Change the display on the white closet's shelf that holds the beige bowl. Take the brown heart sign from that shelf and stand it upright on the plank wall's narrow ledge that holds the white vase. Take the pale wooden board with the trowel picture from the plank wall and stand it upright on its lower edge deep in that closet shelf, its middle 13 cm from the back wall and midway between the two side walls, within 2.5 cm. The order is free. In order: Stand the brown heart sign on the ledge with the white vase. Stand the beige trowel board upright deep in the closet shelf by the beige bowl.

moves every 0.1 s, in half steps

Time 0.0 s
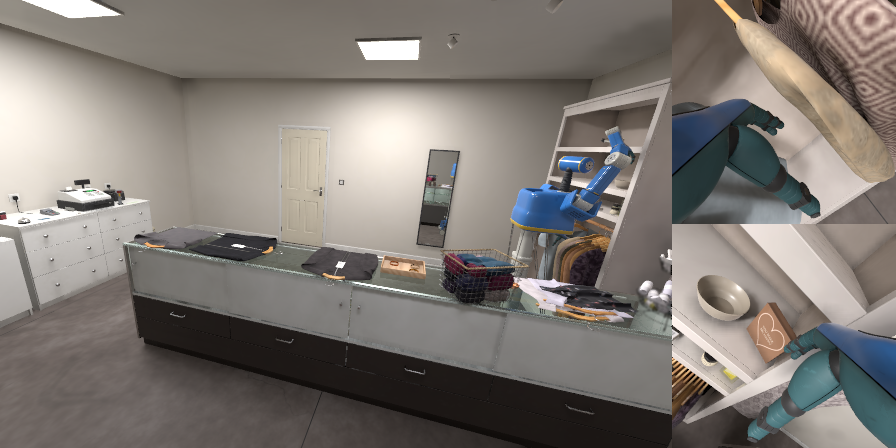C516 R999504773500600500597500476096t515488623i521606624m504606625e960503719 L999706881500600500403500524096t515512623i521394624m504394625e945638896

R495498497 L498496499
B498503499
B492512497
B483525494
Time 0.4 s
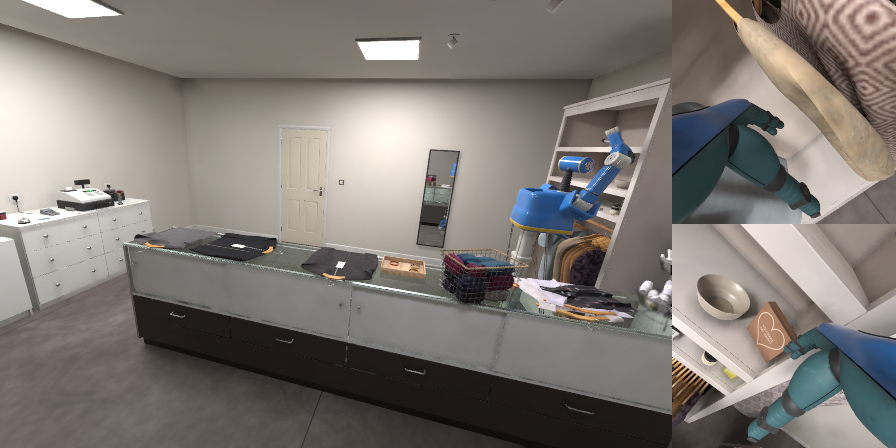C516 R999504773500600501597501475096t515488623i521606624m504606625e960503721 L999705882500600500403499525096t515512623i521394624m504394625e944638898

B475537492
B470545490
B467549488
B465552487
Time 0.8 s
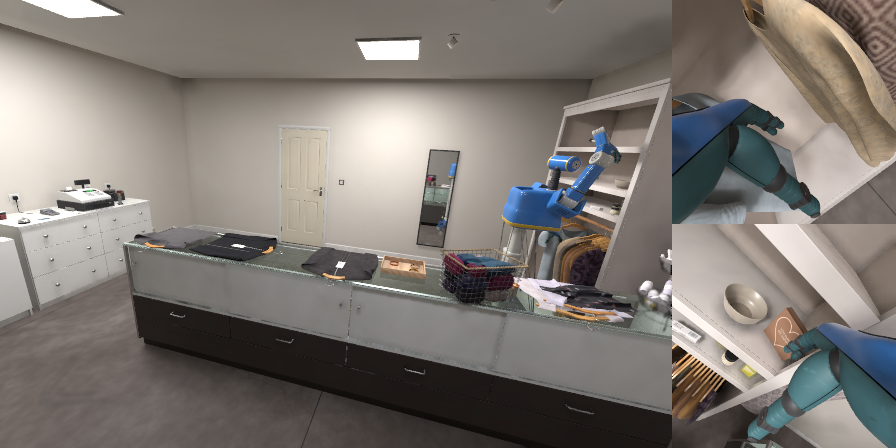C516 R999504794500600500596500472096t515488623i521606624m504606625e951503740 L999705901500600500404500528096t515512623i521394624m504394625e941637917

B466550488
B471543490
B477534492
B484523494
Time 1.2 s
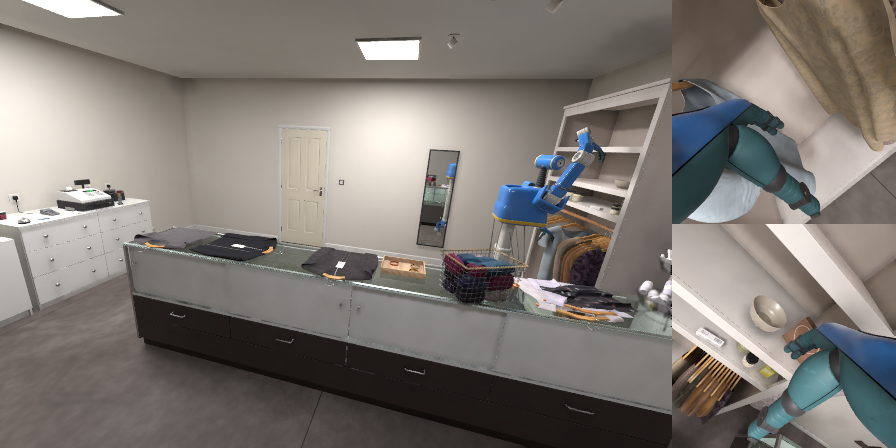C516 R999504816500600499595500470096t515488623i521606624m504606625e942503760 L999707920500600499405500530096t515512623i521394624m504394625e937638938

B492511497
hold
hold
hold
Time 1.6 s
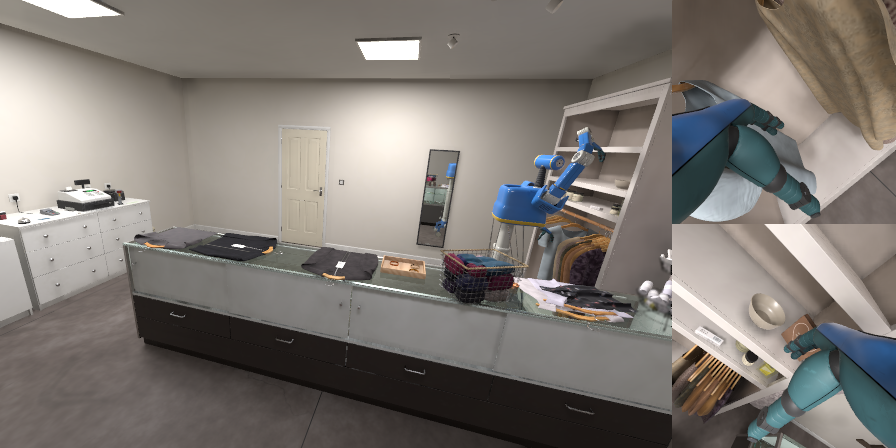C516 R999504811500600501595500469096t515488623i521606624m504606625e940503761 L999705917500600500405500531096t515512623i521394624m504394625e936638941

hold
hold
hold
hold
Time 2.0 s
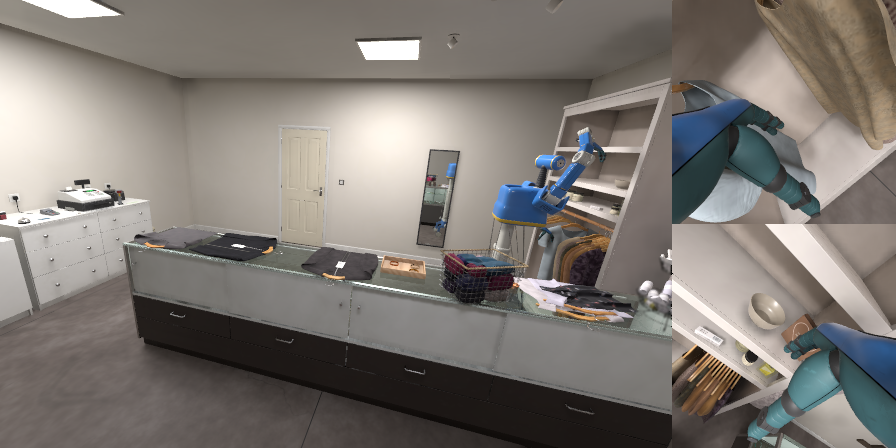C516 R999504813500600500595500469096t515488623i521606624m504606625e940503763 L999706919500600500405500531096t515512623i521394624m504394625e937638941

hold
hold
hold
R495494489 L496492493
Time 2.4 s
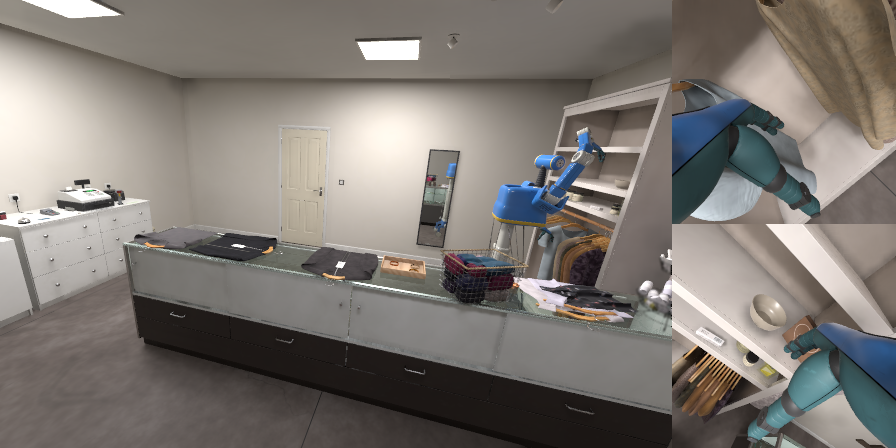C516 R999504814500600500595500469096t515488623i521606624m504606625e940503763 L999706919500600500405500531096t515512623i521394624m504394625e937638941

R494482493e502484506 L497480497e500484500
R494466500e501466504 L496464501e502466499
R494452502e501454504 L496452501e502454501
R495450504e502456508 L496450501e501454502
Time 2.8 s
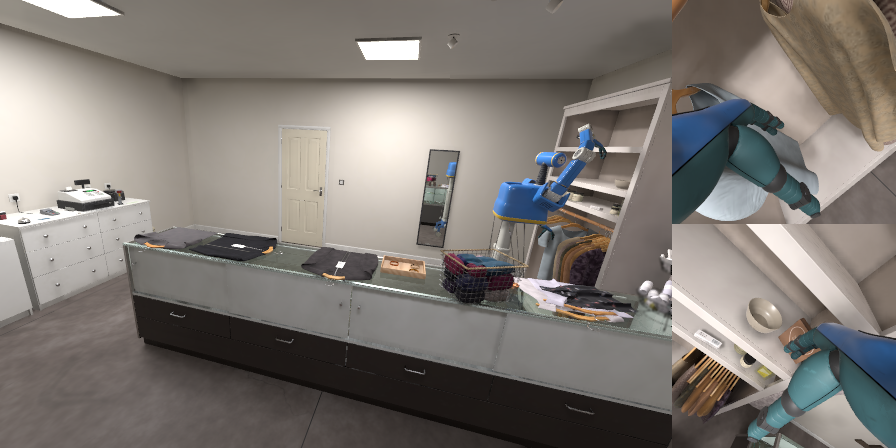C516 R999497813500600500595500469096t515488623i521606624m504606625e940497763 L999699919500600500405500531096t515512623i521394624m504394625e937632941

R496454501e502458506 L498454501e502456501
R496468499e501464498 L498466501e502466499
hold
hold
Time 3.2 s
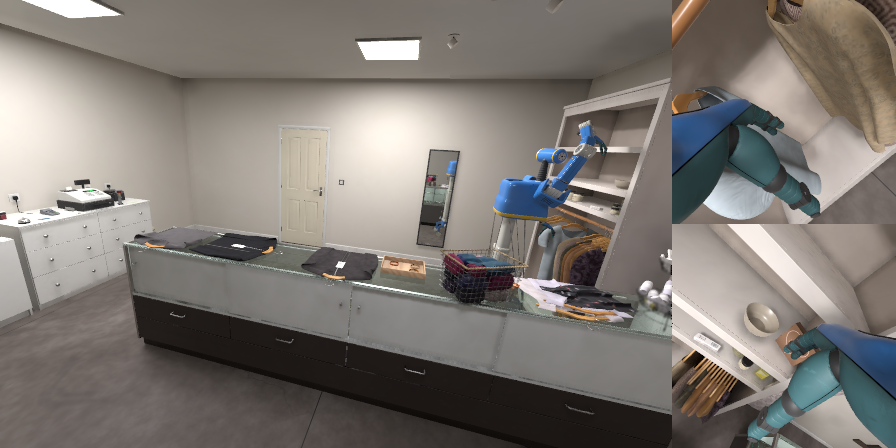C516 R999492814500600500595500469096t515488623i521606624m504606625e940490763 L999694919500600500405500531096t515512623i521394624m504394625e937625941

R496498495
hold
L498496499
L496486495498502501500t500496501i500505501m500505500
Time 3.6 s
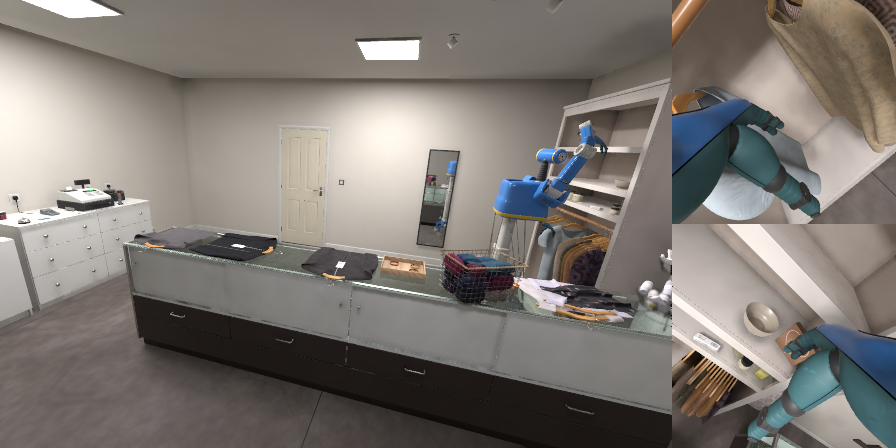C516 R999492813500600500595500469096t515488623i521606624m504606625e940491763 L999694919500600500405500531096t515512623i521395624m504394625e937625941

L494460485494504500500
L492430477488508501500t500496501i500506501m500505500
L489408470484512502500t500496501i500502500m500501500
L490396463482514503500t500487502i500507501m500503500
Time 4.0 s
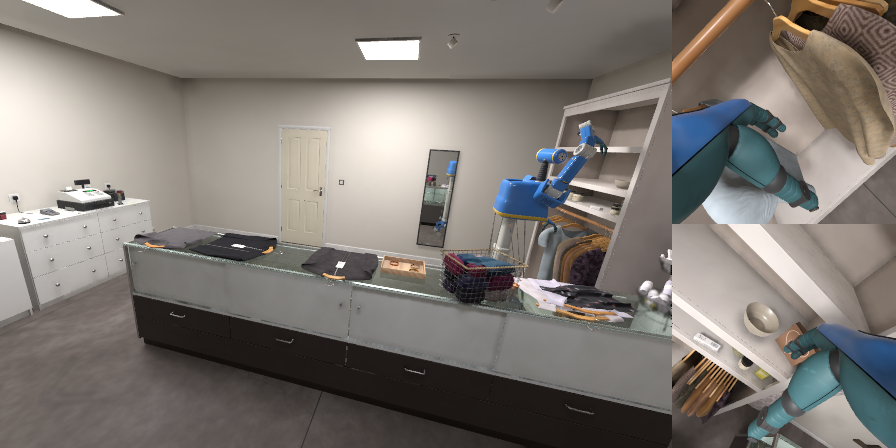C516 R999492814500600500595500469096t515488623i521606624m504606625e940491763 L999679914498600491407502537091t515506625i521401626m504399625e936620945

L489390462480514504500t500497501i500501500m500501500
L487390462478514504500t500489501i500507501m500505500
L488392464478516504500t500505498i500497499m500501500
L490392463478516502500t500505498
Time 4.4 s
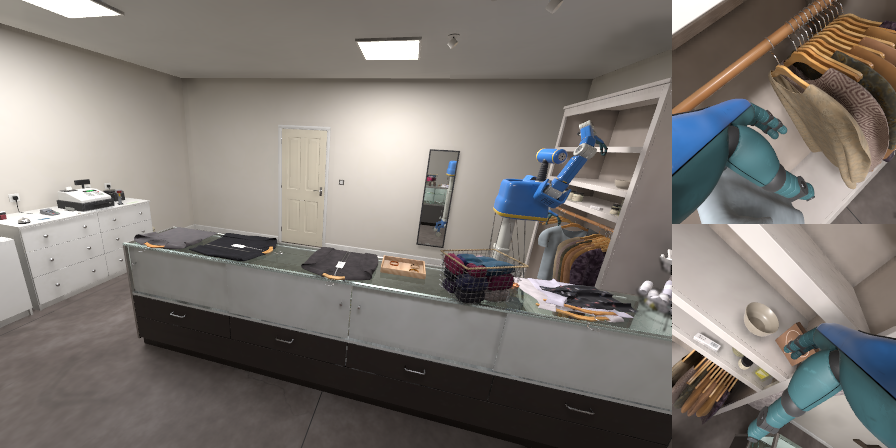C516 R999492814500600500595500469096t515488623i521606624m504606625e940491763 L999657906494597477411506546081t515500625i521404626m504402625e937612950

L490392463480516502500
L489392462480514504500
L489392462480514504500t500501500
L490394463478514504500
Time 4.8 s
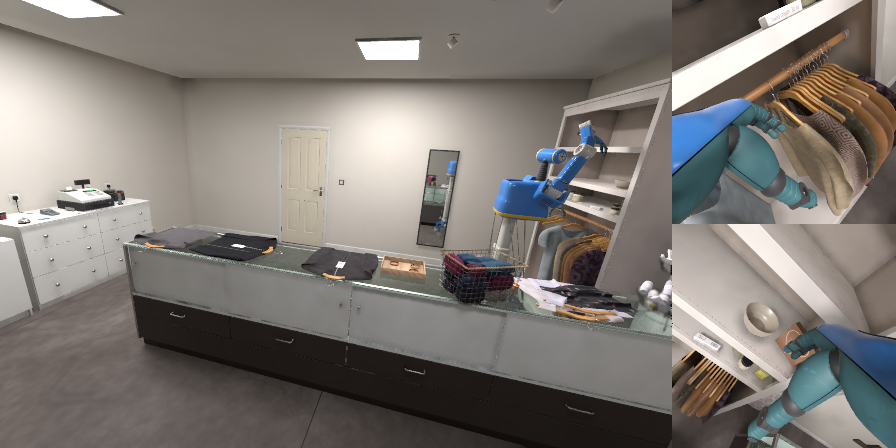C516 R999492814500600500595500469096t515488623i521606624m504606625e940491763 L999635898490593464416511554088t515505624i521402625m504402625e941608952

L490392463478516502500
L491392461478516502500
L493396460480514504500
L495396460481512505500
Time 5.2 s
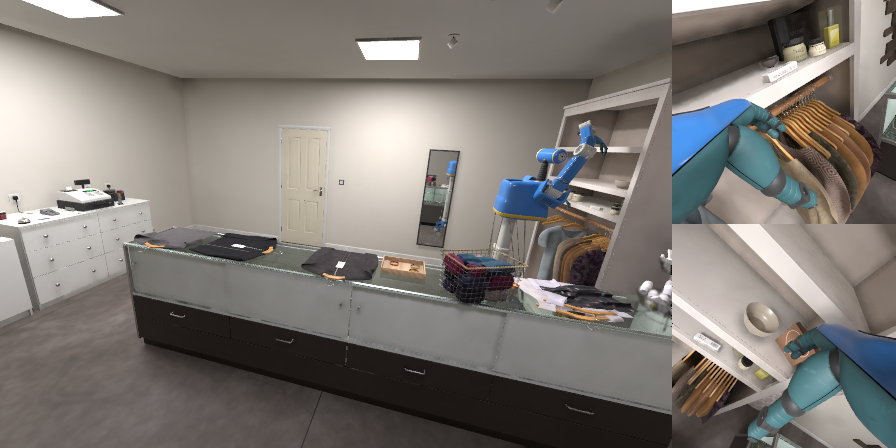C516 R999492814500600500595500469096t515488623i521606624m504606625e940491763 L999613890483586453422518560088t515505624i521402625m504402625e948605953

L497396459479512506500
L498396457478512504500
L500396454479512506500e554470501
L501398454481510505500
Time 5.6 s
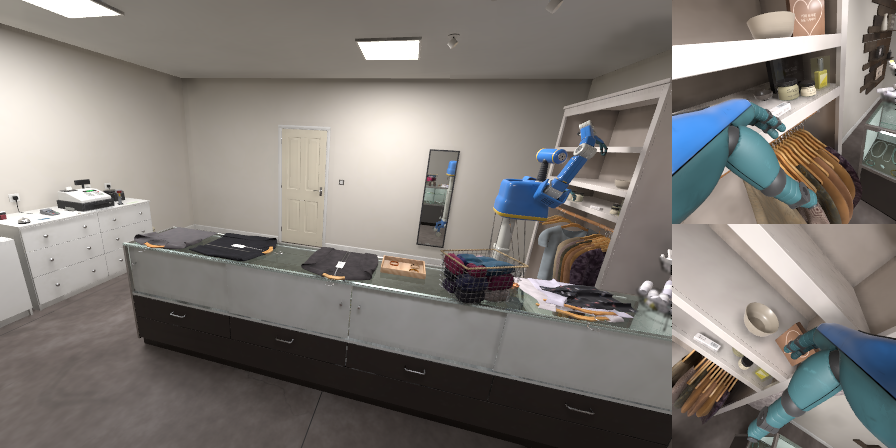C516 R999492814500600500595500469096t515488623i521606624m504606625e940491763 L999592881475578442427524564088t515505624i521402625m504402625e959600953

L505398453481508505500
L509398450481508505500
L512400447481508507500
L516402446482506509500e559448489
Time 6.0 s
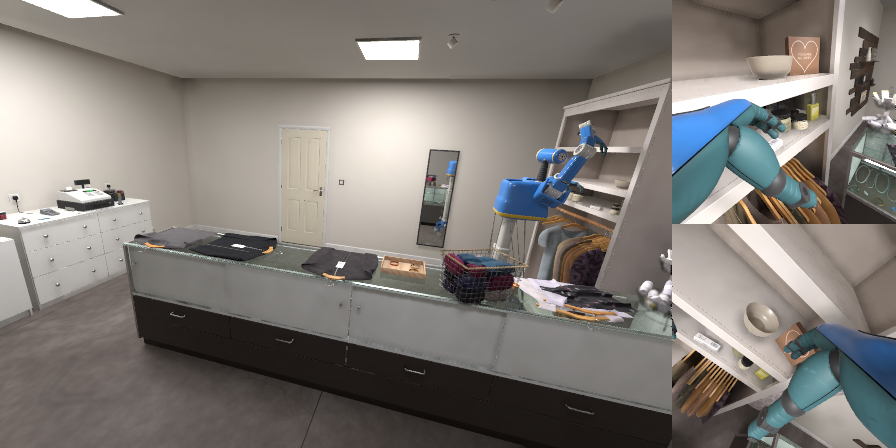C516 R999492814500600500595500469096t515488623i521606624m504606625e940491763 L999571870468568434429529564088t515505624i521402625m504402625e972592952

L521404442482504509500e555440489
L525408441482502511500e557442482
L530412437483500513500e558444477
L536416436485498513500e562448470
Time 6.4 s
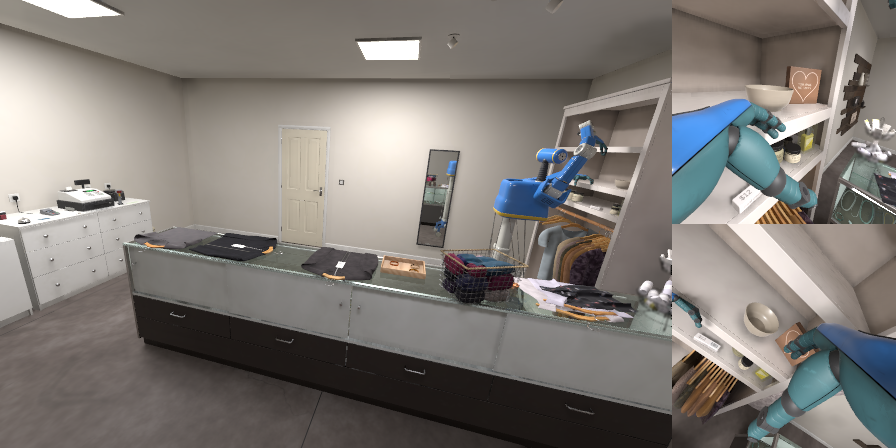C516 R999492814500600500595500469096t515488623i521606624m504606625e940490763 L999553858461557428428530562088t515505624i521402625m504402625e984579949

L543422434485496515500
L547424431487494514500
L551428429488494516500
L551428429488494516500
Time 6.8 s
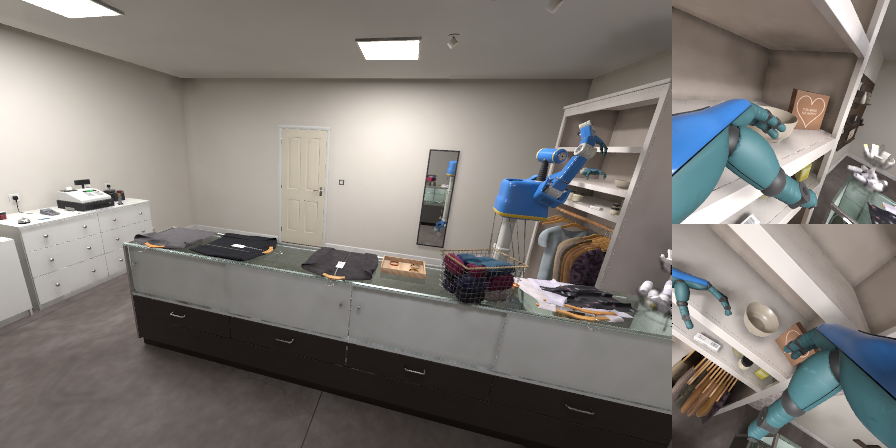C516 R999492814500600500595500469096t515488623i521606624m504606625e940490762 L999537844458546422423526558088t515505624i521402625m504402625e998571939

L551432429488494518500
L547434432488494516500
L539442441489494513500
L527456455493494510500
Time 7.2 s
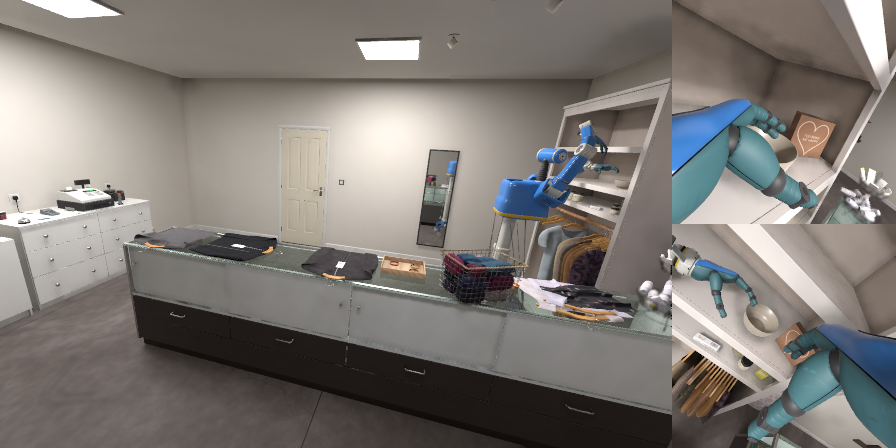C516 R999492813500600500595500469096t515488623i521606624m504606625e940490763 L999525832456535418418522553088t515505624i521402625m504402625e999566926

L511476474
L500490492
hold
hold
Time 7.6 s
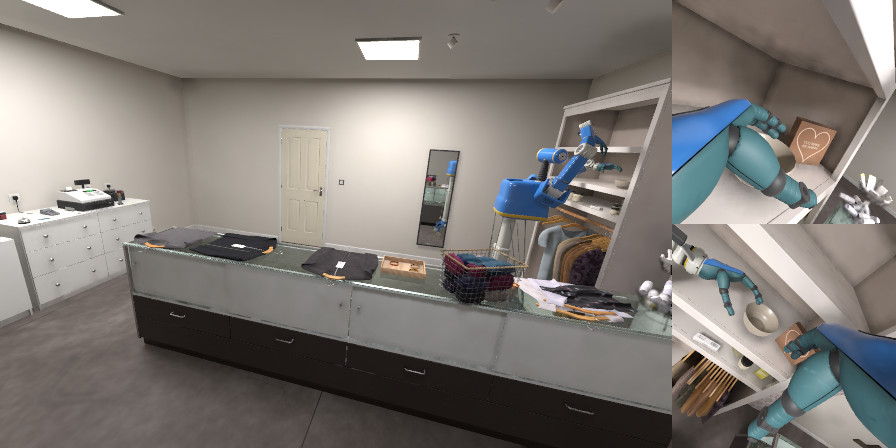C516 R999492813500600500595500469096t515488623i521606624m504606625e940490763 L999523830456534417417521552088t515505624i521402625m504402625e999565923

hold
hold
L495496495
hold
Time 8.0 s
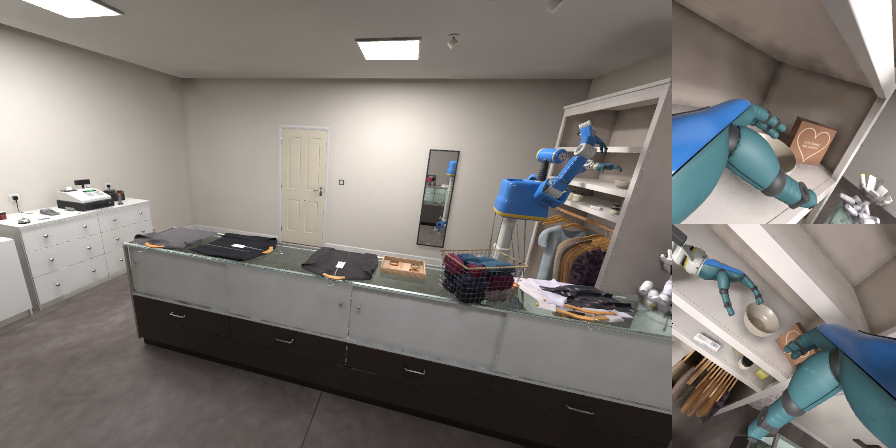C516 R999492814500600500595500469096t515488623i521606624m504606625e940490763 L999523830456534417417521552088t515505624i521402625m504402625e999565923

L493494496
hold
L494496500
L496498499
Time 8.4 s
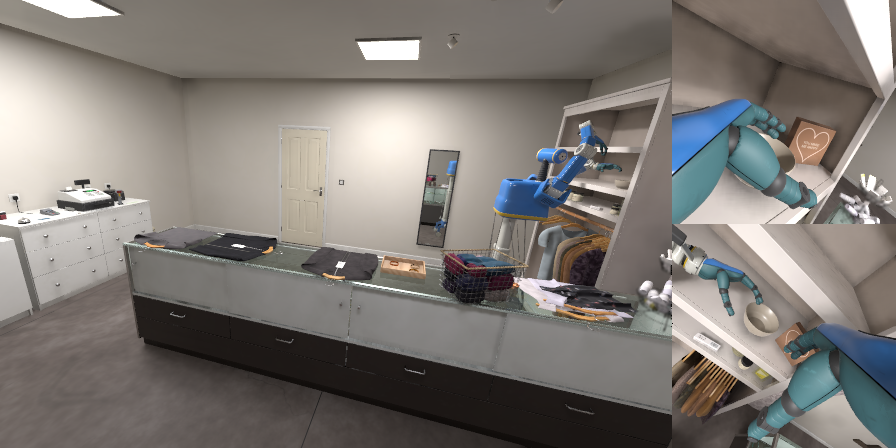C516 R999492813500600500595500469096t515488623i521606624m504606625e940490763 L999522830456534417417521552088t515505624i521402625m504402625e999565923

L505498480499504504500
L520496453501512512500
L532498431503516518500
L539500416504518520500
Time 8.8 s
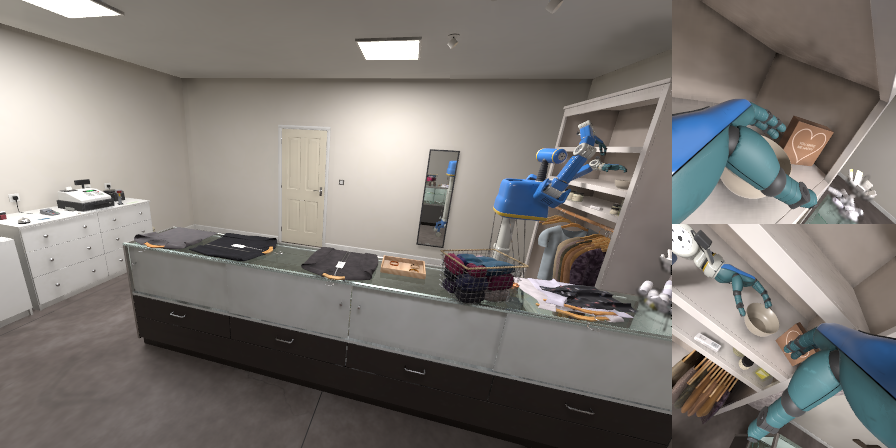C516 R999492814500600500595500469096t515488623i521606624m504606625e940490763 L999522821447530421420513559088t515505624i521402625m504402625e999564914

L542502413503514518500
L542504415504510513500
L543506423504504507500
L542510430505500503500
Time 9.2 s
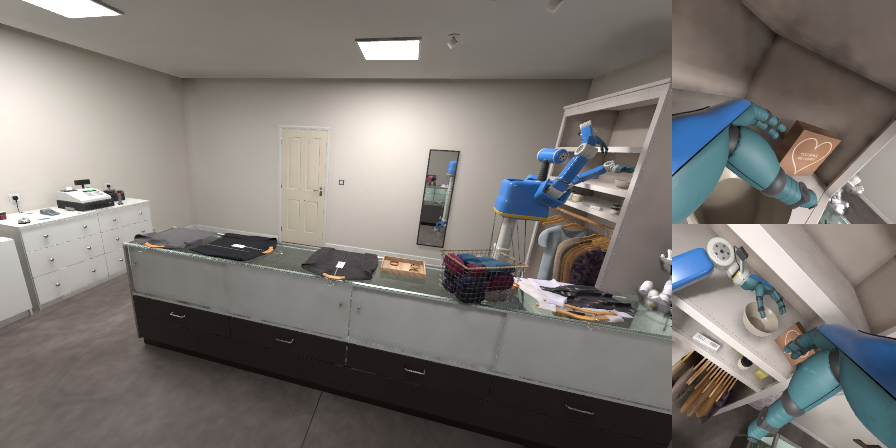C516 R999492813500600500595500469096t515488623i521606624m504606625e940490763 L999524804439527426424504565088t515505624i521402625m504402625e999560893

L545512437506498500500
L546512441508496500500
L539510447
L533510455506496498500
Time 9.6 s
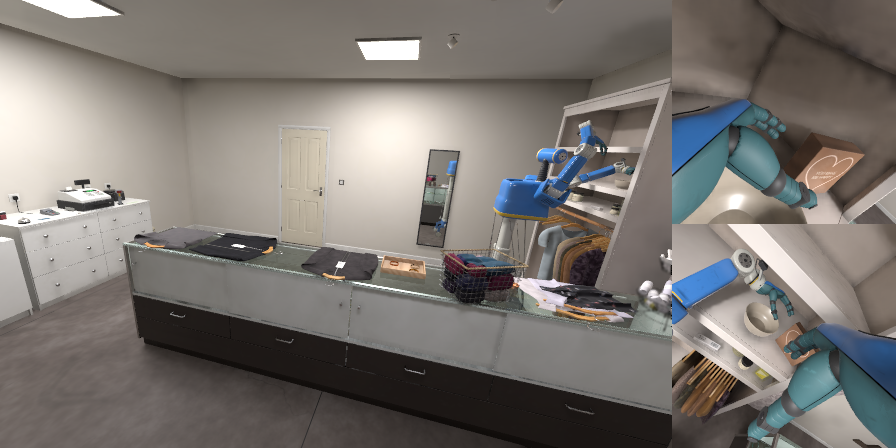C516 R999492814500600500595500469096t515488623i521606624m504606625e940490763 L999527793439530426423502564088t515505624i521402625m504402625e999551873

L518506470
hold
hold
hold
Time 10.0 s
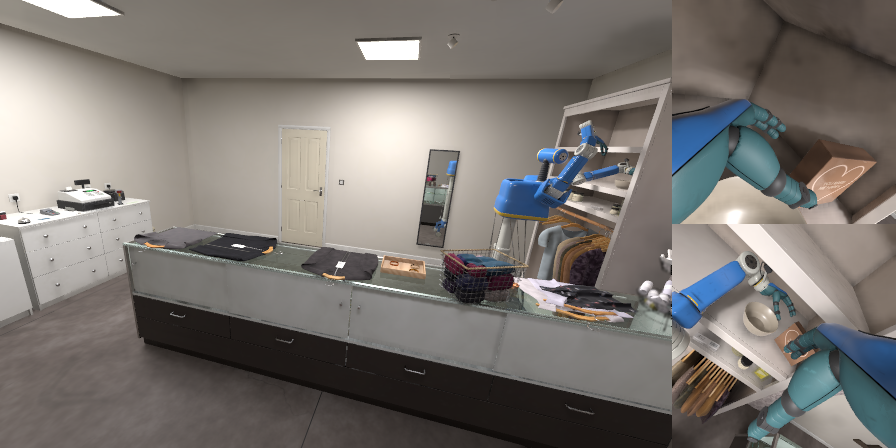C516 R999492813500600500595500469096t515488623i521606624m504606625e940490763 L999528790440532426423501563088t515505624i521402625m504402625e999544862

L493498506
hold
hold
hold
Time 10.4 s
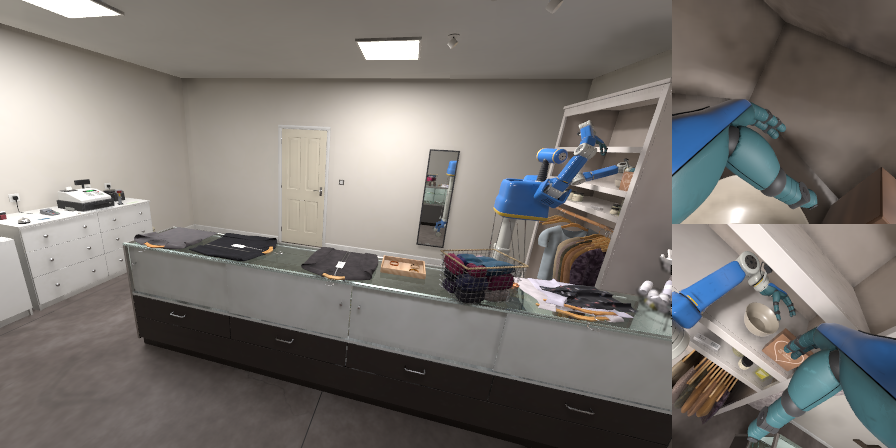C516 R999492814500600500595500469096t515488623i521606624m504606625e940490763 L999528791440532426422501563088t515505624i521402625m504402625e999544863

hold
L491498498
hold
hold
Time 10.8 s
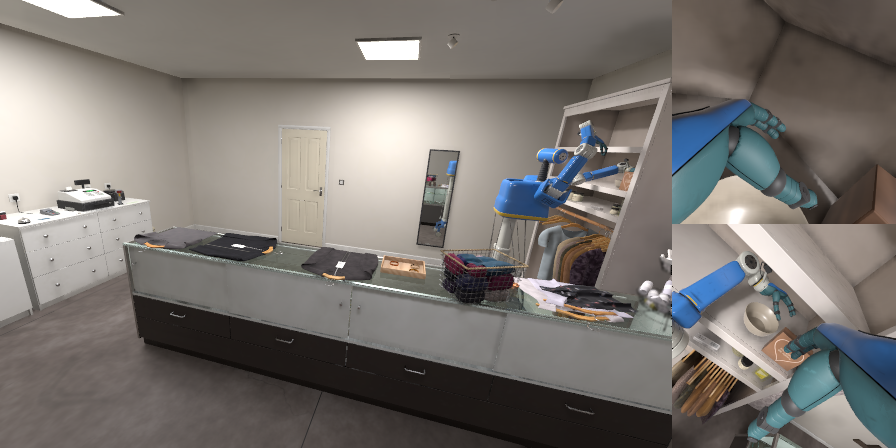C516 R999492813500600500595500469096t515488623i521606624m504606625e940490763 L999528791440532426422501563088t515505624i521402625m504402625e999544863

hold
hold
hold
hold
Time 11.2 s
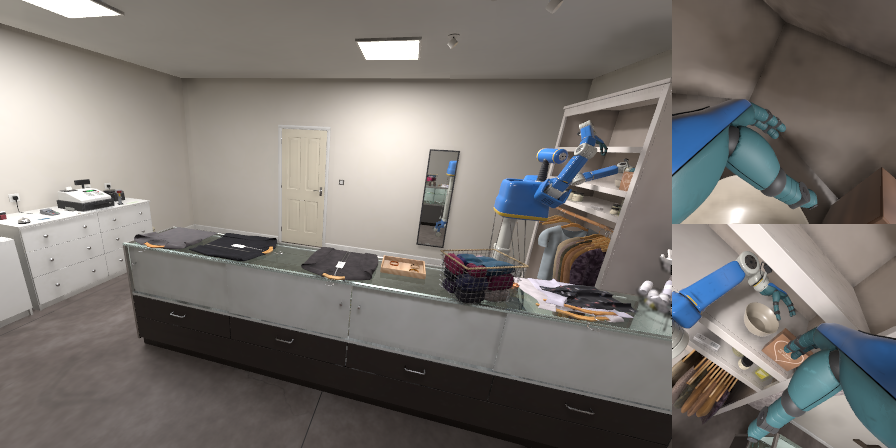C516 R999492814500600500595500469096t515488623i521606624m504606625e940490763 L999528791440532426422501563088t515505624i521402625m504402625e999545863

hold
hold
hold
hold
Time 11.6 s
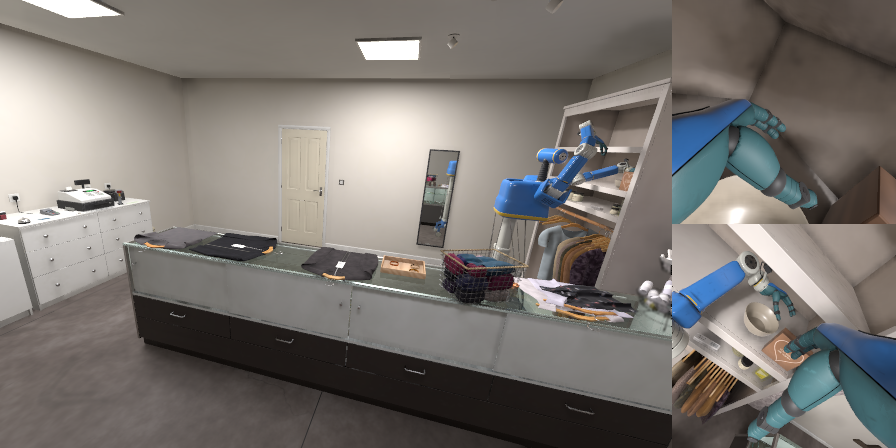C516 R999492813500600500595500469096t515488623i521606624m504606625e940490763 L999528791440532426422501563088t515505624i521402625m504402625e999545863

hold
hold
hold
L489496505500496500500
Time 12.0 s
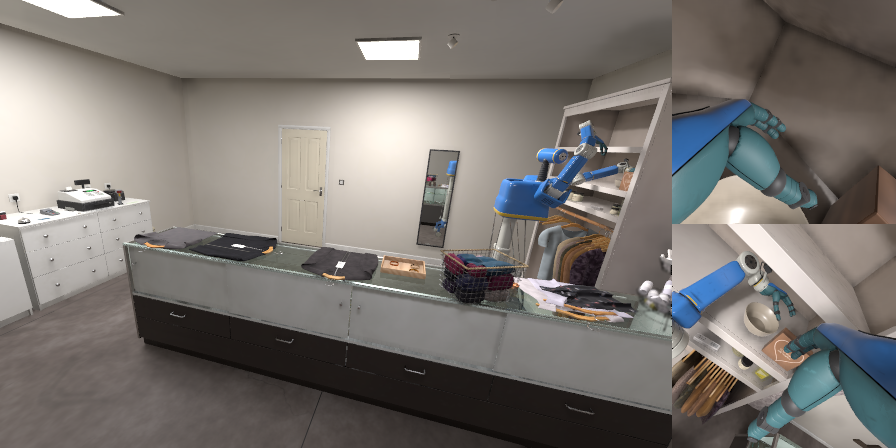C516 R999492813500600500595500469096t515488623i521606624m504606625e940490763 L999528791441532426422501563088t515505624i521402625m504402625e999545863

L479494514500490500500
L471496523498488501500
L470494525499490502500
L471494523499490502500
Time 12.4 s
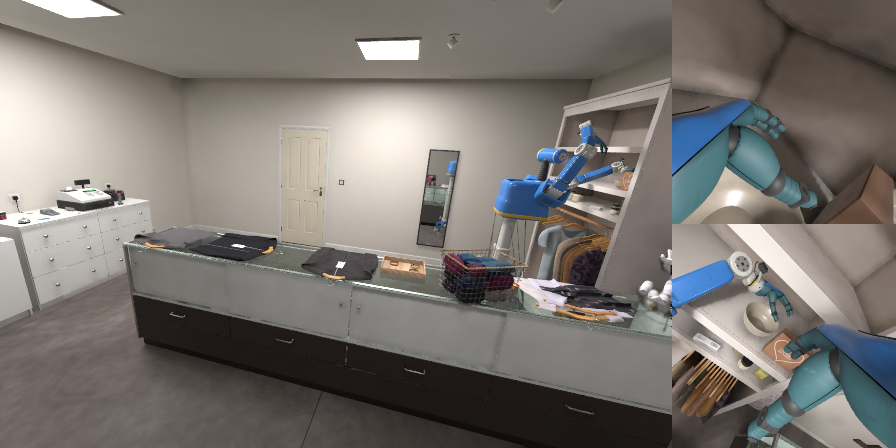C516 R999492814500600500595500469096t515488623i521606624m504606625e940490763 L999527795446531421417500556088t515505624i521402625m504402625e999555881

L462494526498486501500e495524576
L447496532496478501500e483522609
L432498538497474503500e472514620
L422502539497472503500e461506617
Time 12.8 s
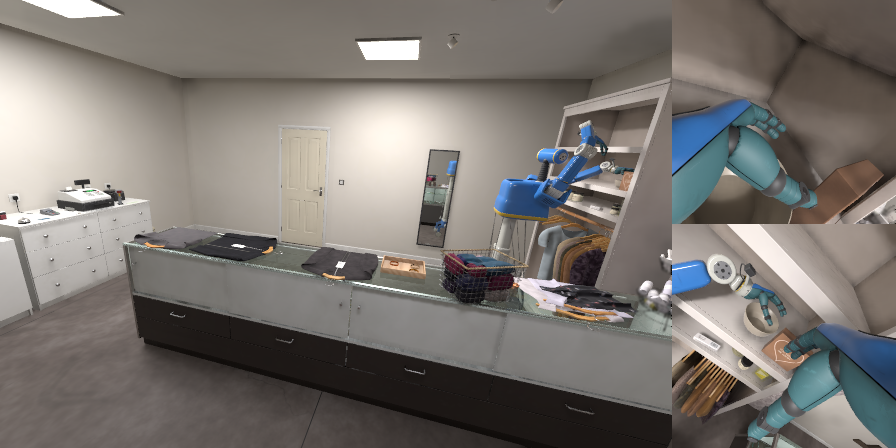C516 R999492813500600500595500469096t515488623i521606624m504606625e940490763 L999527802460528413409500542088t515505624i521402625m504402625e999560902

L421506537497472503500
L429508528497476503500
L445506520499484502500
L473502506
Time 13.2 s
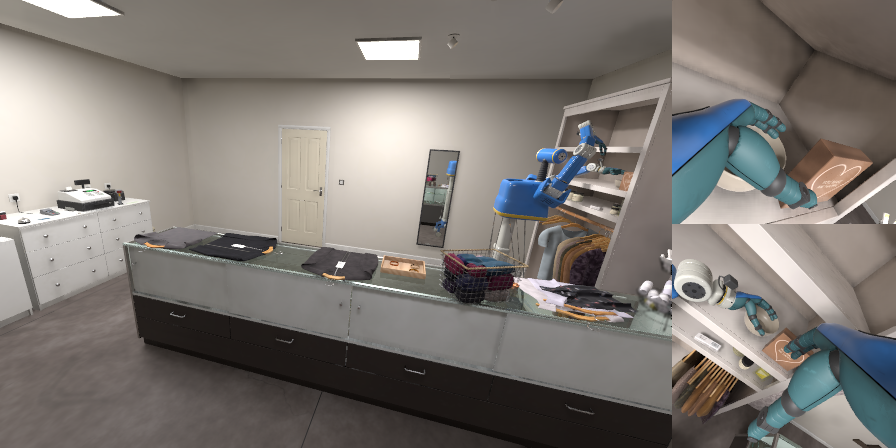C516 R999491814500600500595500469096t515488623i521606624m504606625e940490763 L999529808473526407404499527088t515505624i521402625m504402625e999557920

L493500496500498500500
L500500492
hold
hold
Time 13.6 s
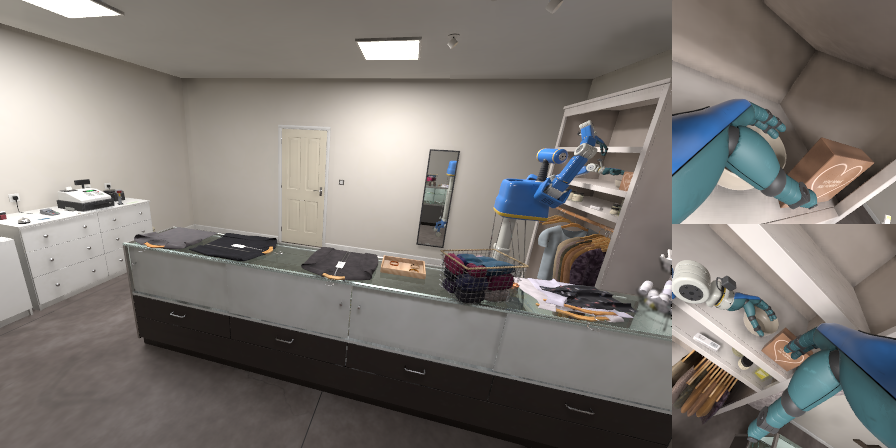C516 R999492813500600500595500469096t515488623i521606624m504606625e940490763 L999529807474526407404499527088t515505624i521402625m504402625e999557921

hold
hold
L490494501
hold
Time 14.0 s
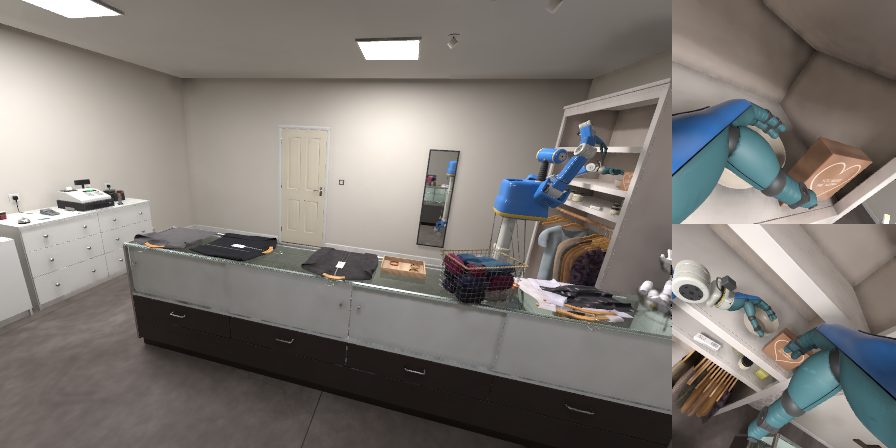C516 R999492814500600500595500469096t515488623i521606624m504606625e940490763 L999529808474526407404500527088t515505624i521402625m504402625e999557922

L493496498
hold
hold
hold
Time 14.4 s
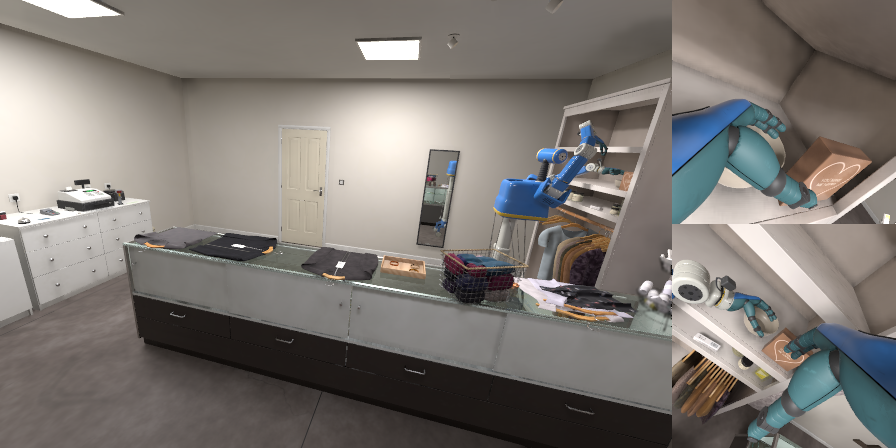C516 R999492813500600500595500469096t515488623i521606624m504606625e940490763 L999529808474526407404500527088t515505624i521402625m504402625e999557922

L492496471t500494500i500506500m500505500
L486494444
L481494424502502499500t500495500i500506500m500505500
L479496419t500495500i500506500m500505500
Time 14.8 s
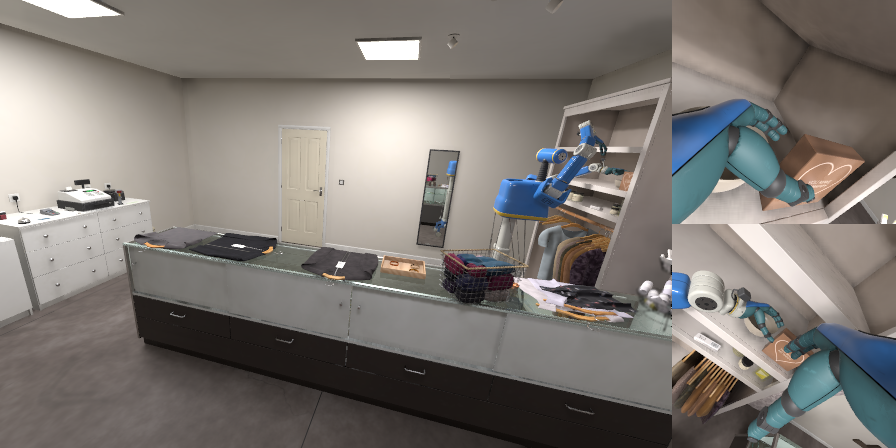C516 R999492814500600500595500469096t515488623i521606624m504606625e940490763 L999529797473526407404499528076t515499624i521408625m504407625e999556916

L478498421t500495500i500506500m500505500e520484455
L479496433t500495500i500506500m500505500e516484460
L482496451t500495500i500506500m500505500e512488468
L484496467t500495500i500506500m500505500
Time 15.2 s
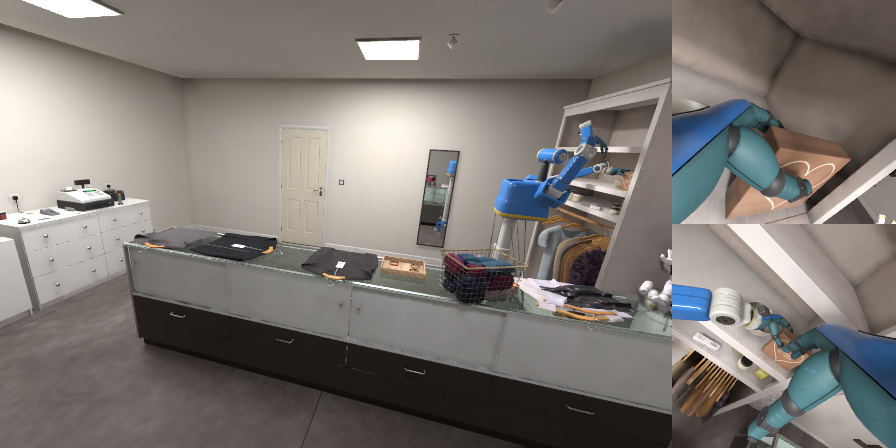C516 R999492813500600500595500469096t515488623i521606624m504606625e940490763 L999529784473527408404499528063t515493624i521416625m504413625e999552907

L489496482t500495500i500506500m500505500
L493496491t500495500i500505500m500505500
Lt500495500i500505500m500505500
Lt500496500i500505500m500505500
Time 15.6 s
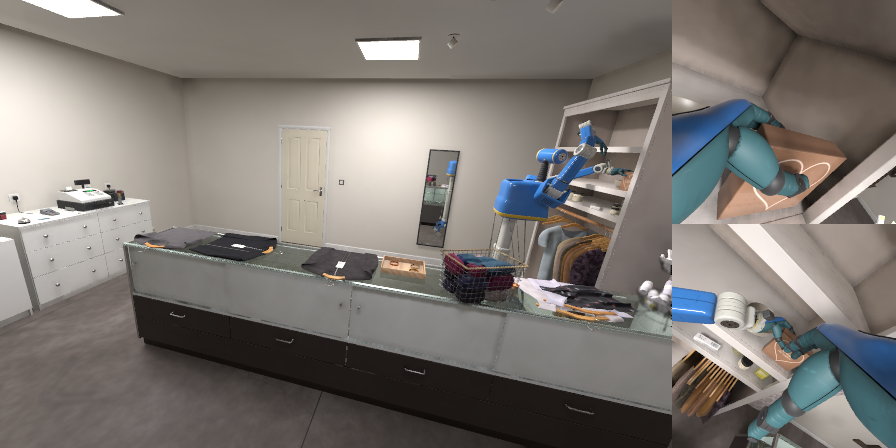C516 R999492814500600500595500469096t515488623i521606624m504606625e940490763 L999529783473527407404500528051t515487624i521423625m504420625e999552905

Lt500496500i500505500m500505500
Lt500496500i500504500m500505500
Lt500496500i500504500m500505500
Lt500496500i500504500m500505500
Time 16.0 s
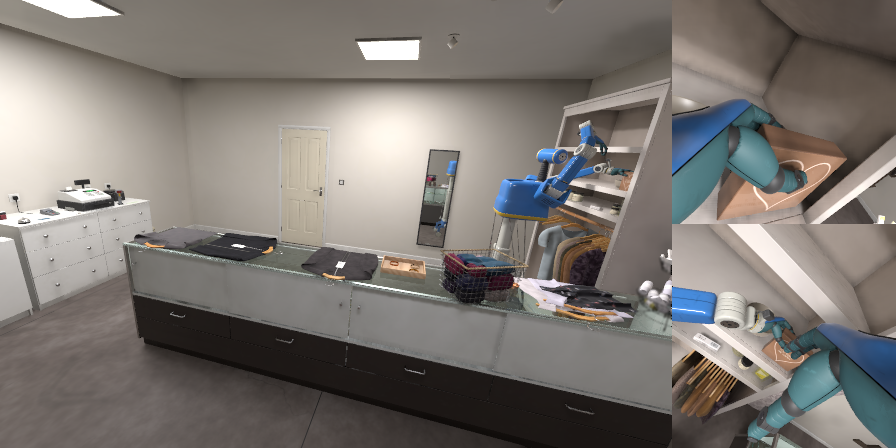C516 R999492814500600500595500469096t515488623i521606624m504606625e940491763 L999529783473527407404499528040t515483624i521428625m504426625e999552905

Lt500496500i500504500m500505500
Lt500496500i500504500m500505500
Lt500496500i500504500m500505500
Lt500496500i500499500m500505500
Lt500499500i500501500m499500500
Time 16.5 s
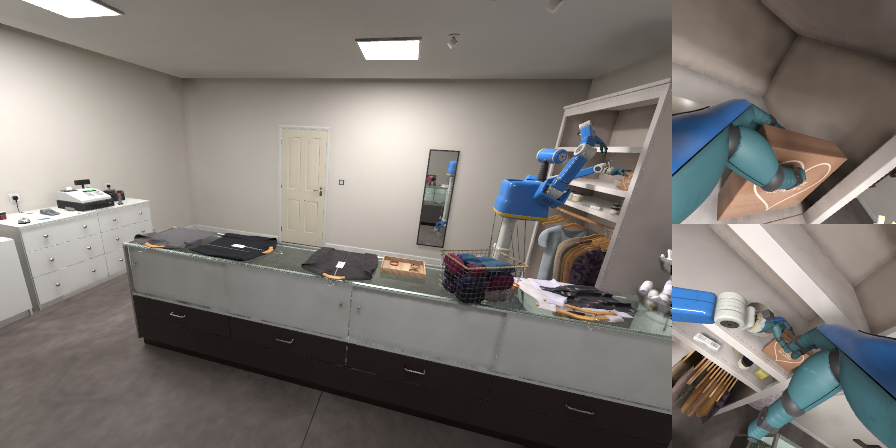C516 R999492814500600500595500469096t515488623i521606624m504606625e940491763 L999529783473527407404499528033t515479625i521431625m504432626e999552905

Lt500491498i500506499m500502499
Lt501482496i500512497m500505498
L495496497t502476494i500515496m500508497
L495492497t502477494
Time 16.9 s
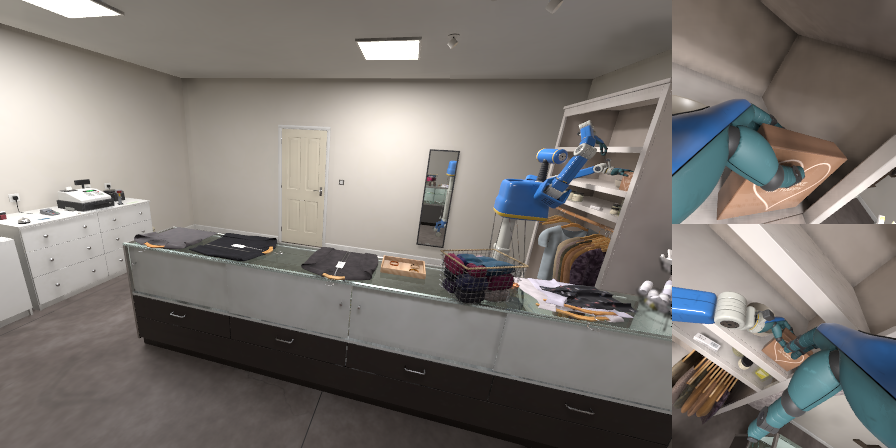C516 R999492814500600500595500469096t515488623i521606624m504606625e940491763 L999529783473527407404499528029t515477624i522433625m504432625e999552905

L495486497t502477493i499516495m500509497
L495478497
L493474498500500500500
L493476498
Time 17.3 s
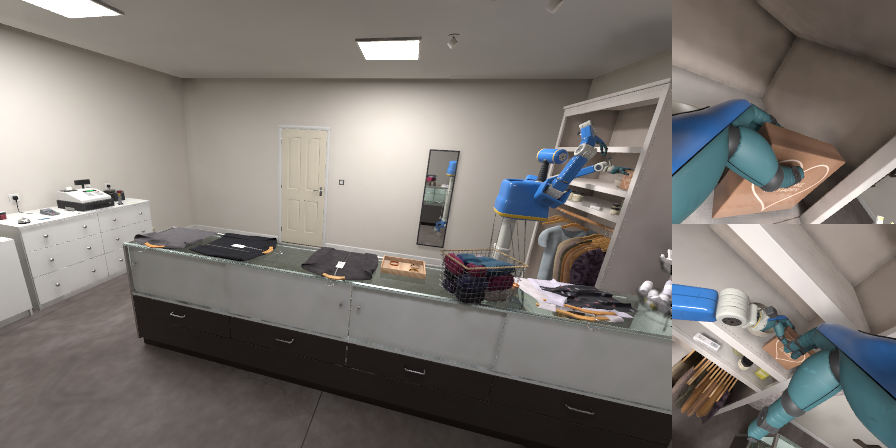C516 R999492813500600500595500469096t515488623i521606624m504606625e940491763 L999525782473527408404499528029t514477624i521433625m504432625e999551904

L494478500
hold
hold
hold
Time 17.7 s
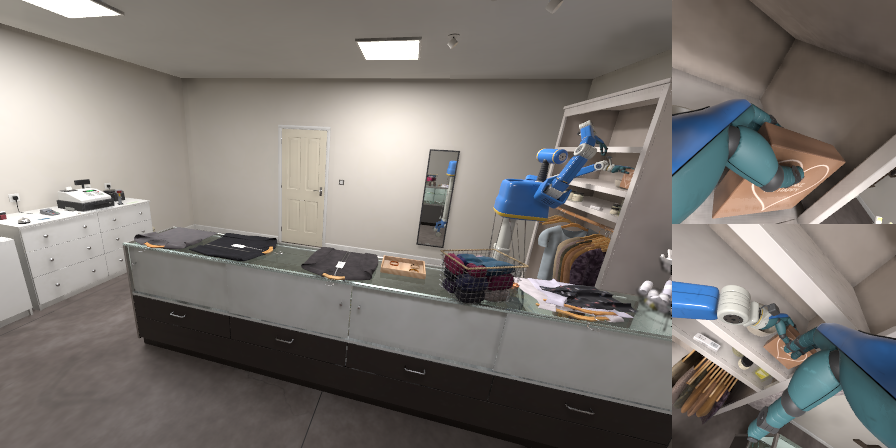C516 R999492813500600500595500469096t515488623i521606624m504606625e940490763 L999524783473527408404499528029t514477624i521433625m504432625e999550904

hold
hold
L495496497
L495496495
hold
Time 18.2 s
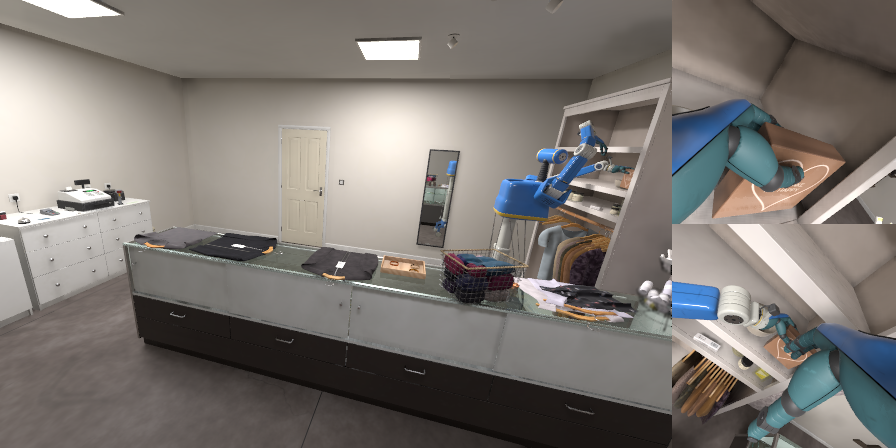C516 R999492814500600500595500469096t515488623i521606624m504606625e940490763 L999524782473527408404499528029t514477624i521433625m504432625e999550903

L495496497
hold
hold
L477492523496500501500
L460488549494500502500
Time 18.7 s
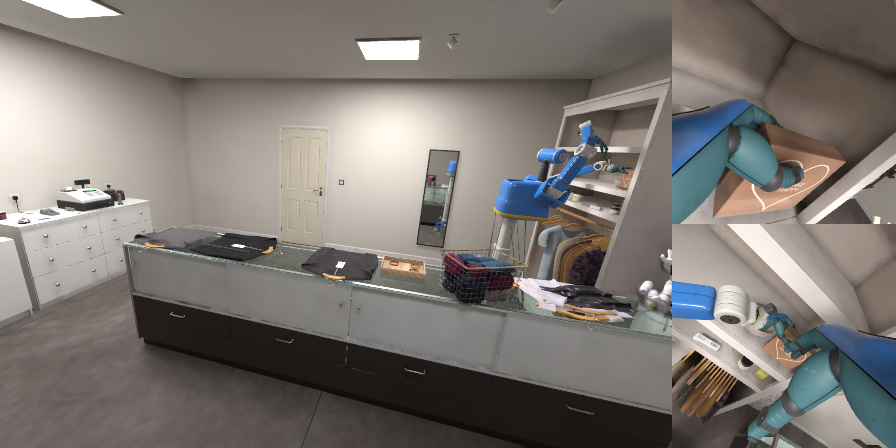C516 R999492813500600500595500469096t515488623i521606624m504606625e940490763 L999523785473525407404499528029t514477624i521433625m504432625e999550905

L447484569494500502500
L443484579496500501500e459496574
L444484582t504477494e451494576
L449484583498498501500
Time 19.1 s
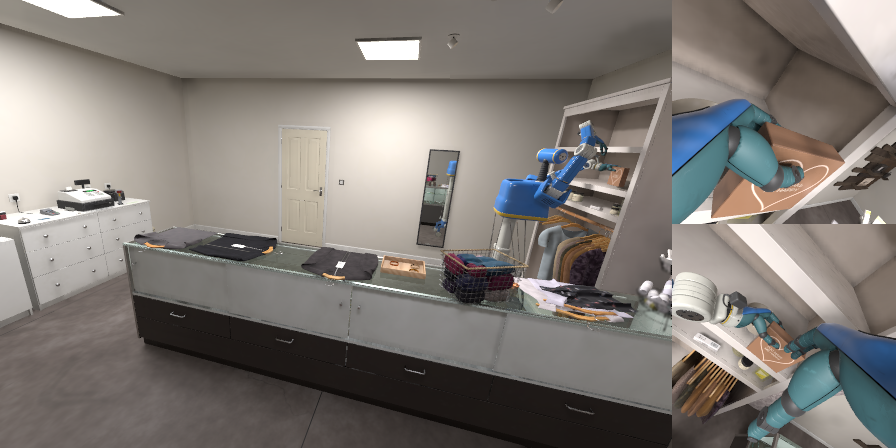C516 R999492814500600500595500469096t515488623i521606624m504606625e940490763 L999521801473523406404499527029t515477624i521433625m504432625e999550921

L457484581
L464478579500498500500
L477472579500498500500
L486468581500496500500
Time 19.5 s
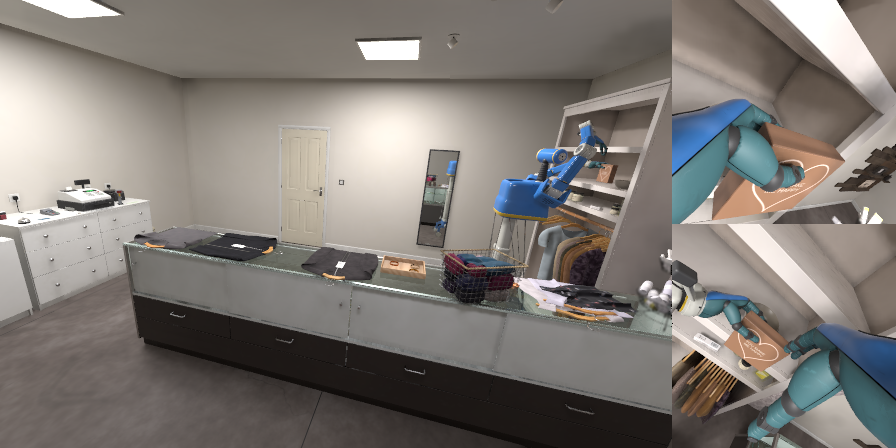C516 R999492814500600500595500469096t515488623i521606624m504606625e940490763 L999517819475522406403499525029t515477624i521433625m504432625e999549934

L496462582500496500500
L502458580500496500500
L504460574500496500500
L504468559
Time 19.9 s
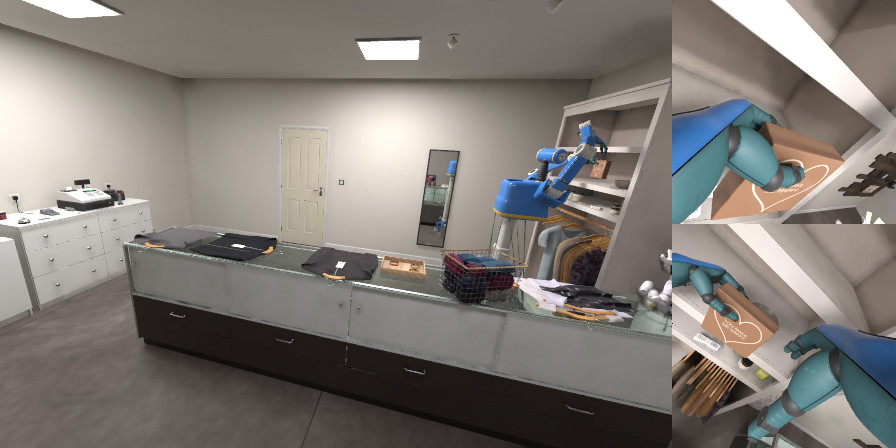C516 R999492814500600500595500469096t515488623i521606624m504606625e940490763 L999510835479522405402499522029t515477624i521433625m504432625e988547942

L501478533500498500500
hold
hold
hold
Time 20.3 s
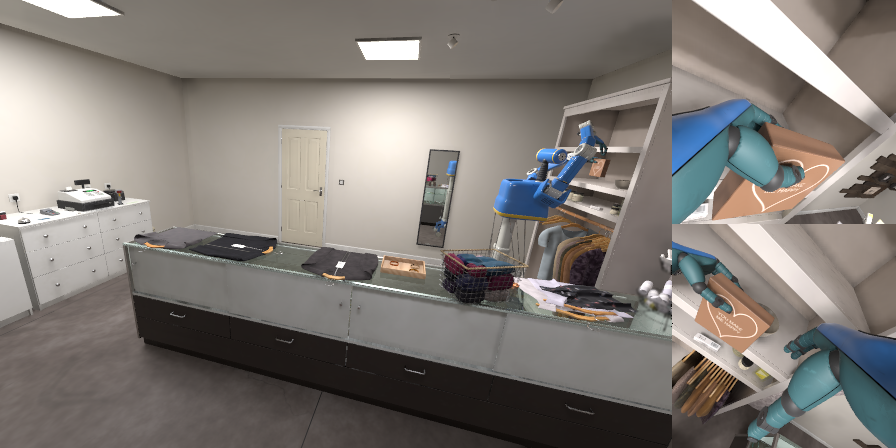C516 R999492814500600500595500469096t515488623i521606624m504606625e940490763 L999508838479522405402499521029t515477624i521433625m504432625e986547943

hold
hold
L494496500 B499500500
B497500499
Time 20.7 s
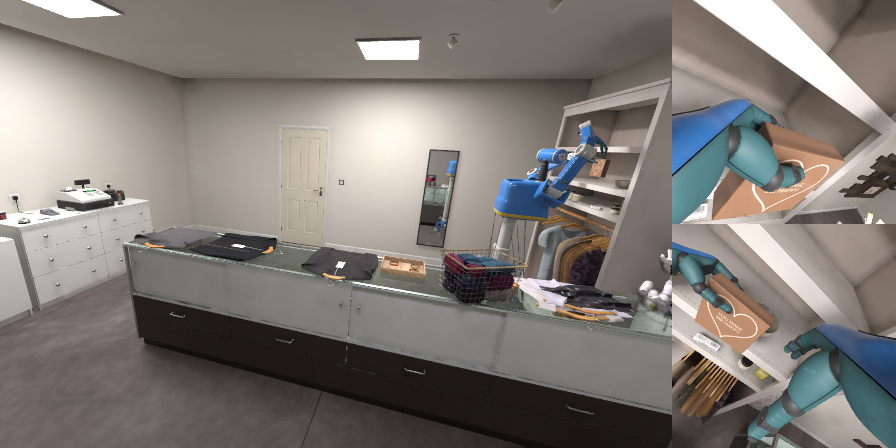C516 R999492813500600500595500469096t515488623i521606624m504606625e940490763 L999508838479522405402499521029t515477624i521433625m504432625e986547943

B493499497
B488498495
B483496494
B480495492
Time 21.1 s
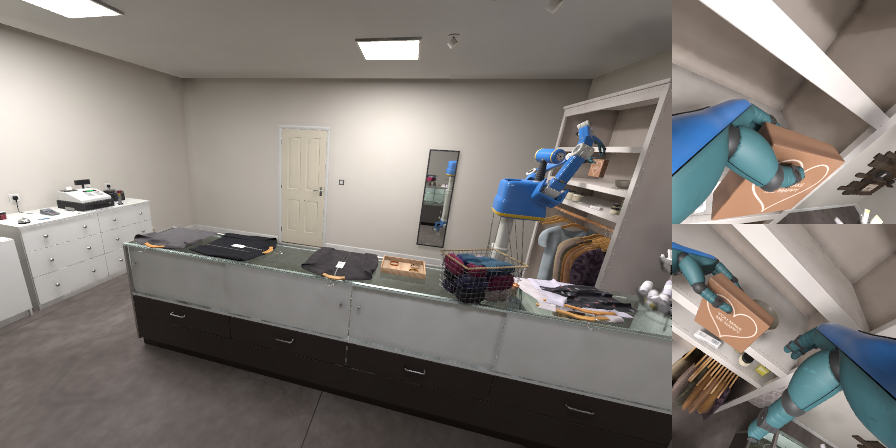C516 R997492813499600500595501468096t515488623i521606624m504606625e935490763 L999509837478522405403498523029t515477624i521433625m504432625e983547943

B476495491
B472494489
B468493487
B465493486
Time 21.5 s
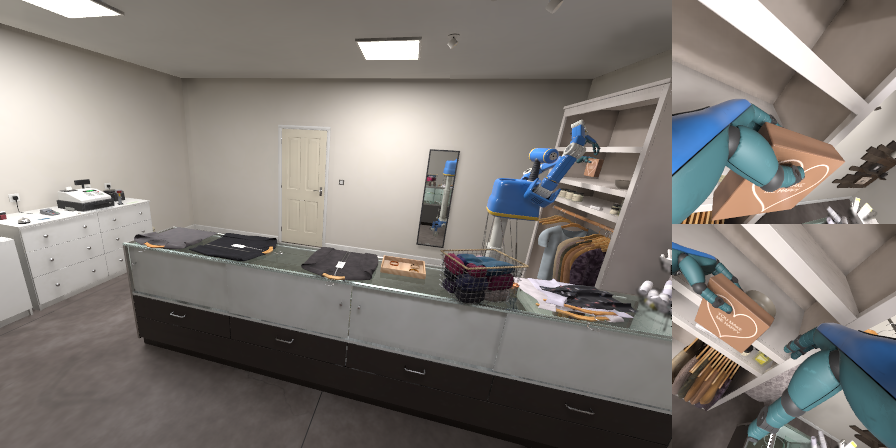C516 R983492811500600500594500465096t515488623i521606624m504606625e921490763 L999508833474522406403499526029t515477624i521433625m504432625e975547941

B461493485
B457491483
B454490482
B451490481
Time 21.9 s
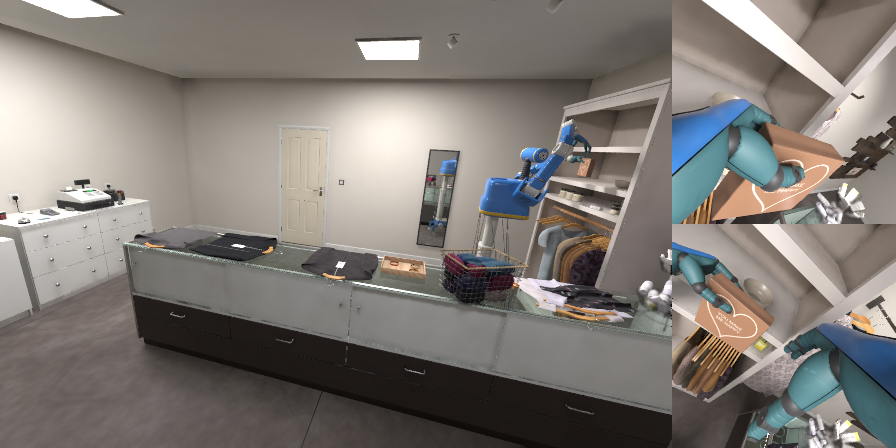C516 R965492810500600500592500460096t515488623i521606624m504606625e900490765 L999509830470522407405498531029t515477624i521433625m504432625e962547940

B447490480
B444489479
B441488477
B439488476
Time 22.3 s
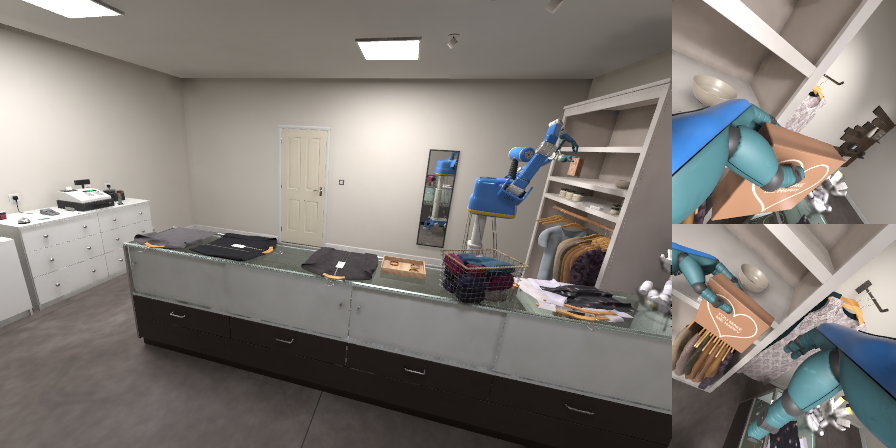C516 R939492809500600500589500454096t515488623i521606624m504606625e873490769 L981509827464522409407499537029t515477624i521433625m504432625e946547940

B436487475
B435487475
B432487474
B429486472
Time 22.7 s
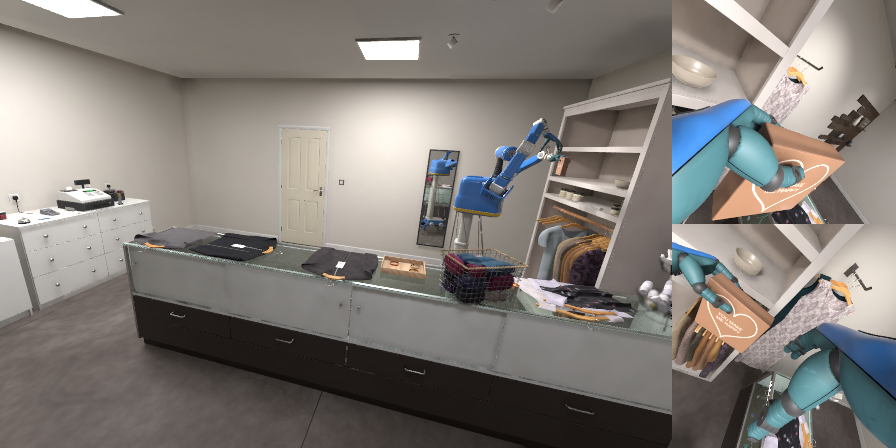C516 R909492811500600500585500448096t515488623i521606624m504606625e841490776 L953509825457522412410498543029t515477624i521433625m504432625e926547941

B429486472
B426485471
B425486471
B424485471
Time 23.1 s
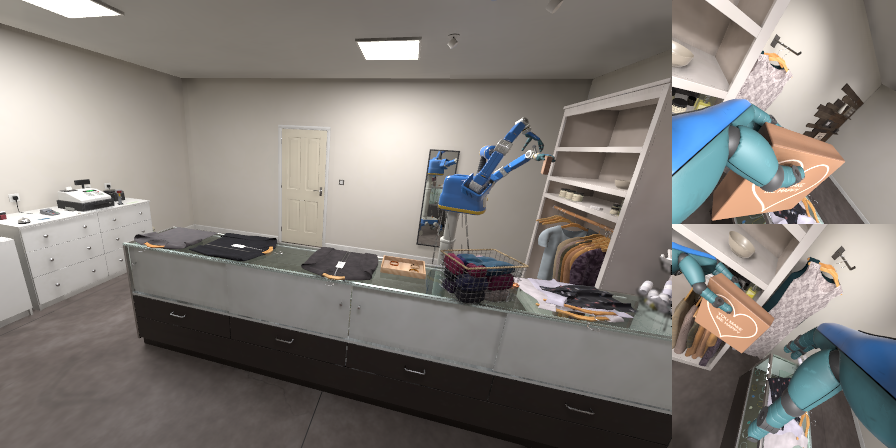C516 R876492815500600500581500441096t515488623i521606624m504606625e806490786 L921508826450522416414499551029t515477624i521433625m504432625e904547943

B424485471
B423485470
B422486470
B421485469
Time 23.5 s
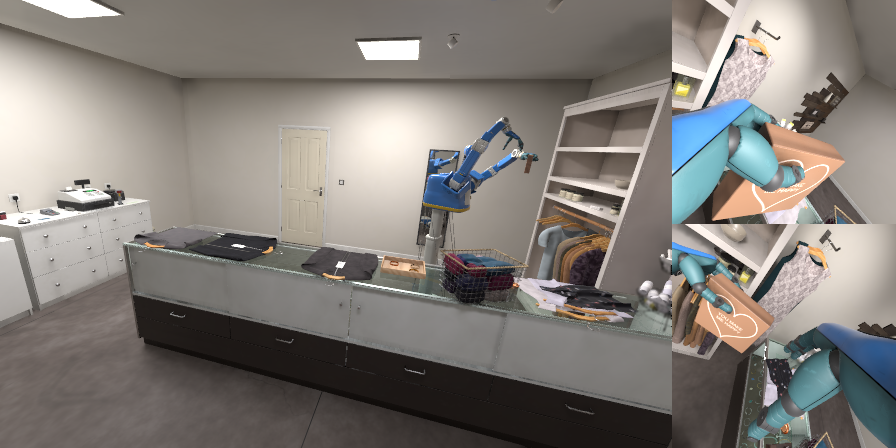C516 R842492823500600500575500434096t515488623i521606624m504606625e770490799 L888508830443522421419499558029t515477624i521433625m504432625e882547948

B422485470
B422485470
B423485470
B423485470
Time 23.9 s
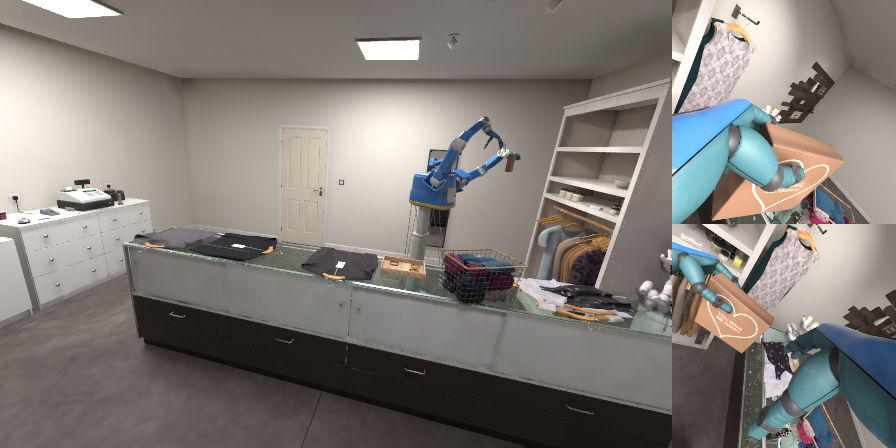C516 R805492835500600500568500427096t515488623i521606624m504606625e727490821 L851508838436522427425499566029t515477624i521433625m504432625e854547956

B425485471
B424486470
B426486471
B428486472
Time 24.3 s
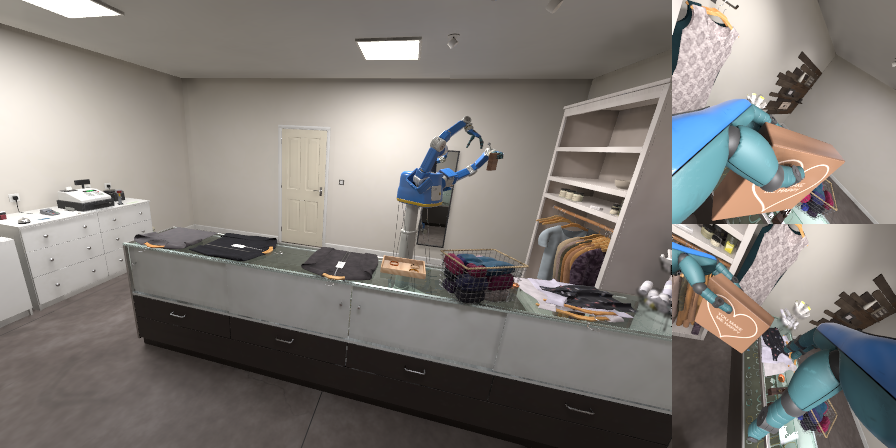C516 R778492846500600500563500422096t515488623i521606624m504606625e703490836 L824508845430522432430499571029t515477624i521433625m504432625e838547963

B430486473
B432487474
B434487475
B436487475
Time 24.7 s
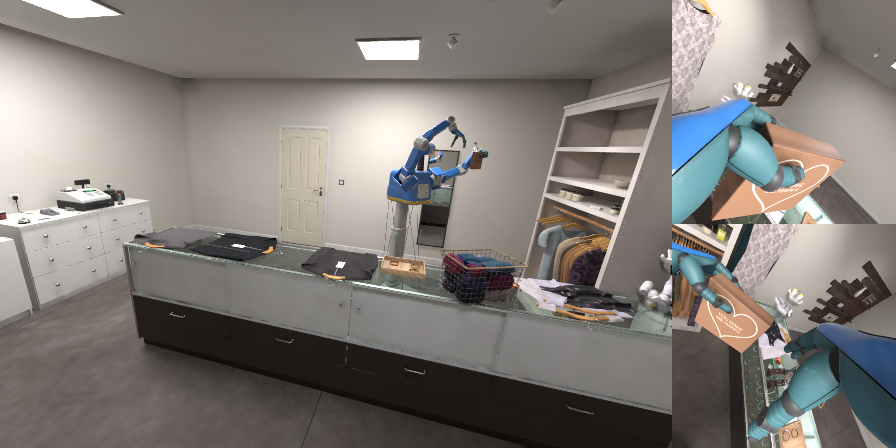C516 R751492861500600500557500418096t515488623i521606624m504606625e675490856 L797508856425522437435499576029t515477624i521433625m504432625e820547972

B440488476
B441489477
B444489478
B447489479
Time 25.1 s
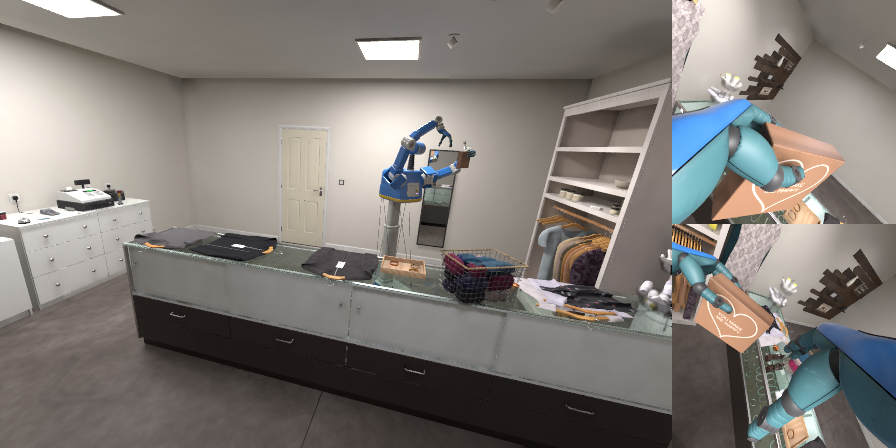C516 R729492874500600500551500414096t515488623i521606624m504606625e652490874 L775508866421522442441499580029t515477624i521433625m504432625e804547980

B451490481
B453491482
B457491483
B461492485
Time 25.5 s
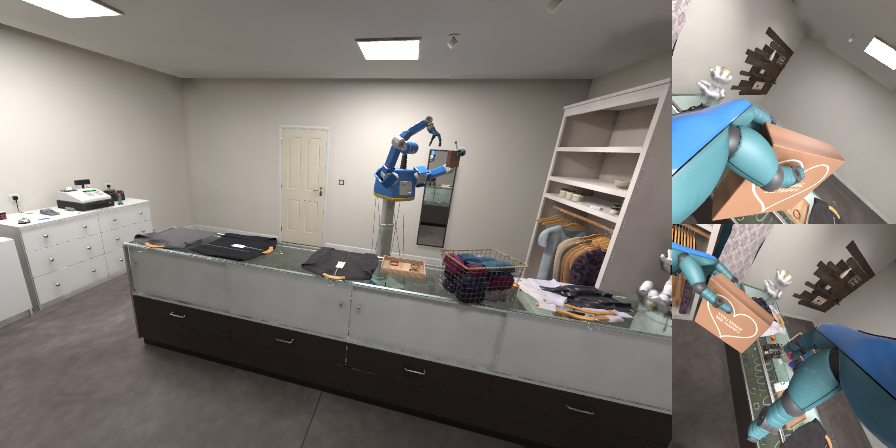C516 R712492886500600500547500412096t515488623i521606624m504606625e635490890 L757508876419522446445499583029t515477624i521433625m504432625e793547988

B465492486
B468493488
B471494489
B476495491
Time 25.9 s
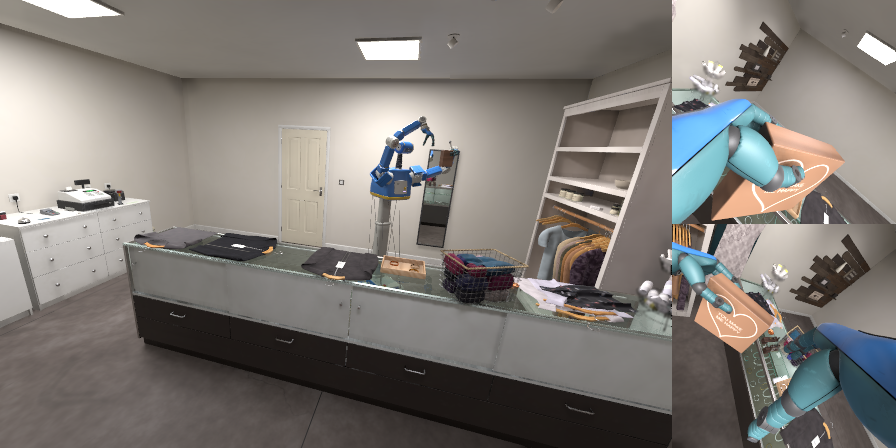C516 R701492894500600500544500410096t515488623i521606624m504606625e624490902 L746508882417522449448499585029t515477624i521433625m504432625e785547994

B480496492
B485497494
B488498495
B492498497
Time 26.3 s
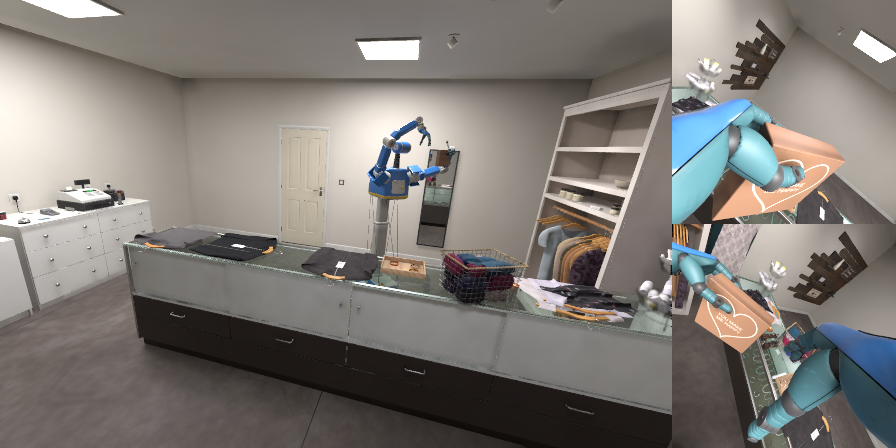C516 R696492898500600500542500409096t515488623i521606624m504606625e618490908 L740508886416522451449499586029t515477624i521433625m504432625e781547997

hold
B499498499
B500495498
B499491496
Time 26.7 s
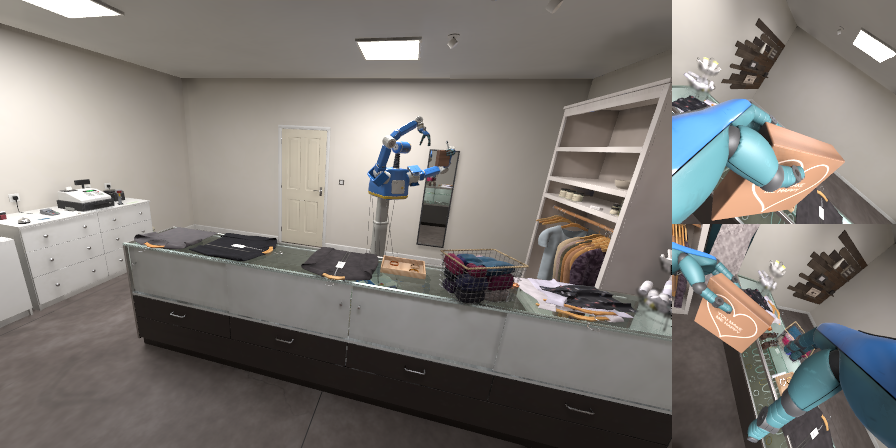C516 R696492898500600500542500409096t515488623i521606624m504606625e616490909 L740509885416522451450499586029t515477624i521433625m504432625e780547997

B498487493
B497482491
B497478490
B497474488
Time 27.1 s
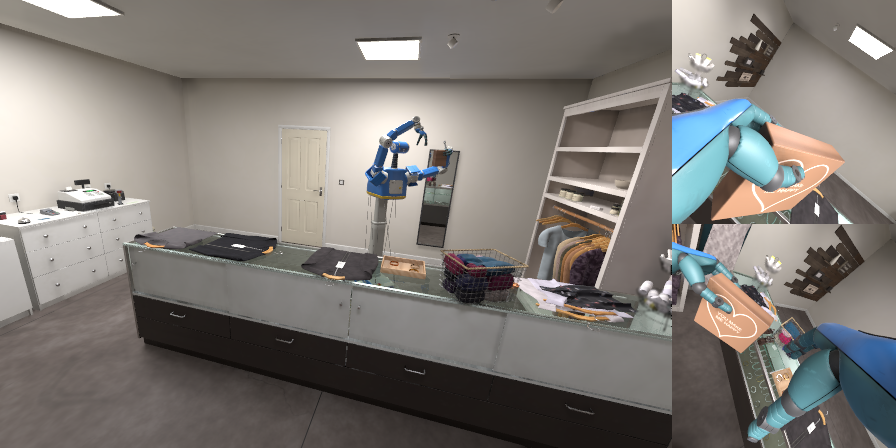C516 R686492895500600500539500408096t515488623i521606624m504606625e606490907 L730509881414522453452499588029t515477624i521433625m504432625e773547991

B496470485
B495466483
B494462482
B494459480
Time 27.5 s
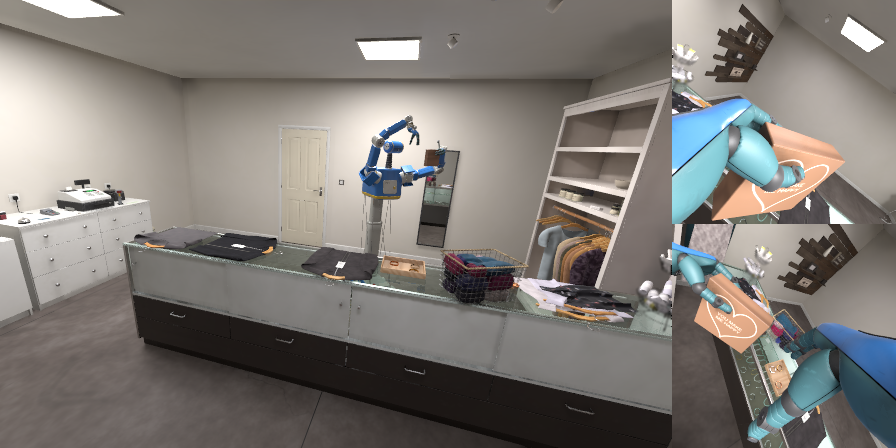C516 R667492888500600500535500406096t515488623i521606624m504606625e590490905 L710509872412522458456499590029t515477624i521433625m504432625e761547981

B493455478
B492452476
B492448475
B491444473
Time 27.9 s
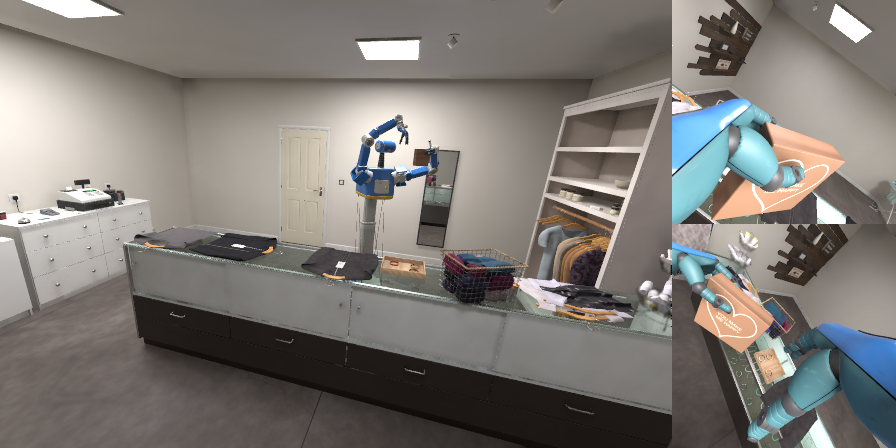C516 R641492882500600500528500404096t515488623i521606624m504606625e566490904 L683509863409522464463499593029t515477624i521433625m504432625e741547968

B491442472
B490439471
B490437470
B489434468
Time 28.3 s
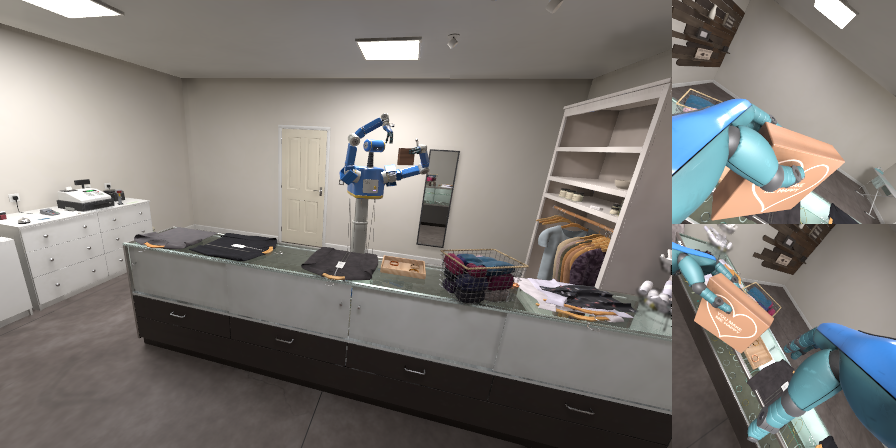C516 R607492875500600500520500402096t515488623i521606624m504606625e535490905 L647509853407522472471499596029t515477624i521433625m504432625e715547954

B489432467
B488430466
B488429465
B488428464
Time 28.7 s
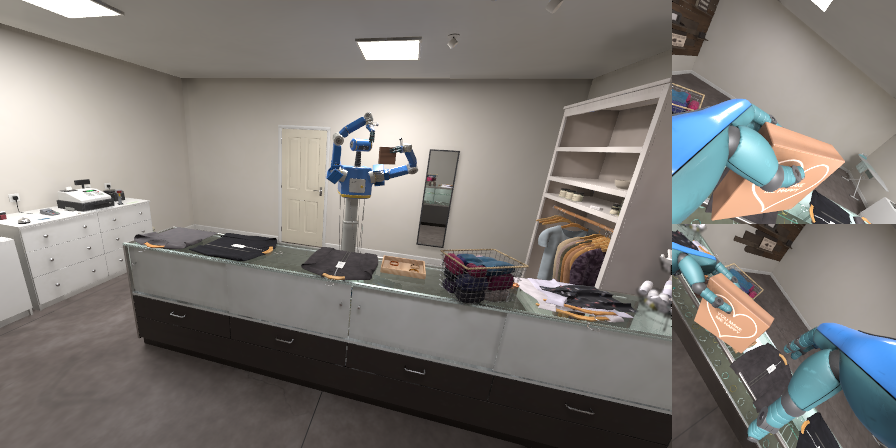C516 R568492873500600500510500400096t515488623i521606624m504606625e501490909 L606508846404522481481499598029t515477624i521433625m504432625e684547940

B488425464
B487424463
B487423463
B487423463
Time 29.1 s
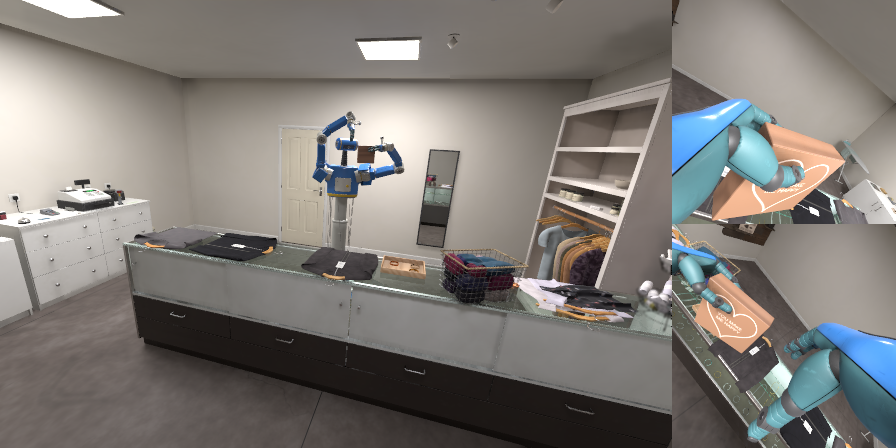C516 R526492874500600500499500400096t515488623i521606624m504606625e463490917 L561509843403522492491499600029t515477624i521433625m504432625e649547929

B487422462
B487423462
B486421461
B486421462
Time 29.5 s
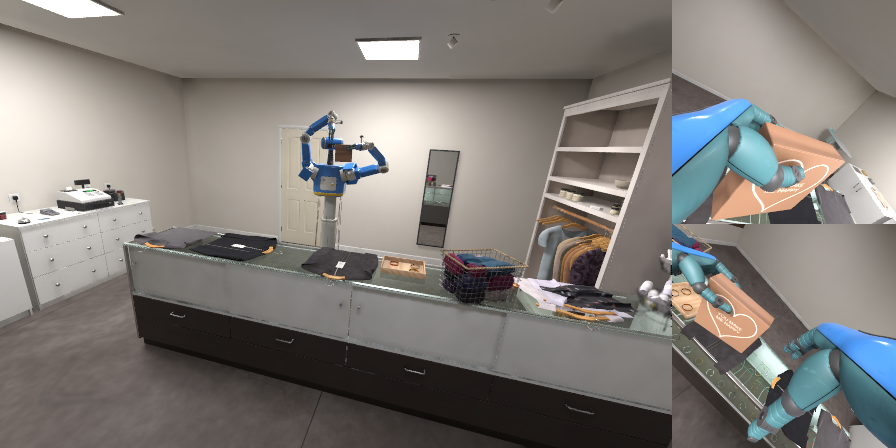C516 R483492880500600500488500401096t515488623i521606624m504606625e426490929 L514509846403522503502498600029t515477624i521433625m504432625e612547921

B487422462
B488424463
B487424463
B487426464
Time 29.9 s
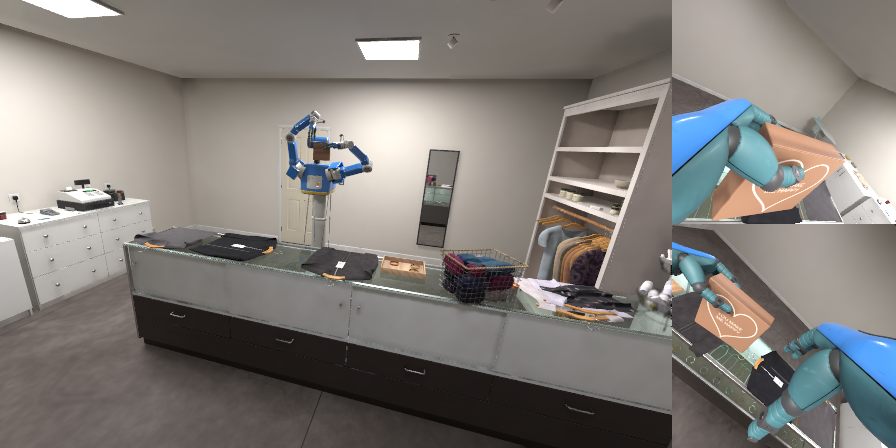C516 R441492890500600500477500403096t515488623i521606624m504606625e390490946 L469508853403522513513498599029t515477624i521433625m504432625e574547917

B488427464
B488429466
B488430466
B489432467
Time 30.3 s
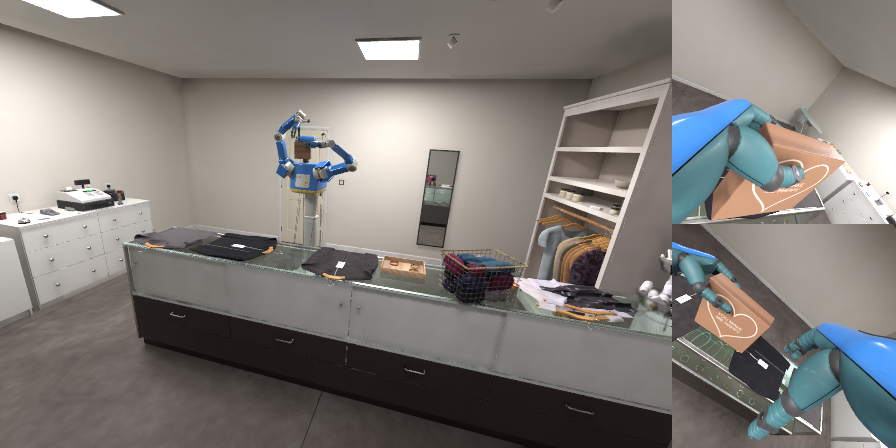C516 R405492904500600500467500405096t515488623i521606624m504606625e359490964 L428508864405522523523499597029t515477624i521433625m504432625e539547917

B490435468
B490437470
B490439471
B490442472
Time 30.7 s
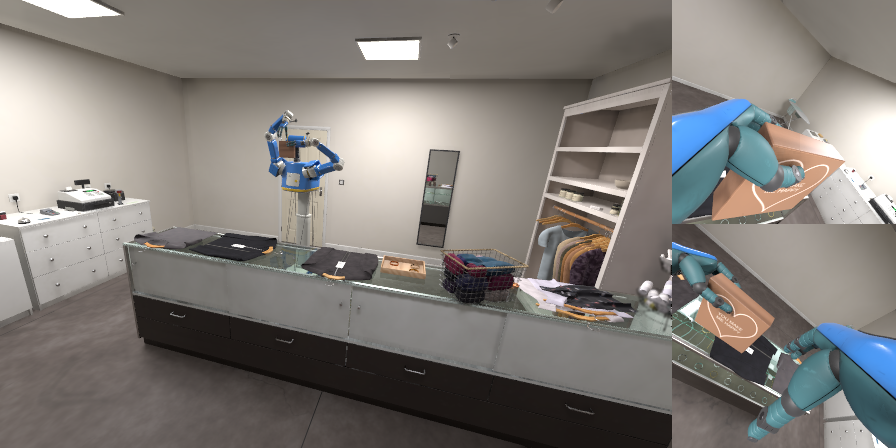C516 R373492919500600500459500409096t515488623i521606624m504606625e333490983 L393508877408522531532499595029t515477624i521433625m504432625e508547921

Lt502476494i499517495m502509498 B491445473
B492449475
B493451476
B493455478
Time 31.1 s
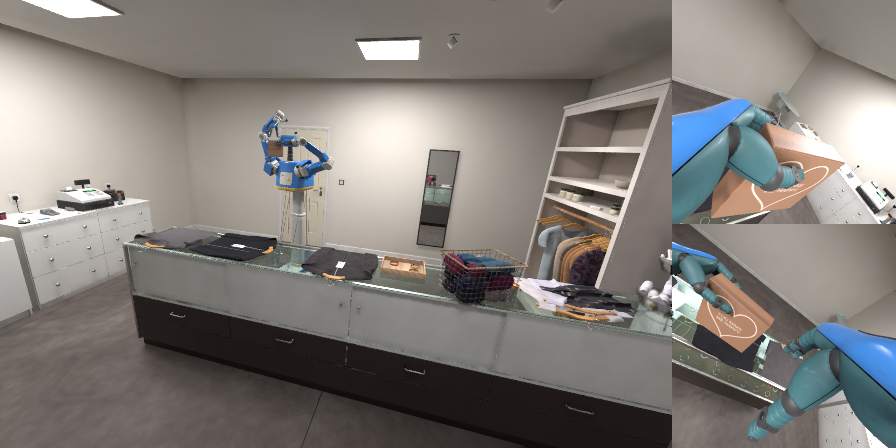C516 R349492934500600500453500412096t515488623i521606624m504606625e313490999 L366508891410522538538499592029t514478624i520434625m506433626e483547925

Lt504475493i499515495m500507497 B493459480
B494462482
B495466484
B496470485
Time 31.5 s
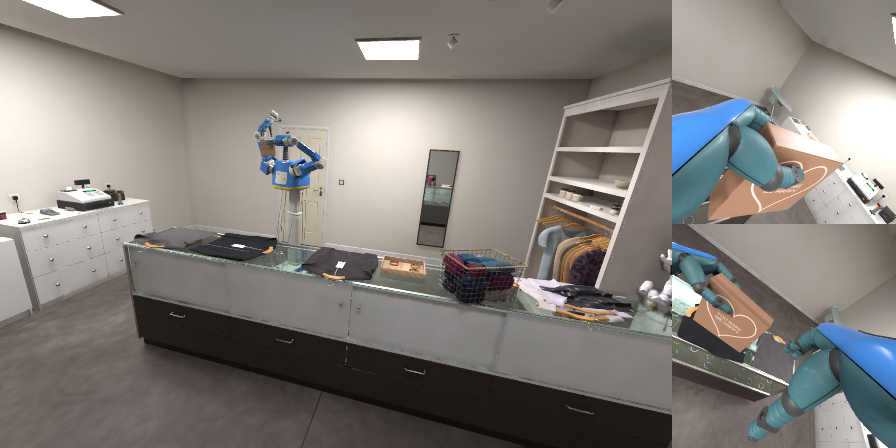C516 R332492945500600500448500414096t515488623i521606624m504606625e299490999 L347508901412522542543499590029t514478624i519434625m506433625e464547930

B496474487
B497478489
B497482491
B498487494
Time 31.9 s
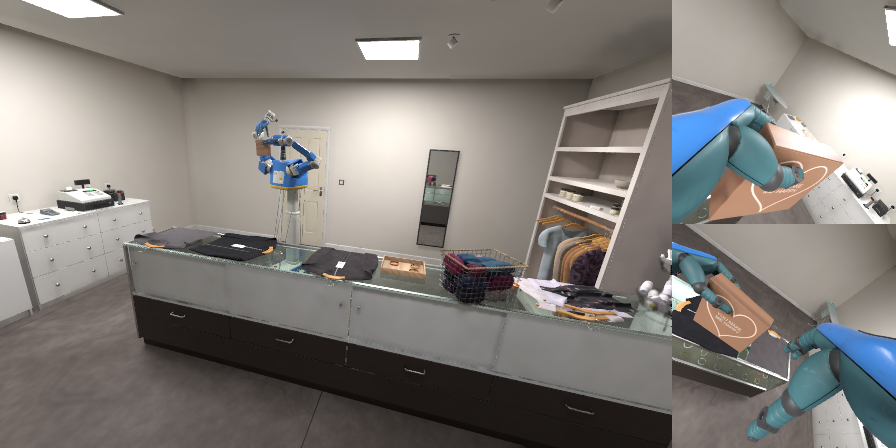C516 R322492952500600500446500416096t515488623i521606624m504606625e291490999 L336508908413522545546499589029t514478624i519434625m506433625e453547933

B499491496
hold
hold
Lt505475493
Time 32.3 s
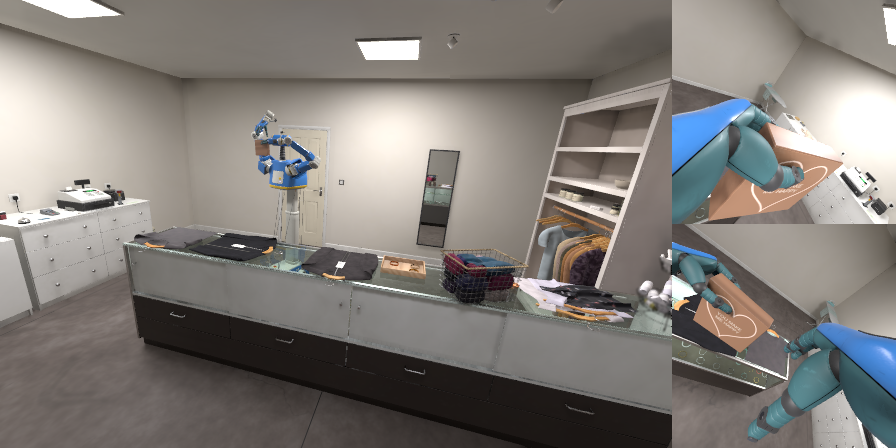C516 R321492953500600500445500416096t515488623i521606624m504606625e289490999 L334508909414522545546499589029t514478624i519434625m506433625e451547934

hold
hold
hold
hold
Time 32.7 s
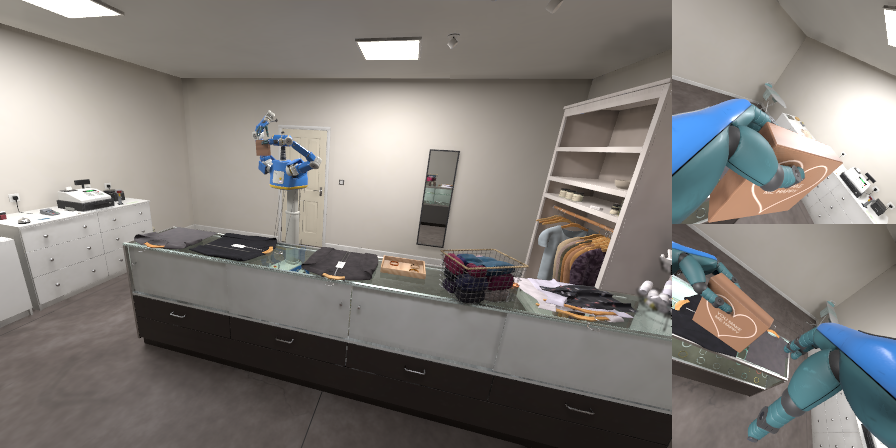C516 R323492952500600500445500416096t515488623i521606624m504606625e290490999 L336508908414522545546499589029t515478624i519434625m506433625e451547934

hold
hold
hold
hold
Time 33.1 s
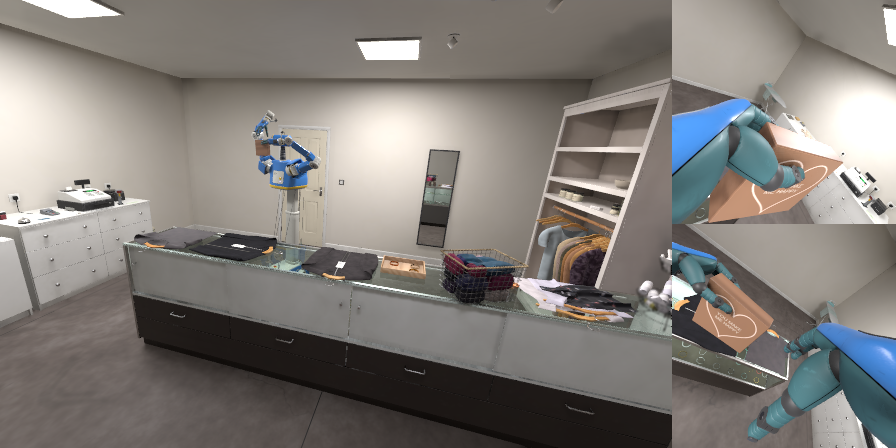C516 R321492953500600500445500416096t515488623i521606624m504606625e289490999 L334508909414522545546499589029t515478624i519434625m506433625e451547934

hold
B501498500
B503496501
B505492501
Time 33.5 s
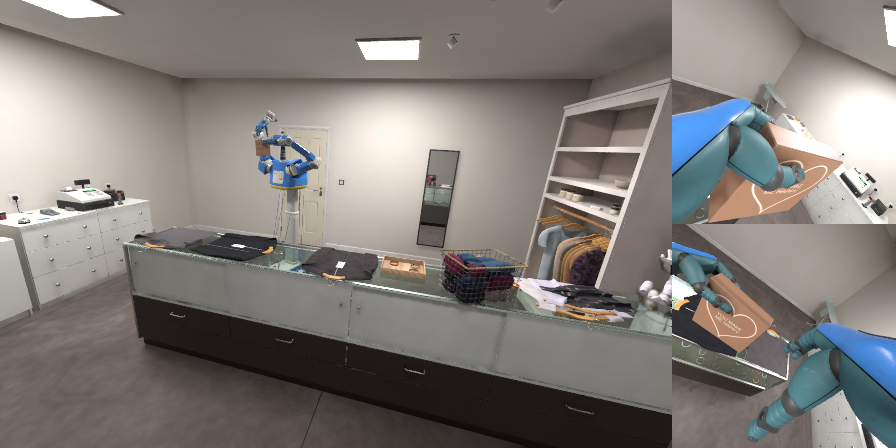C516 R322492952500600500446500416096t515488623i521606624m504606625e288490999 L335508908413522545546499589029t515478624i519434625m506433625e450547934

B506489501
B508485502
B510482503
B512478503
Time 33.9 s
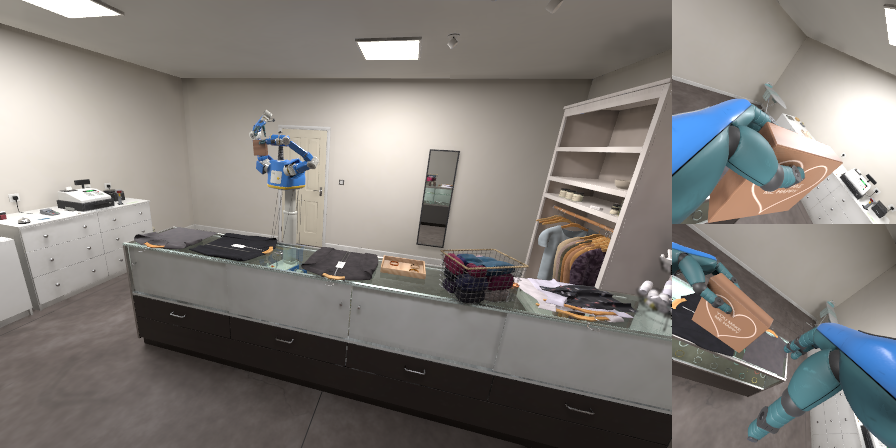C516 R314492952500600500446500416096t515488623i521606624m504606625e281491999 L328509908413522545545499589029t515478624i519434625m506433625e443547934

B514476503
B516472503
B517470504
B519467505
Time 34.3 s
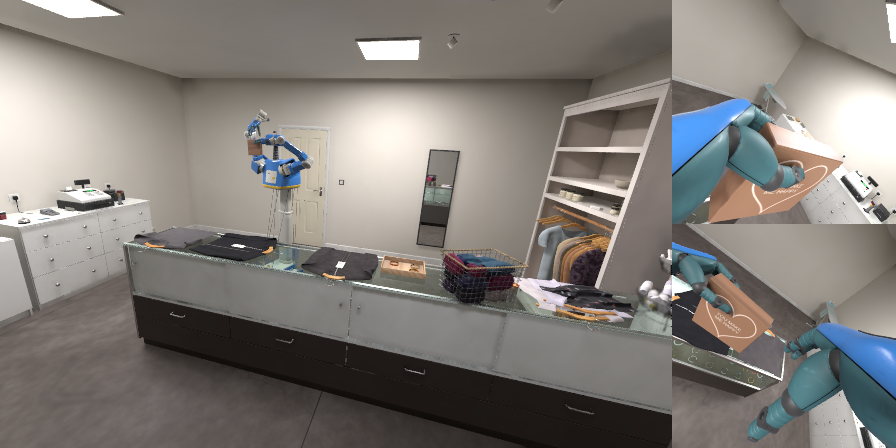C516 R301492953500600500447500415096t515488623i521606624m504606625e268491999 L315508909413522544545499590029t515478624i519434625m506433625e432547936

B521464505
B523461505
B524458505
B526455506
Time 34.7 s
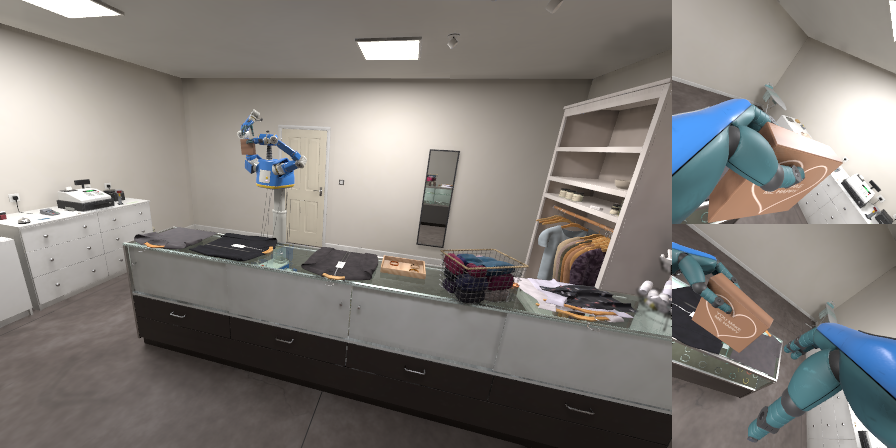C516 R281492953500600500448500414096t515488623i521606624m504606625e245490999 L296508909412522542543499590029t515478624i519434625m505433625e410547938

Lt505475493i501515495m499507498 B527453506
B529450507
B529449507
B531446507
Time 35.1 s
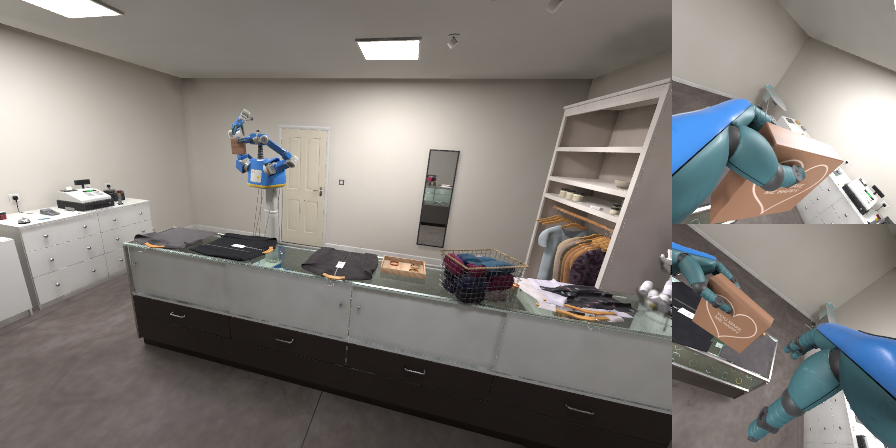C516 R261492953500600500450500413096t515488623i521606624m504606625e227490999 L276508909411522541541499591029t516478624i520433625m505433625e393547940

B532444507
B534442508
B534441508
B535439508
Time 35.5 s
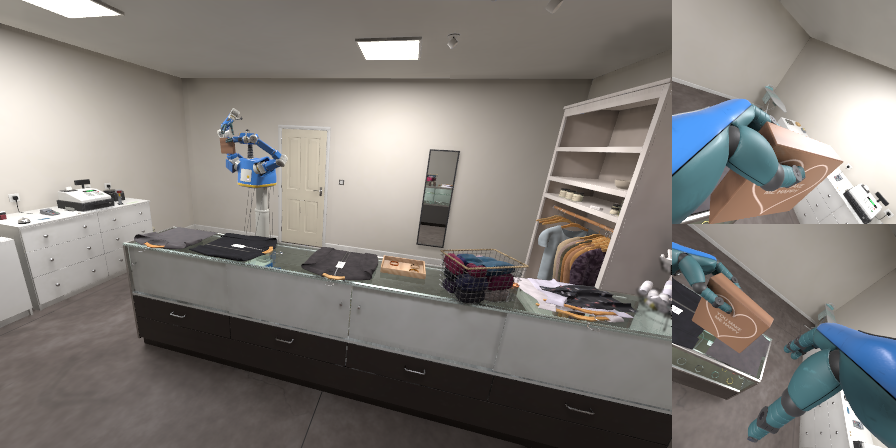C516 R235492952500600500452500412096t515488623i521606624m504606625e199490999 L251508909410522539539499592029t516478624i520433625m505433625e368547942

B536437508
B538435509
B538434509
B538434509
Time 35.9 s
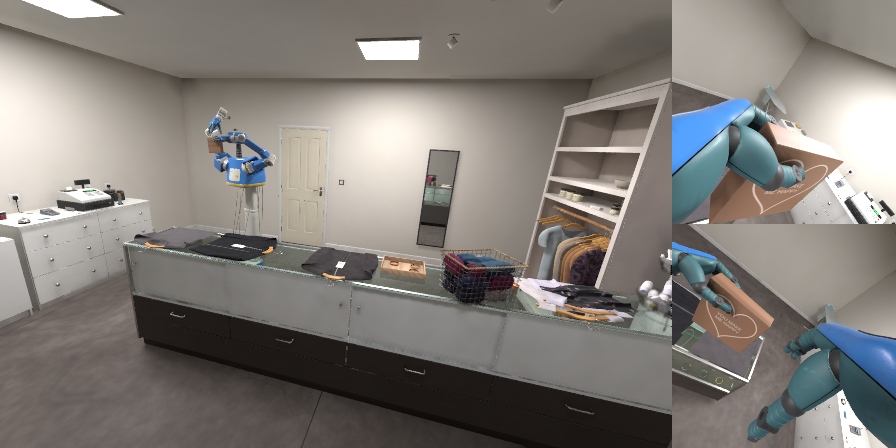C516 R206492950500600500454500411096t515488623i521606624m504606625e169490999 L223508908409522536537499593029t516478624i520433625m505433625e339547944

B539433509
B540432509
B540431509
B540431509
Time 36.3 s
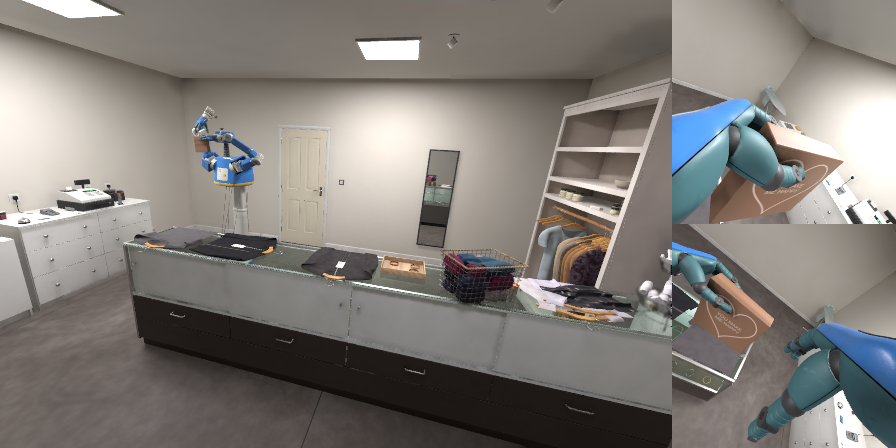C516 R175492948500600500456500410096t515488623i521606624m504606625e137490999 L194508906409522534535499594029t516478624i520433625m505433625e309547945

B540430509
B540431509
B540431509
B540431509
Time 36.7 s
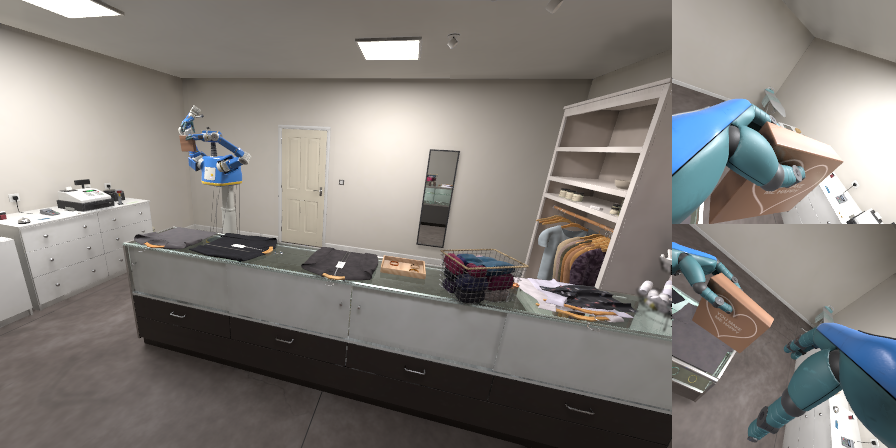C516 R144492944500600500459500409096t515488623i521606624m504606625e105490999 L164508903408522532532499595029t516478624i520433625m505433625e278547945

B539432509
B539432509
B539433509
B538434509
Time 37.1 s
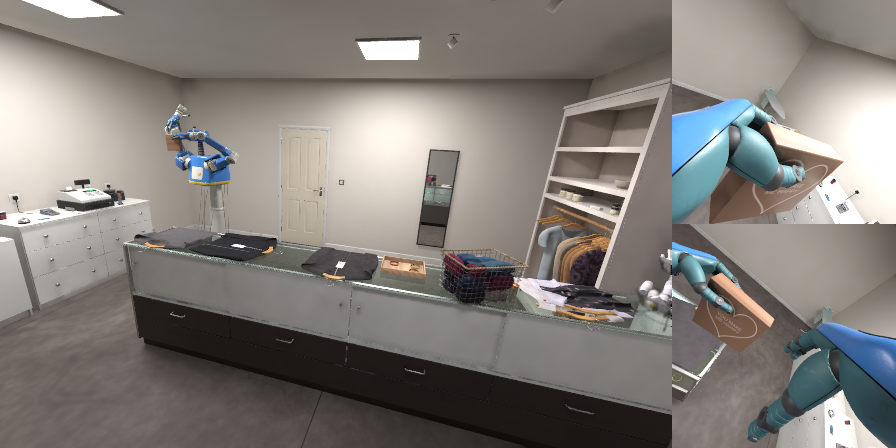C516 R114492940500600500461500408096t515488623i521606624m504606625e073490999 L135508899407522529530499596029t516478624i520433625m505433625e248547945

B537436509
B537436509
B536438508
B536438508
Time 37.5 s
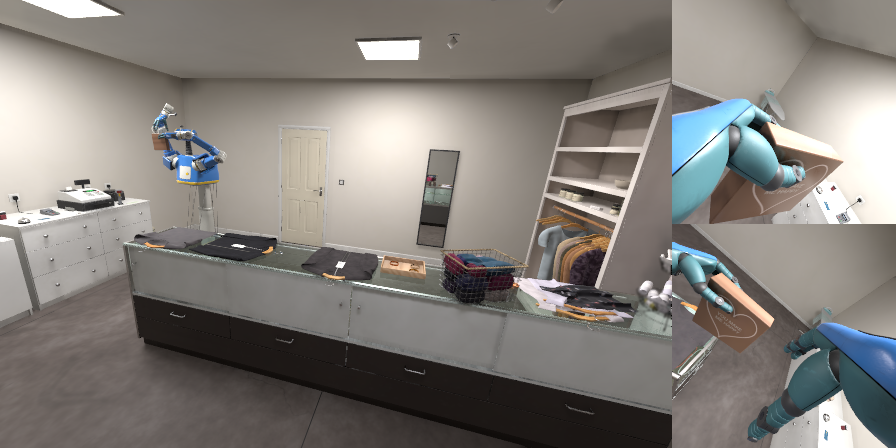C516 R086492936500600500463500407096t515488623i521606624m504606625e043490999 L108508895406522527527499596029t516478624i520433625m505433625e220547944

B534441508
B533442508
B532444507
B531446507
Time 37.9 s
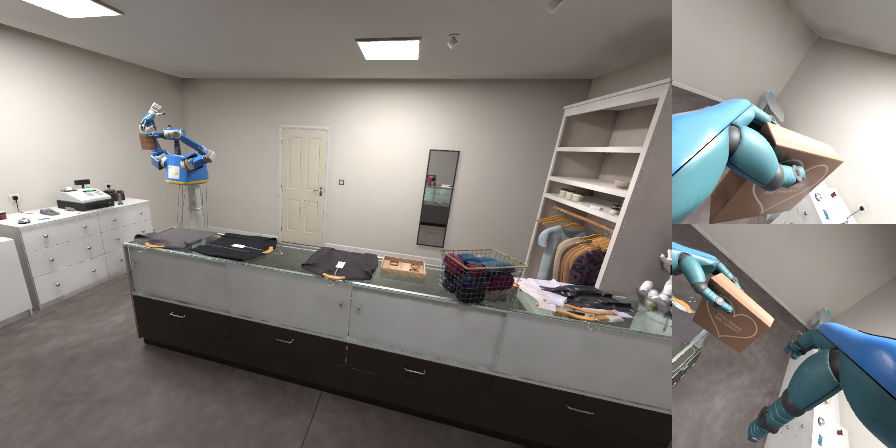C516 R060492931500600500466500406096t515488623i521606624m504606625e016490996 L083508891406522525525499597029t516478624i520433625m505433625e194547942

B530449507
Lt503475493 B529451506
B527453506
B525456506
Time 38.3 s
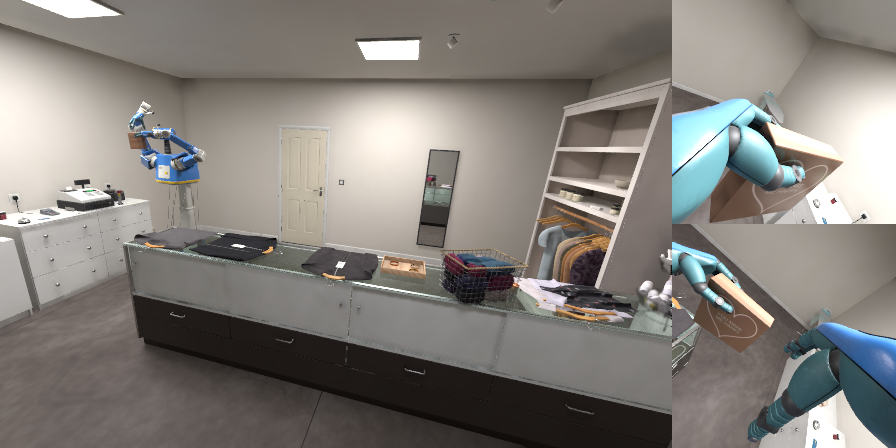C516 R039492927500600500467500405096t515488623i521606624m504606625e000490990 L062508887405522523523499597029t515477624i520433625m505433625e172547940

B523459506
B522461505
B521464505
B519467504
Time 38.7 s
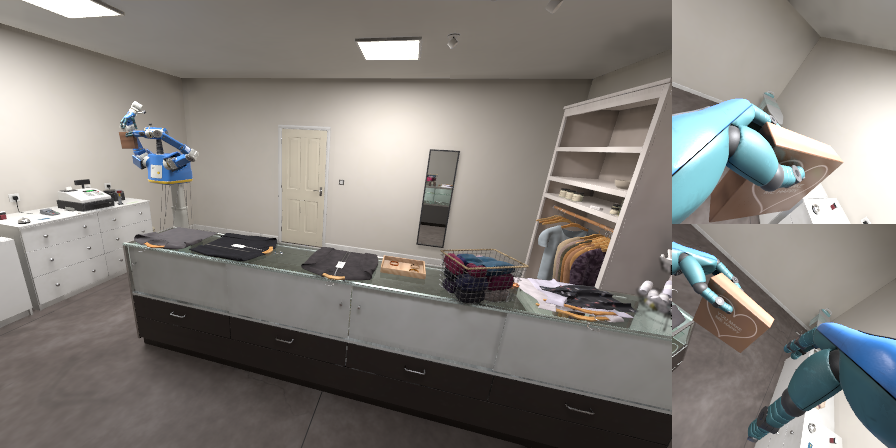C516 R022492923500600500469500405096t515488623i521606624m504606625e000490985 L046508884405522521522499598029t515477624i520433625m505433625e154547939

L502496506 B517470504
B515473503
B514477503
B512480503
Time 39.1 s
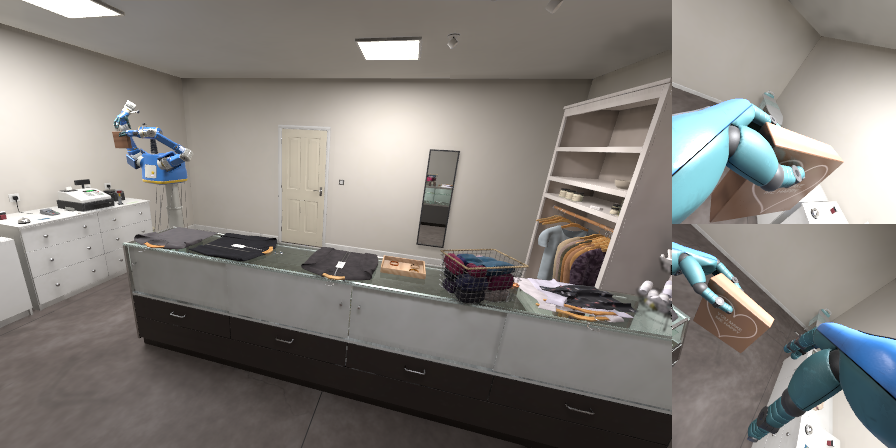C516 R011492920500600500470500405096t515488623i521606624m504606625e000490982 L035508881405522521521499598029t515477624i520433625m505433625e142547937

B510483503
B507486502
B506489501
B504493501
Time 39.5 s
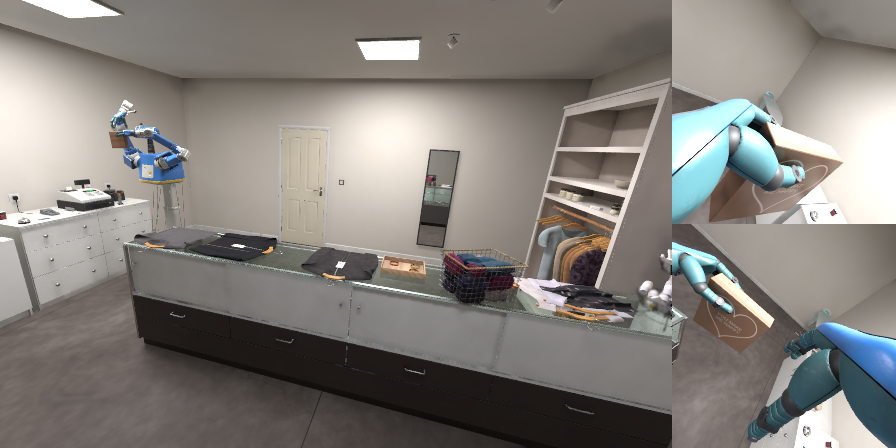C516 R005492919500600500470500405096t515488623i521606624m504606625e000490980 L030508880405522520520499598029t515477624i520433625m505433625e136547936

B502496500
B501498500
B503499501
B507500503
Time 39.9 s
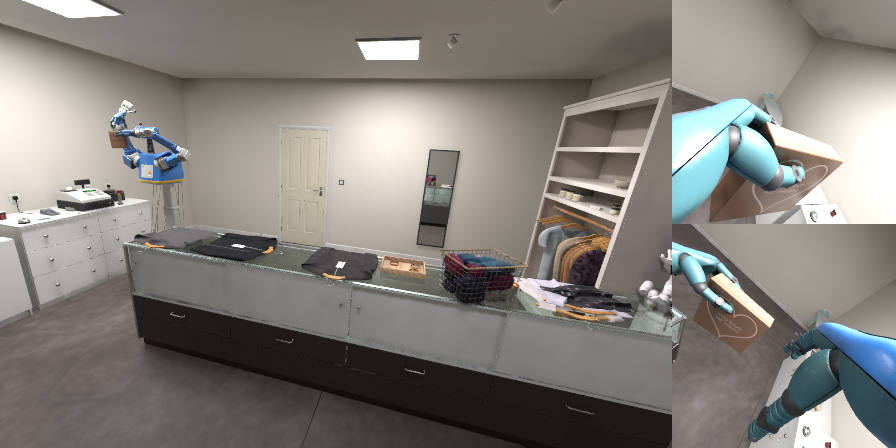C516 R005492919500600500470500404096t515488623i521606624m504606625e000490980 L030508880405522520520499598029t515477624i520433625m505433625e134547936

B511499504
B514498505
B517497506
B521497507
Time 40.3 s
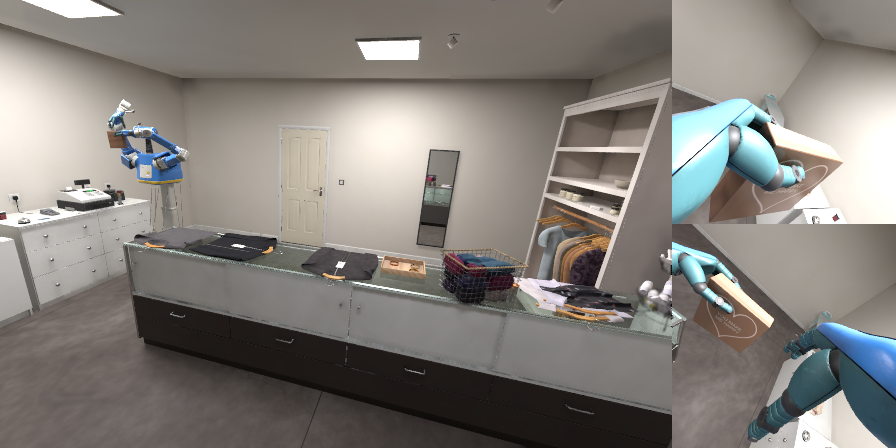C516 R005492912500600500472500404096t515488623i521606624m504606625e000490974 L030508874404522518519499598029t515477624i520433625m505433625e133547932

B525497508
B528496509
B531496510
B535495512
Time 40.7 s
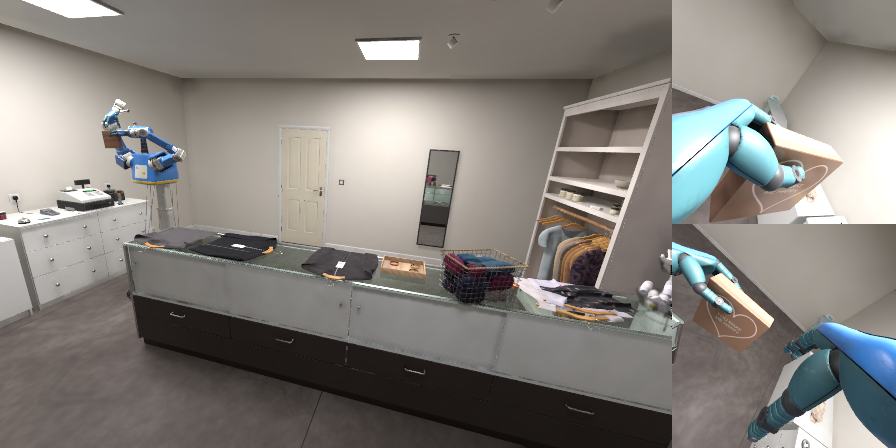C516 R001492901500600500474500403096t515488623i521606624m504606625e000490961 L027508863404522516516499599029t515477624i520433625m505433625e130547924

B538495513
B541495514
B544495515
B547494516
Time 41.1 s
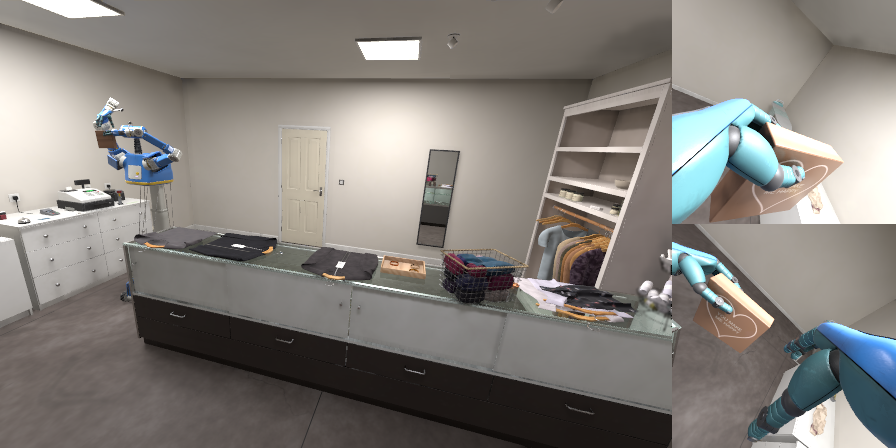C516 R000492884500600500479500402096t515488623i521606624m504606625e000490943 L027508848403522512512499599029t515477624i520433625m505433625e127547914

B550493516
B553493517
B556493519
B559493520
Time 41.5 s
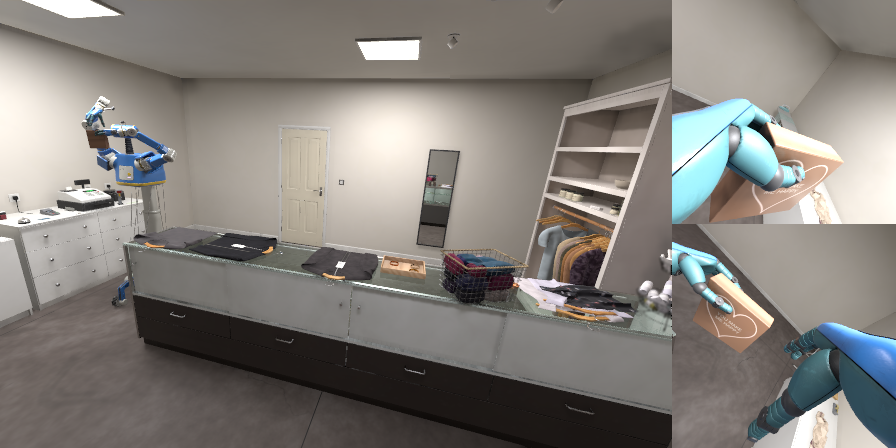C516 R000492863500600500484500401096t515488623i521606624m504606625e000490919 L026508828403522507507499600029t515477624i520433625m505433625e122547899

B560492520
B563492521
B564492522
B567492523
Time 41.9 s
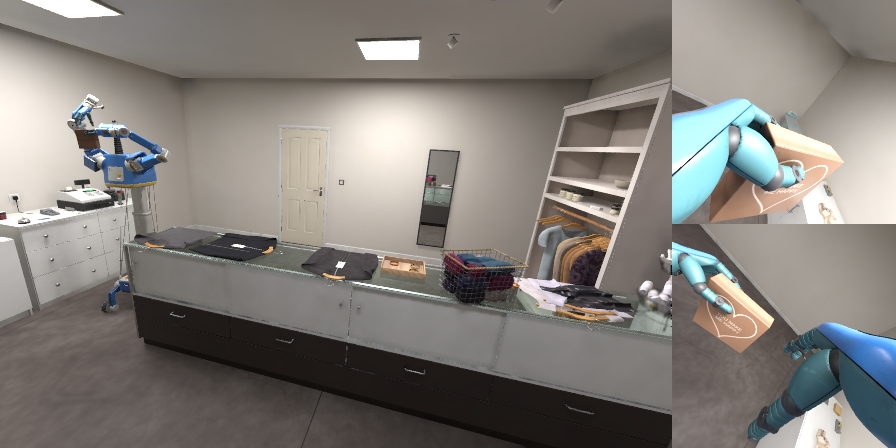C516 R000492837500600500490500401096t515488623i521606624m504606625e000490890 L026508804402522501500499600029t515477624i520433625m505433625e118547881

B568492523
B570491523
B573491524
B575491525
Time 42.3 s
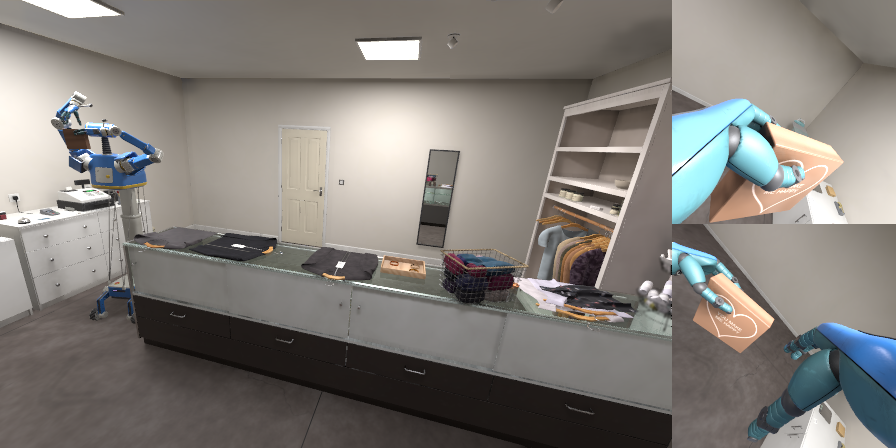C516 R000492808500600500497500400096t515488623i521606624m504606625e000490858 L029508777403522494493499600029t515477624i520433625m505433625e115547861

B575491526
B576491526
B578491526
B577491526
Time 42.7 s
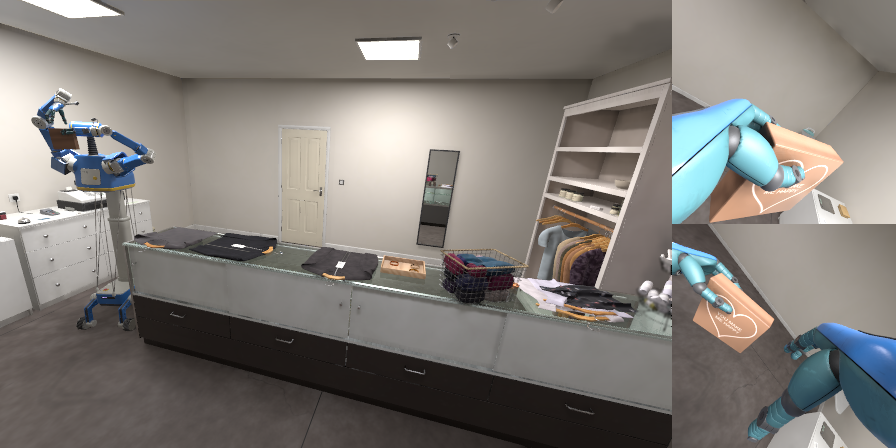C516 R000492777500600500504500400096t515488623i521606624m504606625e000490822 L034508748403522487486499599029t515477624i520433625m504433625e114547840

B578490526
B579490526
B580491527
B579491527
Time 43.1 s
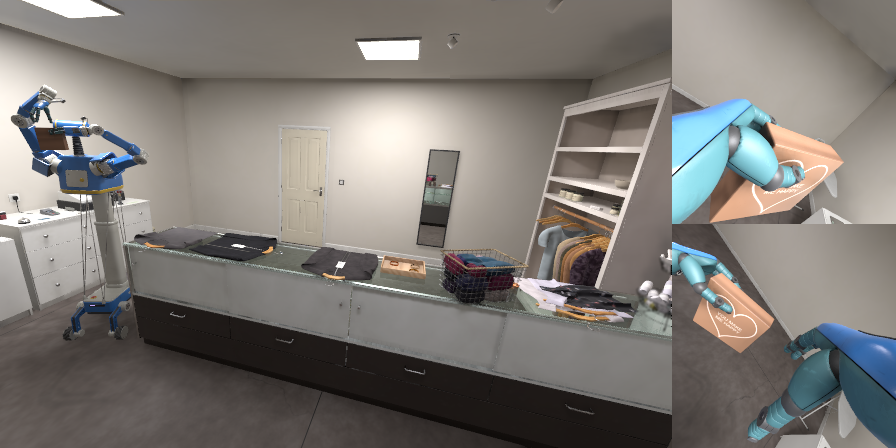C516 R002492745500600500512500401096t515488623i521606624m504606625e000490785 L041508720405522479478499598029t515477624i520433625m504433625e113547817

B579490527
B579490526
B579491526
B579491526
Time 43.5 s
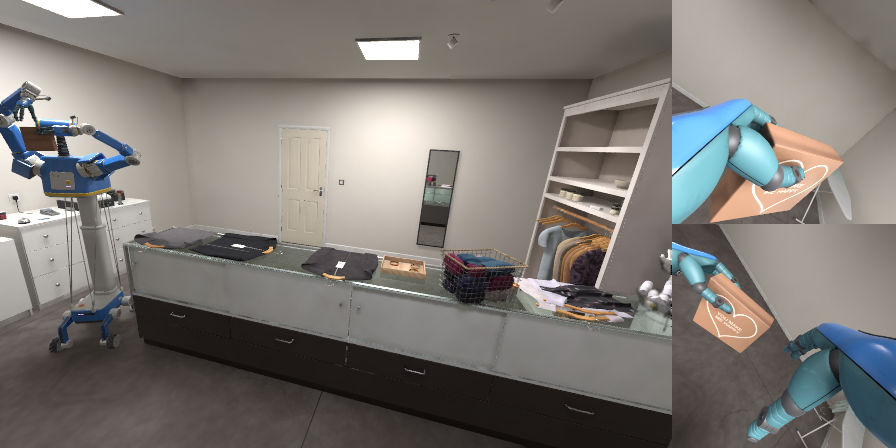C516 R010492714500600500520500402096t515488623i521606624m504606625e000490748 L050508691407522472471499596029t515477624i520433625m505433625e115547794

B578491527
B577491526
B577491526
B575491525
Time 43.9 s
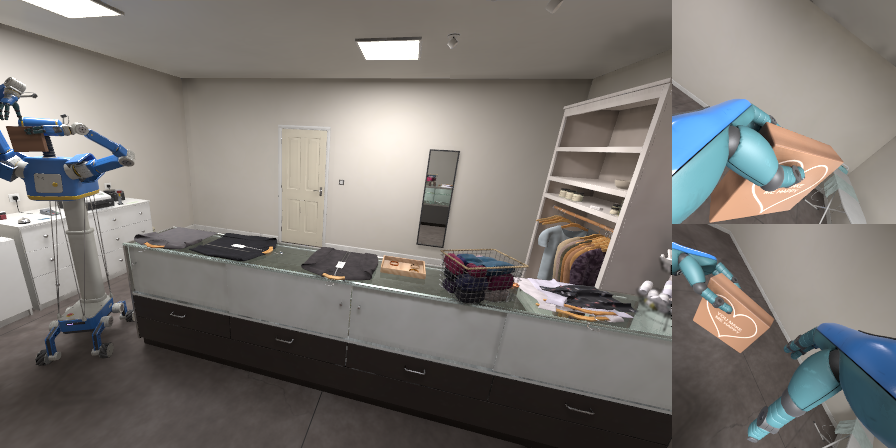C516 R020492684500600500527500404096t515488623i521606624m504606625e000490712 L061508665409522465464499593029t515477624i520433625m505433625e118547772

B574491525
B572491524
B570491524
B569491523
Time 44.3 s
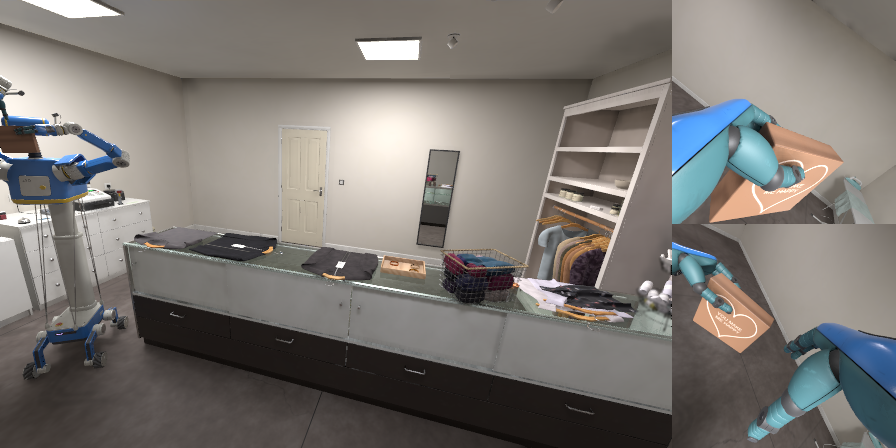C516 R030492657500600500534500406096t515488623i521606624m504606625e000490679 L074508641412522459457499590029t515477624i520433625m505433625e123547751

B567492522
B566492522
B563492521
B559492520
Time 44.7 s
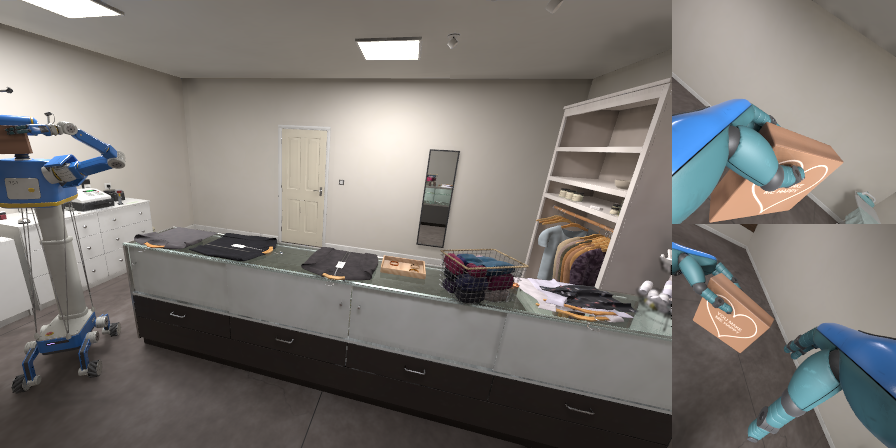C516 R042492633500600500539500408096t515488623i521606624m504606625e000490650 L086508620414522453452499588029t515477624i520433625m505433625e128547733

B557493520
B555493519
B554493518
B550494516
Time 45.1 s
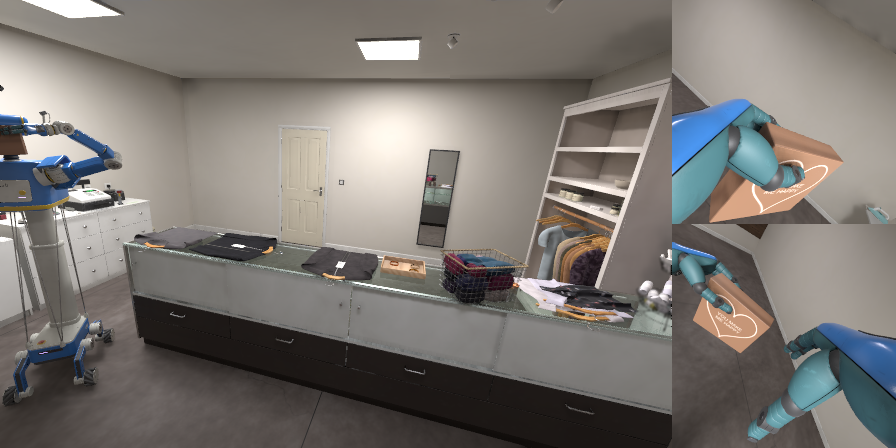C516 R053492614500600500544500410096t515488623i521606624m504606625e000490626 L097508603417522449447499585029t515477624i520433625m505433625e133547718

B546494516
B543495515
B540495514
B538495512
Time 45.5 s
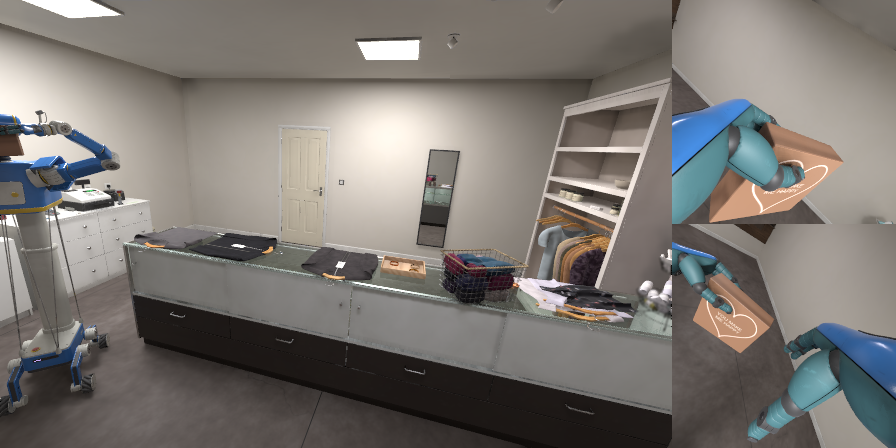C516 R062492599500600500548500412096t515488623i521606624m504606625e000490608 L107509590419522445444498583029t515477624i520433625m505433625e139547706

B535495511
B531496510
B527496510
B523497508
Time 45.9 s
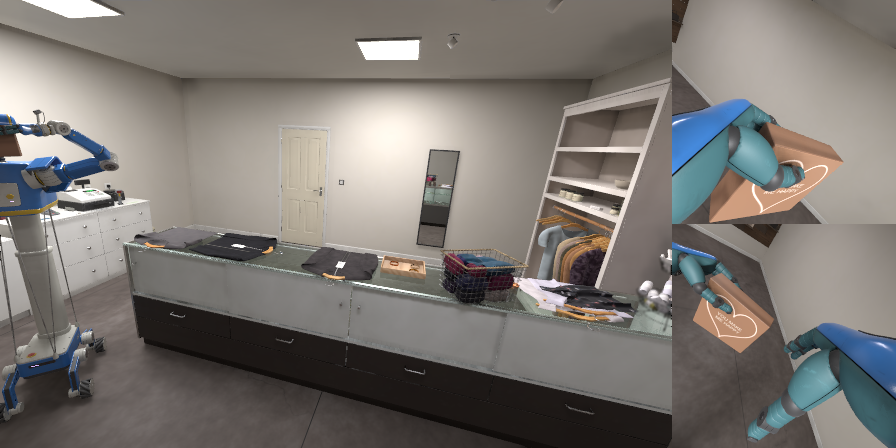C516 R069492589500600500551500414096t515488623i521606624m504606625e000490594 L114509581421522443441498581029t515477624i520433625m505433625e142547698

B521497507
B517498506
B514498505
B510499503
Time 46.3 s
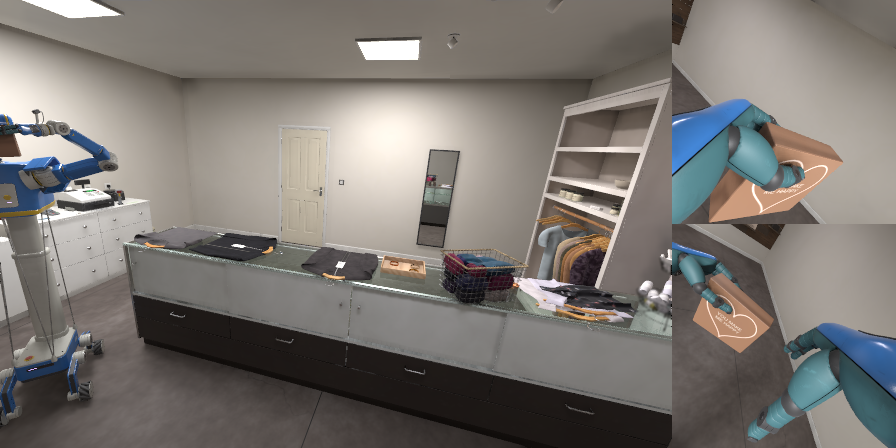C516 R073492584500600500552500415096t515488623i521606624m504606625e000490587 L118508577422522442440499580029t515477624i520433625m505433625e145547693

B506499502
hold
B502500500
B505501501
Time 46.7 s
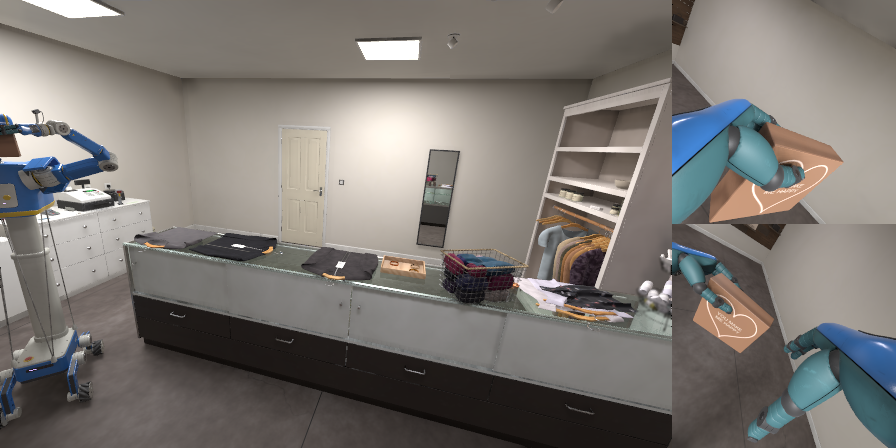C516 R073492583500600500552500415096t515488623i521606624m504606625e000490585 L119508576422522441440499580029t515477624i520433625m505433625e145547692

B508502502
B511502502
B515503502
B519504503
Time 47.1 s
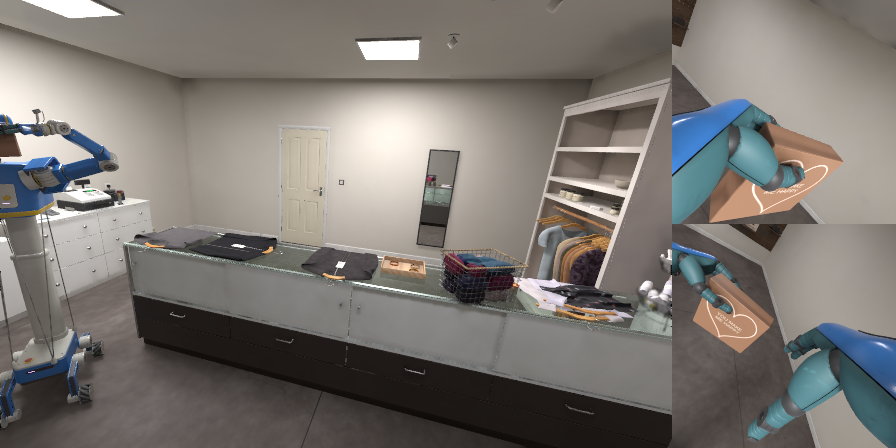C516 R077491580500600500553500415096t515488623i521606624m504606625e000490582 L122508573423522441439499579029t515477624i520433625m504433625e148547689

B522505504
B526505504
B529506505
B532507506
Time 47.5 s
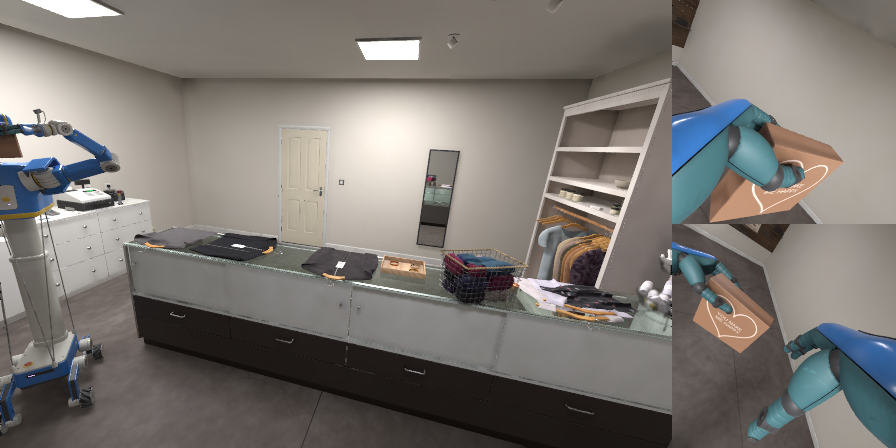C516 R086492572500600500554500416096t515488623i521606624m504606625e005490574 L132508566423522440438499578029t515477624i520433625m504433625e155547683

B536508506
B539508506
B541509507
B544510508
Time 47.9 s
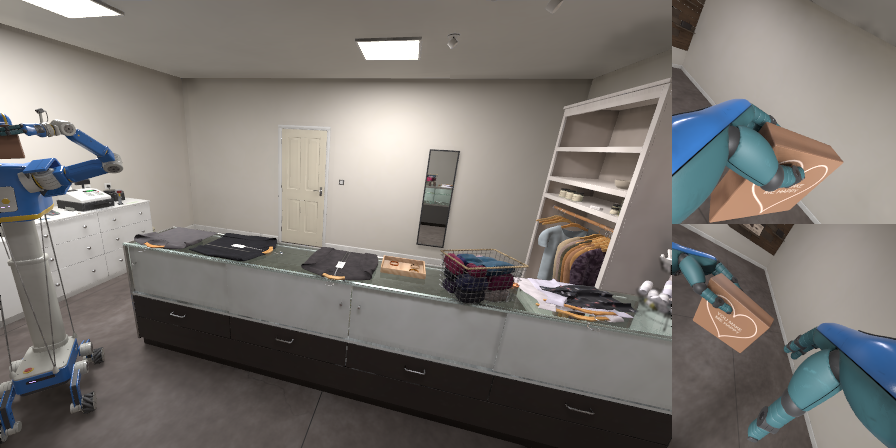C516 R099492562500600500556500417096t515488623i521606624m504606625e018490562 L145508556425522438436499577029t515477624i520433625m504433625e166547674

B548510508
B551510509
B553511509
B555512509
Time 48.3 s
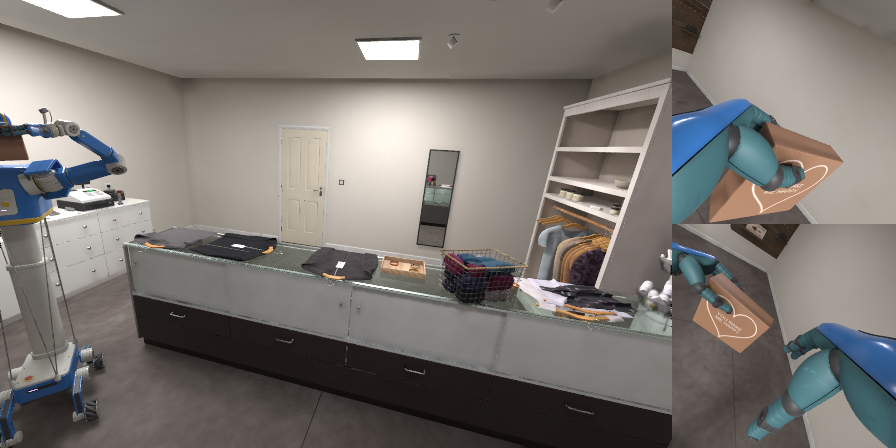C516 R117492548500600500558500418096t515488623i521606624m504606625e035490547 L163508544426522436435499576029t515477624i520433625m504433625e180547663

B558513510
B560514511
B563514511
Lt505475493i501515495m499507498 B565514511
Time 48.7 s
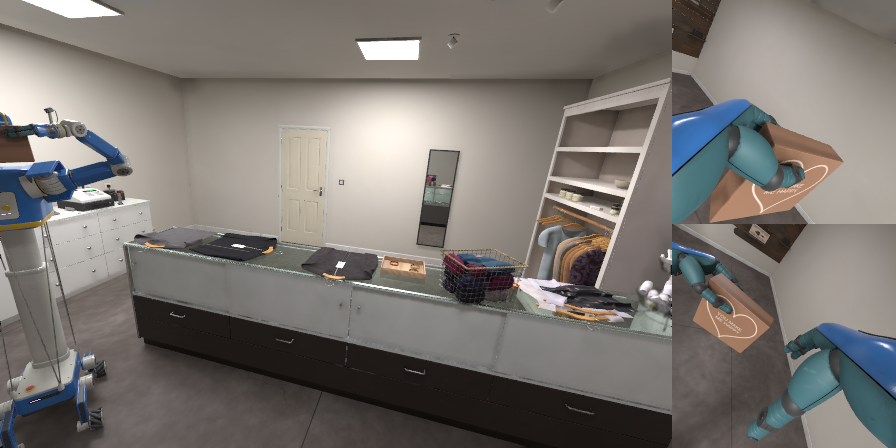C516 R138492533500600500560500420096t515488623i521606624m504606625e056490529 L184508530428522434432499574029t515477624i520433625m504433625e198547649

B567514511
B568515512
B570515512
B572516512
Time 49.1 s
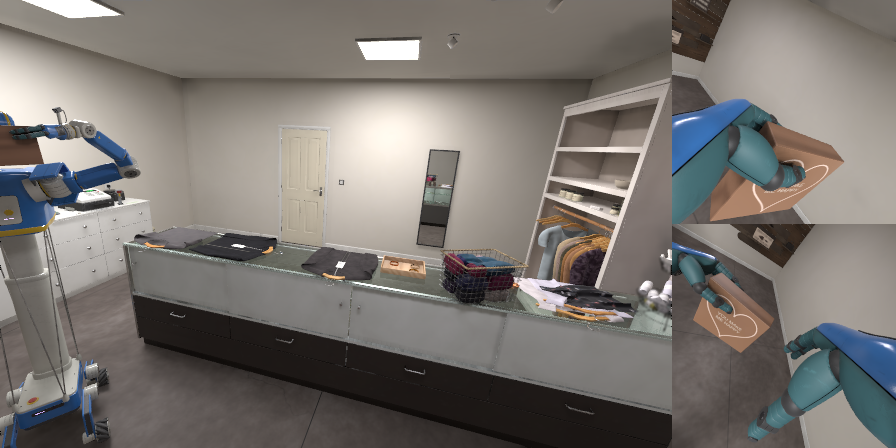C516 R163492516500600500563500422096t515488623i521606624m504606625e081490510 L209508514430522432430499571029t516478624i522433625m503433625e218547635

B574516512
B574516513
B575516513
B576517513
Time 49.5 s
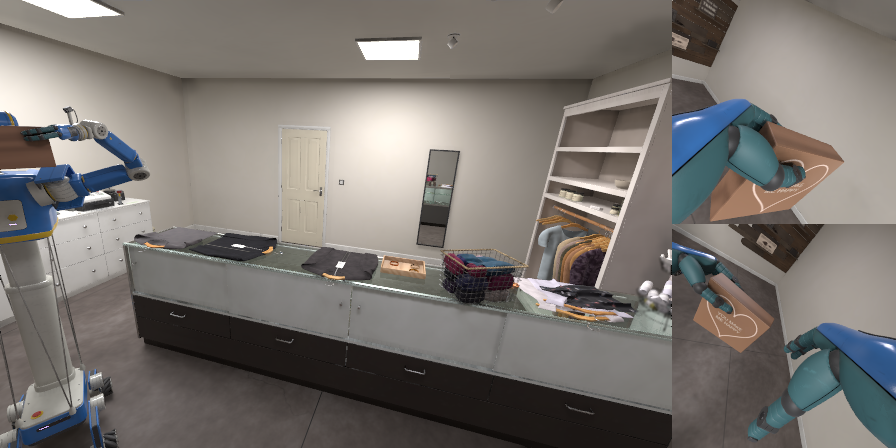C516 R190492498500600500566500425096t515488623i521606624m504606625e108490490 L236508499433522429427499569029t516478624i522433625m503433625e240547619

B577518513
B577517513
B578517513
B578517514
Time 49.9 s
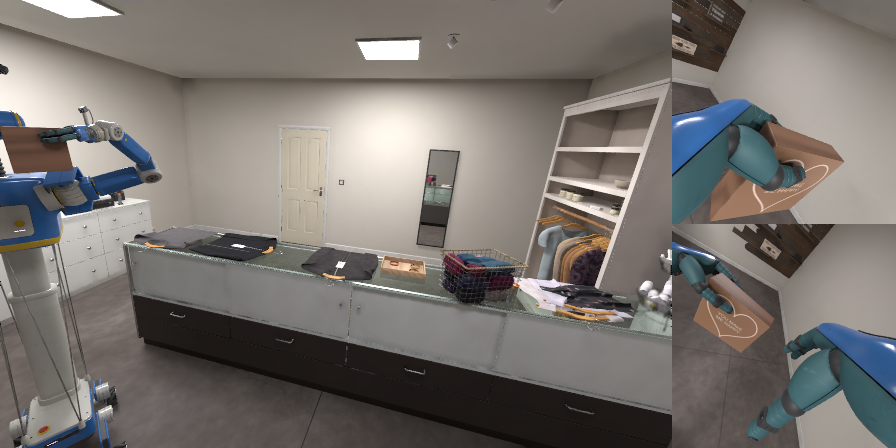C516 R220492482500600500569500427096t515488623i521606624m504606625e137490470 L266508484436522427425499566029t516478624i522433625m503433625e265547605

B579518514
B579517514
B578517513
B576517513
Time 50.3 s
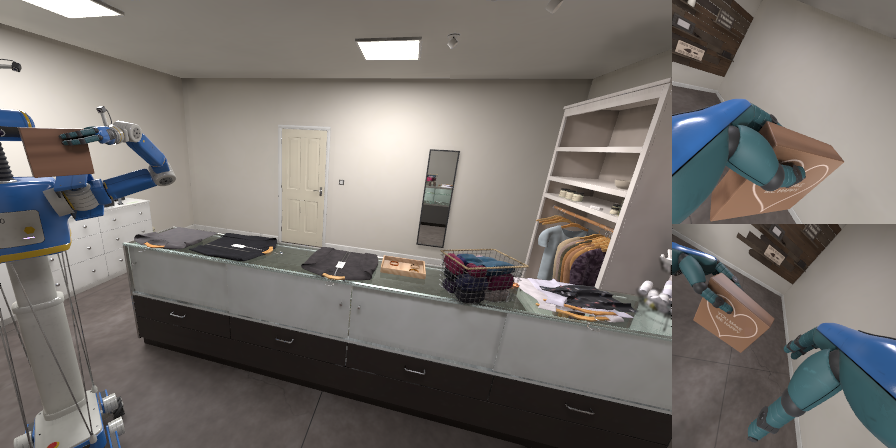C516 R250492466500600500571500430096t515488623i521606624m504606625e168490451 L296509470439522424422499563029t516478624i522433625m503433625e290547591

B577517513
B576517513
B576517513
B575517513
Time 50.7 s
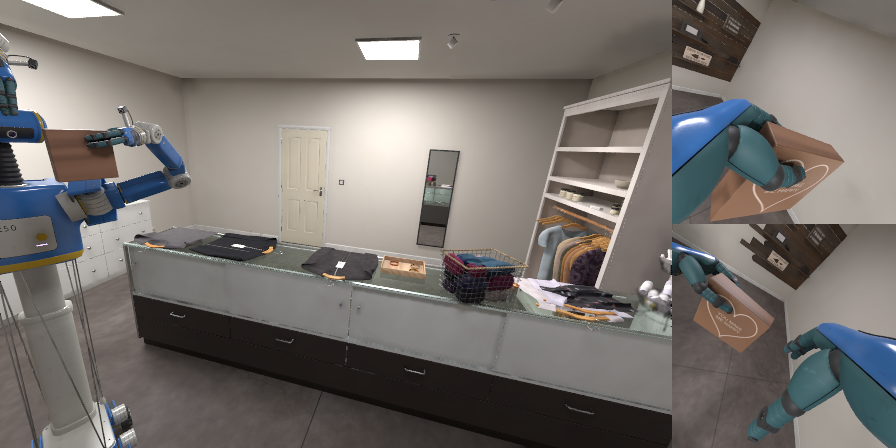C516 R279492452500600500574500433096t515488623i521606624m504606625e198490434 L325508458442522422420499560029t516478624i522433625m503433625e315547578

B574516513
Lt503475493 B572515512
B570515512
B568515512
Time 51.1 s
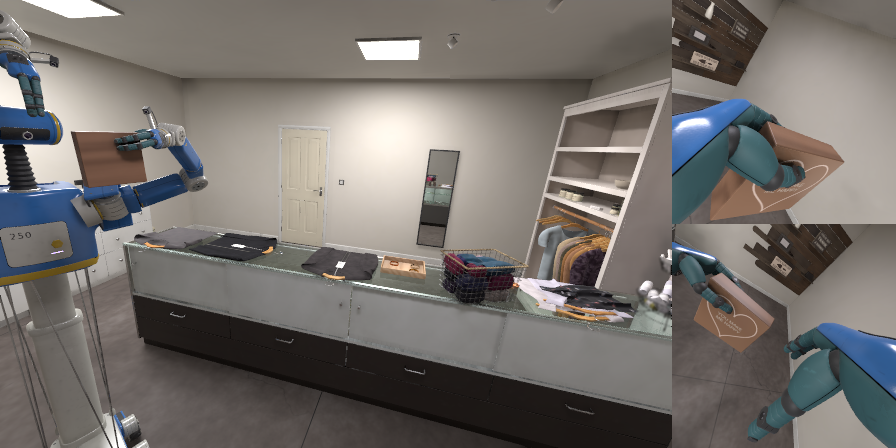C516 R308492439500600500576500435096t515488623i521606624m504606625e228490418 L354509447444522420418498557029t515478624i522434625m503433626e339547566

B567515511
B566514511
B563513511
B561513511
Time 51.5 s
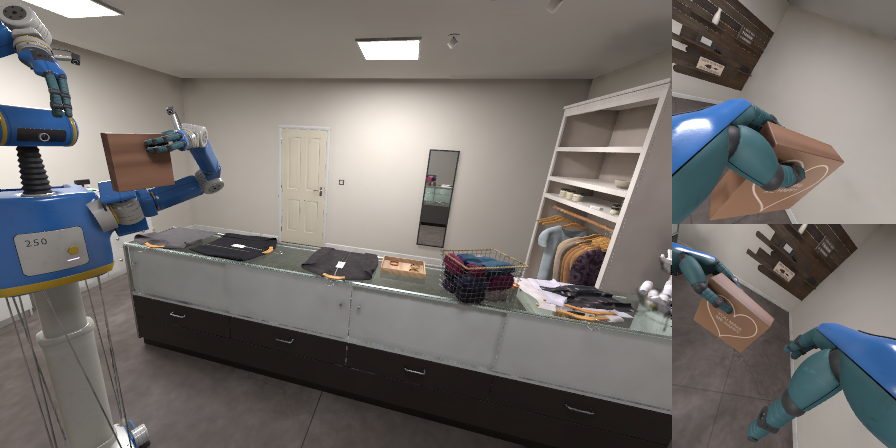C516 R334492429500600500578500438096t515488623i521606624m504606625e255490405 L379508438447522418416499554029t515478624i522434625m503433626e362547557

B558513510
B556513509
B554512509
B551511509
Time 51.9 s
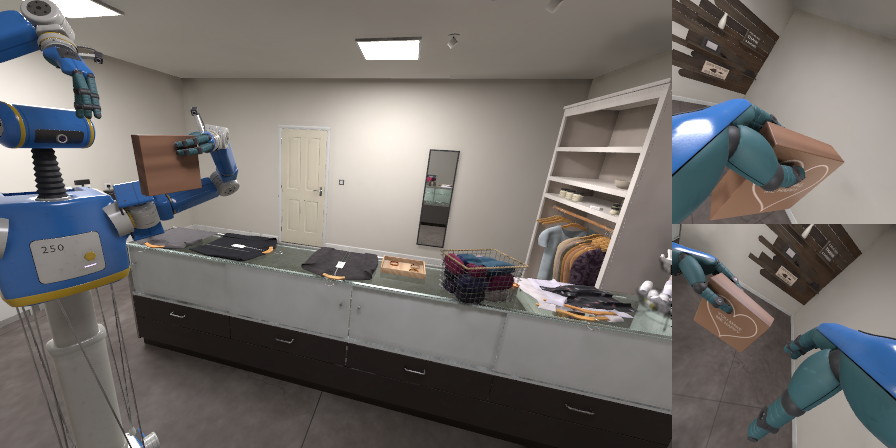C516 R357492421500600500580500440096t515488623i521606624m504606625e279490394 L402508431449522417414499552029t515478624i522434625m503433626e381547550

B548510508
B545510508
B542509507
B539508507
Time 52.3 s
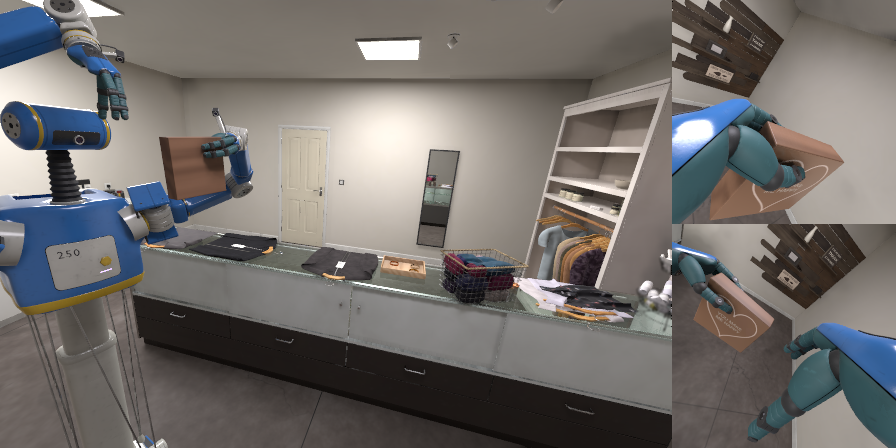C516 R375492415500600500581500442096t515488623i521606624m504606625e298490386 L420509426451522416413498550029t515478624i522434625m503433626e397547544

B536507506
B533507506
B529506505
B526506504
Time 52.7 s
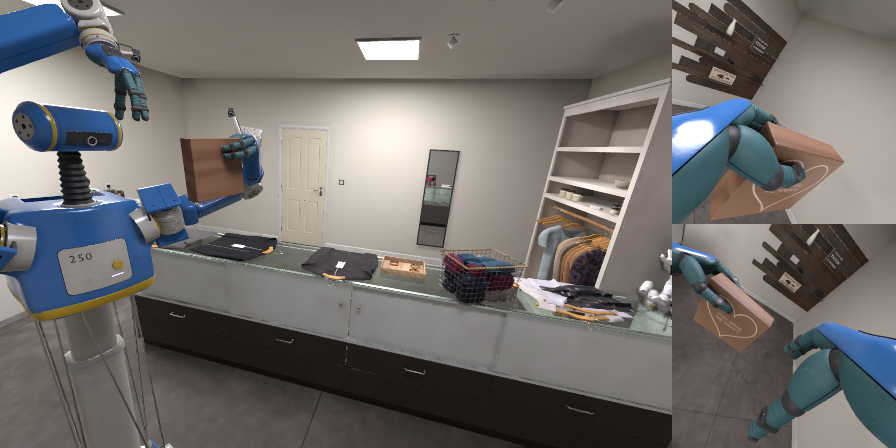C516 R388492411500600500582500443096t515488623i521606624m504606625e312490381 L433509423452522415413499548029t515478624i522434625m503433626e409547540

B523505504
B519504503
B516503503
B512503502
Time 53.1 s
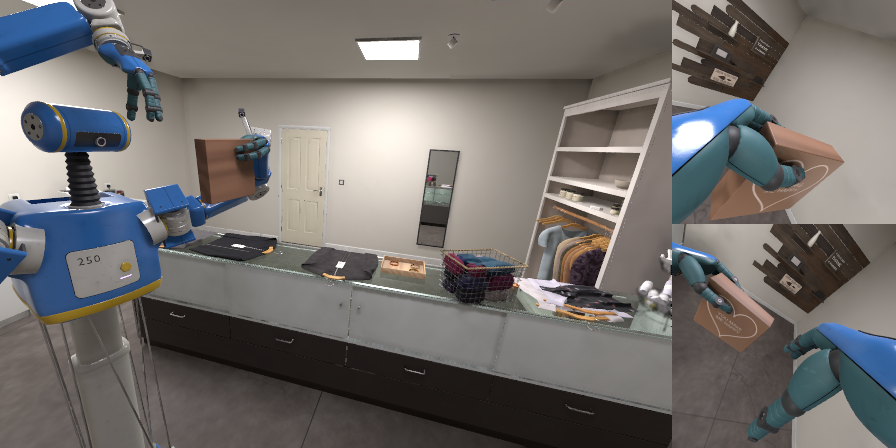C516 R396492409500600500583500444096t515488623i521606624m504606625e321490378 L440509421453522414412498548029t515478624i522434625m503433626e416547538

B509502502
B506501501
hold
B502500500
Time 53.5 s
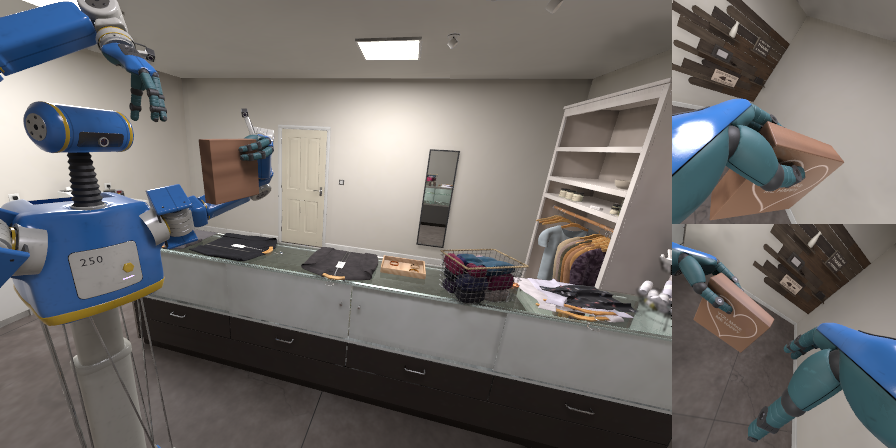C516 R398492408500600500583500444096t515488623i521606624m504606625e324490376 L442509420453522414412499547029t515478624i522434625m503433626e418547537

B505499501
B509498501
B513498502
B516497502
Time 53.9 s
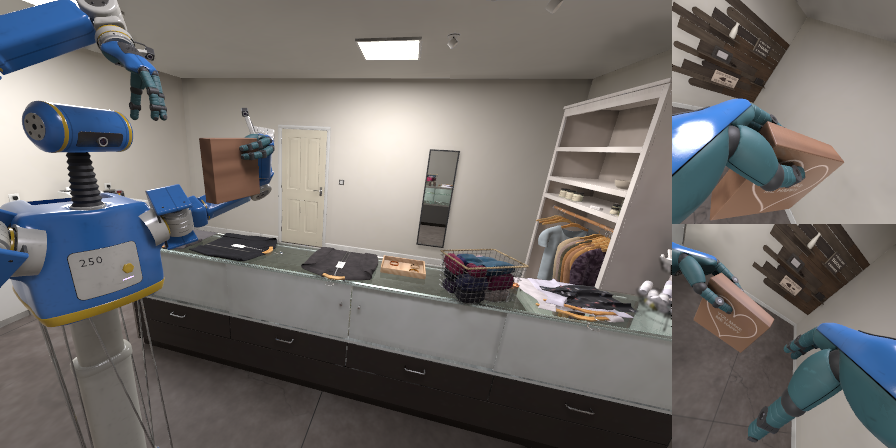C516 R400491406500600500583500445096t515488623i521606624m504606625e327490374 L444508419454522414412499547029t515478624i522434625m503433626e420547535

B520497503
B523496503
B527496504
Li498515495m501508497 B530495504
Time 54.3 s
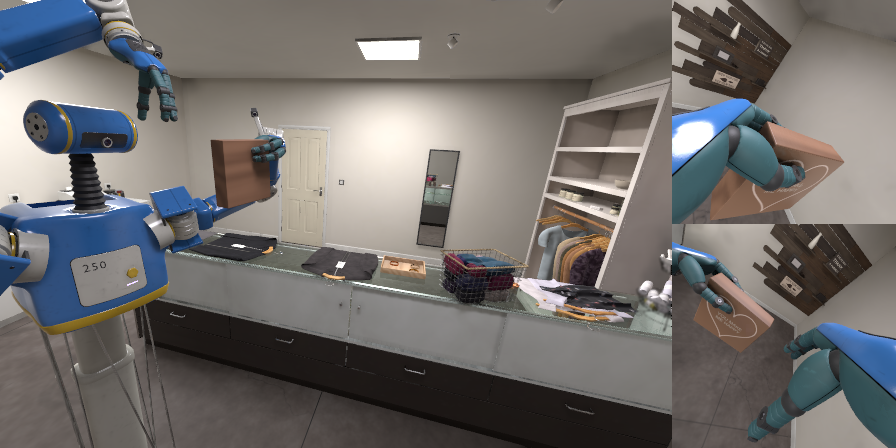C516 R409492399500600500584500445096t515488623i521606624m504606625e334491368 L453508413455522414411499546029t515478624i522434625m503433626e427547529

B534494504
B537494505
B540493506
B542493506
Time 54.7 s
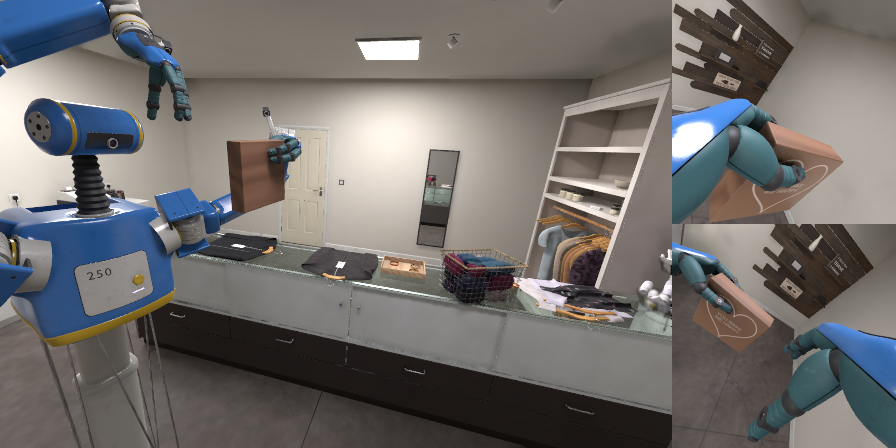C516 R420492390500600500585500447096t515488623i521606624m504606625e347490358 L464508404456522413411499545029t515478624i521433625m504433625e436547520

B545492506
B549492507
B552492507
B554492507
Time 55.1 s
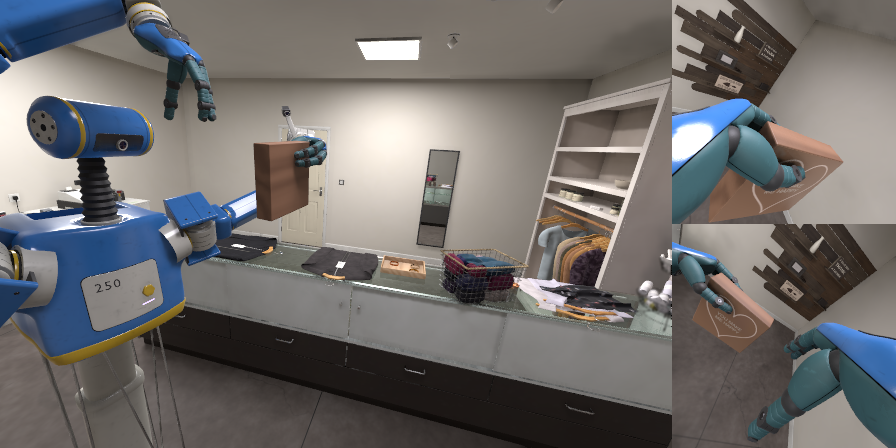C516 R437492378500600500586500448096t515488623i521606624m504606625e363490344 L481508392458522412410499543029t515478624i521433625m504433625e450547509

B557491508
B559490508
B562490508
Lt502475493 B563490509
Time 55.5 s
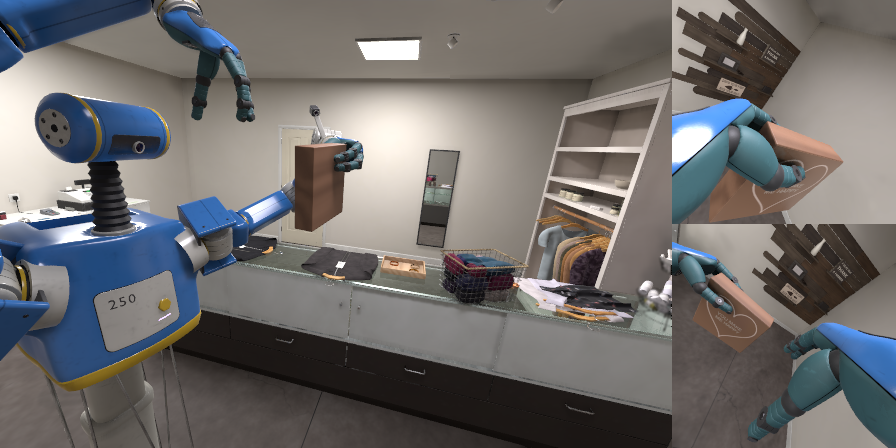C516 R457492364500600500587500450096t515488623i521606624m504606625e384490329 L501508379460522411409499541029t515478624i521433625m504433625e467547495

B566489509
B568489509
B569489509
B572489510
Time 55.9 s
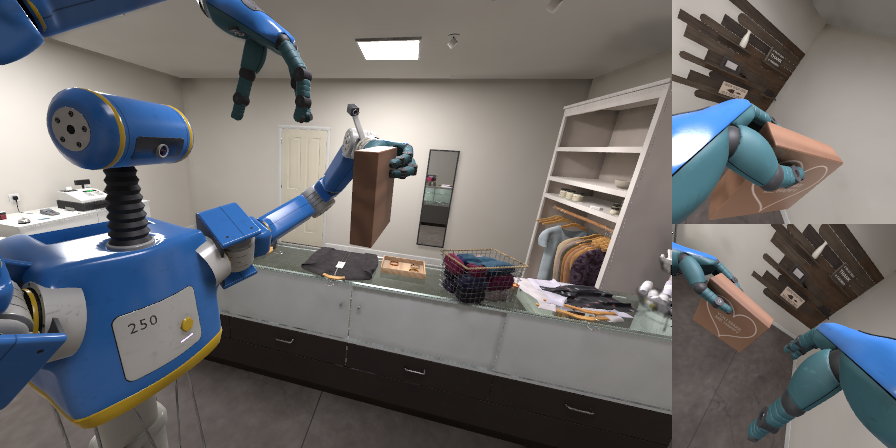C516 R480492348500600500588500453096t515488623i521606624m504606625e408490312 L523508365462522410408499539029t514477624i521433625m504433625e486547480

B574488510
B573488510
B574488511
B576488511
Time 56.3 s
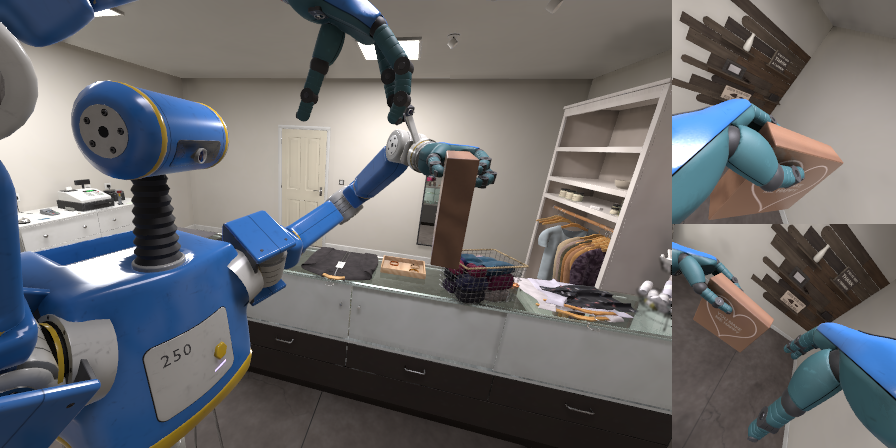C516 R507492331500600500589500455096t515488623i521606624m504606625e435490293 L549509350465522409407499536029t514477624i521433625m504433625e508547464

B578488511
B578487510
B579487510
B579487511
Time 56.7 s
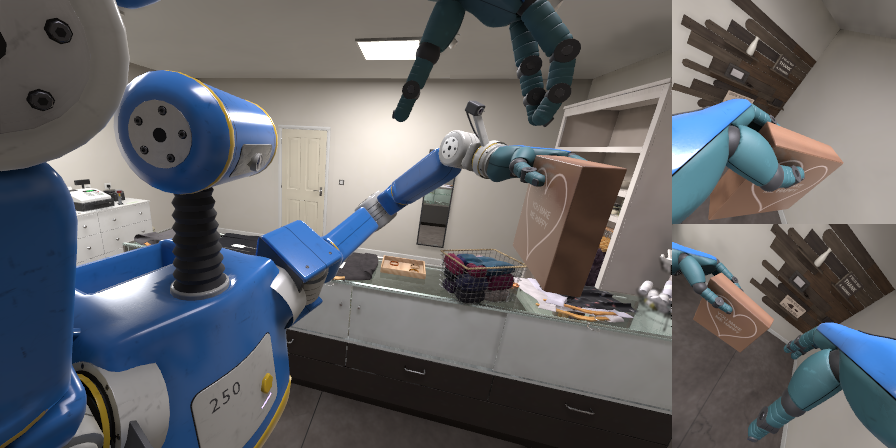C516 R534492315500600500591500458096t515488623i521606624m504606625e464490275 L576508335468522408406499533029t514477624i521433625m504433625e532547447

B579488511
B579488511
B579488511
B579487511
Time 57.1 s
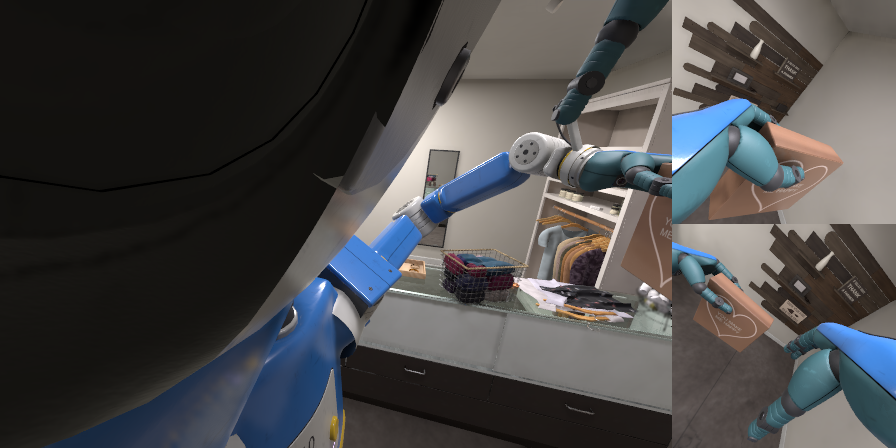C516 R564492299500600500592500461096t515488623i521606624m504606625e494490257 L605508320471522407405499530029t514477624i521433625m504433625e556547432

B578487511
B577488510
B576488510
B577488511
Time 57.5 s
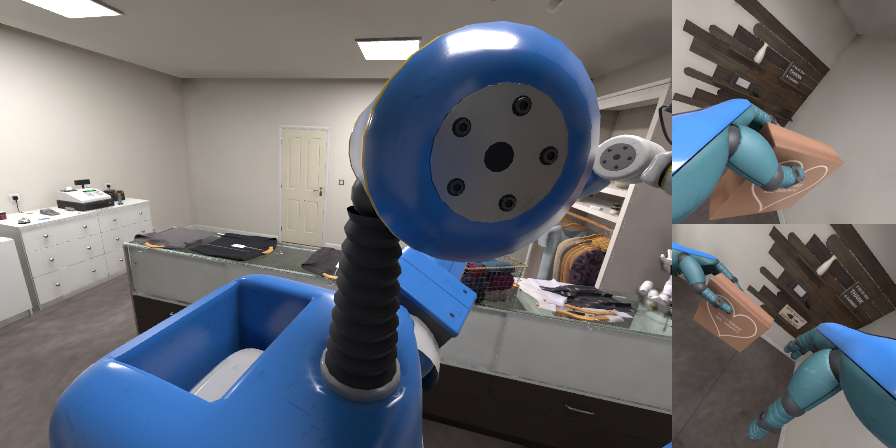C516 R592492285500600500593500464096t515488623i521606624m504606625e524490240 L632508307474522406404499527029t514477624i521433625m504433625e581547417

B575488511
B574488510
B573488510
B570488510
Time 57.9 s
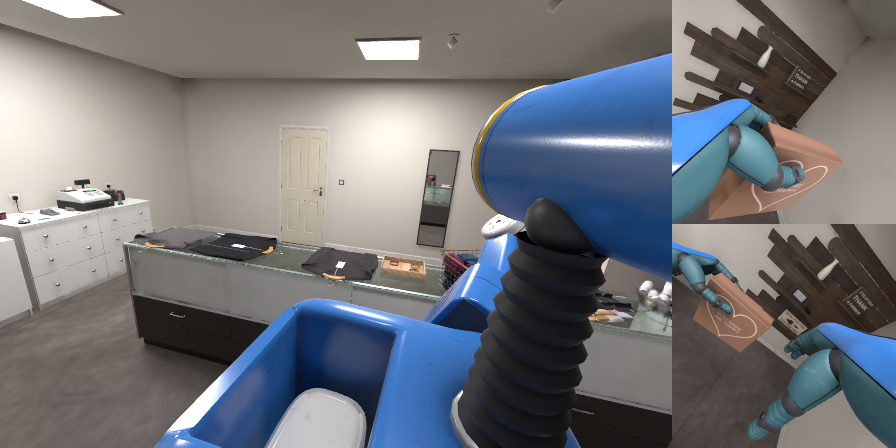C516 R620492272500600500594500467096t515488623i521606624m504606625e553490225 L660509295476522405403499524029t514477624i521433625m504433625e604547404

B569489509
B567489509
B565490509
B564490509
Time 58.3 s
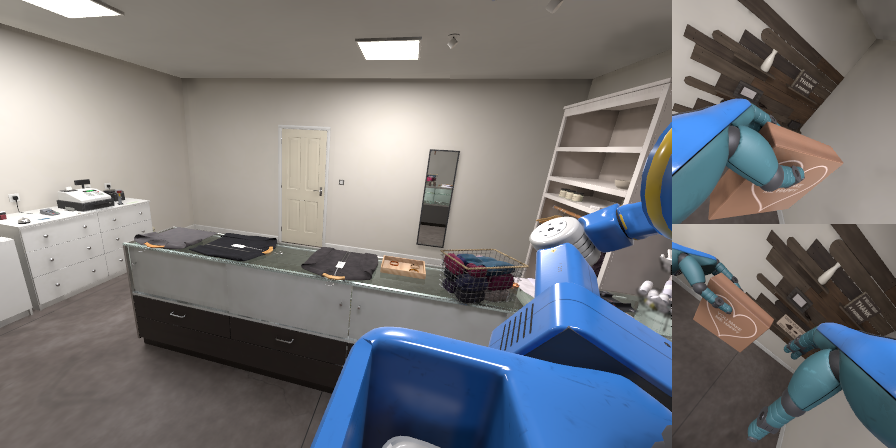C516 R645492261500600500595500469096t515488623i521606624m504606625e580490212 L684508285479522405402499521029t514477624i521433625m504433625e626547392

B561490508
Lt504475493 B559490508
B556491508
B554492507
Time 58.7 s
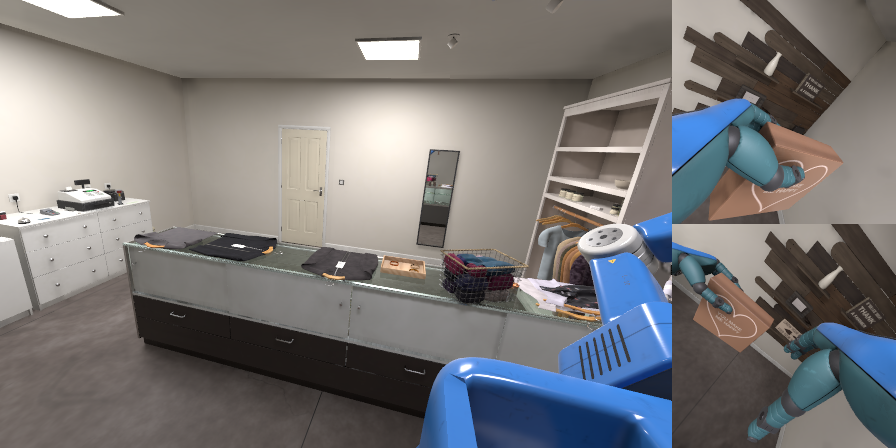C516 R668492252500600500596500471096t515488623i521606624m504606625e604490202 L706509277481522404402498519029t515477624i521433625m504433625e646547382

B551492507
B548492507
B546492506
B542493505
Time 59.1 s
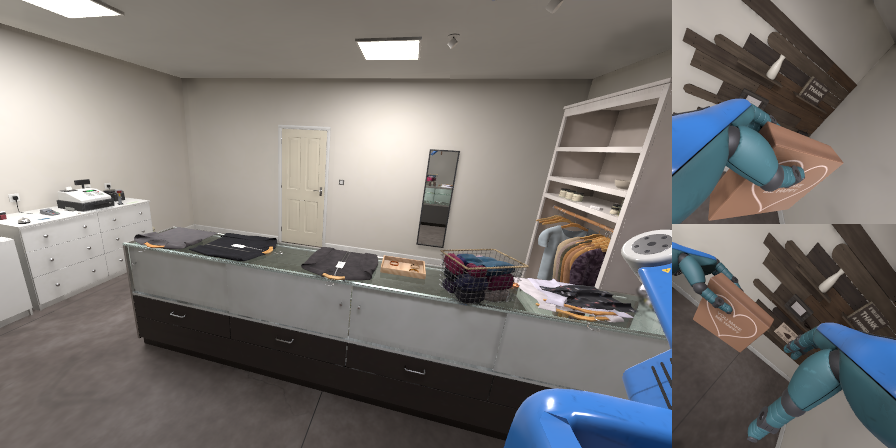C516 R686492245500600500596500473096t515488623i521606624m504606625e624490193 L724508271483522404402499517029t515477624i521433625m504433625e663547375

B539493505
B536494505
B533495505
B529495504
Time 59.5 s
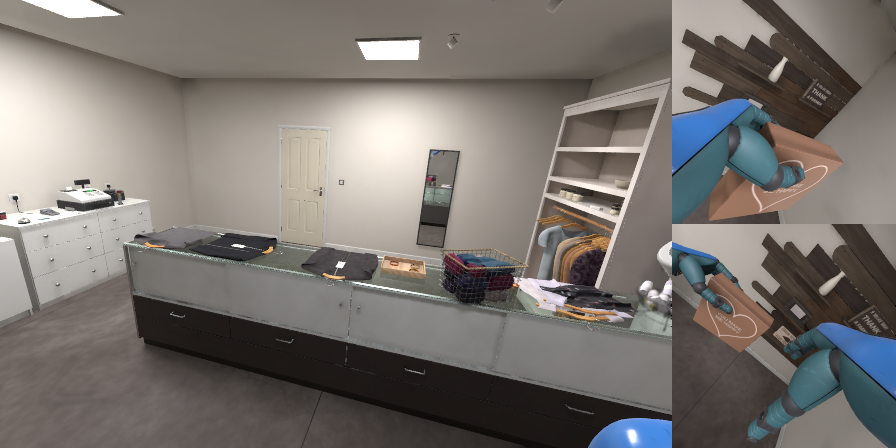C516 R700492240500600500597500475096t515488623i521606624m504606625e639490187 L738509266484522404401499516029t515477624i521433625m504433625e675547369

B526496504
B523496503
B520497503
B516497502
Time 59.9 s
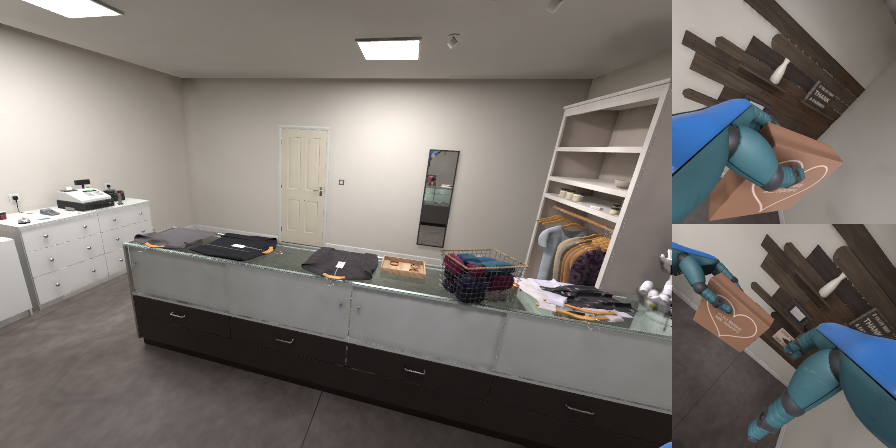C516 R709492237500600500597500475096t515488623i521606624m504606625e649490183 L746509264485522404401499515029t515477624i521433625m504433625e683547366

B513498502
B508499501
B505499501
hold
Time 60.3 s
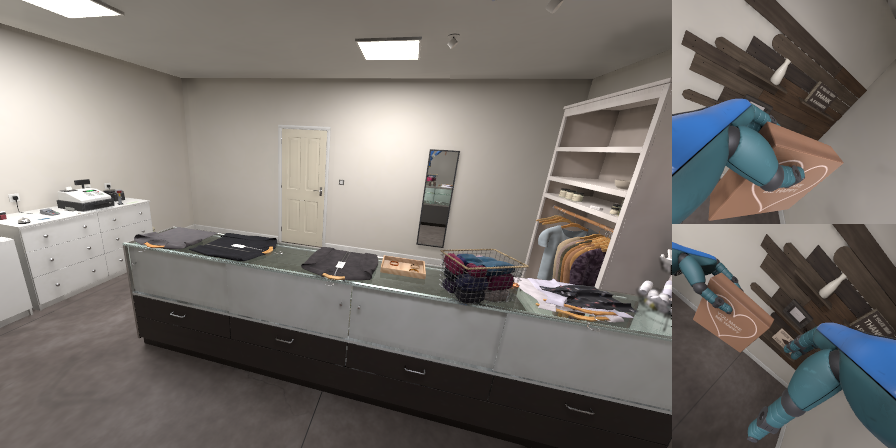C516 R712492236500600500597500476096t515488623i521606624m504606625e653490182 L749509263485522404401498515029t515477624i521433625m504433625e686547364

hold
hold
hold
hold
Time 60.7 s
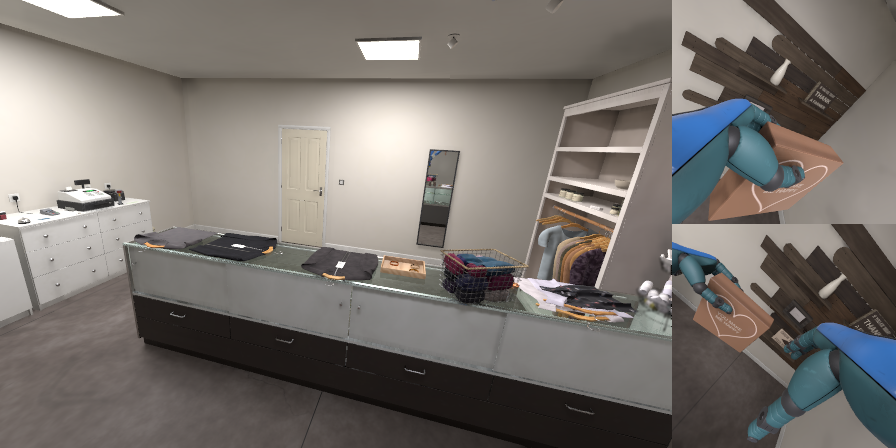C516 R711492237500600500597500476096t515488623i521606624m504606625e653490182 L748508263485522404401499515029t515477624i521433625m504433625e687547364

hold
hold
B502500500
B506499500
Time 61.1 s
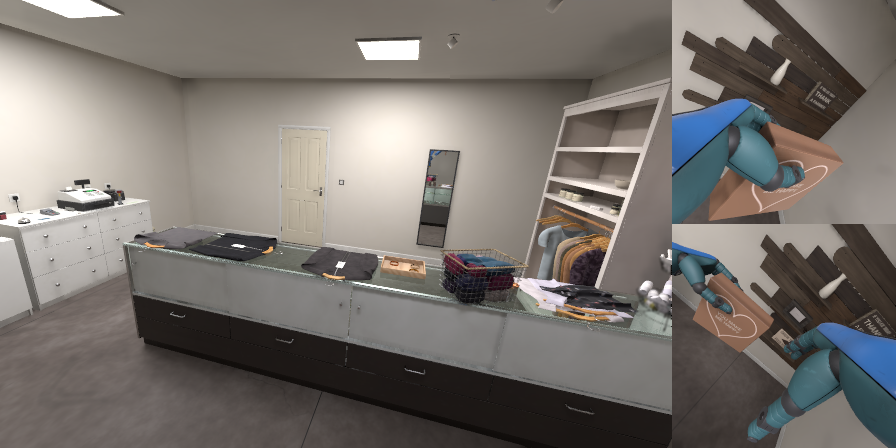C516 R712492236500600500597500476096t515488623i521606624m504606625e653490182 L749508263485522404401499515029t515477624i521433625m504433625e687547364

B511497500
B517495500
B522494500
B528493499
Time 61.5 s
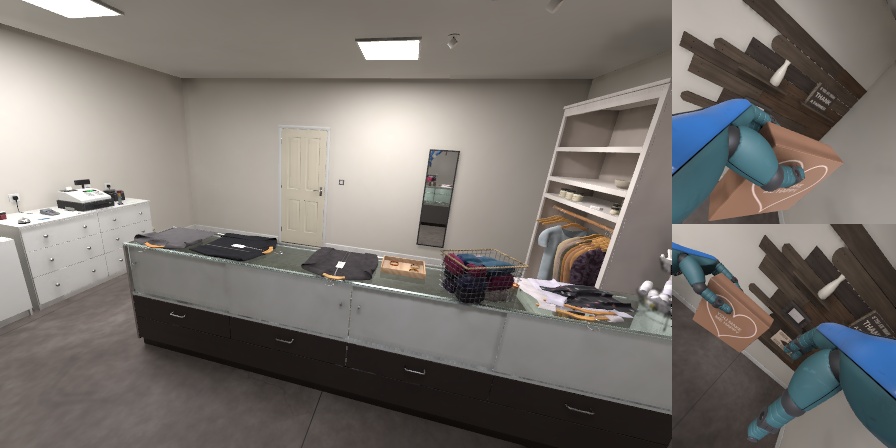C516 R717491233500600500597500476096t515488623i521606624m504606625e659490178 L754508260486522404401499515029t515477624i521433625m504433625e693547361

B533492499
B538490499
B542489500
B547488500
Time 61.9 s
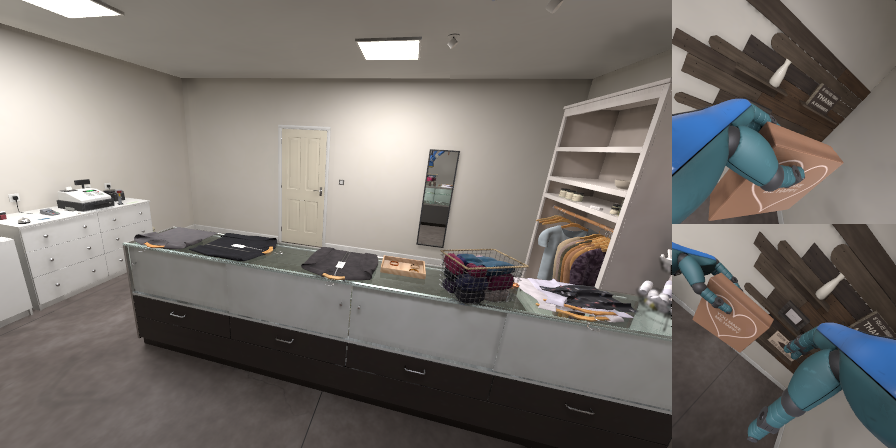C516 R733492224500600500597500476096t515488623i521606624m504606625e672491170 L770508251485522404401499515029t515477624i521433625m504433625e707547353

B552487499
B555486499
B558485499
B562484499
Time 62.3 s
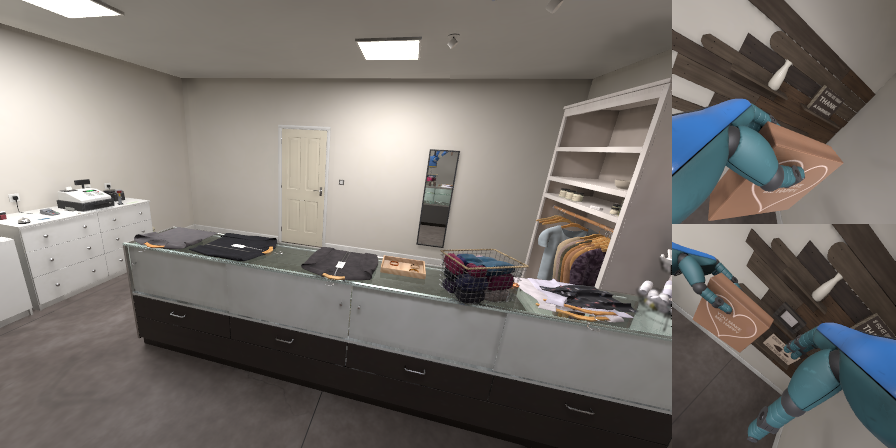C516 R754492213500600500597500475096t515488623i521606624m504606625e693490159 L791508239485522404401499515029t515477624i521433625m504433625e728547342

B565484499
B567483499
B569482499
B571481499
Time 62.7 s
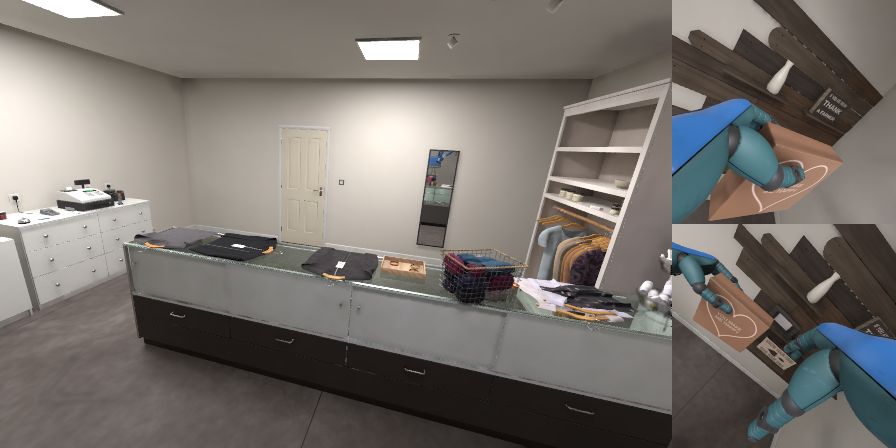C516 R780492198500600500597500475096t515488623i521606624m504606625e718491145 L818508225485522404401499515029t515477624i521433625m504433625e753547328

B573482499
B575481498
B576481498
B576480499
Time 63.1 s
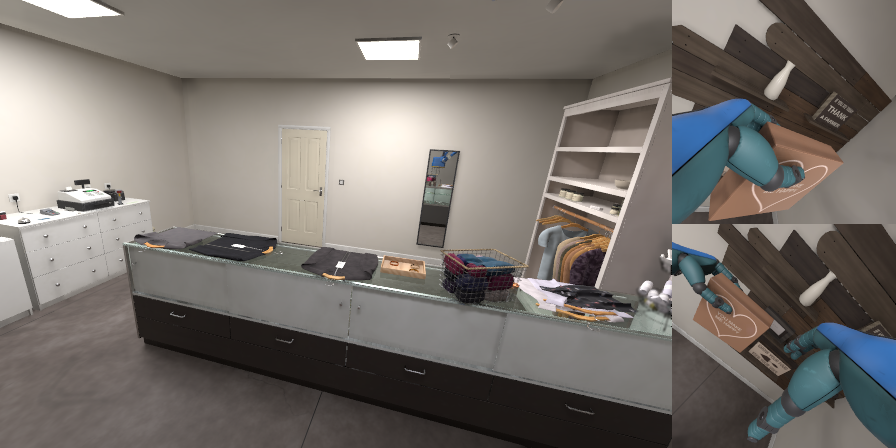C516 R808492182500600500597500475096t515488623i521606624m504606625e746490130 L846508208484522404401499516029t515477624i521433625m504433625e782547312

B574481499
B574481499
B574481499
B573481499
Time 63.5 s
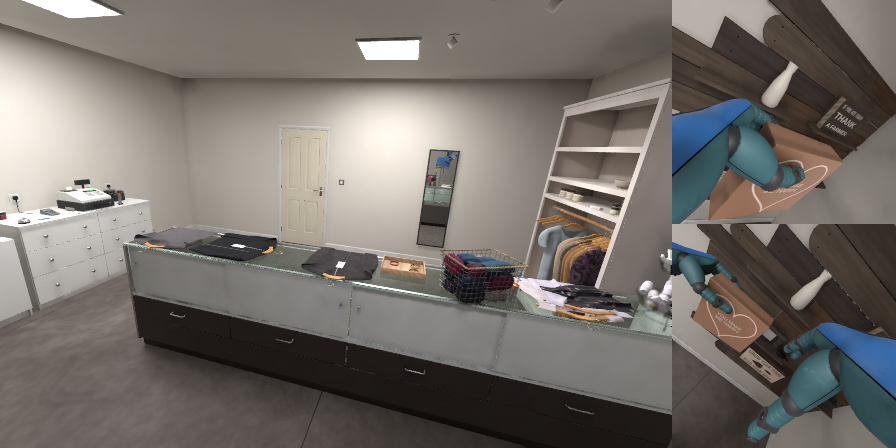C516 R836492166500600500597500474096t515488623i521606624m504606625e773490114 L874508192484522404401499516029t515477624i521433625m504433625e810547297

B571482499
B569483499
B566483499
B564484499
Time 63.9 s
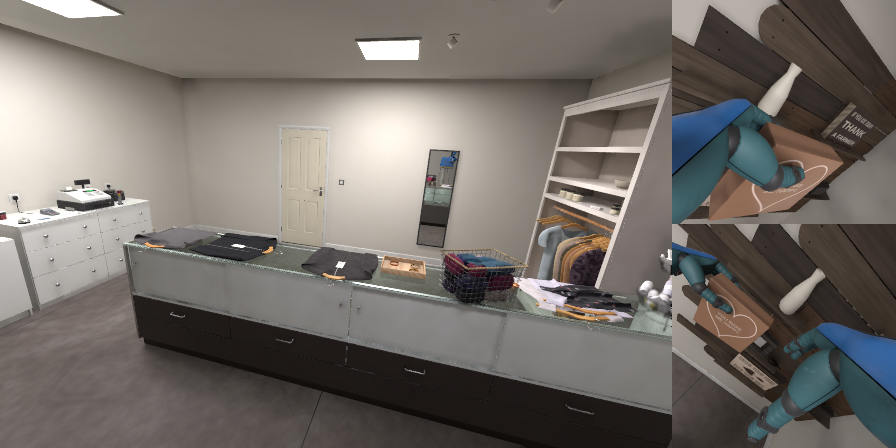C516 R865492150500600500597500474096t515488623i521606624m504606625e805490096 L903509176484522404401499516029t515477624i521433625m504433625e842547278

B561484499
B557486499
B553486499
B548488499
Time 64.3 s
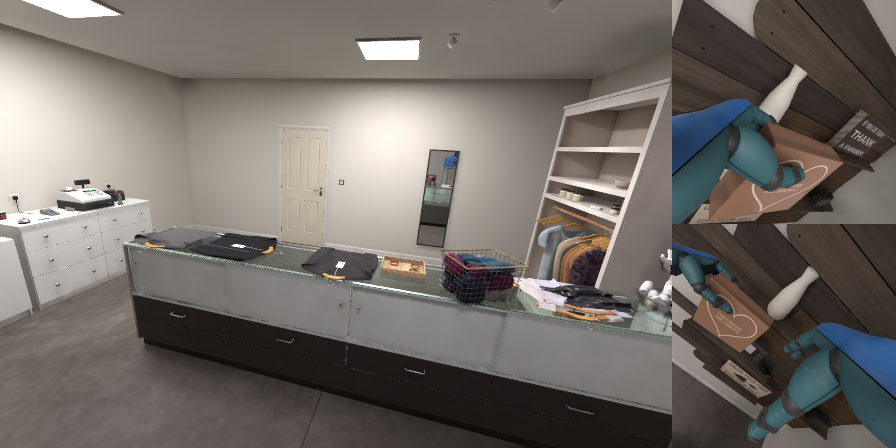C516 R883492139500600500596500474096t515488623i521606624m504606625e821490088 L921509165483522404401498517029t515477624i521433625m504433625e858547270

B544488499
B539490499
B534491499
B530493500
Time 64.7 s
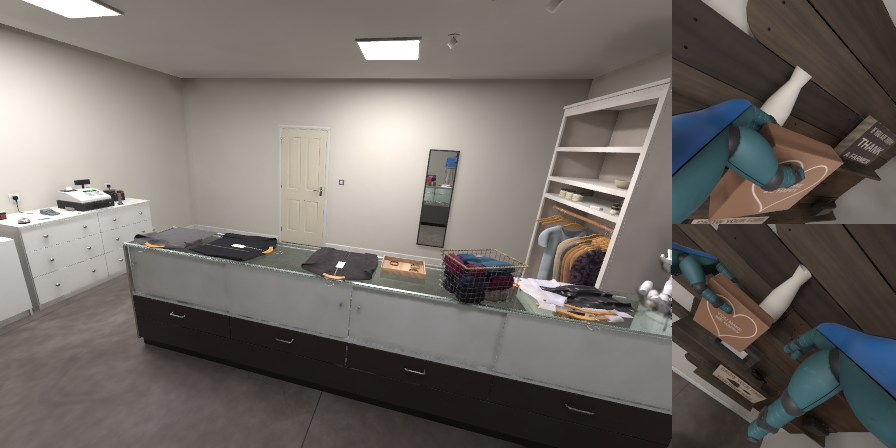C516 R897492131500600500596500473096t515488623i521606624m504606625e836490079 L935509157483522404401499517029t515477624i521433625m504433625e873547261

B524494500
B519495500
B514496499
B508498500
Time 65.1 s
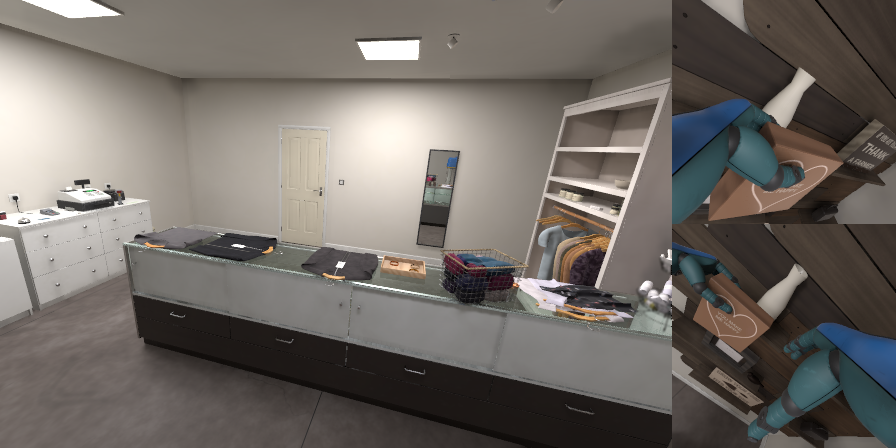C516 R904492127500600500596500473096t515488623i521606624m504606625e843490075 L942509153483522404401498517029t515477624i521433625m504433625e881547256

hold
hold
L511494518
L539496535498502501500
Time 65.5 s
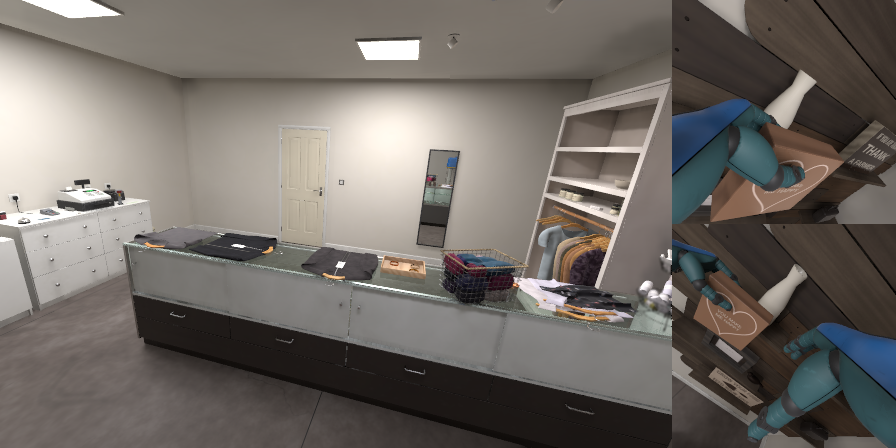C516 R902491127500600500596500474096t515488623i521606624m504606625e844490074 L944508155483522404401499517029t515477624i521433625m504433625e882547256

L567500545498504501500
L579500550498504501500
L583500551496504499500
L579498550
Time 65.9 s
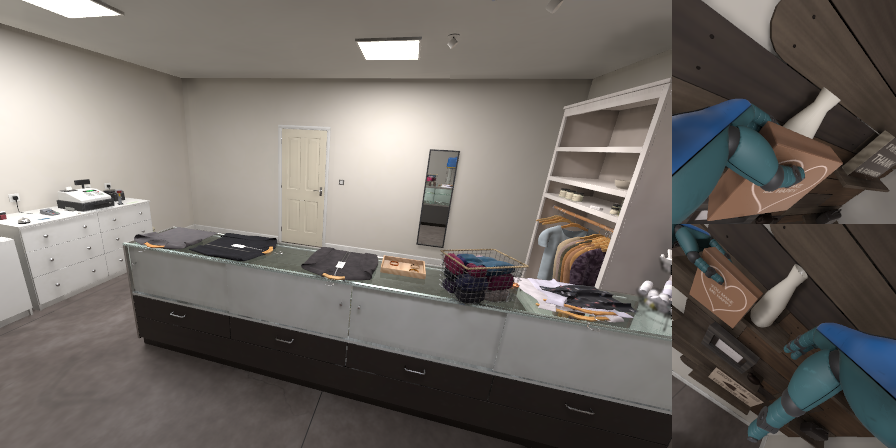C516 R904492127500600500596500473096t515488623i521606624m504606625e844490074 L960509166480520404402499520029t515477624i521433625m504433625e890552253

L576498549498502499500
L571496546498504501500
L571500538498504501500
L574504525498502499500
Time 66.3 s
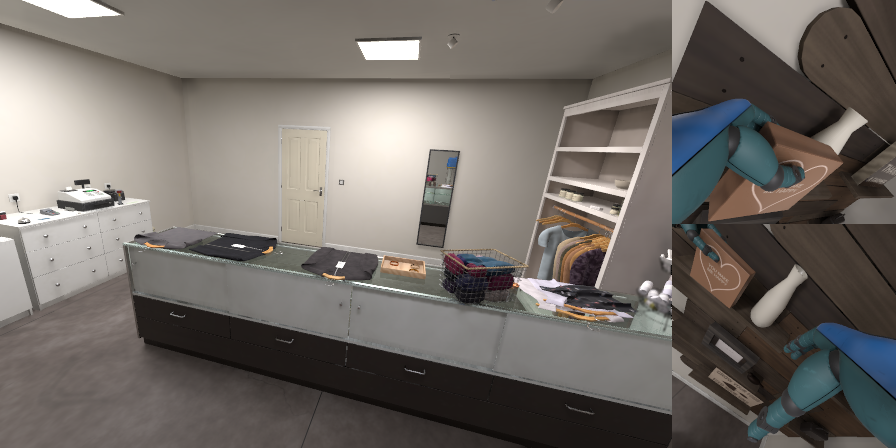C516 R903492128500600500596500474096t515488623i521606624m504606625e844490074 L977510176477519404403499523029t515477624i521433625m504433625e901556245

L570510505e546496451
L559512489
L543510484
L529506485
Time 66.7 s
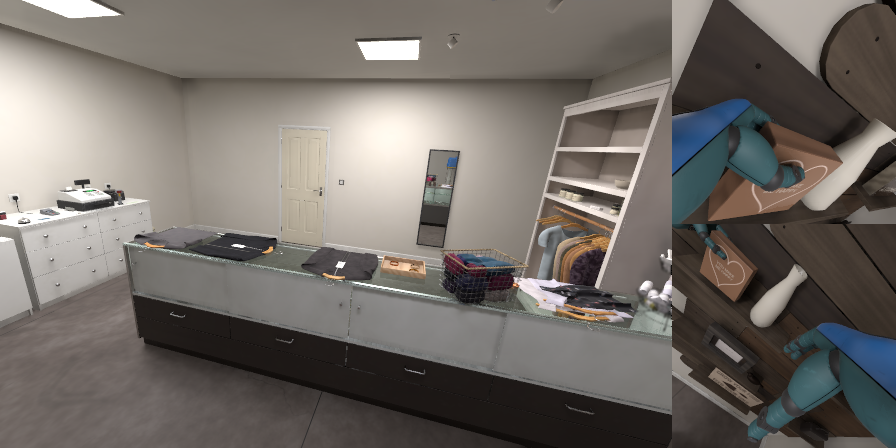C516 R904492127500600500596500474096t515488623i521606624m504606625e844490074 L989513175477518404403499523029t515477624i521433625m504433625e909555236

L510498491
L497494497
hold
hold
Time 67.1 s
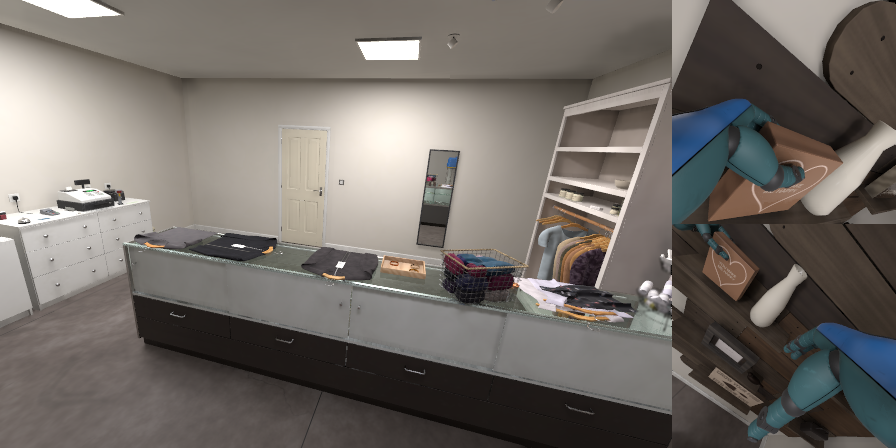C516 R903492127500600500596500474096t515488623i521606624m504606625e844490074 L991513175478518404403500523029t515477624i521433625m504433625e911555234

hold
hold
L496496495
L496496493
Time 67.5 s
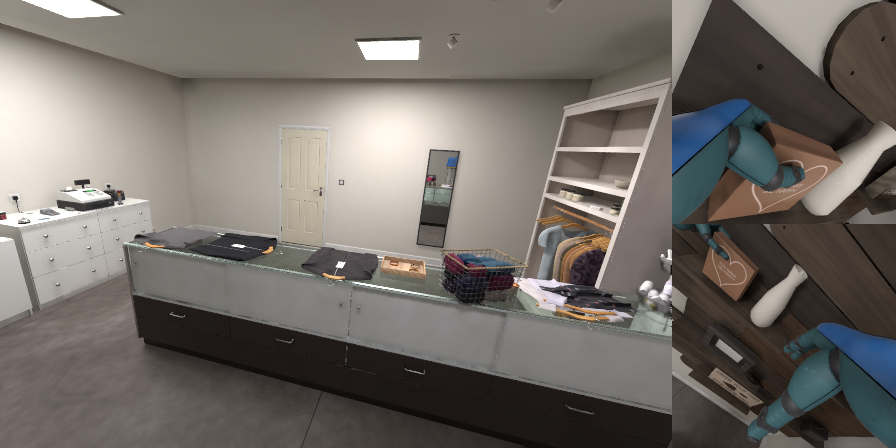C516 R904492127500600500596500474096t515488623i521606624m504606625e844490074 L991513175478518404403500523029t515477624i521433625m504433625e911555234

hold
hold
L493494498
hold
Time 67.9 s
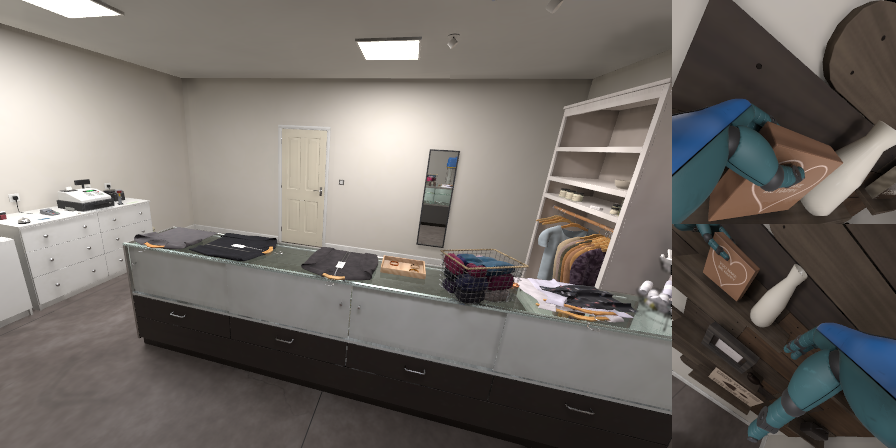C516 R903492127500600500596500474096t515488623i521606624m504606625e844490074 L991513174478518404403500523029t515477624i521433625m504433625e911555234

L493498498
L495502497
L495506497
L495508497
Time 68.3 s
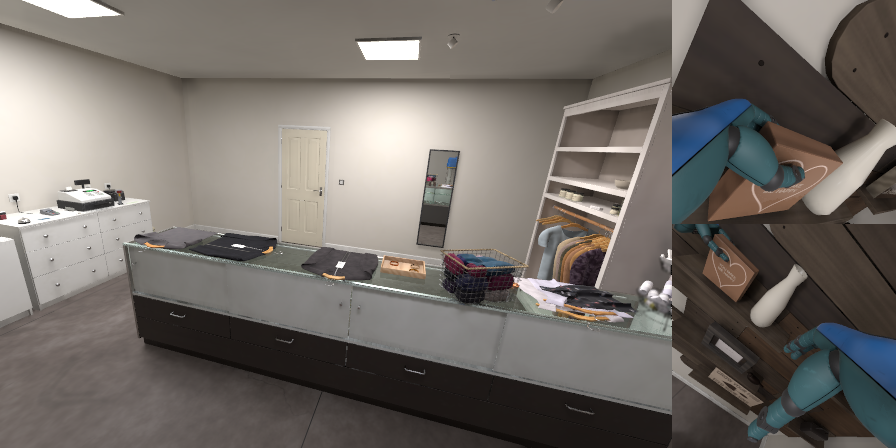C516 R903492127500600500596500474096t515488623i521606624m504606625e844490074 L991515174478518404403500523029t515477624i521433625m504433625e911556234

L493506498
L493506498
L493506498
L493508498
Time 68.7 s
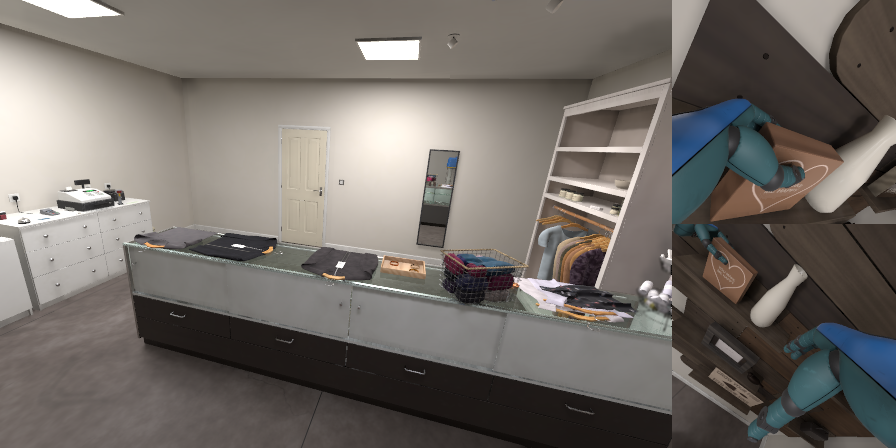C516 R903492127500600500596500474096t515488623i521606624m504606625e844490074 L991517174478518404403500523029t515477624i521433625m504433625e910558235

L493508498
L495494497
hold
hold
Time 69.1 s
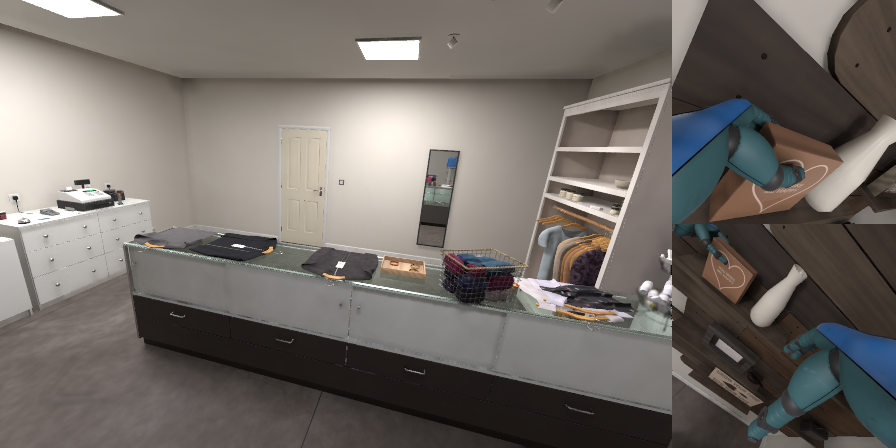C516 R903492127500600500596500474096t515488623i521606624m504606625e844490074 L991517174478518404403500523029t515477624i521433625m504433625e910558235

hold
hold
L493496498
R493498496t500503501i500497501m500496500 Lt502478494i499512497m501506498
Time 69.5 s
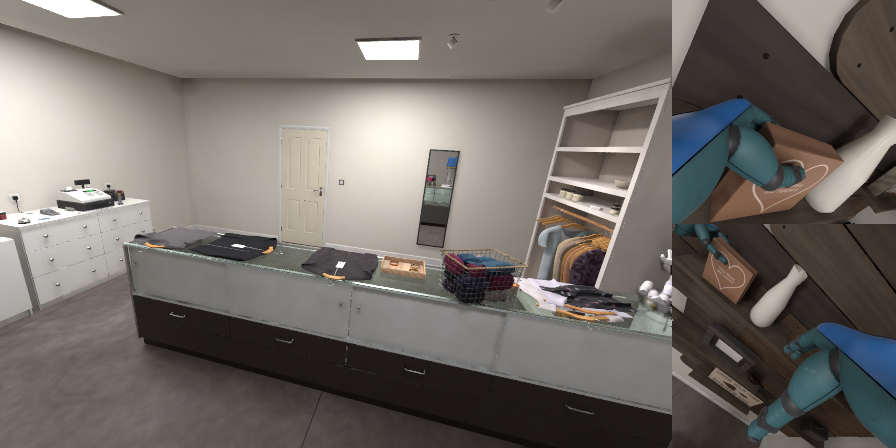C516 R903492127500600500596500473096t515488623i521606624m504606625e844490074 L991517174478518404403500523029t515477624i521433625m504433625e910558235

R497510482506502498500t500512501i500488501m500488500 Lt501491498i500505499m500503499
R504526463512506497500m500488500 Lt500501500i500499500m500499500
R512544440519510495500t500512500i500489500m500488500 Lt500503500i500498500m500498500
R517554427523512493500t500502500i500499500m500499500 Lt500504500i500496500m500496500
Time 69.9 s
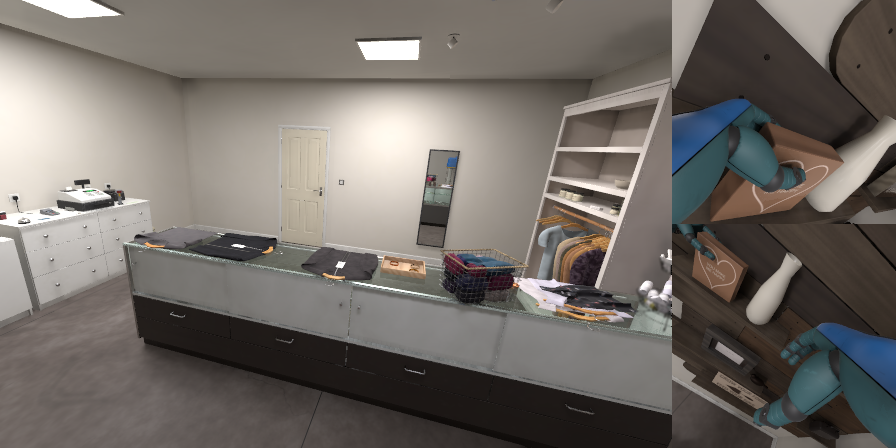C516 R906500119504599511595500468075t515502624i521592626m504592625e843494057 L991517175478518404403500523035t515481624i520430625m504430625e910558235

R516558418525512493500t500515501i500491501m500494500 Lt501513500i500485500m500485500
R515560421524512491500t500504500i500499500m500499500 Lt501519499i500482500m500482500
R514560425524512491500t501518499i500490500m500493499 Lt500512500
R515560429525512493500t500497499i500502499m500498500e472546416 L494498502t500504500i501494500
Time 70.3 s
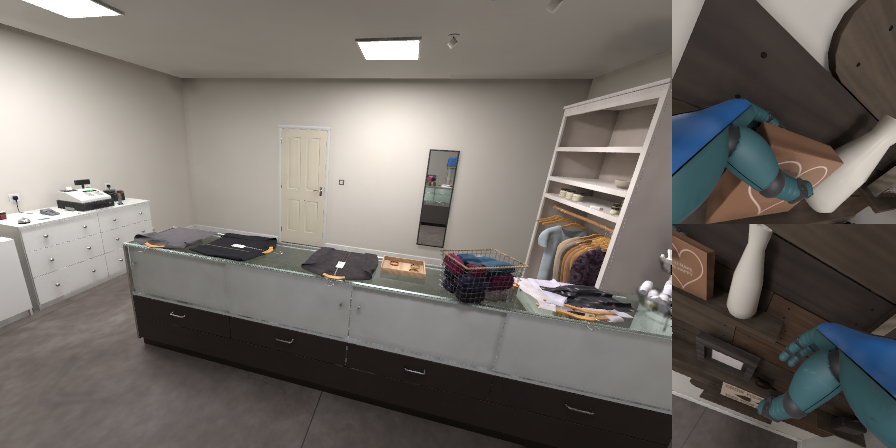C516 R910511105510596526592501461057t516514625i521585626m504588625e840501042 L991517174478518404403500523067t515496624i520413626m504413625e910558235

R515560429525512493500i500500499 L498498521
R515560429525512493500 L504498545t500498500
R515560429524512491500 L508498571
R515562429524512491500 L509502591
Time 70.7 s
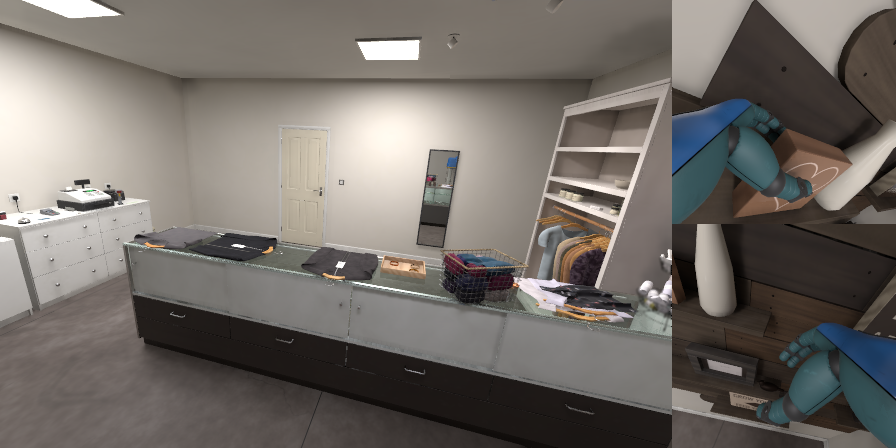C516 R915524091519589542588503454066t515507624i521587625m504588625e833512026 L993517185478518404403500522067t515494624i521413626m504412625e910557235

R512564426524512491500 L488514595499502496500
R508562427523510492500 L454526580500502492500
R499562432520508490500 L422536553501502487500e429546587
R492562436519506486500 L402538530499502484500e406548595
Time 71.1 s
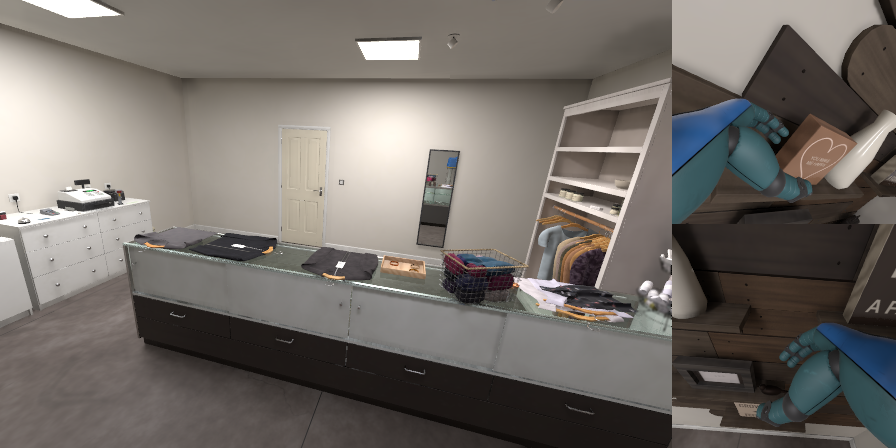C516 R918538077527580554586506449066t515506624i521587625m504588625e823525014 L984524199478519404403506524067t515494624i521413626m504412625e902561245

R485560446515504487500 L402542505500502485500e405532583
R485560454513502488500 L411542488501502487500e414532562
R488564458511500488500 L421550477500502492500e430542547
R493576454512500490500 L434570467500502494500
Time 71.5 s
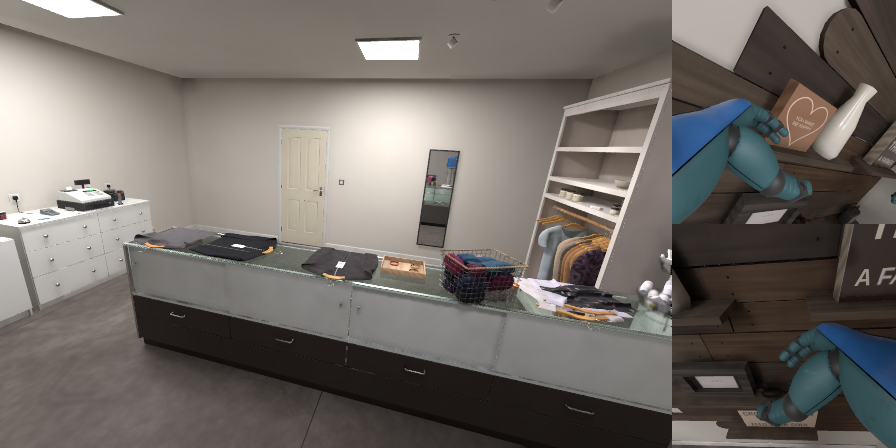C516 R915550069535571561585503448066t515506624i521587625m504588625e810536009 L966534197479521404404514524067t515494624i521413626m504412625e884569259

R498582451514502490500 L442582463498498494500
R498588451516502489500 L449594458497496497500e460614511
R494584456515502487500 L453592457497496497500
R492584457515502487500 L460594455496496499500
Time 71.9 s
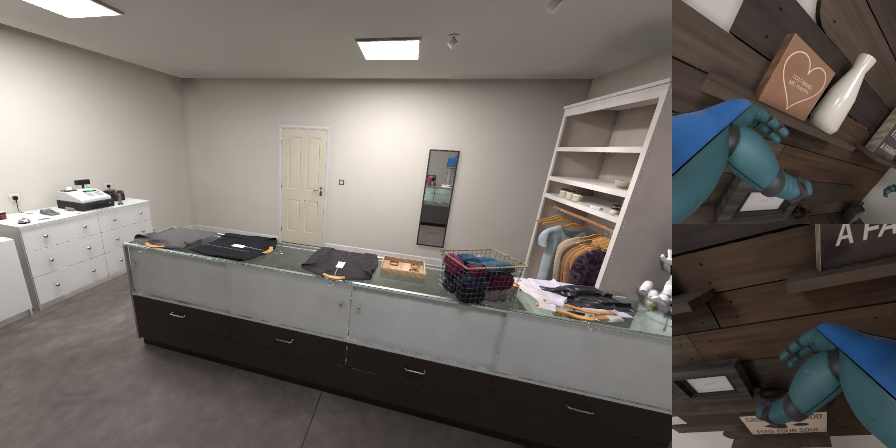C516 R916568059541561568585502447066t515506624i521587625m504588625e798544008 L956553188483520404404518521067t515494624i521413626m504412625e874588263

R492582459515502487500 L468596453496494501500
R494586456516502489500 L471600450496494501500e458554499
R494580458516502489500 L478592452496494501500e466542497
R496556470510500493500 L486564465e480532495
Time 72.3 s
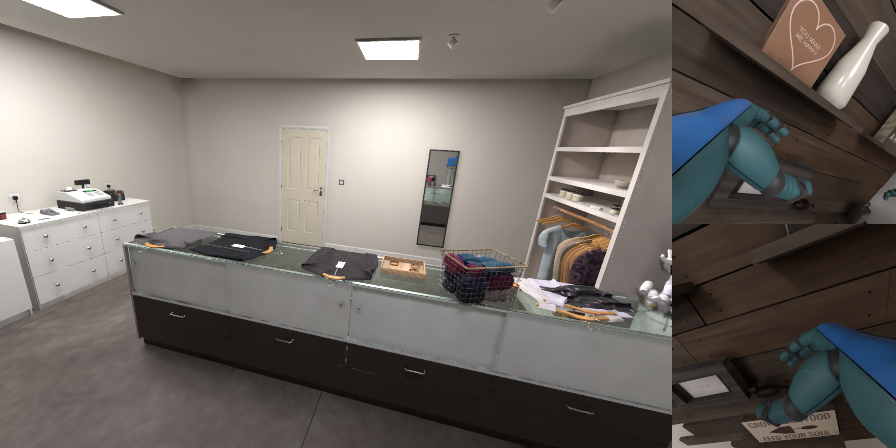C516 R915585051546550573584501446066t515506624i521587625m504588625e793547009 L952572179487516402403517516067t515494624i521413626m504412625e865600263

R497534482507500494500 L493540477499498502500
R499520488 L496526487
R497520490504502499500 L495524489500498500500
R498518492503500497500 L493522490500498500500
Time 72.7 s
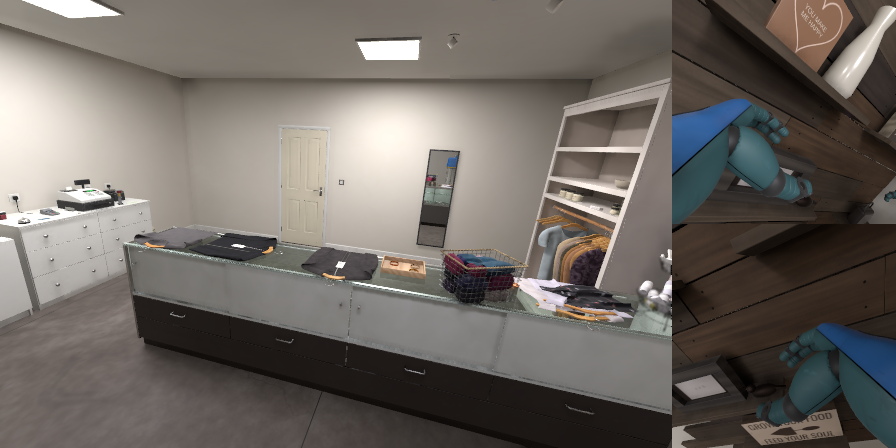C516 R915590049547547575584501446066t515506624i521587625m504588625e793547008 L951579175488516402403517514067t515494624i521413626m504412625e863604262

R497518488505502496500 L492522488498498501500
R498518486503502497500 L494524487
R496530485505500496500 L493534481499496502500
R495556474510500493500 L491562467499494502500
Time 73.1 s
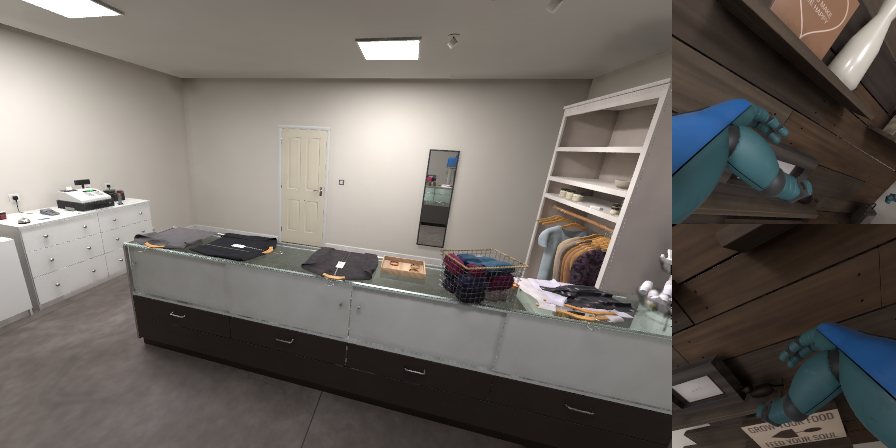C516 R915596046549543576584500446066t515506624i521587625m504588625e795548008 L950585172490515402402516512067t515494624i521413626m504412625e862607261

R496576464516500489500 L487588454497492503500
R495586460518500489500 L487600448495492504500
R496588457516502489500 L487600446495492505500e485544477
R496588457516502489500e559532481 L487600448497492505500
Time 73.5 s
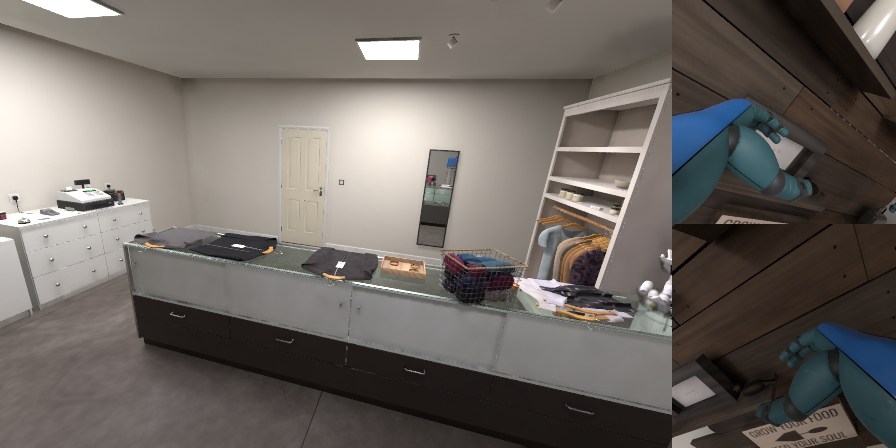C516 R915614038552530580584500445066t515506624i521587625m504588625e804550005 L948606161495511401401513506067t515494624i521413626m504412625e859616256

R496586457516502489500e557546482 L486600452498490507500
R495586460516502489500e562554484 L487602454496490507500
R497582461516502489500e565558488 L485600456496488509500
R498580463516502489500 L488600458497488511500
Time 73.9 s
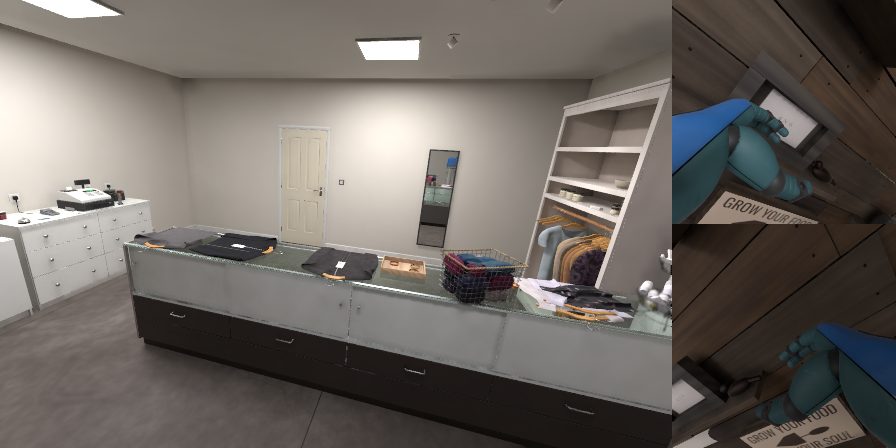C516 R915631029555516582583500445066t515506624i521587625m504588625e816561002 L946627151503508400400507498067t515494624i521413626m504412625e855627249

R496574466514502490500 L490594463498488513500
R498564470512502492500 L493582469497488511500
R498544480509502493500 L494560479498490509500
R498522492 L495532491
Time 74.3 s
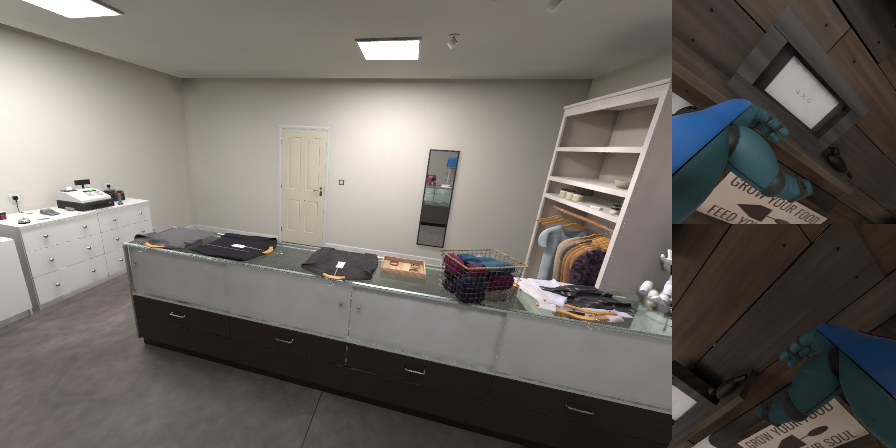C516 R915643023556506583583500444066t515506624i521587625m504588625e825573001 L946643145509507401400500490067t515494624i521413626m504412625e852635242

L496506501
hold
hold
hold
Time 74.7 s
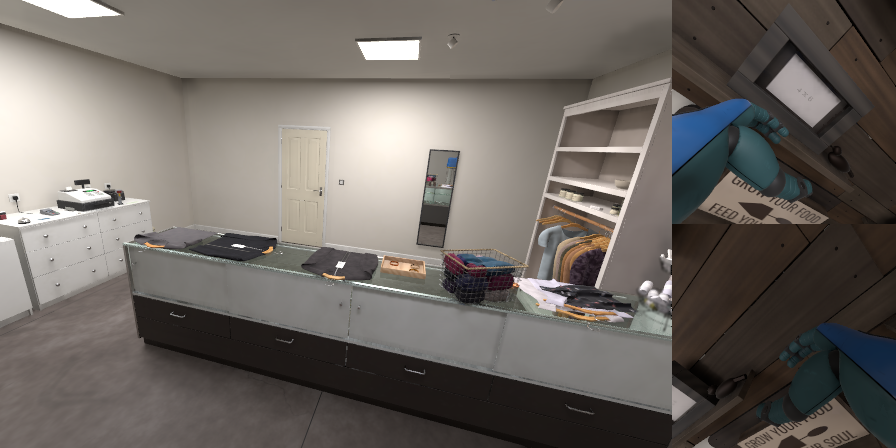C516 R915643023556507582583500444066t515506624i521587625m504588625e826574001 L945643145509507401400500491067t515494624i521413626m504412625e852635242

hold
R499496502 L499498504
R497494503 L500498508
hold
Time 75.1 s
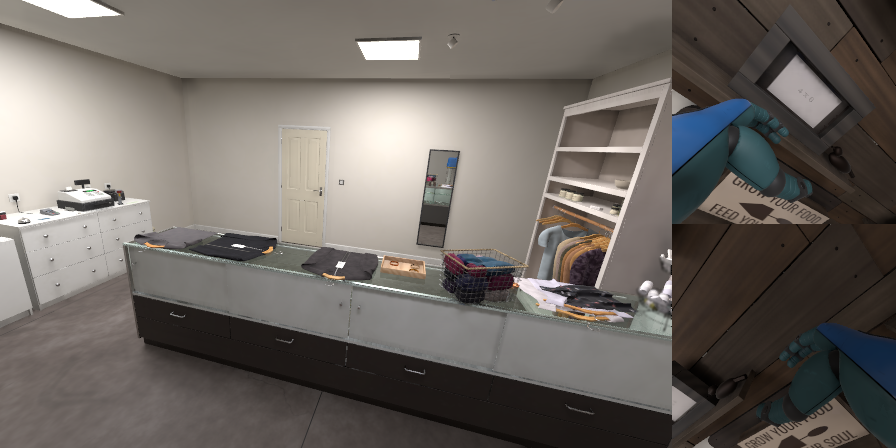C516 R915643023556507582582500443066t515506624i521587625m504588625e826574001 L946643146509507401400500491067t515494624i521413626m504412625e852635241

hold
L499498502
hold
hold
R499502502 L499502502e502504501
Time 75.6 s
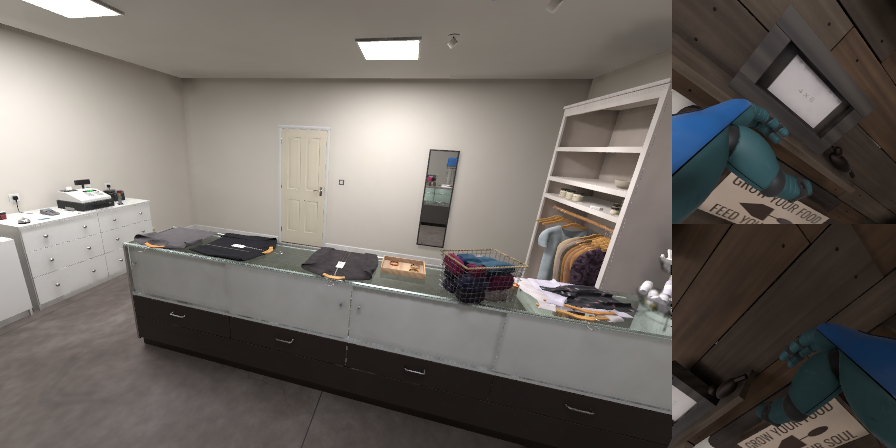C516 R915643023556507582583500444066t515506624i521587625m504588625e825574001 L946643146509507401400500491067t515494624i521413626m504412625e852636241

R499510502e502512499 L499510502e502512501
R497520503e502522499 L499522502e502522499
R499528502e500532500 L499530502e502532499
R498538501e500540500 L499538502e499542498
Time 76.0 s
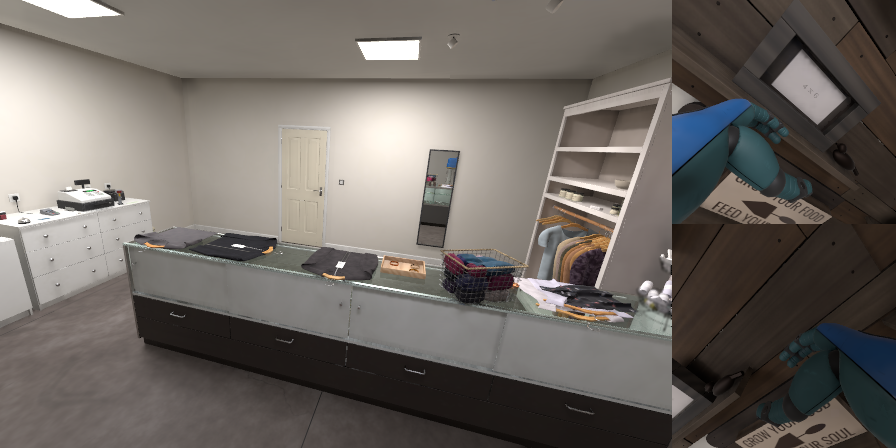C516 R914648024556507582583500444066t515506624i521587625m504588625e826578001 L946648146509507401400500491067t515494624i521413626m504412625e851640241

R498546501e502548501 L499546502e496550493
R499550502e504550501 L499550502e492554488
R499548502e504550501 L496550501e493552490
R499540502e502544499 L496542501e499546496
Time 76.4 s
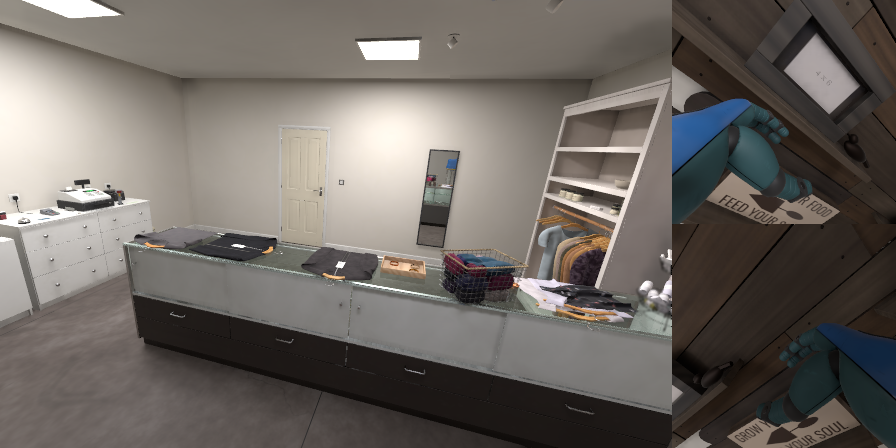C516 R915659023556507582583500444066t515506624i521587625m504588625e826590001 L946660146509507401400500490067t515494624i521413626m504412625e850653239

R497538503e500542500 L499540502e502542501
R497540503e500542500 L499540502e502544499
R499538502e500542500 L499538502e503540503
R499540502e502542499 L499540502e502542499
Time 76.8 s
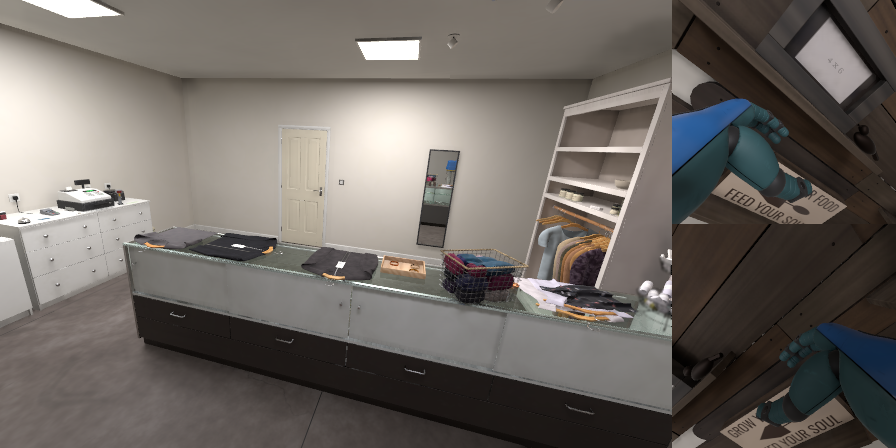C516 R914667023556507582583500444066t515506624i521587625m504588625e826597001 L946667146509507401400500490067t515494624i521413626m504412625e850660239

R499540502e500542500 L499540502e502542501
R499540502e500544500 L499542502e499544498
R498538501e500542500 L497540503e500542500
R498538501e502542499 L496538501e502542499
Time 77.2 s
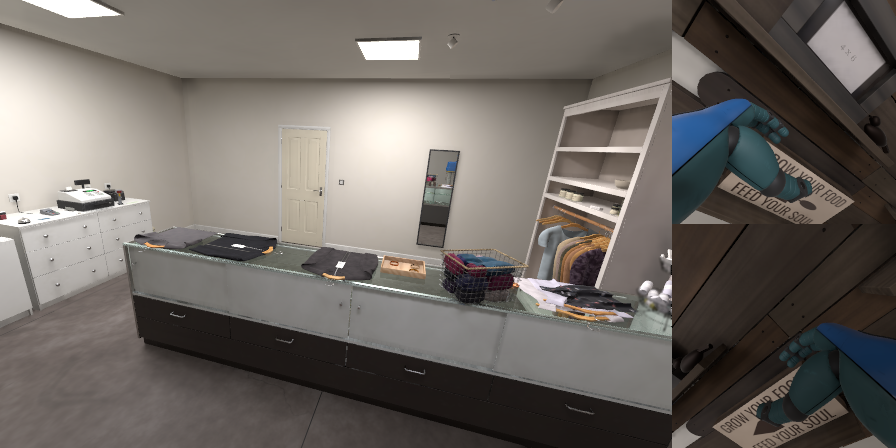C516 R914676023556507582583500444066t515506624i521587625m504588625e826606001 L946676146509507401400500491067t515494624i521413626m504412625e850669239

R499536502e500540500 L498536501e505540503
R499540502e500544500 L499540502e502544499
R499542502e502544499 L499542502e499546498
R499540502e500544500 L499542502e502544501
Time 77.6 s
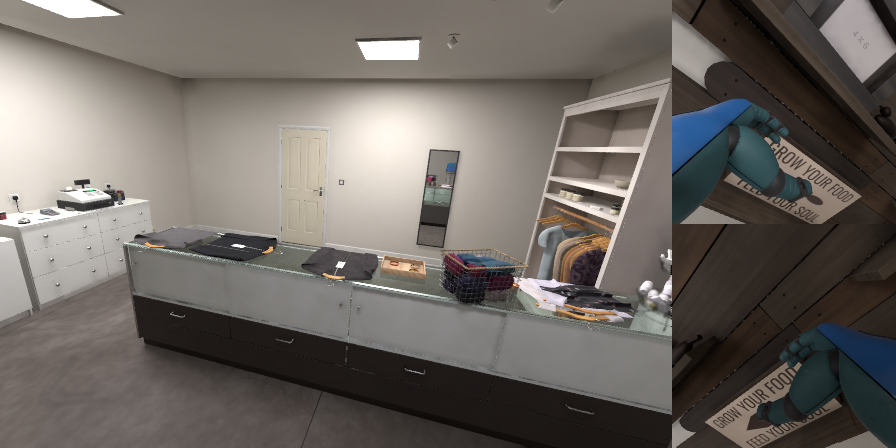C516 R914685023556507582583500444066t515506624i521587625m504588625e826615001 L946685146509507401400500491067t515494624i521413626m504412625e850678239

R499538502e500542500 L499540502e505542503
R498542501e500546500 L499544502e502544499
R499542502e502544499 L498542501e499544498
R499540502e500542500 L498540501e502542499
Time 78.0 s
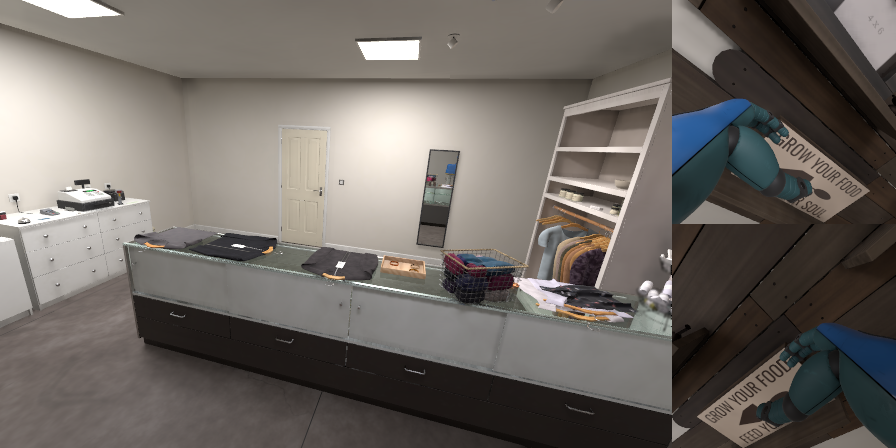C516 R914694023556507582583500444066t515506624i521587625m504588625e826624001 L946694146509507401400500491067t515494624i521413626m504412625e850687239

R499538502e500542500 L499538502e502542501
R498540501e500542500 L499540502e502542501
R499540502e500542500 L499540502e502542501
R499538502e500542500 L499540502e502542501
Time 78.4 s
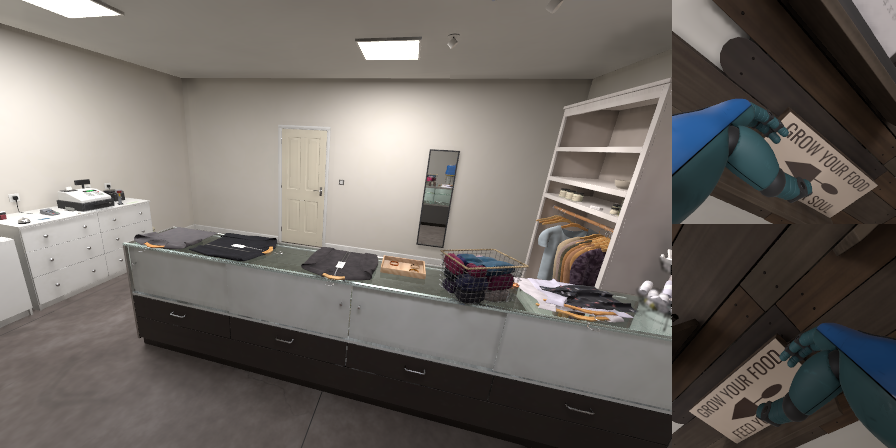C516 R915703023556507582583500444066t515506624i521587625m504588625e826633001 L946703146509507401400500491067t515494624i521413626m504412625e850695239

R499536502e498540501 L499538502e505540505
R498530501e496534499 L499530502e513530515
R498520501e496526499 L498520501e512520513
R497508503 L499510502e506512507
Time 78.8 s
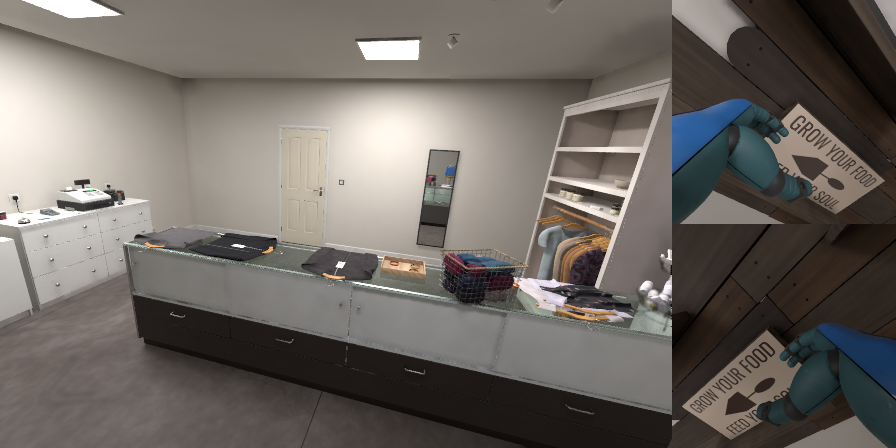C516 R915710023556507582583500444066t515506624i521587625m504588625e826640001 L946710146509507401400500490067t515494624i521413626m504412625e852702241

Le499506498
hold
R498498501
hold
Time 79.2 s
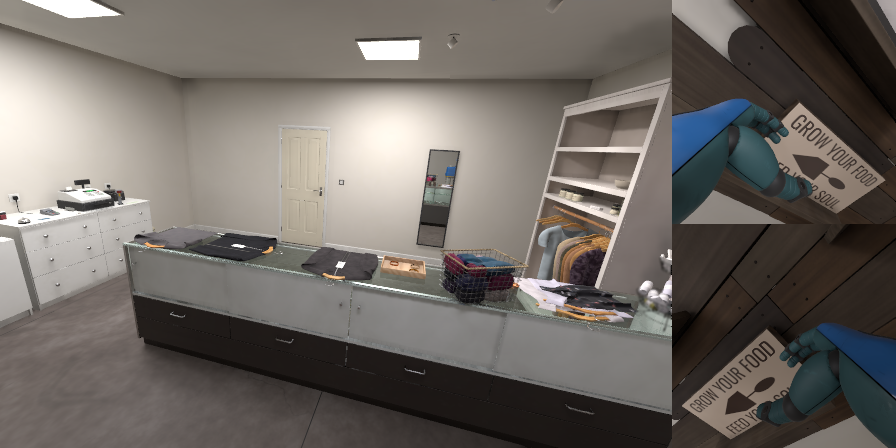C516 R914710023556507582583500443066t515506624i521587625m504588625e825640001 L946710146509507401400500491067t515494624i521413626m504412625e852702241

hold
R527500499 L523498493
R553500497 L549498484
R576500495 L570500476
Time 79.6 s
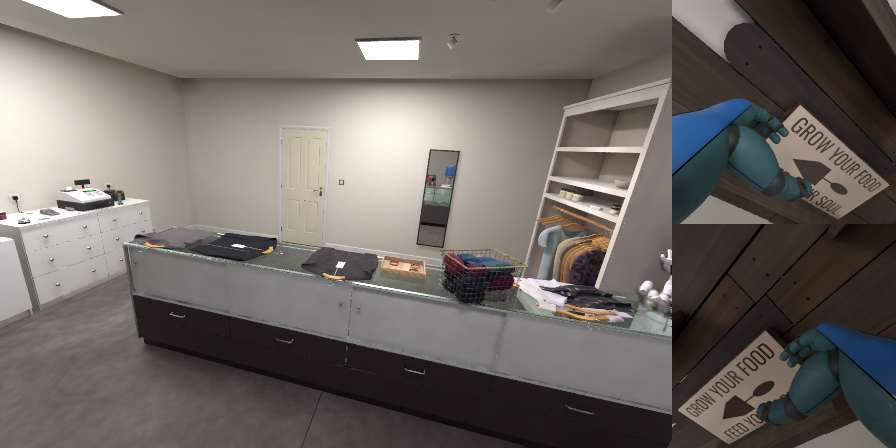C516 R921710023556506582583500444066t515506624i521587625m504588625e829642002 L952710144509507401400500491067t515494624i521413626m504412625e857703240

R583502493 L576502474
R581500493 L574500475
R571498494e554518516 L566498477
R559498496 L553498483500498500500
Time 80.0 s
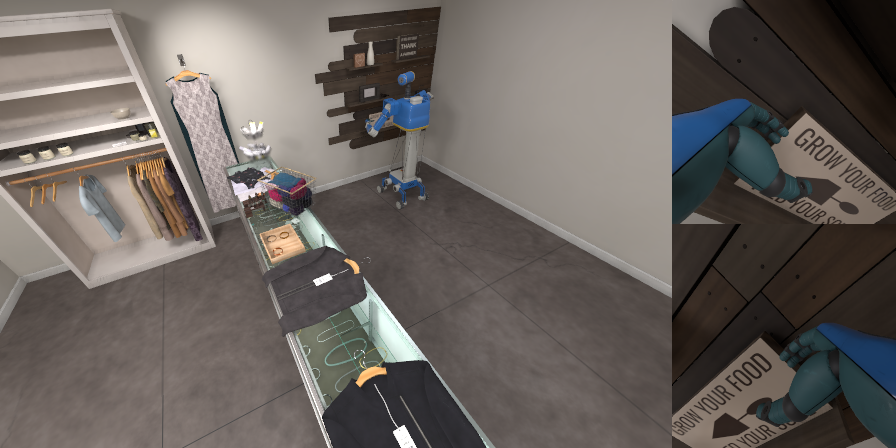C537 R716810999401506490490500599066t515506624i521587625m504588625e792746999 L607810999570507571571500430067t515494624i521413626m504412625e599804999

R472498538501500498500 L484498541
R485498519 L490500522
hold
R500496496
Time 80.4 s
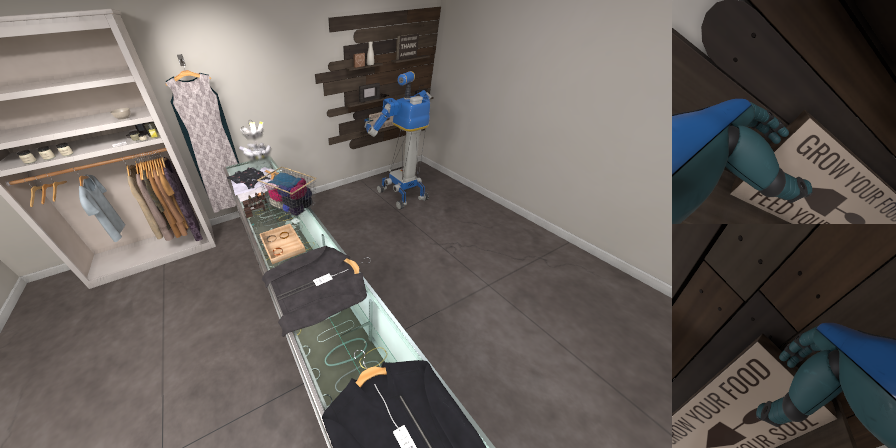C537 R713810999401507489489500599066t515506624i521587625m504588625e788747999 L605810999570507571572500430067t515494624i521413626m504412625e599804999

hold
hold
hold
L500498500
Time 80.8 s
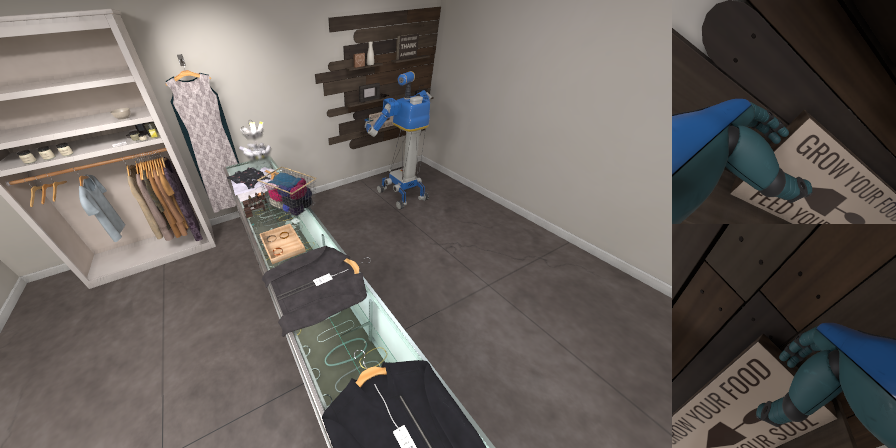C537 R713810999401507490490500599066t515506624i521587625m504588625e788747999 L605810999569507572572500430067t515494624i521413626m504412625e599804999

R501498498
hold
hold
R499498497
hold
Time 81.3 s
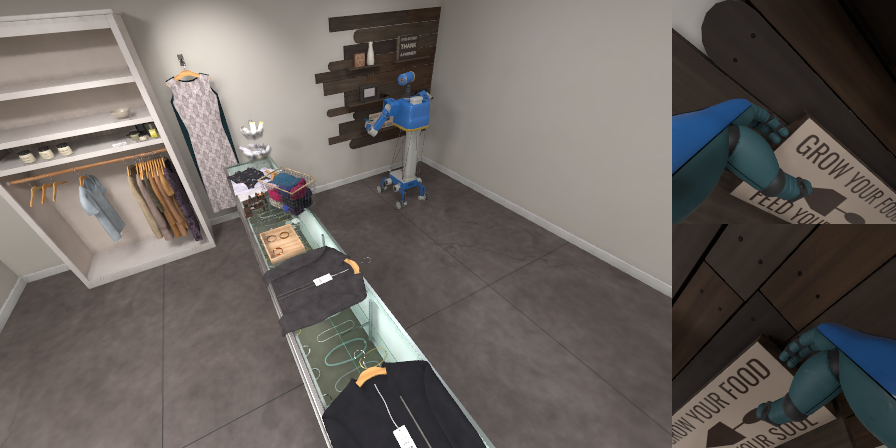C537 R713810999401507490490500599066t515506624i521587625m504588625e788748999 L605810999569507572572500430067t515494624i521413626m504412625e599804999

R491498509 L497498512
R476496529 L491498535
R465496539 L489496550
R465496535 L492498547
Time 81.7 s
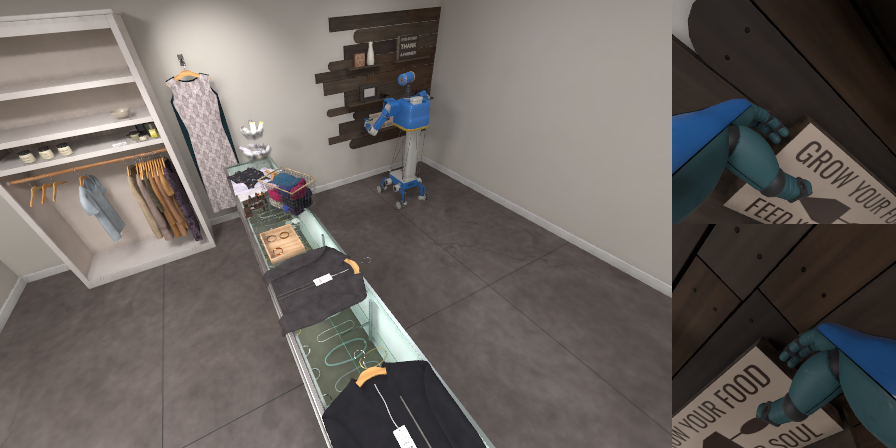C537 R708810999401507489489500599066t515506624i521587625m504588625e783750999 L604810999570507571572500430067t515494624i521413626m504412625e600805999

R474496519 L500498533
R483494503 L509496515
R488494492500502500500 L514494504
R487494490 L513496501
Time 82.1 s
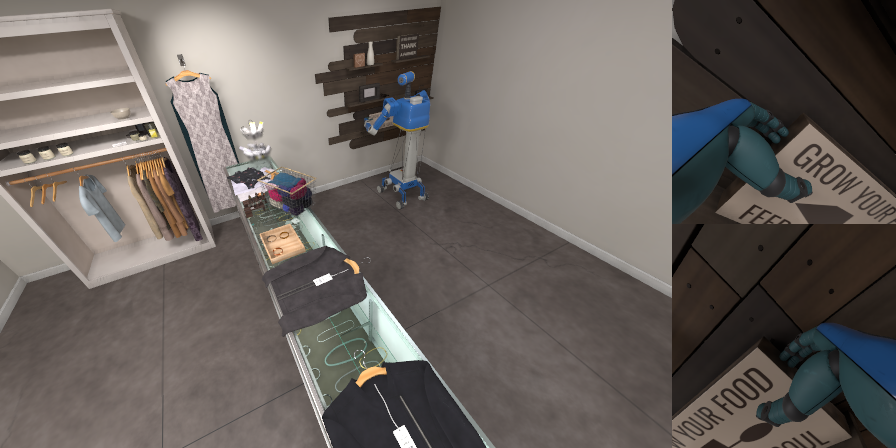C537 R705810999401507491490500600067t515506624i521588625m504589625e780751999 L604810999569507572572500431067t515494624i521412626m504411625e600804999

R485496489m500499500 L515496505
L515496505
R484496491i500499501m500497500 L516496503m501503500
Ri500498501m500496500 Li499503500
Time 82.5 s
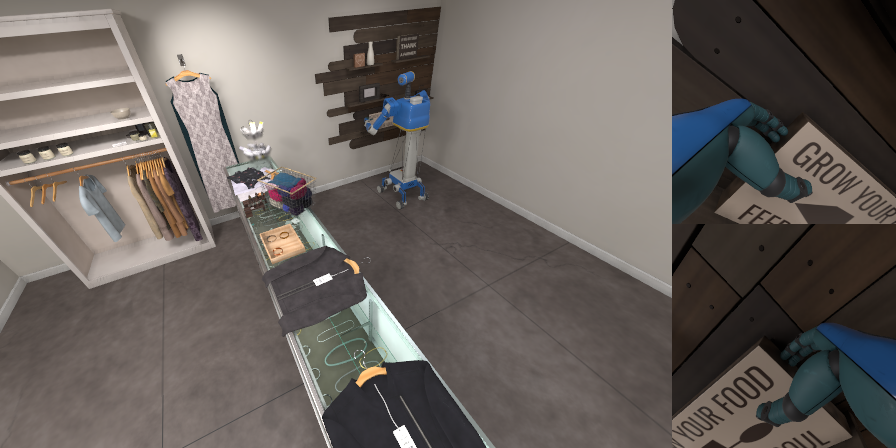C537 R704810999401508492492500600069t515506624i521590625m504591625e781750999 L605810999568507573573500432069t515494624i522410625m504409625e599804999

R485498489i500497501 L516496503m500505501
R483498488m501494500 Li499504500
Ri501496500 L519496502i499504500m500506501
Ri501495500m501493500 Li500505500m501506501
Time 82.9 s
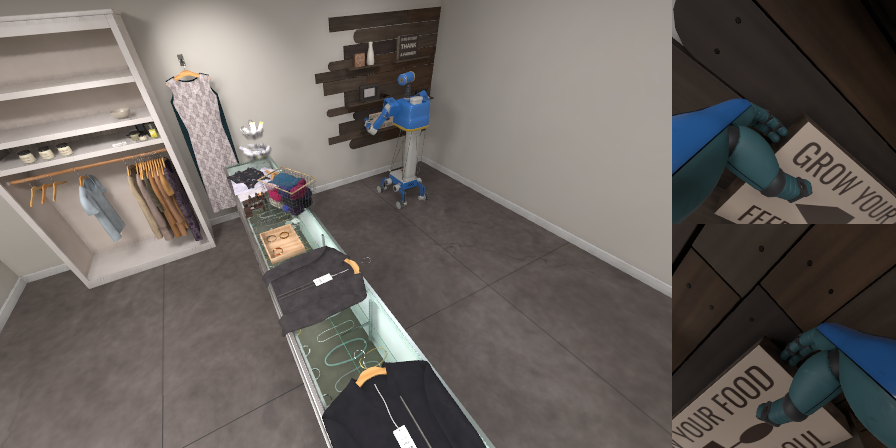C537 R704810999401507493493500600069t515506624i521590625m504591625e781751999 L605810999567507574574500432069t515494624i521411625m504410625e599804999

Rm501492501 Lm501507501
R482496487i500494501 L518496504
R480496487m500492501 Li500504500
Li500504500m500507500
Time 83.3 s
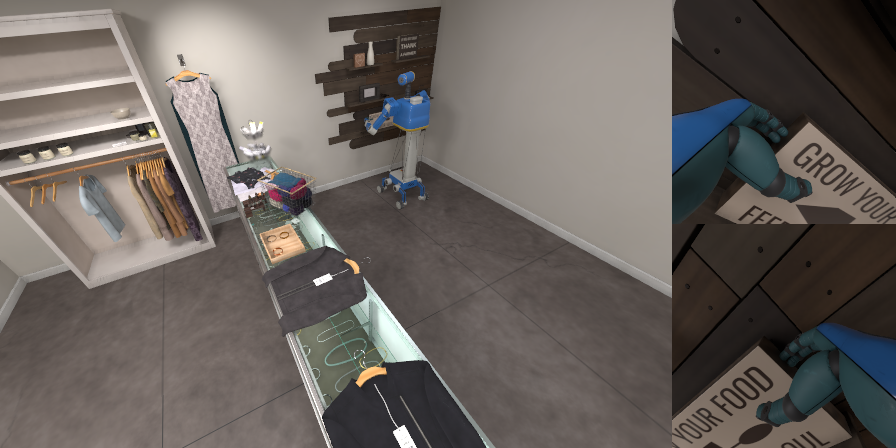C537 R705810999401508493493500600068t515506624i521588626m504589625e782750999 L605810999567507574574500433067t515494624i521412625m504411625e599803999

R479492488i500495500m500492500 L519492502
R479488488i500495500 L519486502
R480480487m501492500 L518478504
R480472487m501492500 L516470503m501507501
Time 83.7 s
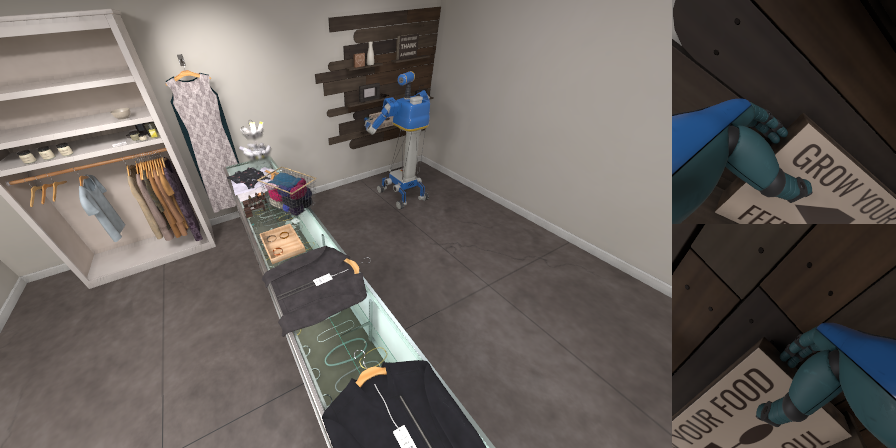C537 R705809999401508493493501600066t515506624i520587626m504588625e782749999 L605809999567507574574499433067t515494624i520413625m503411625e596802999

R481468485i501496500 L521468498
R483470479 L523470493i501503501
R488476473 L527472488m502508500
R491484465 L531478481
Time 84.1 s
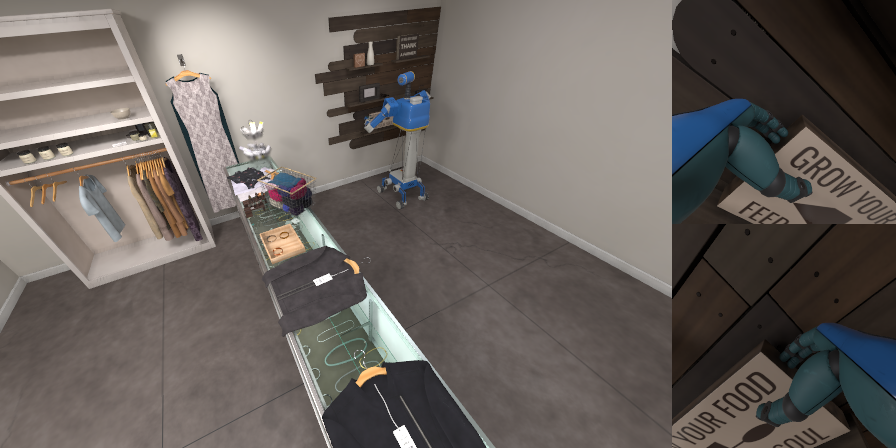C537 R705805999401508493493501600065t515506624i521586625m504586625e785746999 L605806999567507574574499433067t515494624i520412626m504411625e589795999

R497490459i501497500 L536484473
R499490453m502495501 L539488467i501504500m501508500
R498492455i502498500 L537488471i502503500
R494496460 L536492474
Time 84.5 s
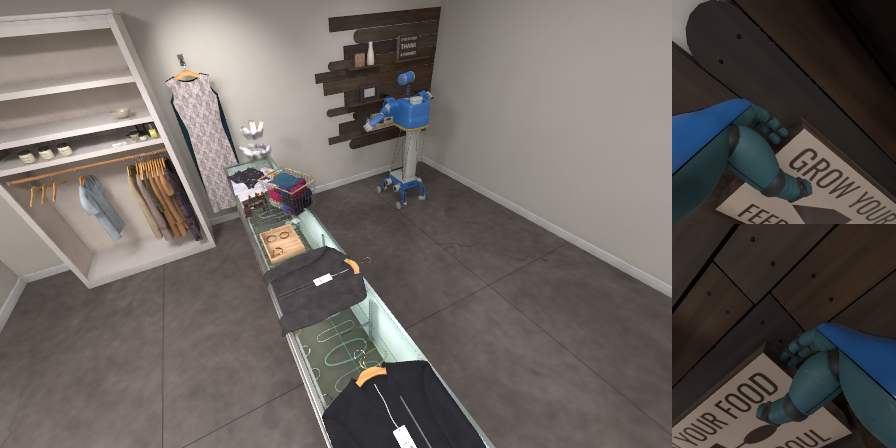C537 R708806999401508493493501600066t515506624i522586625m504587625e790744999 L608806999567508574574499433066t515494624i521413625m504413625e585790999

R491500467 L532496483
R487504476i500498500m501495500 L527502493
R483508484 L523504497i500503500m502506501
R482510487i500499500 L522506501
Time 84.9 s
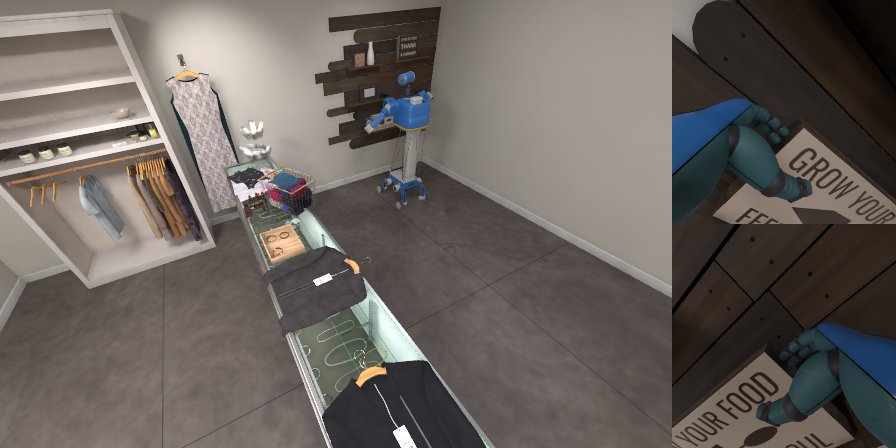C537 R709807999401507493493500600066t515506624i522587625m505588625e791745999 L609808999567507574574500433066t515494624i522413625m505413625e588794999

R482514487 L522510501
R483516488i499498500 L521510503i499502500m499506501
R483514490 L520510505m499506501
R483510490i498497500
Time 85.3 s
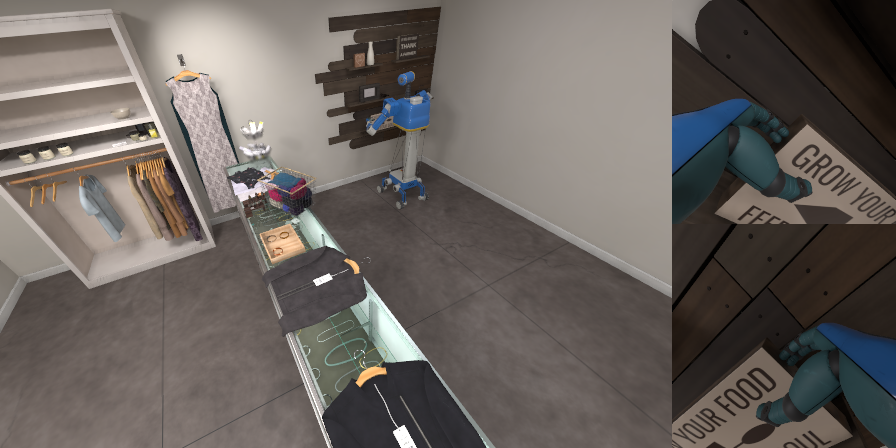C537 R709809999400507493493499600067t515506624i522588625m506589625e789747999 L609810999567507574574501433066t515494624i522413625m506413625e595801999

Ri498497501m499492501 Lm498506501
Rm498492501 Li499501500m498506501
Lm498506501
Lm498506501
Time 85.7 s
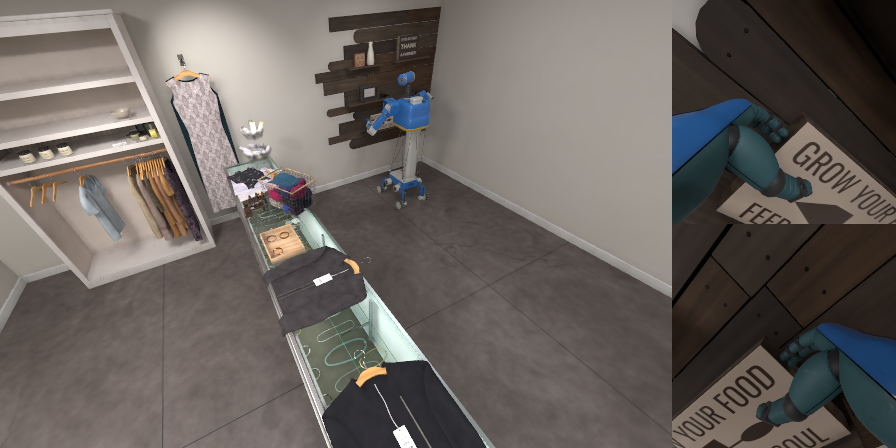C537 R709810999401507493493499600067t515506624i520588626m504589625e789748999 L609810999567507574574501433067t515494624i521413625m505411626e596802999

Lm498507500
Rm499491500
R495500498 L504496502
R508500512500490500500i500496499 L485498500498508499500i500501500m500508500
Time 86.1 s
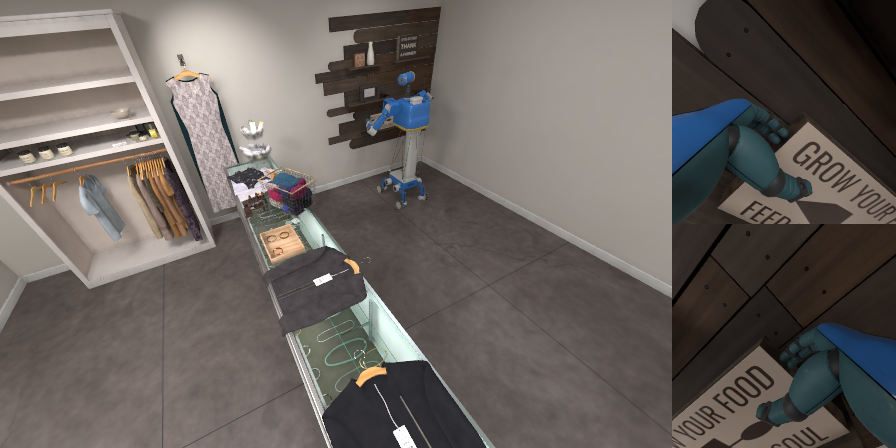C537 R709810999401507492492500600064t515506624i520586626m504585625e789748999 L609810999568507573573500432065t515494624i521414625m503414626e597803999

R510510526498488499500 L471508507498510499500
R507520538497488501500i501501499m500501500 L466520518500512500500i500499500m501501500
R494528537499488502500i501503500m501506500 L472526527501514498500m501495500
R484532535500488500500m501506500 L481530533500512500500m501494500
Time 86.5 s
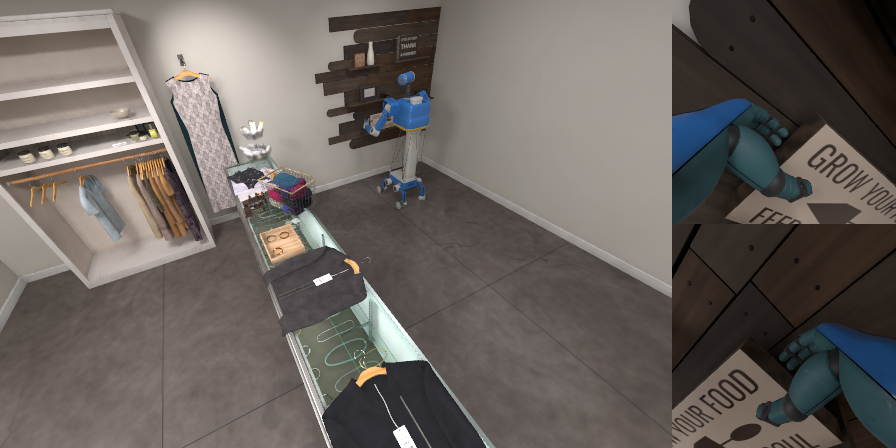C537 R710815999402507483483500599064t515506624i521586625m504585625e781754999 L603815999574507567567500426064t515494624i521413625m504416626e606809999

R473532521500488500500 L496530533500512500500
R464526508500490500500m500502500 L513528530500510500500
R459520493499492502500 L529522524498508499500
R460516482499494502500 L537516519497506501500
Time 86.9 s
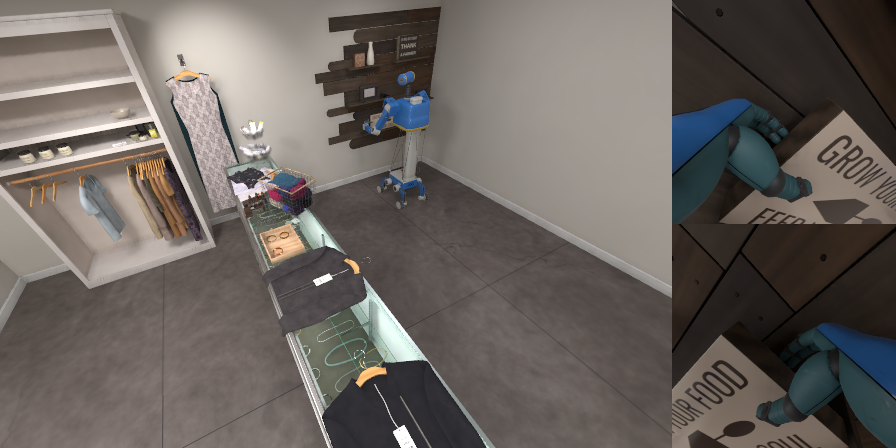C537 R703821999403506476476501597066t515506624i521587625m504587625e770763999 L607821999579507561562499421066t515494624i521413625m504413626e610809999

R463512475500496500500 L539512515499506502500
R467508476500496500500 L536508512
R478502486 L524504506
R490500493
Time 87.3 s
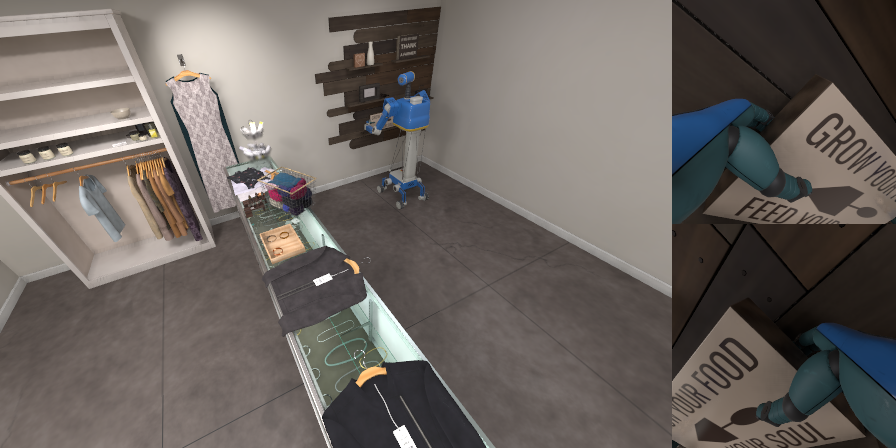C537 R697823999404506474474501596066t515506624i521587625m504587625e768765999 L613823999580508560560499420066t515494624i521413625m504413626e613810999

R499496497
hold
hold
hold
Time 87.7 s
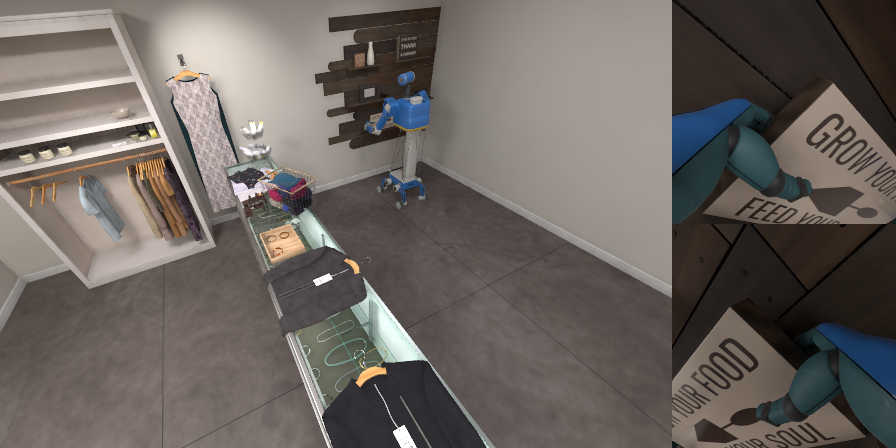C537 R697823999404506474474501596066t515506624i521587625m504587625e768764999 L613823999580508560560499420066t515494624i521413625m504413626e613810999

hold
hold
R502494496
hold
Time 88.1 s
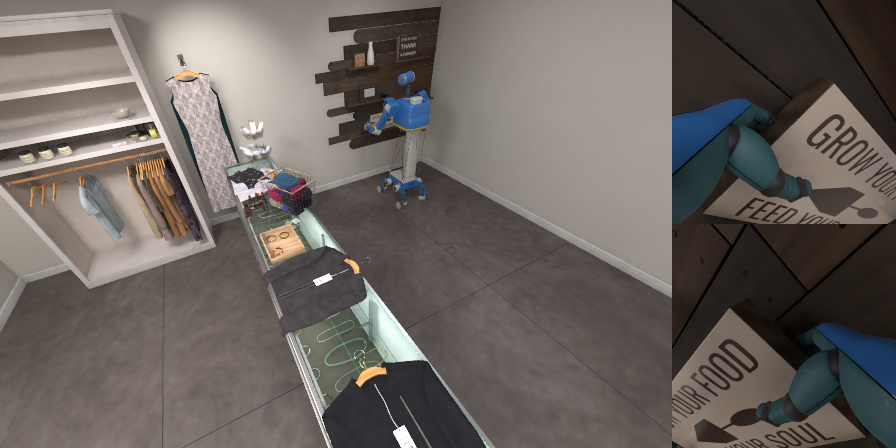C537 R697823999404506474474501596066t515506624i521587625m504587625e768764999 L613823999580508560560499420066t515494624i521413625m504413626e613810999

R499496497
hold
Rt500506500i500494500m500495500 Lt500495500i500505500m500505500
hold
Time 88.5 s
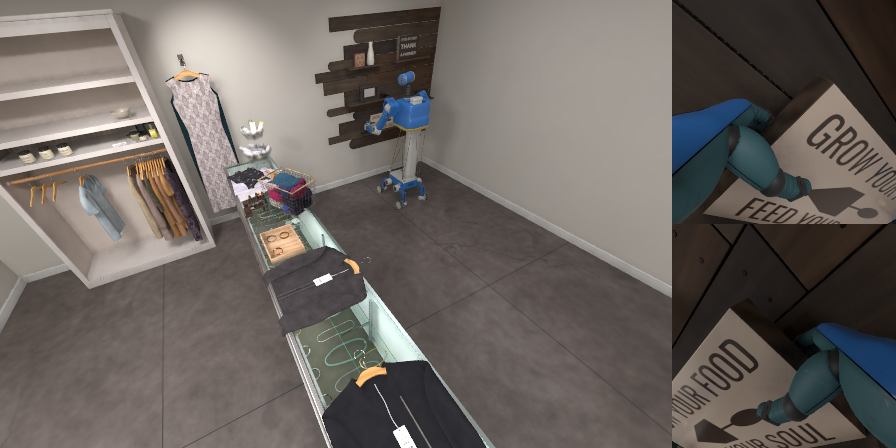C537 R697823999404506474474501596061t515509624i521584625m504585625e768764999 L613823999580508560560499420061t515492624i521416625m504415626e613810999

Rt500506500i500494500m500495500 Lt500495500i500505500m500505500
Rt500505500i500495500m500495500 Lt500496500i500505500m500505500
Rt500504500i500495500m500495500 Lt500496500i500505500m500505500
Rt500504500i500500501m500495500 Lt500496500i500505500m500501500
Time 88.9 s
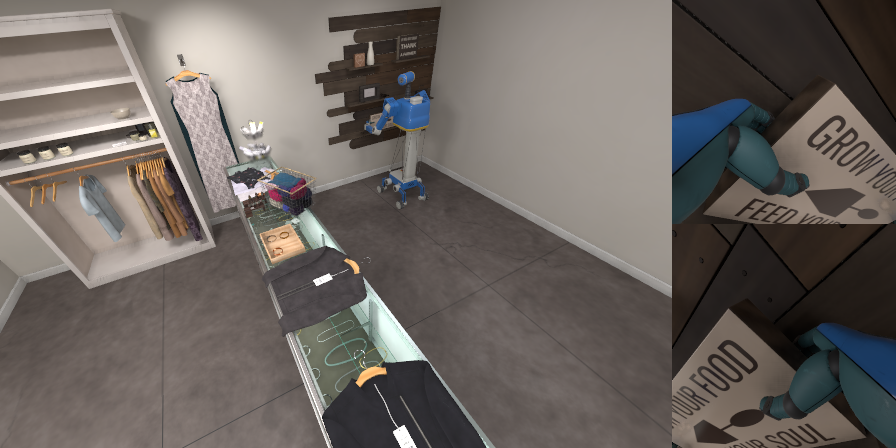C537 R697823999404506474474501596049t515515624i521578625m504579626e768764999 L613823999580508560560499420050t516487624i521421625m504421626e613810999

Rt500504500i500501500m500495500 Lt500496500i500505500
Rt500504500m500498500 L502496496t500496500i501500500
Rt500504500m500500499 Lt499496500i500499500
Rt500504500m500501500 Lt499496500
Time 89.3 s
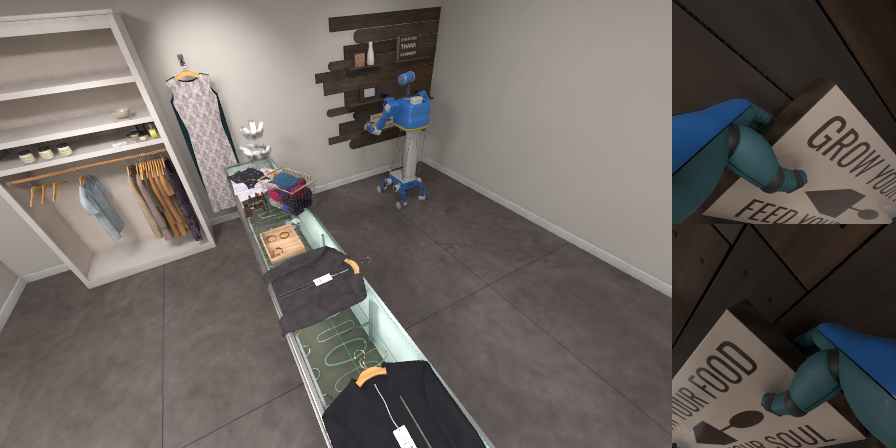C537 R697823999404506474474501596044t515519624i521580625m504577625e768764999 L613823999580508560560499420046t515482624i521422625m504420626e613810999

Rt500504500 Lt500496500
Lt500496500
Rt500503500 L499496497t500496500
Rt500503500 Lt500496500
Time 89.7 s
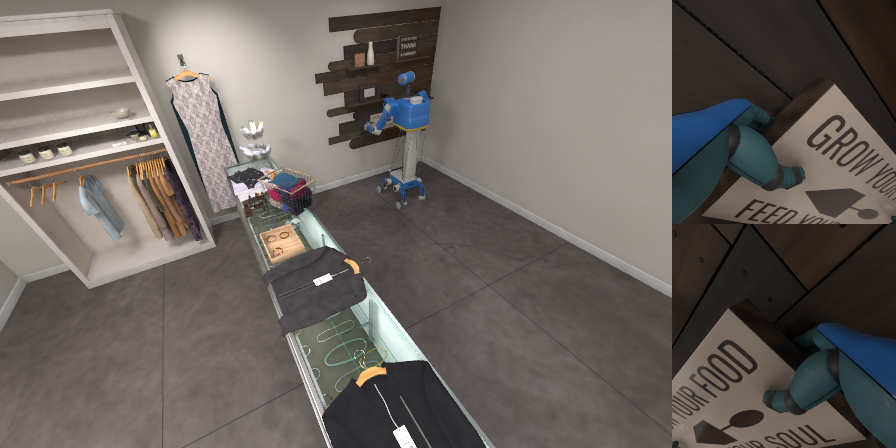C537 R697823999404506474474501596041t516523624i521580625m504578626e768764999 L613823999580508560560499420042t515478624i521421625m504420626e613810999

Rt500503500 Lt500496500
Rt500501500i500498500m500498499 Lt500496500
Rt500509498i500492500m500495499 Lt500499500
Rt501518495i499487498m500492498 Lt500494498i500505499m500503499
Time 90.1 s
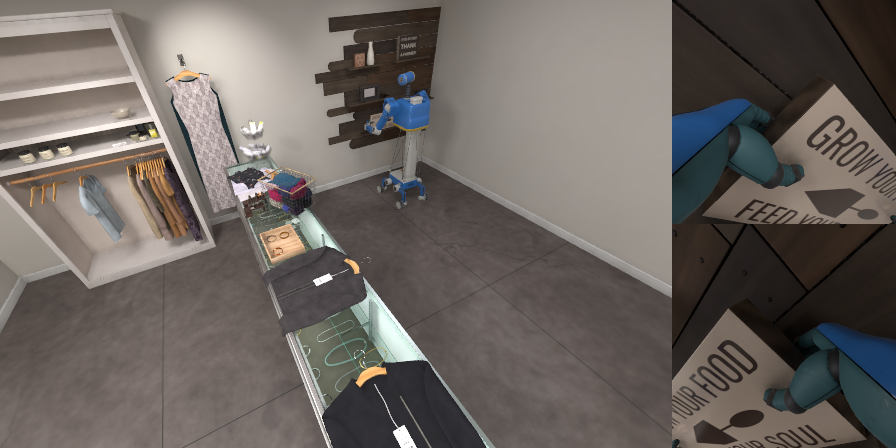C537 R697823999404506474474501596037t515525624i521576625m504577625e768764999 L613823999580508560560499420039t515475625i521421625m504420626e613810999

Rt502521494i499486498m500491498 Lt501486496i500511498m500506498
Rt502522493i499486497m500490497 Lt502478493i500516497m500509498
Rm500490498
hold
R501492498 L499494497
R501486498 L499486497
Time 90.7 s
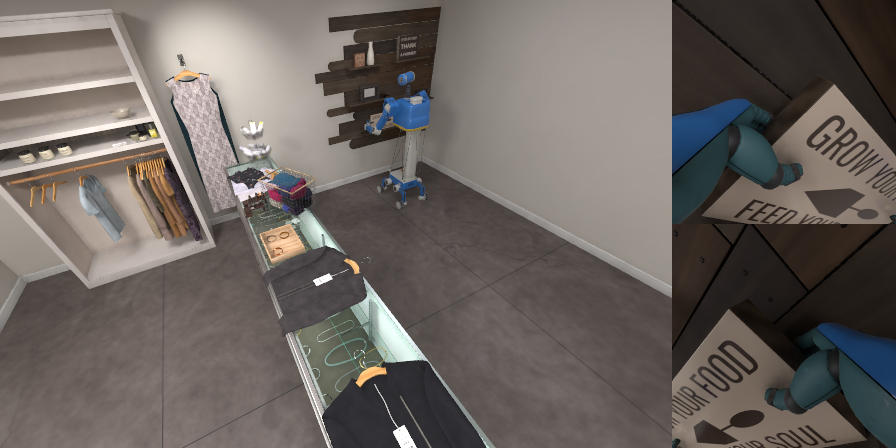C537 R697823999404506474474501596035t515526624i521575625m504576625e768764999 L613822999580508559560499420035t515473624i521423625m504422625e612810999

R501476498 L499478497
R502468496 L499468497
R502462496 L500466496
R500464496 L501464494
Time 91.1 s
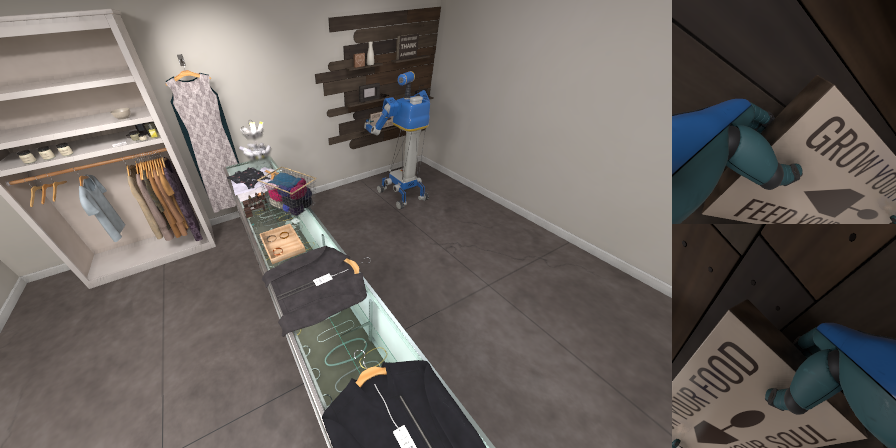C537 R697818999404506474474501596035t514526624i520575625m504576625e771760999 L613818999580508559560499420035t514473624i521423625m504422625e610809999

R500470496 L500470496
L500482496
R502490496
R502494496
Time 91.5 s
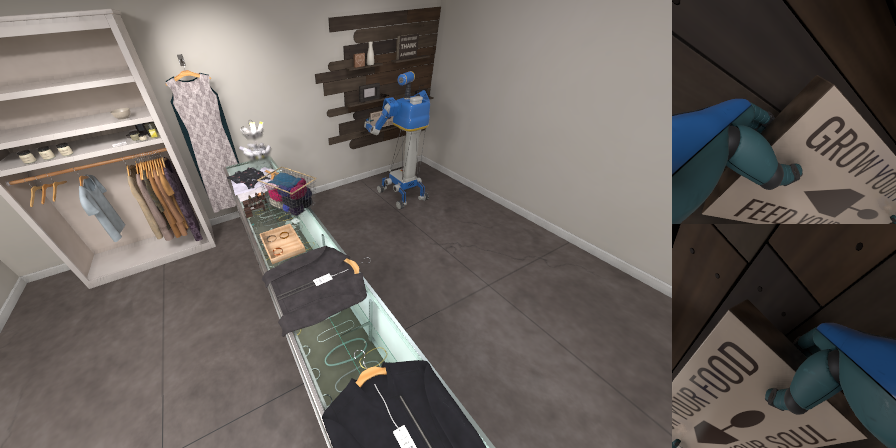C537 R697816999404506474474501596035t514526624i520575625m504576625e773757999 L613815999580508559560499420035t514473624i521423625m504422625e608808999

hold
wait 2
L498492495
Lt504479494
hold
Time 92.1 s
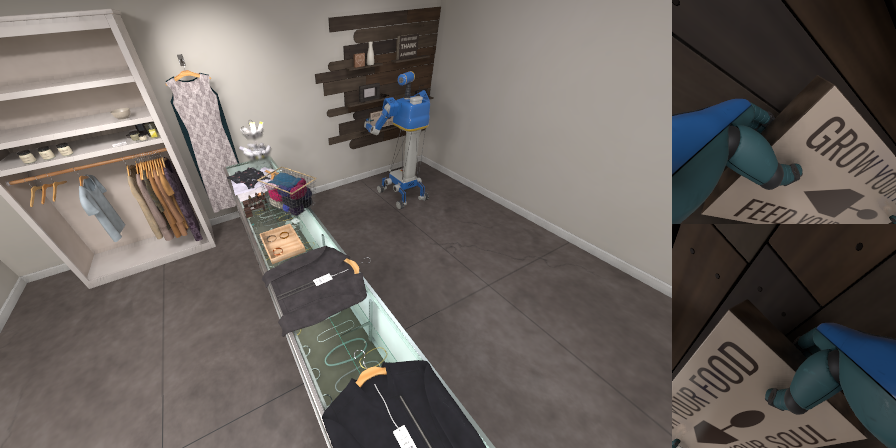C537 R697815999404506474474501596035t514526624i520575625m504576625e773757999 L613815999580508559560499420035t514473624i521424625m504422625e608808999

R502492495
hold
L501494494
R508492482t504522494 L507492479e492498483
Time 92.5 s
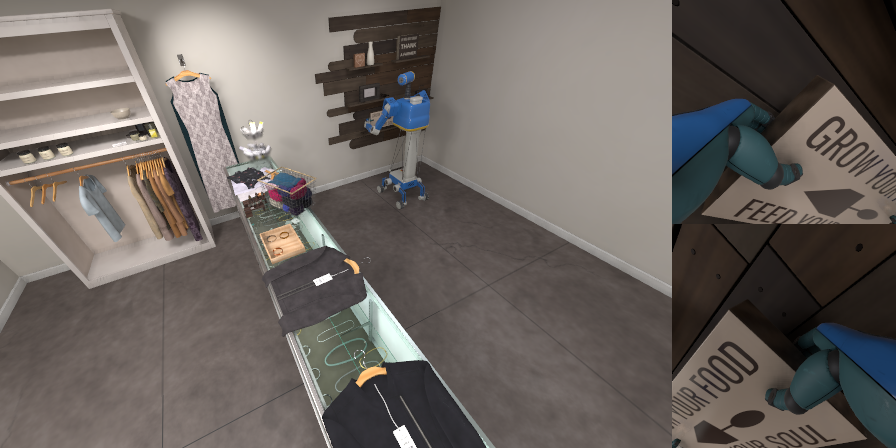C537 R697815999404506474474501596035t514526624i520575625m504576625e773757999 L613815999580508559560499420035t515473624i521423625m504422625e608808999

R518492460 L516492459
R525488435 L523490434
R529484416e557464482 L527486416
R518480407e552468482 L515480408
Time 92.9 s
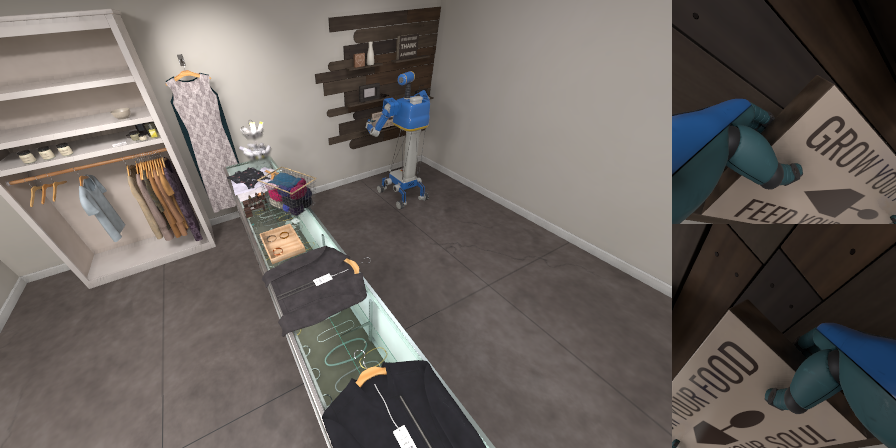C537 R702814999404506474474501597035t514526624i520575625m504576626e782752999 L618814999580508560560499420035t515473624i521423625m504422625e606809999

R503480405502502501500e549472478 L500480408
R487478407e539478480 L483480411500502500500
R477478409 L475478414
R476478412 L472478417
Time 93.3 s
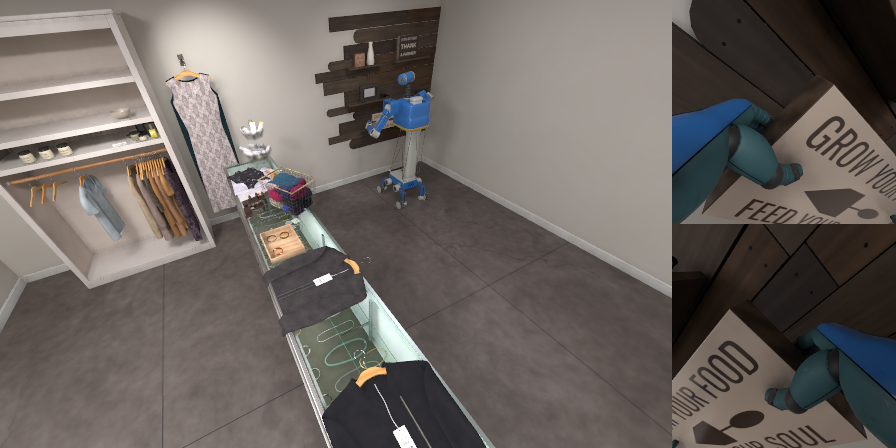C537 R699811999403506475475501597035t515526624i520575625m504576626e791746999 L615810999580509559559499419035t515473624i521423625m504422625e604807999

R475478419500500500500 L474480422503502499500
R478480431500502500500 L477480435
R483484444 L482484448
R491490465 L488490468
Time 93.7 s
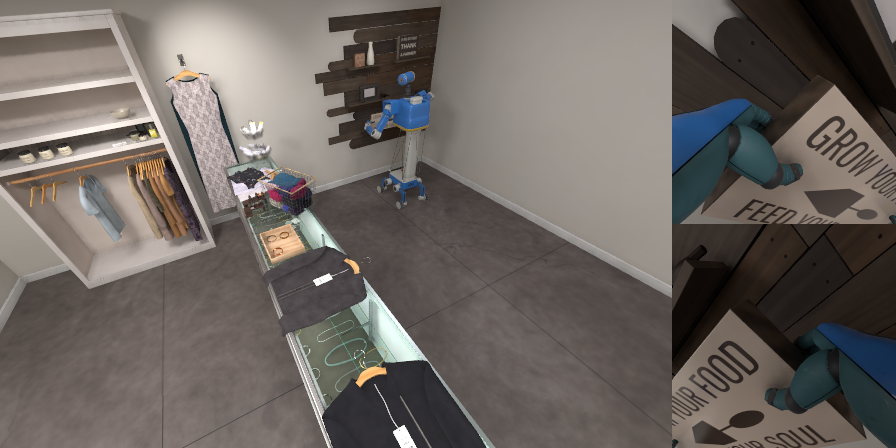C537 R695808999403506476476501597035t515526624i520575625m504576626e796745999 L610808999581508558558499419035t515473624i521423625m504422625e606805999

R496492485
hold
hold
hold
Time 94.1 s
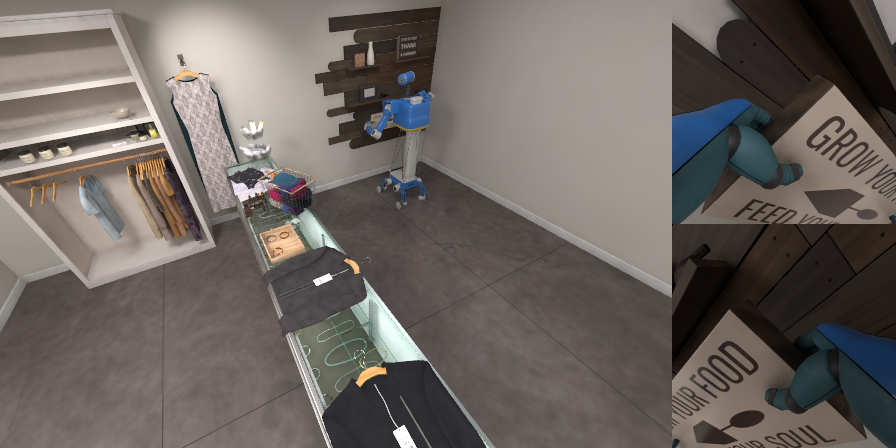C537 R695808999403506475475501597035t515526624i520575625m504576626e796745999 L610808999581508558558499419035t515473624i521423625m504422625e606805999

Lt505479493i499515497
hold
L502496496
hold
hold
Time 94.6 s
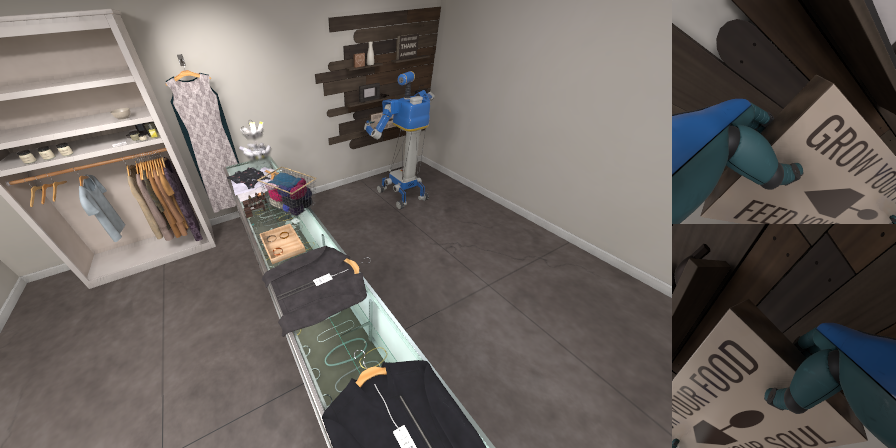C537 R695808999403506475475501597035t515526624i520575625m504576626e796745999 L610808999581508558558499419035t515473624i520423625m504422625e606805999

hold
R502494496 L502494496
R502488496 L502488496
R502480496e497484503 L501480498e493480501
R501470498e496472505 L501470498500500500500e495468502
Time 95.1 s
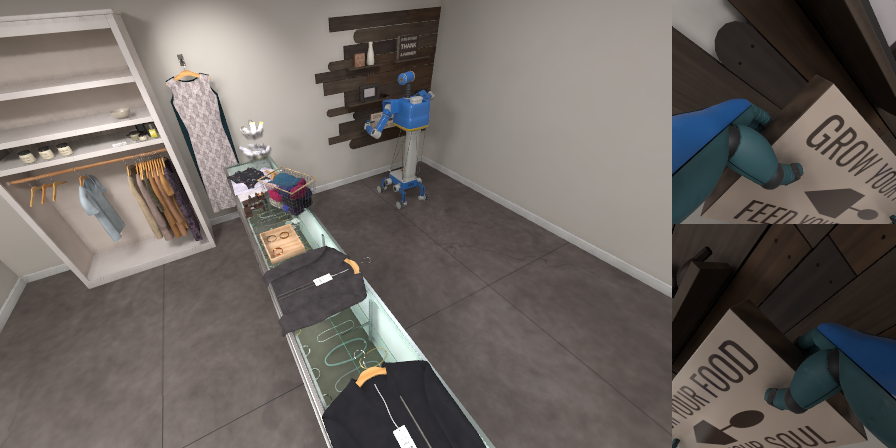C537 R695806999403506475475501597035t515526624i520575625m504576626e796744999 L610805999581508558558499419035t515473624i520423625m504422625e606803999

R499460497e497464503 L502460496e498462504
R502454496e500460500 L502454496e497460501
R502444496e503454499 L502444496e494454499
R502442496e503452499 L502442496e493452501
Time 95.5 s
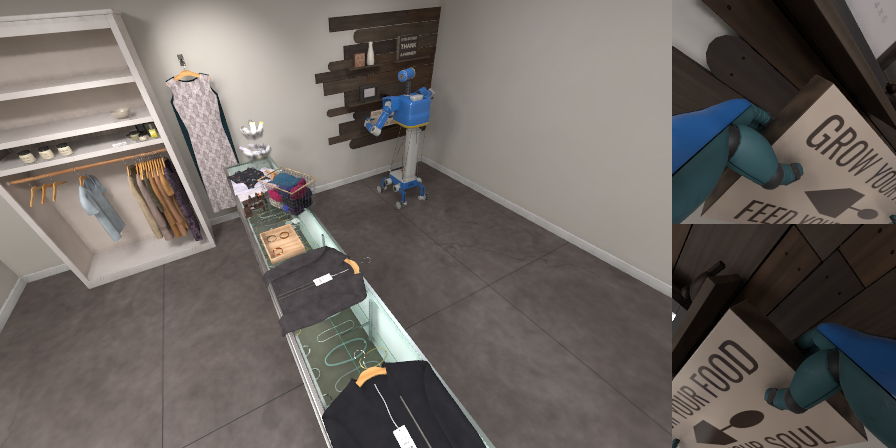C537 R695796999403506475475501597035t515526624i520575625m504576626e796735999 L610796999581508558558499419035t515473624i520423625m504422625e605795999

R500446496e501454498 L502446496e496454500
R500450496e500458500 L502452496e499456502
R501452498e497458501 L502452496t503480494e499456502
R502452496e497458501 L502452496e499456502
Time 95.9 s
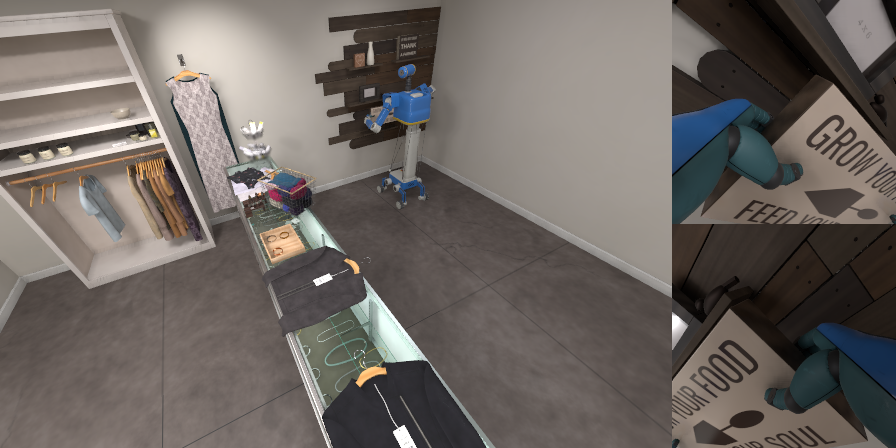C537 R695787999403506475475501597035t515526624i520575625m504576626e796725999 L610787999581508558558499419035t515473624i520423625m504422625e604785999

R502452496e499458502 L502452496e499456502
R502452496e497458501 L502452496e501456503
R502452496e497458501 L502452496e501456503
R500450496e499458502 L502452496e499456502
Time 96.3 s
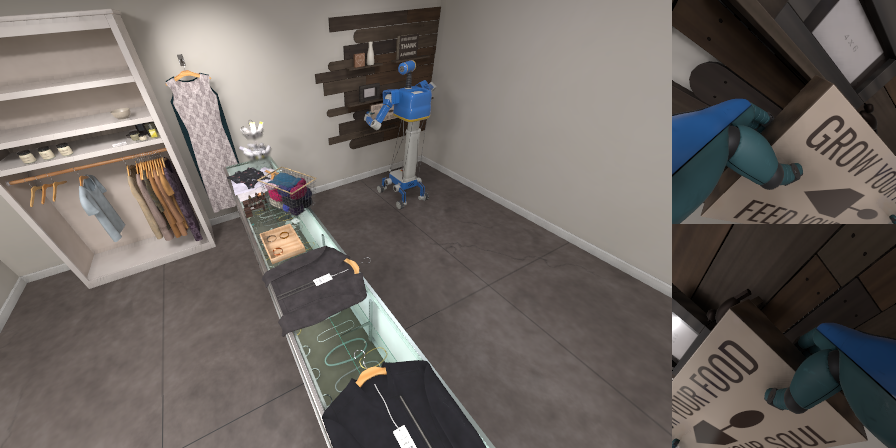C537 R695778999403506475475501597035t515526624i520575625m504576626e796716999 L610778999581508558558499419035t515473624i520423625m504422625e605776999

R499450497e499458502 L501452498e499456502
R499450497e499456502 L502450496e499456502
R502454496e497458501 L502452496e501458503
R502450496e500456500 L502450496e499456502
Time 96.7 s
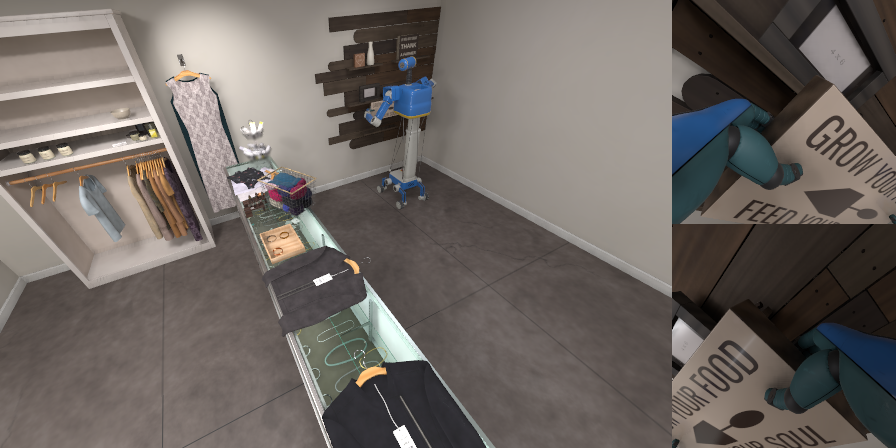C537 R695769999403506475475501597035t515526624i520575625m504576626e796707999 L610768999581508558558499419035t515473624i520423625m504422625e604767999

R502452496e500458500 L502452496e499456502
R500450496e500456500 L502450496e497454501
R500452496e497456501 L502452496e499456502
R500450496e497456501 L500452496e499456502
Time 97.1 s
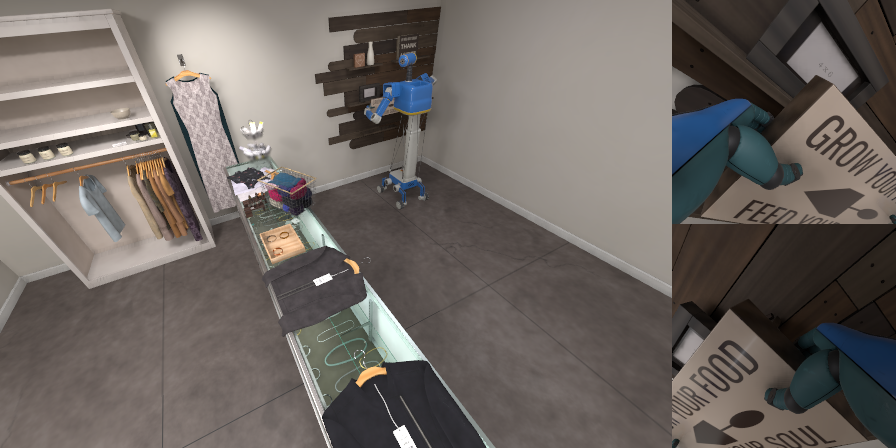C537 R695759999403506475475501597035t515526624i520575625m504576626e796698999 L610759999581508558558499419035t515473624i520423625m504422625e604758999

R502454496e497460501 L502454496e501458503
R502450496e500456500 L502450496e499456502
R502452496e499458502 L502452496e501458503
R500452496e497458501 L502452496e501458503
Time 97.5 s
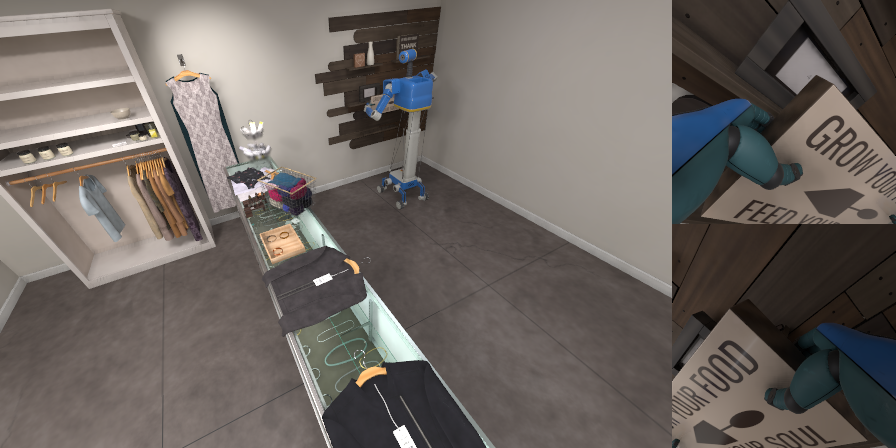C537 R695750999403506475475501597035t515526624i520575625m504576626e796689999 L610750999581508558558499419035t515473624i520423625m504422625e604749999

R500452496e497458501 L502452496e499456502
R502454496e497460501 L502454496e501458503
R502462496e495464502 L502462496e505462504
R500472496e494474504 L502472496e506470505
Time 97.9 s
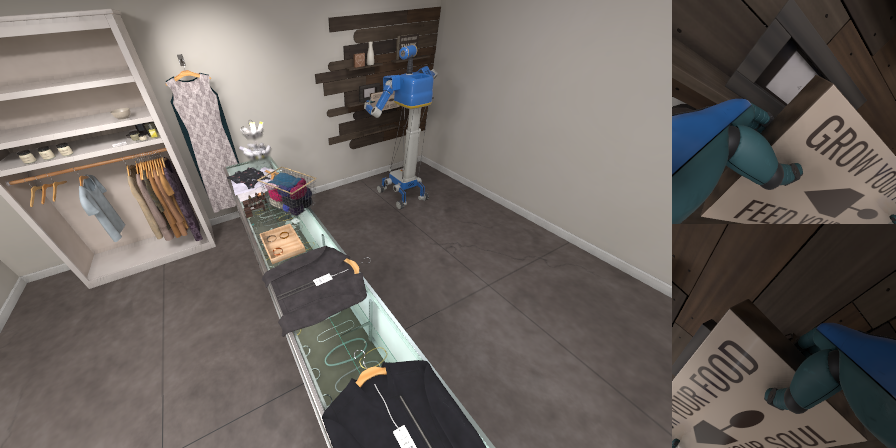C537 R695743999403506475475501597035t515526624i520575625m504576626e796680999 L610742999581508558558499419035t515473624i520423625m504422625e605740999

R500480496e497486503 L502480496e503482503
hold
L502494496
hold
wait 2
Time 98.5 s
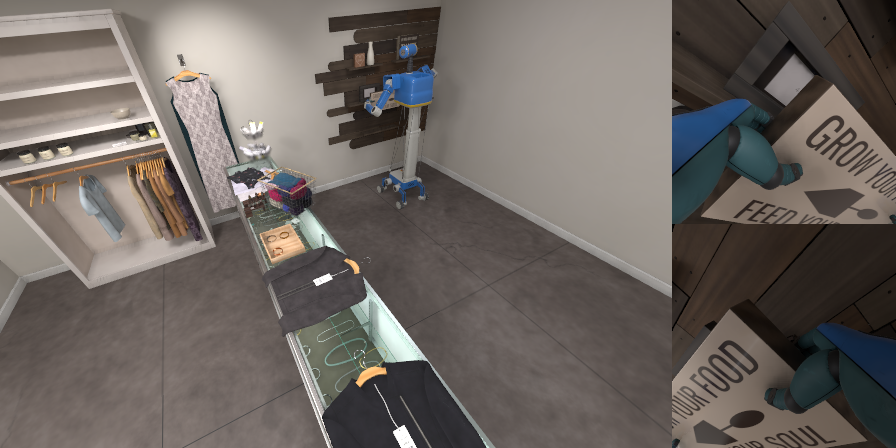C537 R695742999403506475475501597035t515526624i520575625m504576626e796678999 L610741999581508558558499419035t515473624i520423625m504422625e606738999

hold
B498502502
B496505504
R501494494 B493509507
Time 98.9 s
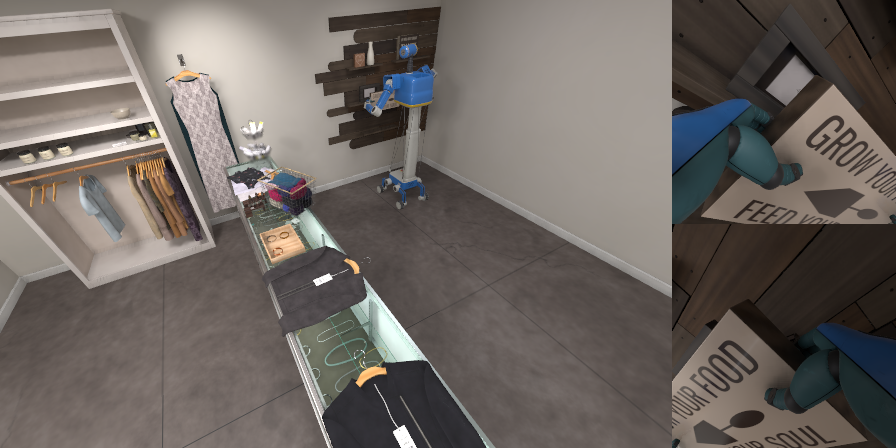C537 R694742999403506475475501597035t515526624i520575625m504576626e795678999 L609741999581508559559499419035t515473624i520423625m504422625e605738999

B491513510
R494492489 B488516512
B485519515
B482522518
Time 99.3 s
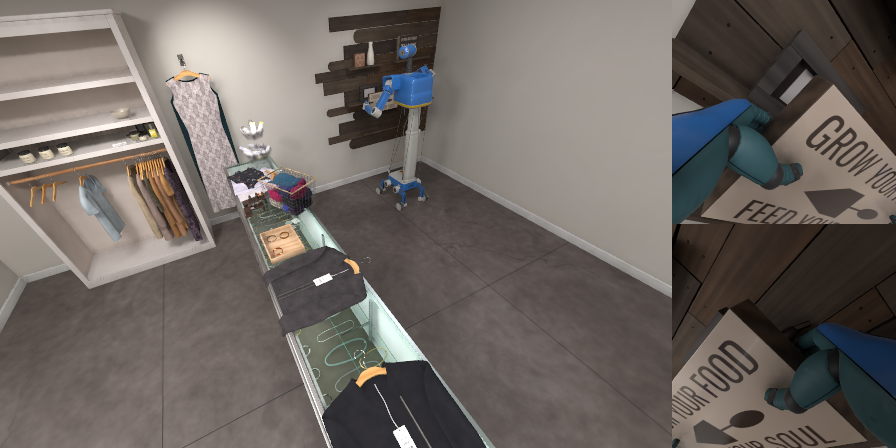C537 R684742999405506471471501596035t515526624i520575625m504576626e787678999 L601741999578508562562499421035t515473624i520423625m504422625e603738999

B479526521
B477529522
B475532525
B473534527
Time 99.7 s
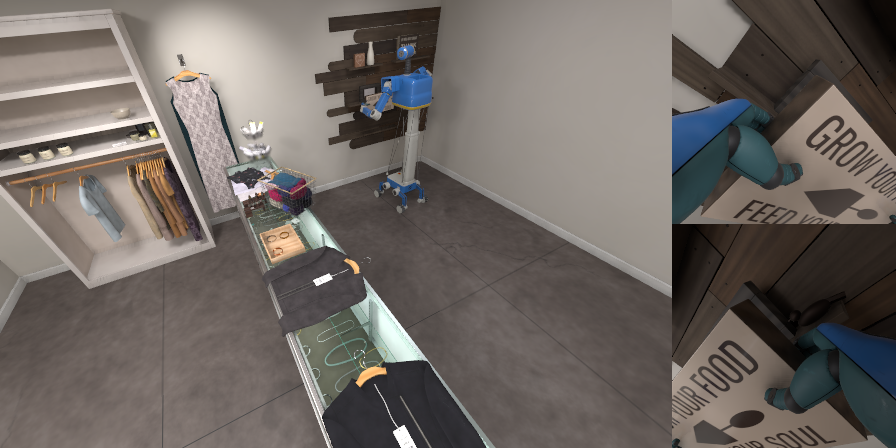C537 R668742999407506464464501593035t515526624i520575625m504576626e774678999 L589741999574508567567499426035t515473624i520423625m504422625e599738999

B470536530
B467540532
B465543535
B464545536
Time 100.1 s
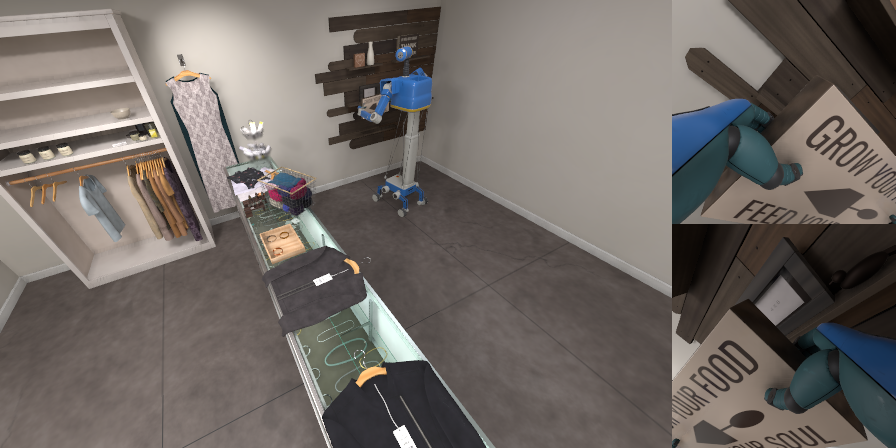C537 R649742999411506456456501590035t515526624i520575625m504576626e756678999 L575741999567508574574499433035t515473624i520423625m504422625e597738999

B461547538
B459549540
B457551542
L503494493 B457552543
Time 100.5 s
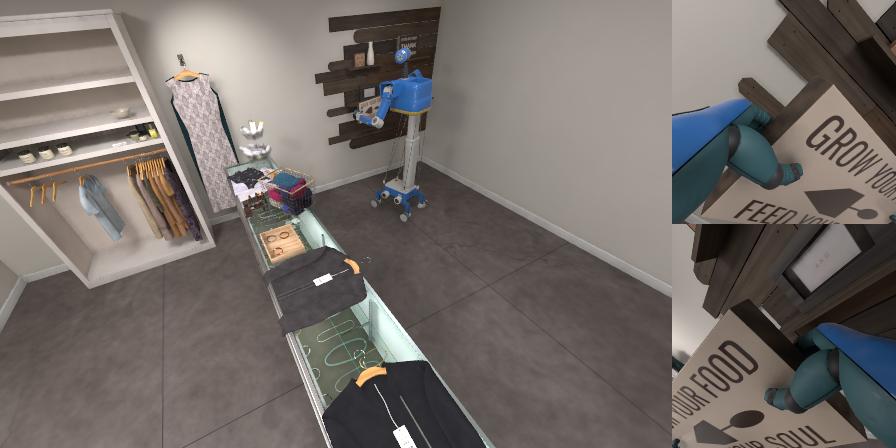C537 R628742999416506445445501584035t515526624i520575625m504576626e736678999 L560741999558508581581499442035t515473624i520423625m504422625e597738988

B455554544
B454555545
B452557546
B452558547
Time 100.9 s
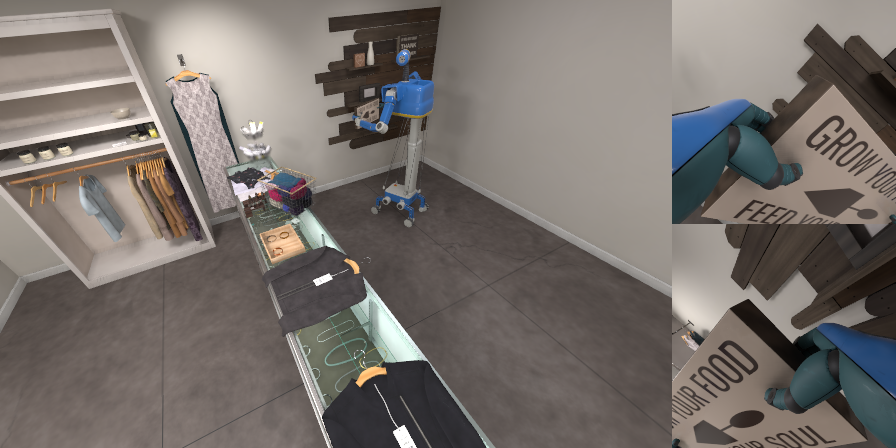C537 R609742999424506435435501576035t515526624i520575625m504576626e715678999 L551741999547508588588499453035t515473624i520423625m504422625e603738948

B451559548
B450560549
B450560549
B449561550
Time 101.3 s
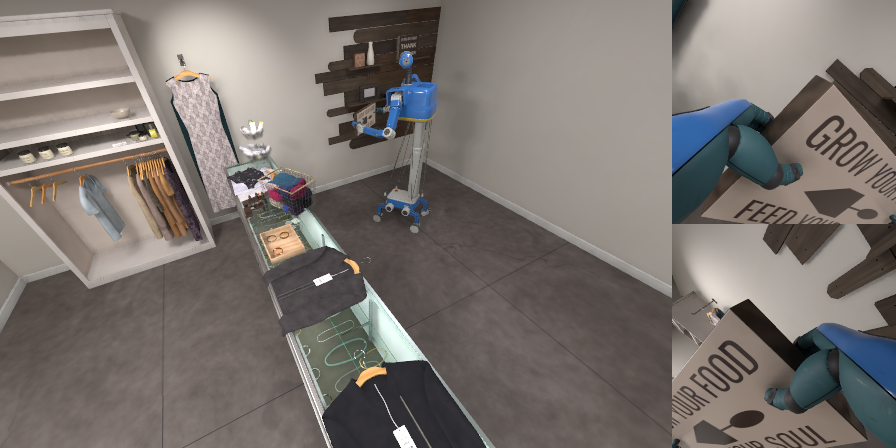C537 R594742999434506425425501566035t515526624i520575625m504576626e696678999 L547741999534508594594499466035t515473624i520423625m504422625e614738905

B449561550
B449560549
B449560549
B449560550
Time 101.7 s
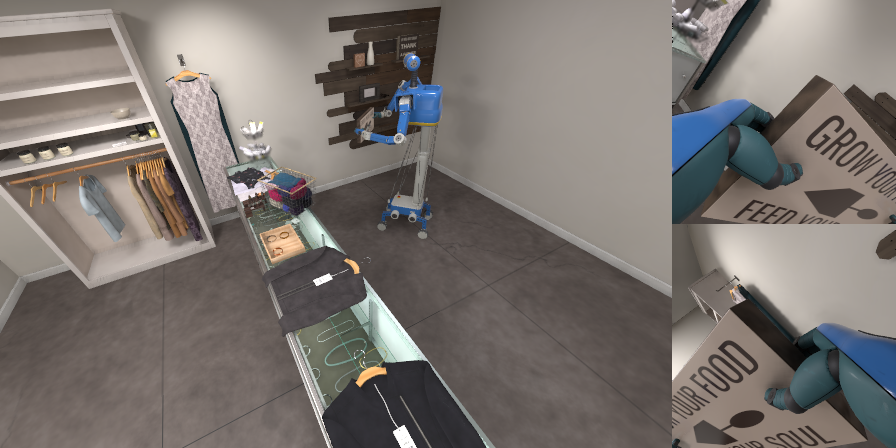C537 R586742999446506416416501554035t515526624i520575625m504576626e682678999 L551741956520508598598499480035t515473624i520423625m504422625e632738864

B450559549
B451558548
B452558547
B453557546
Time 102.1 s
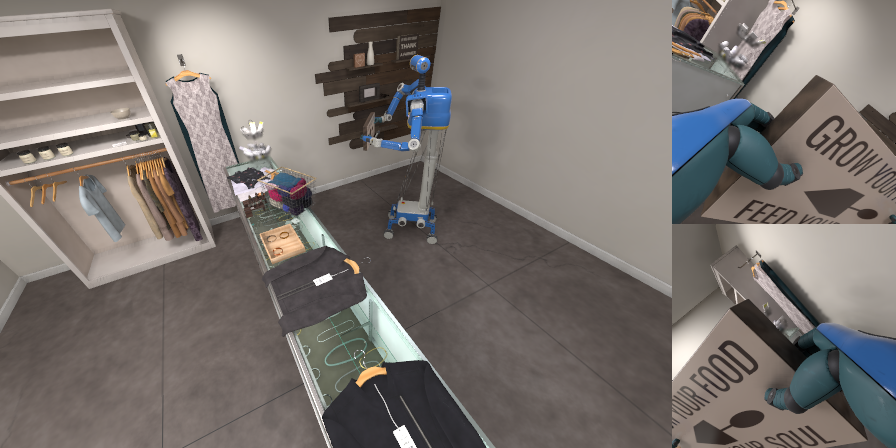C537 R585741997458506409409501542035t515526624i520575625m504576626e672678999 L562741907506508599600499494035t515473624i520423625m504422625e655738827

B453556545
B454555544
B457552543
B458551541
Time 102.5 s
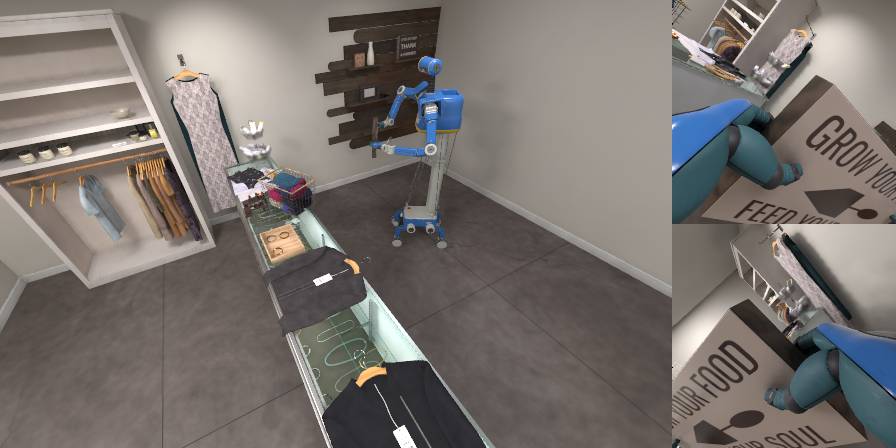C537 R589741955470506405405501530035t515526624i520575625m504576626e668678999 L578741863494508600600499506035t515473624i520423625m504422625e681738795

B460549540
B461547538
B464544536
B466542534
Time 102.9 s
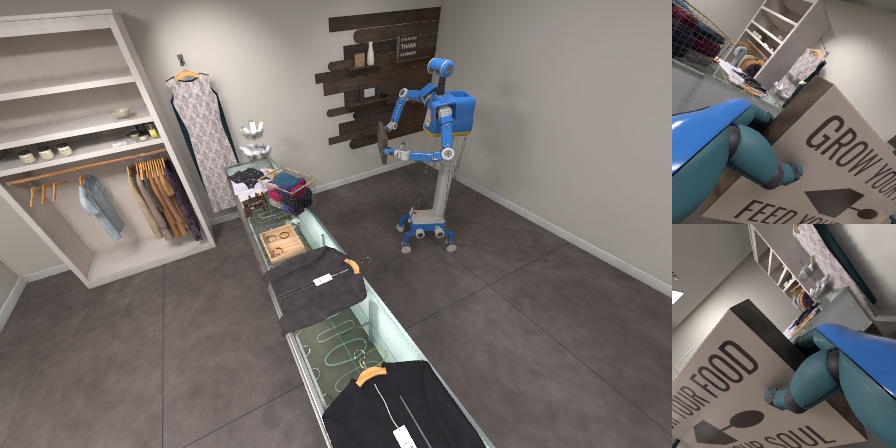C537 R597741921480506402402501520035t515526624i520575625m504576626e667678999 L596741828483508598598499517035t515473624i520423625m504422625e707738771

B468539532
B469537530
B472534527
B475532526
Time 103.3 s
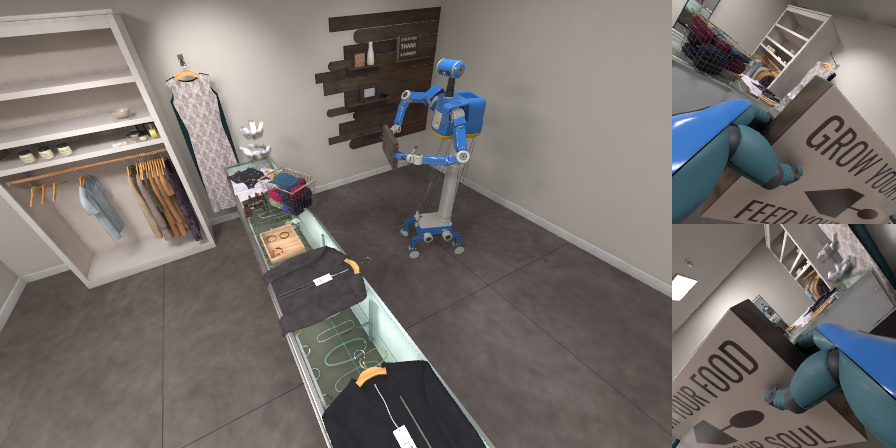C537 R606741895489506401401501511035t515526624i520575625m504576626e668678982 L613741802475508596597499526035t515473624i520423625m504422625e728738754

B477529523
B480526520
B482522518
B485519516
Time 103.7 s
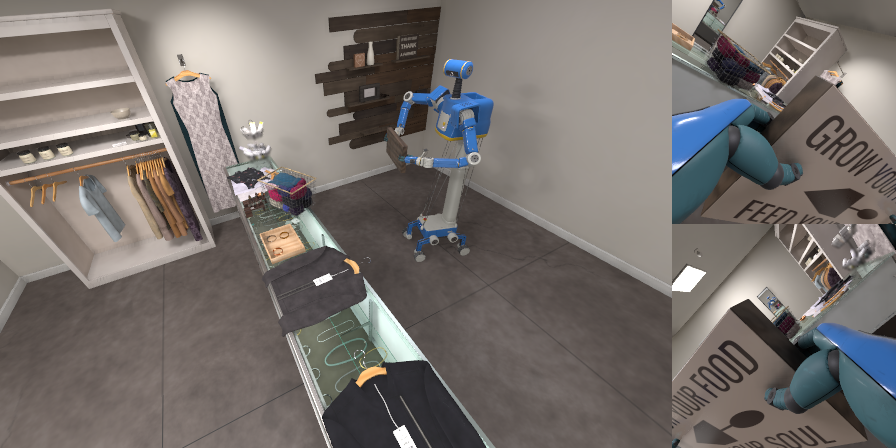C537 R613741876495506400400501505035t515526624i520575625m504576626e671678964 L626741783468508595595499532035t515473624i520423625m504422625e747738742

B487516513
B491512509
B493509507
B496505504
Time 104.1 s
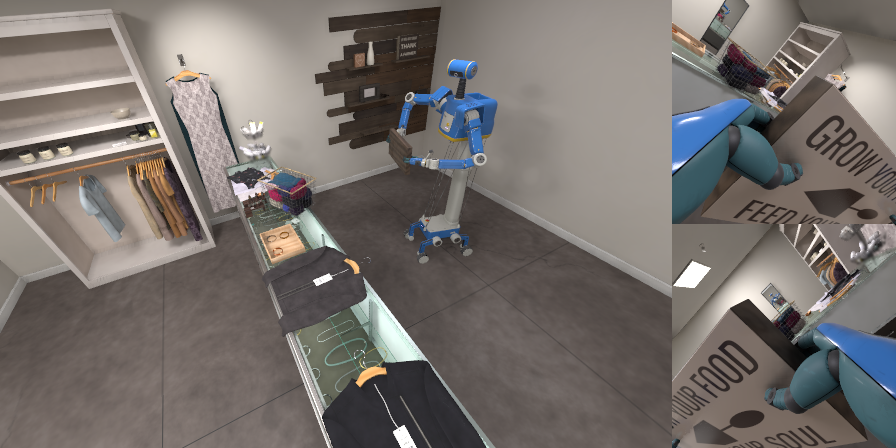C537 R617741870497506400400501503035t515526624i520575625m504576626e672678960 L631741777466508594594499534035t515473624i520423625m504422625e752738739

hold
B501502502
B503505504
B505509505
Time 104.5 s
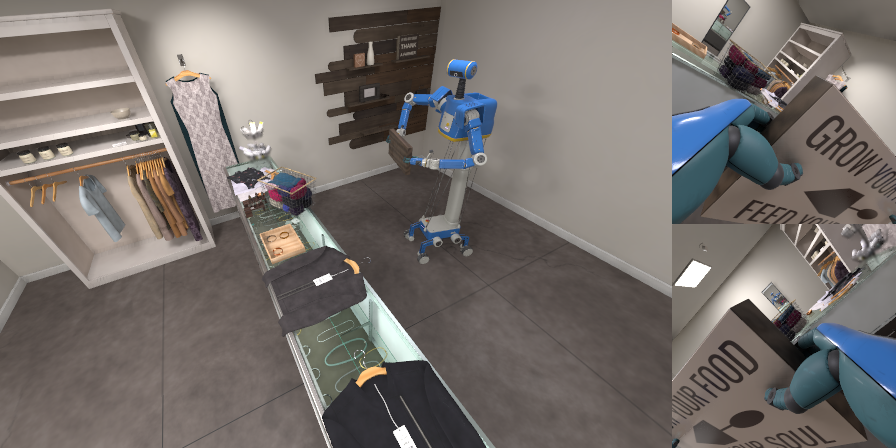C537 R616742869498506400400501502035t515526624i520575625m504576626e671678958 L631741777466508594594499534035t515473624i520423625m504422625e753738737

B508513507
B510517510
B511521512
B513524514
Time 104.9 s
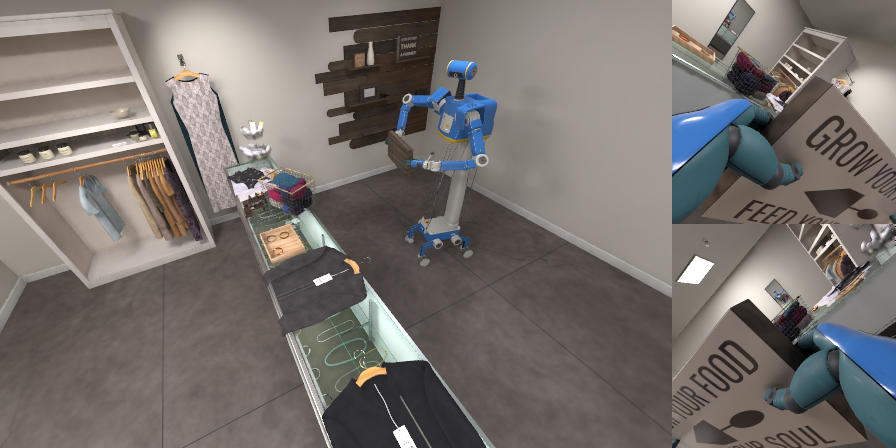C537 R612742856501506400400501499035t515526624i520575625m504576626e665678949 L630741765463508593593499537035t515473624i520423625m504422625e754738731

B515528516
B517530518
B519534520
B521537523
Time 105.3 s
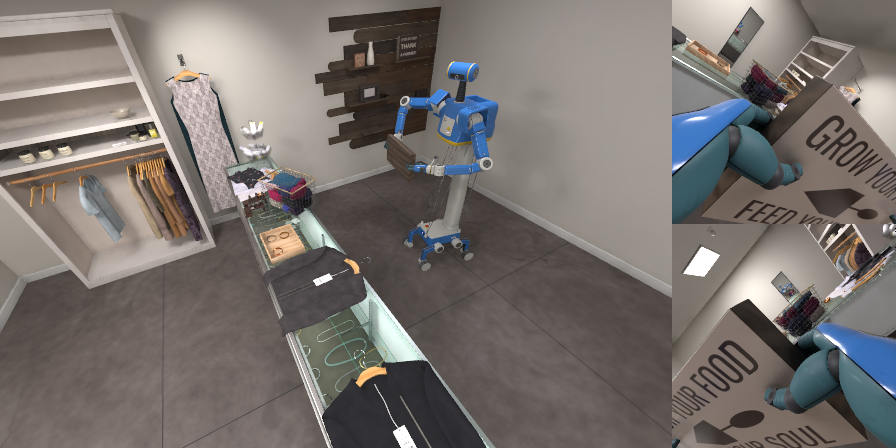C537 R607741834506506400400501494035t515526624i520575625m504576626e655678930 L630741744458508590591499542035t515473624i520423625m504422625e755738717

B522540524
B524544526
B525547528
B526550530
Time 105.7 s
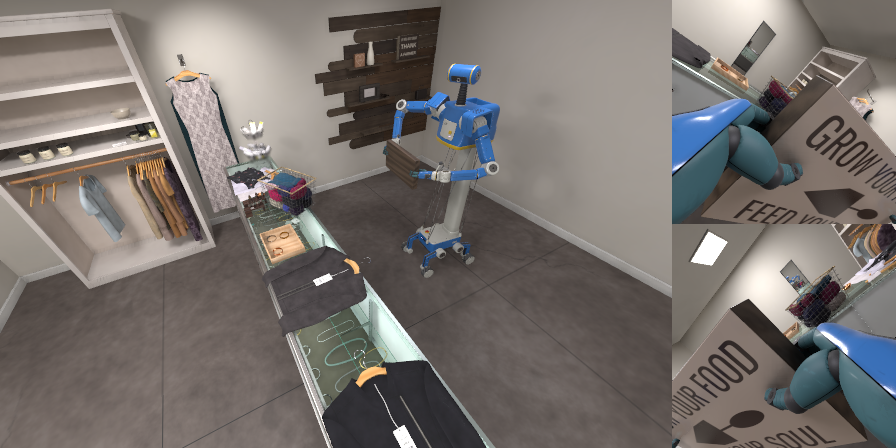C537 R601742804514506401401501486035t515526624i520575625m504576626e643678904 L631741715451508587587499549035t515473624i520423625m504422625e758738699

B528552531
B529554532
B531557534
B532560535
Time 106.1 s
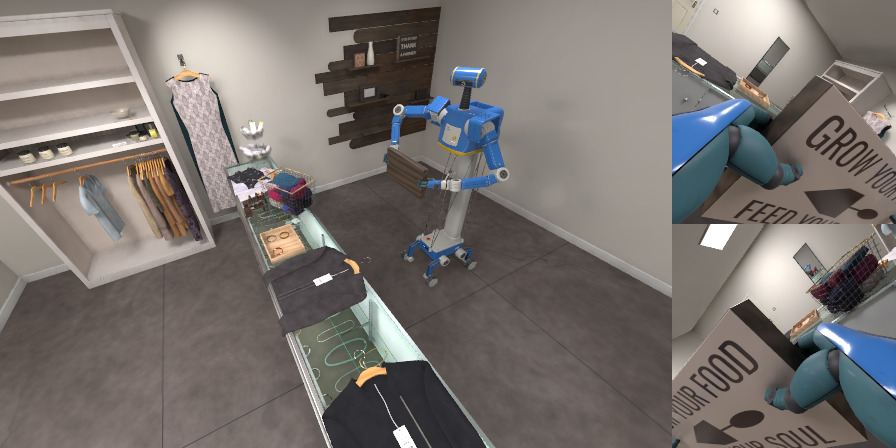C537 R597741765524506403403501477035t515526624i520575625m504576626e629678869 L636741679443508582582499557035t515473624i520423625m504422625e763738676

B532561536
B533562537
B534564539
B535566539
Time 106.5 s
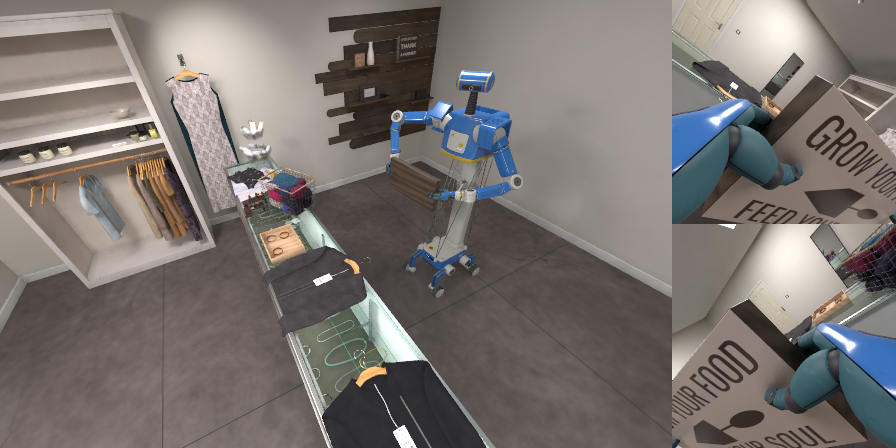C537 R597742720534506406406501466035t515526624i520575625m504576626e618678829 L645741640434508575575499566035t515473624i520423625m504422625e772738651

B535568540
B536569540
B537570541
B537570542
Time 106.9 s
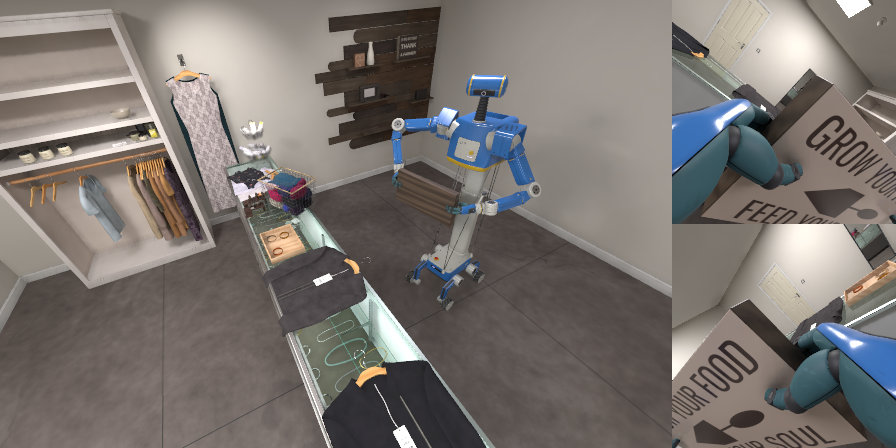C537 R603742672545506411411501455035t515526624i520575625m504576626e611678783 L660741598426508567567499574035t515473624i520423625m504422625e785738624

B537570542
B537571542
B537571542
Lt503480495i501515498m500508498 B537571542
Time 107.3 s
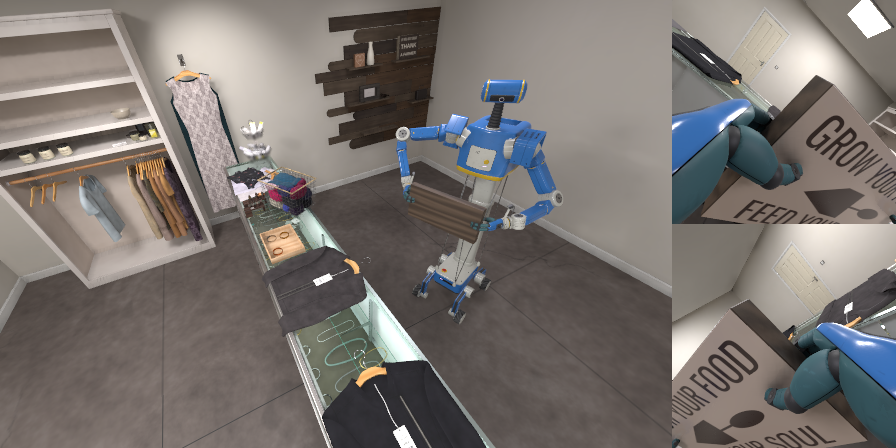C537 R615742624555506417417501445035t515526624i520575625m504576626e610678735 L680741557419508558558499582035t515473624i520423625m504422625e801738598

B537570541
B537570541
B536569541
B535567540
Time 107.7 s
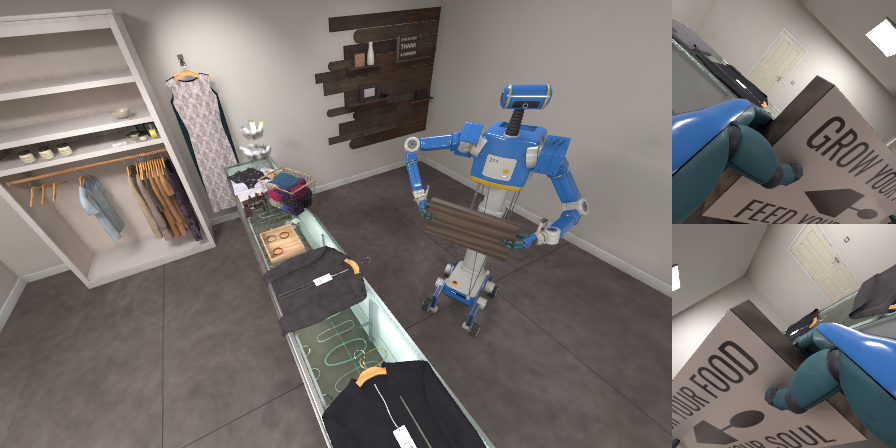C537 R633742578565506424424501435035t515526624i520575625m504576626e614678687 L705741519412508547548499588035t515474624i521424625m504423625e820738574

B535566539
B534565539
B533563538
B533562537
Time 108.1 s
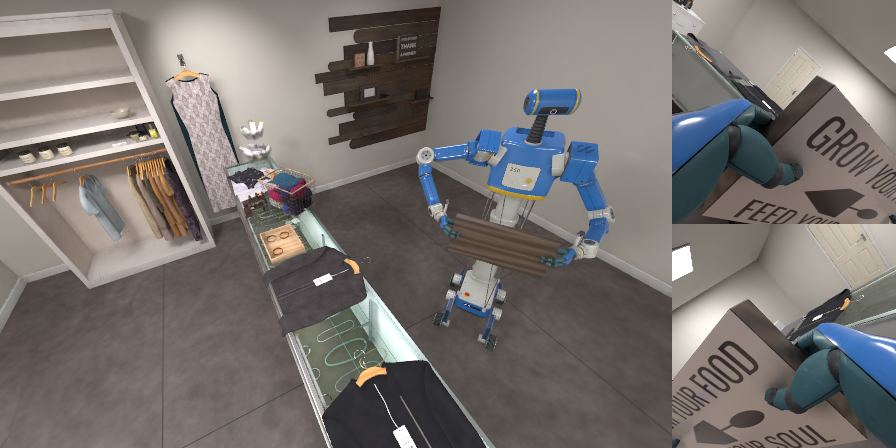C537 R654742538573506432432501427035t515526624i520575625m504576626e623678644 L733741487408508537537499593035t515474624i521424625m504423625e841738555

B532559535
B530557534
B529555533
B528552531
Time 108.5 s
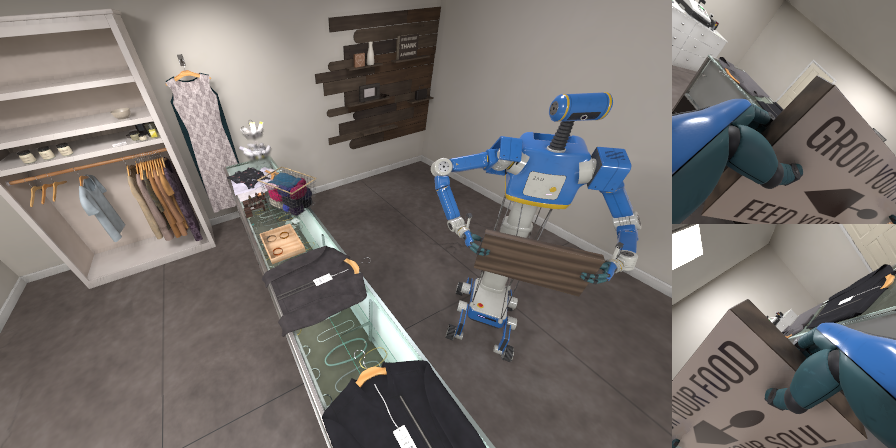C537 R676742504579506439439501421035t515526624i520575625m504576626e635678606 L759741462404508528528499596035t515474624i521424625m504423625e861738539

B527550529
B525547528
B524544526
B522541525
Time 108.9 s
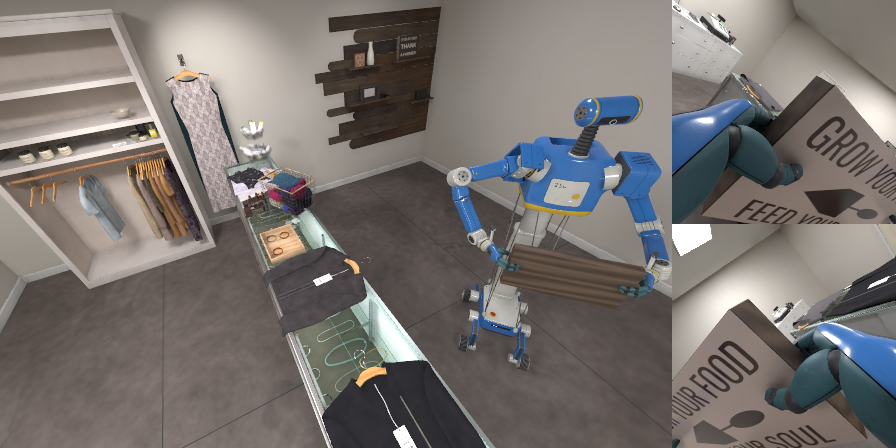C537 R699741476584506446446501416035t515526624i520575625m504576626e651678570 L786741441402508520520499598035t515474624i521424625m504423625e882738526

B521538523
B519534521
B518531519
B515528516
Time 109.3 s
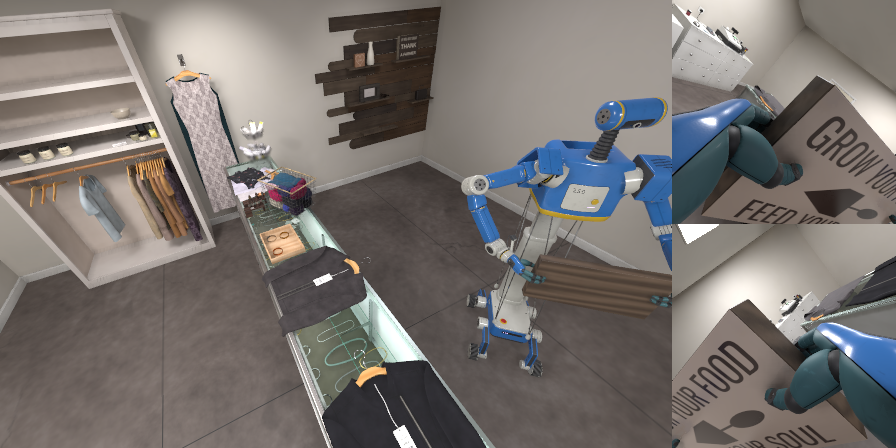C537 R713741460587506451451501413035t515526624i520575625m504576626e659678554 L802741430401508515515499599035t515474624i521424625m504423625e892738520

B513524514
B512521513
B510517511
B508514508
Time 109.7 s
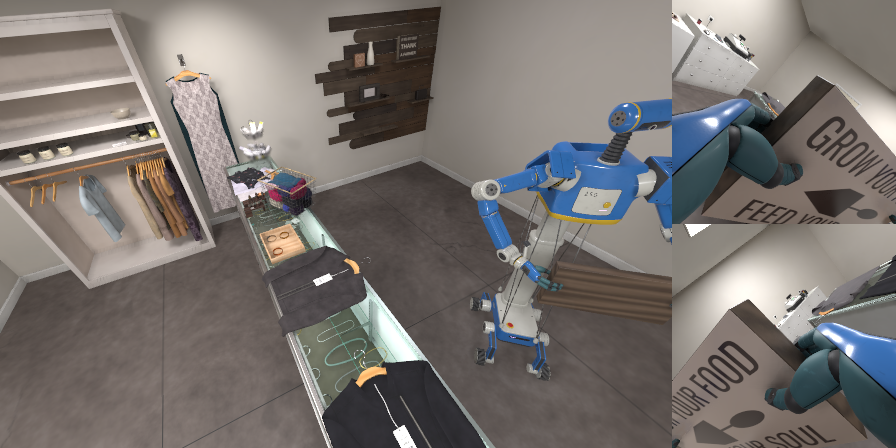C537 R724741451588506454454501411035t515526624i520575625m504576626e667678541 L813741423401508511511499599035t515474624i521424625m504423625e901738516

B505510506
B503507504
Lt504479494i499515497
B503501501
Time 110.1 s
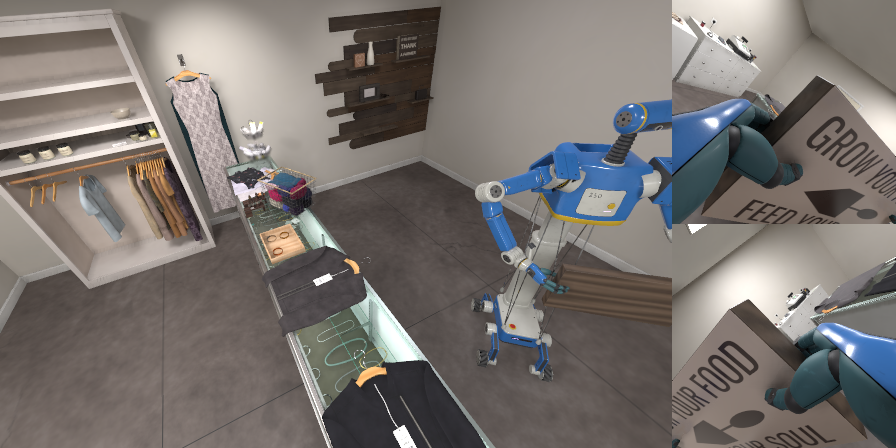C537 R727741448589506455454501411035t515526624i520575625m504576626e670678537 L816741421401508510510499599035t515474624i521424625m504423625e904738515

B506500502
B511501503
B515502505
B520504507
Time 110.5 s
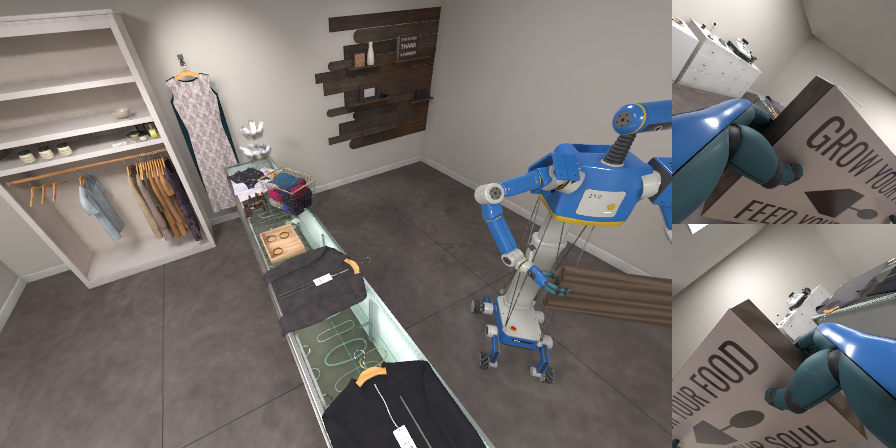C537 R726741443589506456455501410035t515526624i520575625m504576626e669678532 L816741418401508509509499600035t515474624i520424625m504423625e903738512

B523505508
B528506509
B532506511
B536506512
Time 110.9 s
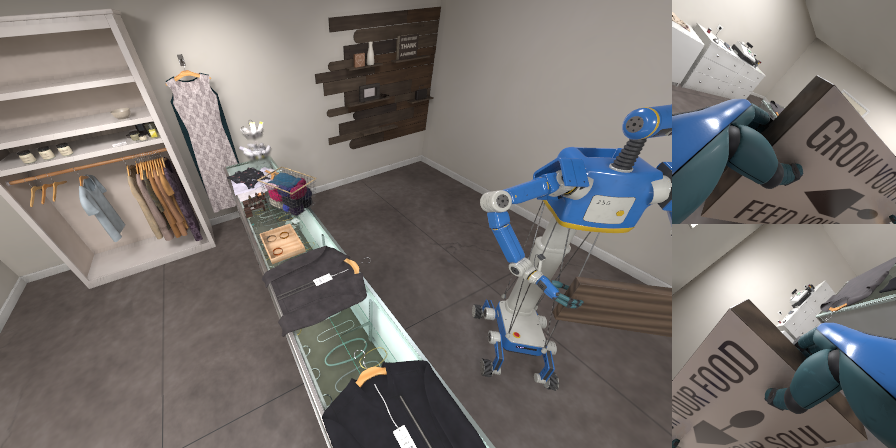C537 R729741428591506458458501409035t515526624i520575625m504576626e669678517 L819741405400508506506499600035t515474624i520424625m504423625e903738503

B540507513
B544508515
B548509517
B551509518
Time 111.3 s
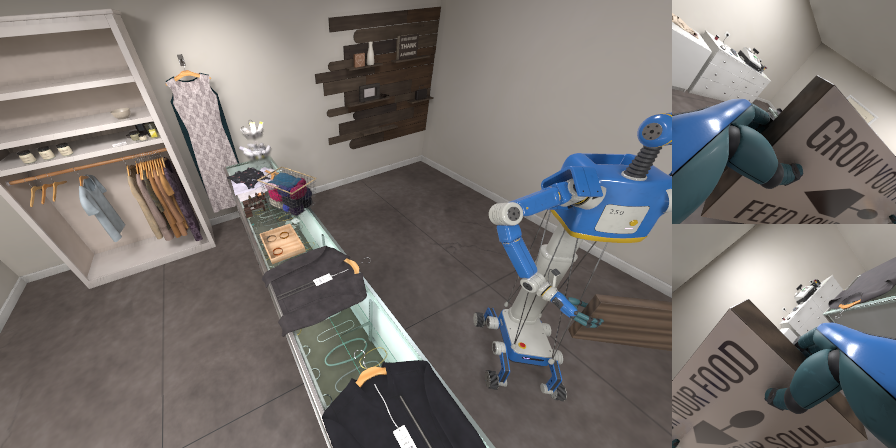C537 R733742403593506463463501407035t515526624i520575625m504576626e669678486 L824741385400508501501499600035t515474624i520424625m504423625e904738485

B554510518
B558511519
B561512521
B563512522
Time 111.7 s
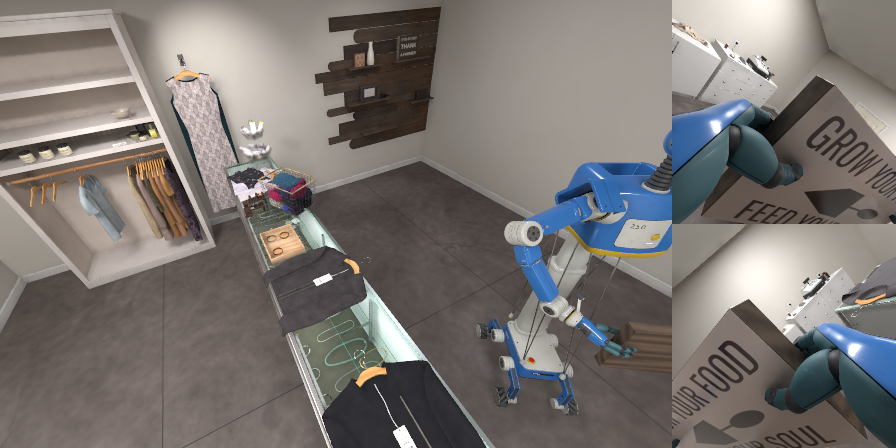C537 R740741373595506468468501405035t515526624i520575625m504576626e671678452 L832741361400508495495499600035t515474624i520424625m504423625e906738466

B565513522
B568513523
B570514524
B571514525
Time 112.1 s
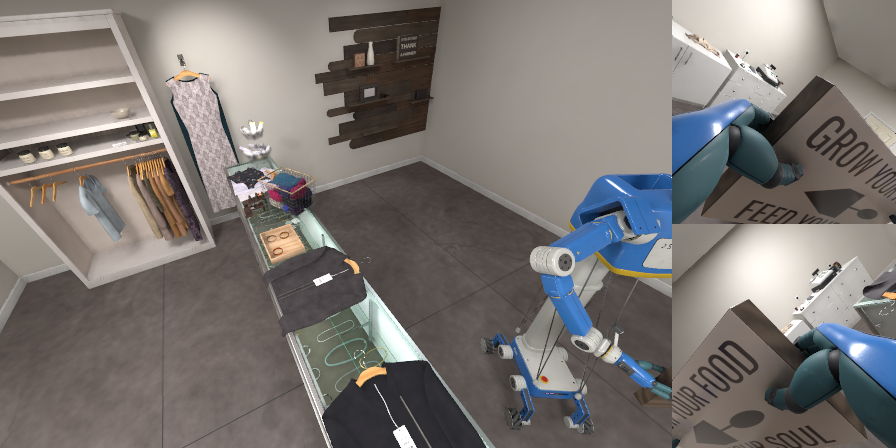C537 R749741344596506474474501403035t515526624i520575625m504576626e675678424 L842741337401508489489499599035t515474624i520424625m504423625e908738449

B574515525
B574514525
B576515526
B577515527
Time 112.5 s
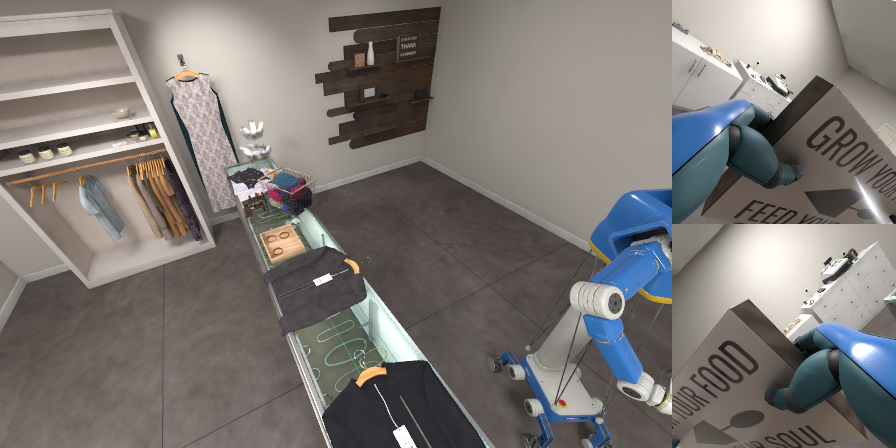C537 R762741308598506481481501402035t515526624i520575625m504576626e682678383 L856741308402508482482499598035t515474624i520424625m504423625e914738426

B578515527
B578515526
B577515526
B578516527
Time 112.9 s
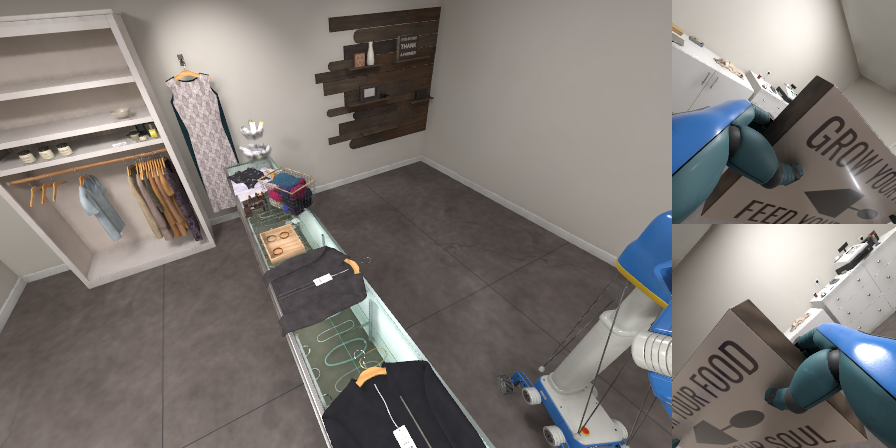C537 R779742273599506489489501401035t515526624i520575625m504576626e693678341 L872741280404508474474499597035t515474624i520424625m504423625e921738401

B577516527
B577515526
B575514526
B574514525
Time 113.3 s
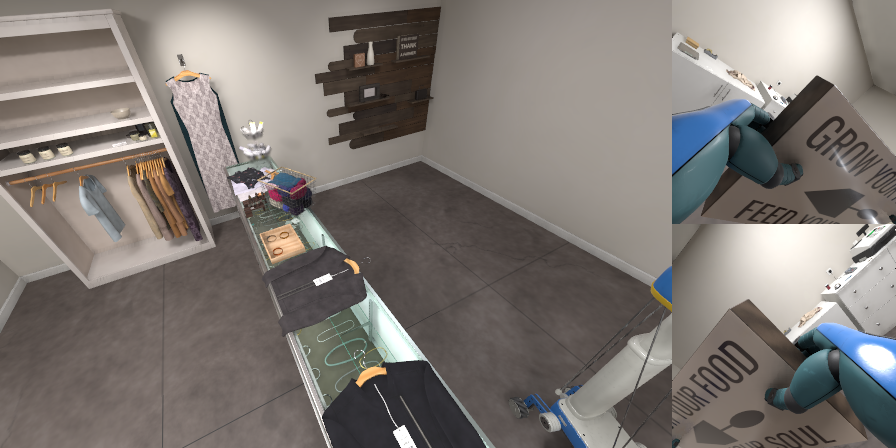C537 R798742239600506497497501400035t515526624i520575625m504576626e708678301 L891741253406508467467499594035t515474624i520424625m504423625e930738378

B573515525
B571514524
B570514524
B567513523
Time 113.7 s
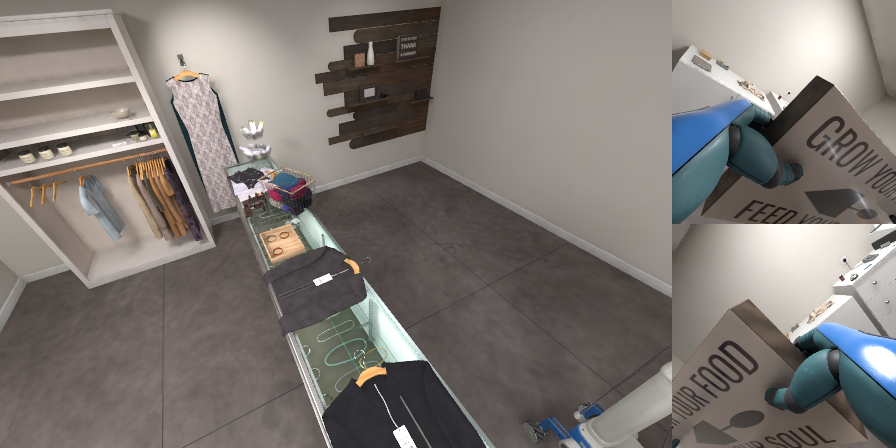C537 R818742209600506504504501400035t515526624i520575625m504576626e724678264 L909741230408508461460499592035t515474624i520424625m504423625e940738357

B565513522
B562512521
B560511521
B556510520
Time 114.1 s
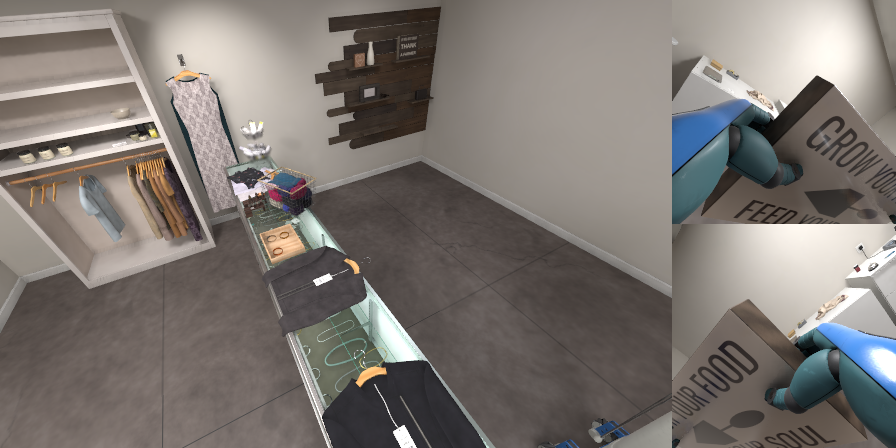C537 R837742184599506510510501400035t515526624i520575625m504576626e740678233 L927741211411508455455499589035t515474624i520424625m504423625e950738339

B552510518
B549510517
B546509515
B543508514
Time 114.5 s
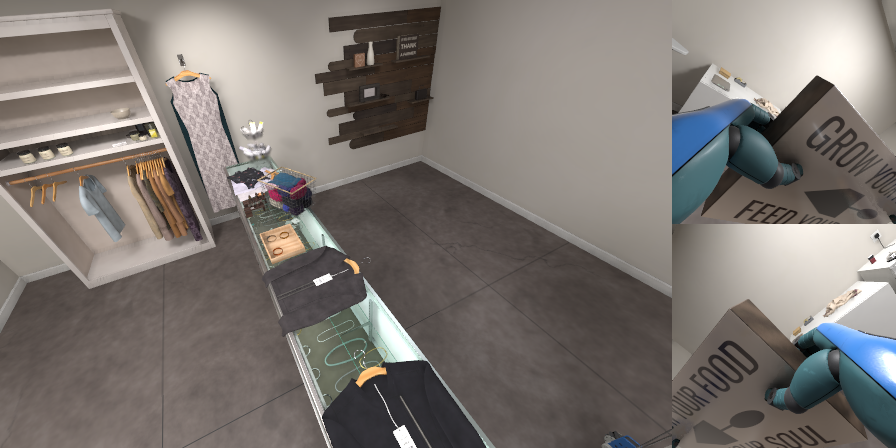C537 R853742166599506514514501401035t515526624i520575625m504576626e754678208 L941741196413508451451499587035t515474624i520424625m504423625e958738325

B538507513
B535506512
B530505511
B526505509
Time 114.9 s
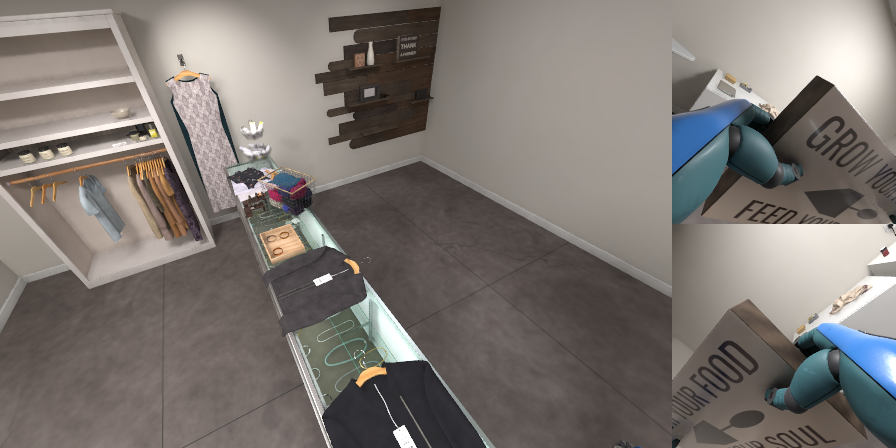C537 R865742153598506518518501402035t515526624i520575625m504576626e765678192 L952741187415508448448499585035t515474624i520424625m504423625e965738316

B522504508
B518503506
B513502504
B508502503
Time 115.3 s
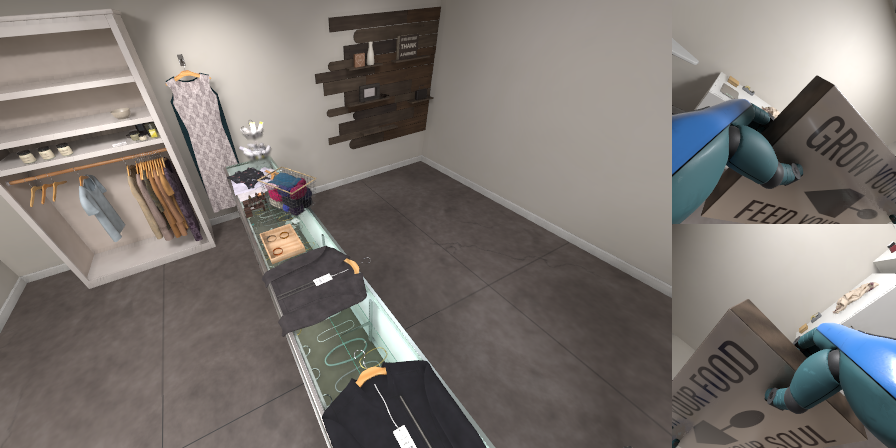C537 R871742148598506519519501402035t515526624i520575625m504576626e771678183 L958741182416508447446499584035t515474624i520424625m504423625e968738311

Rt504522493i501487497m500491497 B504501502
hold
hold
hold
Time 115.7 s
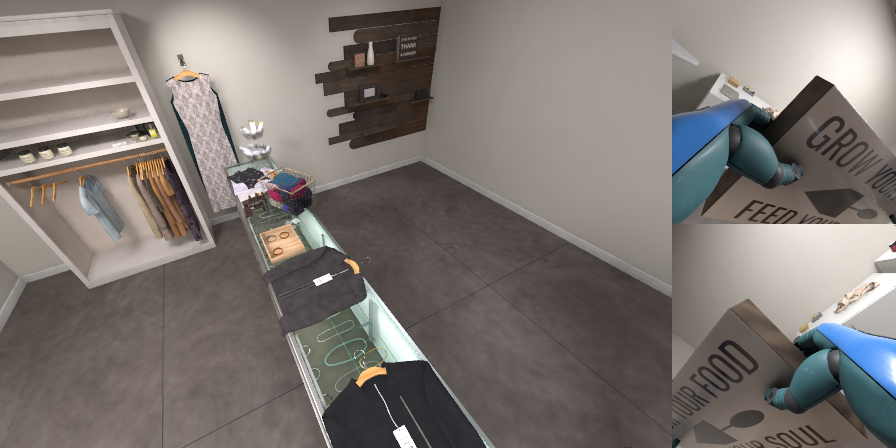C537 R871741148598506520520501402035t515526624i521576625m503576625e772678182 L958741183416508446446499584035t515474624i520424625m504423625e969738310

hold
hold
hold
hold
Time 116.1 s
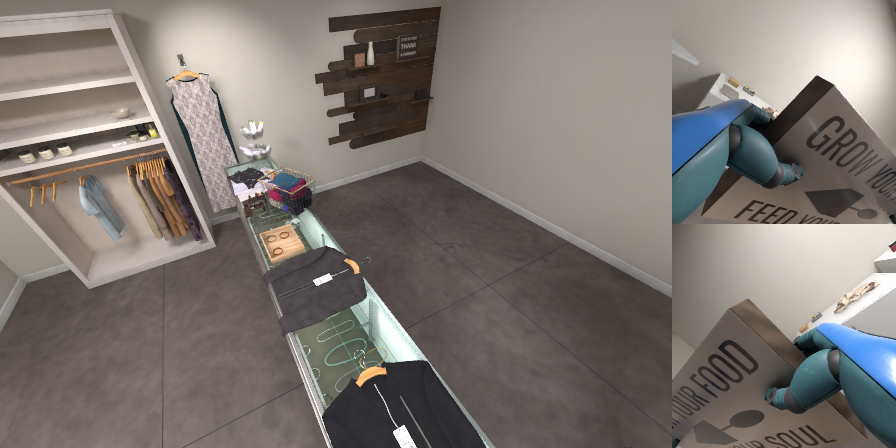C537 R871742147598506520520501402035t515526624i521576625m503576625e772678182 L958741182416508446446499584035t515474624i520424625m504423625e969738310

hold
hold
hold
B502499499
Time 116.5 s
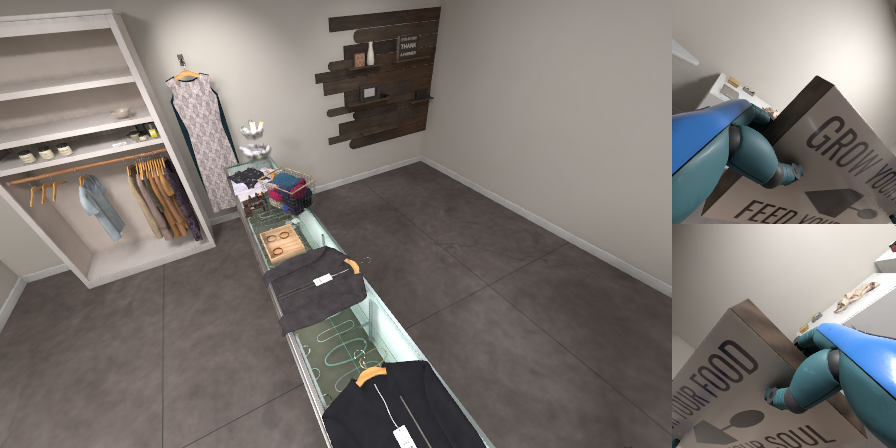C537 R871741148598506520520501402035t515526624i521576625m503576625e772678182 L958741182416508446446499584035t515474624i520424625m504423625e969738310

B505499497
B509498495
B513497492
B517496490
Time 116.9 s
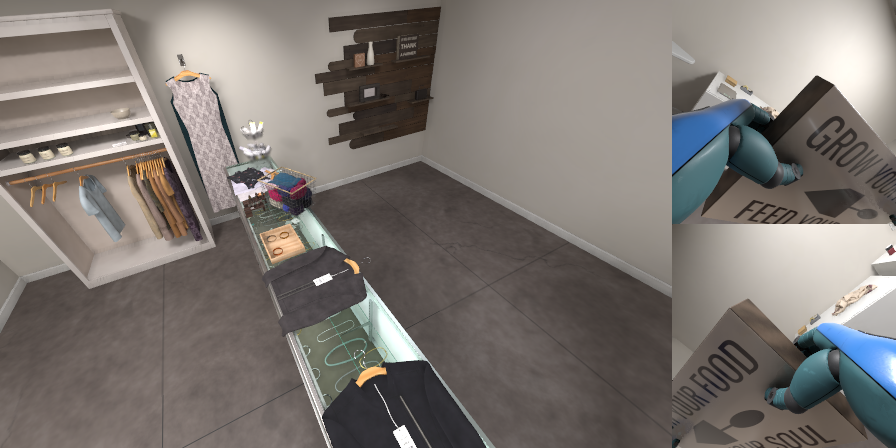C537 R870741144598506518518501402035t515526624i521576625m503576625e771678180 L957741177415508448448499585035t515474624i520424625m504423625e970738305

B520495488
B523494487
B527493485
B530492483
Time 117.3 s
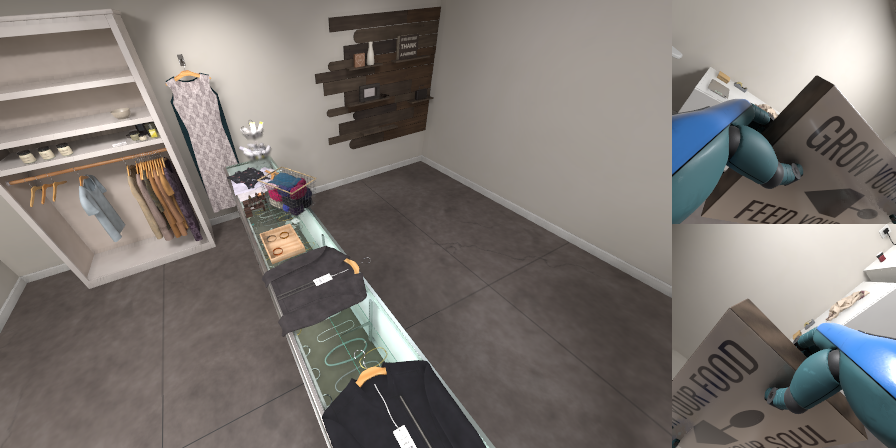C537 R865741133599506514514501401035t515526624i521576625m503576625e768678174 L954741163413508451451499587035t515474624i520424625m504423625e972738292

B534492480
B537491478
B540490477
B542489476
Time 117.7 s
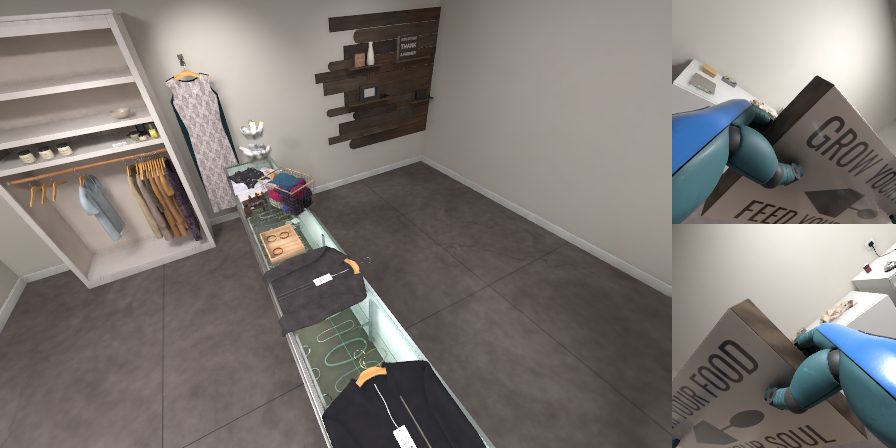C537 R858741117600506508508501400035t515526624i521576625m503576625e764678165 L948741142410508457457499590035t515474624i520424625m504423625e974738270

B545488473
B548487471
B551486470
B555485469
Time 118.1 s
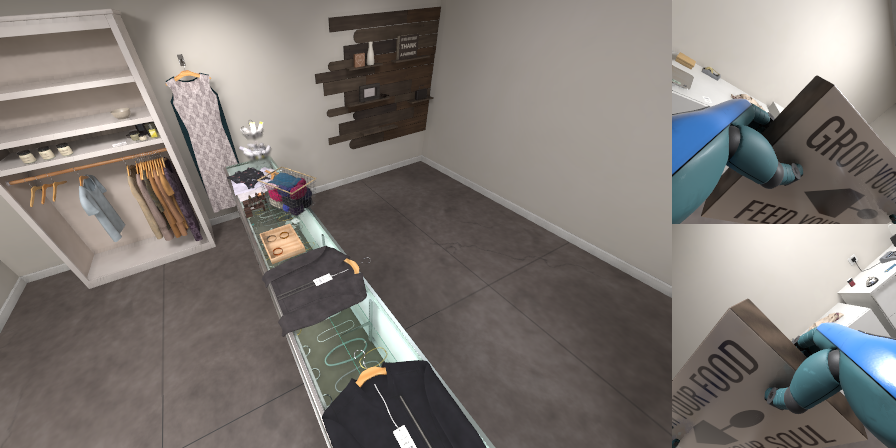C537 R846741098600506499499501400035t515526624i521576625m503576625e756678153 L938741115407508465464499593035t515474624i520424625m504423625e975738241

B557485467
B559484465
B561484464
B563483464
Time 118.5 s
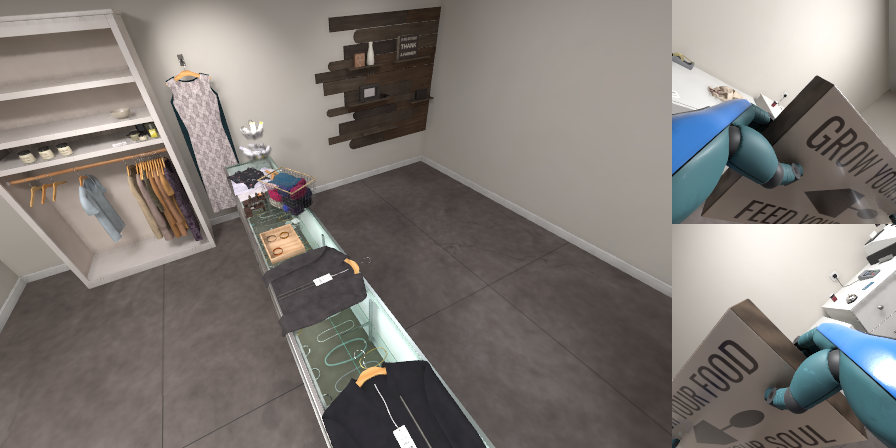C537 R830741075599506489489501401035t515526624i521576625m503576625e746678140 L923741082404508474474499597035t515474624i520424625m504423625e972738206

B565482462
B566481461
B568481460
B569481459
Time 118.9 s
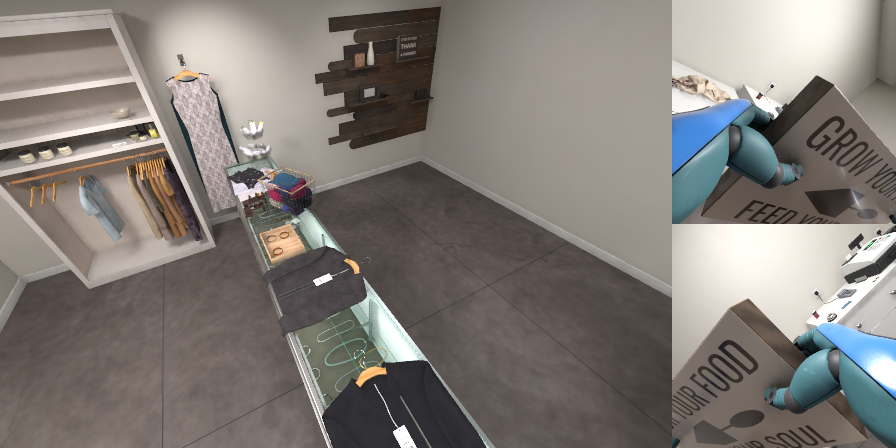C537 R809741052597506478478501403035t515526624i521576625m503576625e733678126 L902741048401508486485499599035t515474624i520424625m504423625e965738166

B571481458
B572480458
B573480457
B576479456
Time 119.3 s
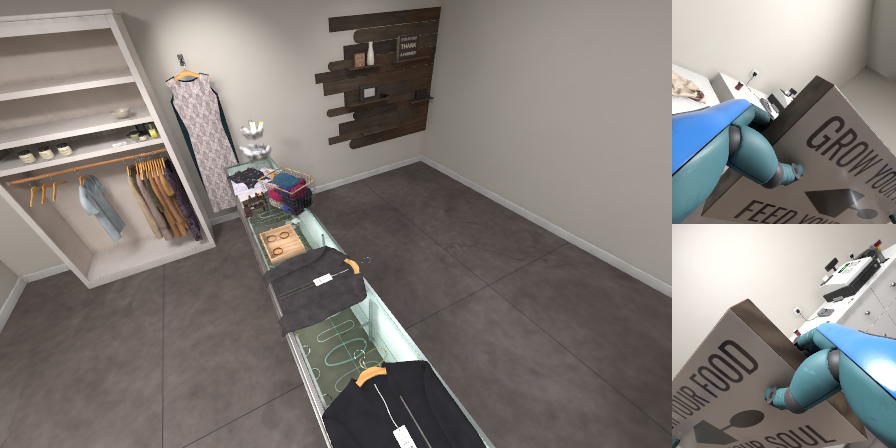C537 R783741030594506466466501406035t515526624i521576625m503576625e718678112 L875741015400508498498499600035t515474624i520424625m504423625e953738123

B576479456
B577478455
B575478455
B577478454
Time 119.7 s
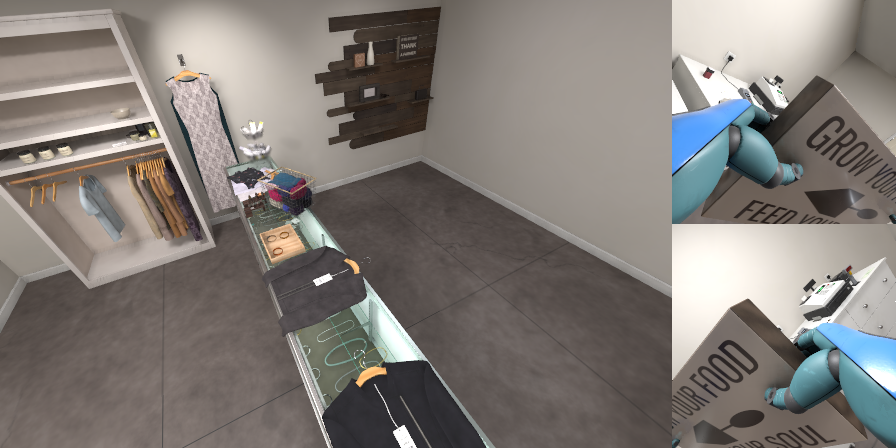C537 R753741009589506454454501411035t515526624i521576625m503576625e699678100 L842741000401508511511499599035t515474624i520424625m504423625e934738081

Lm500506499 B577479455
B578479455
B578478455
B577478455
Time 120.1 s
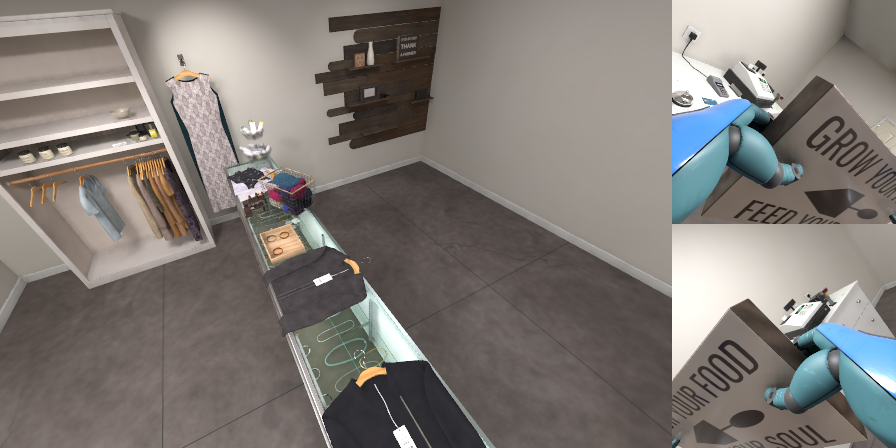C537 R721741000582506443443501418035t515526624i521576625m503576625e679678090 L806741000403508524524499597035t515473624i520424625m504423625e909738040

B575479455
B575479456
B574479456
B573479457
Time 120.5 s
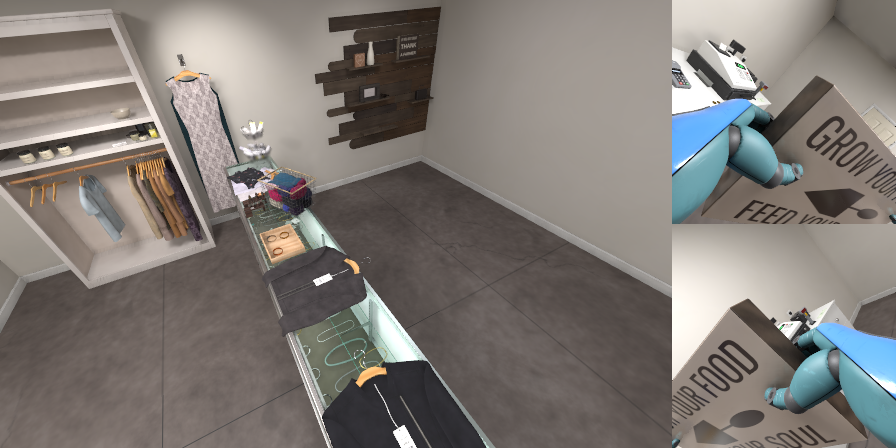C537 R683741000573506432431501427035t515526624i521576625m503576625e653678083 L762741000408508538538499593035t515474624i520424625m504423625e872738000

B573480457
B571481459
B570481459
B567481460
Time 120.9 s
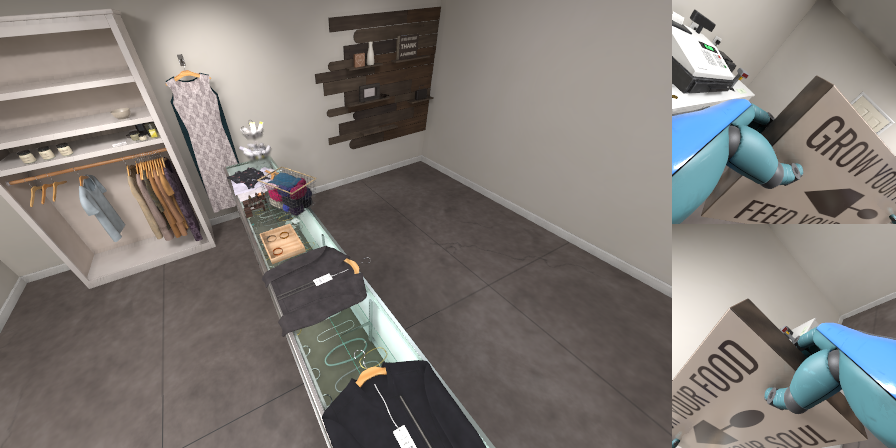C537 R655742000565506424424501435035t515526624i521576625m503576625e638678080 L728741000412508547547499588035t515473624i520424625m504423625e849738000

B566482461
B564483463
B562483464
B560483464
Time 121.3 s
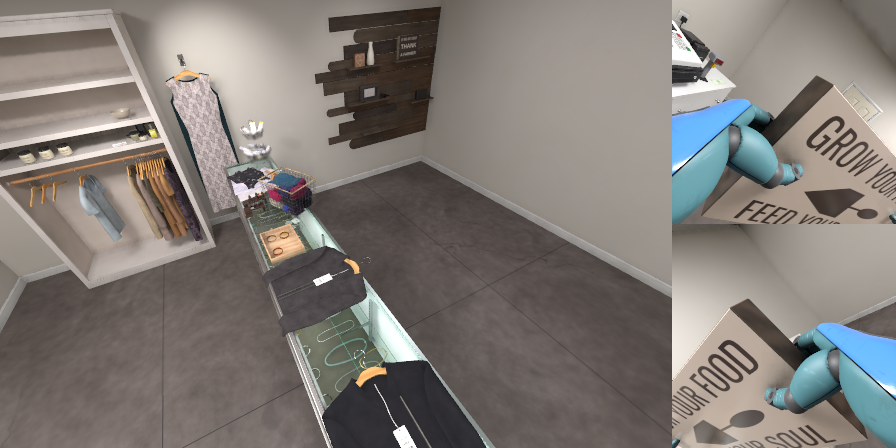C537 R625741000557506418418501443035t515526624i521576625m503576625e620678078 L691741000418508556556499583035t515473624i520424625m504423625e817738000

B558484465
B556485467
B554486469
B551487471
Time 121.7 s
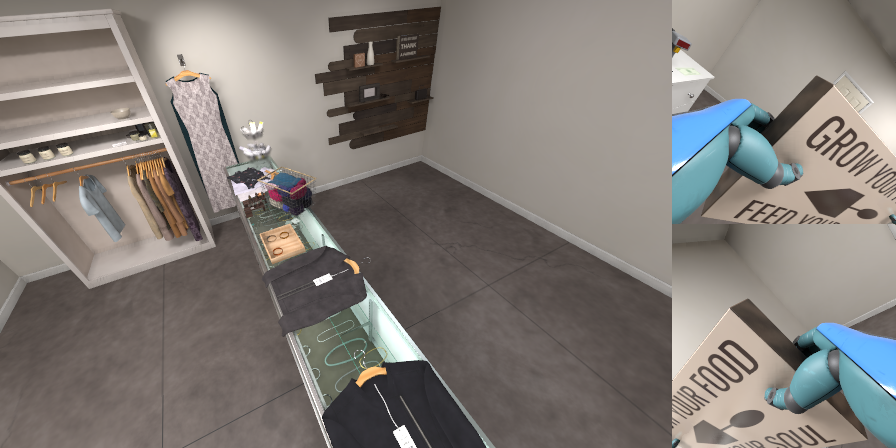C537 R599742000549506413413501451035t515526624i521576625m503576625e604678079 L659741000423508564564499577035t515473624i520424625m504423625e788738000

B547487472
B545488474
B542489476
B539490477
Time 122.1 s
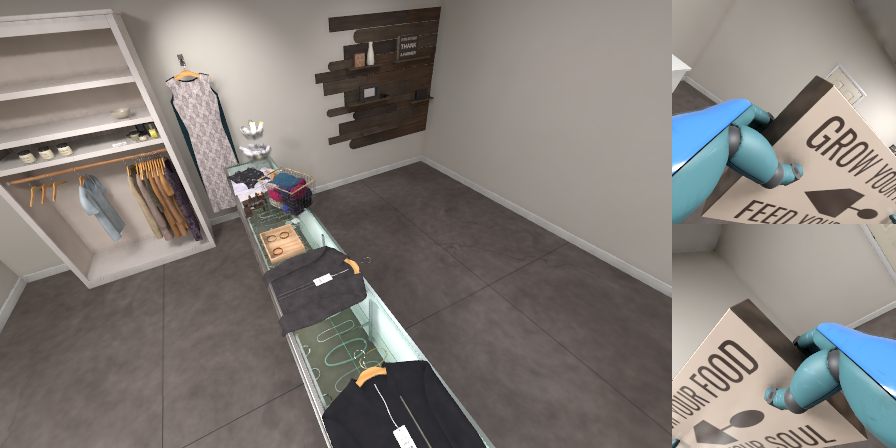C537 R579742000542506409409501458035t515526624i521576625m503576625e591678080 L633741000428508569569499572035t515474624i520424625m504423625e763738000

B535491479
B532492481
B529493483
B526493485
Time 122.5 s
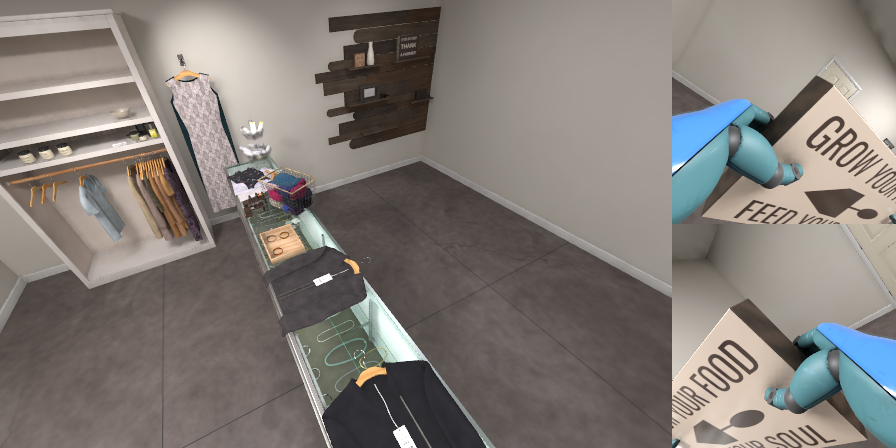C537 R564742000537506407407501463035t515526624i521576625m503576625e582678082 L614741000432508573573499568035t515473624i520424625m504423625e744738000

B522494487
B519495489
B515497491
B512498493
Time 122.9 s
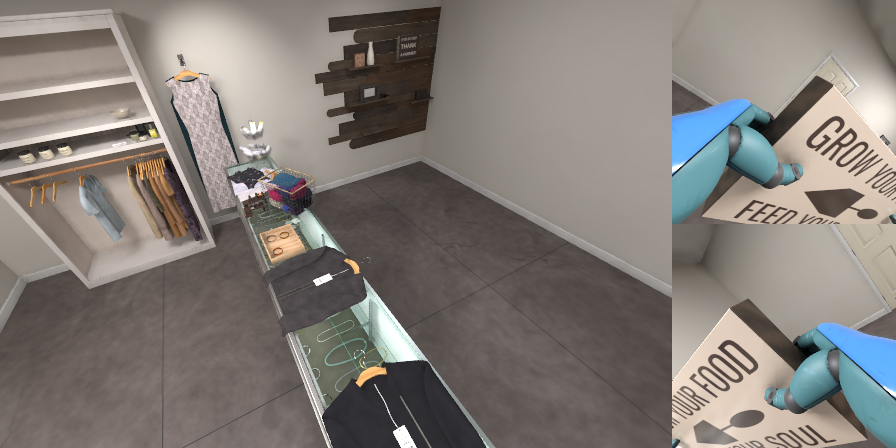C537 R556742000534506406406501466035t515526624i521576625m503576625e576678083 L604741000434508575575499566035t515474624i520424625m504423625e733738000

B508498495
B504499497
B502499499
B503500498
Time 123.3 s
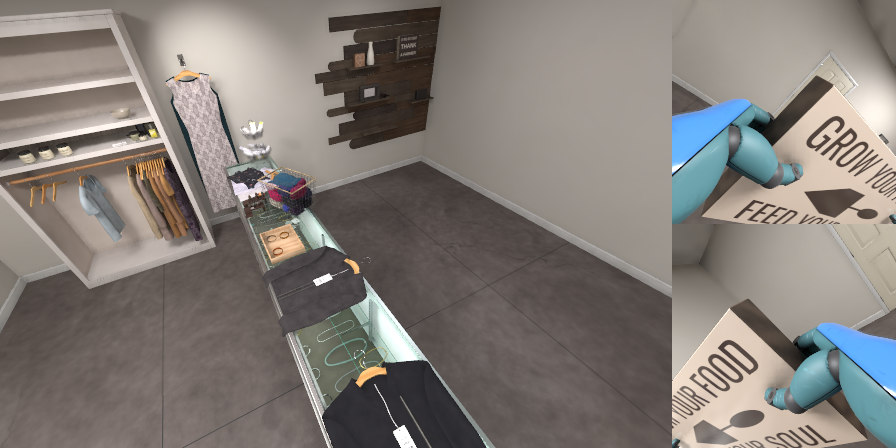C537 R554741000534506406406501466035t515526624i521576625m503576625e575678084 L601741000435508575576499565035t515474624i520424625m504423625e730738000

B507500496
B511500494
B515499492
B518498489
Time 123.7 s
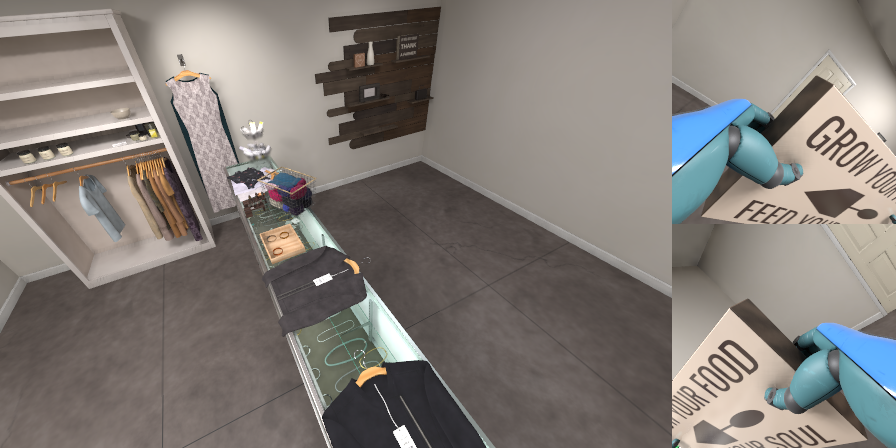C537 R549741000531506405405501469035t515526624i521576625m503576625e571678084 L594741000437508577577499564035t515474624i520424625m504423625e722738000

B522498486
B526498484
B530498482
B534498479
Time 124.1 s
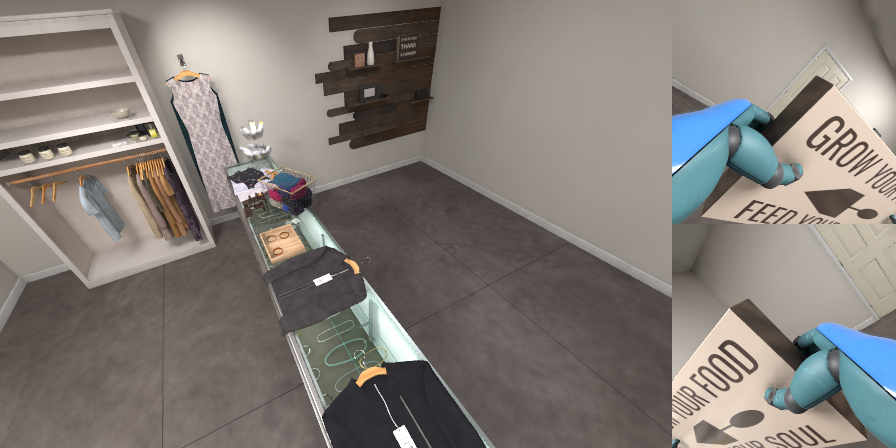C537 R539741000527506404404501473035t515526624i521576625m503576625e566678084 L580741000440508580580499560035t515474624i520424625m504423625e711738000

B537498477
B540497475
B543496474
B547496472
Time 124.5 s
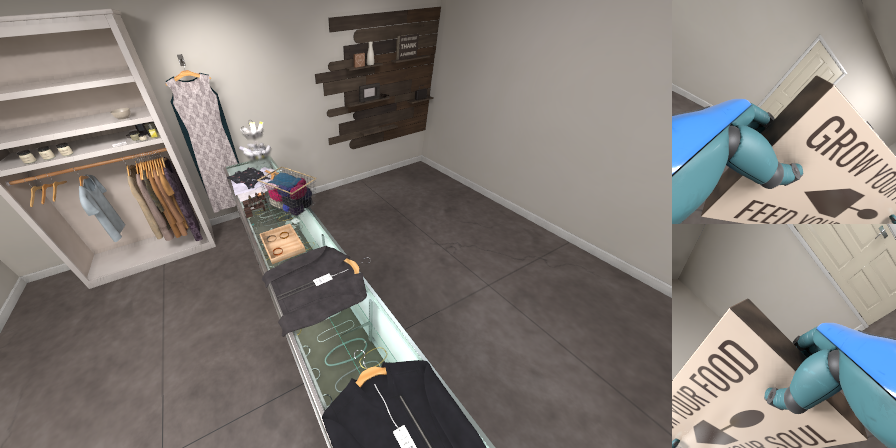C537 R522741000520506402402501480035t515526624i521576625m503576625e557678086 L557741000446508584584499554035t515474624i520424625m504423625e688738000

B551496469
B554496467
B556496466
Ri499486497m501491498 B559495464
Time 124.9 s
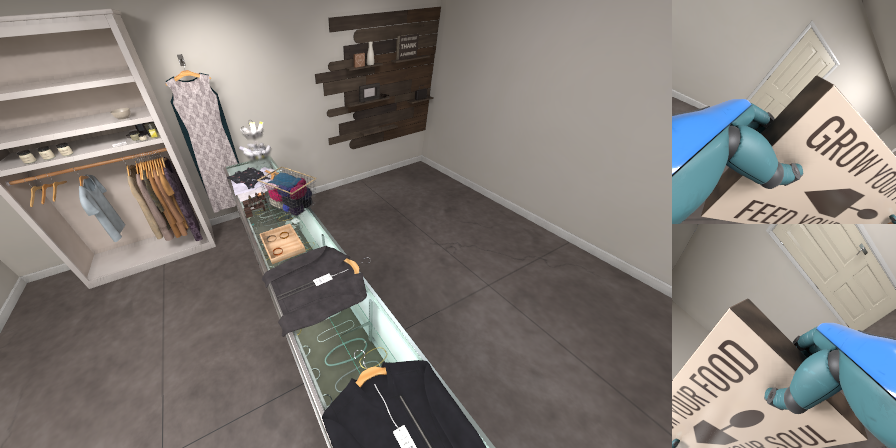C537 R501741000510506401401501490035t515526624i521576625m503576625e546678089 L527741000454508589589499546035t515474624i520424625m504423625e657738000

B561494462
B564494461
B565495460
B569494458
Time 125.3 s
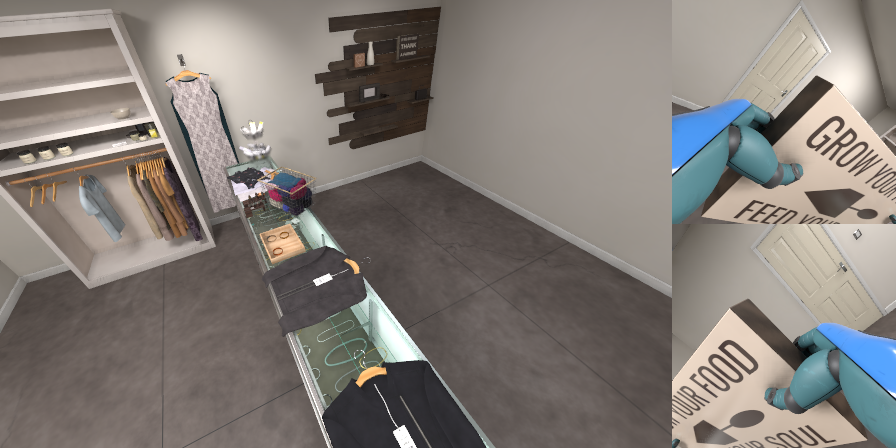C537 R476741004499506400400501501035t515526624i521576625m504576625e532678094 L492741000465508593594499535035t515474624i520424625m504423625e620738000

B570494457
B573493456
B573493455
B574493454
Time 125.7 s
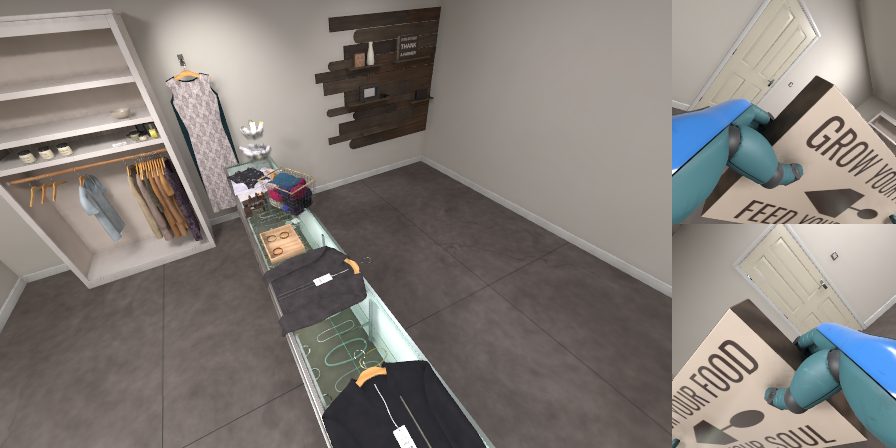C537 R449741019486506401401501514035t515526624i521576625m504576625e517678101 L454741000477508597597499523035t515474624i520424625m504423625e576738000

B575493454
B578493453
B577493453
B578492452
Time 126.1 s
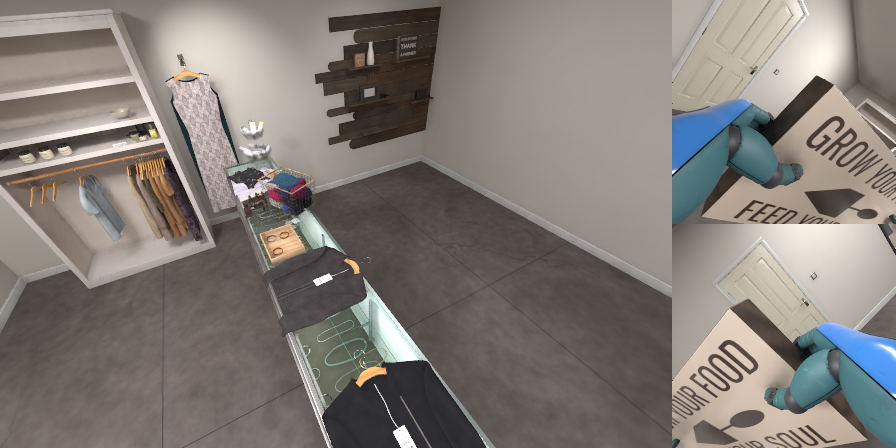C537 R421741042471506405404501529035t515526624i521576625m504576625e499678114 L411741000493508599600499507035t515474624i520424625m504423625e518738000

B578492452
B579492451
B580493451
B579493452
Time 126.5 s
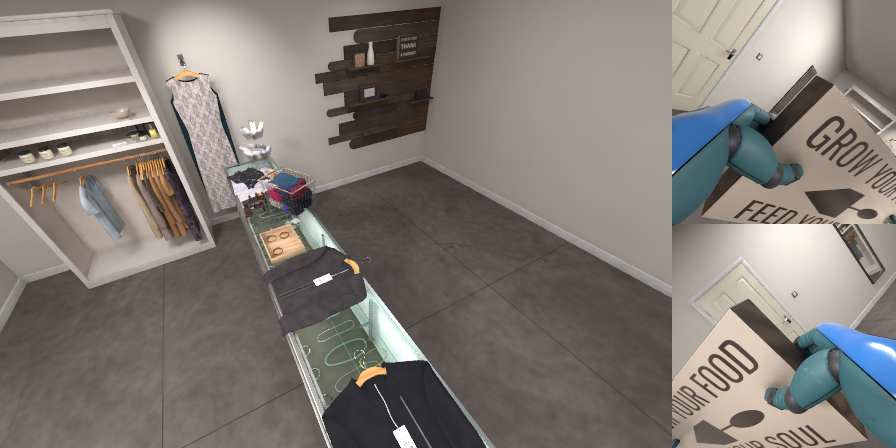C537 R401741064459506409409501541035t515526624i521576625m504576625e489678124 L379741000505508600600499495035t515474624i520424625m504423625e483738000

B579492452
B578492452
B577493452
B577493453
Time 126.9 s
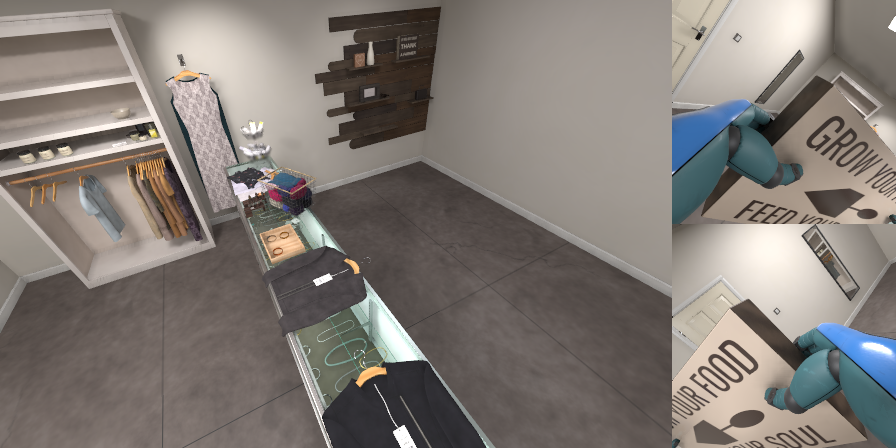C537 R382742090447506415415501553035t515526624i521576625m504576625e477678137 L348741004519508598598499481035t515474624i520424625m504423625e439738000

B577493453
B576493454
B573493455
B571493456
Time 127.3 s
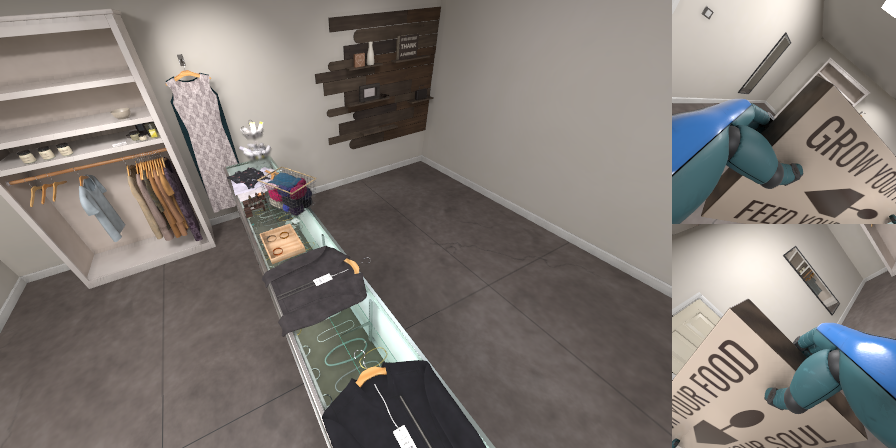C537 R367742118436506423423501564035t515526624i521576625m504576625e468678152 L322741037532508595595499468035t515474624i520424625m504423625e399738000

B570493457
B568494459
B566494459
B564495460
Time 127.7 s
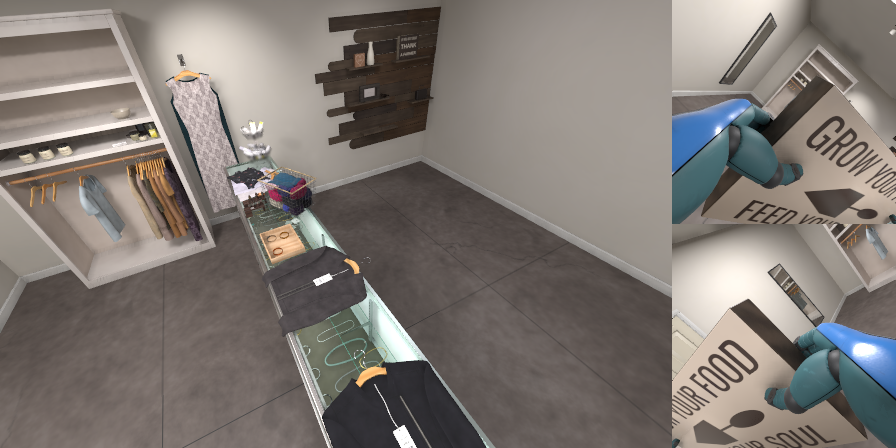C537 R358741145427506432431501573035t515526624i521576625m504576625e461678167 L303741070543508590590499457035t515474624i520424625m504423625e365738000

B561495463
B559495465
B556495466
B553495467
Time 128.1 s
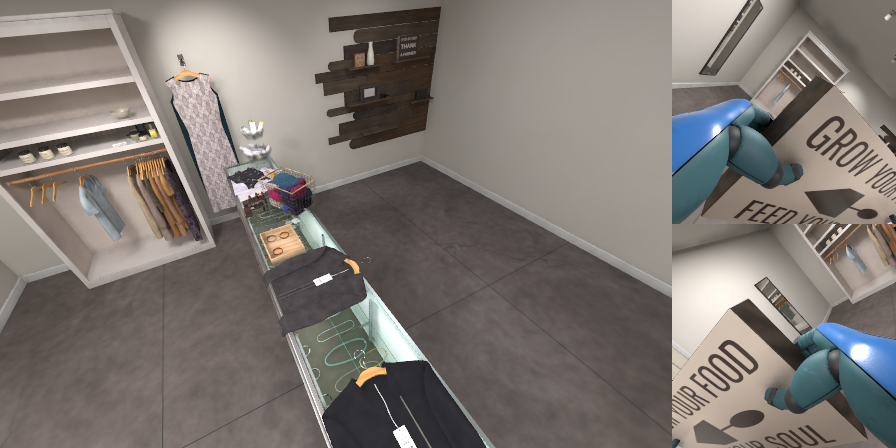C537 R351742169421506439439501579035t515526624i521576625m504576625e457678180 L289741099552508585585499448035t515474624i520424625m504423625e339738000

B549496469
B547496471
B544497473
B540497476
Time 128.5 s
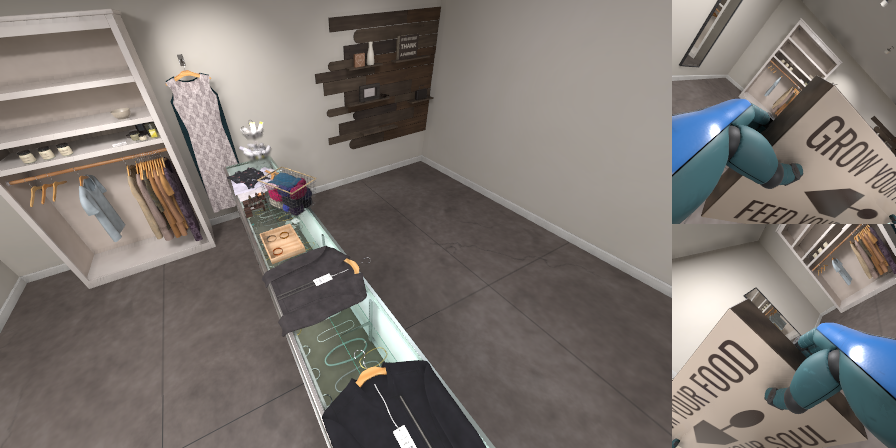C537 R349742188416506446446501584035t515526624i521576625m504576625e455678191 L281741124559508581581499441035t515474624i520424625m504423625e320738000

B537498477
B534498479
B530498482
B526498485
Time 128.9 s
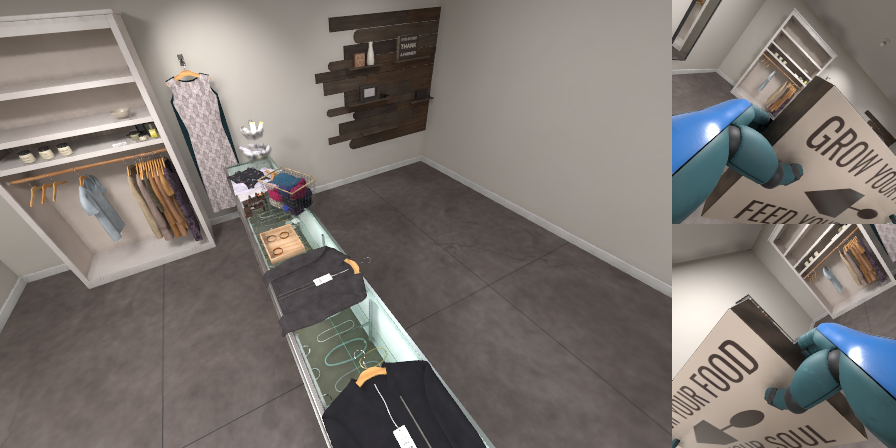C537 R348742202413506451451501587035t515526624i521576625m504576625e453678199 L276741142563508577577499437035t515474624i520424625m504423625e307738015

Lt503480494m501507499 B522498487
B519499488
B515499490
B510499493
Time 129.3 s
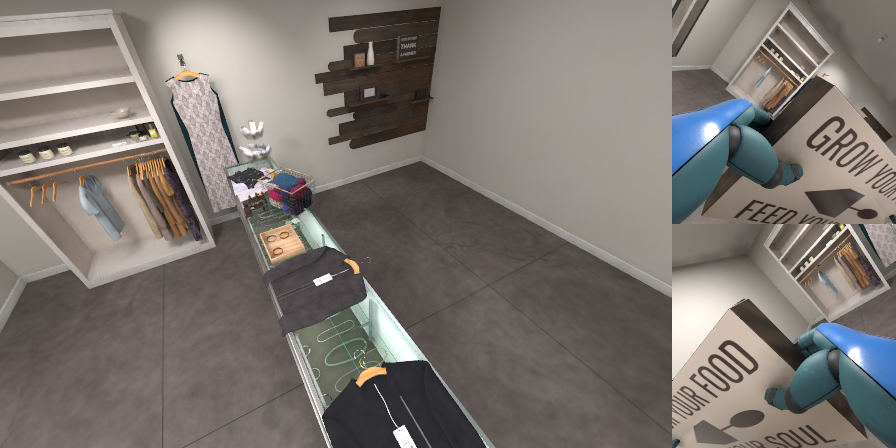C537 R348742209412506454454501589035t515526624i521576625m504576625e453678203 L274741151566508575575499434035t515474624i520424625m504423625e300738024

B506499496
hold
B503501500
B505501500
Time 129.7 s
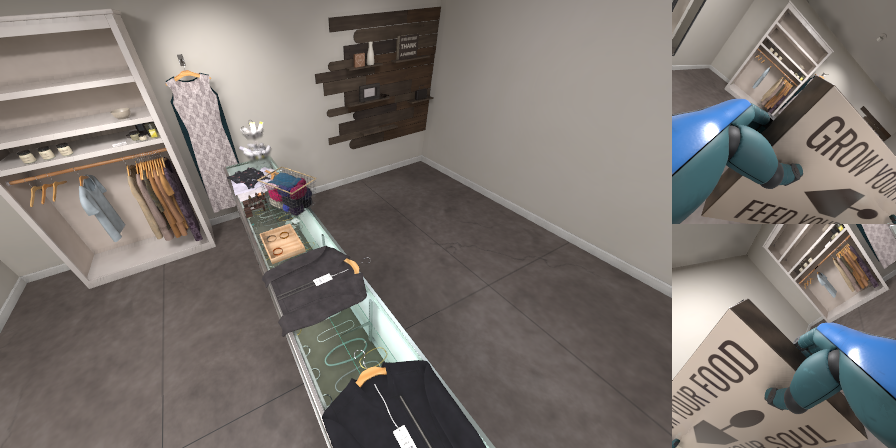C537 R348741210411506454454501589035t515526624i521576625m504576625e453678204 L274741153566508575575499434035t515474624i520424625m504423625e299738026

B509501500
B513501499
B517502499
B521502499
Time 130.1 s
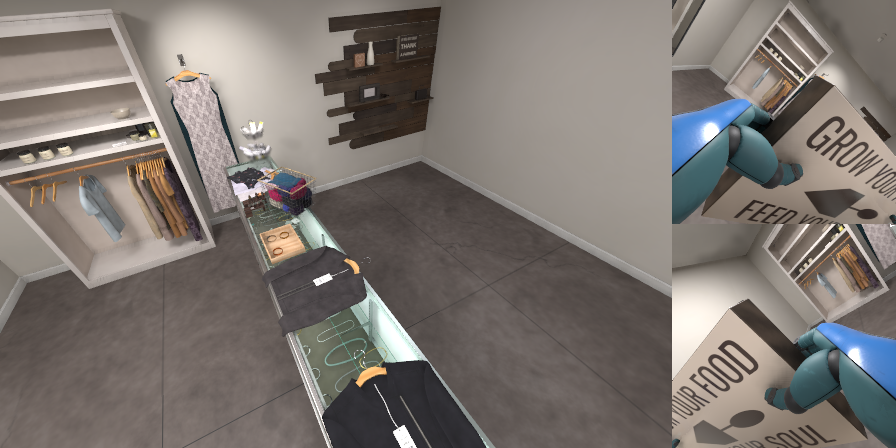C537 R344741214411506454454501589035t515526624i521576625m504576625e449678208 L270741157566508575575499434035t515474624i520424625m504423625e295738031

B524503499
B529503499
B532504499
B536504499
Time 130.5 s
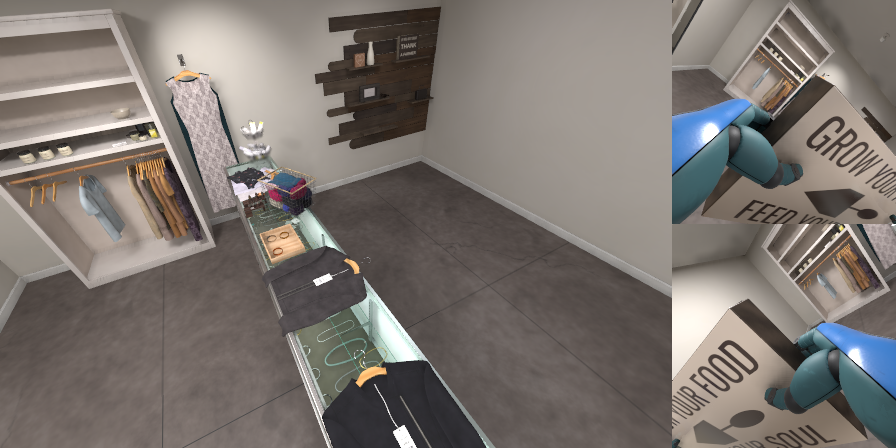C537 R336741223411506455455501589035t515526624i521576625m504576625e442678216 L262741166566508574575499434035t515474624i520424625m504423625e287738039

B539504498
B543504498
B546505498
B549506498
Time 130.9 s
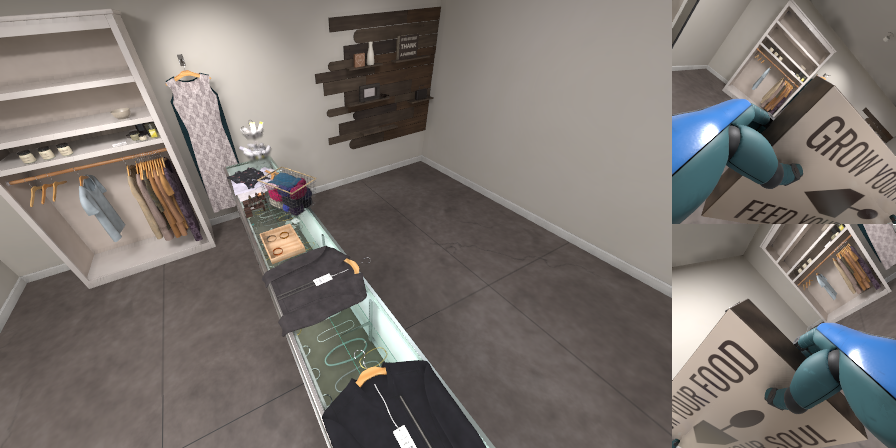C537 R322741239411506455455501589035t515526624i521576625m504576625e427678232 L248741182567508574574499433035t515474624i520424625m504423625e271738056

B552506498
B556506498
B558506498
B561506497
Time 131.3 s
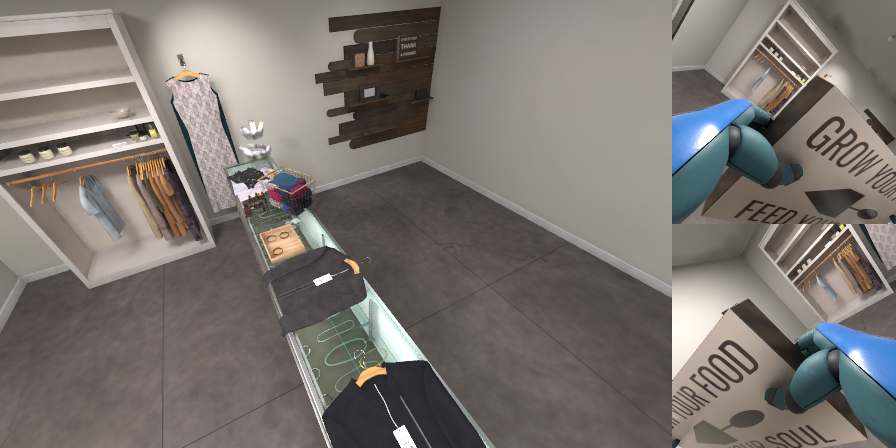C537 R308741254411506456456501590035t515526624i521576625m504576625e415678245 L234741198567508574574499433035t515474624i520424625m504423625e258738070

B563506497
B565507497
B568508498
B570508497
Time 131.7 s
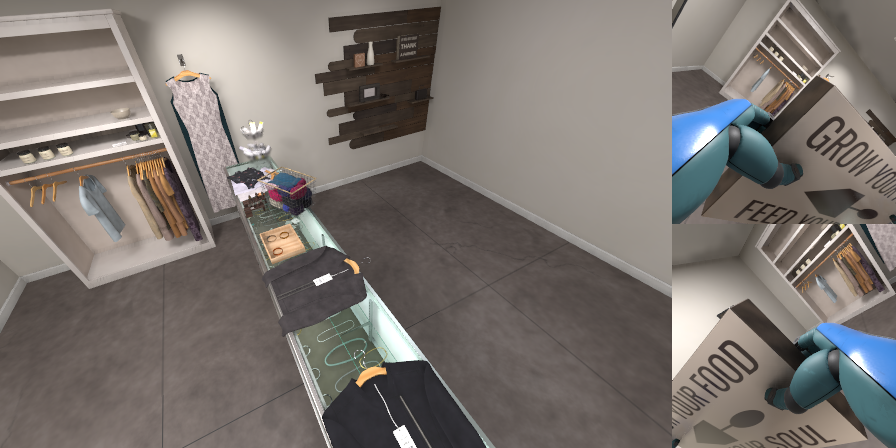C537 R291741275410506456456501590035t515526624i521576625m504576625e398678264 L216741219568508573573499432035t515474624i520424625m504423625e239738090

B572507497
B573508497
B574508497
B576508497
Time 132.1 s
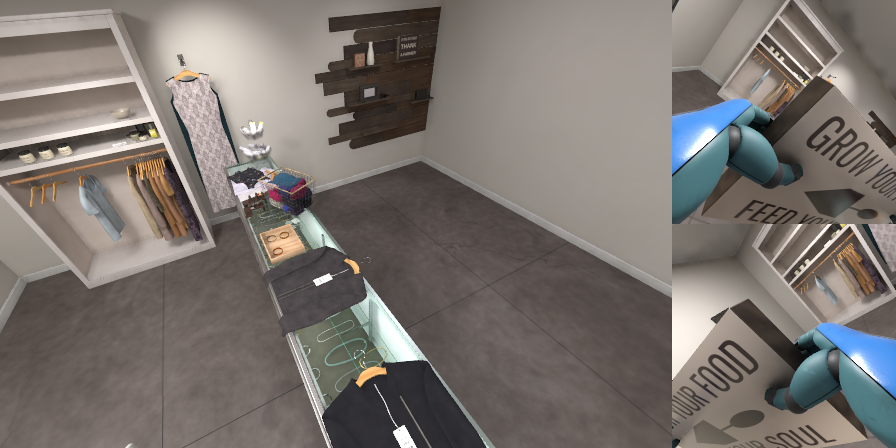C537 R271741298410506457457501590035t515526624i521576625m504576625e378678286 L196741243569508572573499431035t515474624i520424625m504423625e218738113

B577508497
B577508497
B578508497
B579508497
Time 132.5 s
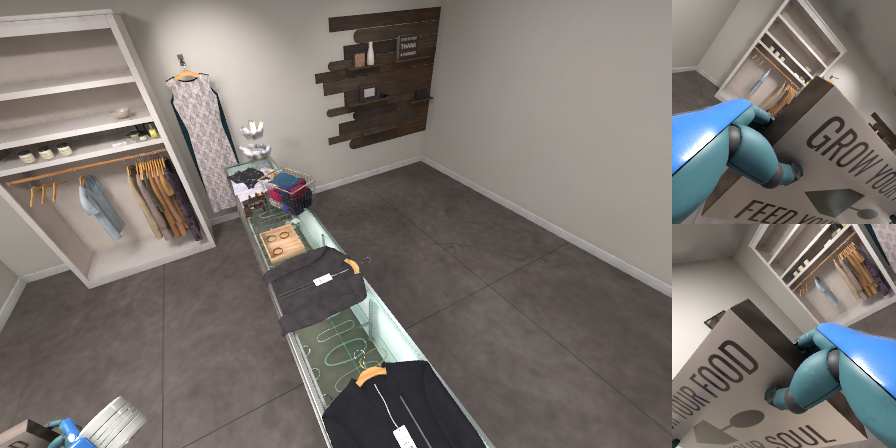C537 R250741323409506458458501591035t515526624i521576625m504576625e358678310 L174741269569508572572499431035t515474624i520424625m504423625e196738139

B579509497
B579509497
B579508497
B579508496
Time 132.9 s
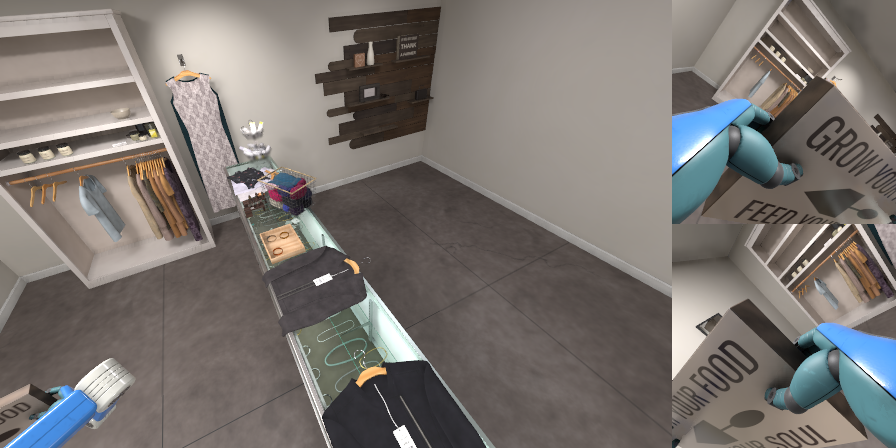C537 R230741349409506459459501591035t515526624i521576625m504576625e337678334 L153741295570508571571499430035t515474624i520424625m504423625e174738165

B578508496
B576508497
Lt504480494m500507498 B577508497
B575508497
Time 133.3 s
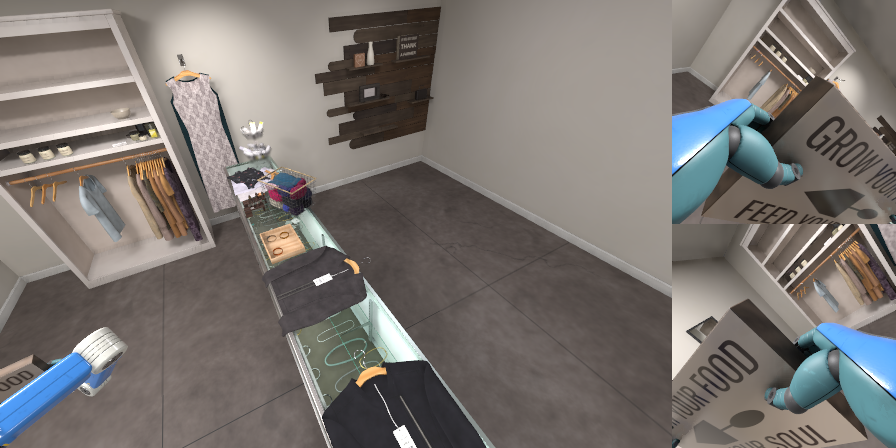C537 R210742374409506460460501592035t515526624i521576625m504576625e317678358 L133741321570508570571499429035t515474624i520424625m504423625e152738190

B575508497
B573508497
B570508497
B569508497
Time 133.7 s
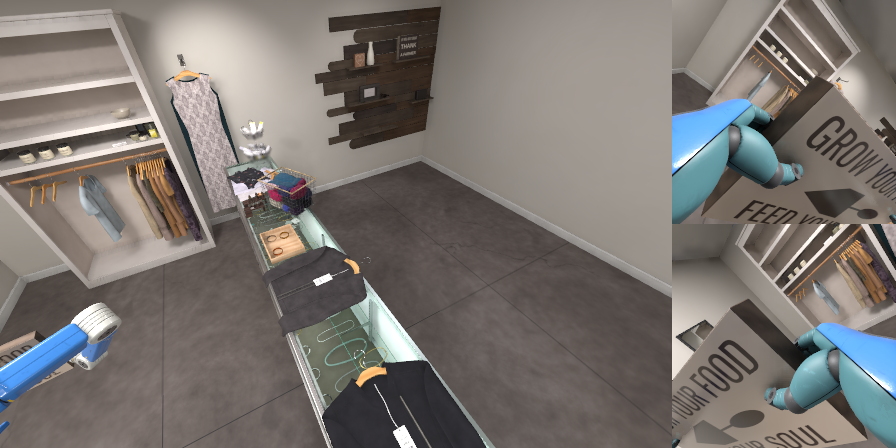C537 R191742397408506461461501592035t515526624i521576625m504576625e298678381 L114741345571508570570499429035t515474624i520424625m504423625e132738214

B567507498
B564507498
B562506497
B560506497
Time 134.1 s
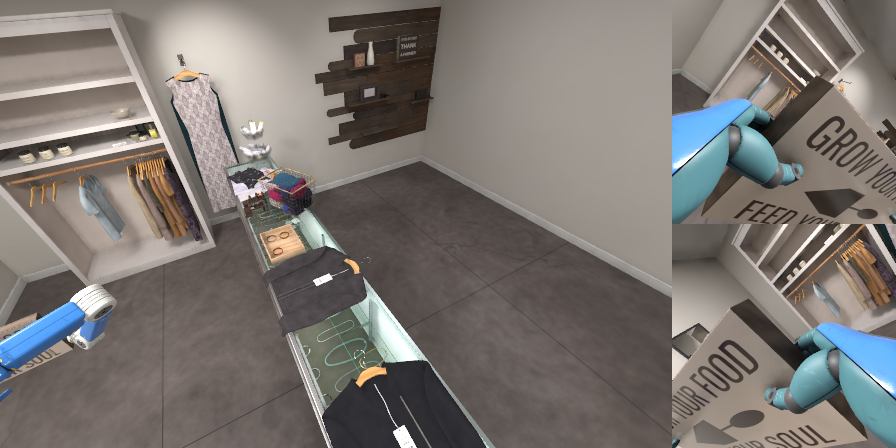C537 R175741418408506461461501592035t515526624i521576625m504576625e281678401 L097741366572508569570499428035t515474624i520424625m504423625e114738236

B556506498
B555506498
B551506498
B548505498
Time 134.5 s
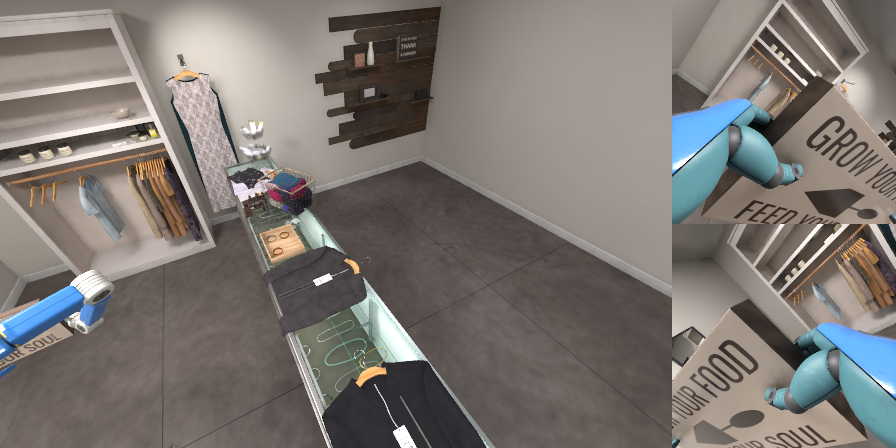C537 R162742436408506462462501592035t515526624i521576625m504576625e268678419 L084741385572508569569499428035t515474624i520424625m504423625e099738254

B545505498
B541504498
B537504499
B534504499
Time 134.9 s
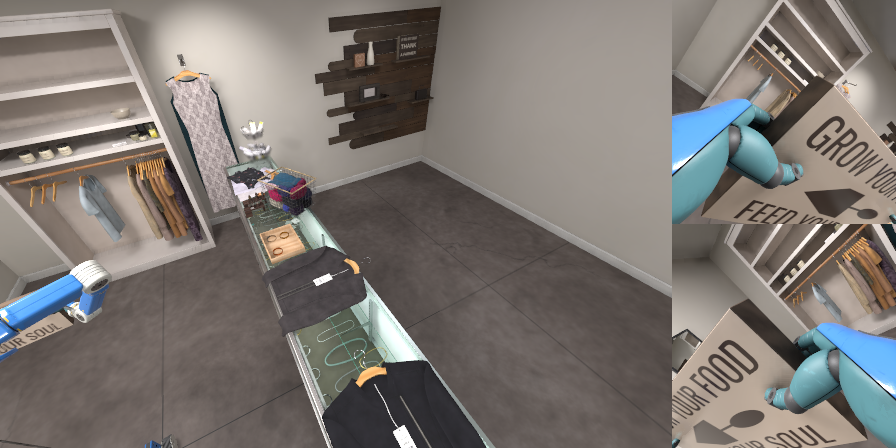C537 R152742449408506462462501593035t515526624i521576625m504576625e257678432 L073741398572508569569499427035t515474624i520424625m504423625e088738269

B530503499
B527503498
B523502499
B520502499
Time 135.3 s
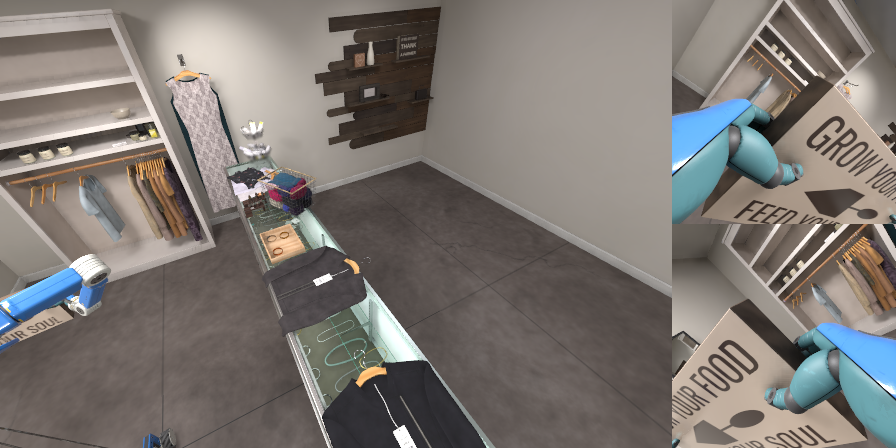C537 R145742457408506462462501593035t515526624i521576625m504576625e250678441 L067741407573508568569499427035t515474624i520424625m504423625e080738278

B516502500
B512502499
B507501500
hold
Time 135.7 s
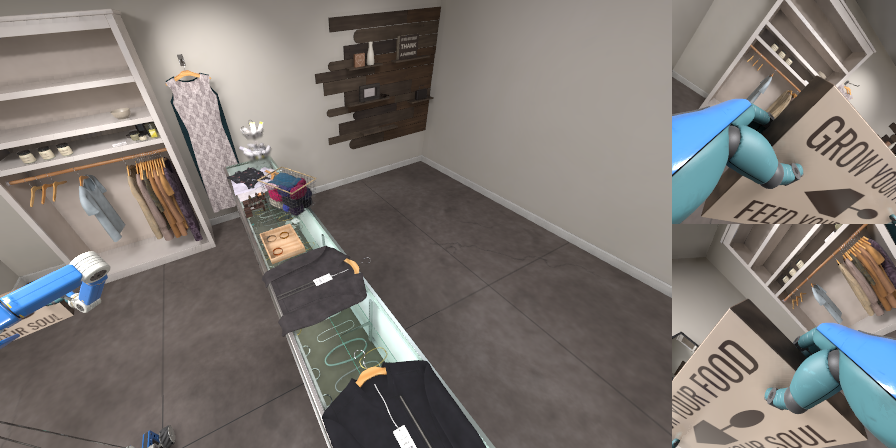C537 R142742461407506463463501593035t515526624i521576625m504576625e247678445 L064741411573508568569499427035t515474624i520424625m504423625e077738282

B502500500
B504500499
B509501499
B513502500
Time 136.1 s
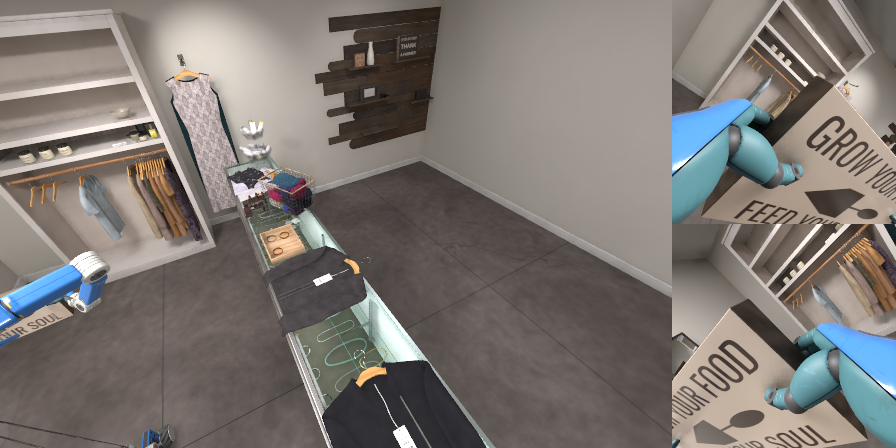C537 R142741462407506463463501593035t515526624i521576625m504576625e246678446 L064741411573508568568500427035t515474624i520424625m504423625e076738284

B517502500
B521502499
B525503499
B529503499
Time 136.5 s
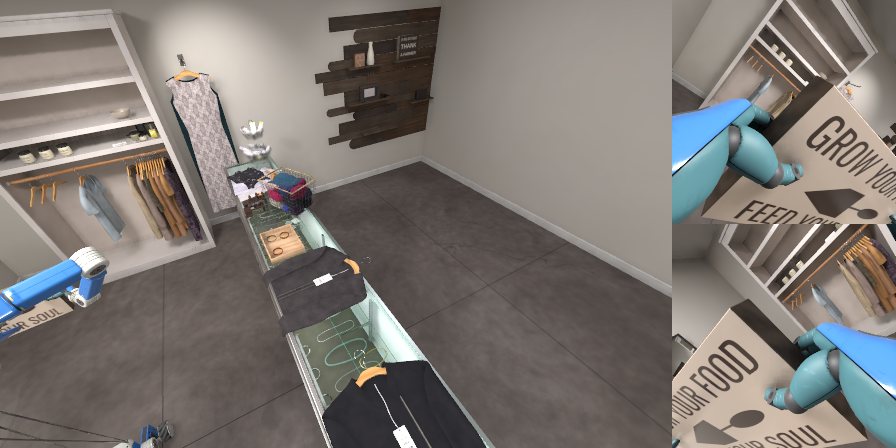C537 R136742470407506463463501593035t515526624i521576625m504576625e241678453 L057741420573508568568499427035t515474624i520424625m504423625e070738291

B532504499
B536504498
B540505498
B543504498
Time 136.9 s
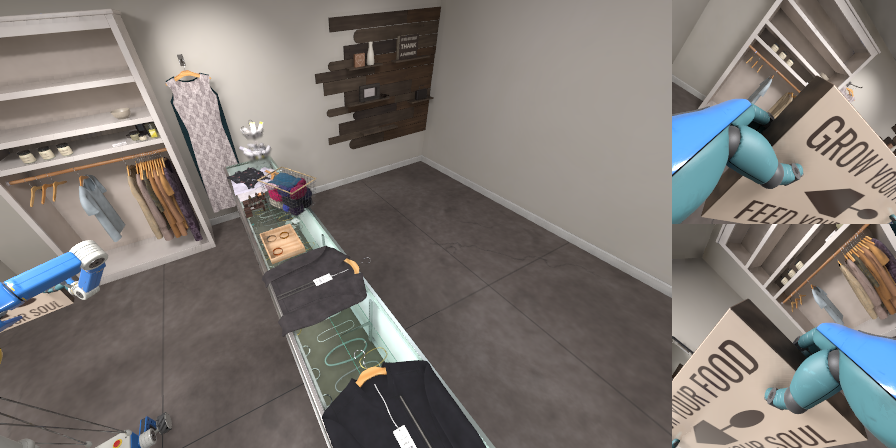C537 R127741482407506463463501593035t515526624i521576625m504576625e232678464 L048741432573508568568499427035t515474624i520424625m504423625e061738303

B547505499
B550505499
B553506498
B556506497
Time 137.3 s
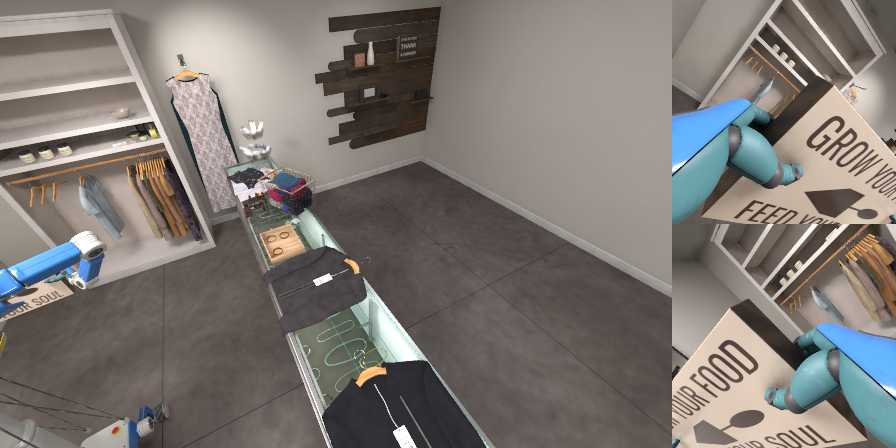C537 R115741499407506464464501593035t515526624i521576625m504576625e220678480 L036741450574508567568499426035t515474624i520424625m504423625e048738319

B559507497
B562507498
B565508498
B567508498
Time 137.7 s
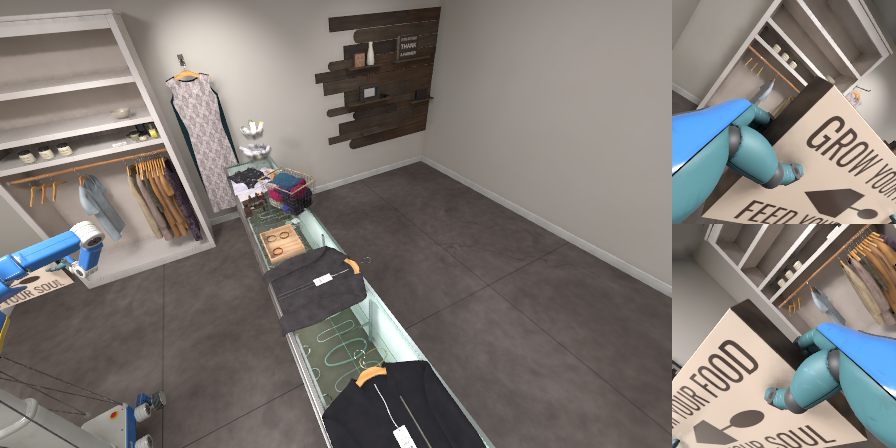C537 R100741520407506464464501593035t515526624i521576625m504576625e205678500 L020741471574508567567499426035t515474624i520424625m504423625e032738340

B568507497
B570507497
B573508497
B573508497
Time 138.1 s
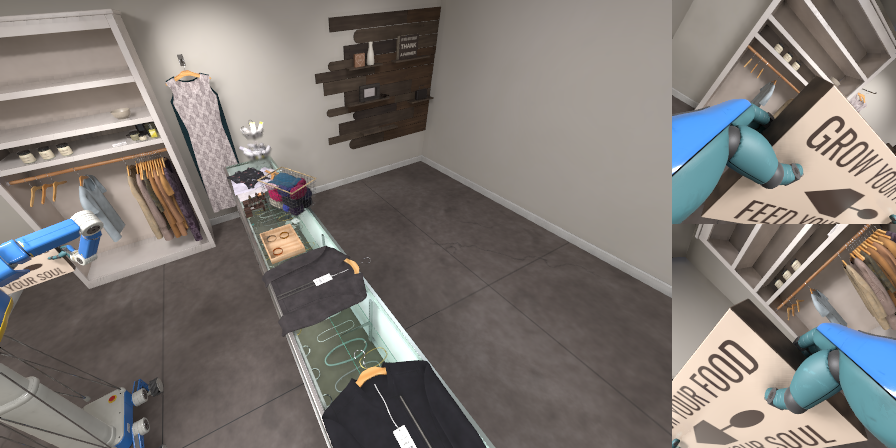C537 R082741544406506465465501594035t515526624i521576625m504576625e188678522 L002741495575508566566499425035t515474624i520424625m504423625e014738364

B575508497
B577509497
B577509497
B578509497
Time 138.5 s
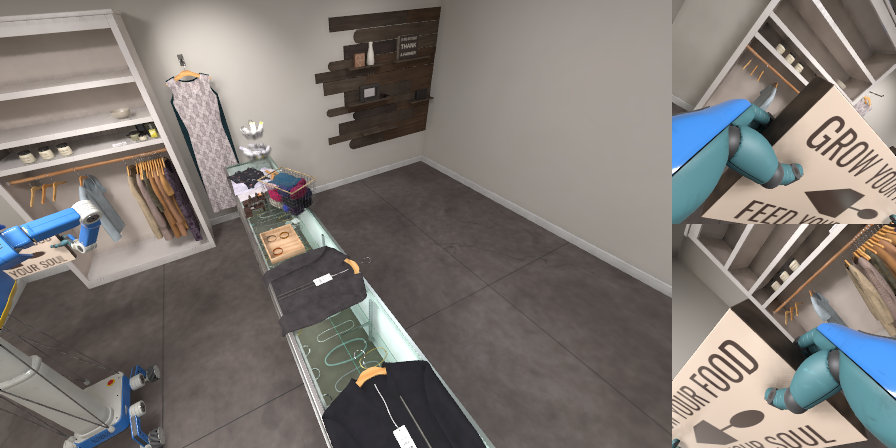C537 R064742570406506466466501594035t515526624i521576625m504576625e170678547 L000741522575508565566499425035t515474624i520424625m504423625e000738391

B579509497
B579509497
B580508497
B580508497
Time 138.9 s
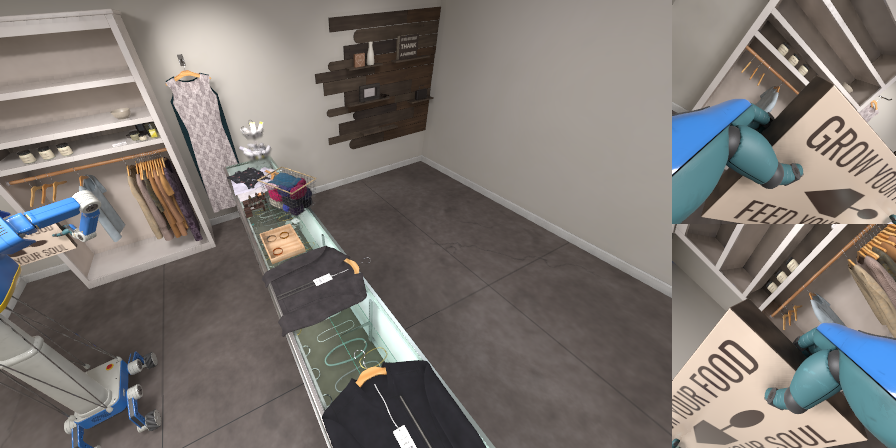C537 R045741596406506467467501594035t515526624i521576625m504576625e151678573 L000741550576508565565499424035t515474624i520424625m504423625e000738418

B579509497
B578509497
B578509497
B578508497
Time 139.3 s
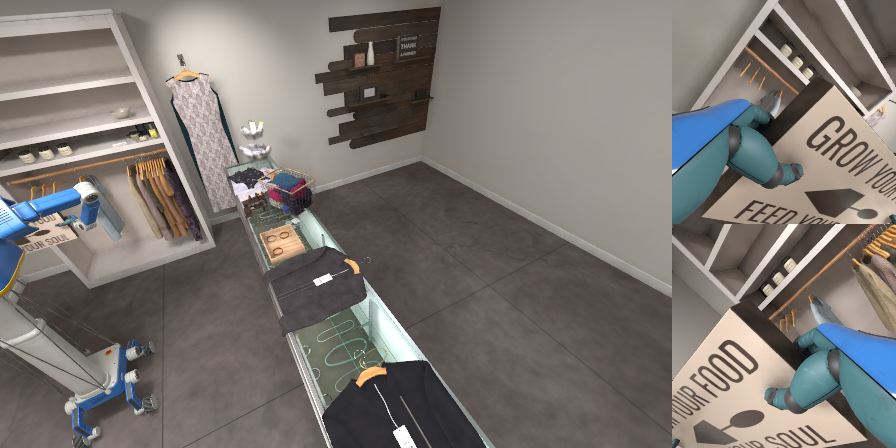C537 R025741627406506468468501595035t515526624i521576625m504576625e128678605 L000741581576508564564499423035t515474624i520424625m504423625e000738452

B576509497
B574508497
B572508498
B570508498
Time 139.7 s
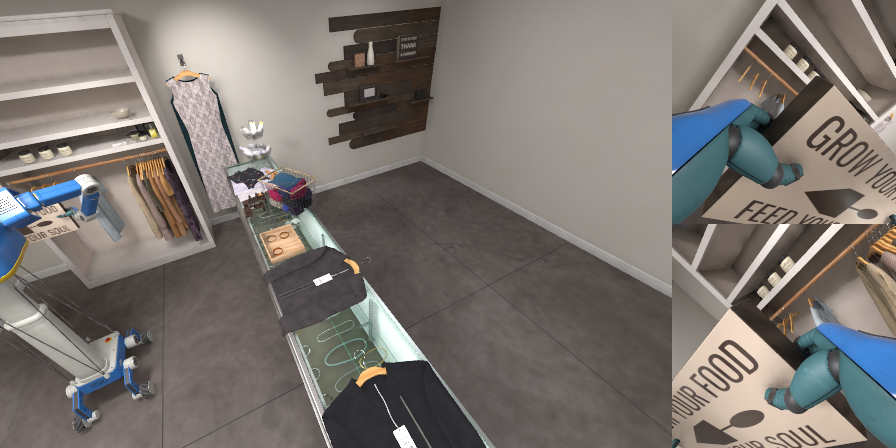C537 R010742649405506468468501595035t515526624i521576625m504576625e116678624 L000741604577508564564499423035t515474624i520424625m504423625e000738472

B570508497
B567507497
B564507498
B562507498
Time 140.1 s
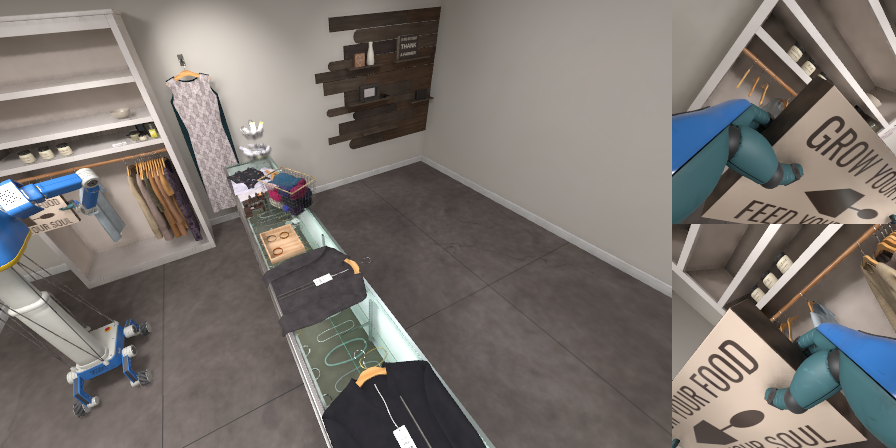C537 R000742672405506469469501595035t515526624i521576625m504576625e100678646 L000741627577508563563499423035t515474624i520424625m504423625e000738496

B560507498
B556506498
B554506498
B551505498
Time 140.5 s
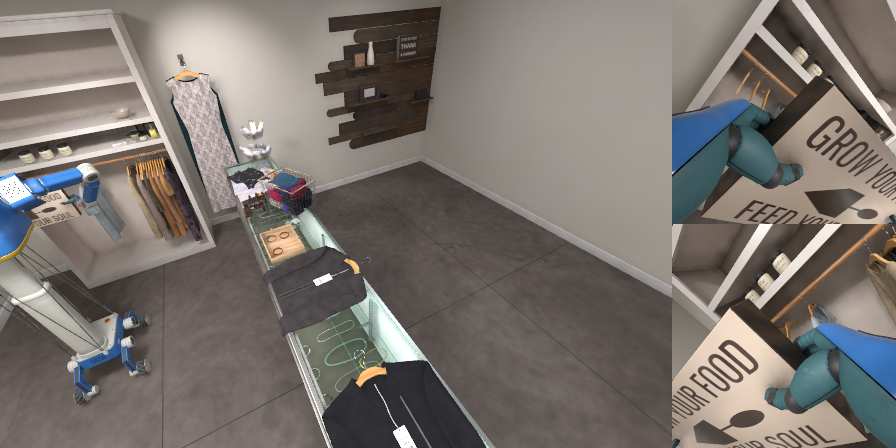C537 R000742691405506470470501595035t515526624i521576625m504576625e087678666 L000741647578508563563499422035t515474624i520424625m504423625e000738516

B548505498
B543505498
B541505498
B537504498
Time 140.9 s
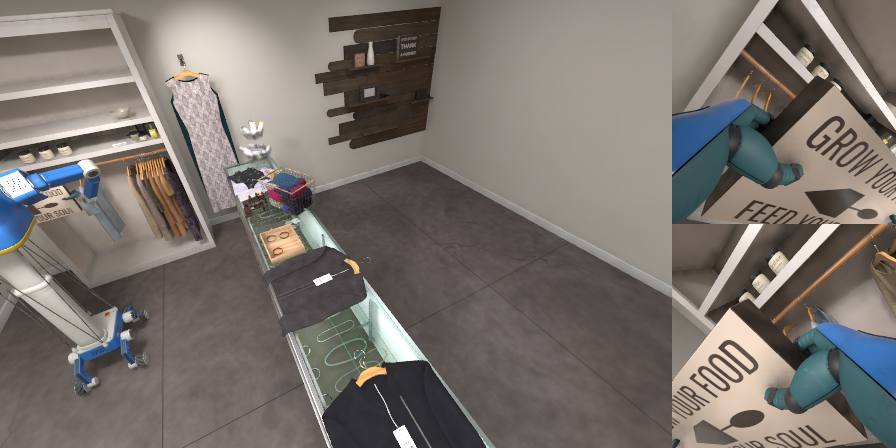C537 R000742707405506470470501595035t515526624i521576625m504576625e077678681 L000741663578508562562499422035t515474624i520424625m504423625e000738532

B534504499
B530503499
B526503499
B522502499
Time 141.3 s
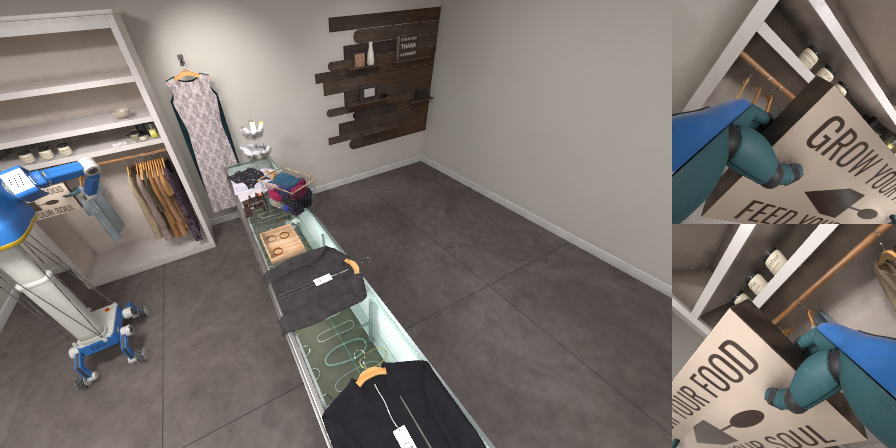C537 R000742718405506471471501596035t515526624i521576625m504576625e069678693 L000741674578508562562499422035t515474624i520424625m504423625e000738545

B518502499
B514502500
B510502500
B506501500
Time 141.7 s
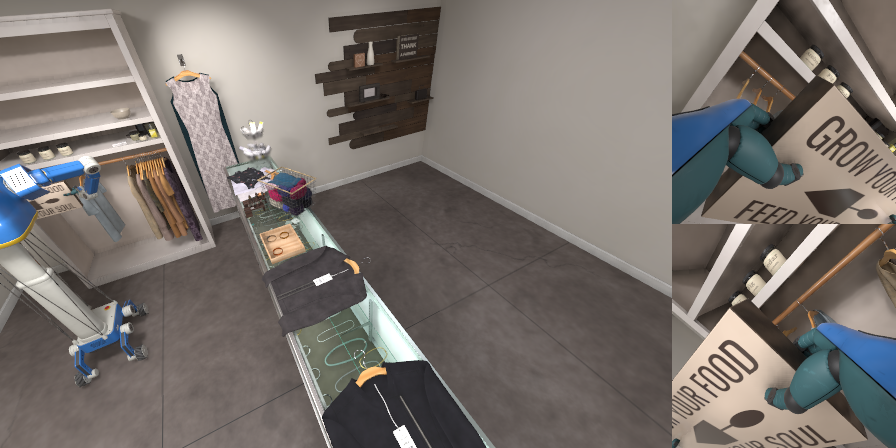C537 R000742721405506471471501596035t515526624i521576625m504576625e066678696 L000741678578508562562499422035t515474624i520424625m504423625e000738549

hold
hold
hold
hold
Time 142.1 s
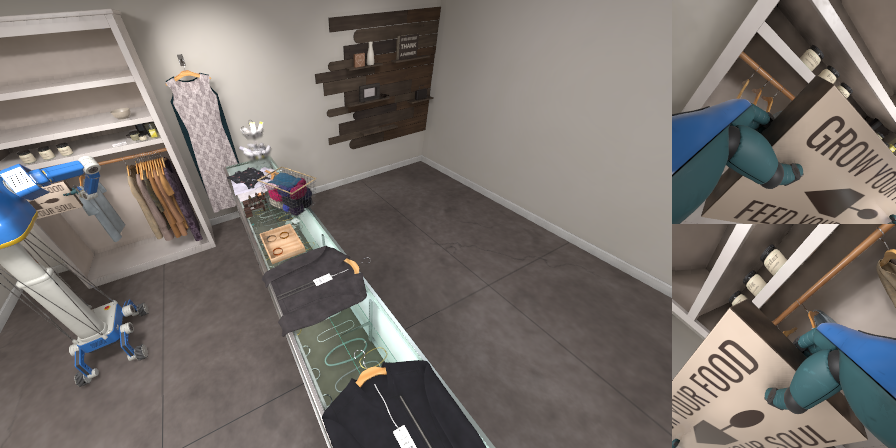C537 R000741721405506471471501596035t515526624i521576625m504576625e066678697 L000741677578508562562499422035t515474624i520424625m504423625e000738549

hold
hold
R494474508 L494474508
R488448521 L487450520
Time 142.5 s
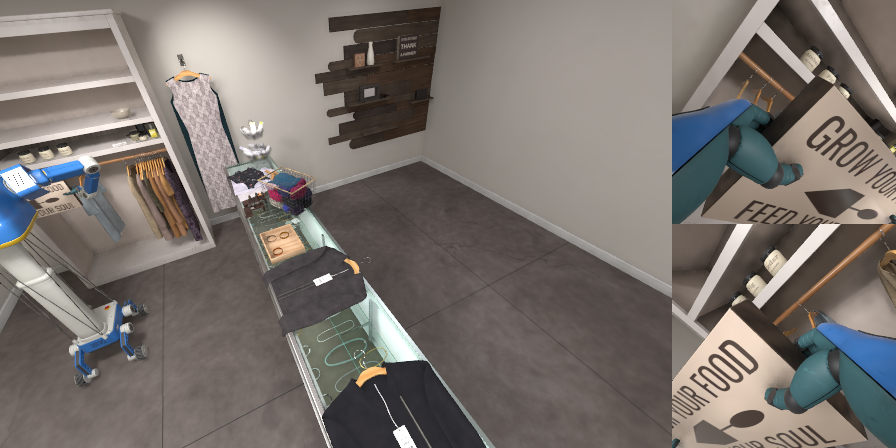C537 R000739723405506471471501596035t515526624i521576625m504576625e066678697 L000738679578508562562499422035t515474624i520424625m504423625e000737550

R481424533 L481426533
R478418538 L478418538
R475410541 L475410541
R477410542 L475410541
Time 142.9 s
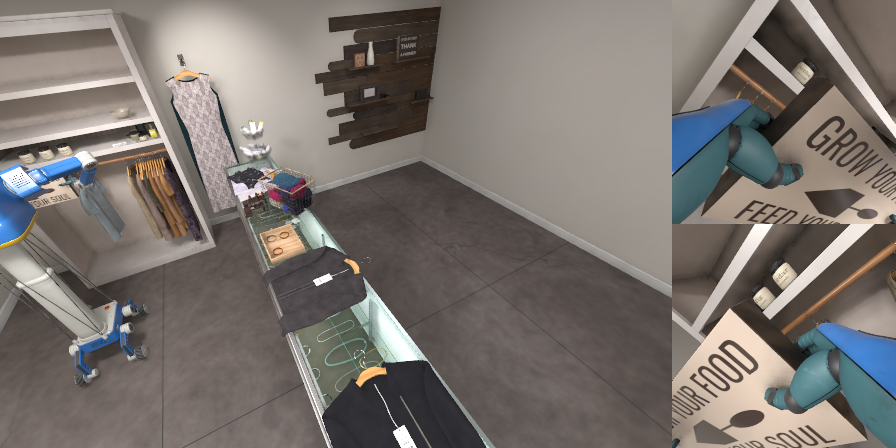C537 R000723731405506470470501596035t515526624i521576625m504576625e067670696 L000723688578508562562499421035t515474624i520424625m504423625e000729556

R477408542e495458502 L477410542e436440546
R479408541502502501500e490458502 L477408542e441438548
R477408540 L477408540e447440549
R477410540 L477408540e454442549
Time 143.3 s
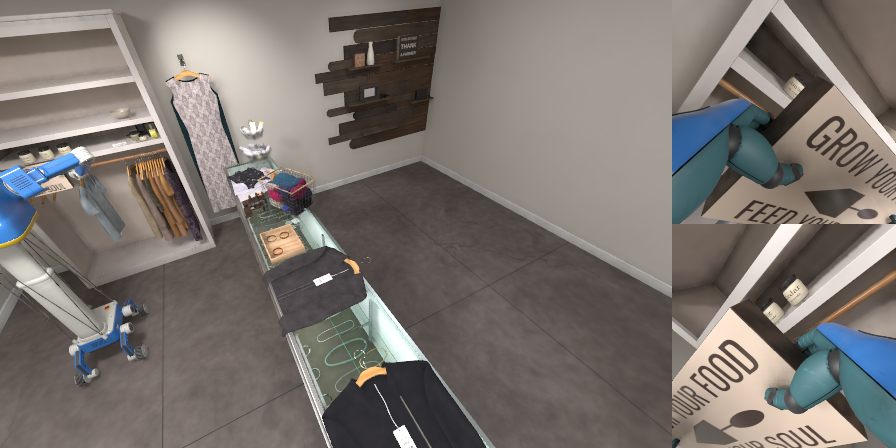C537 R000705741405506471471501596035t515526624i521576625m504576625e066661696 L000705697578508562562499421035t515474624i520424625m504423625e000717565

R477408540 L477410540502500501500e461444553
R479406541 L477410540e467446553
R480408539 L477408540e473448556
R480408539 L477408540e476450557
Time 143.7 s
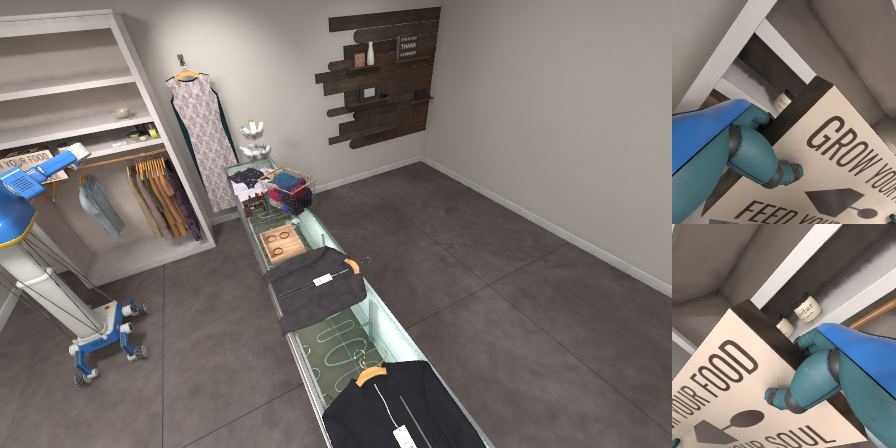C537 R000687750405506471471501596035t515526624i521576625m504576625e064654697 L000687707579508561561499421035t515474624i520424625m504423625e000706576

R480408539 L477408540e482454560
R479408537502504501500 L478408538e486456560
R479408537 L478408538e492458562
R482408536 L479408537e494452563
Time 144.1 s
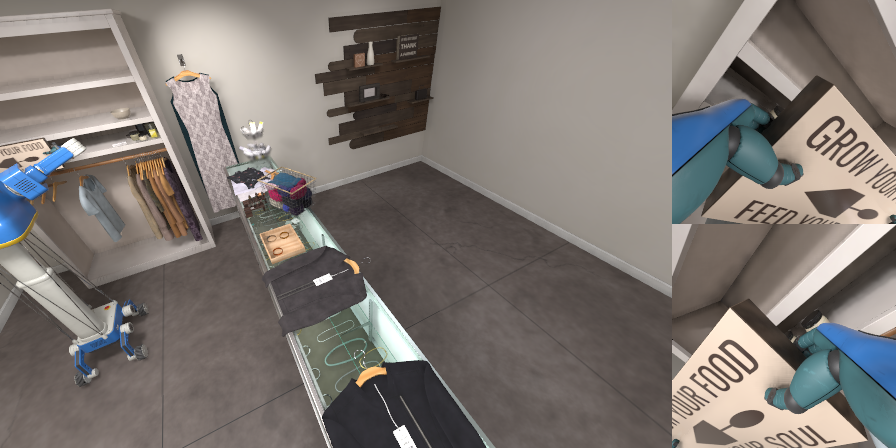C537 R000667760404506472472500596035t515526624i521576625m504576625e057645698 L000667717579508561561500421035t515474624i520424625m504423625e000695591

R482406536500502500500 L479408537500500500500e498452567
R482406536 L479408537e502452569
R482406536 L479408537502500501500e507452573
R483406534500504500500 L479406537502500501500e510446570
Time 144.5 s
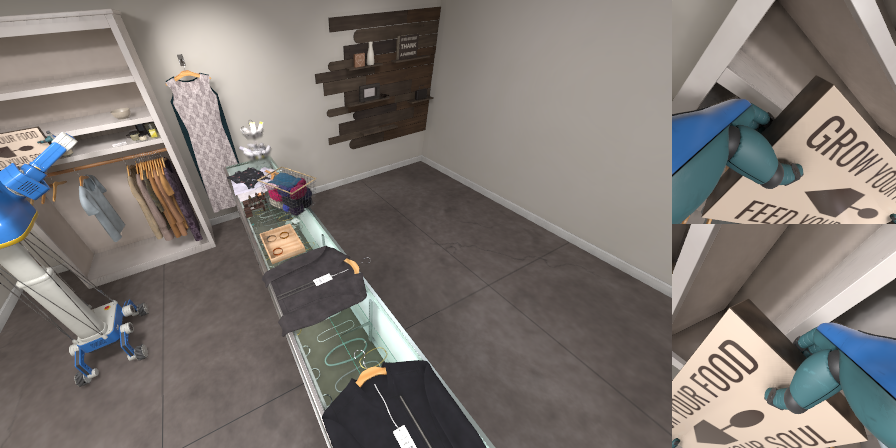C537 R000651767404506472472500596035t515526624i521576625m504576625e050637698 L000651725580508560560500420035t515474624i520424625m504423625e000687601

R483406534 L478406538e515440573
R483406534 L479406537e520434573
R483406534 L479406537500500500500
R483408532502504501500 L480408535
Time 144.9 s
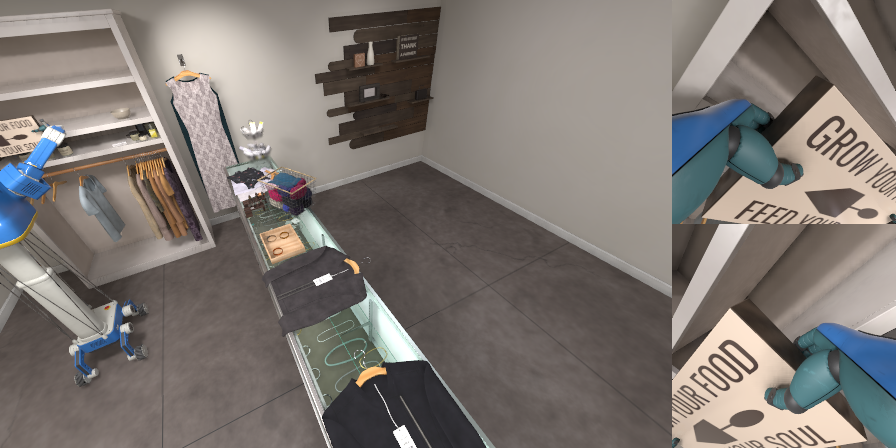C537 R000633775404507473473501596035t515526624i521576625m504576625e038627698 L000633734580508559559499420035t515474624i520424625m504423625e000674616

R484414530 L481414533
R487418529 L484418530502500501500
R490432522 L488432523
R495446515 L493446515
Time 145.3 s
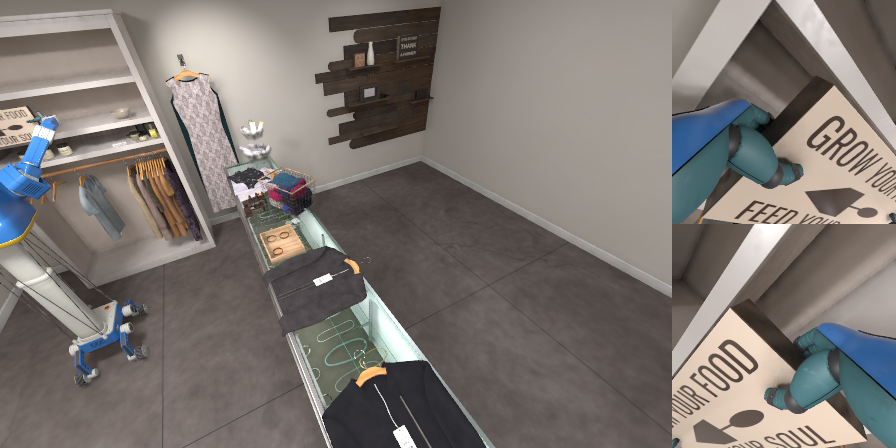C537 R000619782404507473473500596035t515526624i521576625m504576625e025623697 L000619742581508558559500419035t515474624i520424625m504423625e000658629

R500468504 L498468504
hold
hold
hold
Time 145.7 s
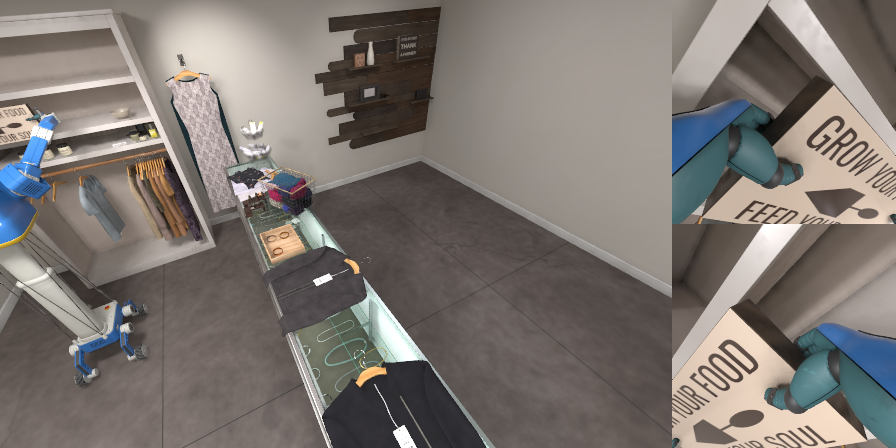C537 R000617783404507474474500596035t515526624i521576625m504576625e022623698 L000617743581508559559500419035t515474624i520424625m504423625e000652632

hold
L504494491
R506494492500502500500 L504494491
R509494491
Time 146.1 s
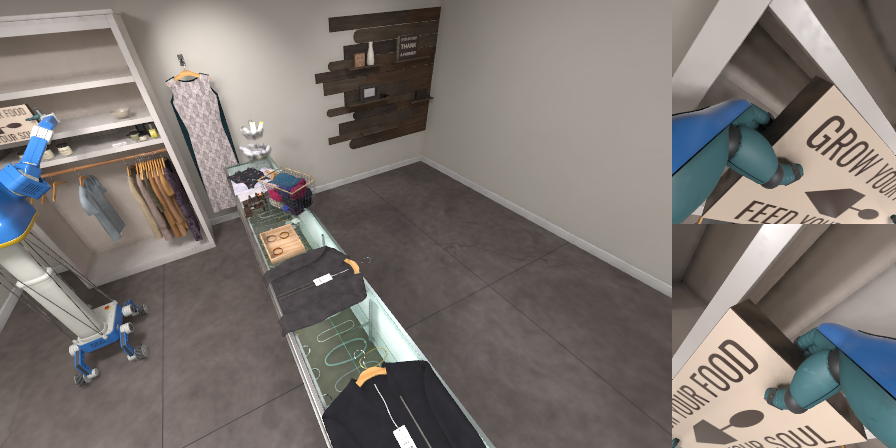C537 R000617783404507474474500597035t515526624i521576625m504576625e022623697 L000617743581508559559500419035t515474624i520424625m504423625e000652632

R509494491
hold
hold
hold
hold
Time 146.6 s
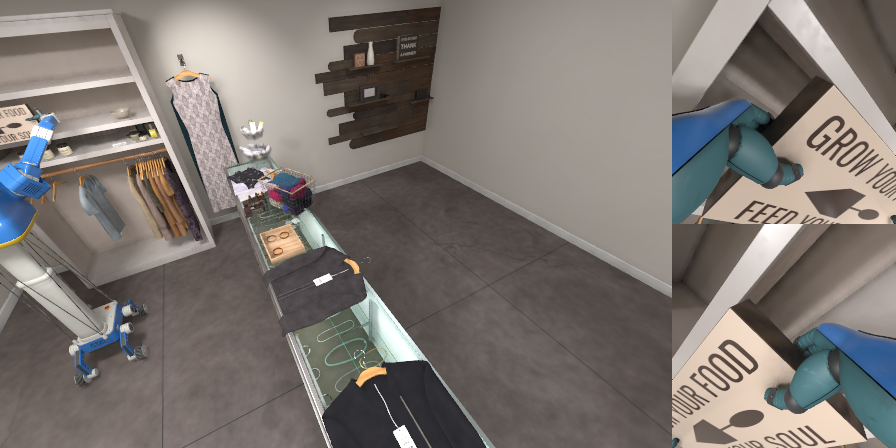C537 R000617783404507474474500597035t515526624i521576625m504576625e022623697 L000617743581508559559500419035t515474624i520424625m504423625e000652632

Le503488499
hold
Le501482494
Le501480494
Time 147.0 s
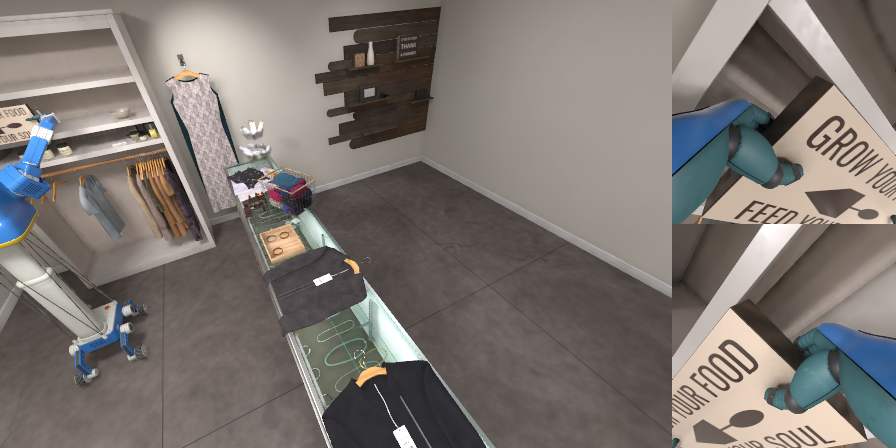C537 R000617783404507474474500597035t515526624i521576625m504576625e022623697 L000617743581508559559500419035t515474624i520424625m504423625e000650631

hold
Le503482497
hold
Le505480498
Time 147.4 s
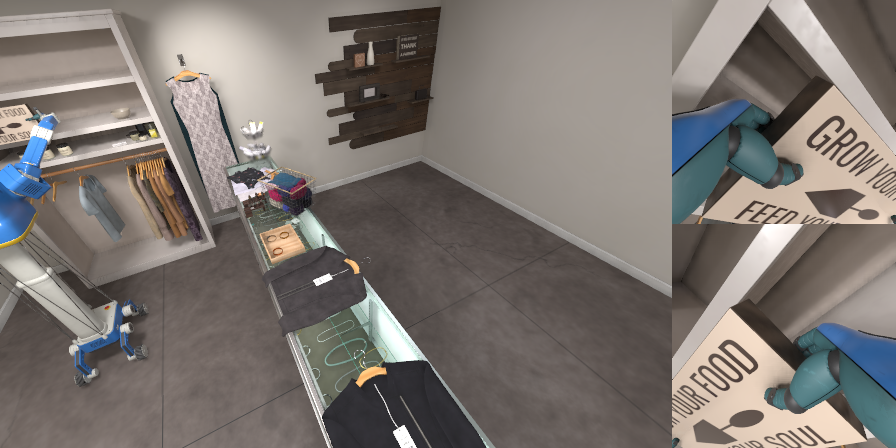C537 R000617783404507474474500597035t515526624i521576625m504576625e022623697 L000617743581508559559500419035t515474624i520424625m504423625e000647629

hold
Le508482501
hold
hold
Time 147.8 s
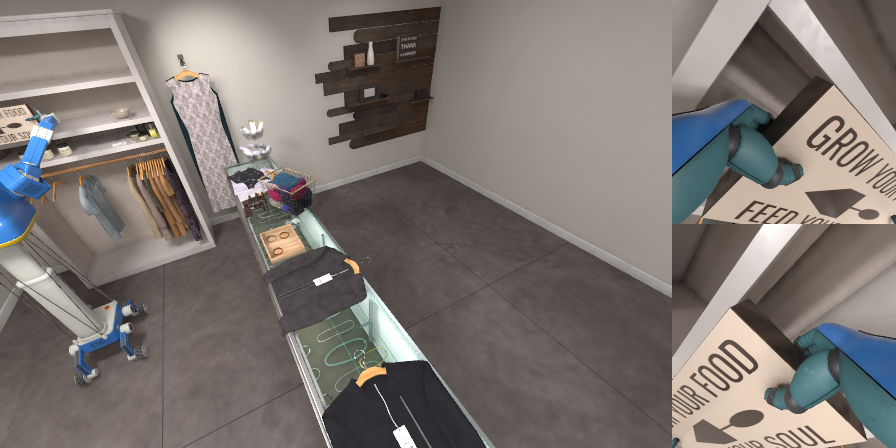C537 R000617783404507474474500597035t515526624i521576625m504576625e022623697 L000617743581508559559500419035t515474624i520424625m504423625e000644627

hold
hold
B502498500
B507495500
B514490500
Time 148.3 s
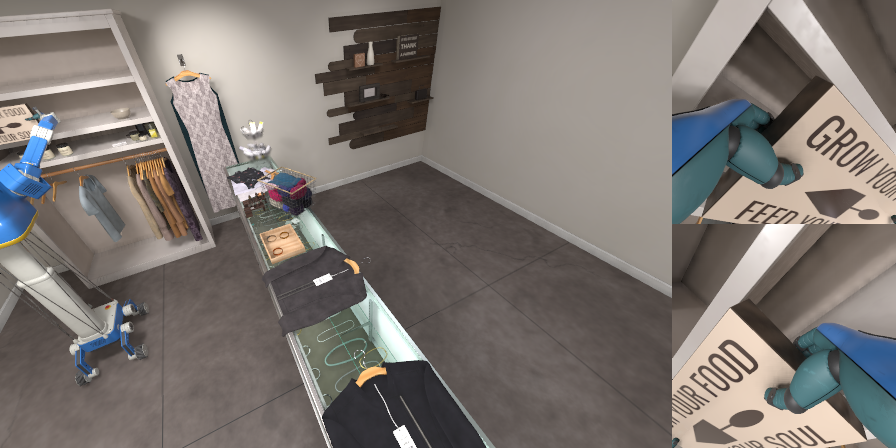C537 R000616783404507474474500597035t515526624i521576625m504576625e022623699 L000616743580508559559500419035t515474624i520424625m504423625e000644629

B521485500
B527480500
B532476500
B538472500
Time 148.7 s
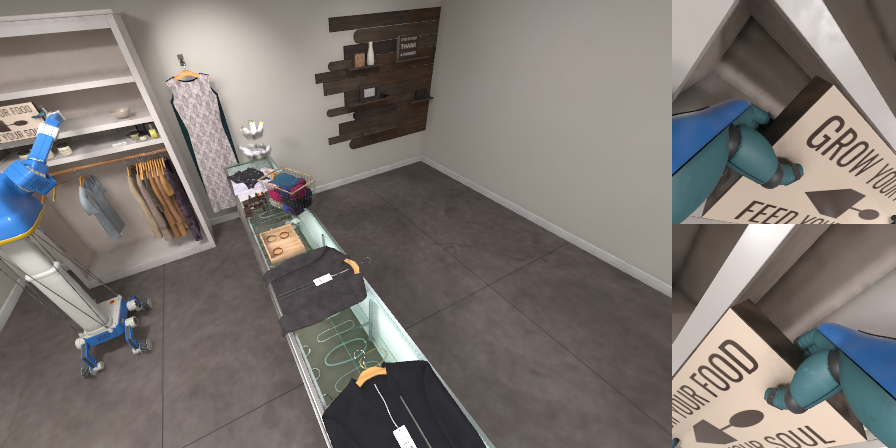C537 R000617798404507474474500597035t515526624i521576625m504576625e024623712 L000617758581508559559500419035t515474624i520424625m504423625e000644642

B544469500
B549466500
B552463500
B555460501
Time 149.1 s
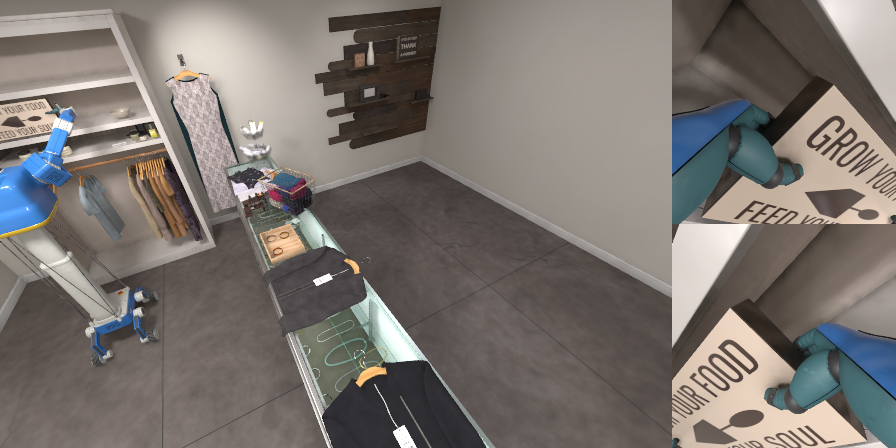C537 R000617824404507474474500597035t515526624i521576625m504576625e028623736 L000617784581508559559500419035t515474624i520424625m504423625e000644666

B557459501
B560457500
B560457500
B561456500
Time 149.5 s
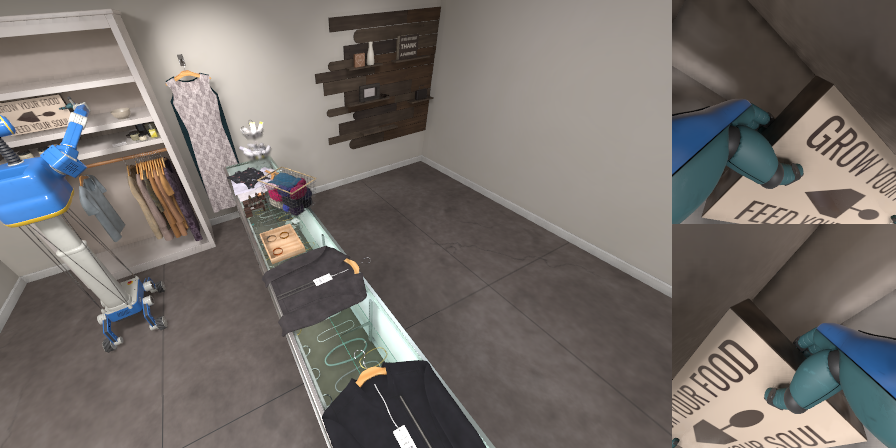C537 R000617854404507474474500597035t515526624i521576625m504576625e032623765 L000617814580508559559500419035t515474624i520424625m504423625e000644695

Rt502522493i501486498m500491498 B560457500
B559457500
B556459500
B553461500
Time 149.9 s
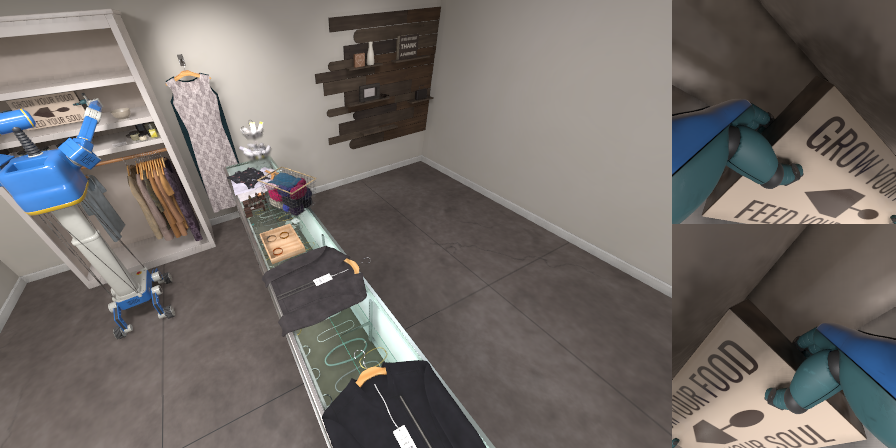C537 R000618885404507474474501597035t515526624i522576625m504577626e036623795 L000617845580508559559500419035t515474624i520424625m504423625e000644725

B551463500
B547466500
B541470500
B536474500
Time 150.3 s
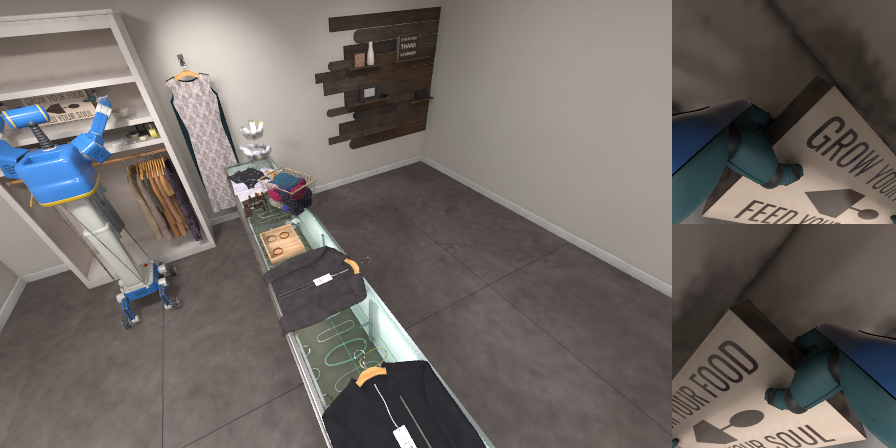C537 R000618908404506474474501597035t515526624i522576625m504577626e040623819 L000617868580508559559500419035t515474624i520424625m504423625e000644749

B530479500
B525483500
B518487500
B511491500
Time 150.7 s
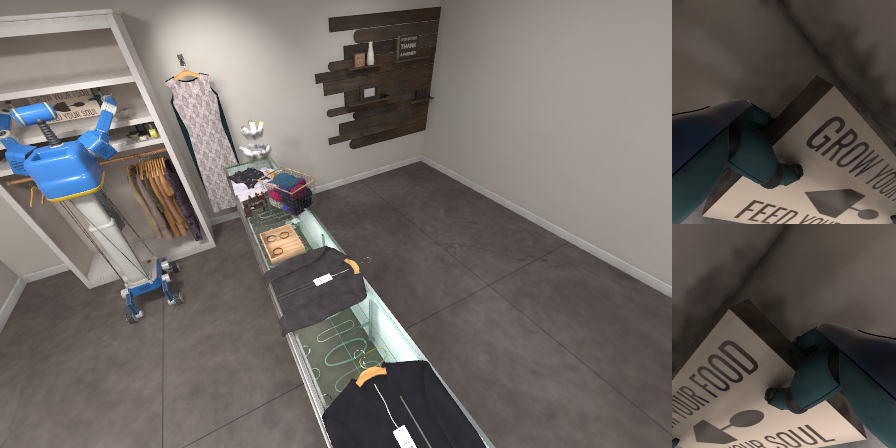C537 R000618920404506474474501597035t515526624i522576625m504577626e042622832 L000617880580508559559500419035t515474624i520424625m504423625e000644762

hold
hold
hold
hold
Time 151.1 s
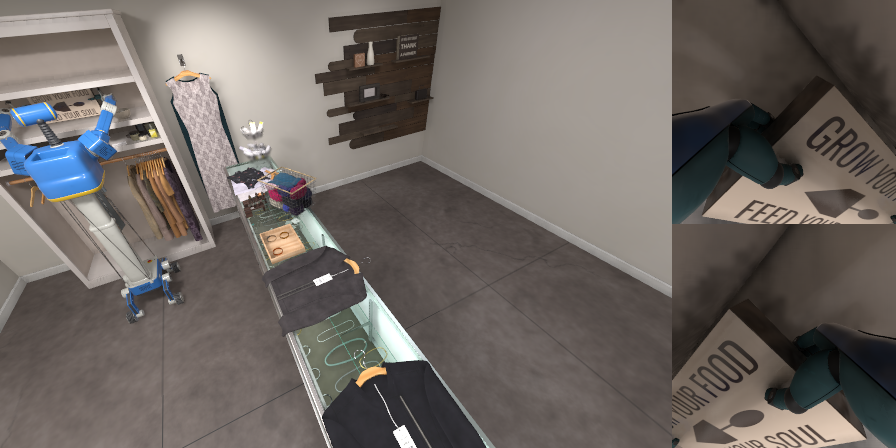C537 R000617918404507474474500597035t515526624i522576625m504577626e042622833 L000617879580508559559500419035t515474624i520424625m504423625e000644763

hold
hold
hold
hold
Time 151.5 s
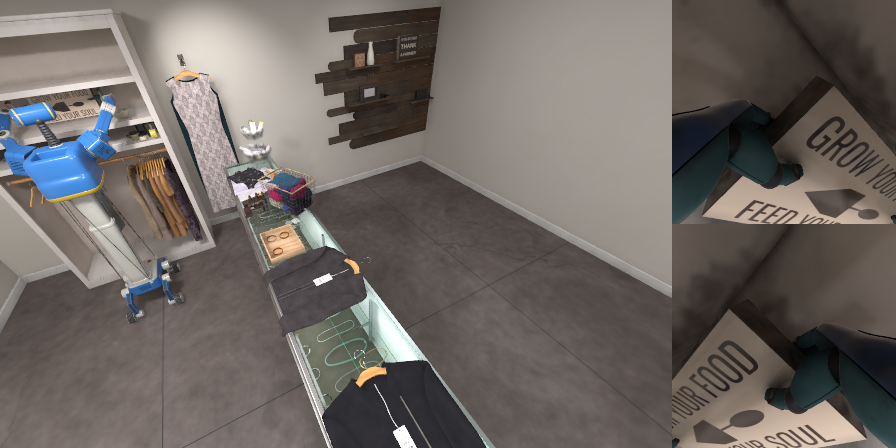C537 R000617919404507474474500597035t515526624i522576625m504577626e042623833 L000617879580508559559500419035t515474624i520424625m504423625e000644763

hold
hold
hold
R502494490 L505496489
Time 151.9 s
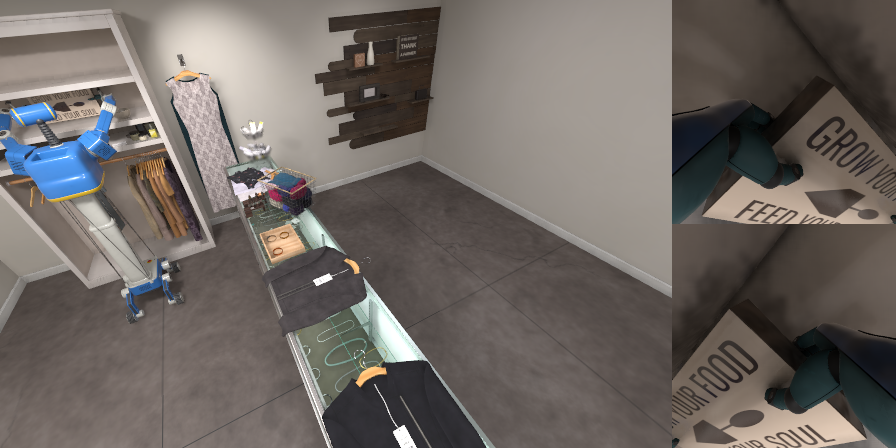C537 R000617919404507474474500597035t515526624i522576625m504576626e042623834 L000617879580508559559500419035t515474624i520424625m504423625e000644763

R501500494t504522493i499486497 L503502493
R501506498 L503506497
R503508499 L505506498
R503508497 L506506496
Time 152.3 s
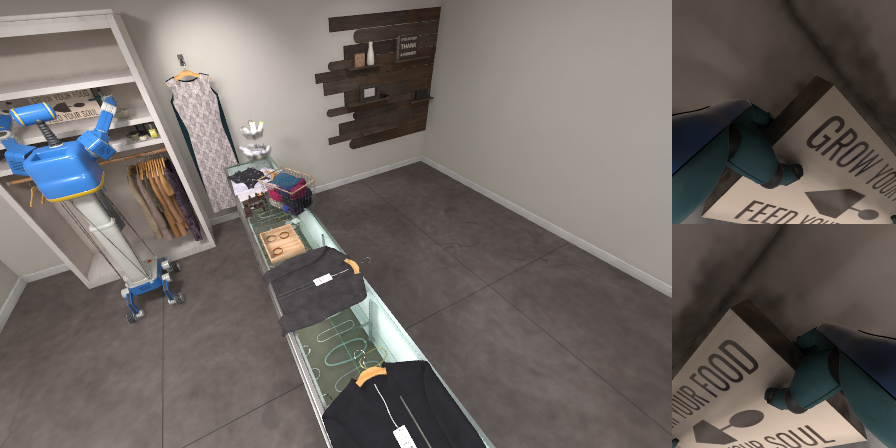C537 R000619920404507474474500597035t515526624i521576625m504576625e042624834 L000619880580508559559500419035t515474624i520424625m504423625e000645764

R505506494 L507506494
R506504492 L507506490e501518513
R505504489 L508506488e499520513
R504506491 L505508489e498516510
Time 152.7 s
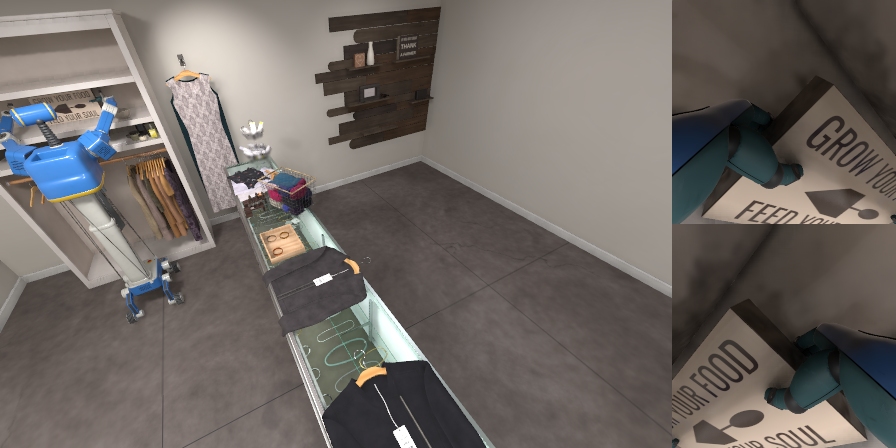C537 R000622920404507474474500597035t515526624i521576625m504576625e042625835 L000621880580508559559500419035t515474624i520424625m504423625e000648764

R503506493 L504506491
R503506493 L503508493
R501496494 L503496493t501480494
R500494496
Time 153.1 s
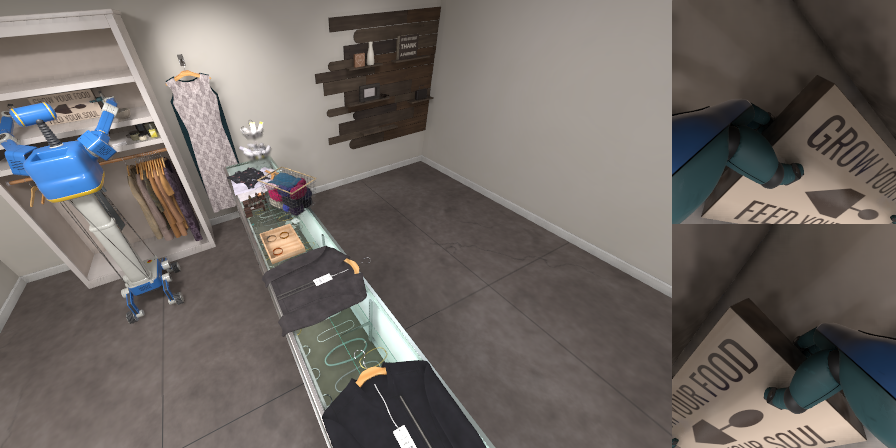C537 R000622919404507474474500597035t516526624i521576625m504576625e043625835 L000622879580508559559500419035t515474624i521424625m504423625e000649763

hold
hold
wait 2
L503496493
hold
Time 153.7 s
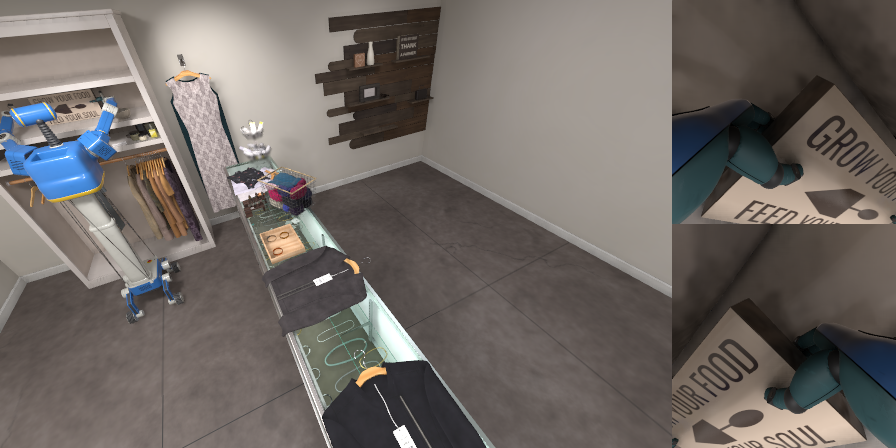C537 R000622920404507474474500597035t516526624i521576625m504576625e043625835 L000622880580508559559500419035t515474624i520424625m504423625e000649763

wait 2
Rt502521494
R501496494t501512497i500492499m500495499 Lt501489497i500509498m500504499
Rt500501500i500499500m500499500 Lt500499500i500501500m500501500
Rt500498500i500502500m500502500 Lt500502500i500498500m500498500
Rt500497500i500504500m500504500 Lt500503500i500496500m500496500
Rt500488500i500509500m500509500 L503498493t500513500i500491500m500491500
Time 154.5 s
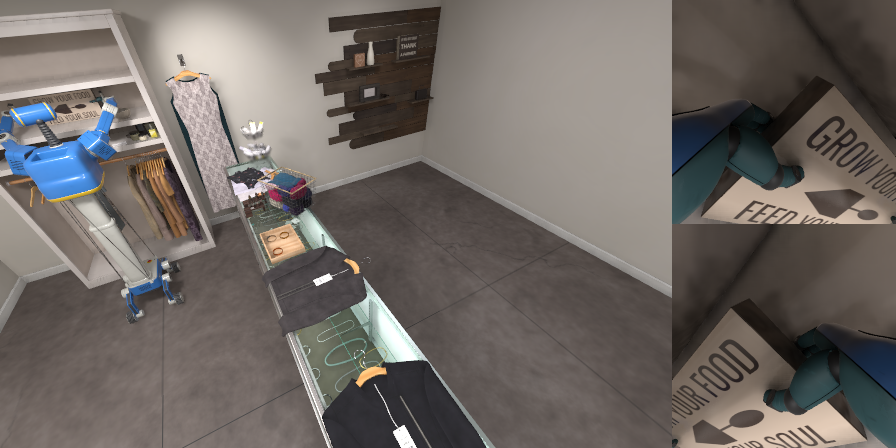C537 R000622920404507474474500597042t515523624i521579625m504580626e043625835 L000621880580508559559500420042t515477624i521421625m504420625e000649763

Rt500481500i500514500m500513500 Lt500520500i500486500m500487500
Rt500485500i500508500m500507500 Lt500515500i500492500m500493500
Rt500492500i500502500 Li500499500m500499500
hold
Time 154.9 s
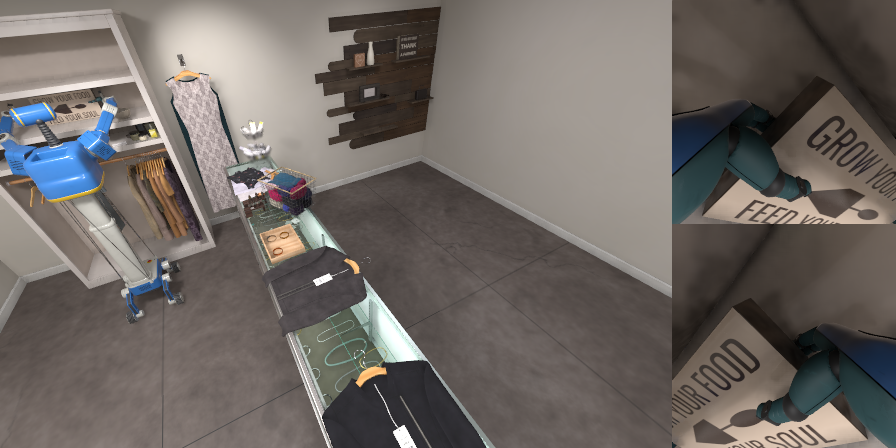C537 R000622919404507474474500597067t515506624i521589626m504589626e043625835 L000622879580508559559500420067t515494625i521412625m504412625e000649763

hold
R507496499m501499500 L499496493
R517494501501500498500 L488494488499498502500
R528492506500500496500 L480492482498494504500
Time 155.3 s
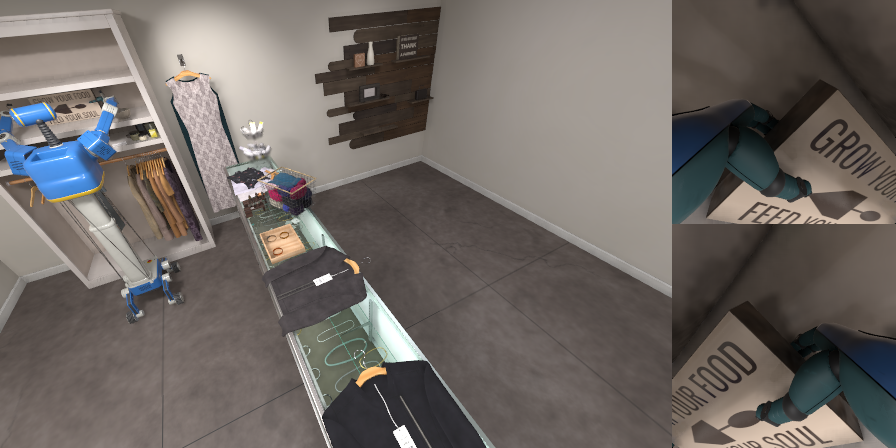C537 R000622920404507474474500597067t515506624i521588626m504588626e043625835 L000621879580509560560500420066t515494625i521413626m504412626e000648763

R537488510500500496500 L470490478496490505500
R541488512498500495500 L467490476495490506500
R540488514498500495500 L465488475495490506500
R540488514498500495500 L467490476496490505500
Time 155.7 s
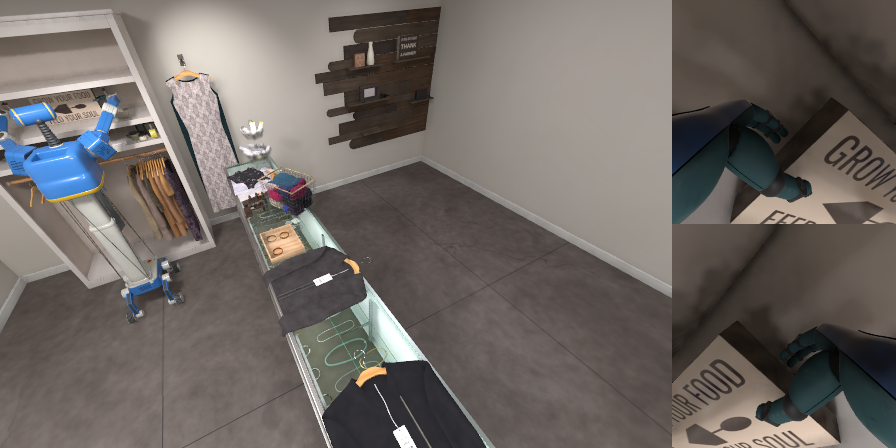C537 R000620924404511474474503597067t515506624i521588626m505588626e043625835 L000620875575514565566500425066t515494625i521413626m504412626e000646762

R542488514500500496500 L465490475496488505500
R540490514500500496500 L467492476496490505500
R536490512500500496500 L470490478496490505500
R527492508500500496500 L479492484498492505500
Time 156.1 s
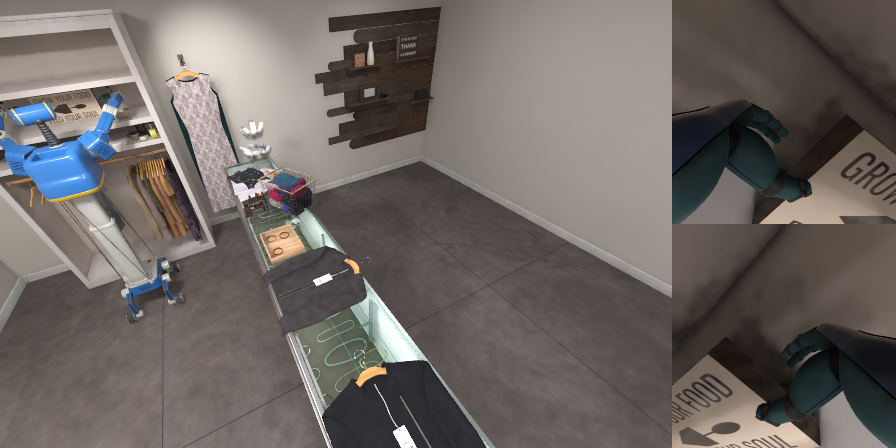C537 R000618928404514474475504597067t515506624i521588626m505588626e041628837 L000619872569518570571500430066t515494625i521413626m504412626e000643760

R515494500 L492494490
hold
hold
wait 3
R502498496
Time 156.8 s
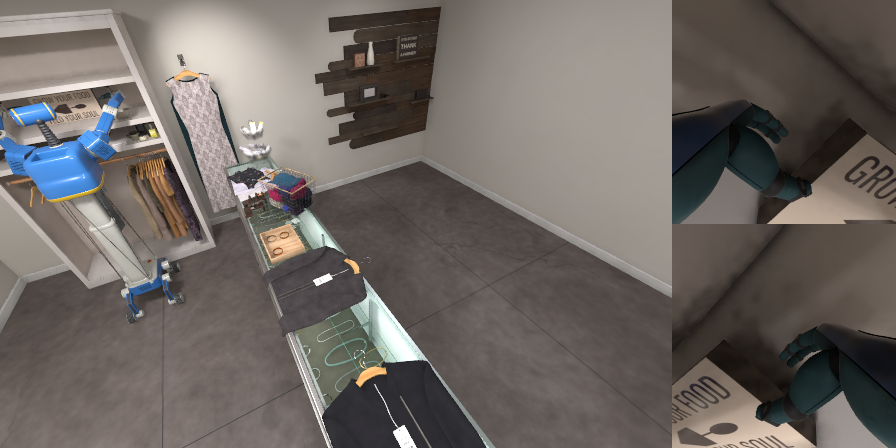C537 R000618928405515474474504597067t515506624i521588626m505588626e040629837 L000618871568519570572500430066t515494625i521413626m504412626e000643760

hold
R500500496
hold
hold
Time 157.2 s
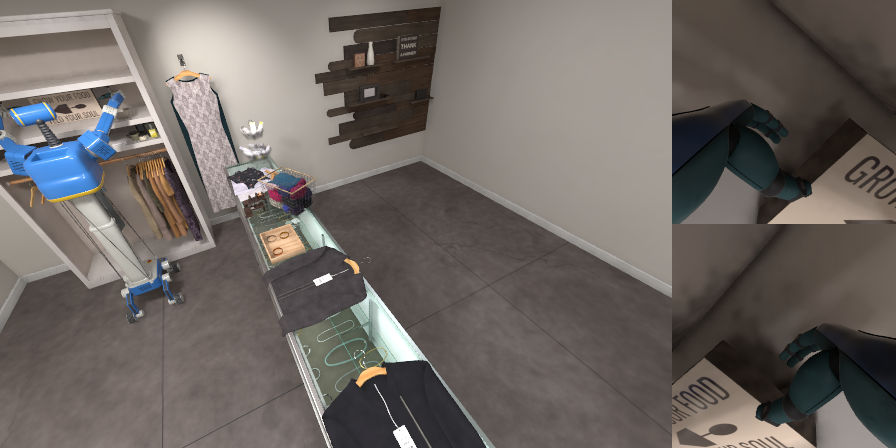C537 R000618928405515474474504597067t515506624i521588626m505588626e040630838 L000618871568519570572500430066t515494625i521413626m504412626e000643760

L505498494
B497500500
B490500500
B479500500
B469500501
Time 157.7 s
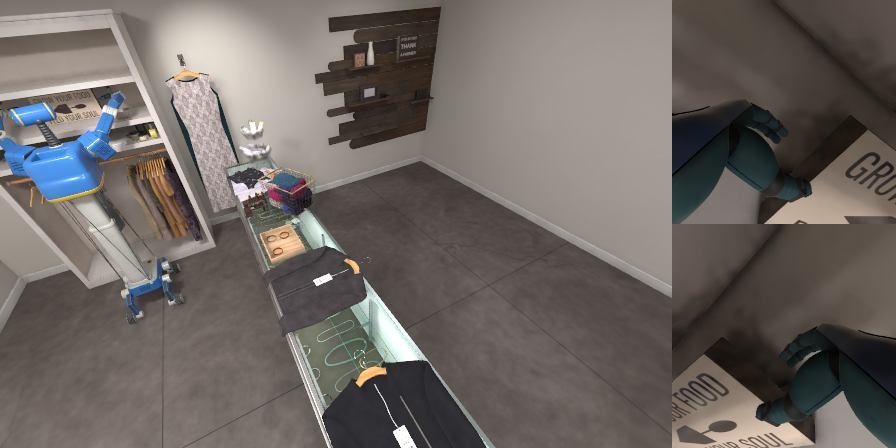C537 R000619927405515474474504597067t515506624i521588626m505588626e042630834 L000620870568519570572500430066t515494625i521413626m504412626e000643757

B460500501
B452500501
B445500501
B439500501
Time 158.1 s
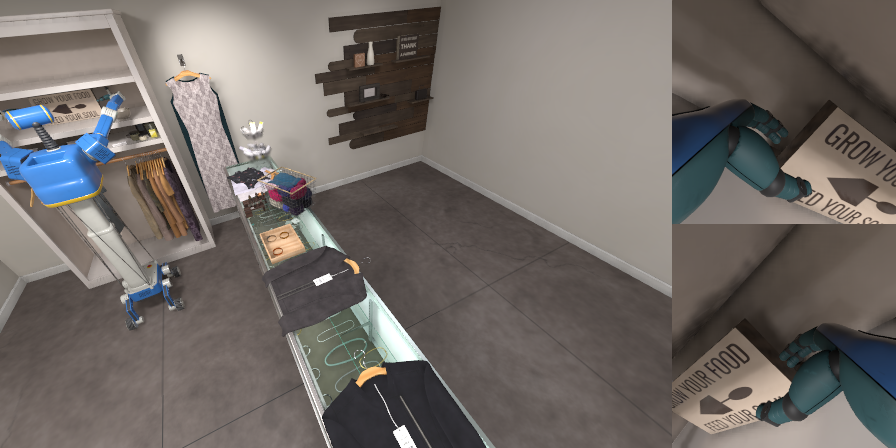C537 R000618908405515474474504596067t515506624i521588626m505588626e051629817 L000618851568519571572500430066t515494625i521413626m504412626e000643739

B434500501
B429500502
B429500502
B428500502
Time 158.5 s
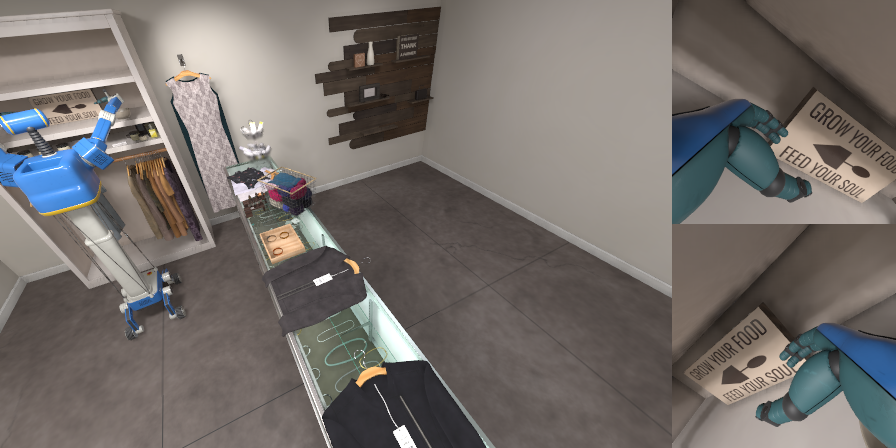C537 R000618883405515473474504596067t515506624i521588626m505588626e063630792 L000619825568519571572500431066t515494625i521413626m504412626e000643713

B429500501
B430500501
B434500501
B440500502
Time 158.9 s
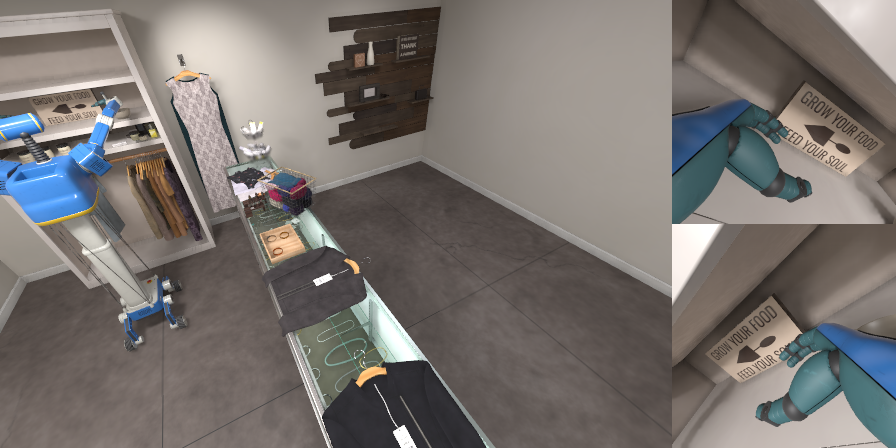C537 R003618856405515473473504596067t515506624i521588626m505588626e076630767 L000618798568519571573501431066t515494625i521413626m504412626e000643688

B446499501
B454499501
B462500501
B470500501
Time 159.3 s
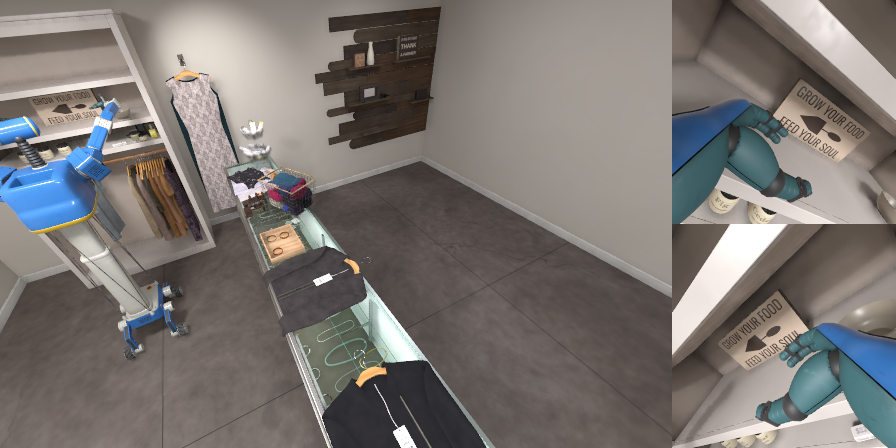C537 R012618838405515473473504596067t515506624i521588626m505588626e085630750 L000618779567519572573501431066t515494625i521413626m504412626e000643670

B480500500
B490500500
hold
hold
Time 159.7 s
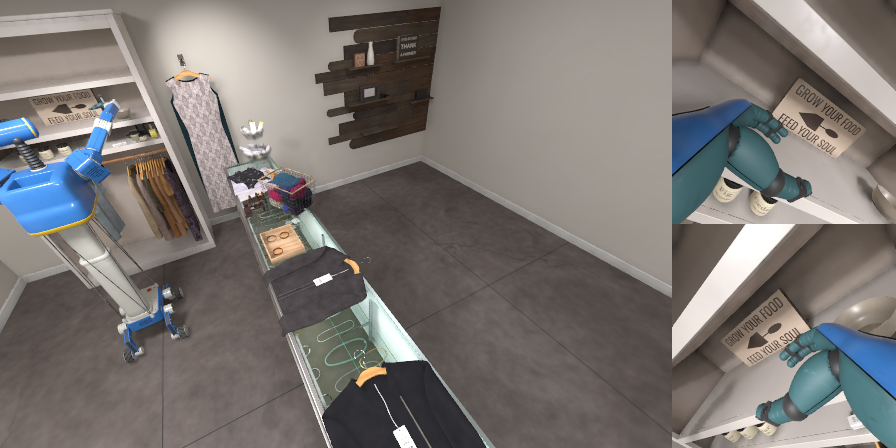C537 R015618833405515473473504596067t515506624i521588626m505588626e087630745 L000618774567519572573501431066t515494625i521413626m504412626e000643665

hold
hold
hold
hold
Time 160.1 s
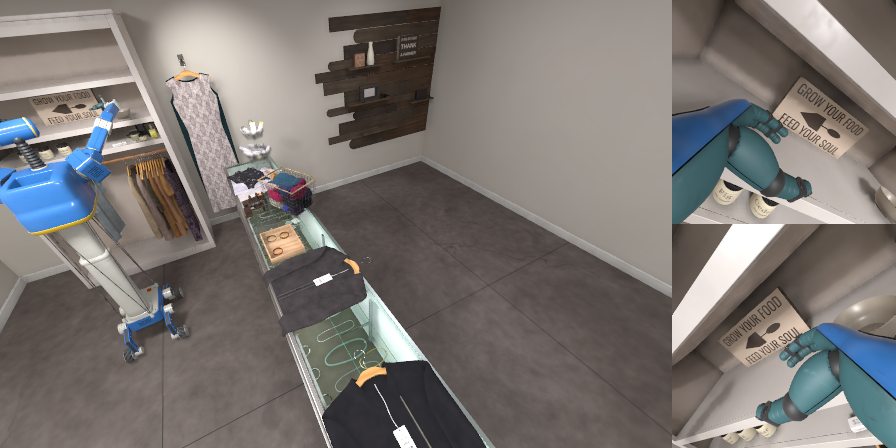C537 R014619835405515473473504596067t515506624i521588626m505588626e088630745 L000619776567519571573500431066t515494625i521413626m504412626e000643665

L508494486500500500500
hold
hold
hold
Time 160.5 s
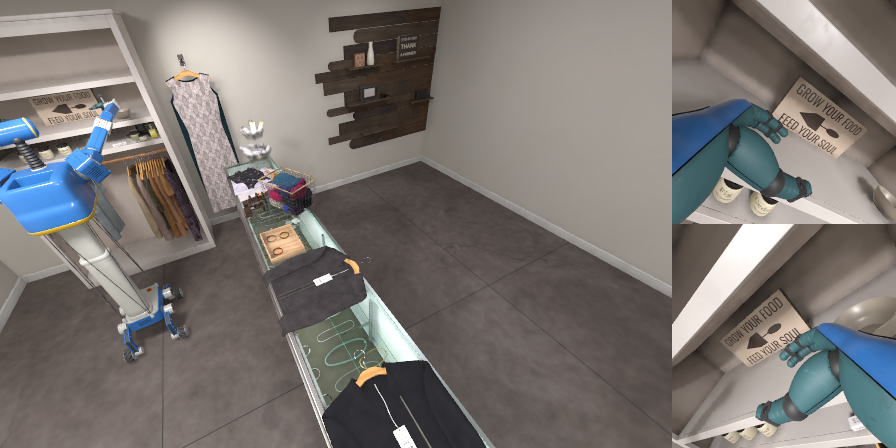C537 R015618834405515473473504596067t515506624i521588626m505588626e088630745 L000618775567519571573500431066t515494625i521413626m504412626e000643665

R501500498
hold
hold
hold
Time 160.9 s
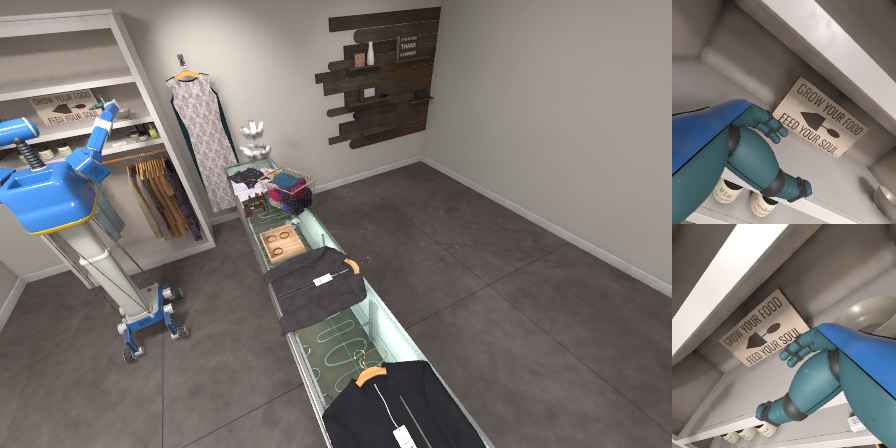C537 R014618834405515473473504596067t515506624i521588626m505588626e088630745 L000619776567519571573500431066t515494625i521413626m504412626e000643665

hold
hold
hold
hold
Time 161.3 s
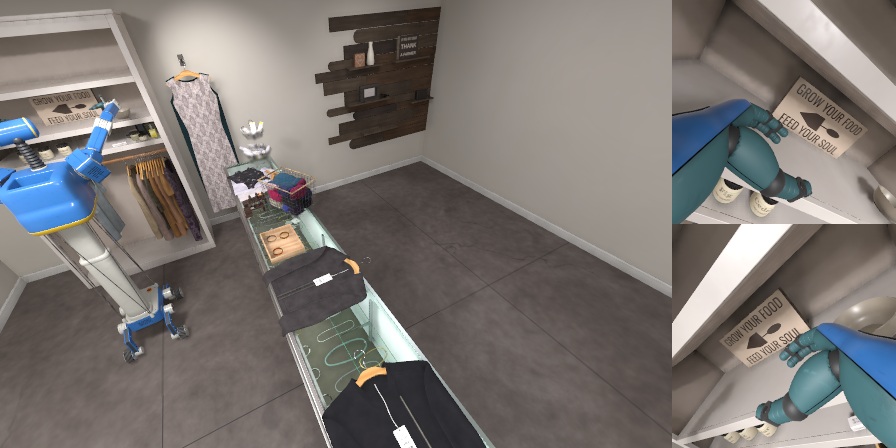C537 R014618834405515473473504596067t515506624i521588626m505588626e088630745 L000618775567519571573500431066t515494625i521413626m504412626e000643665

hold
hold
hold
hold
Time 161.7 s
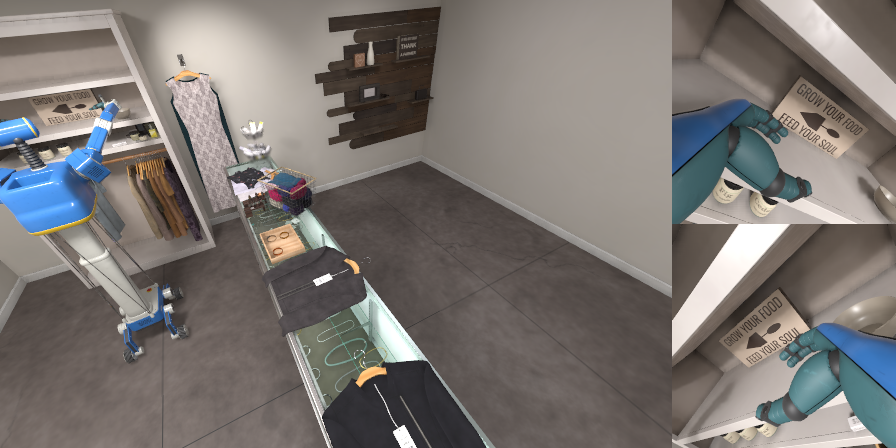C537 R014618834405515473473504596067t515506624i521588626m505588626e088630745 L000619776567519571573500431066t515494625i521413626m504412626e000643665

done
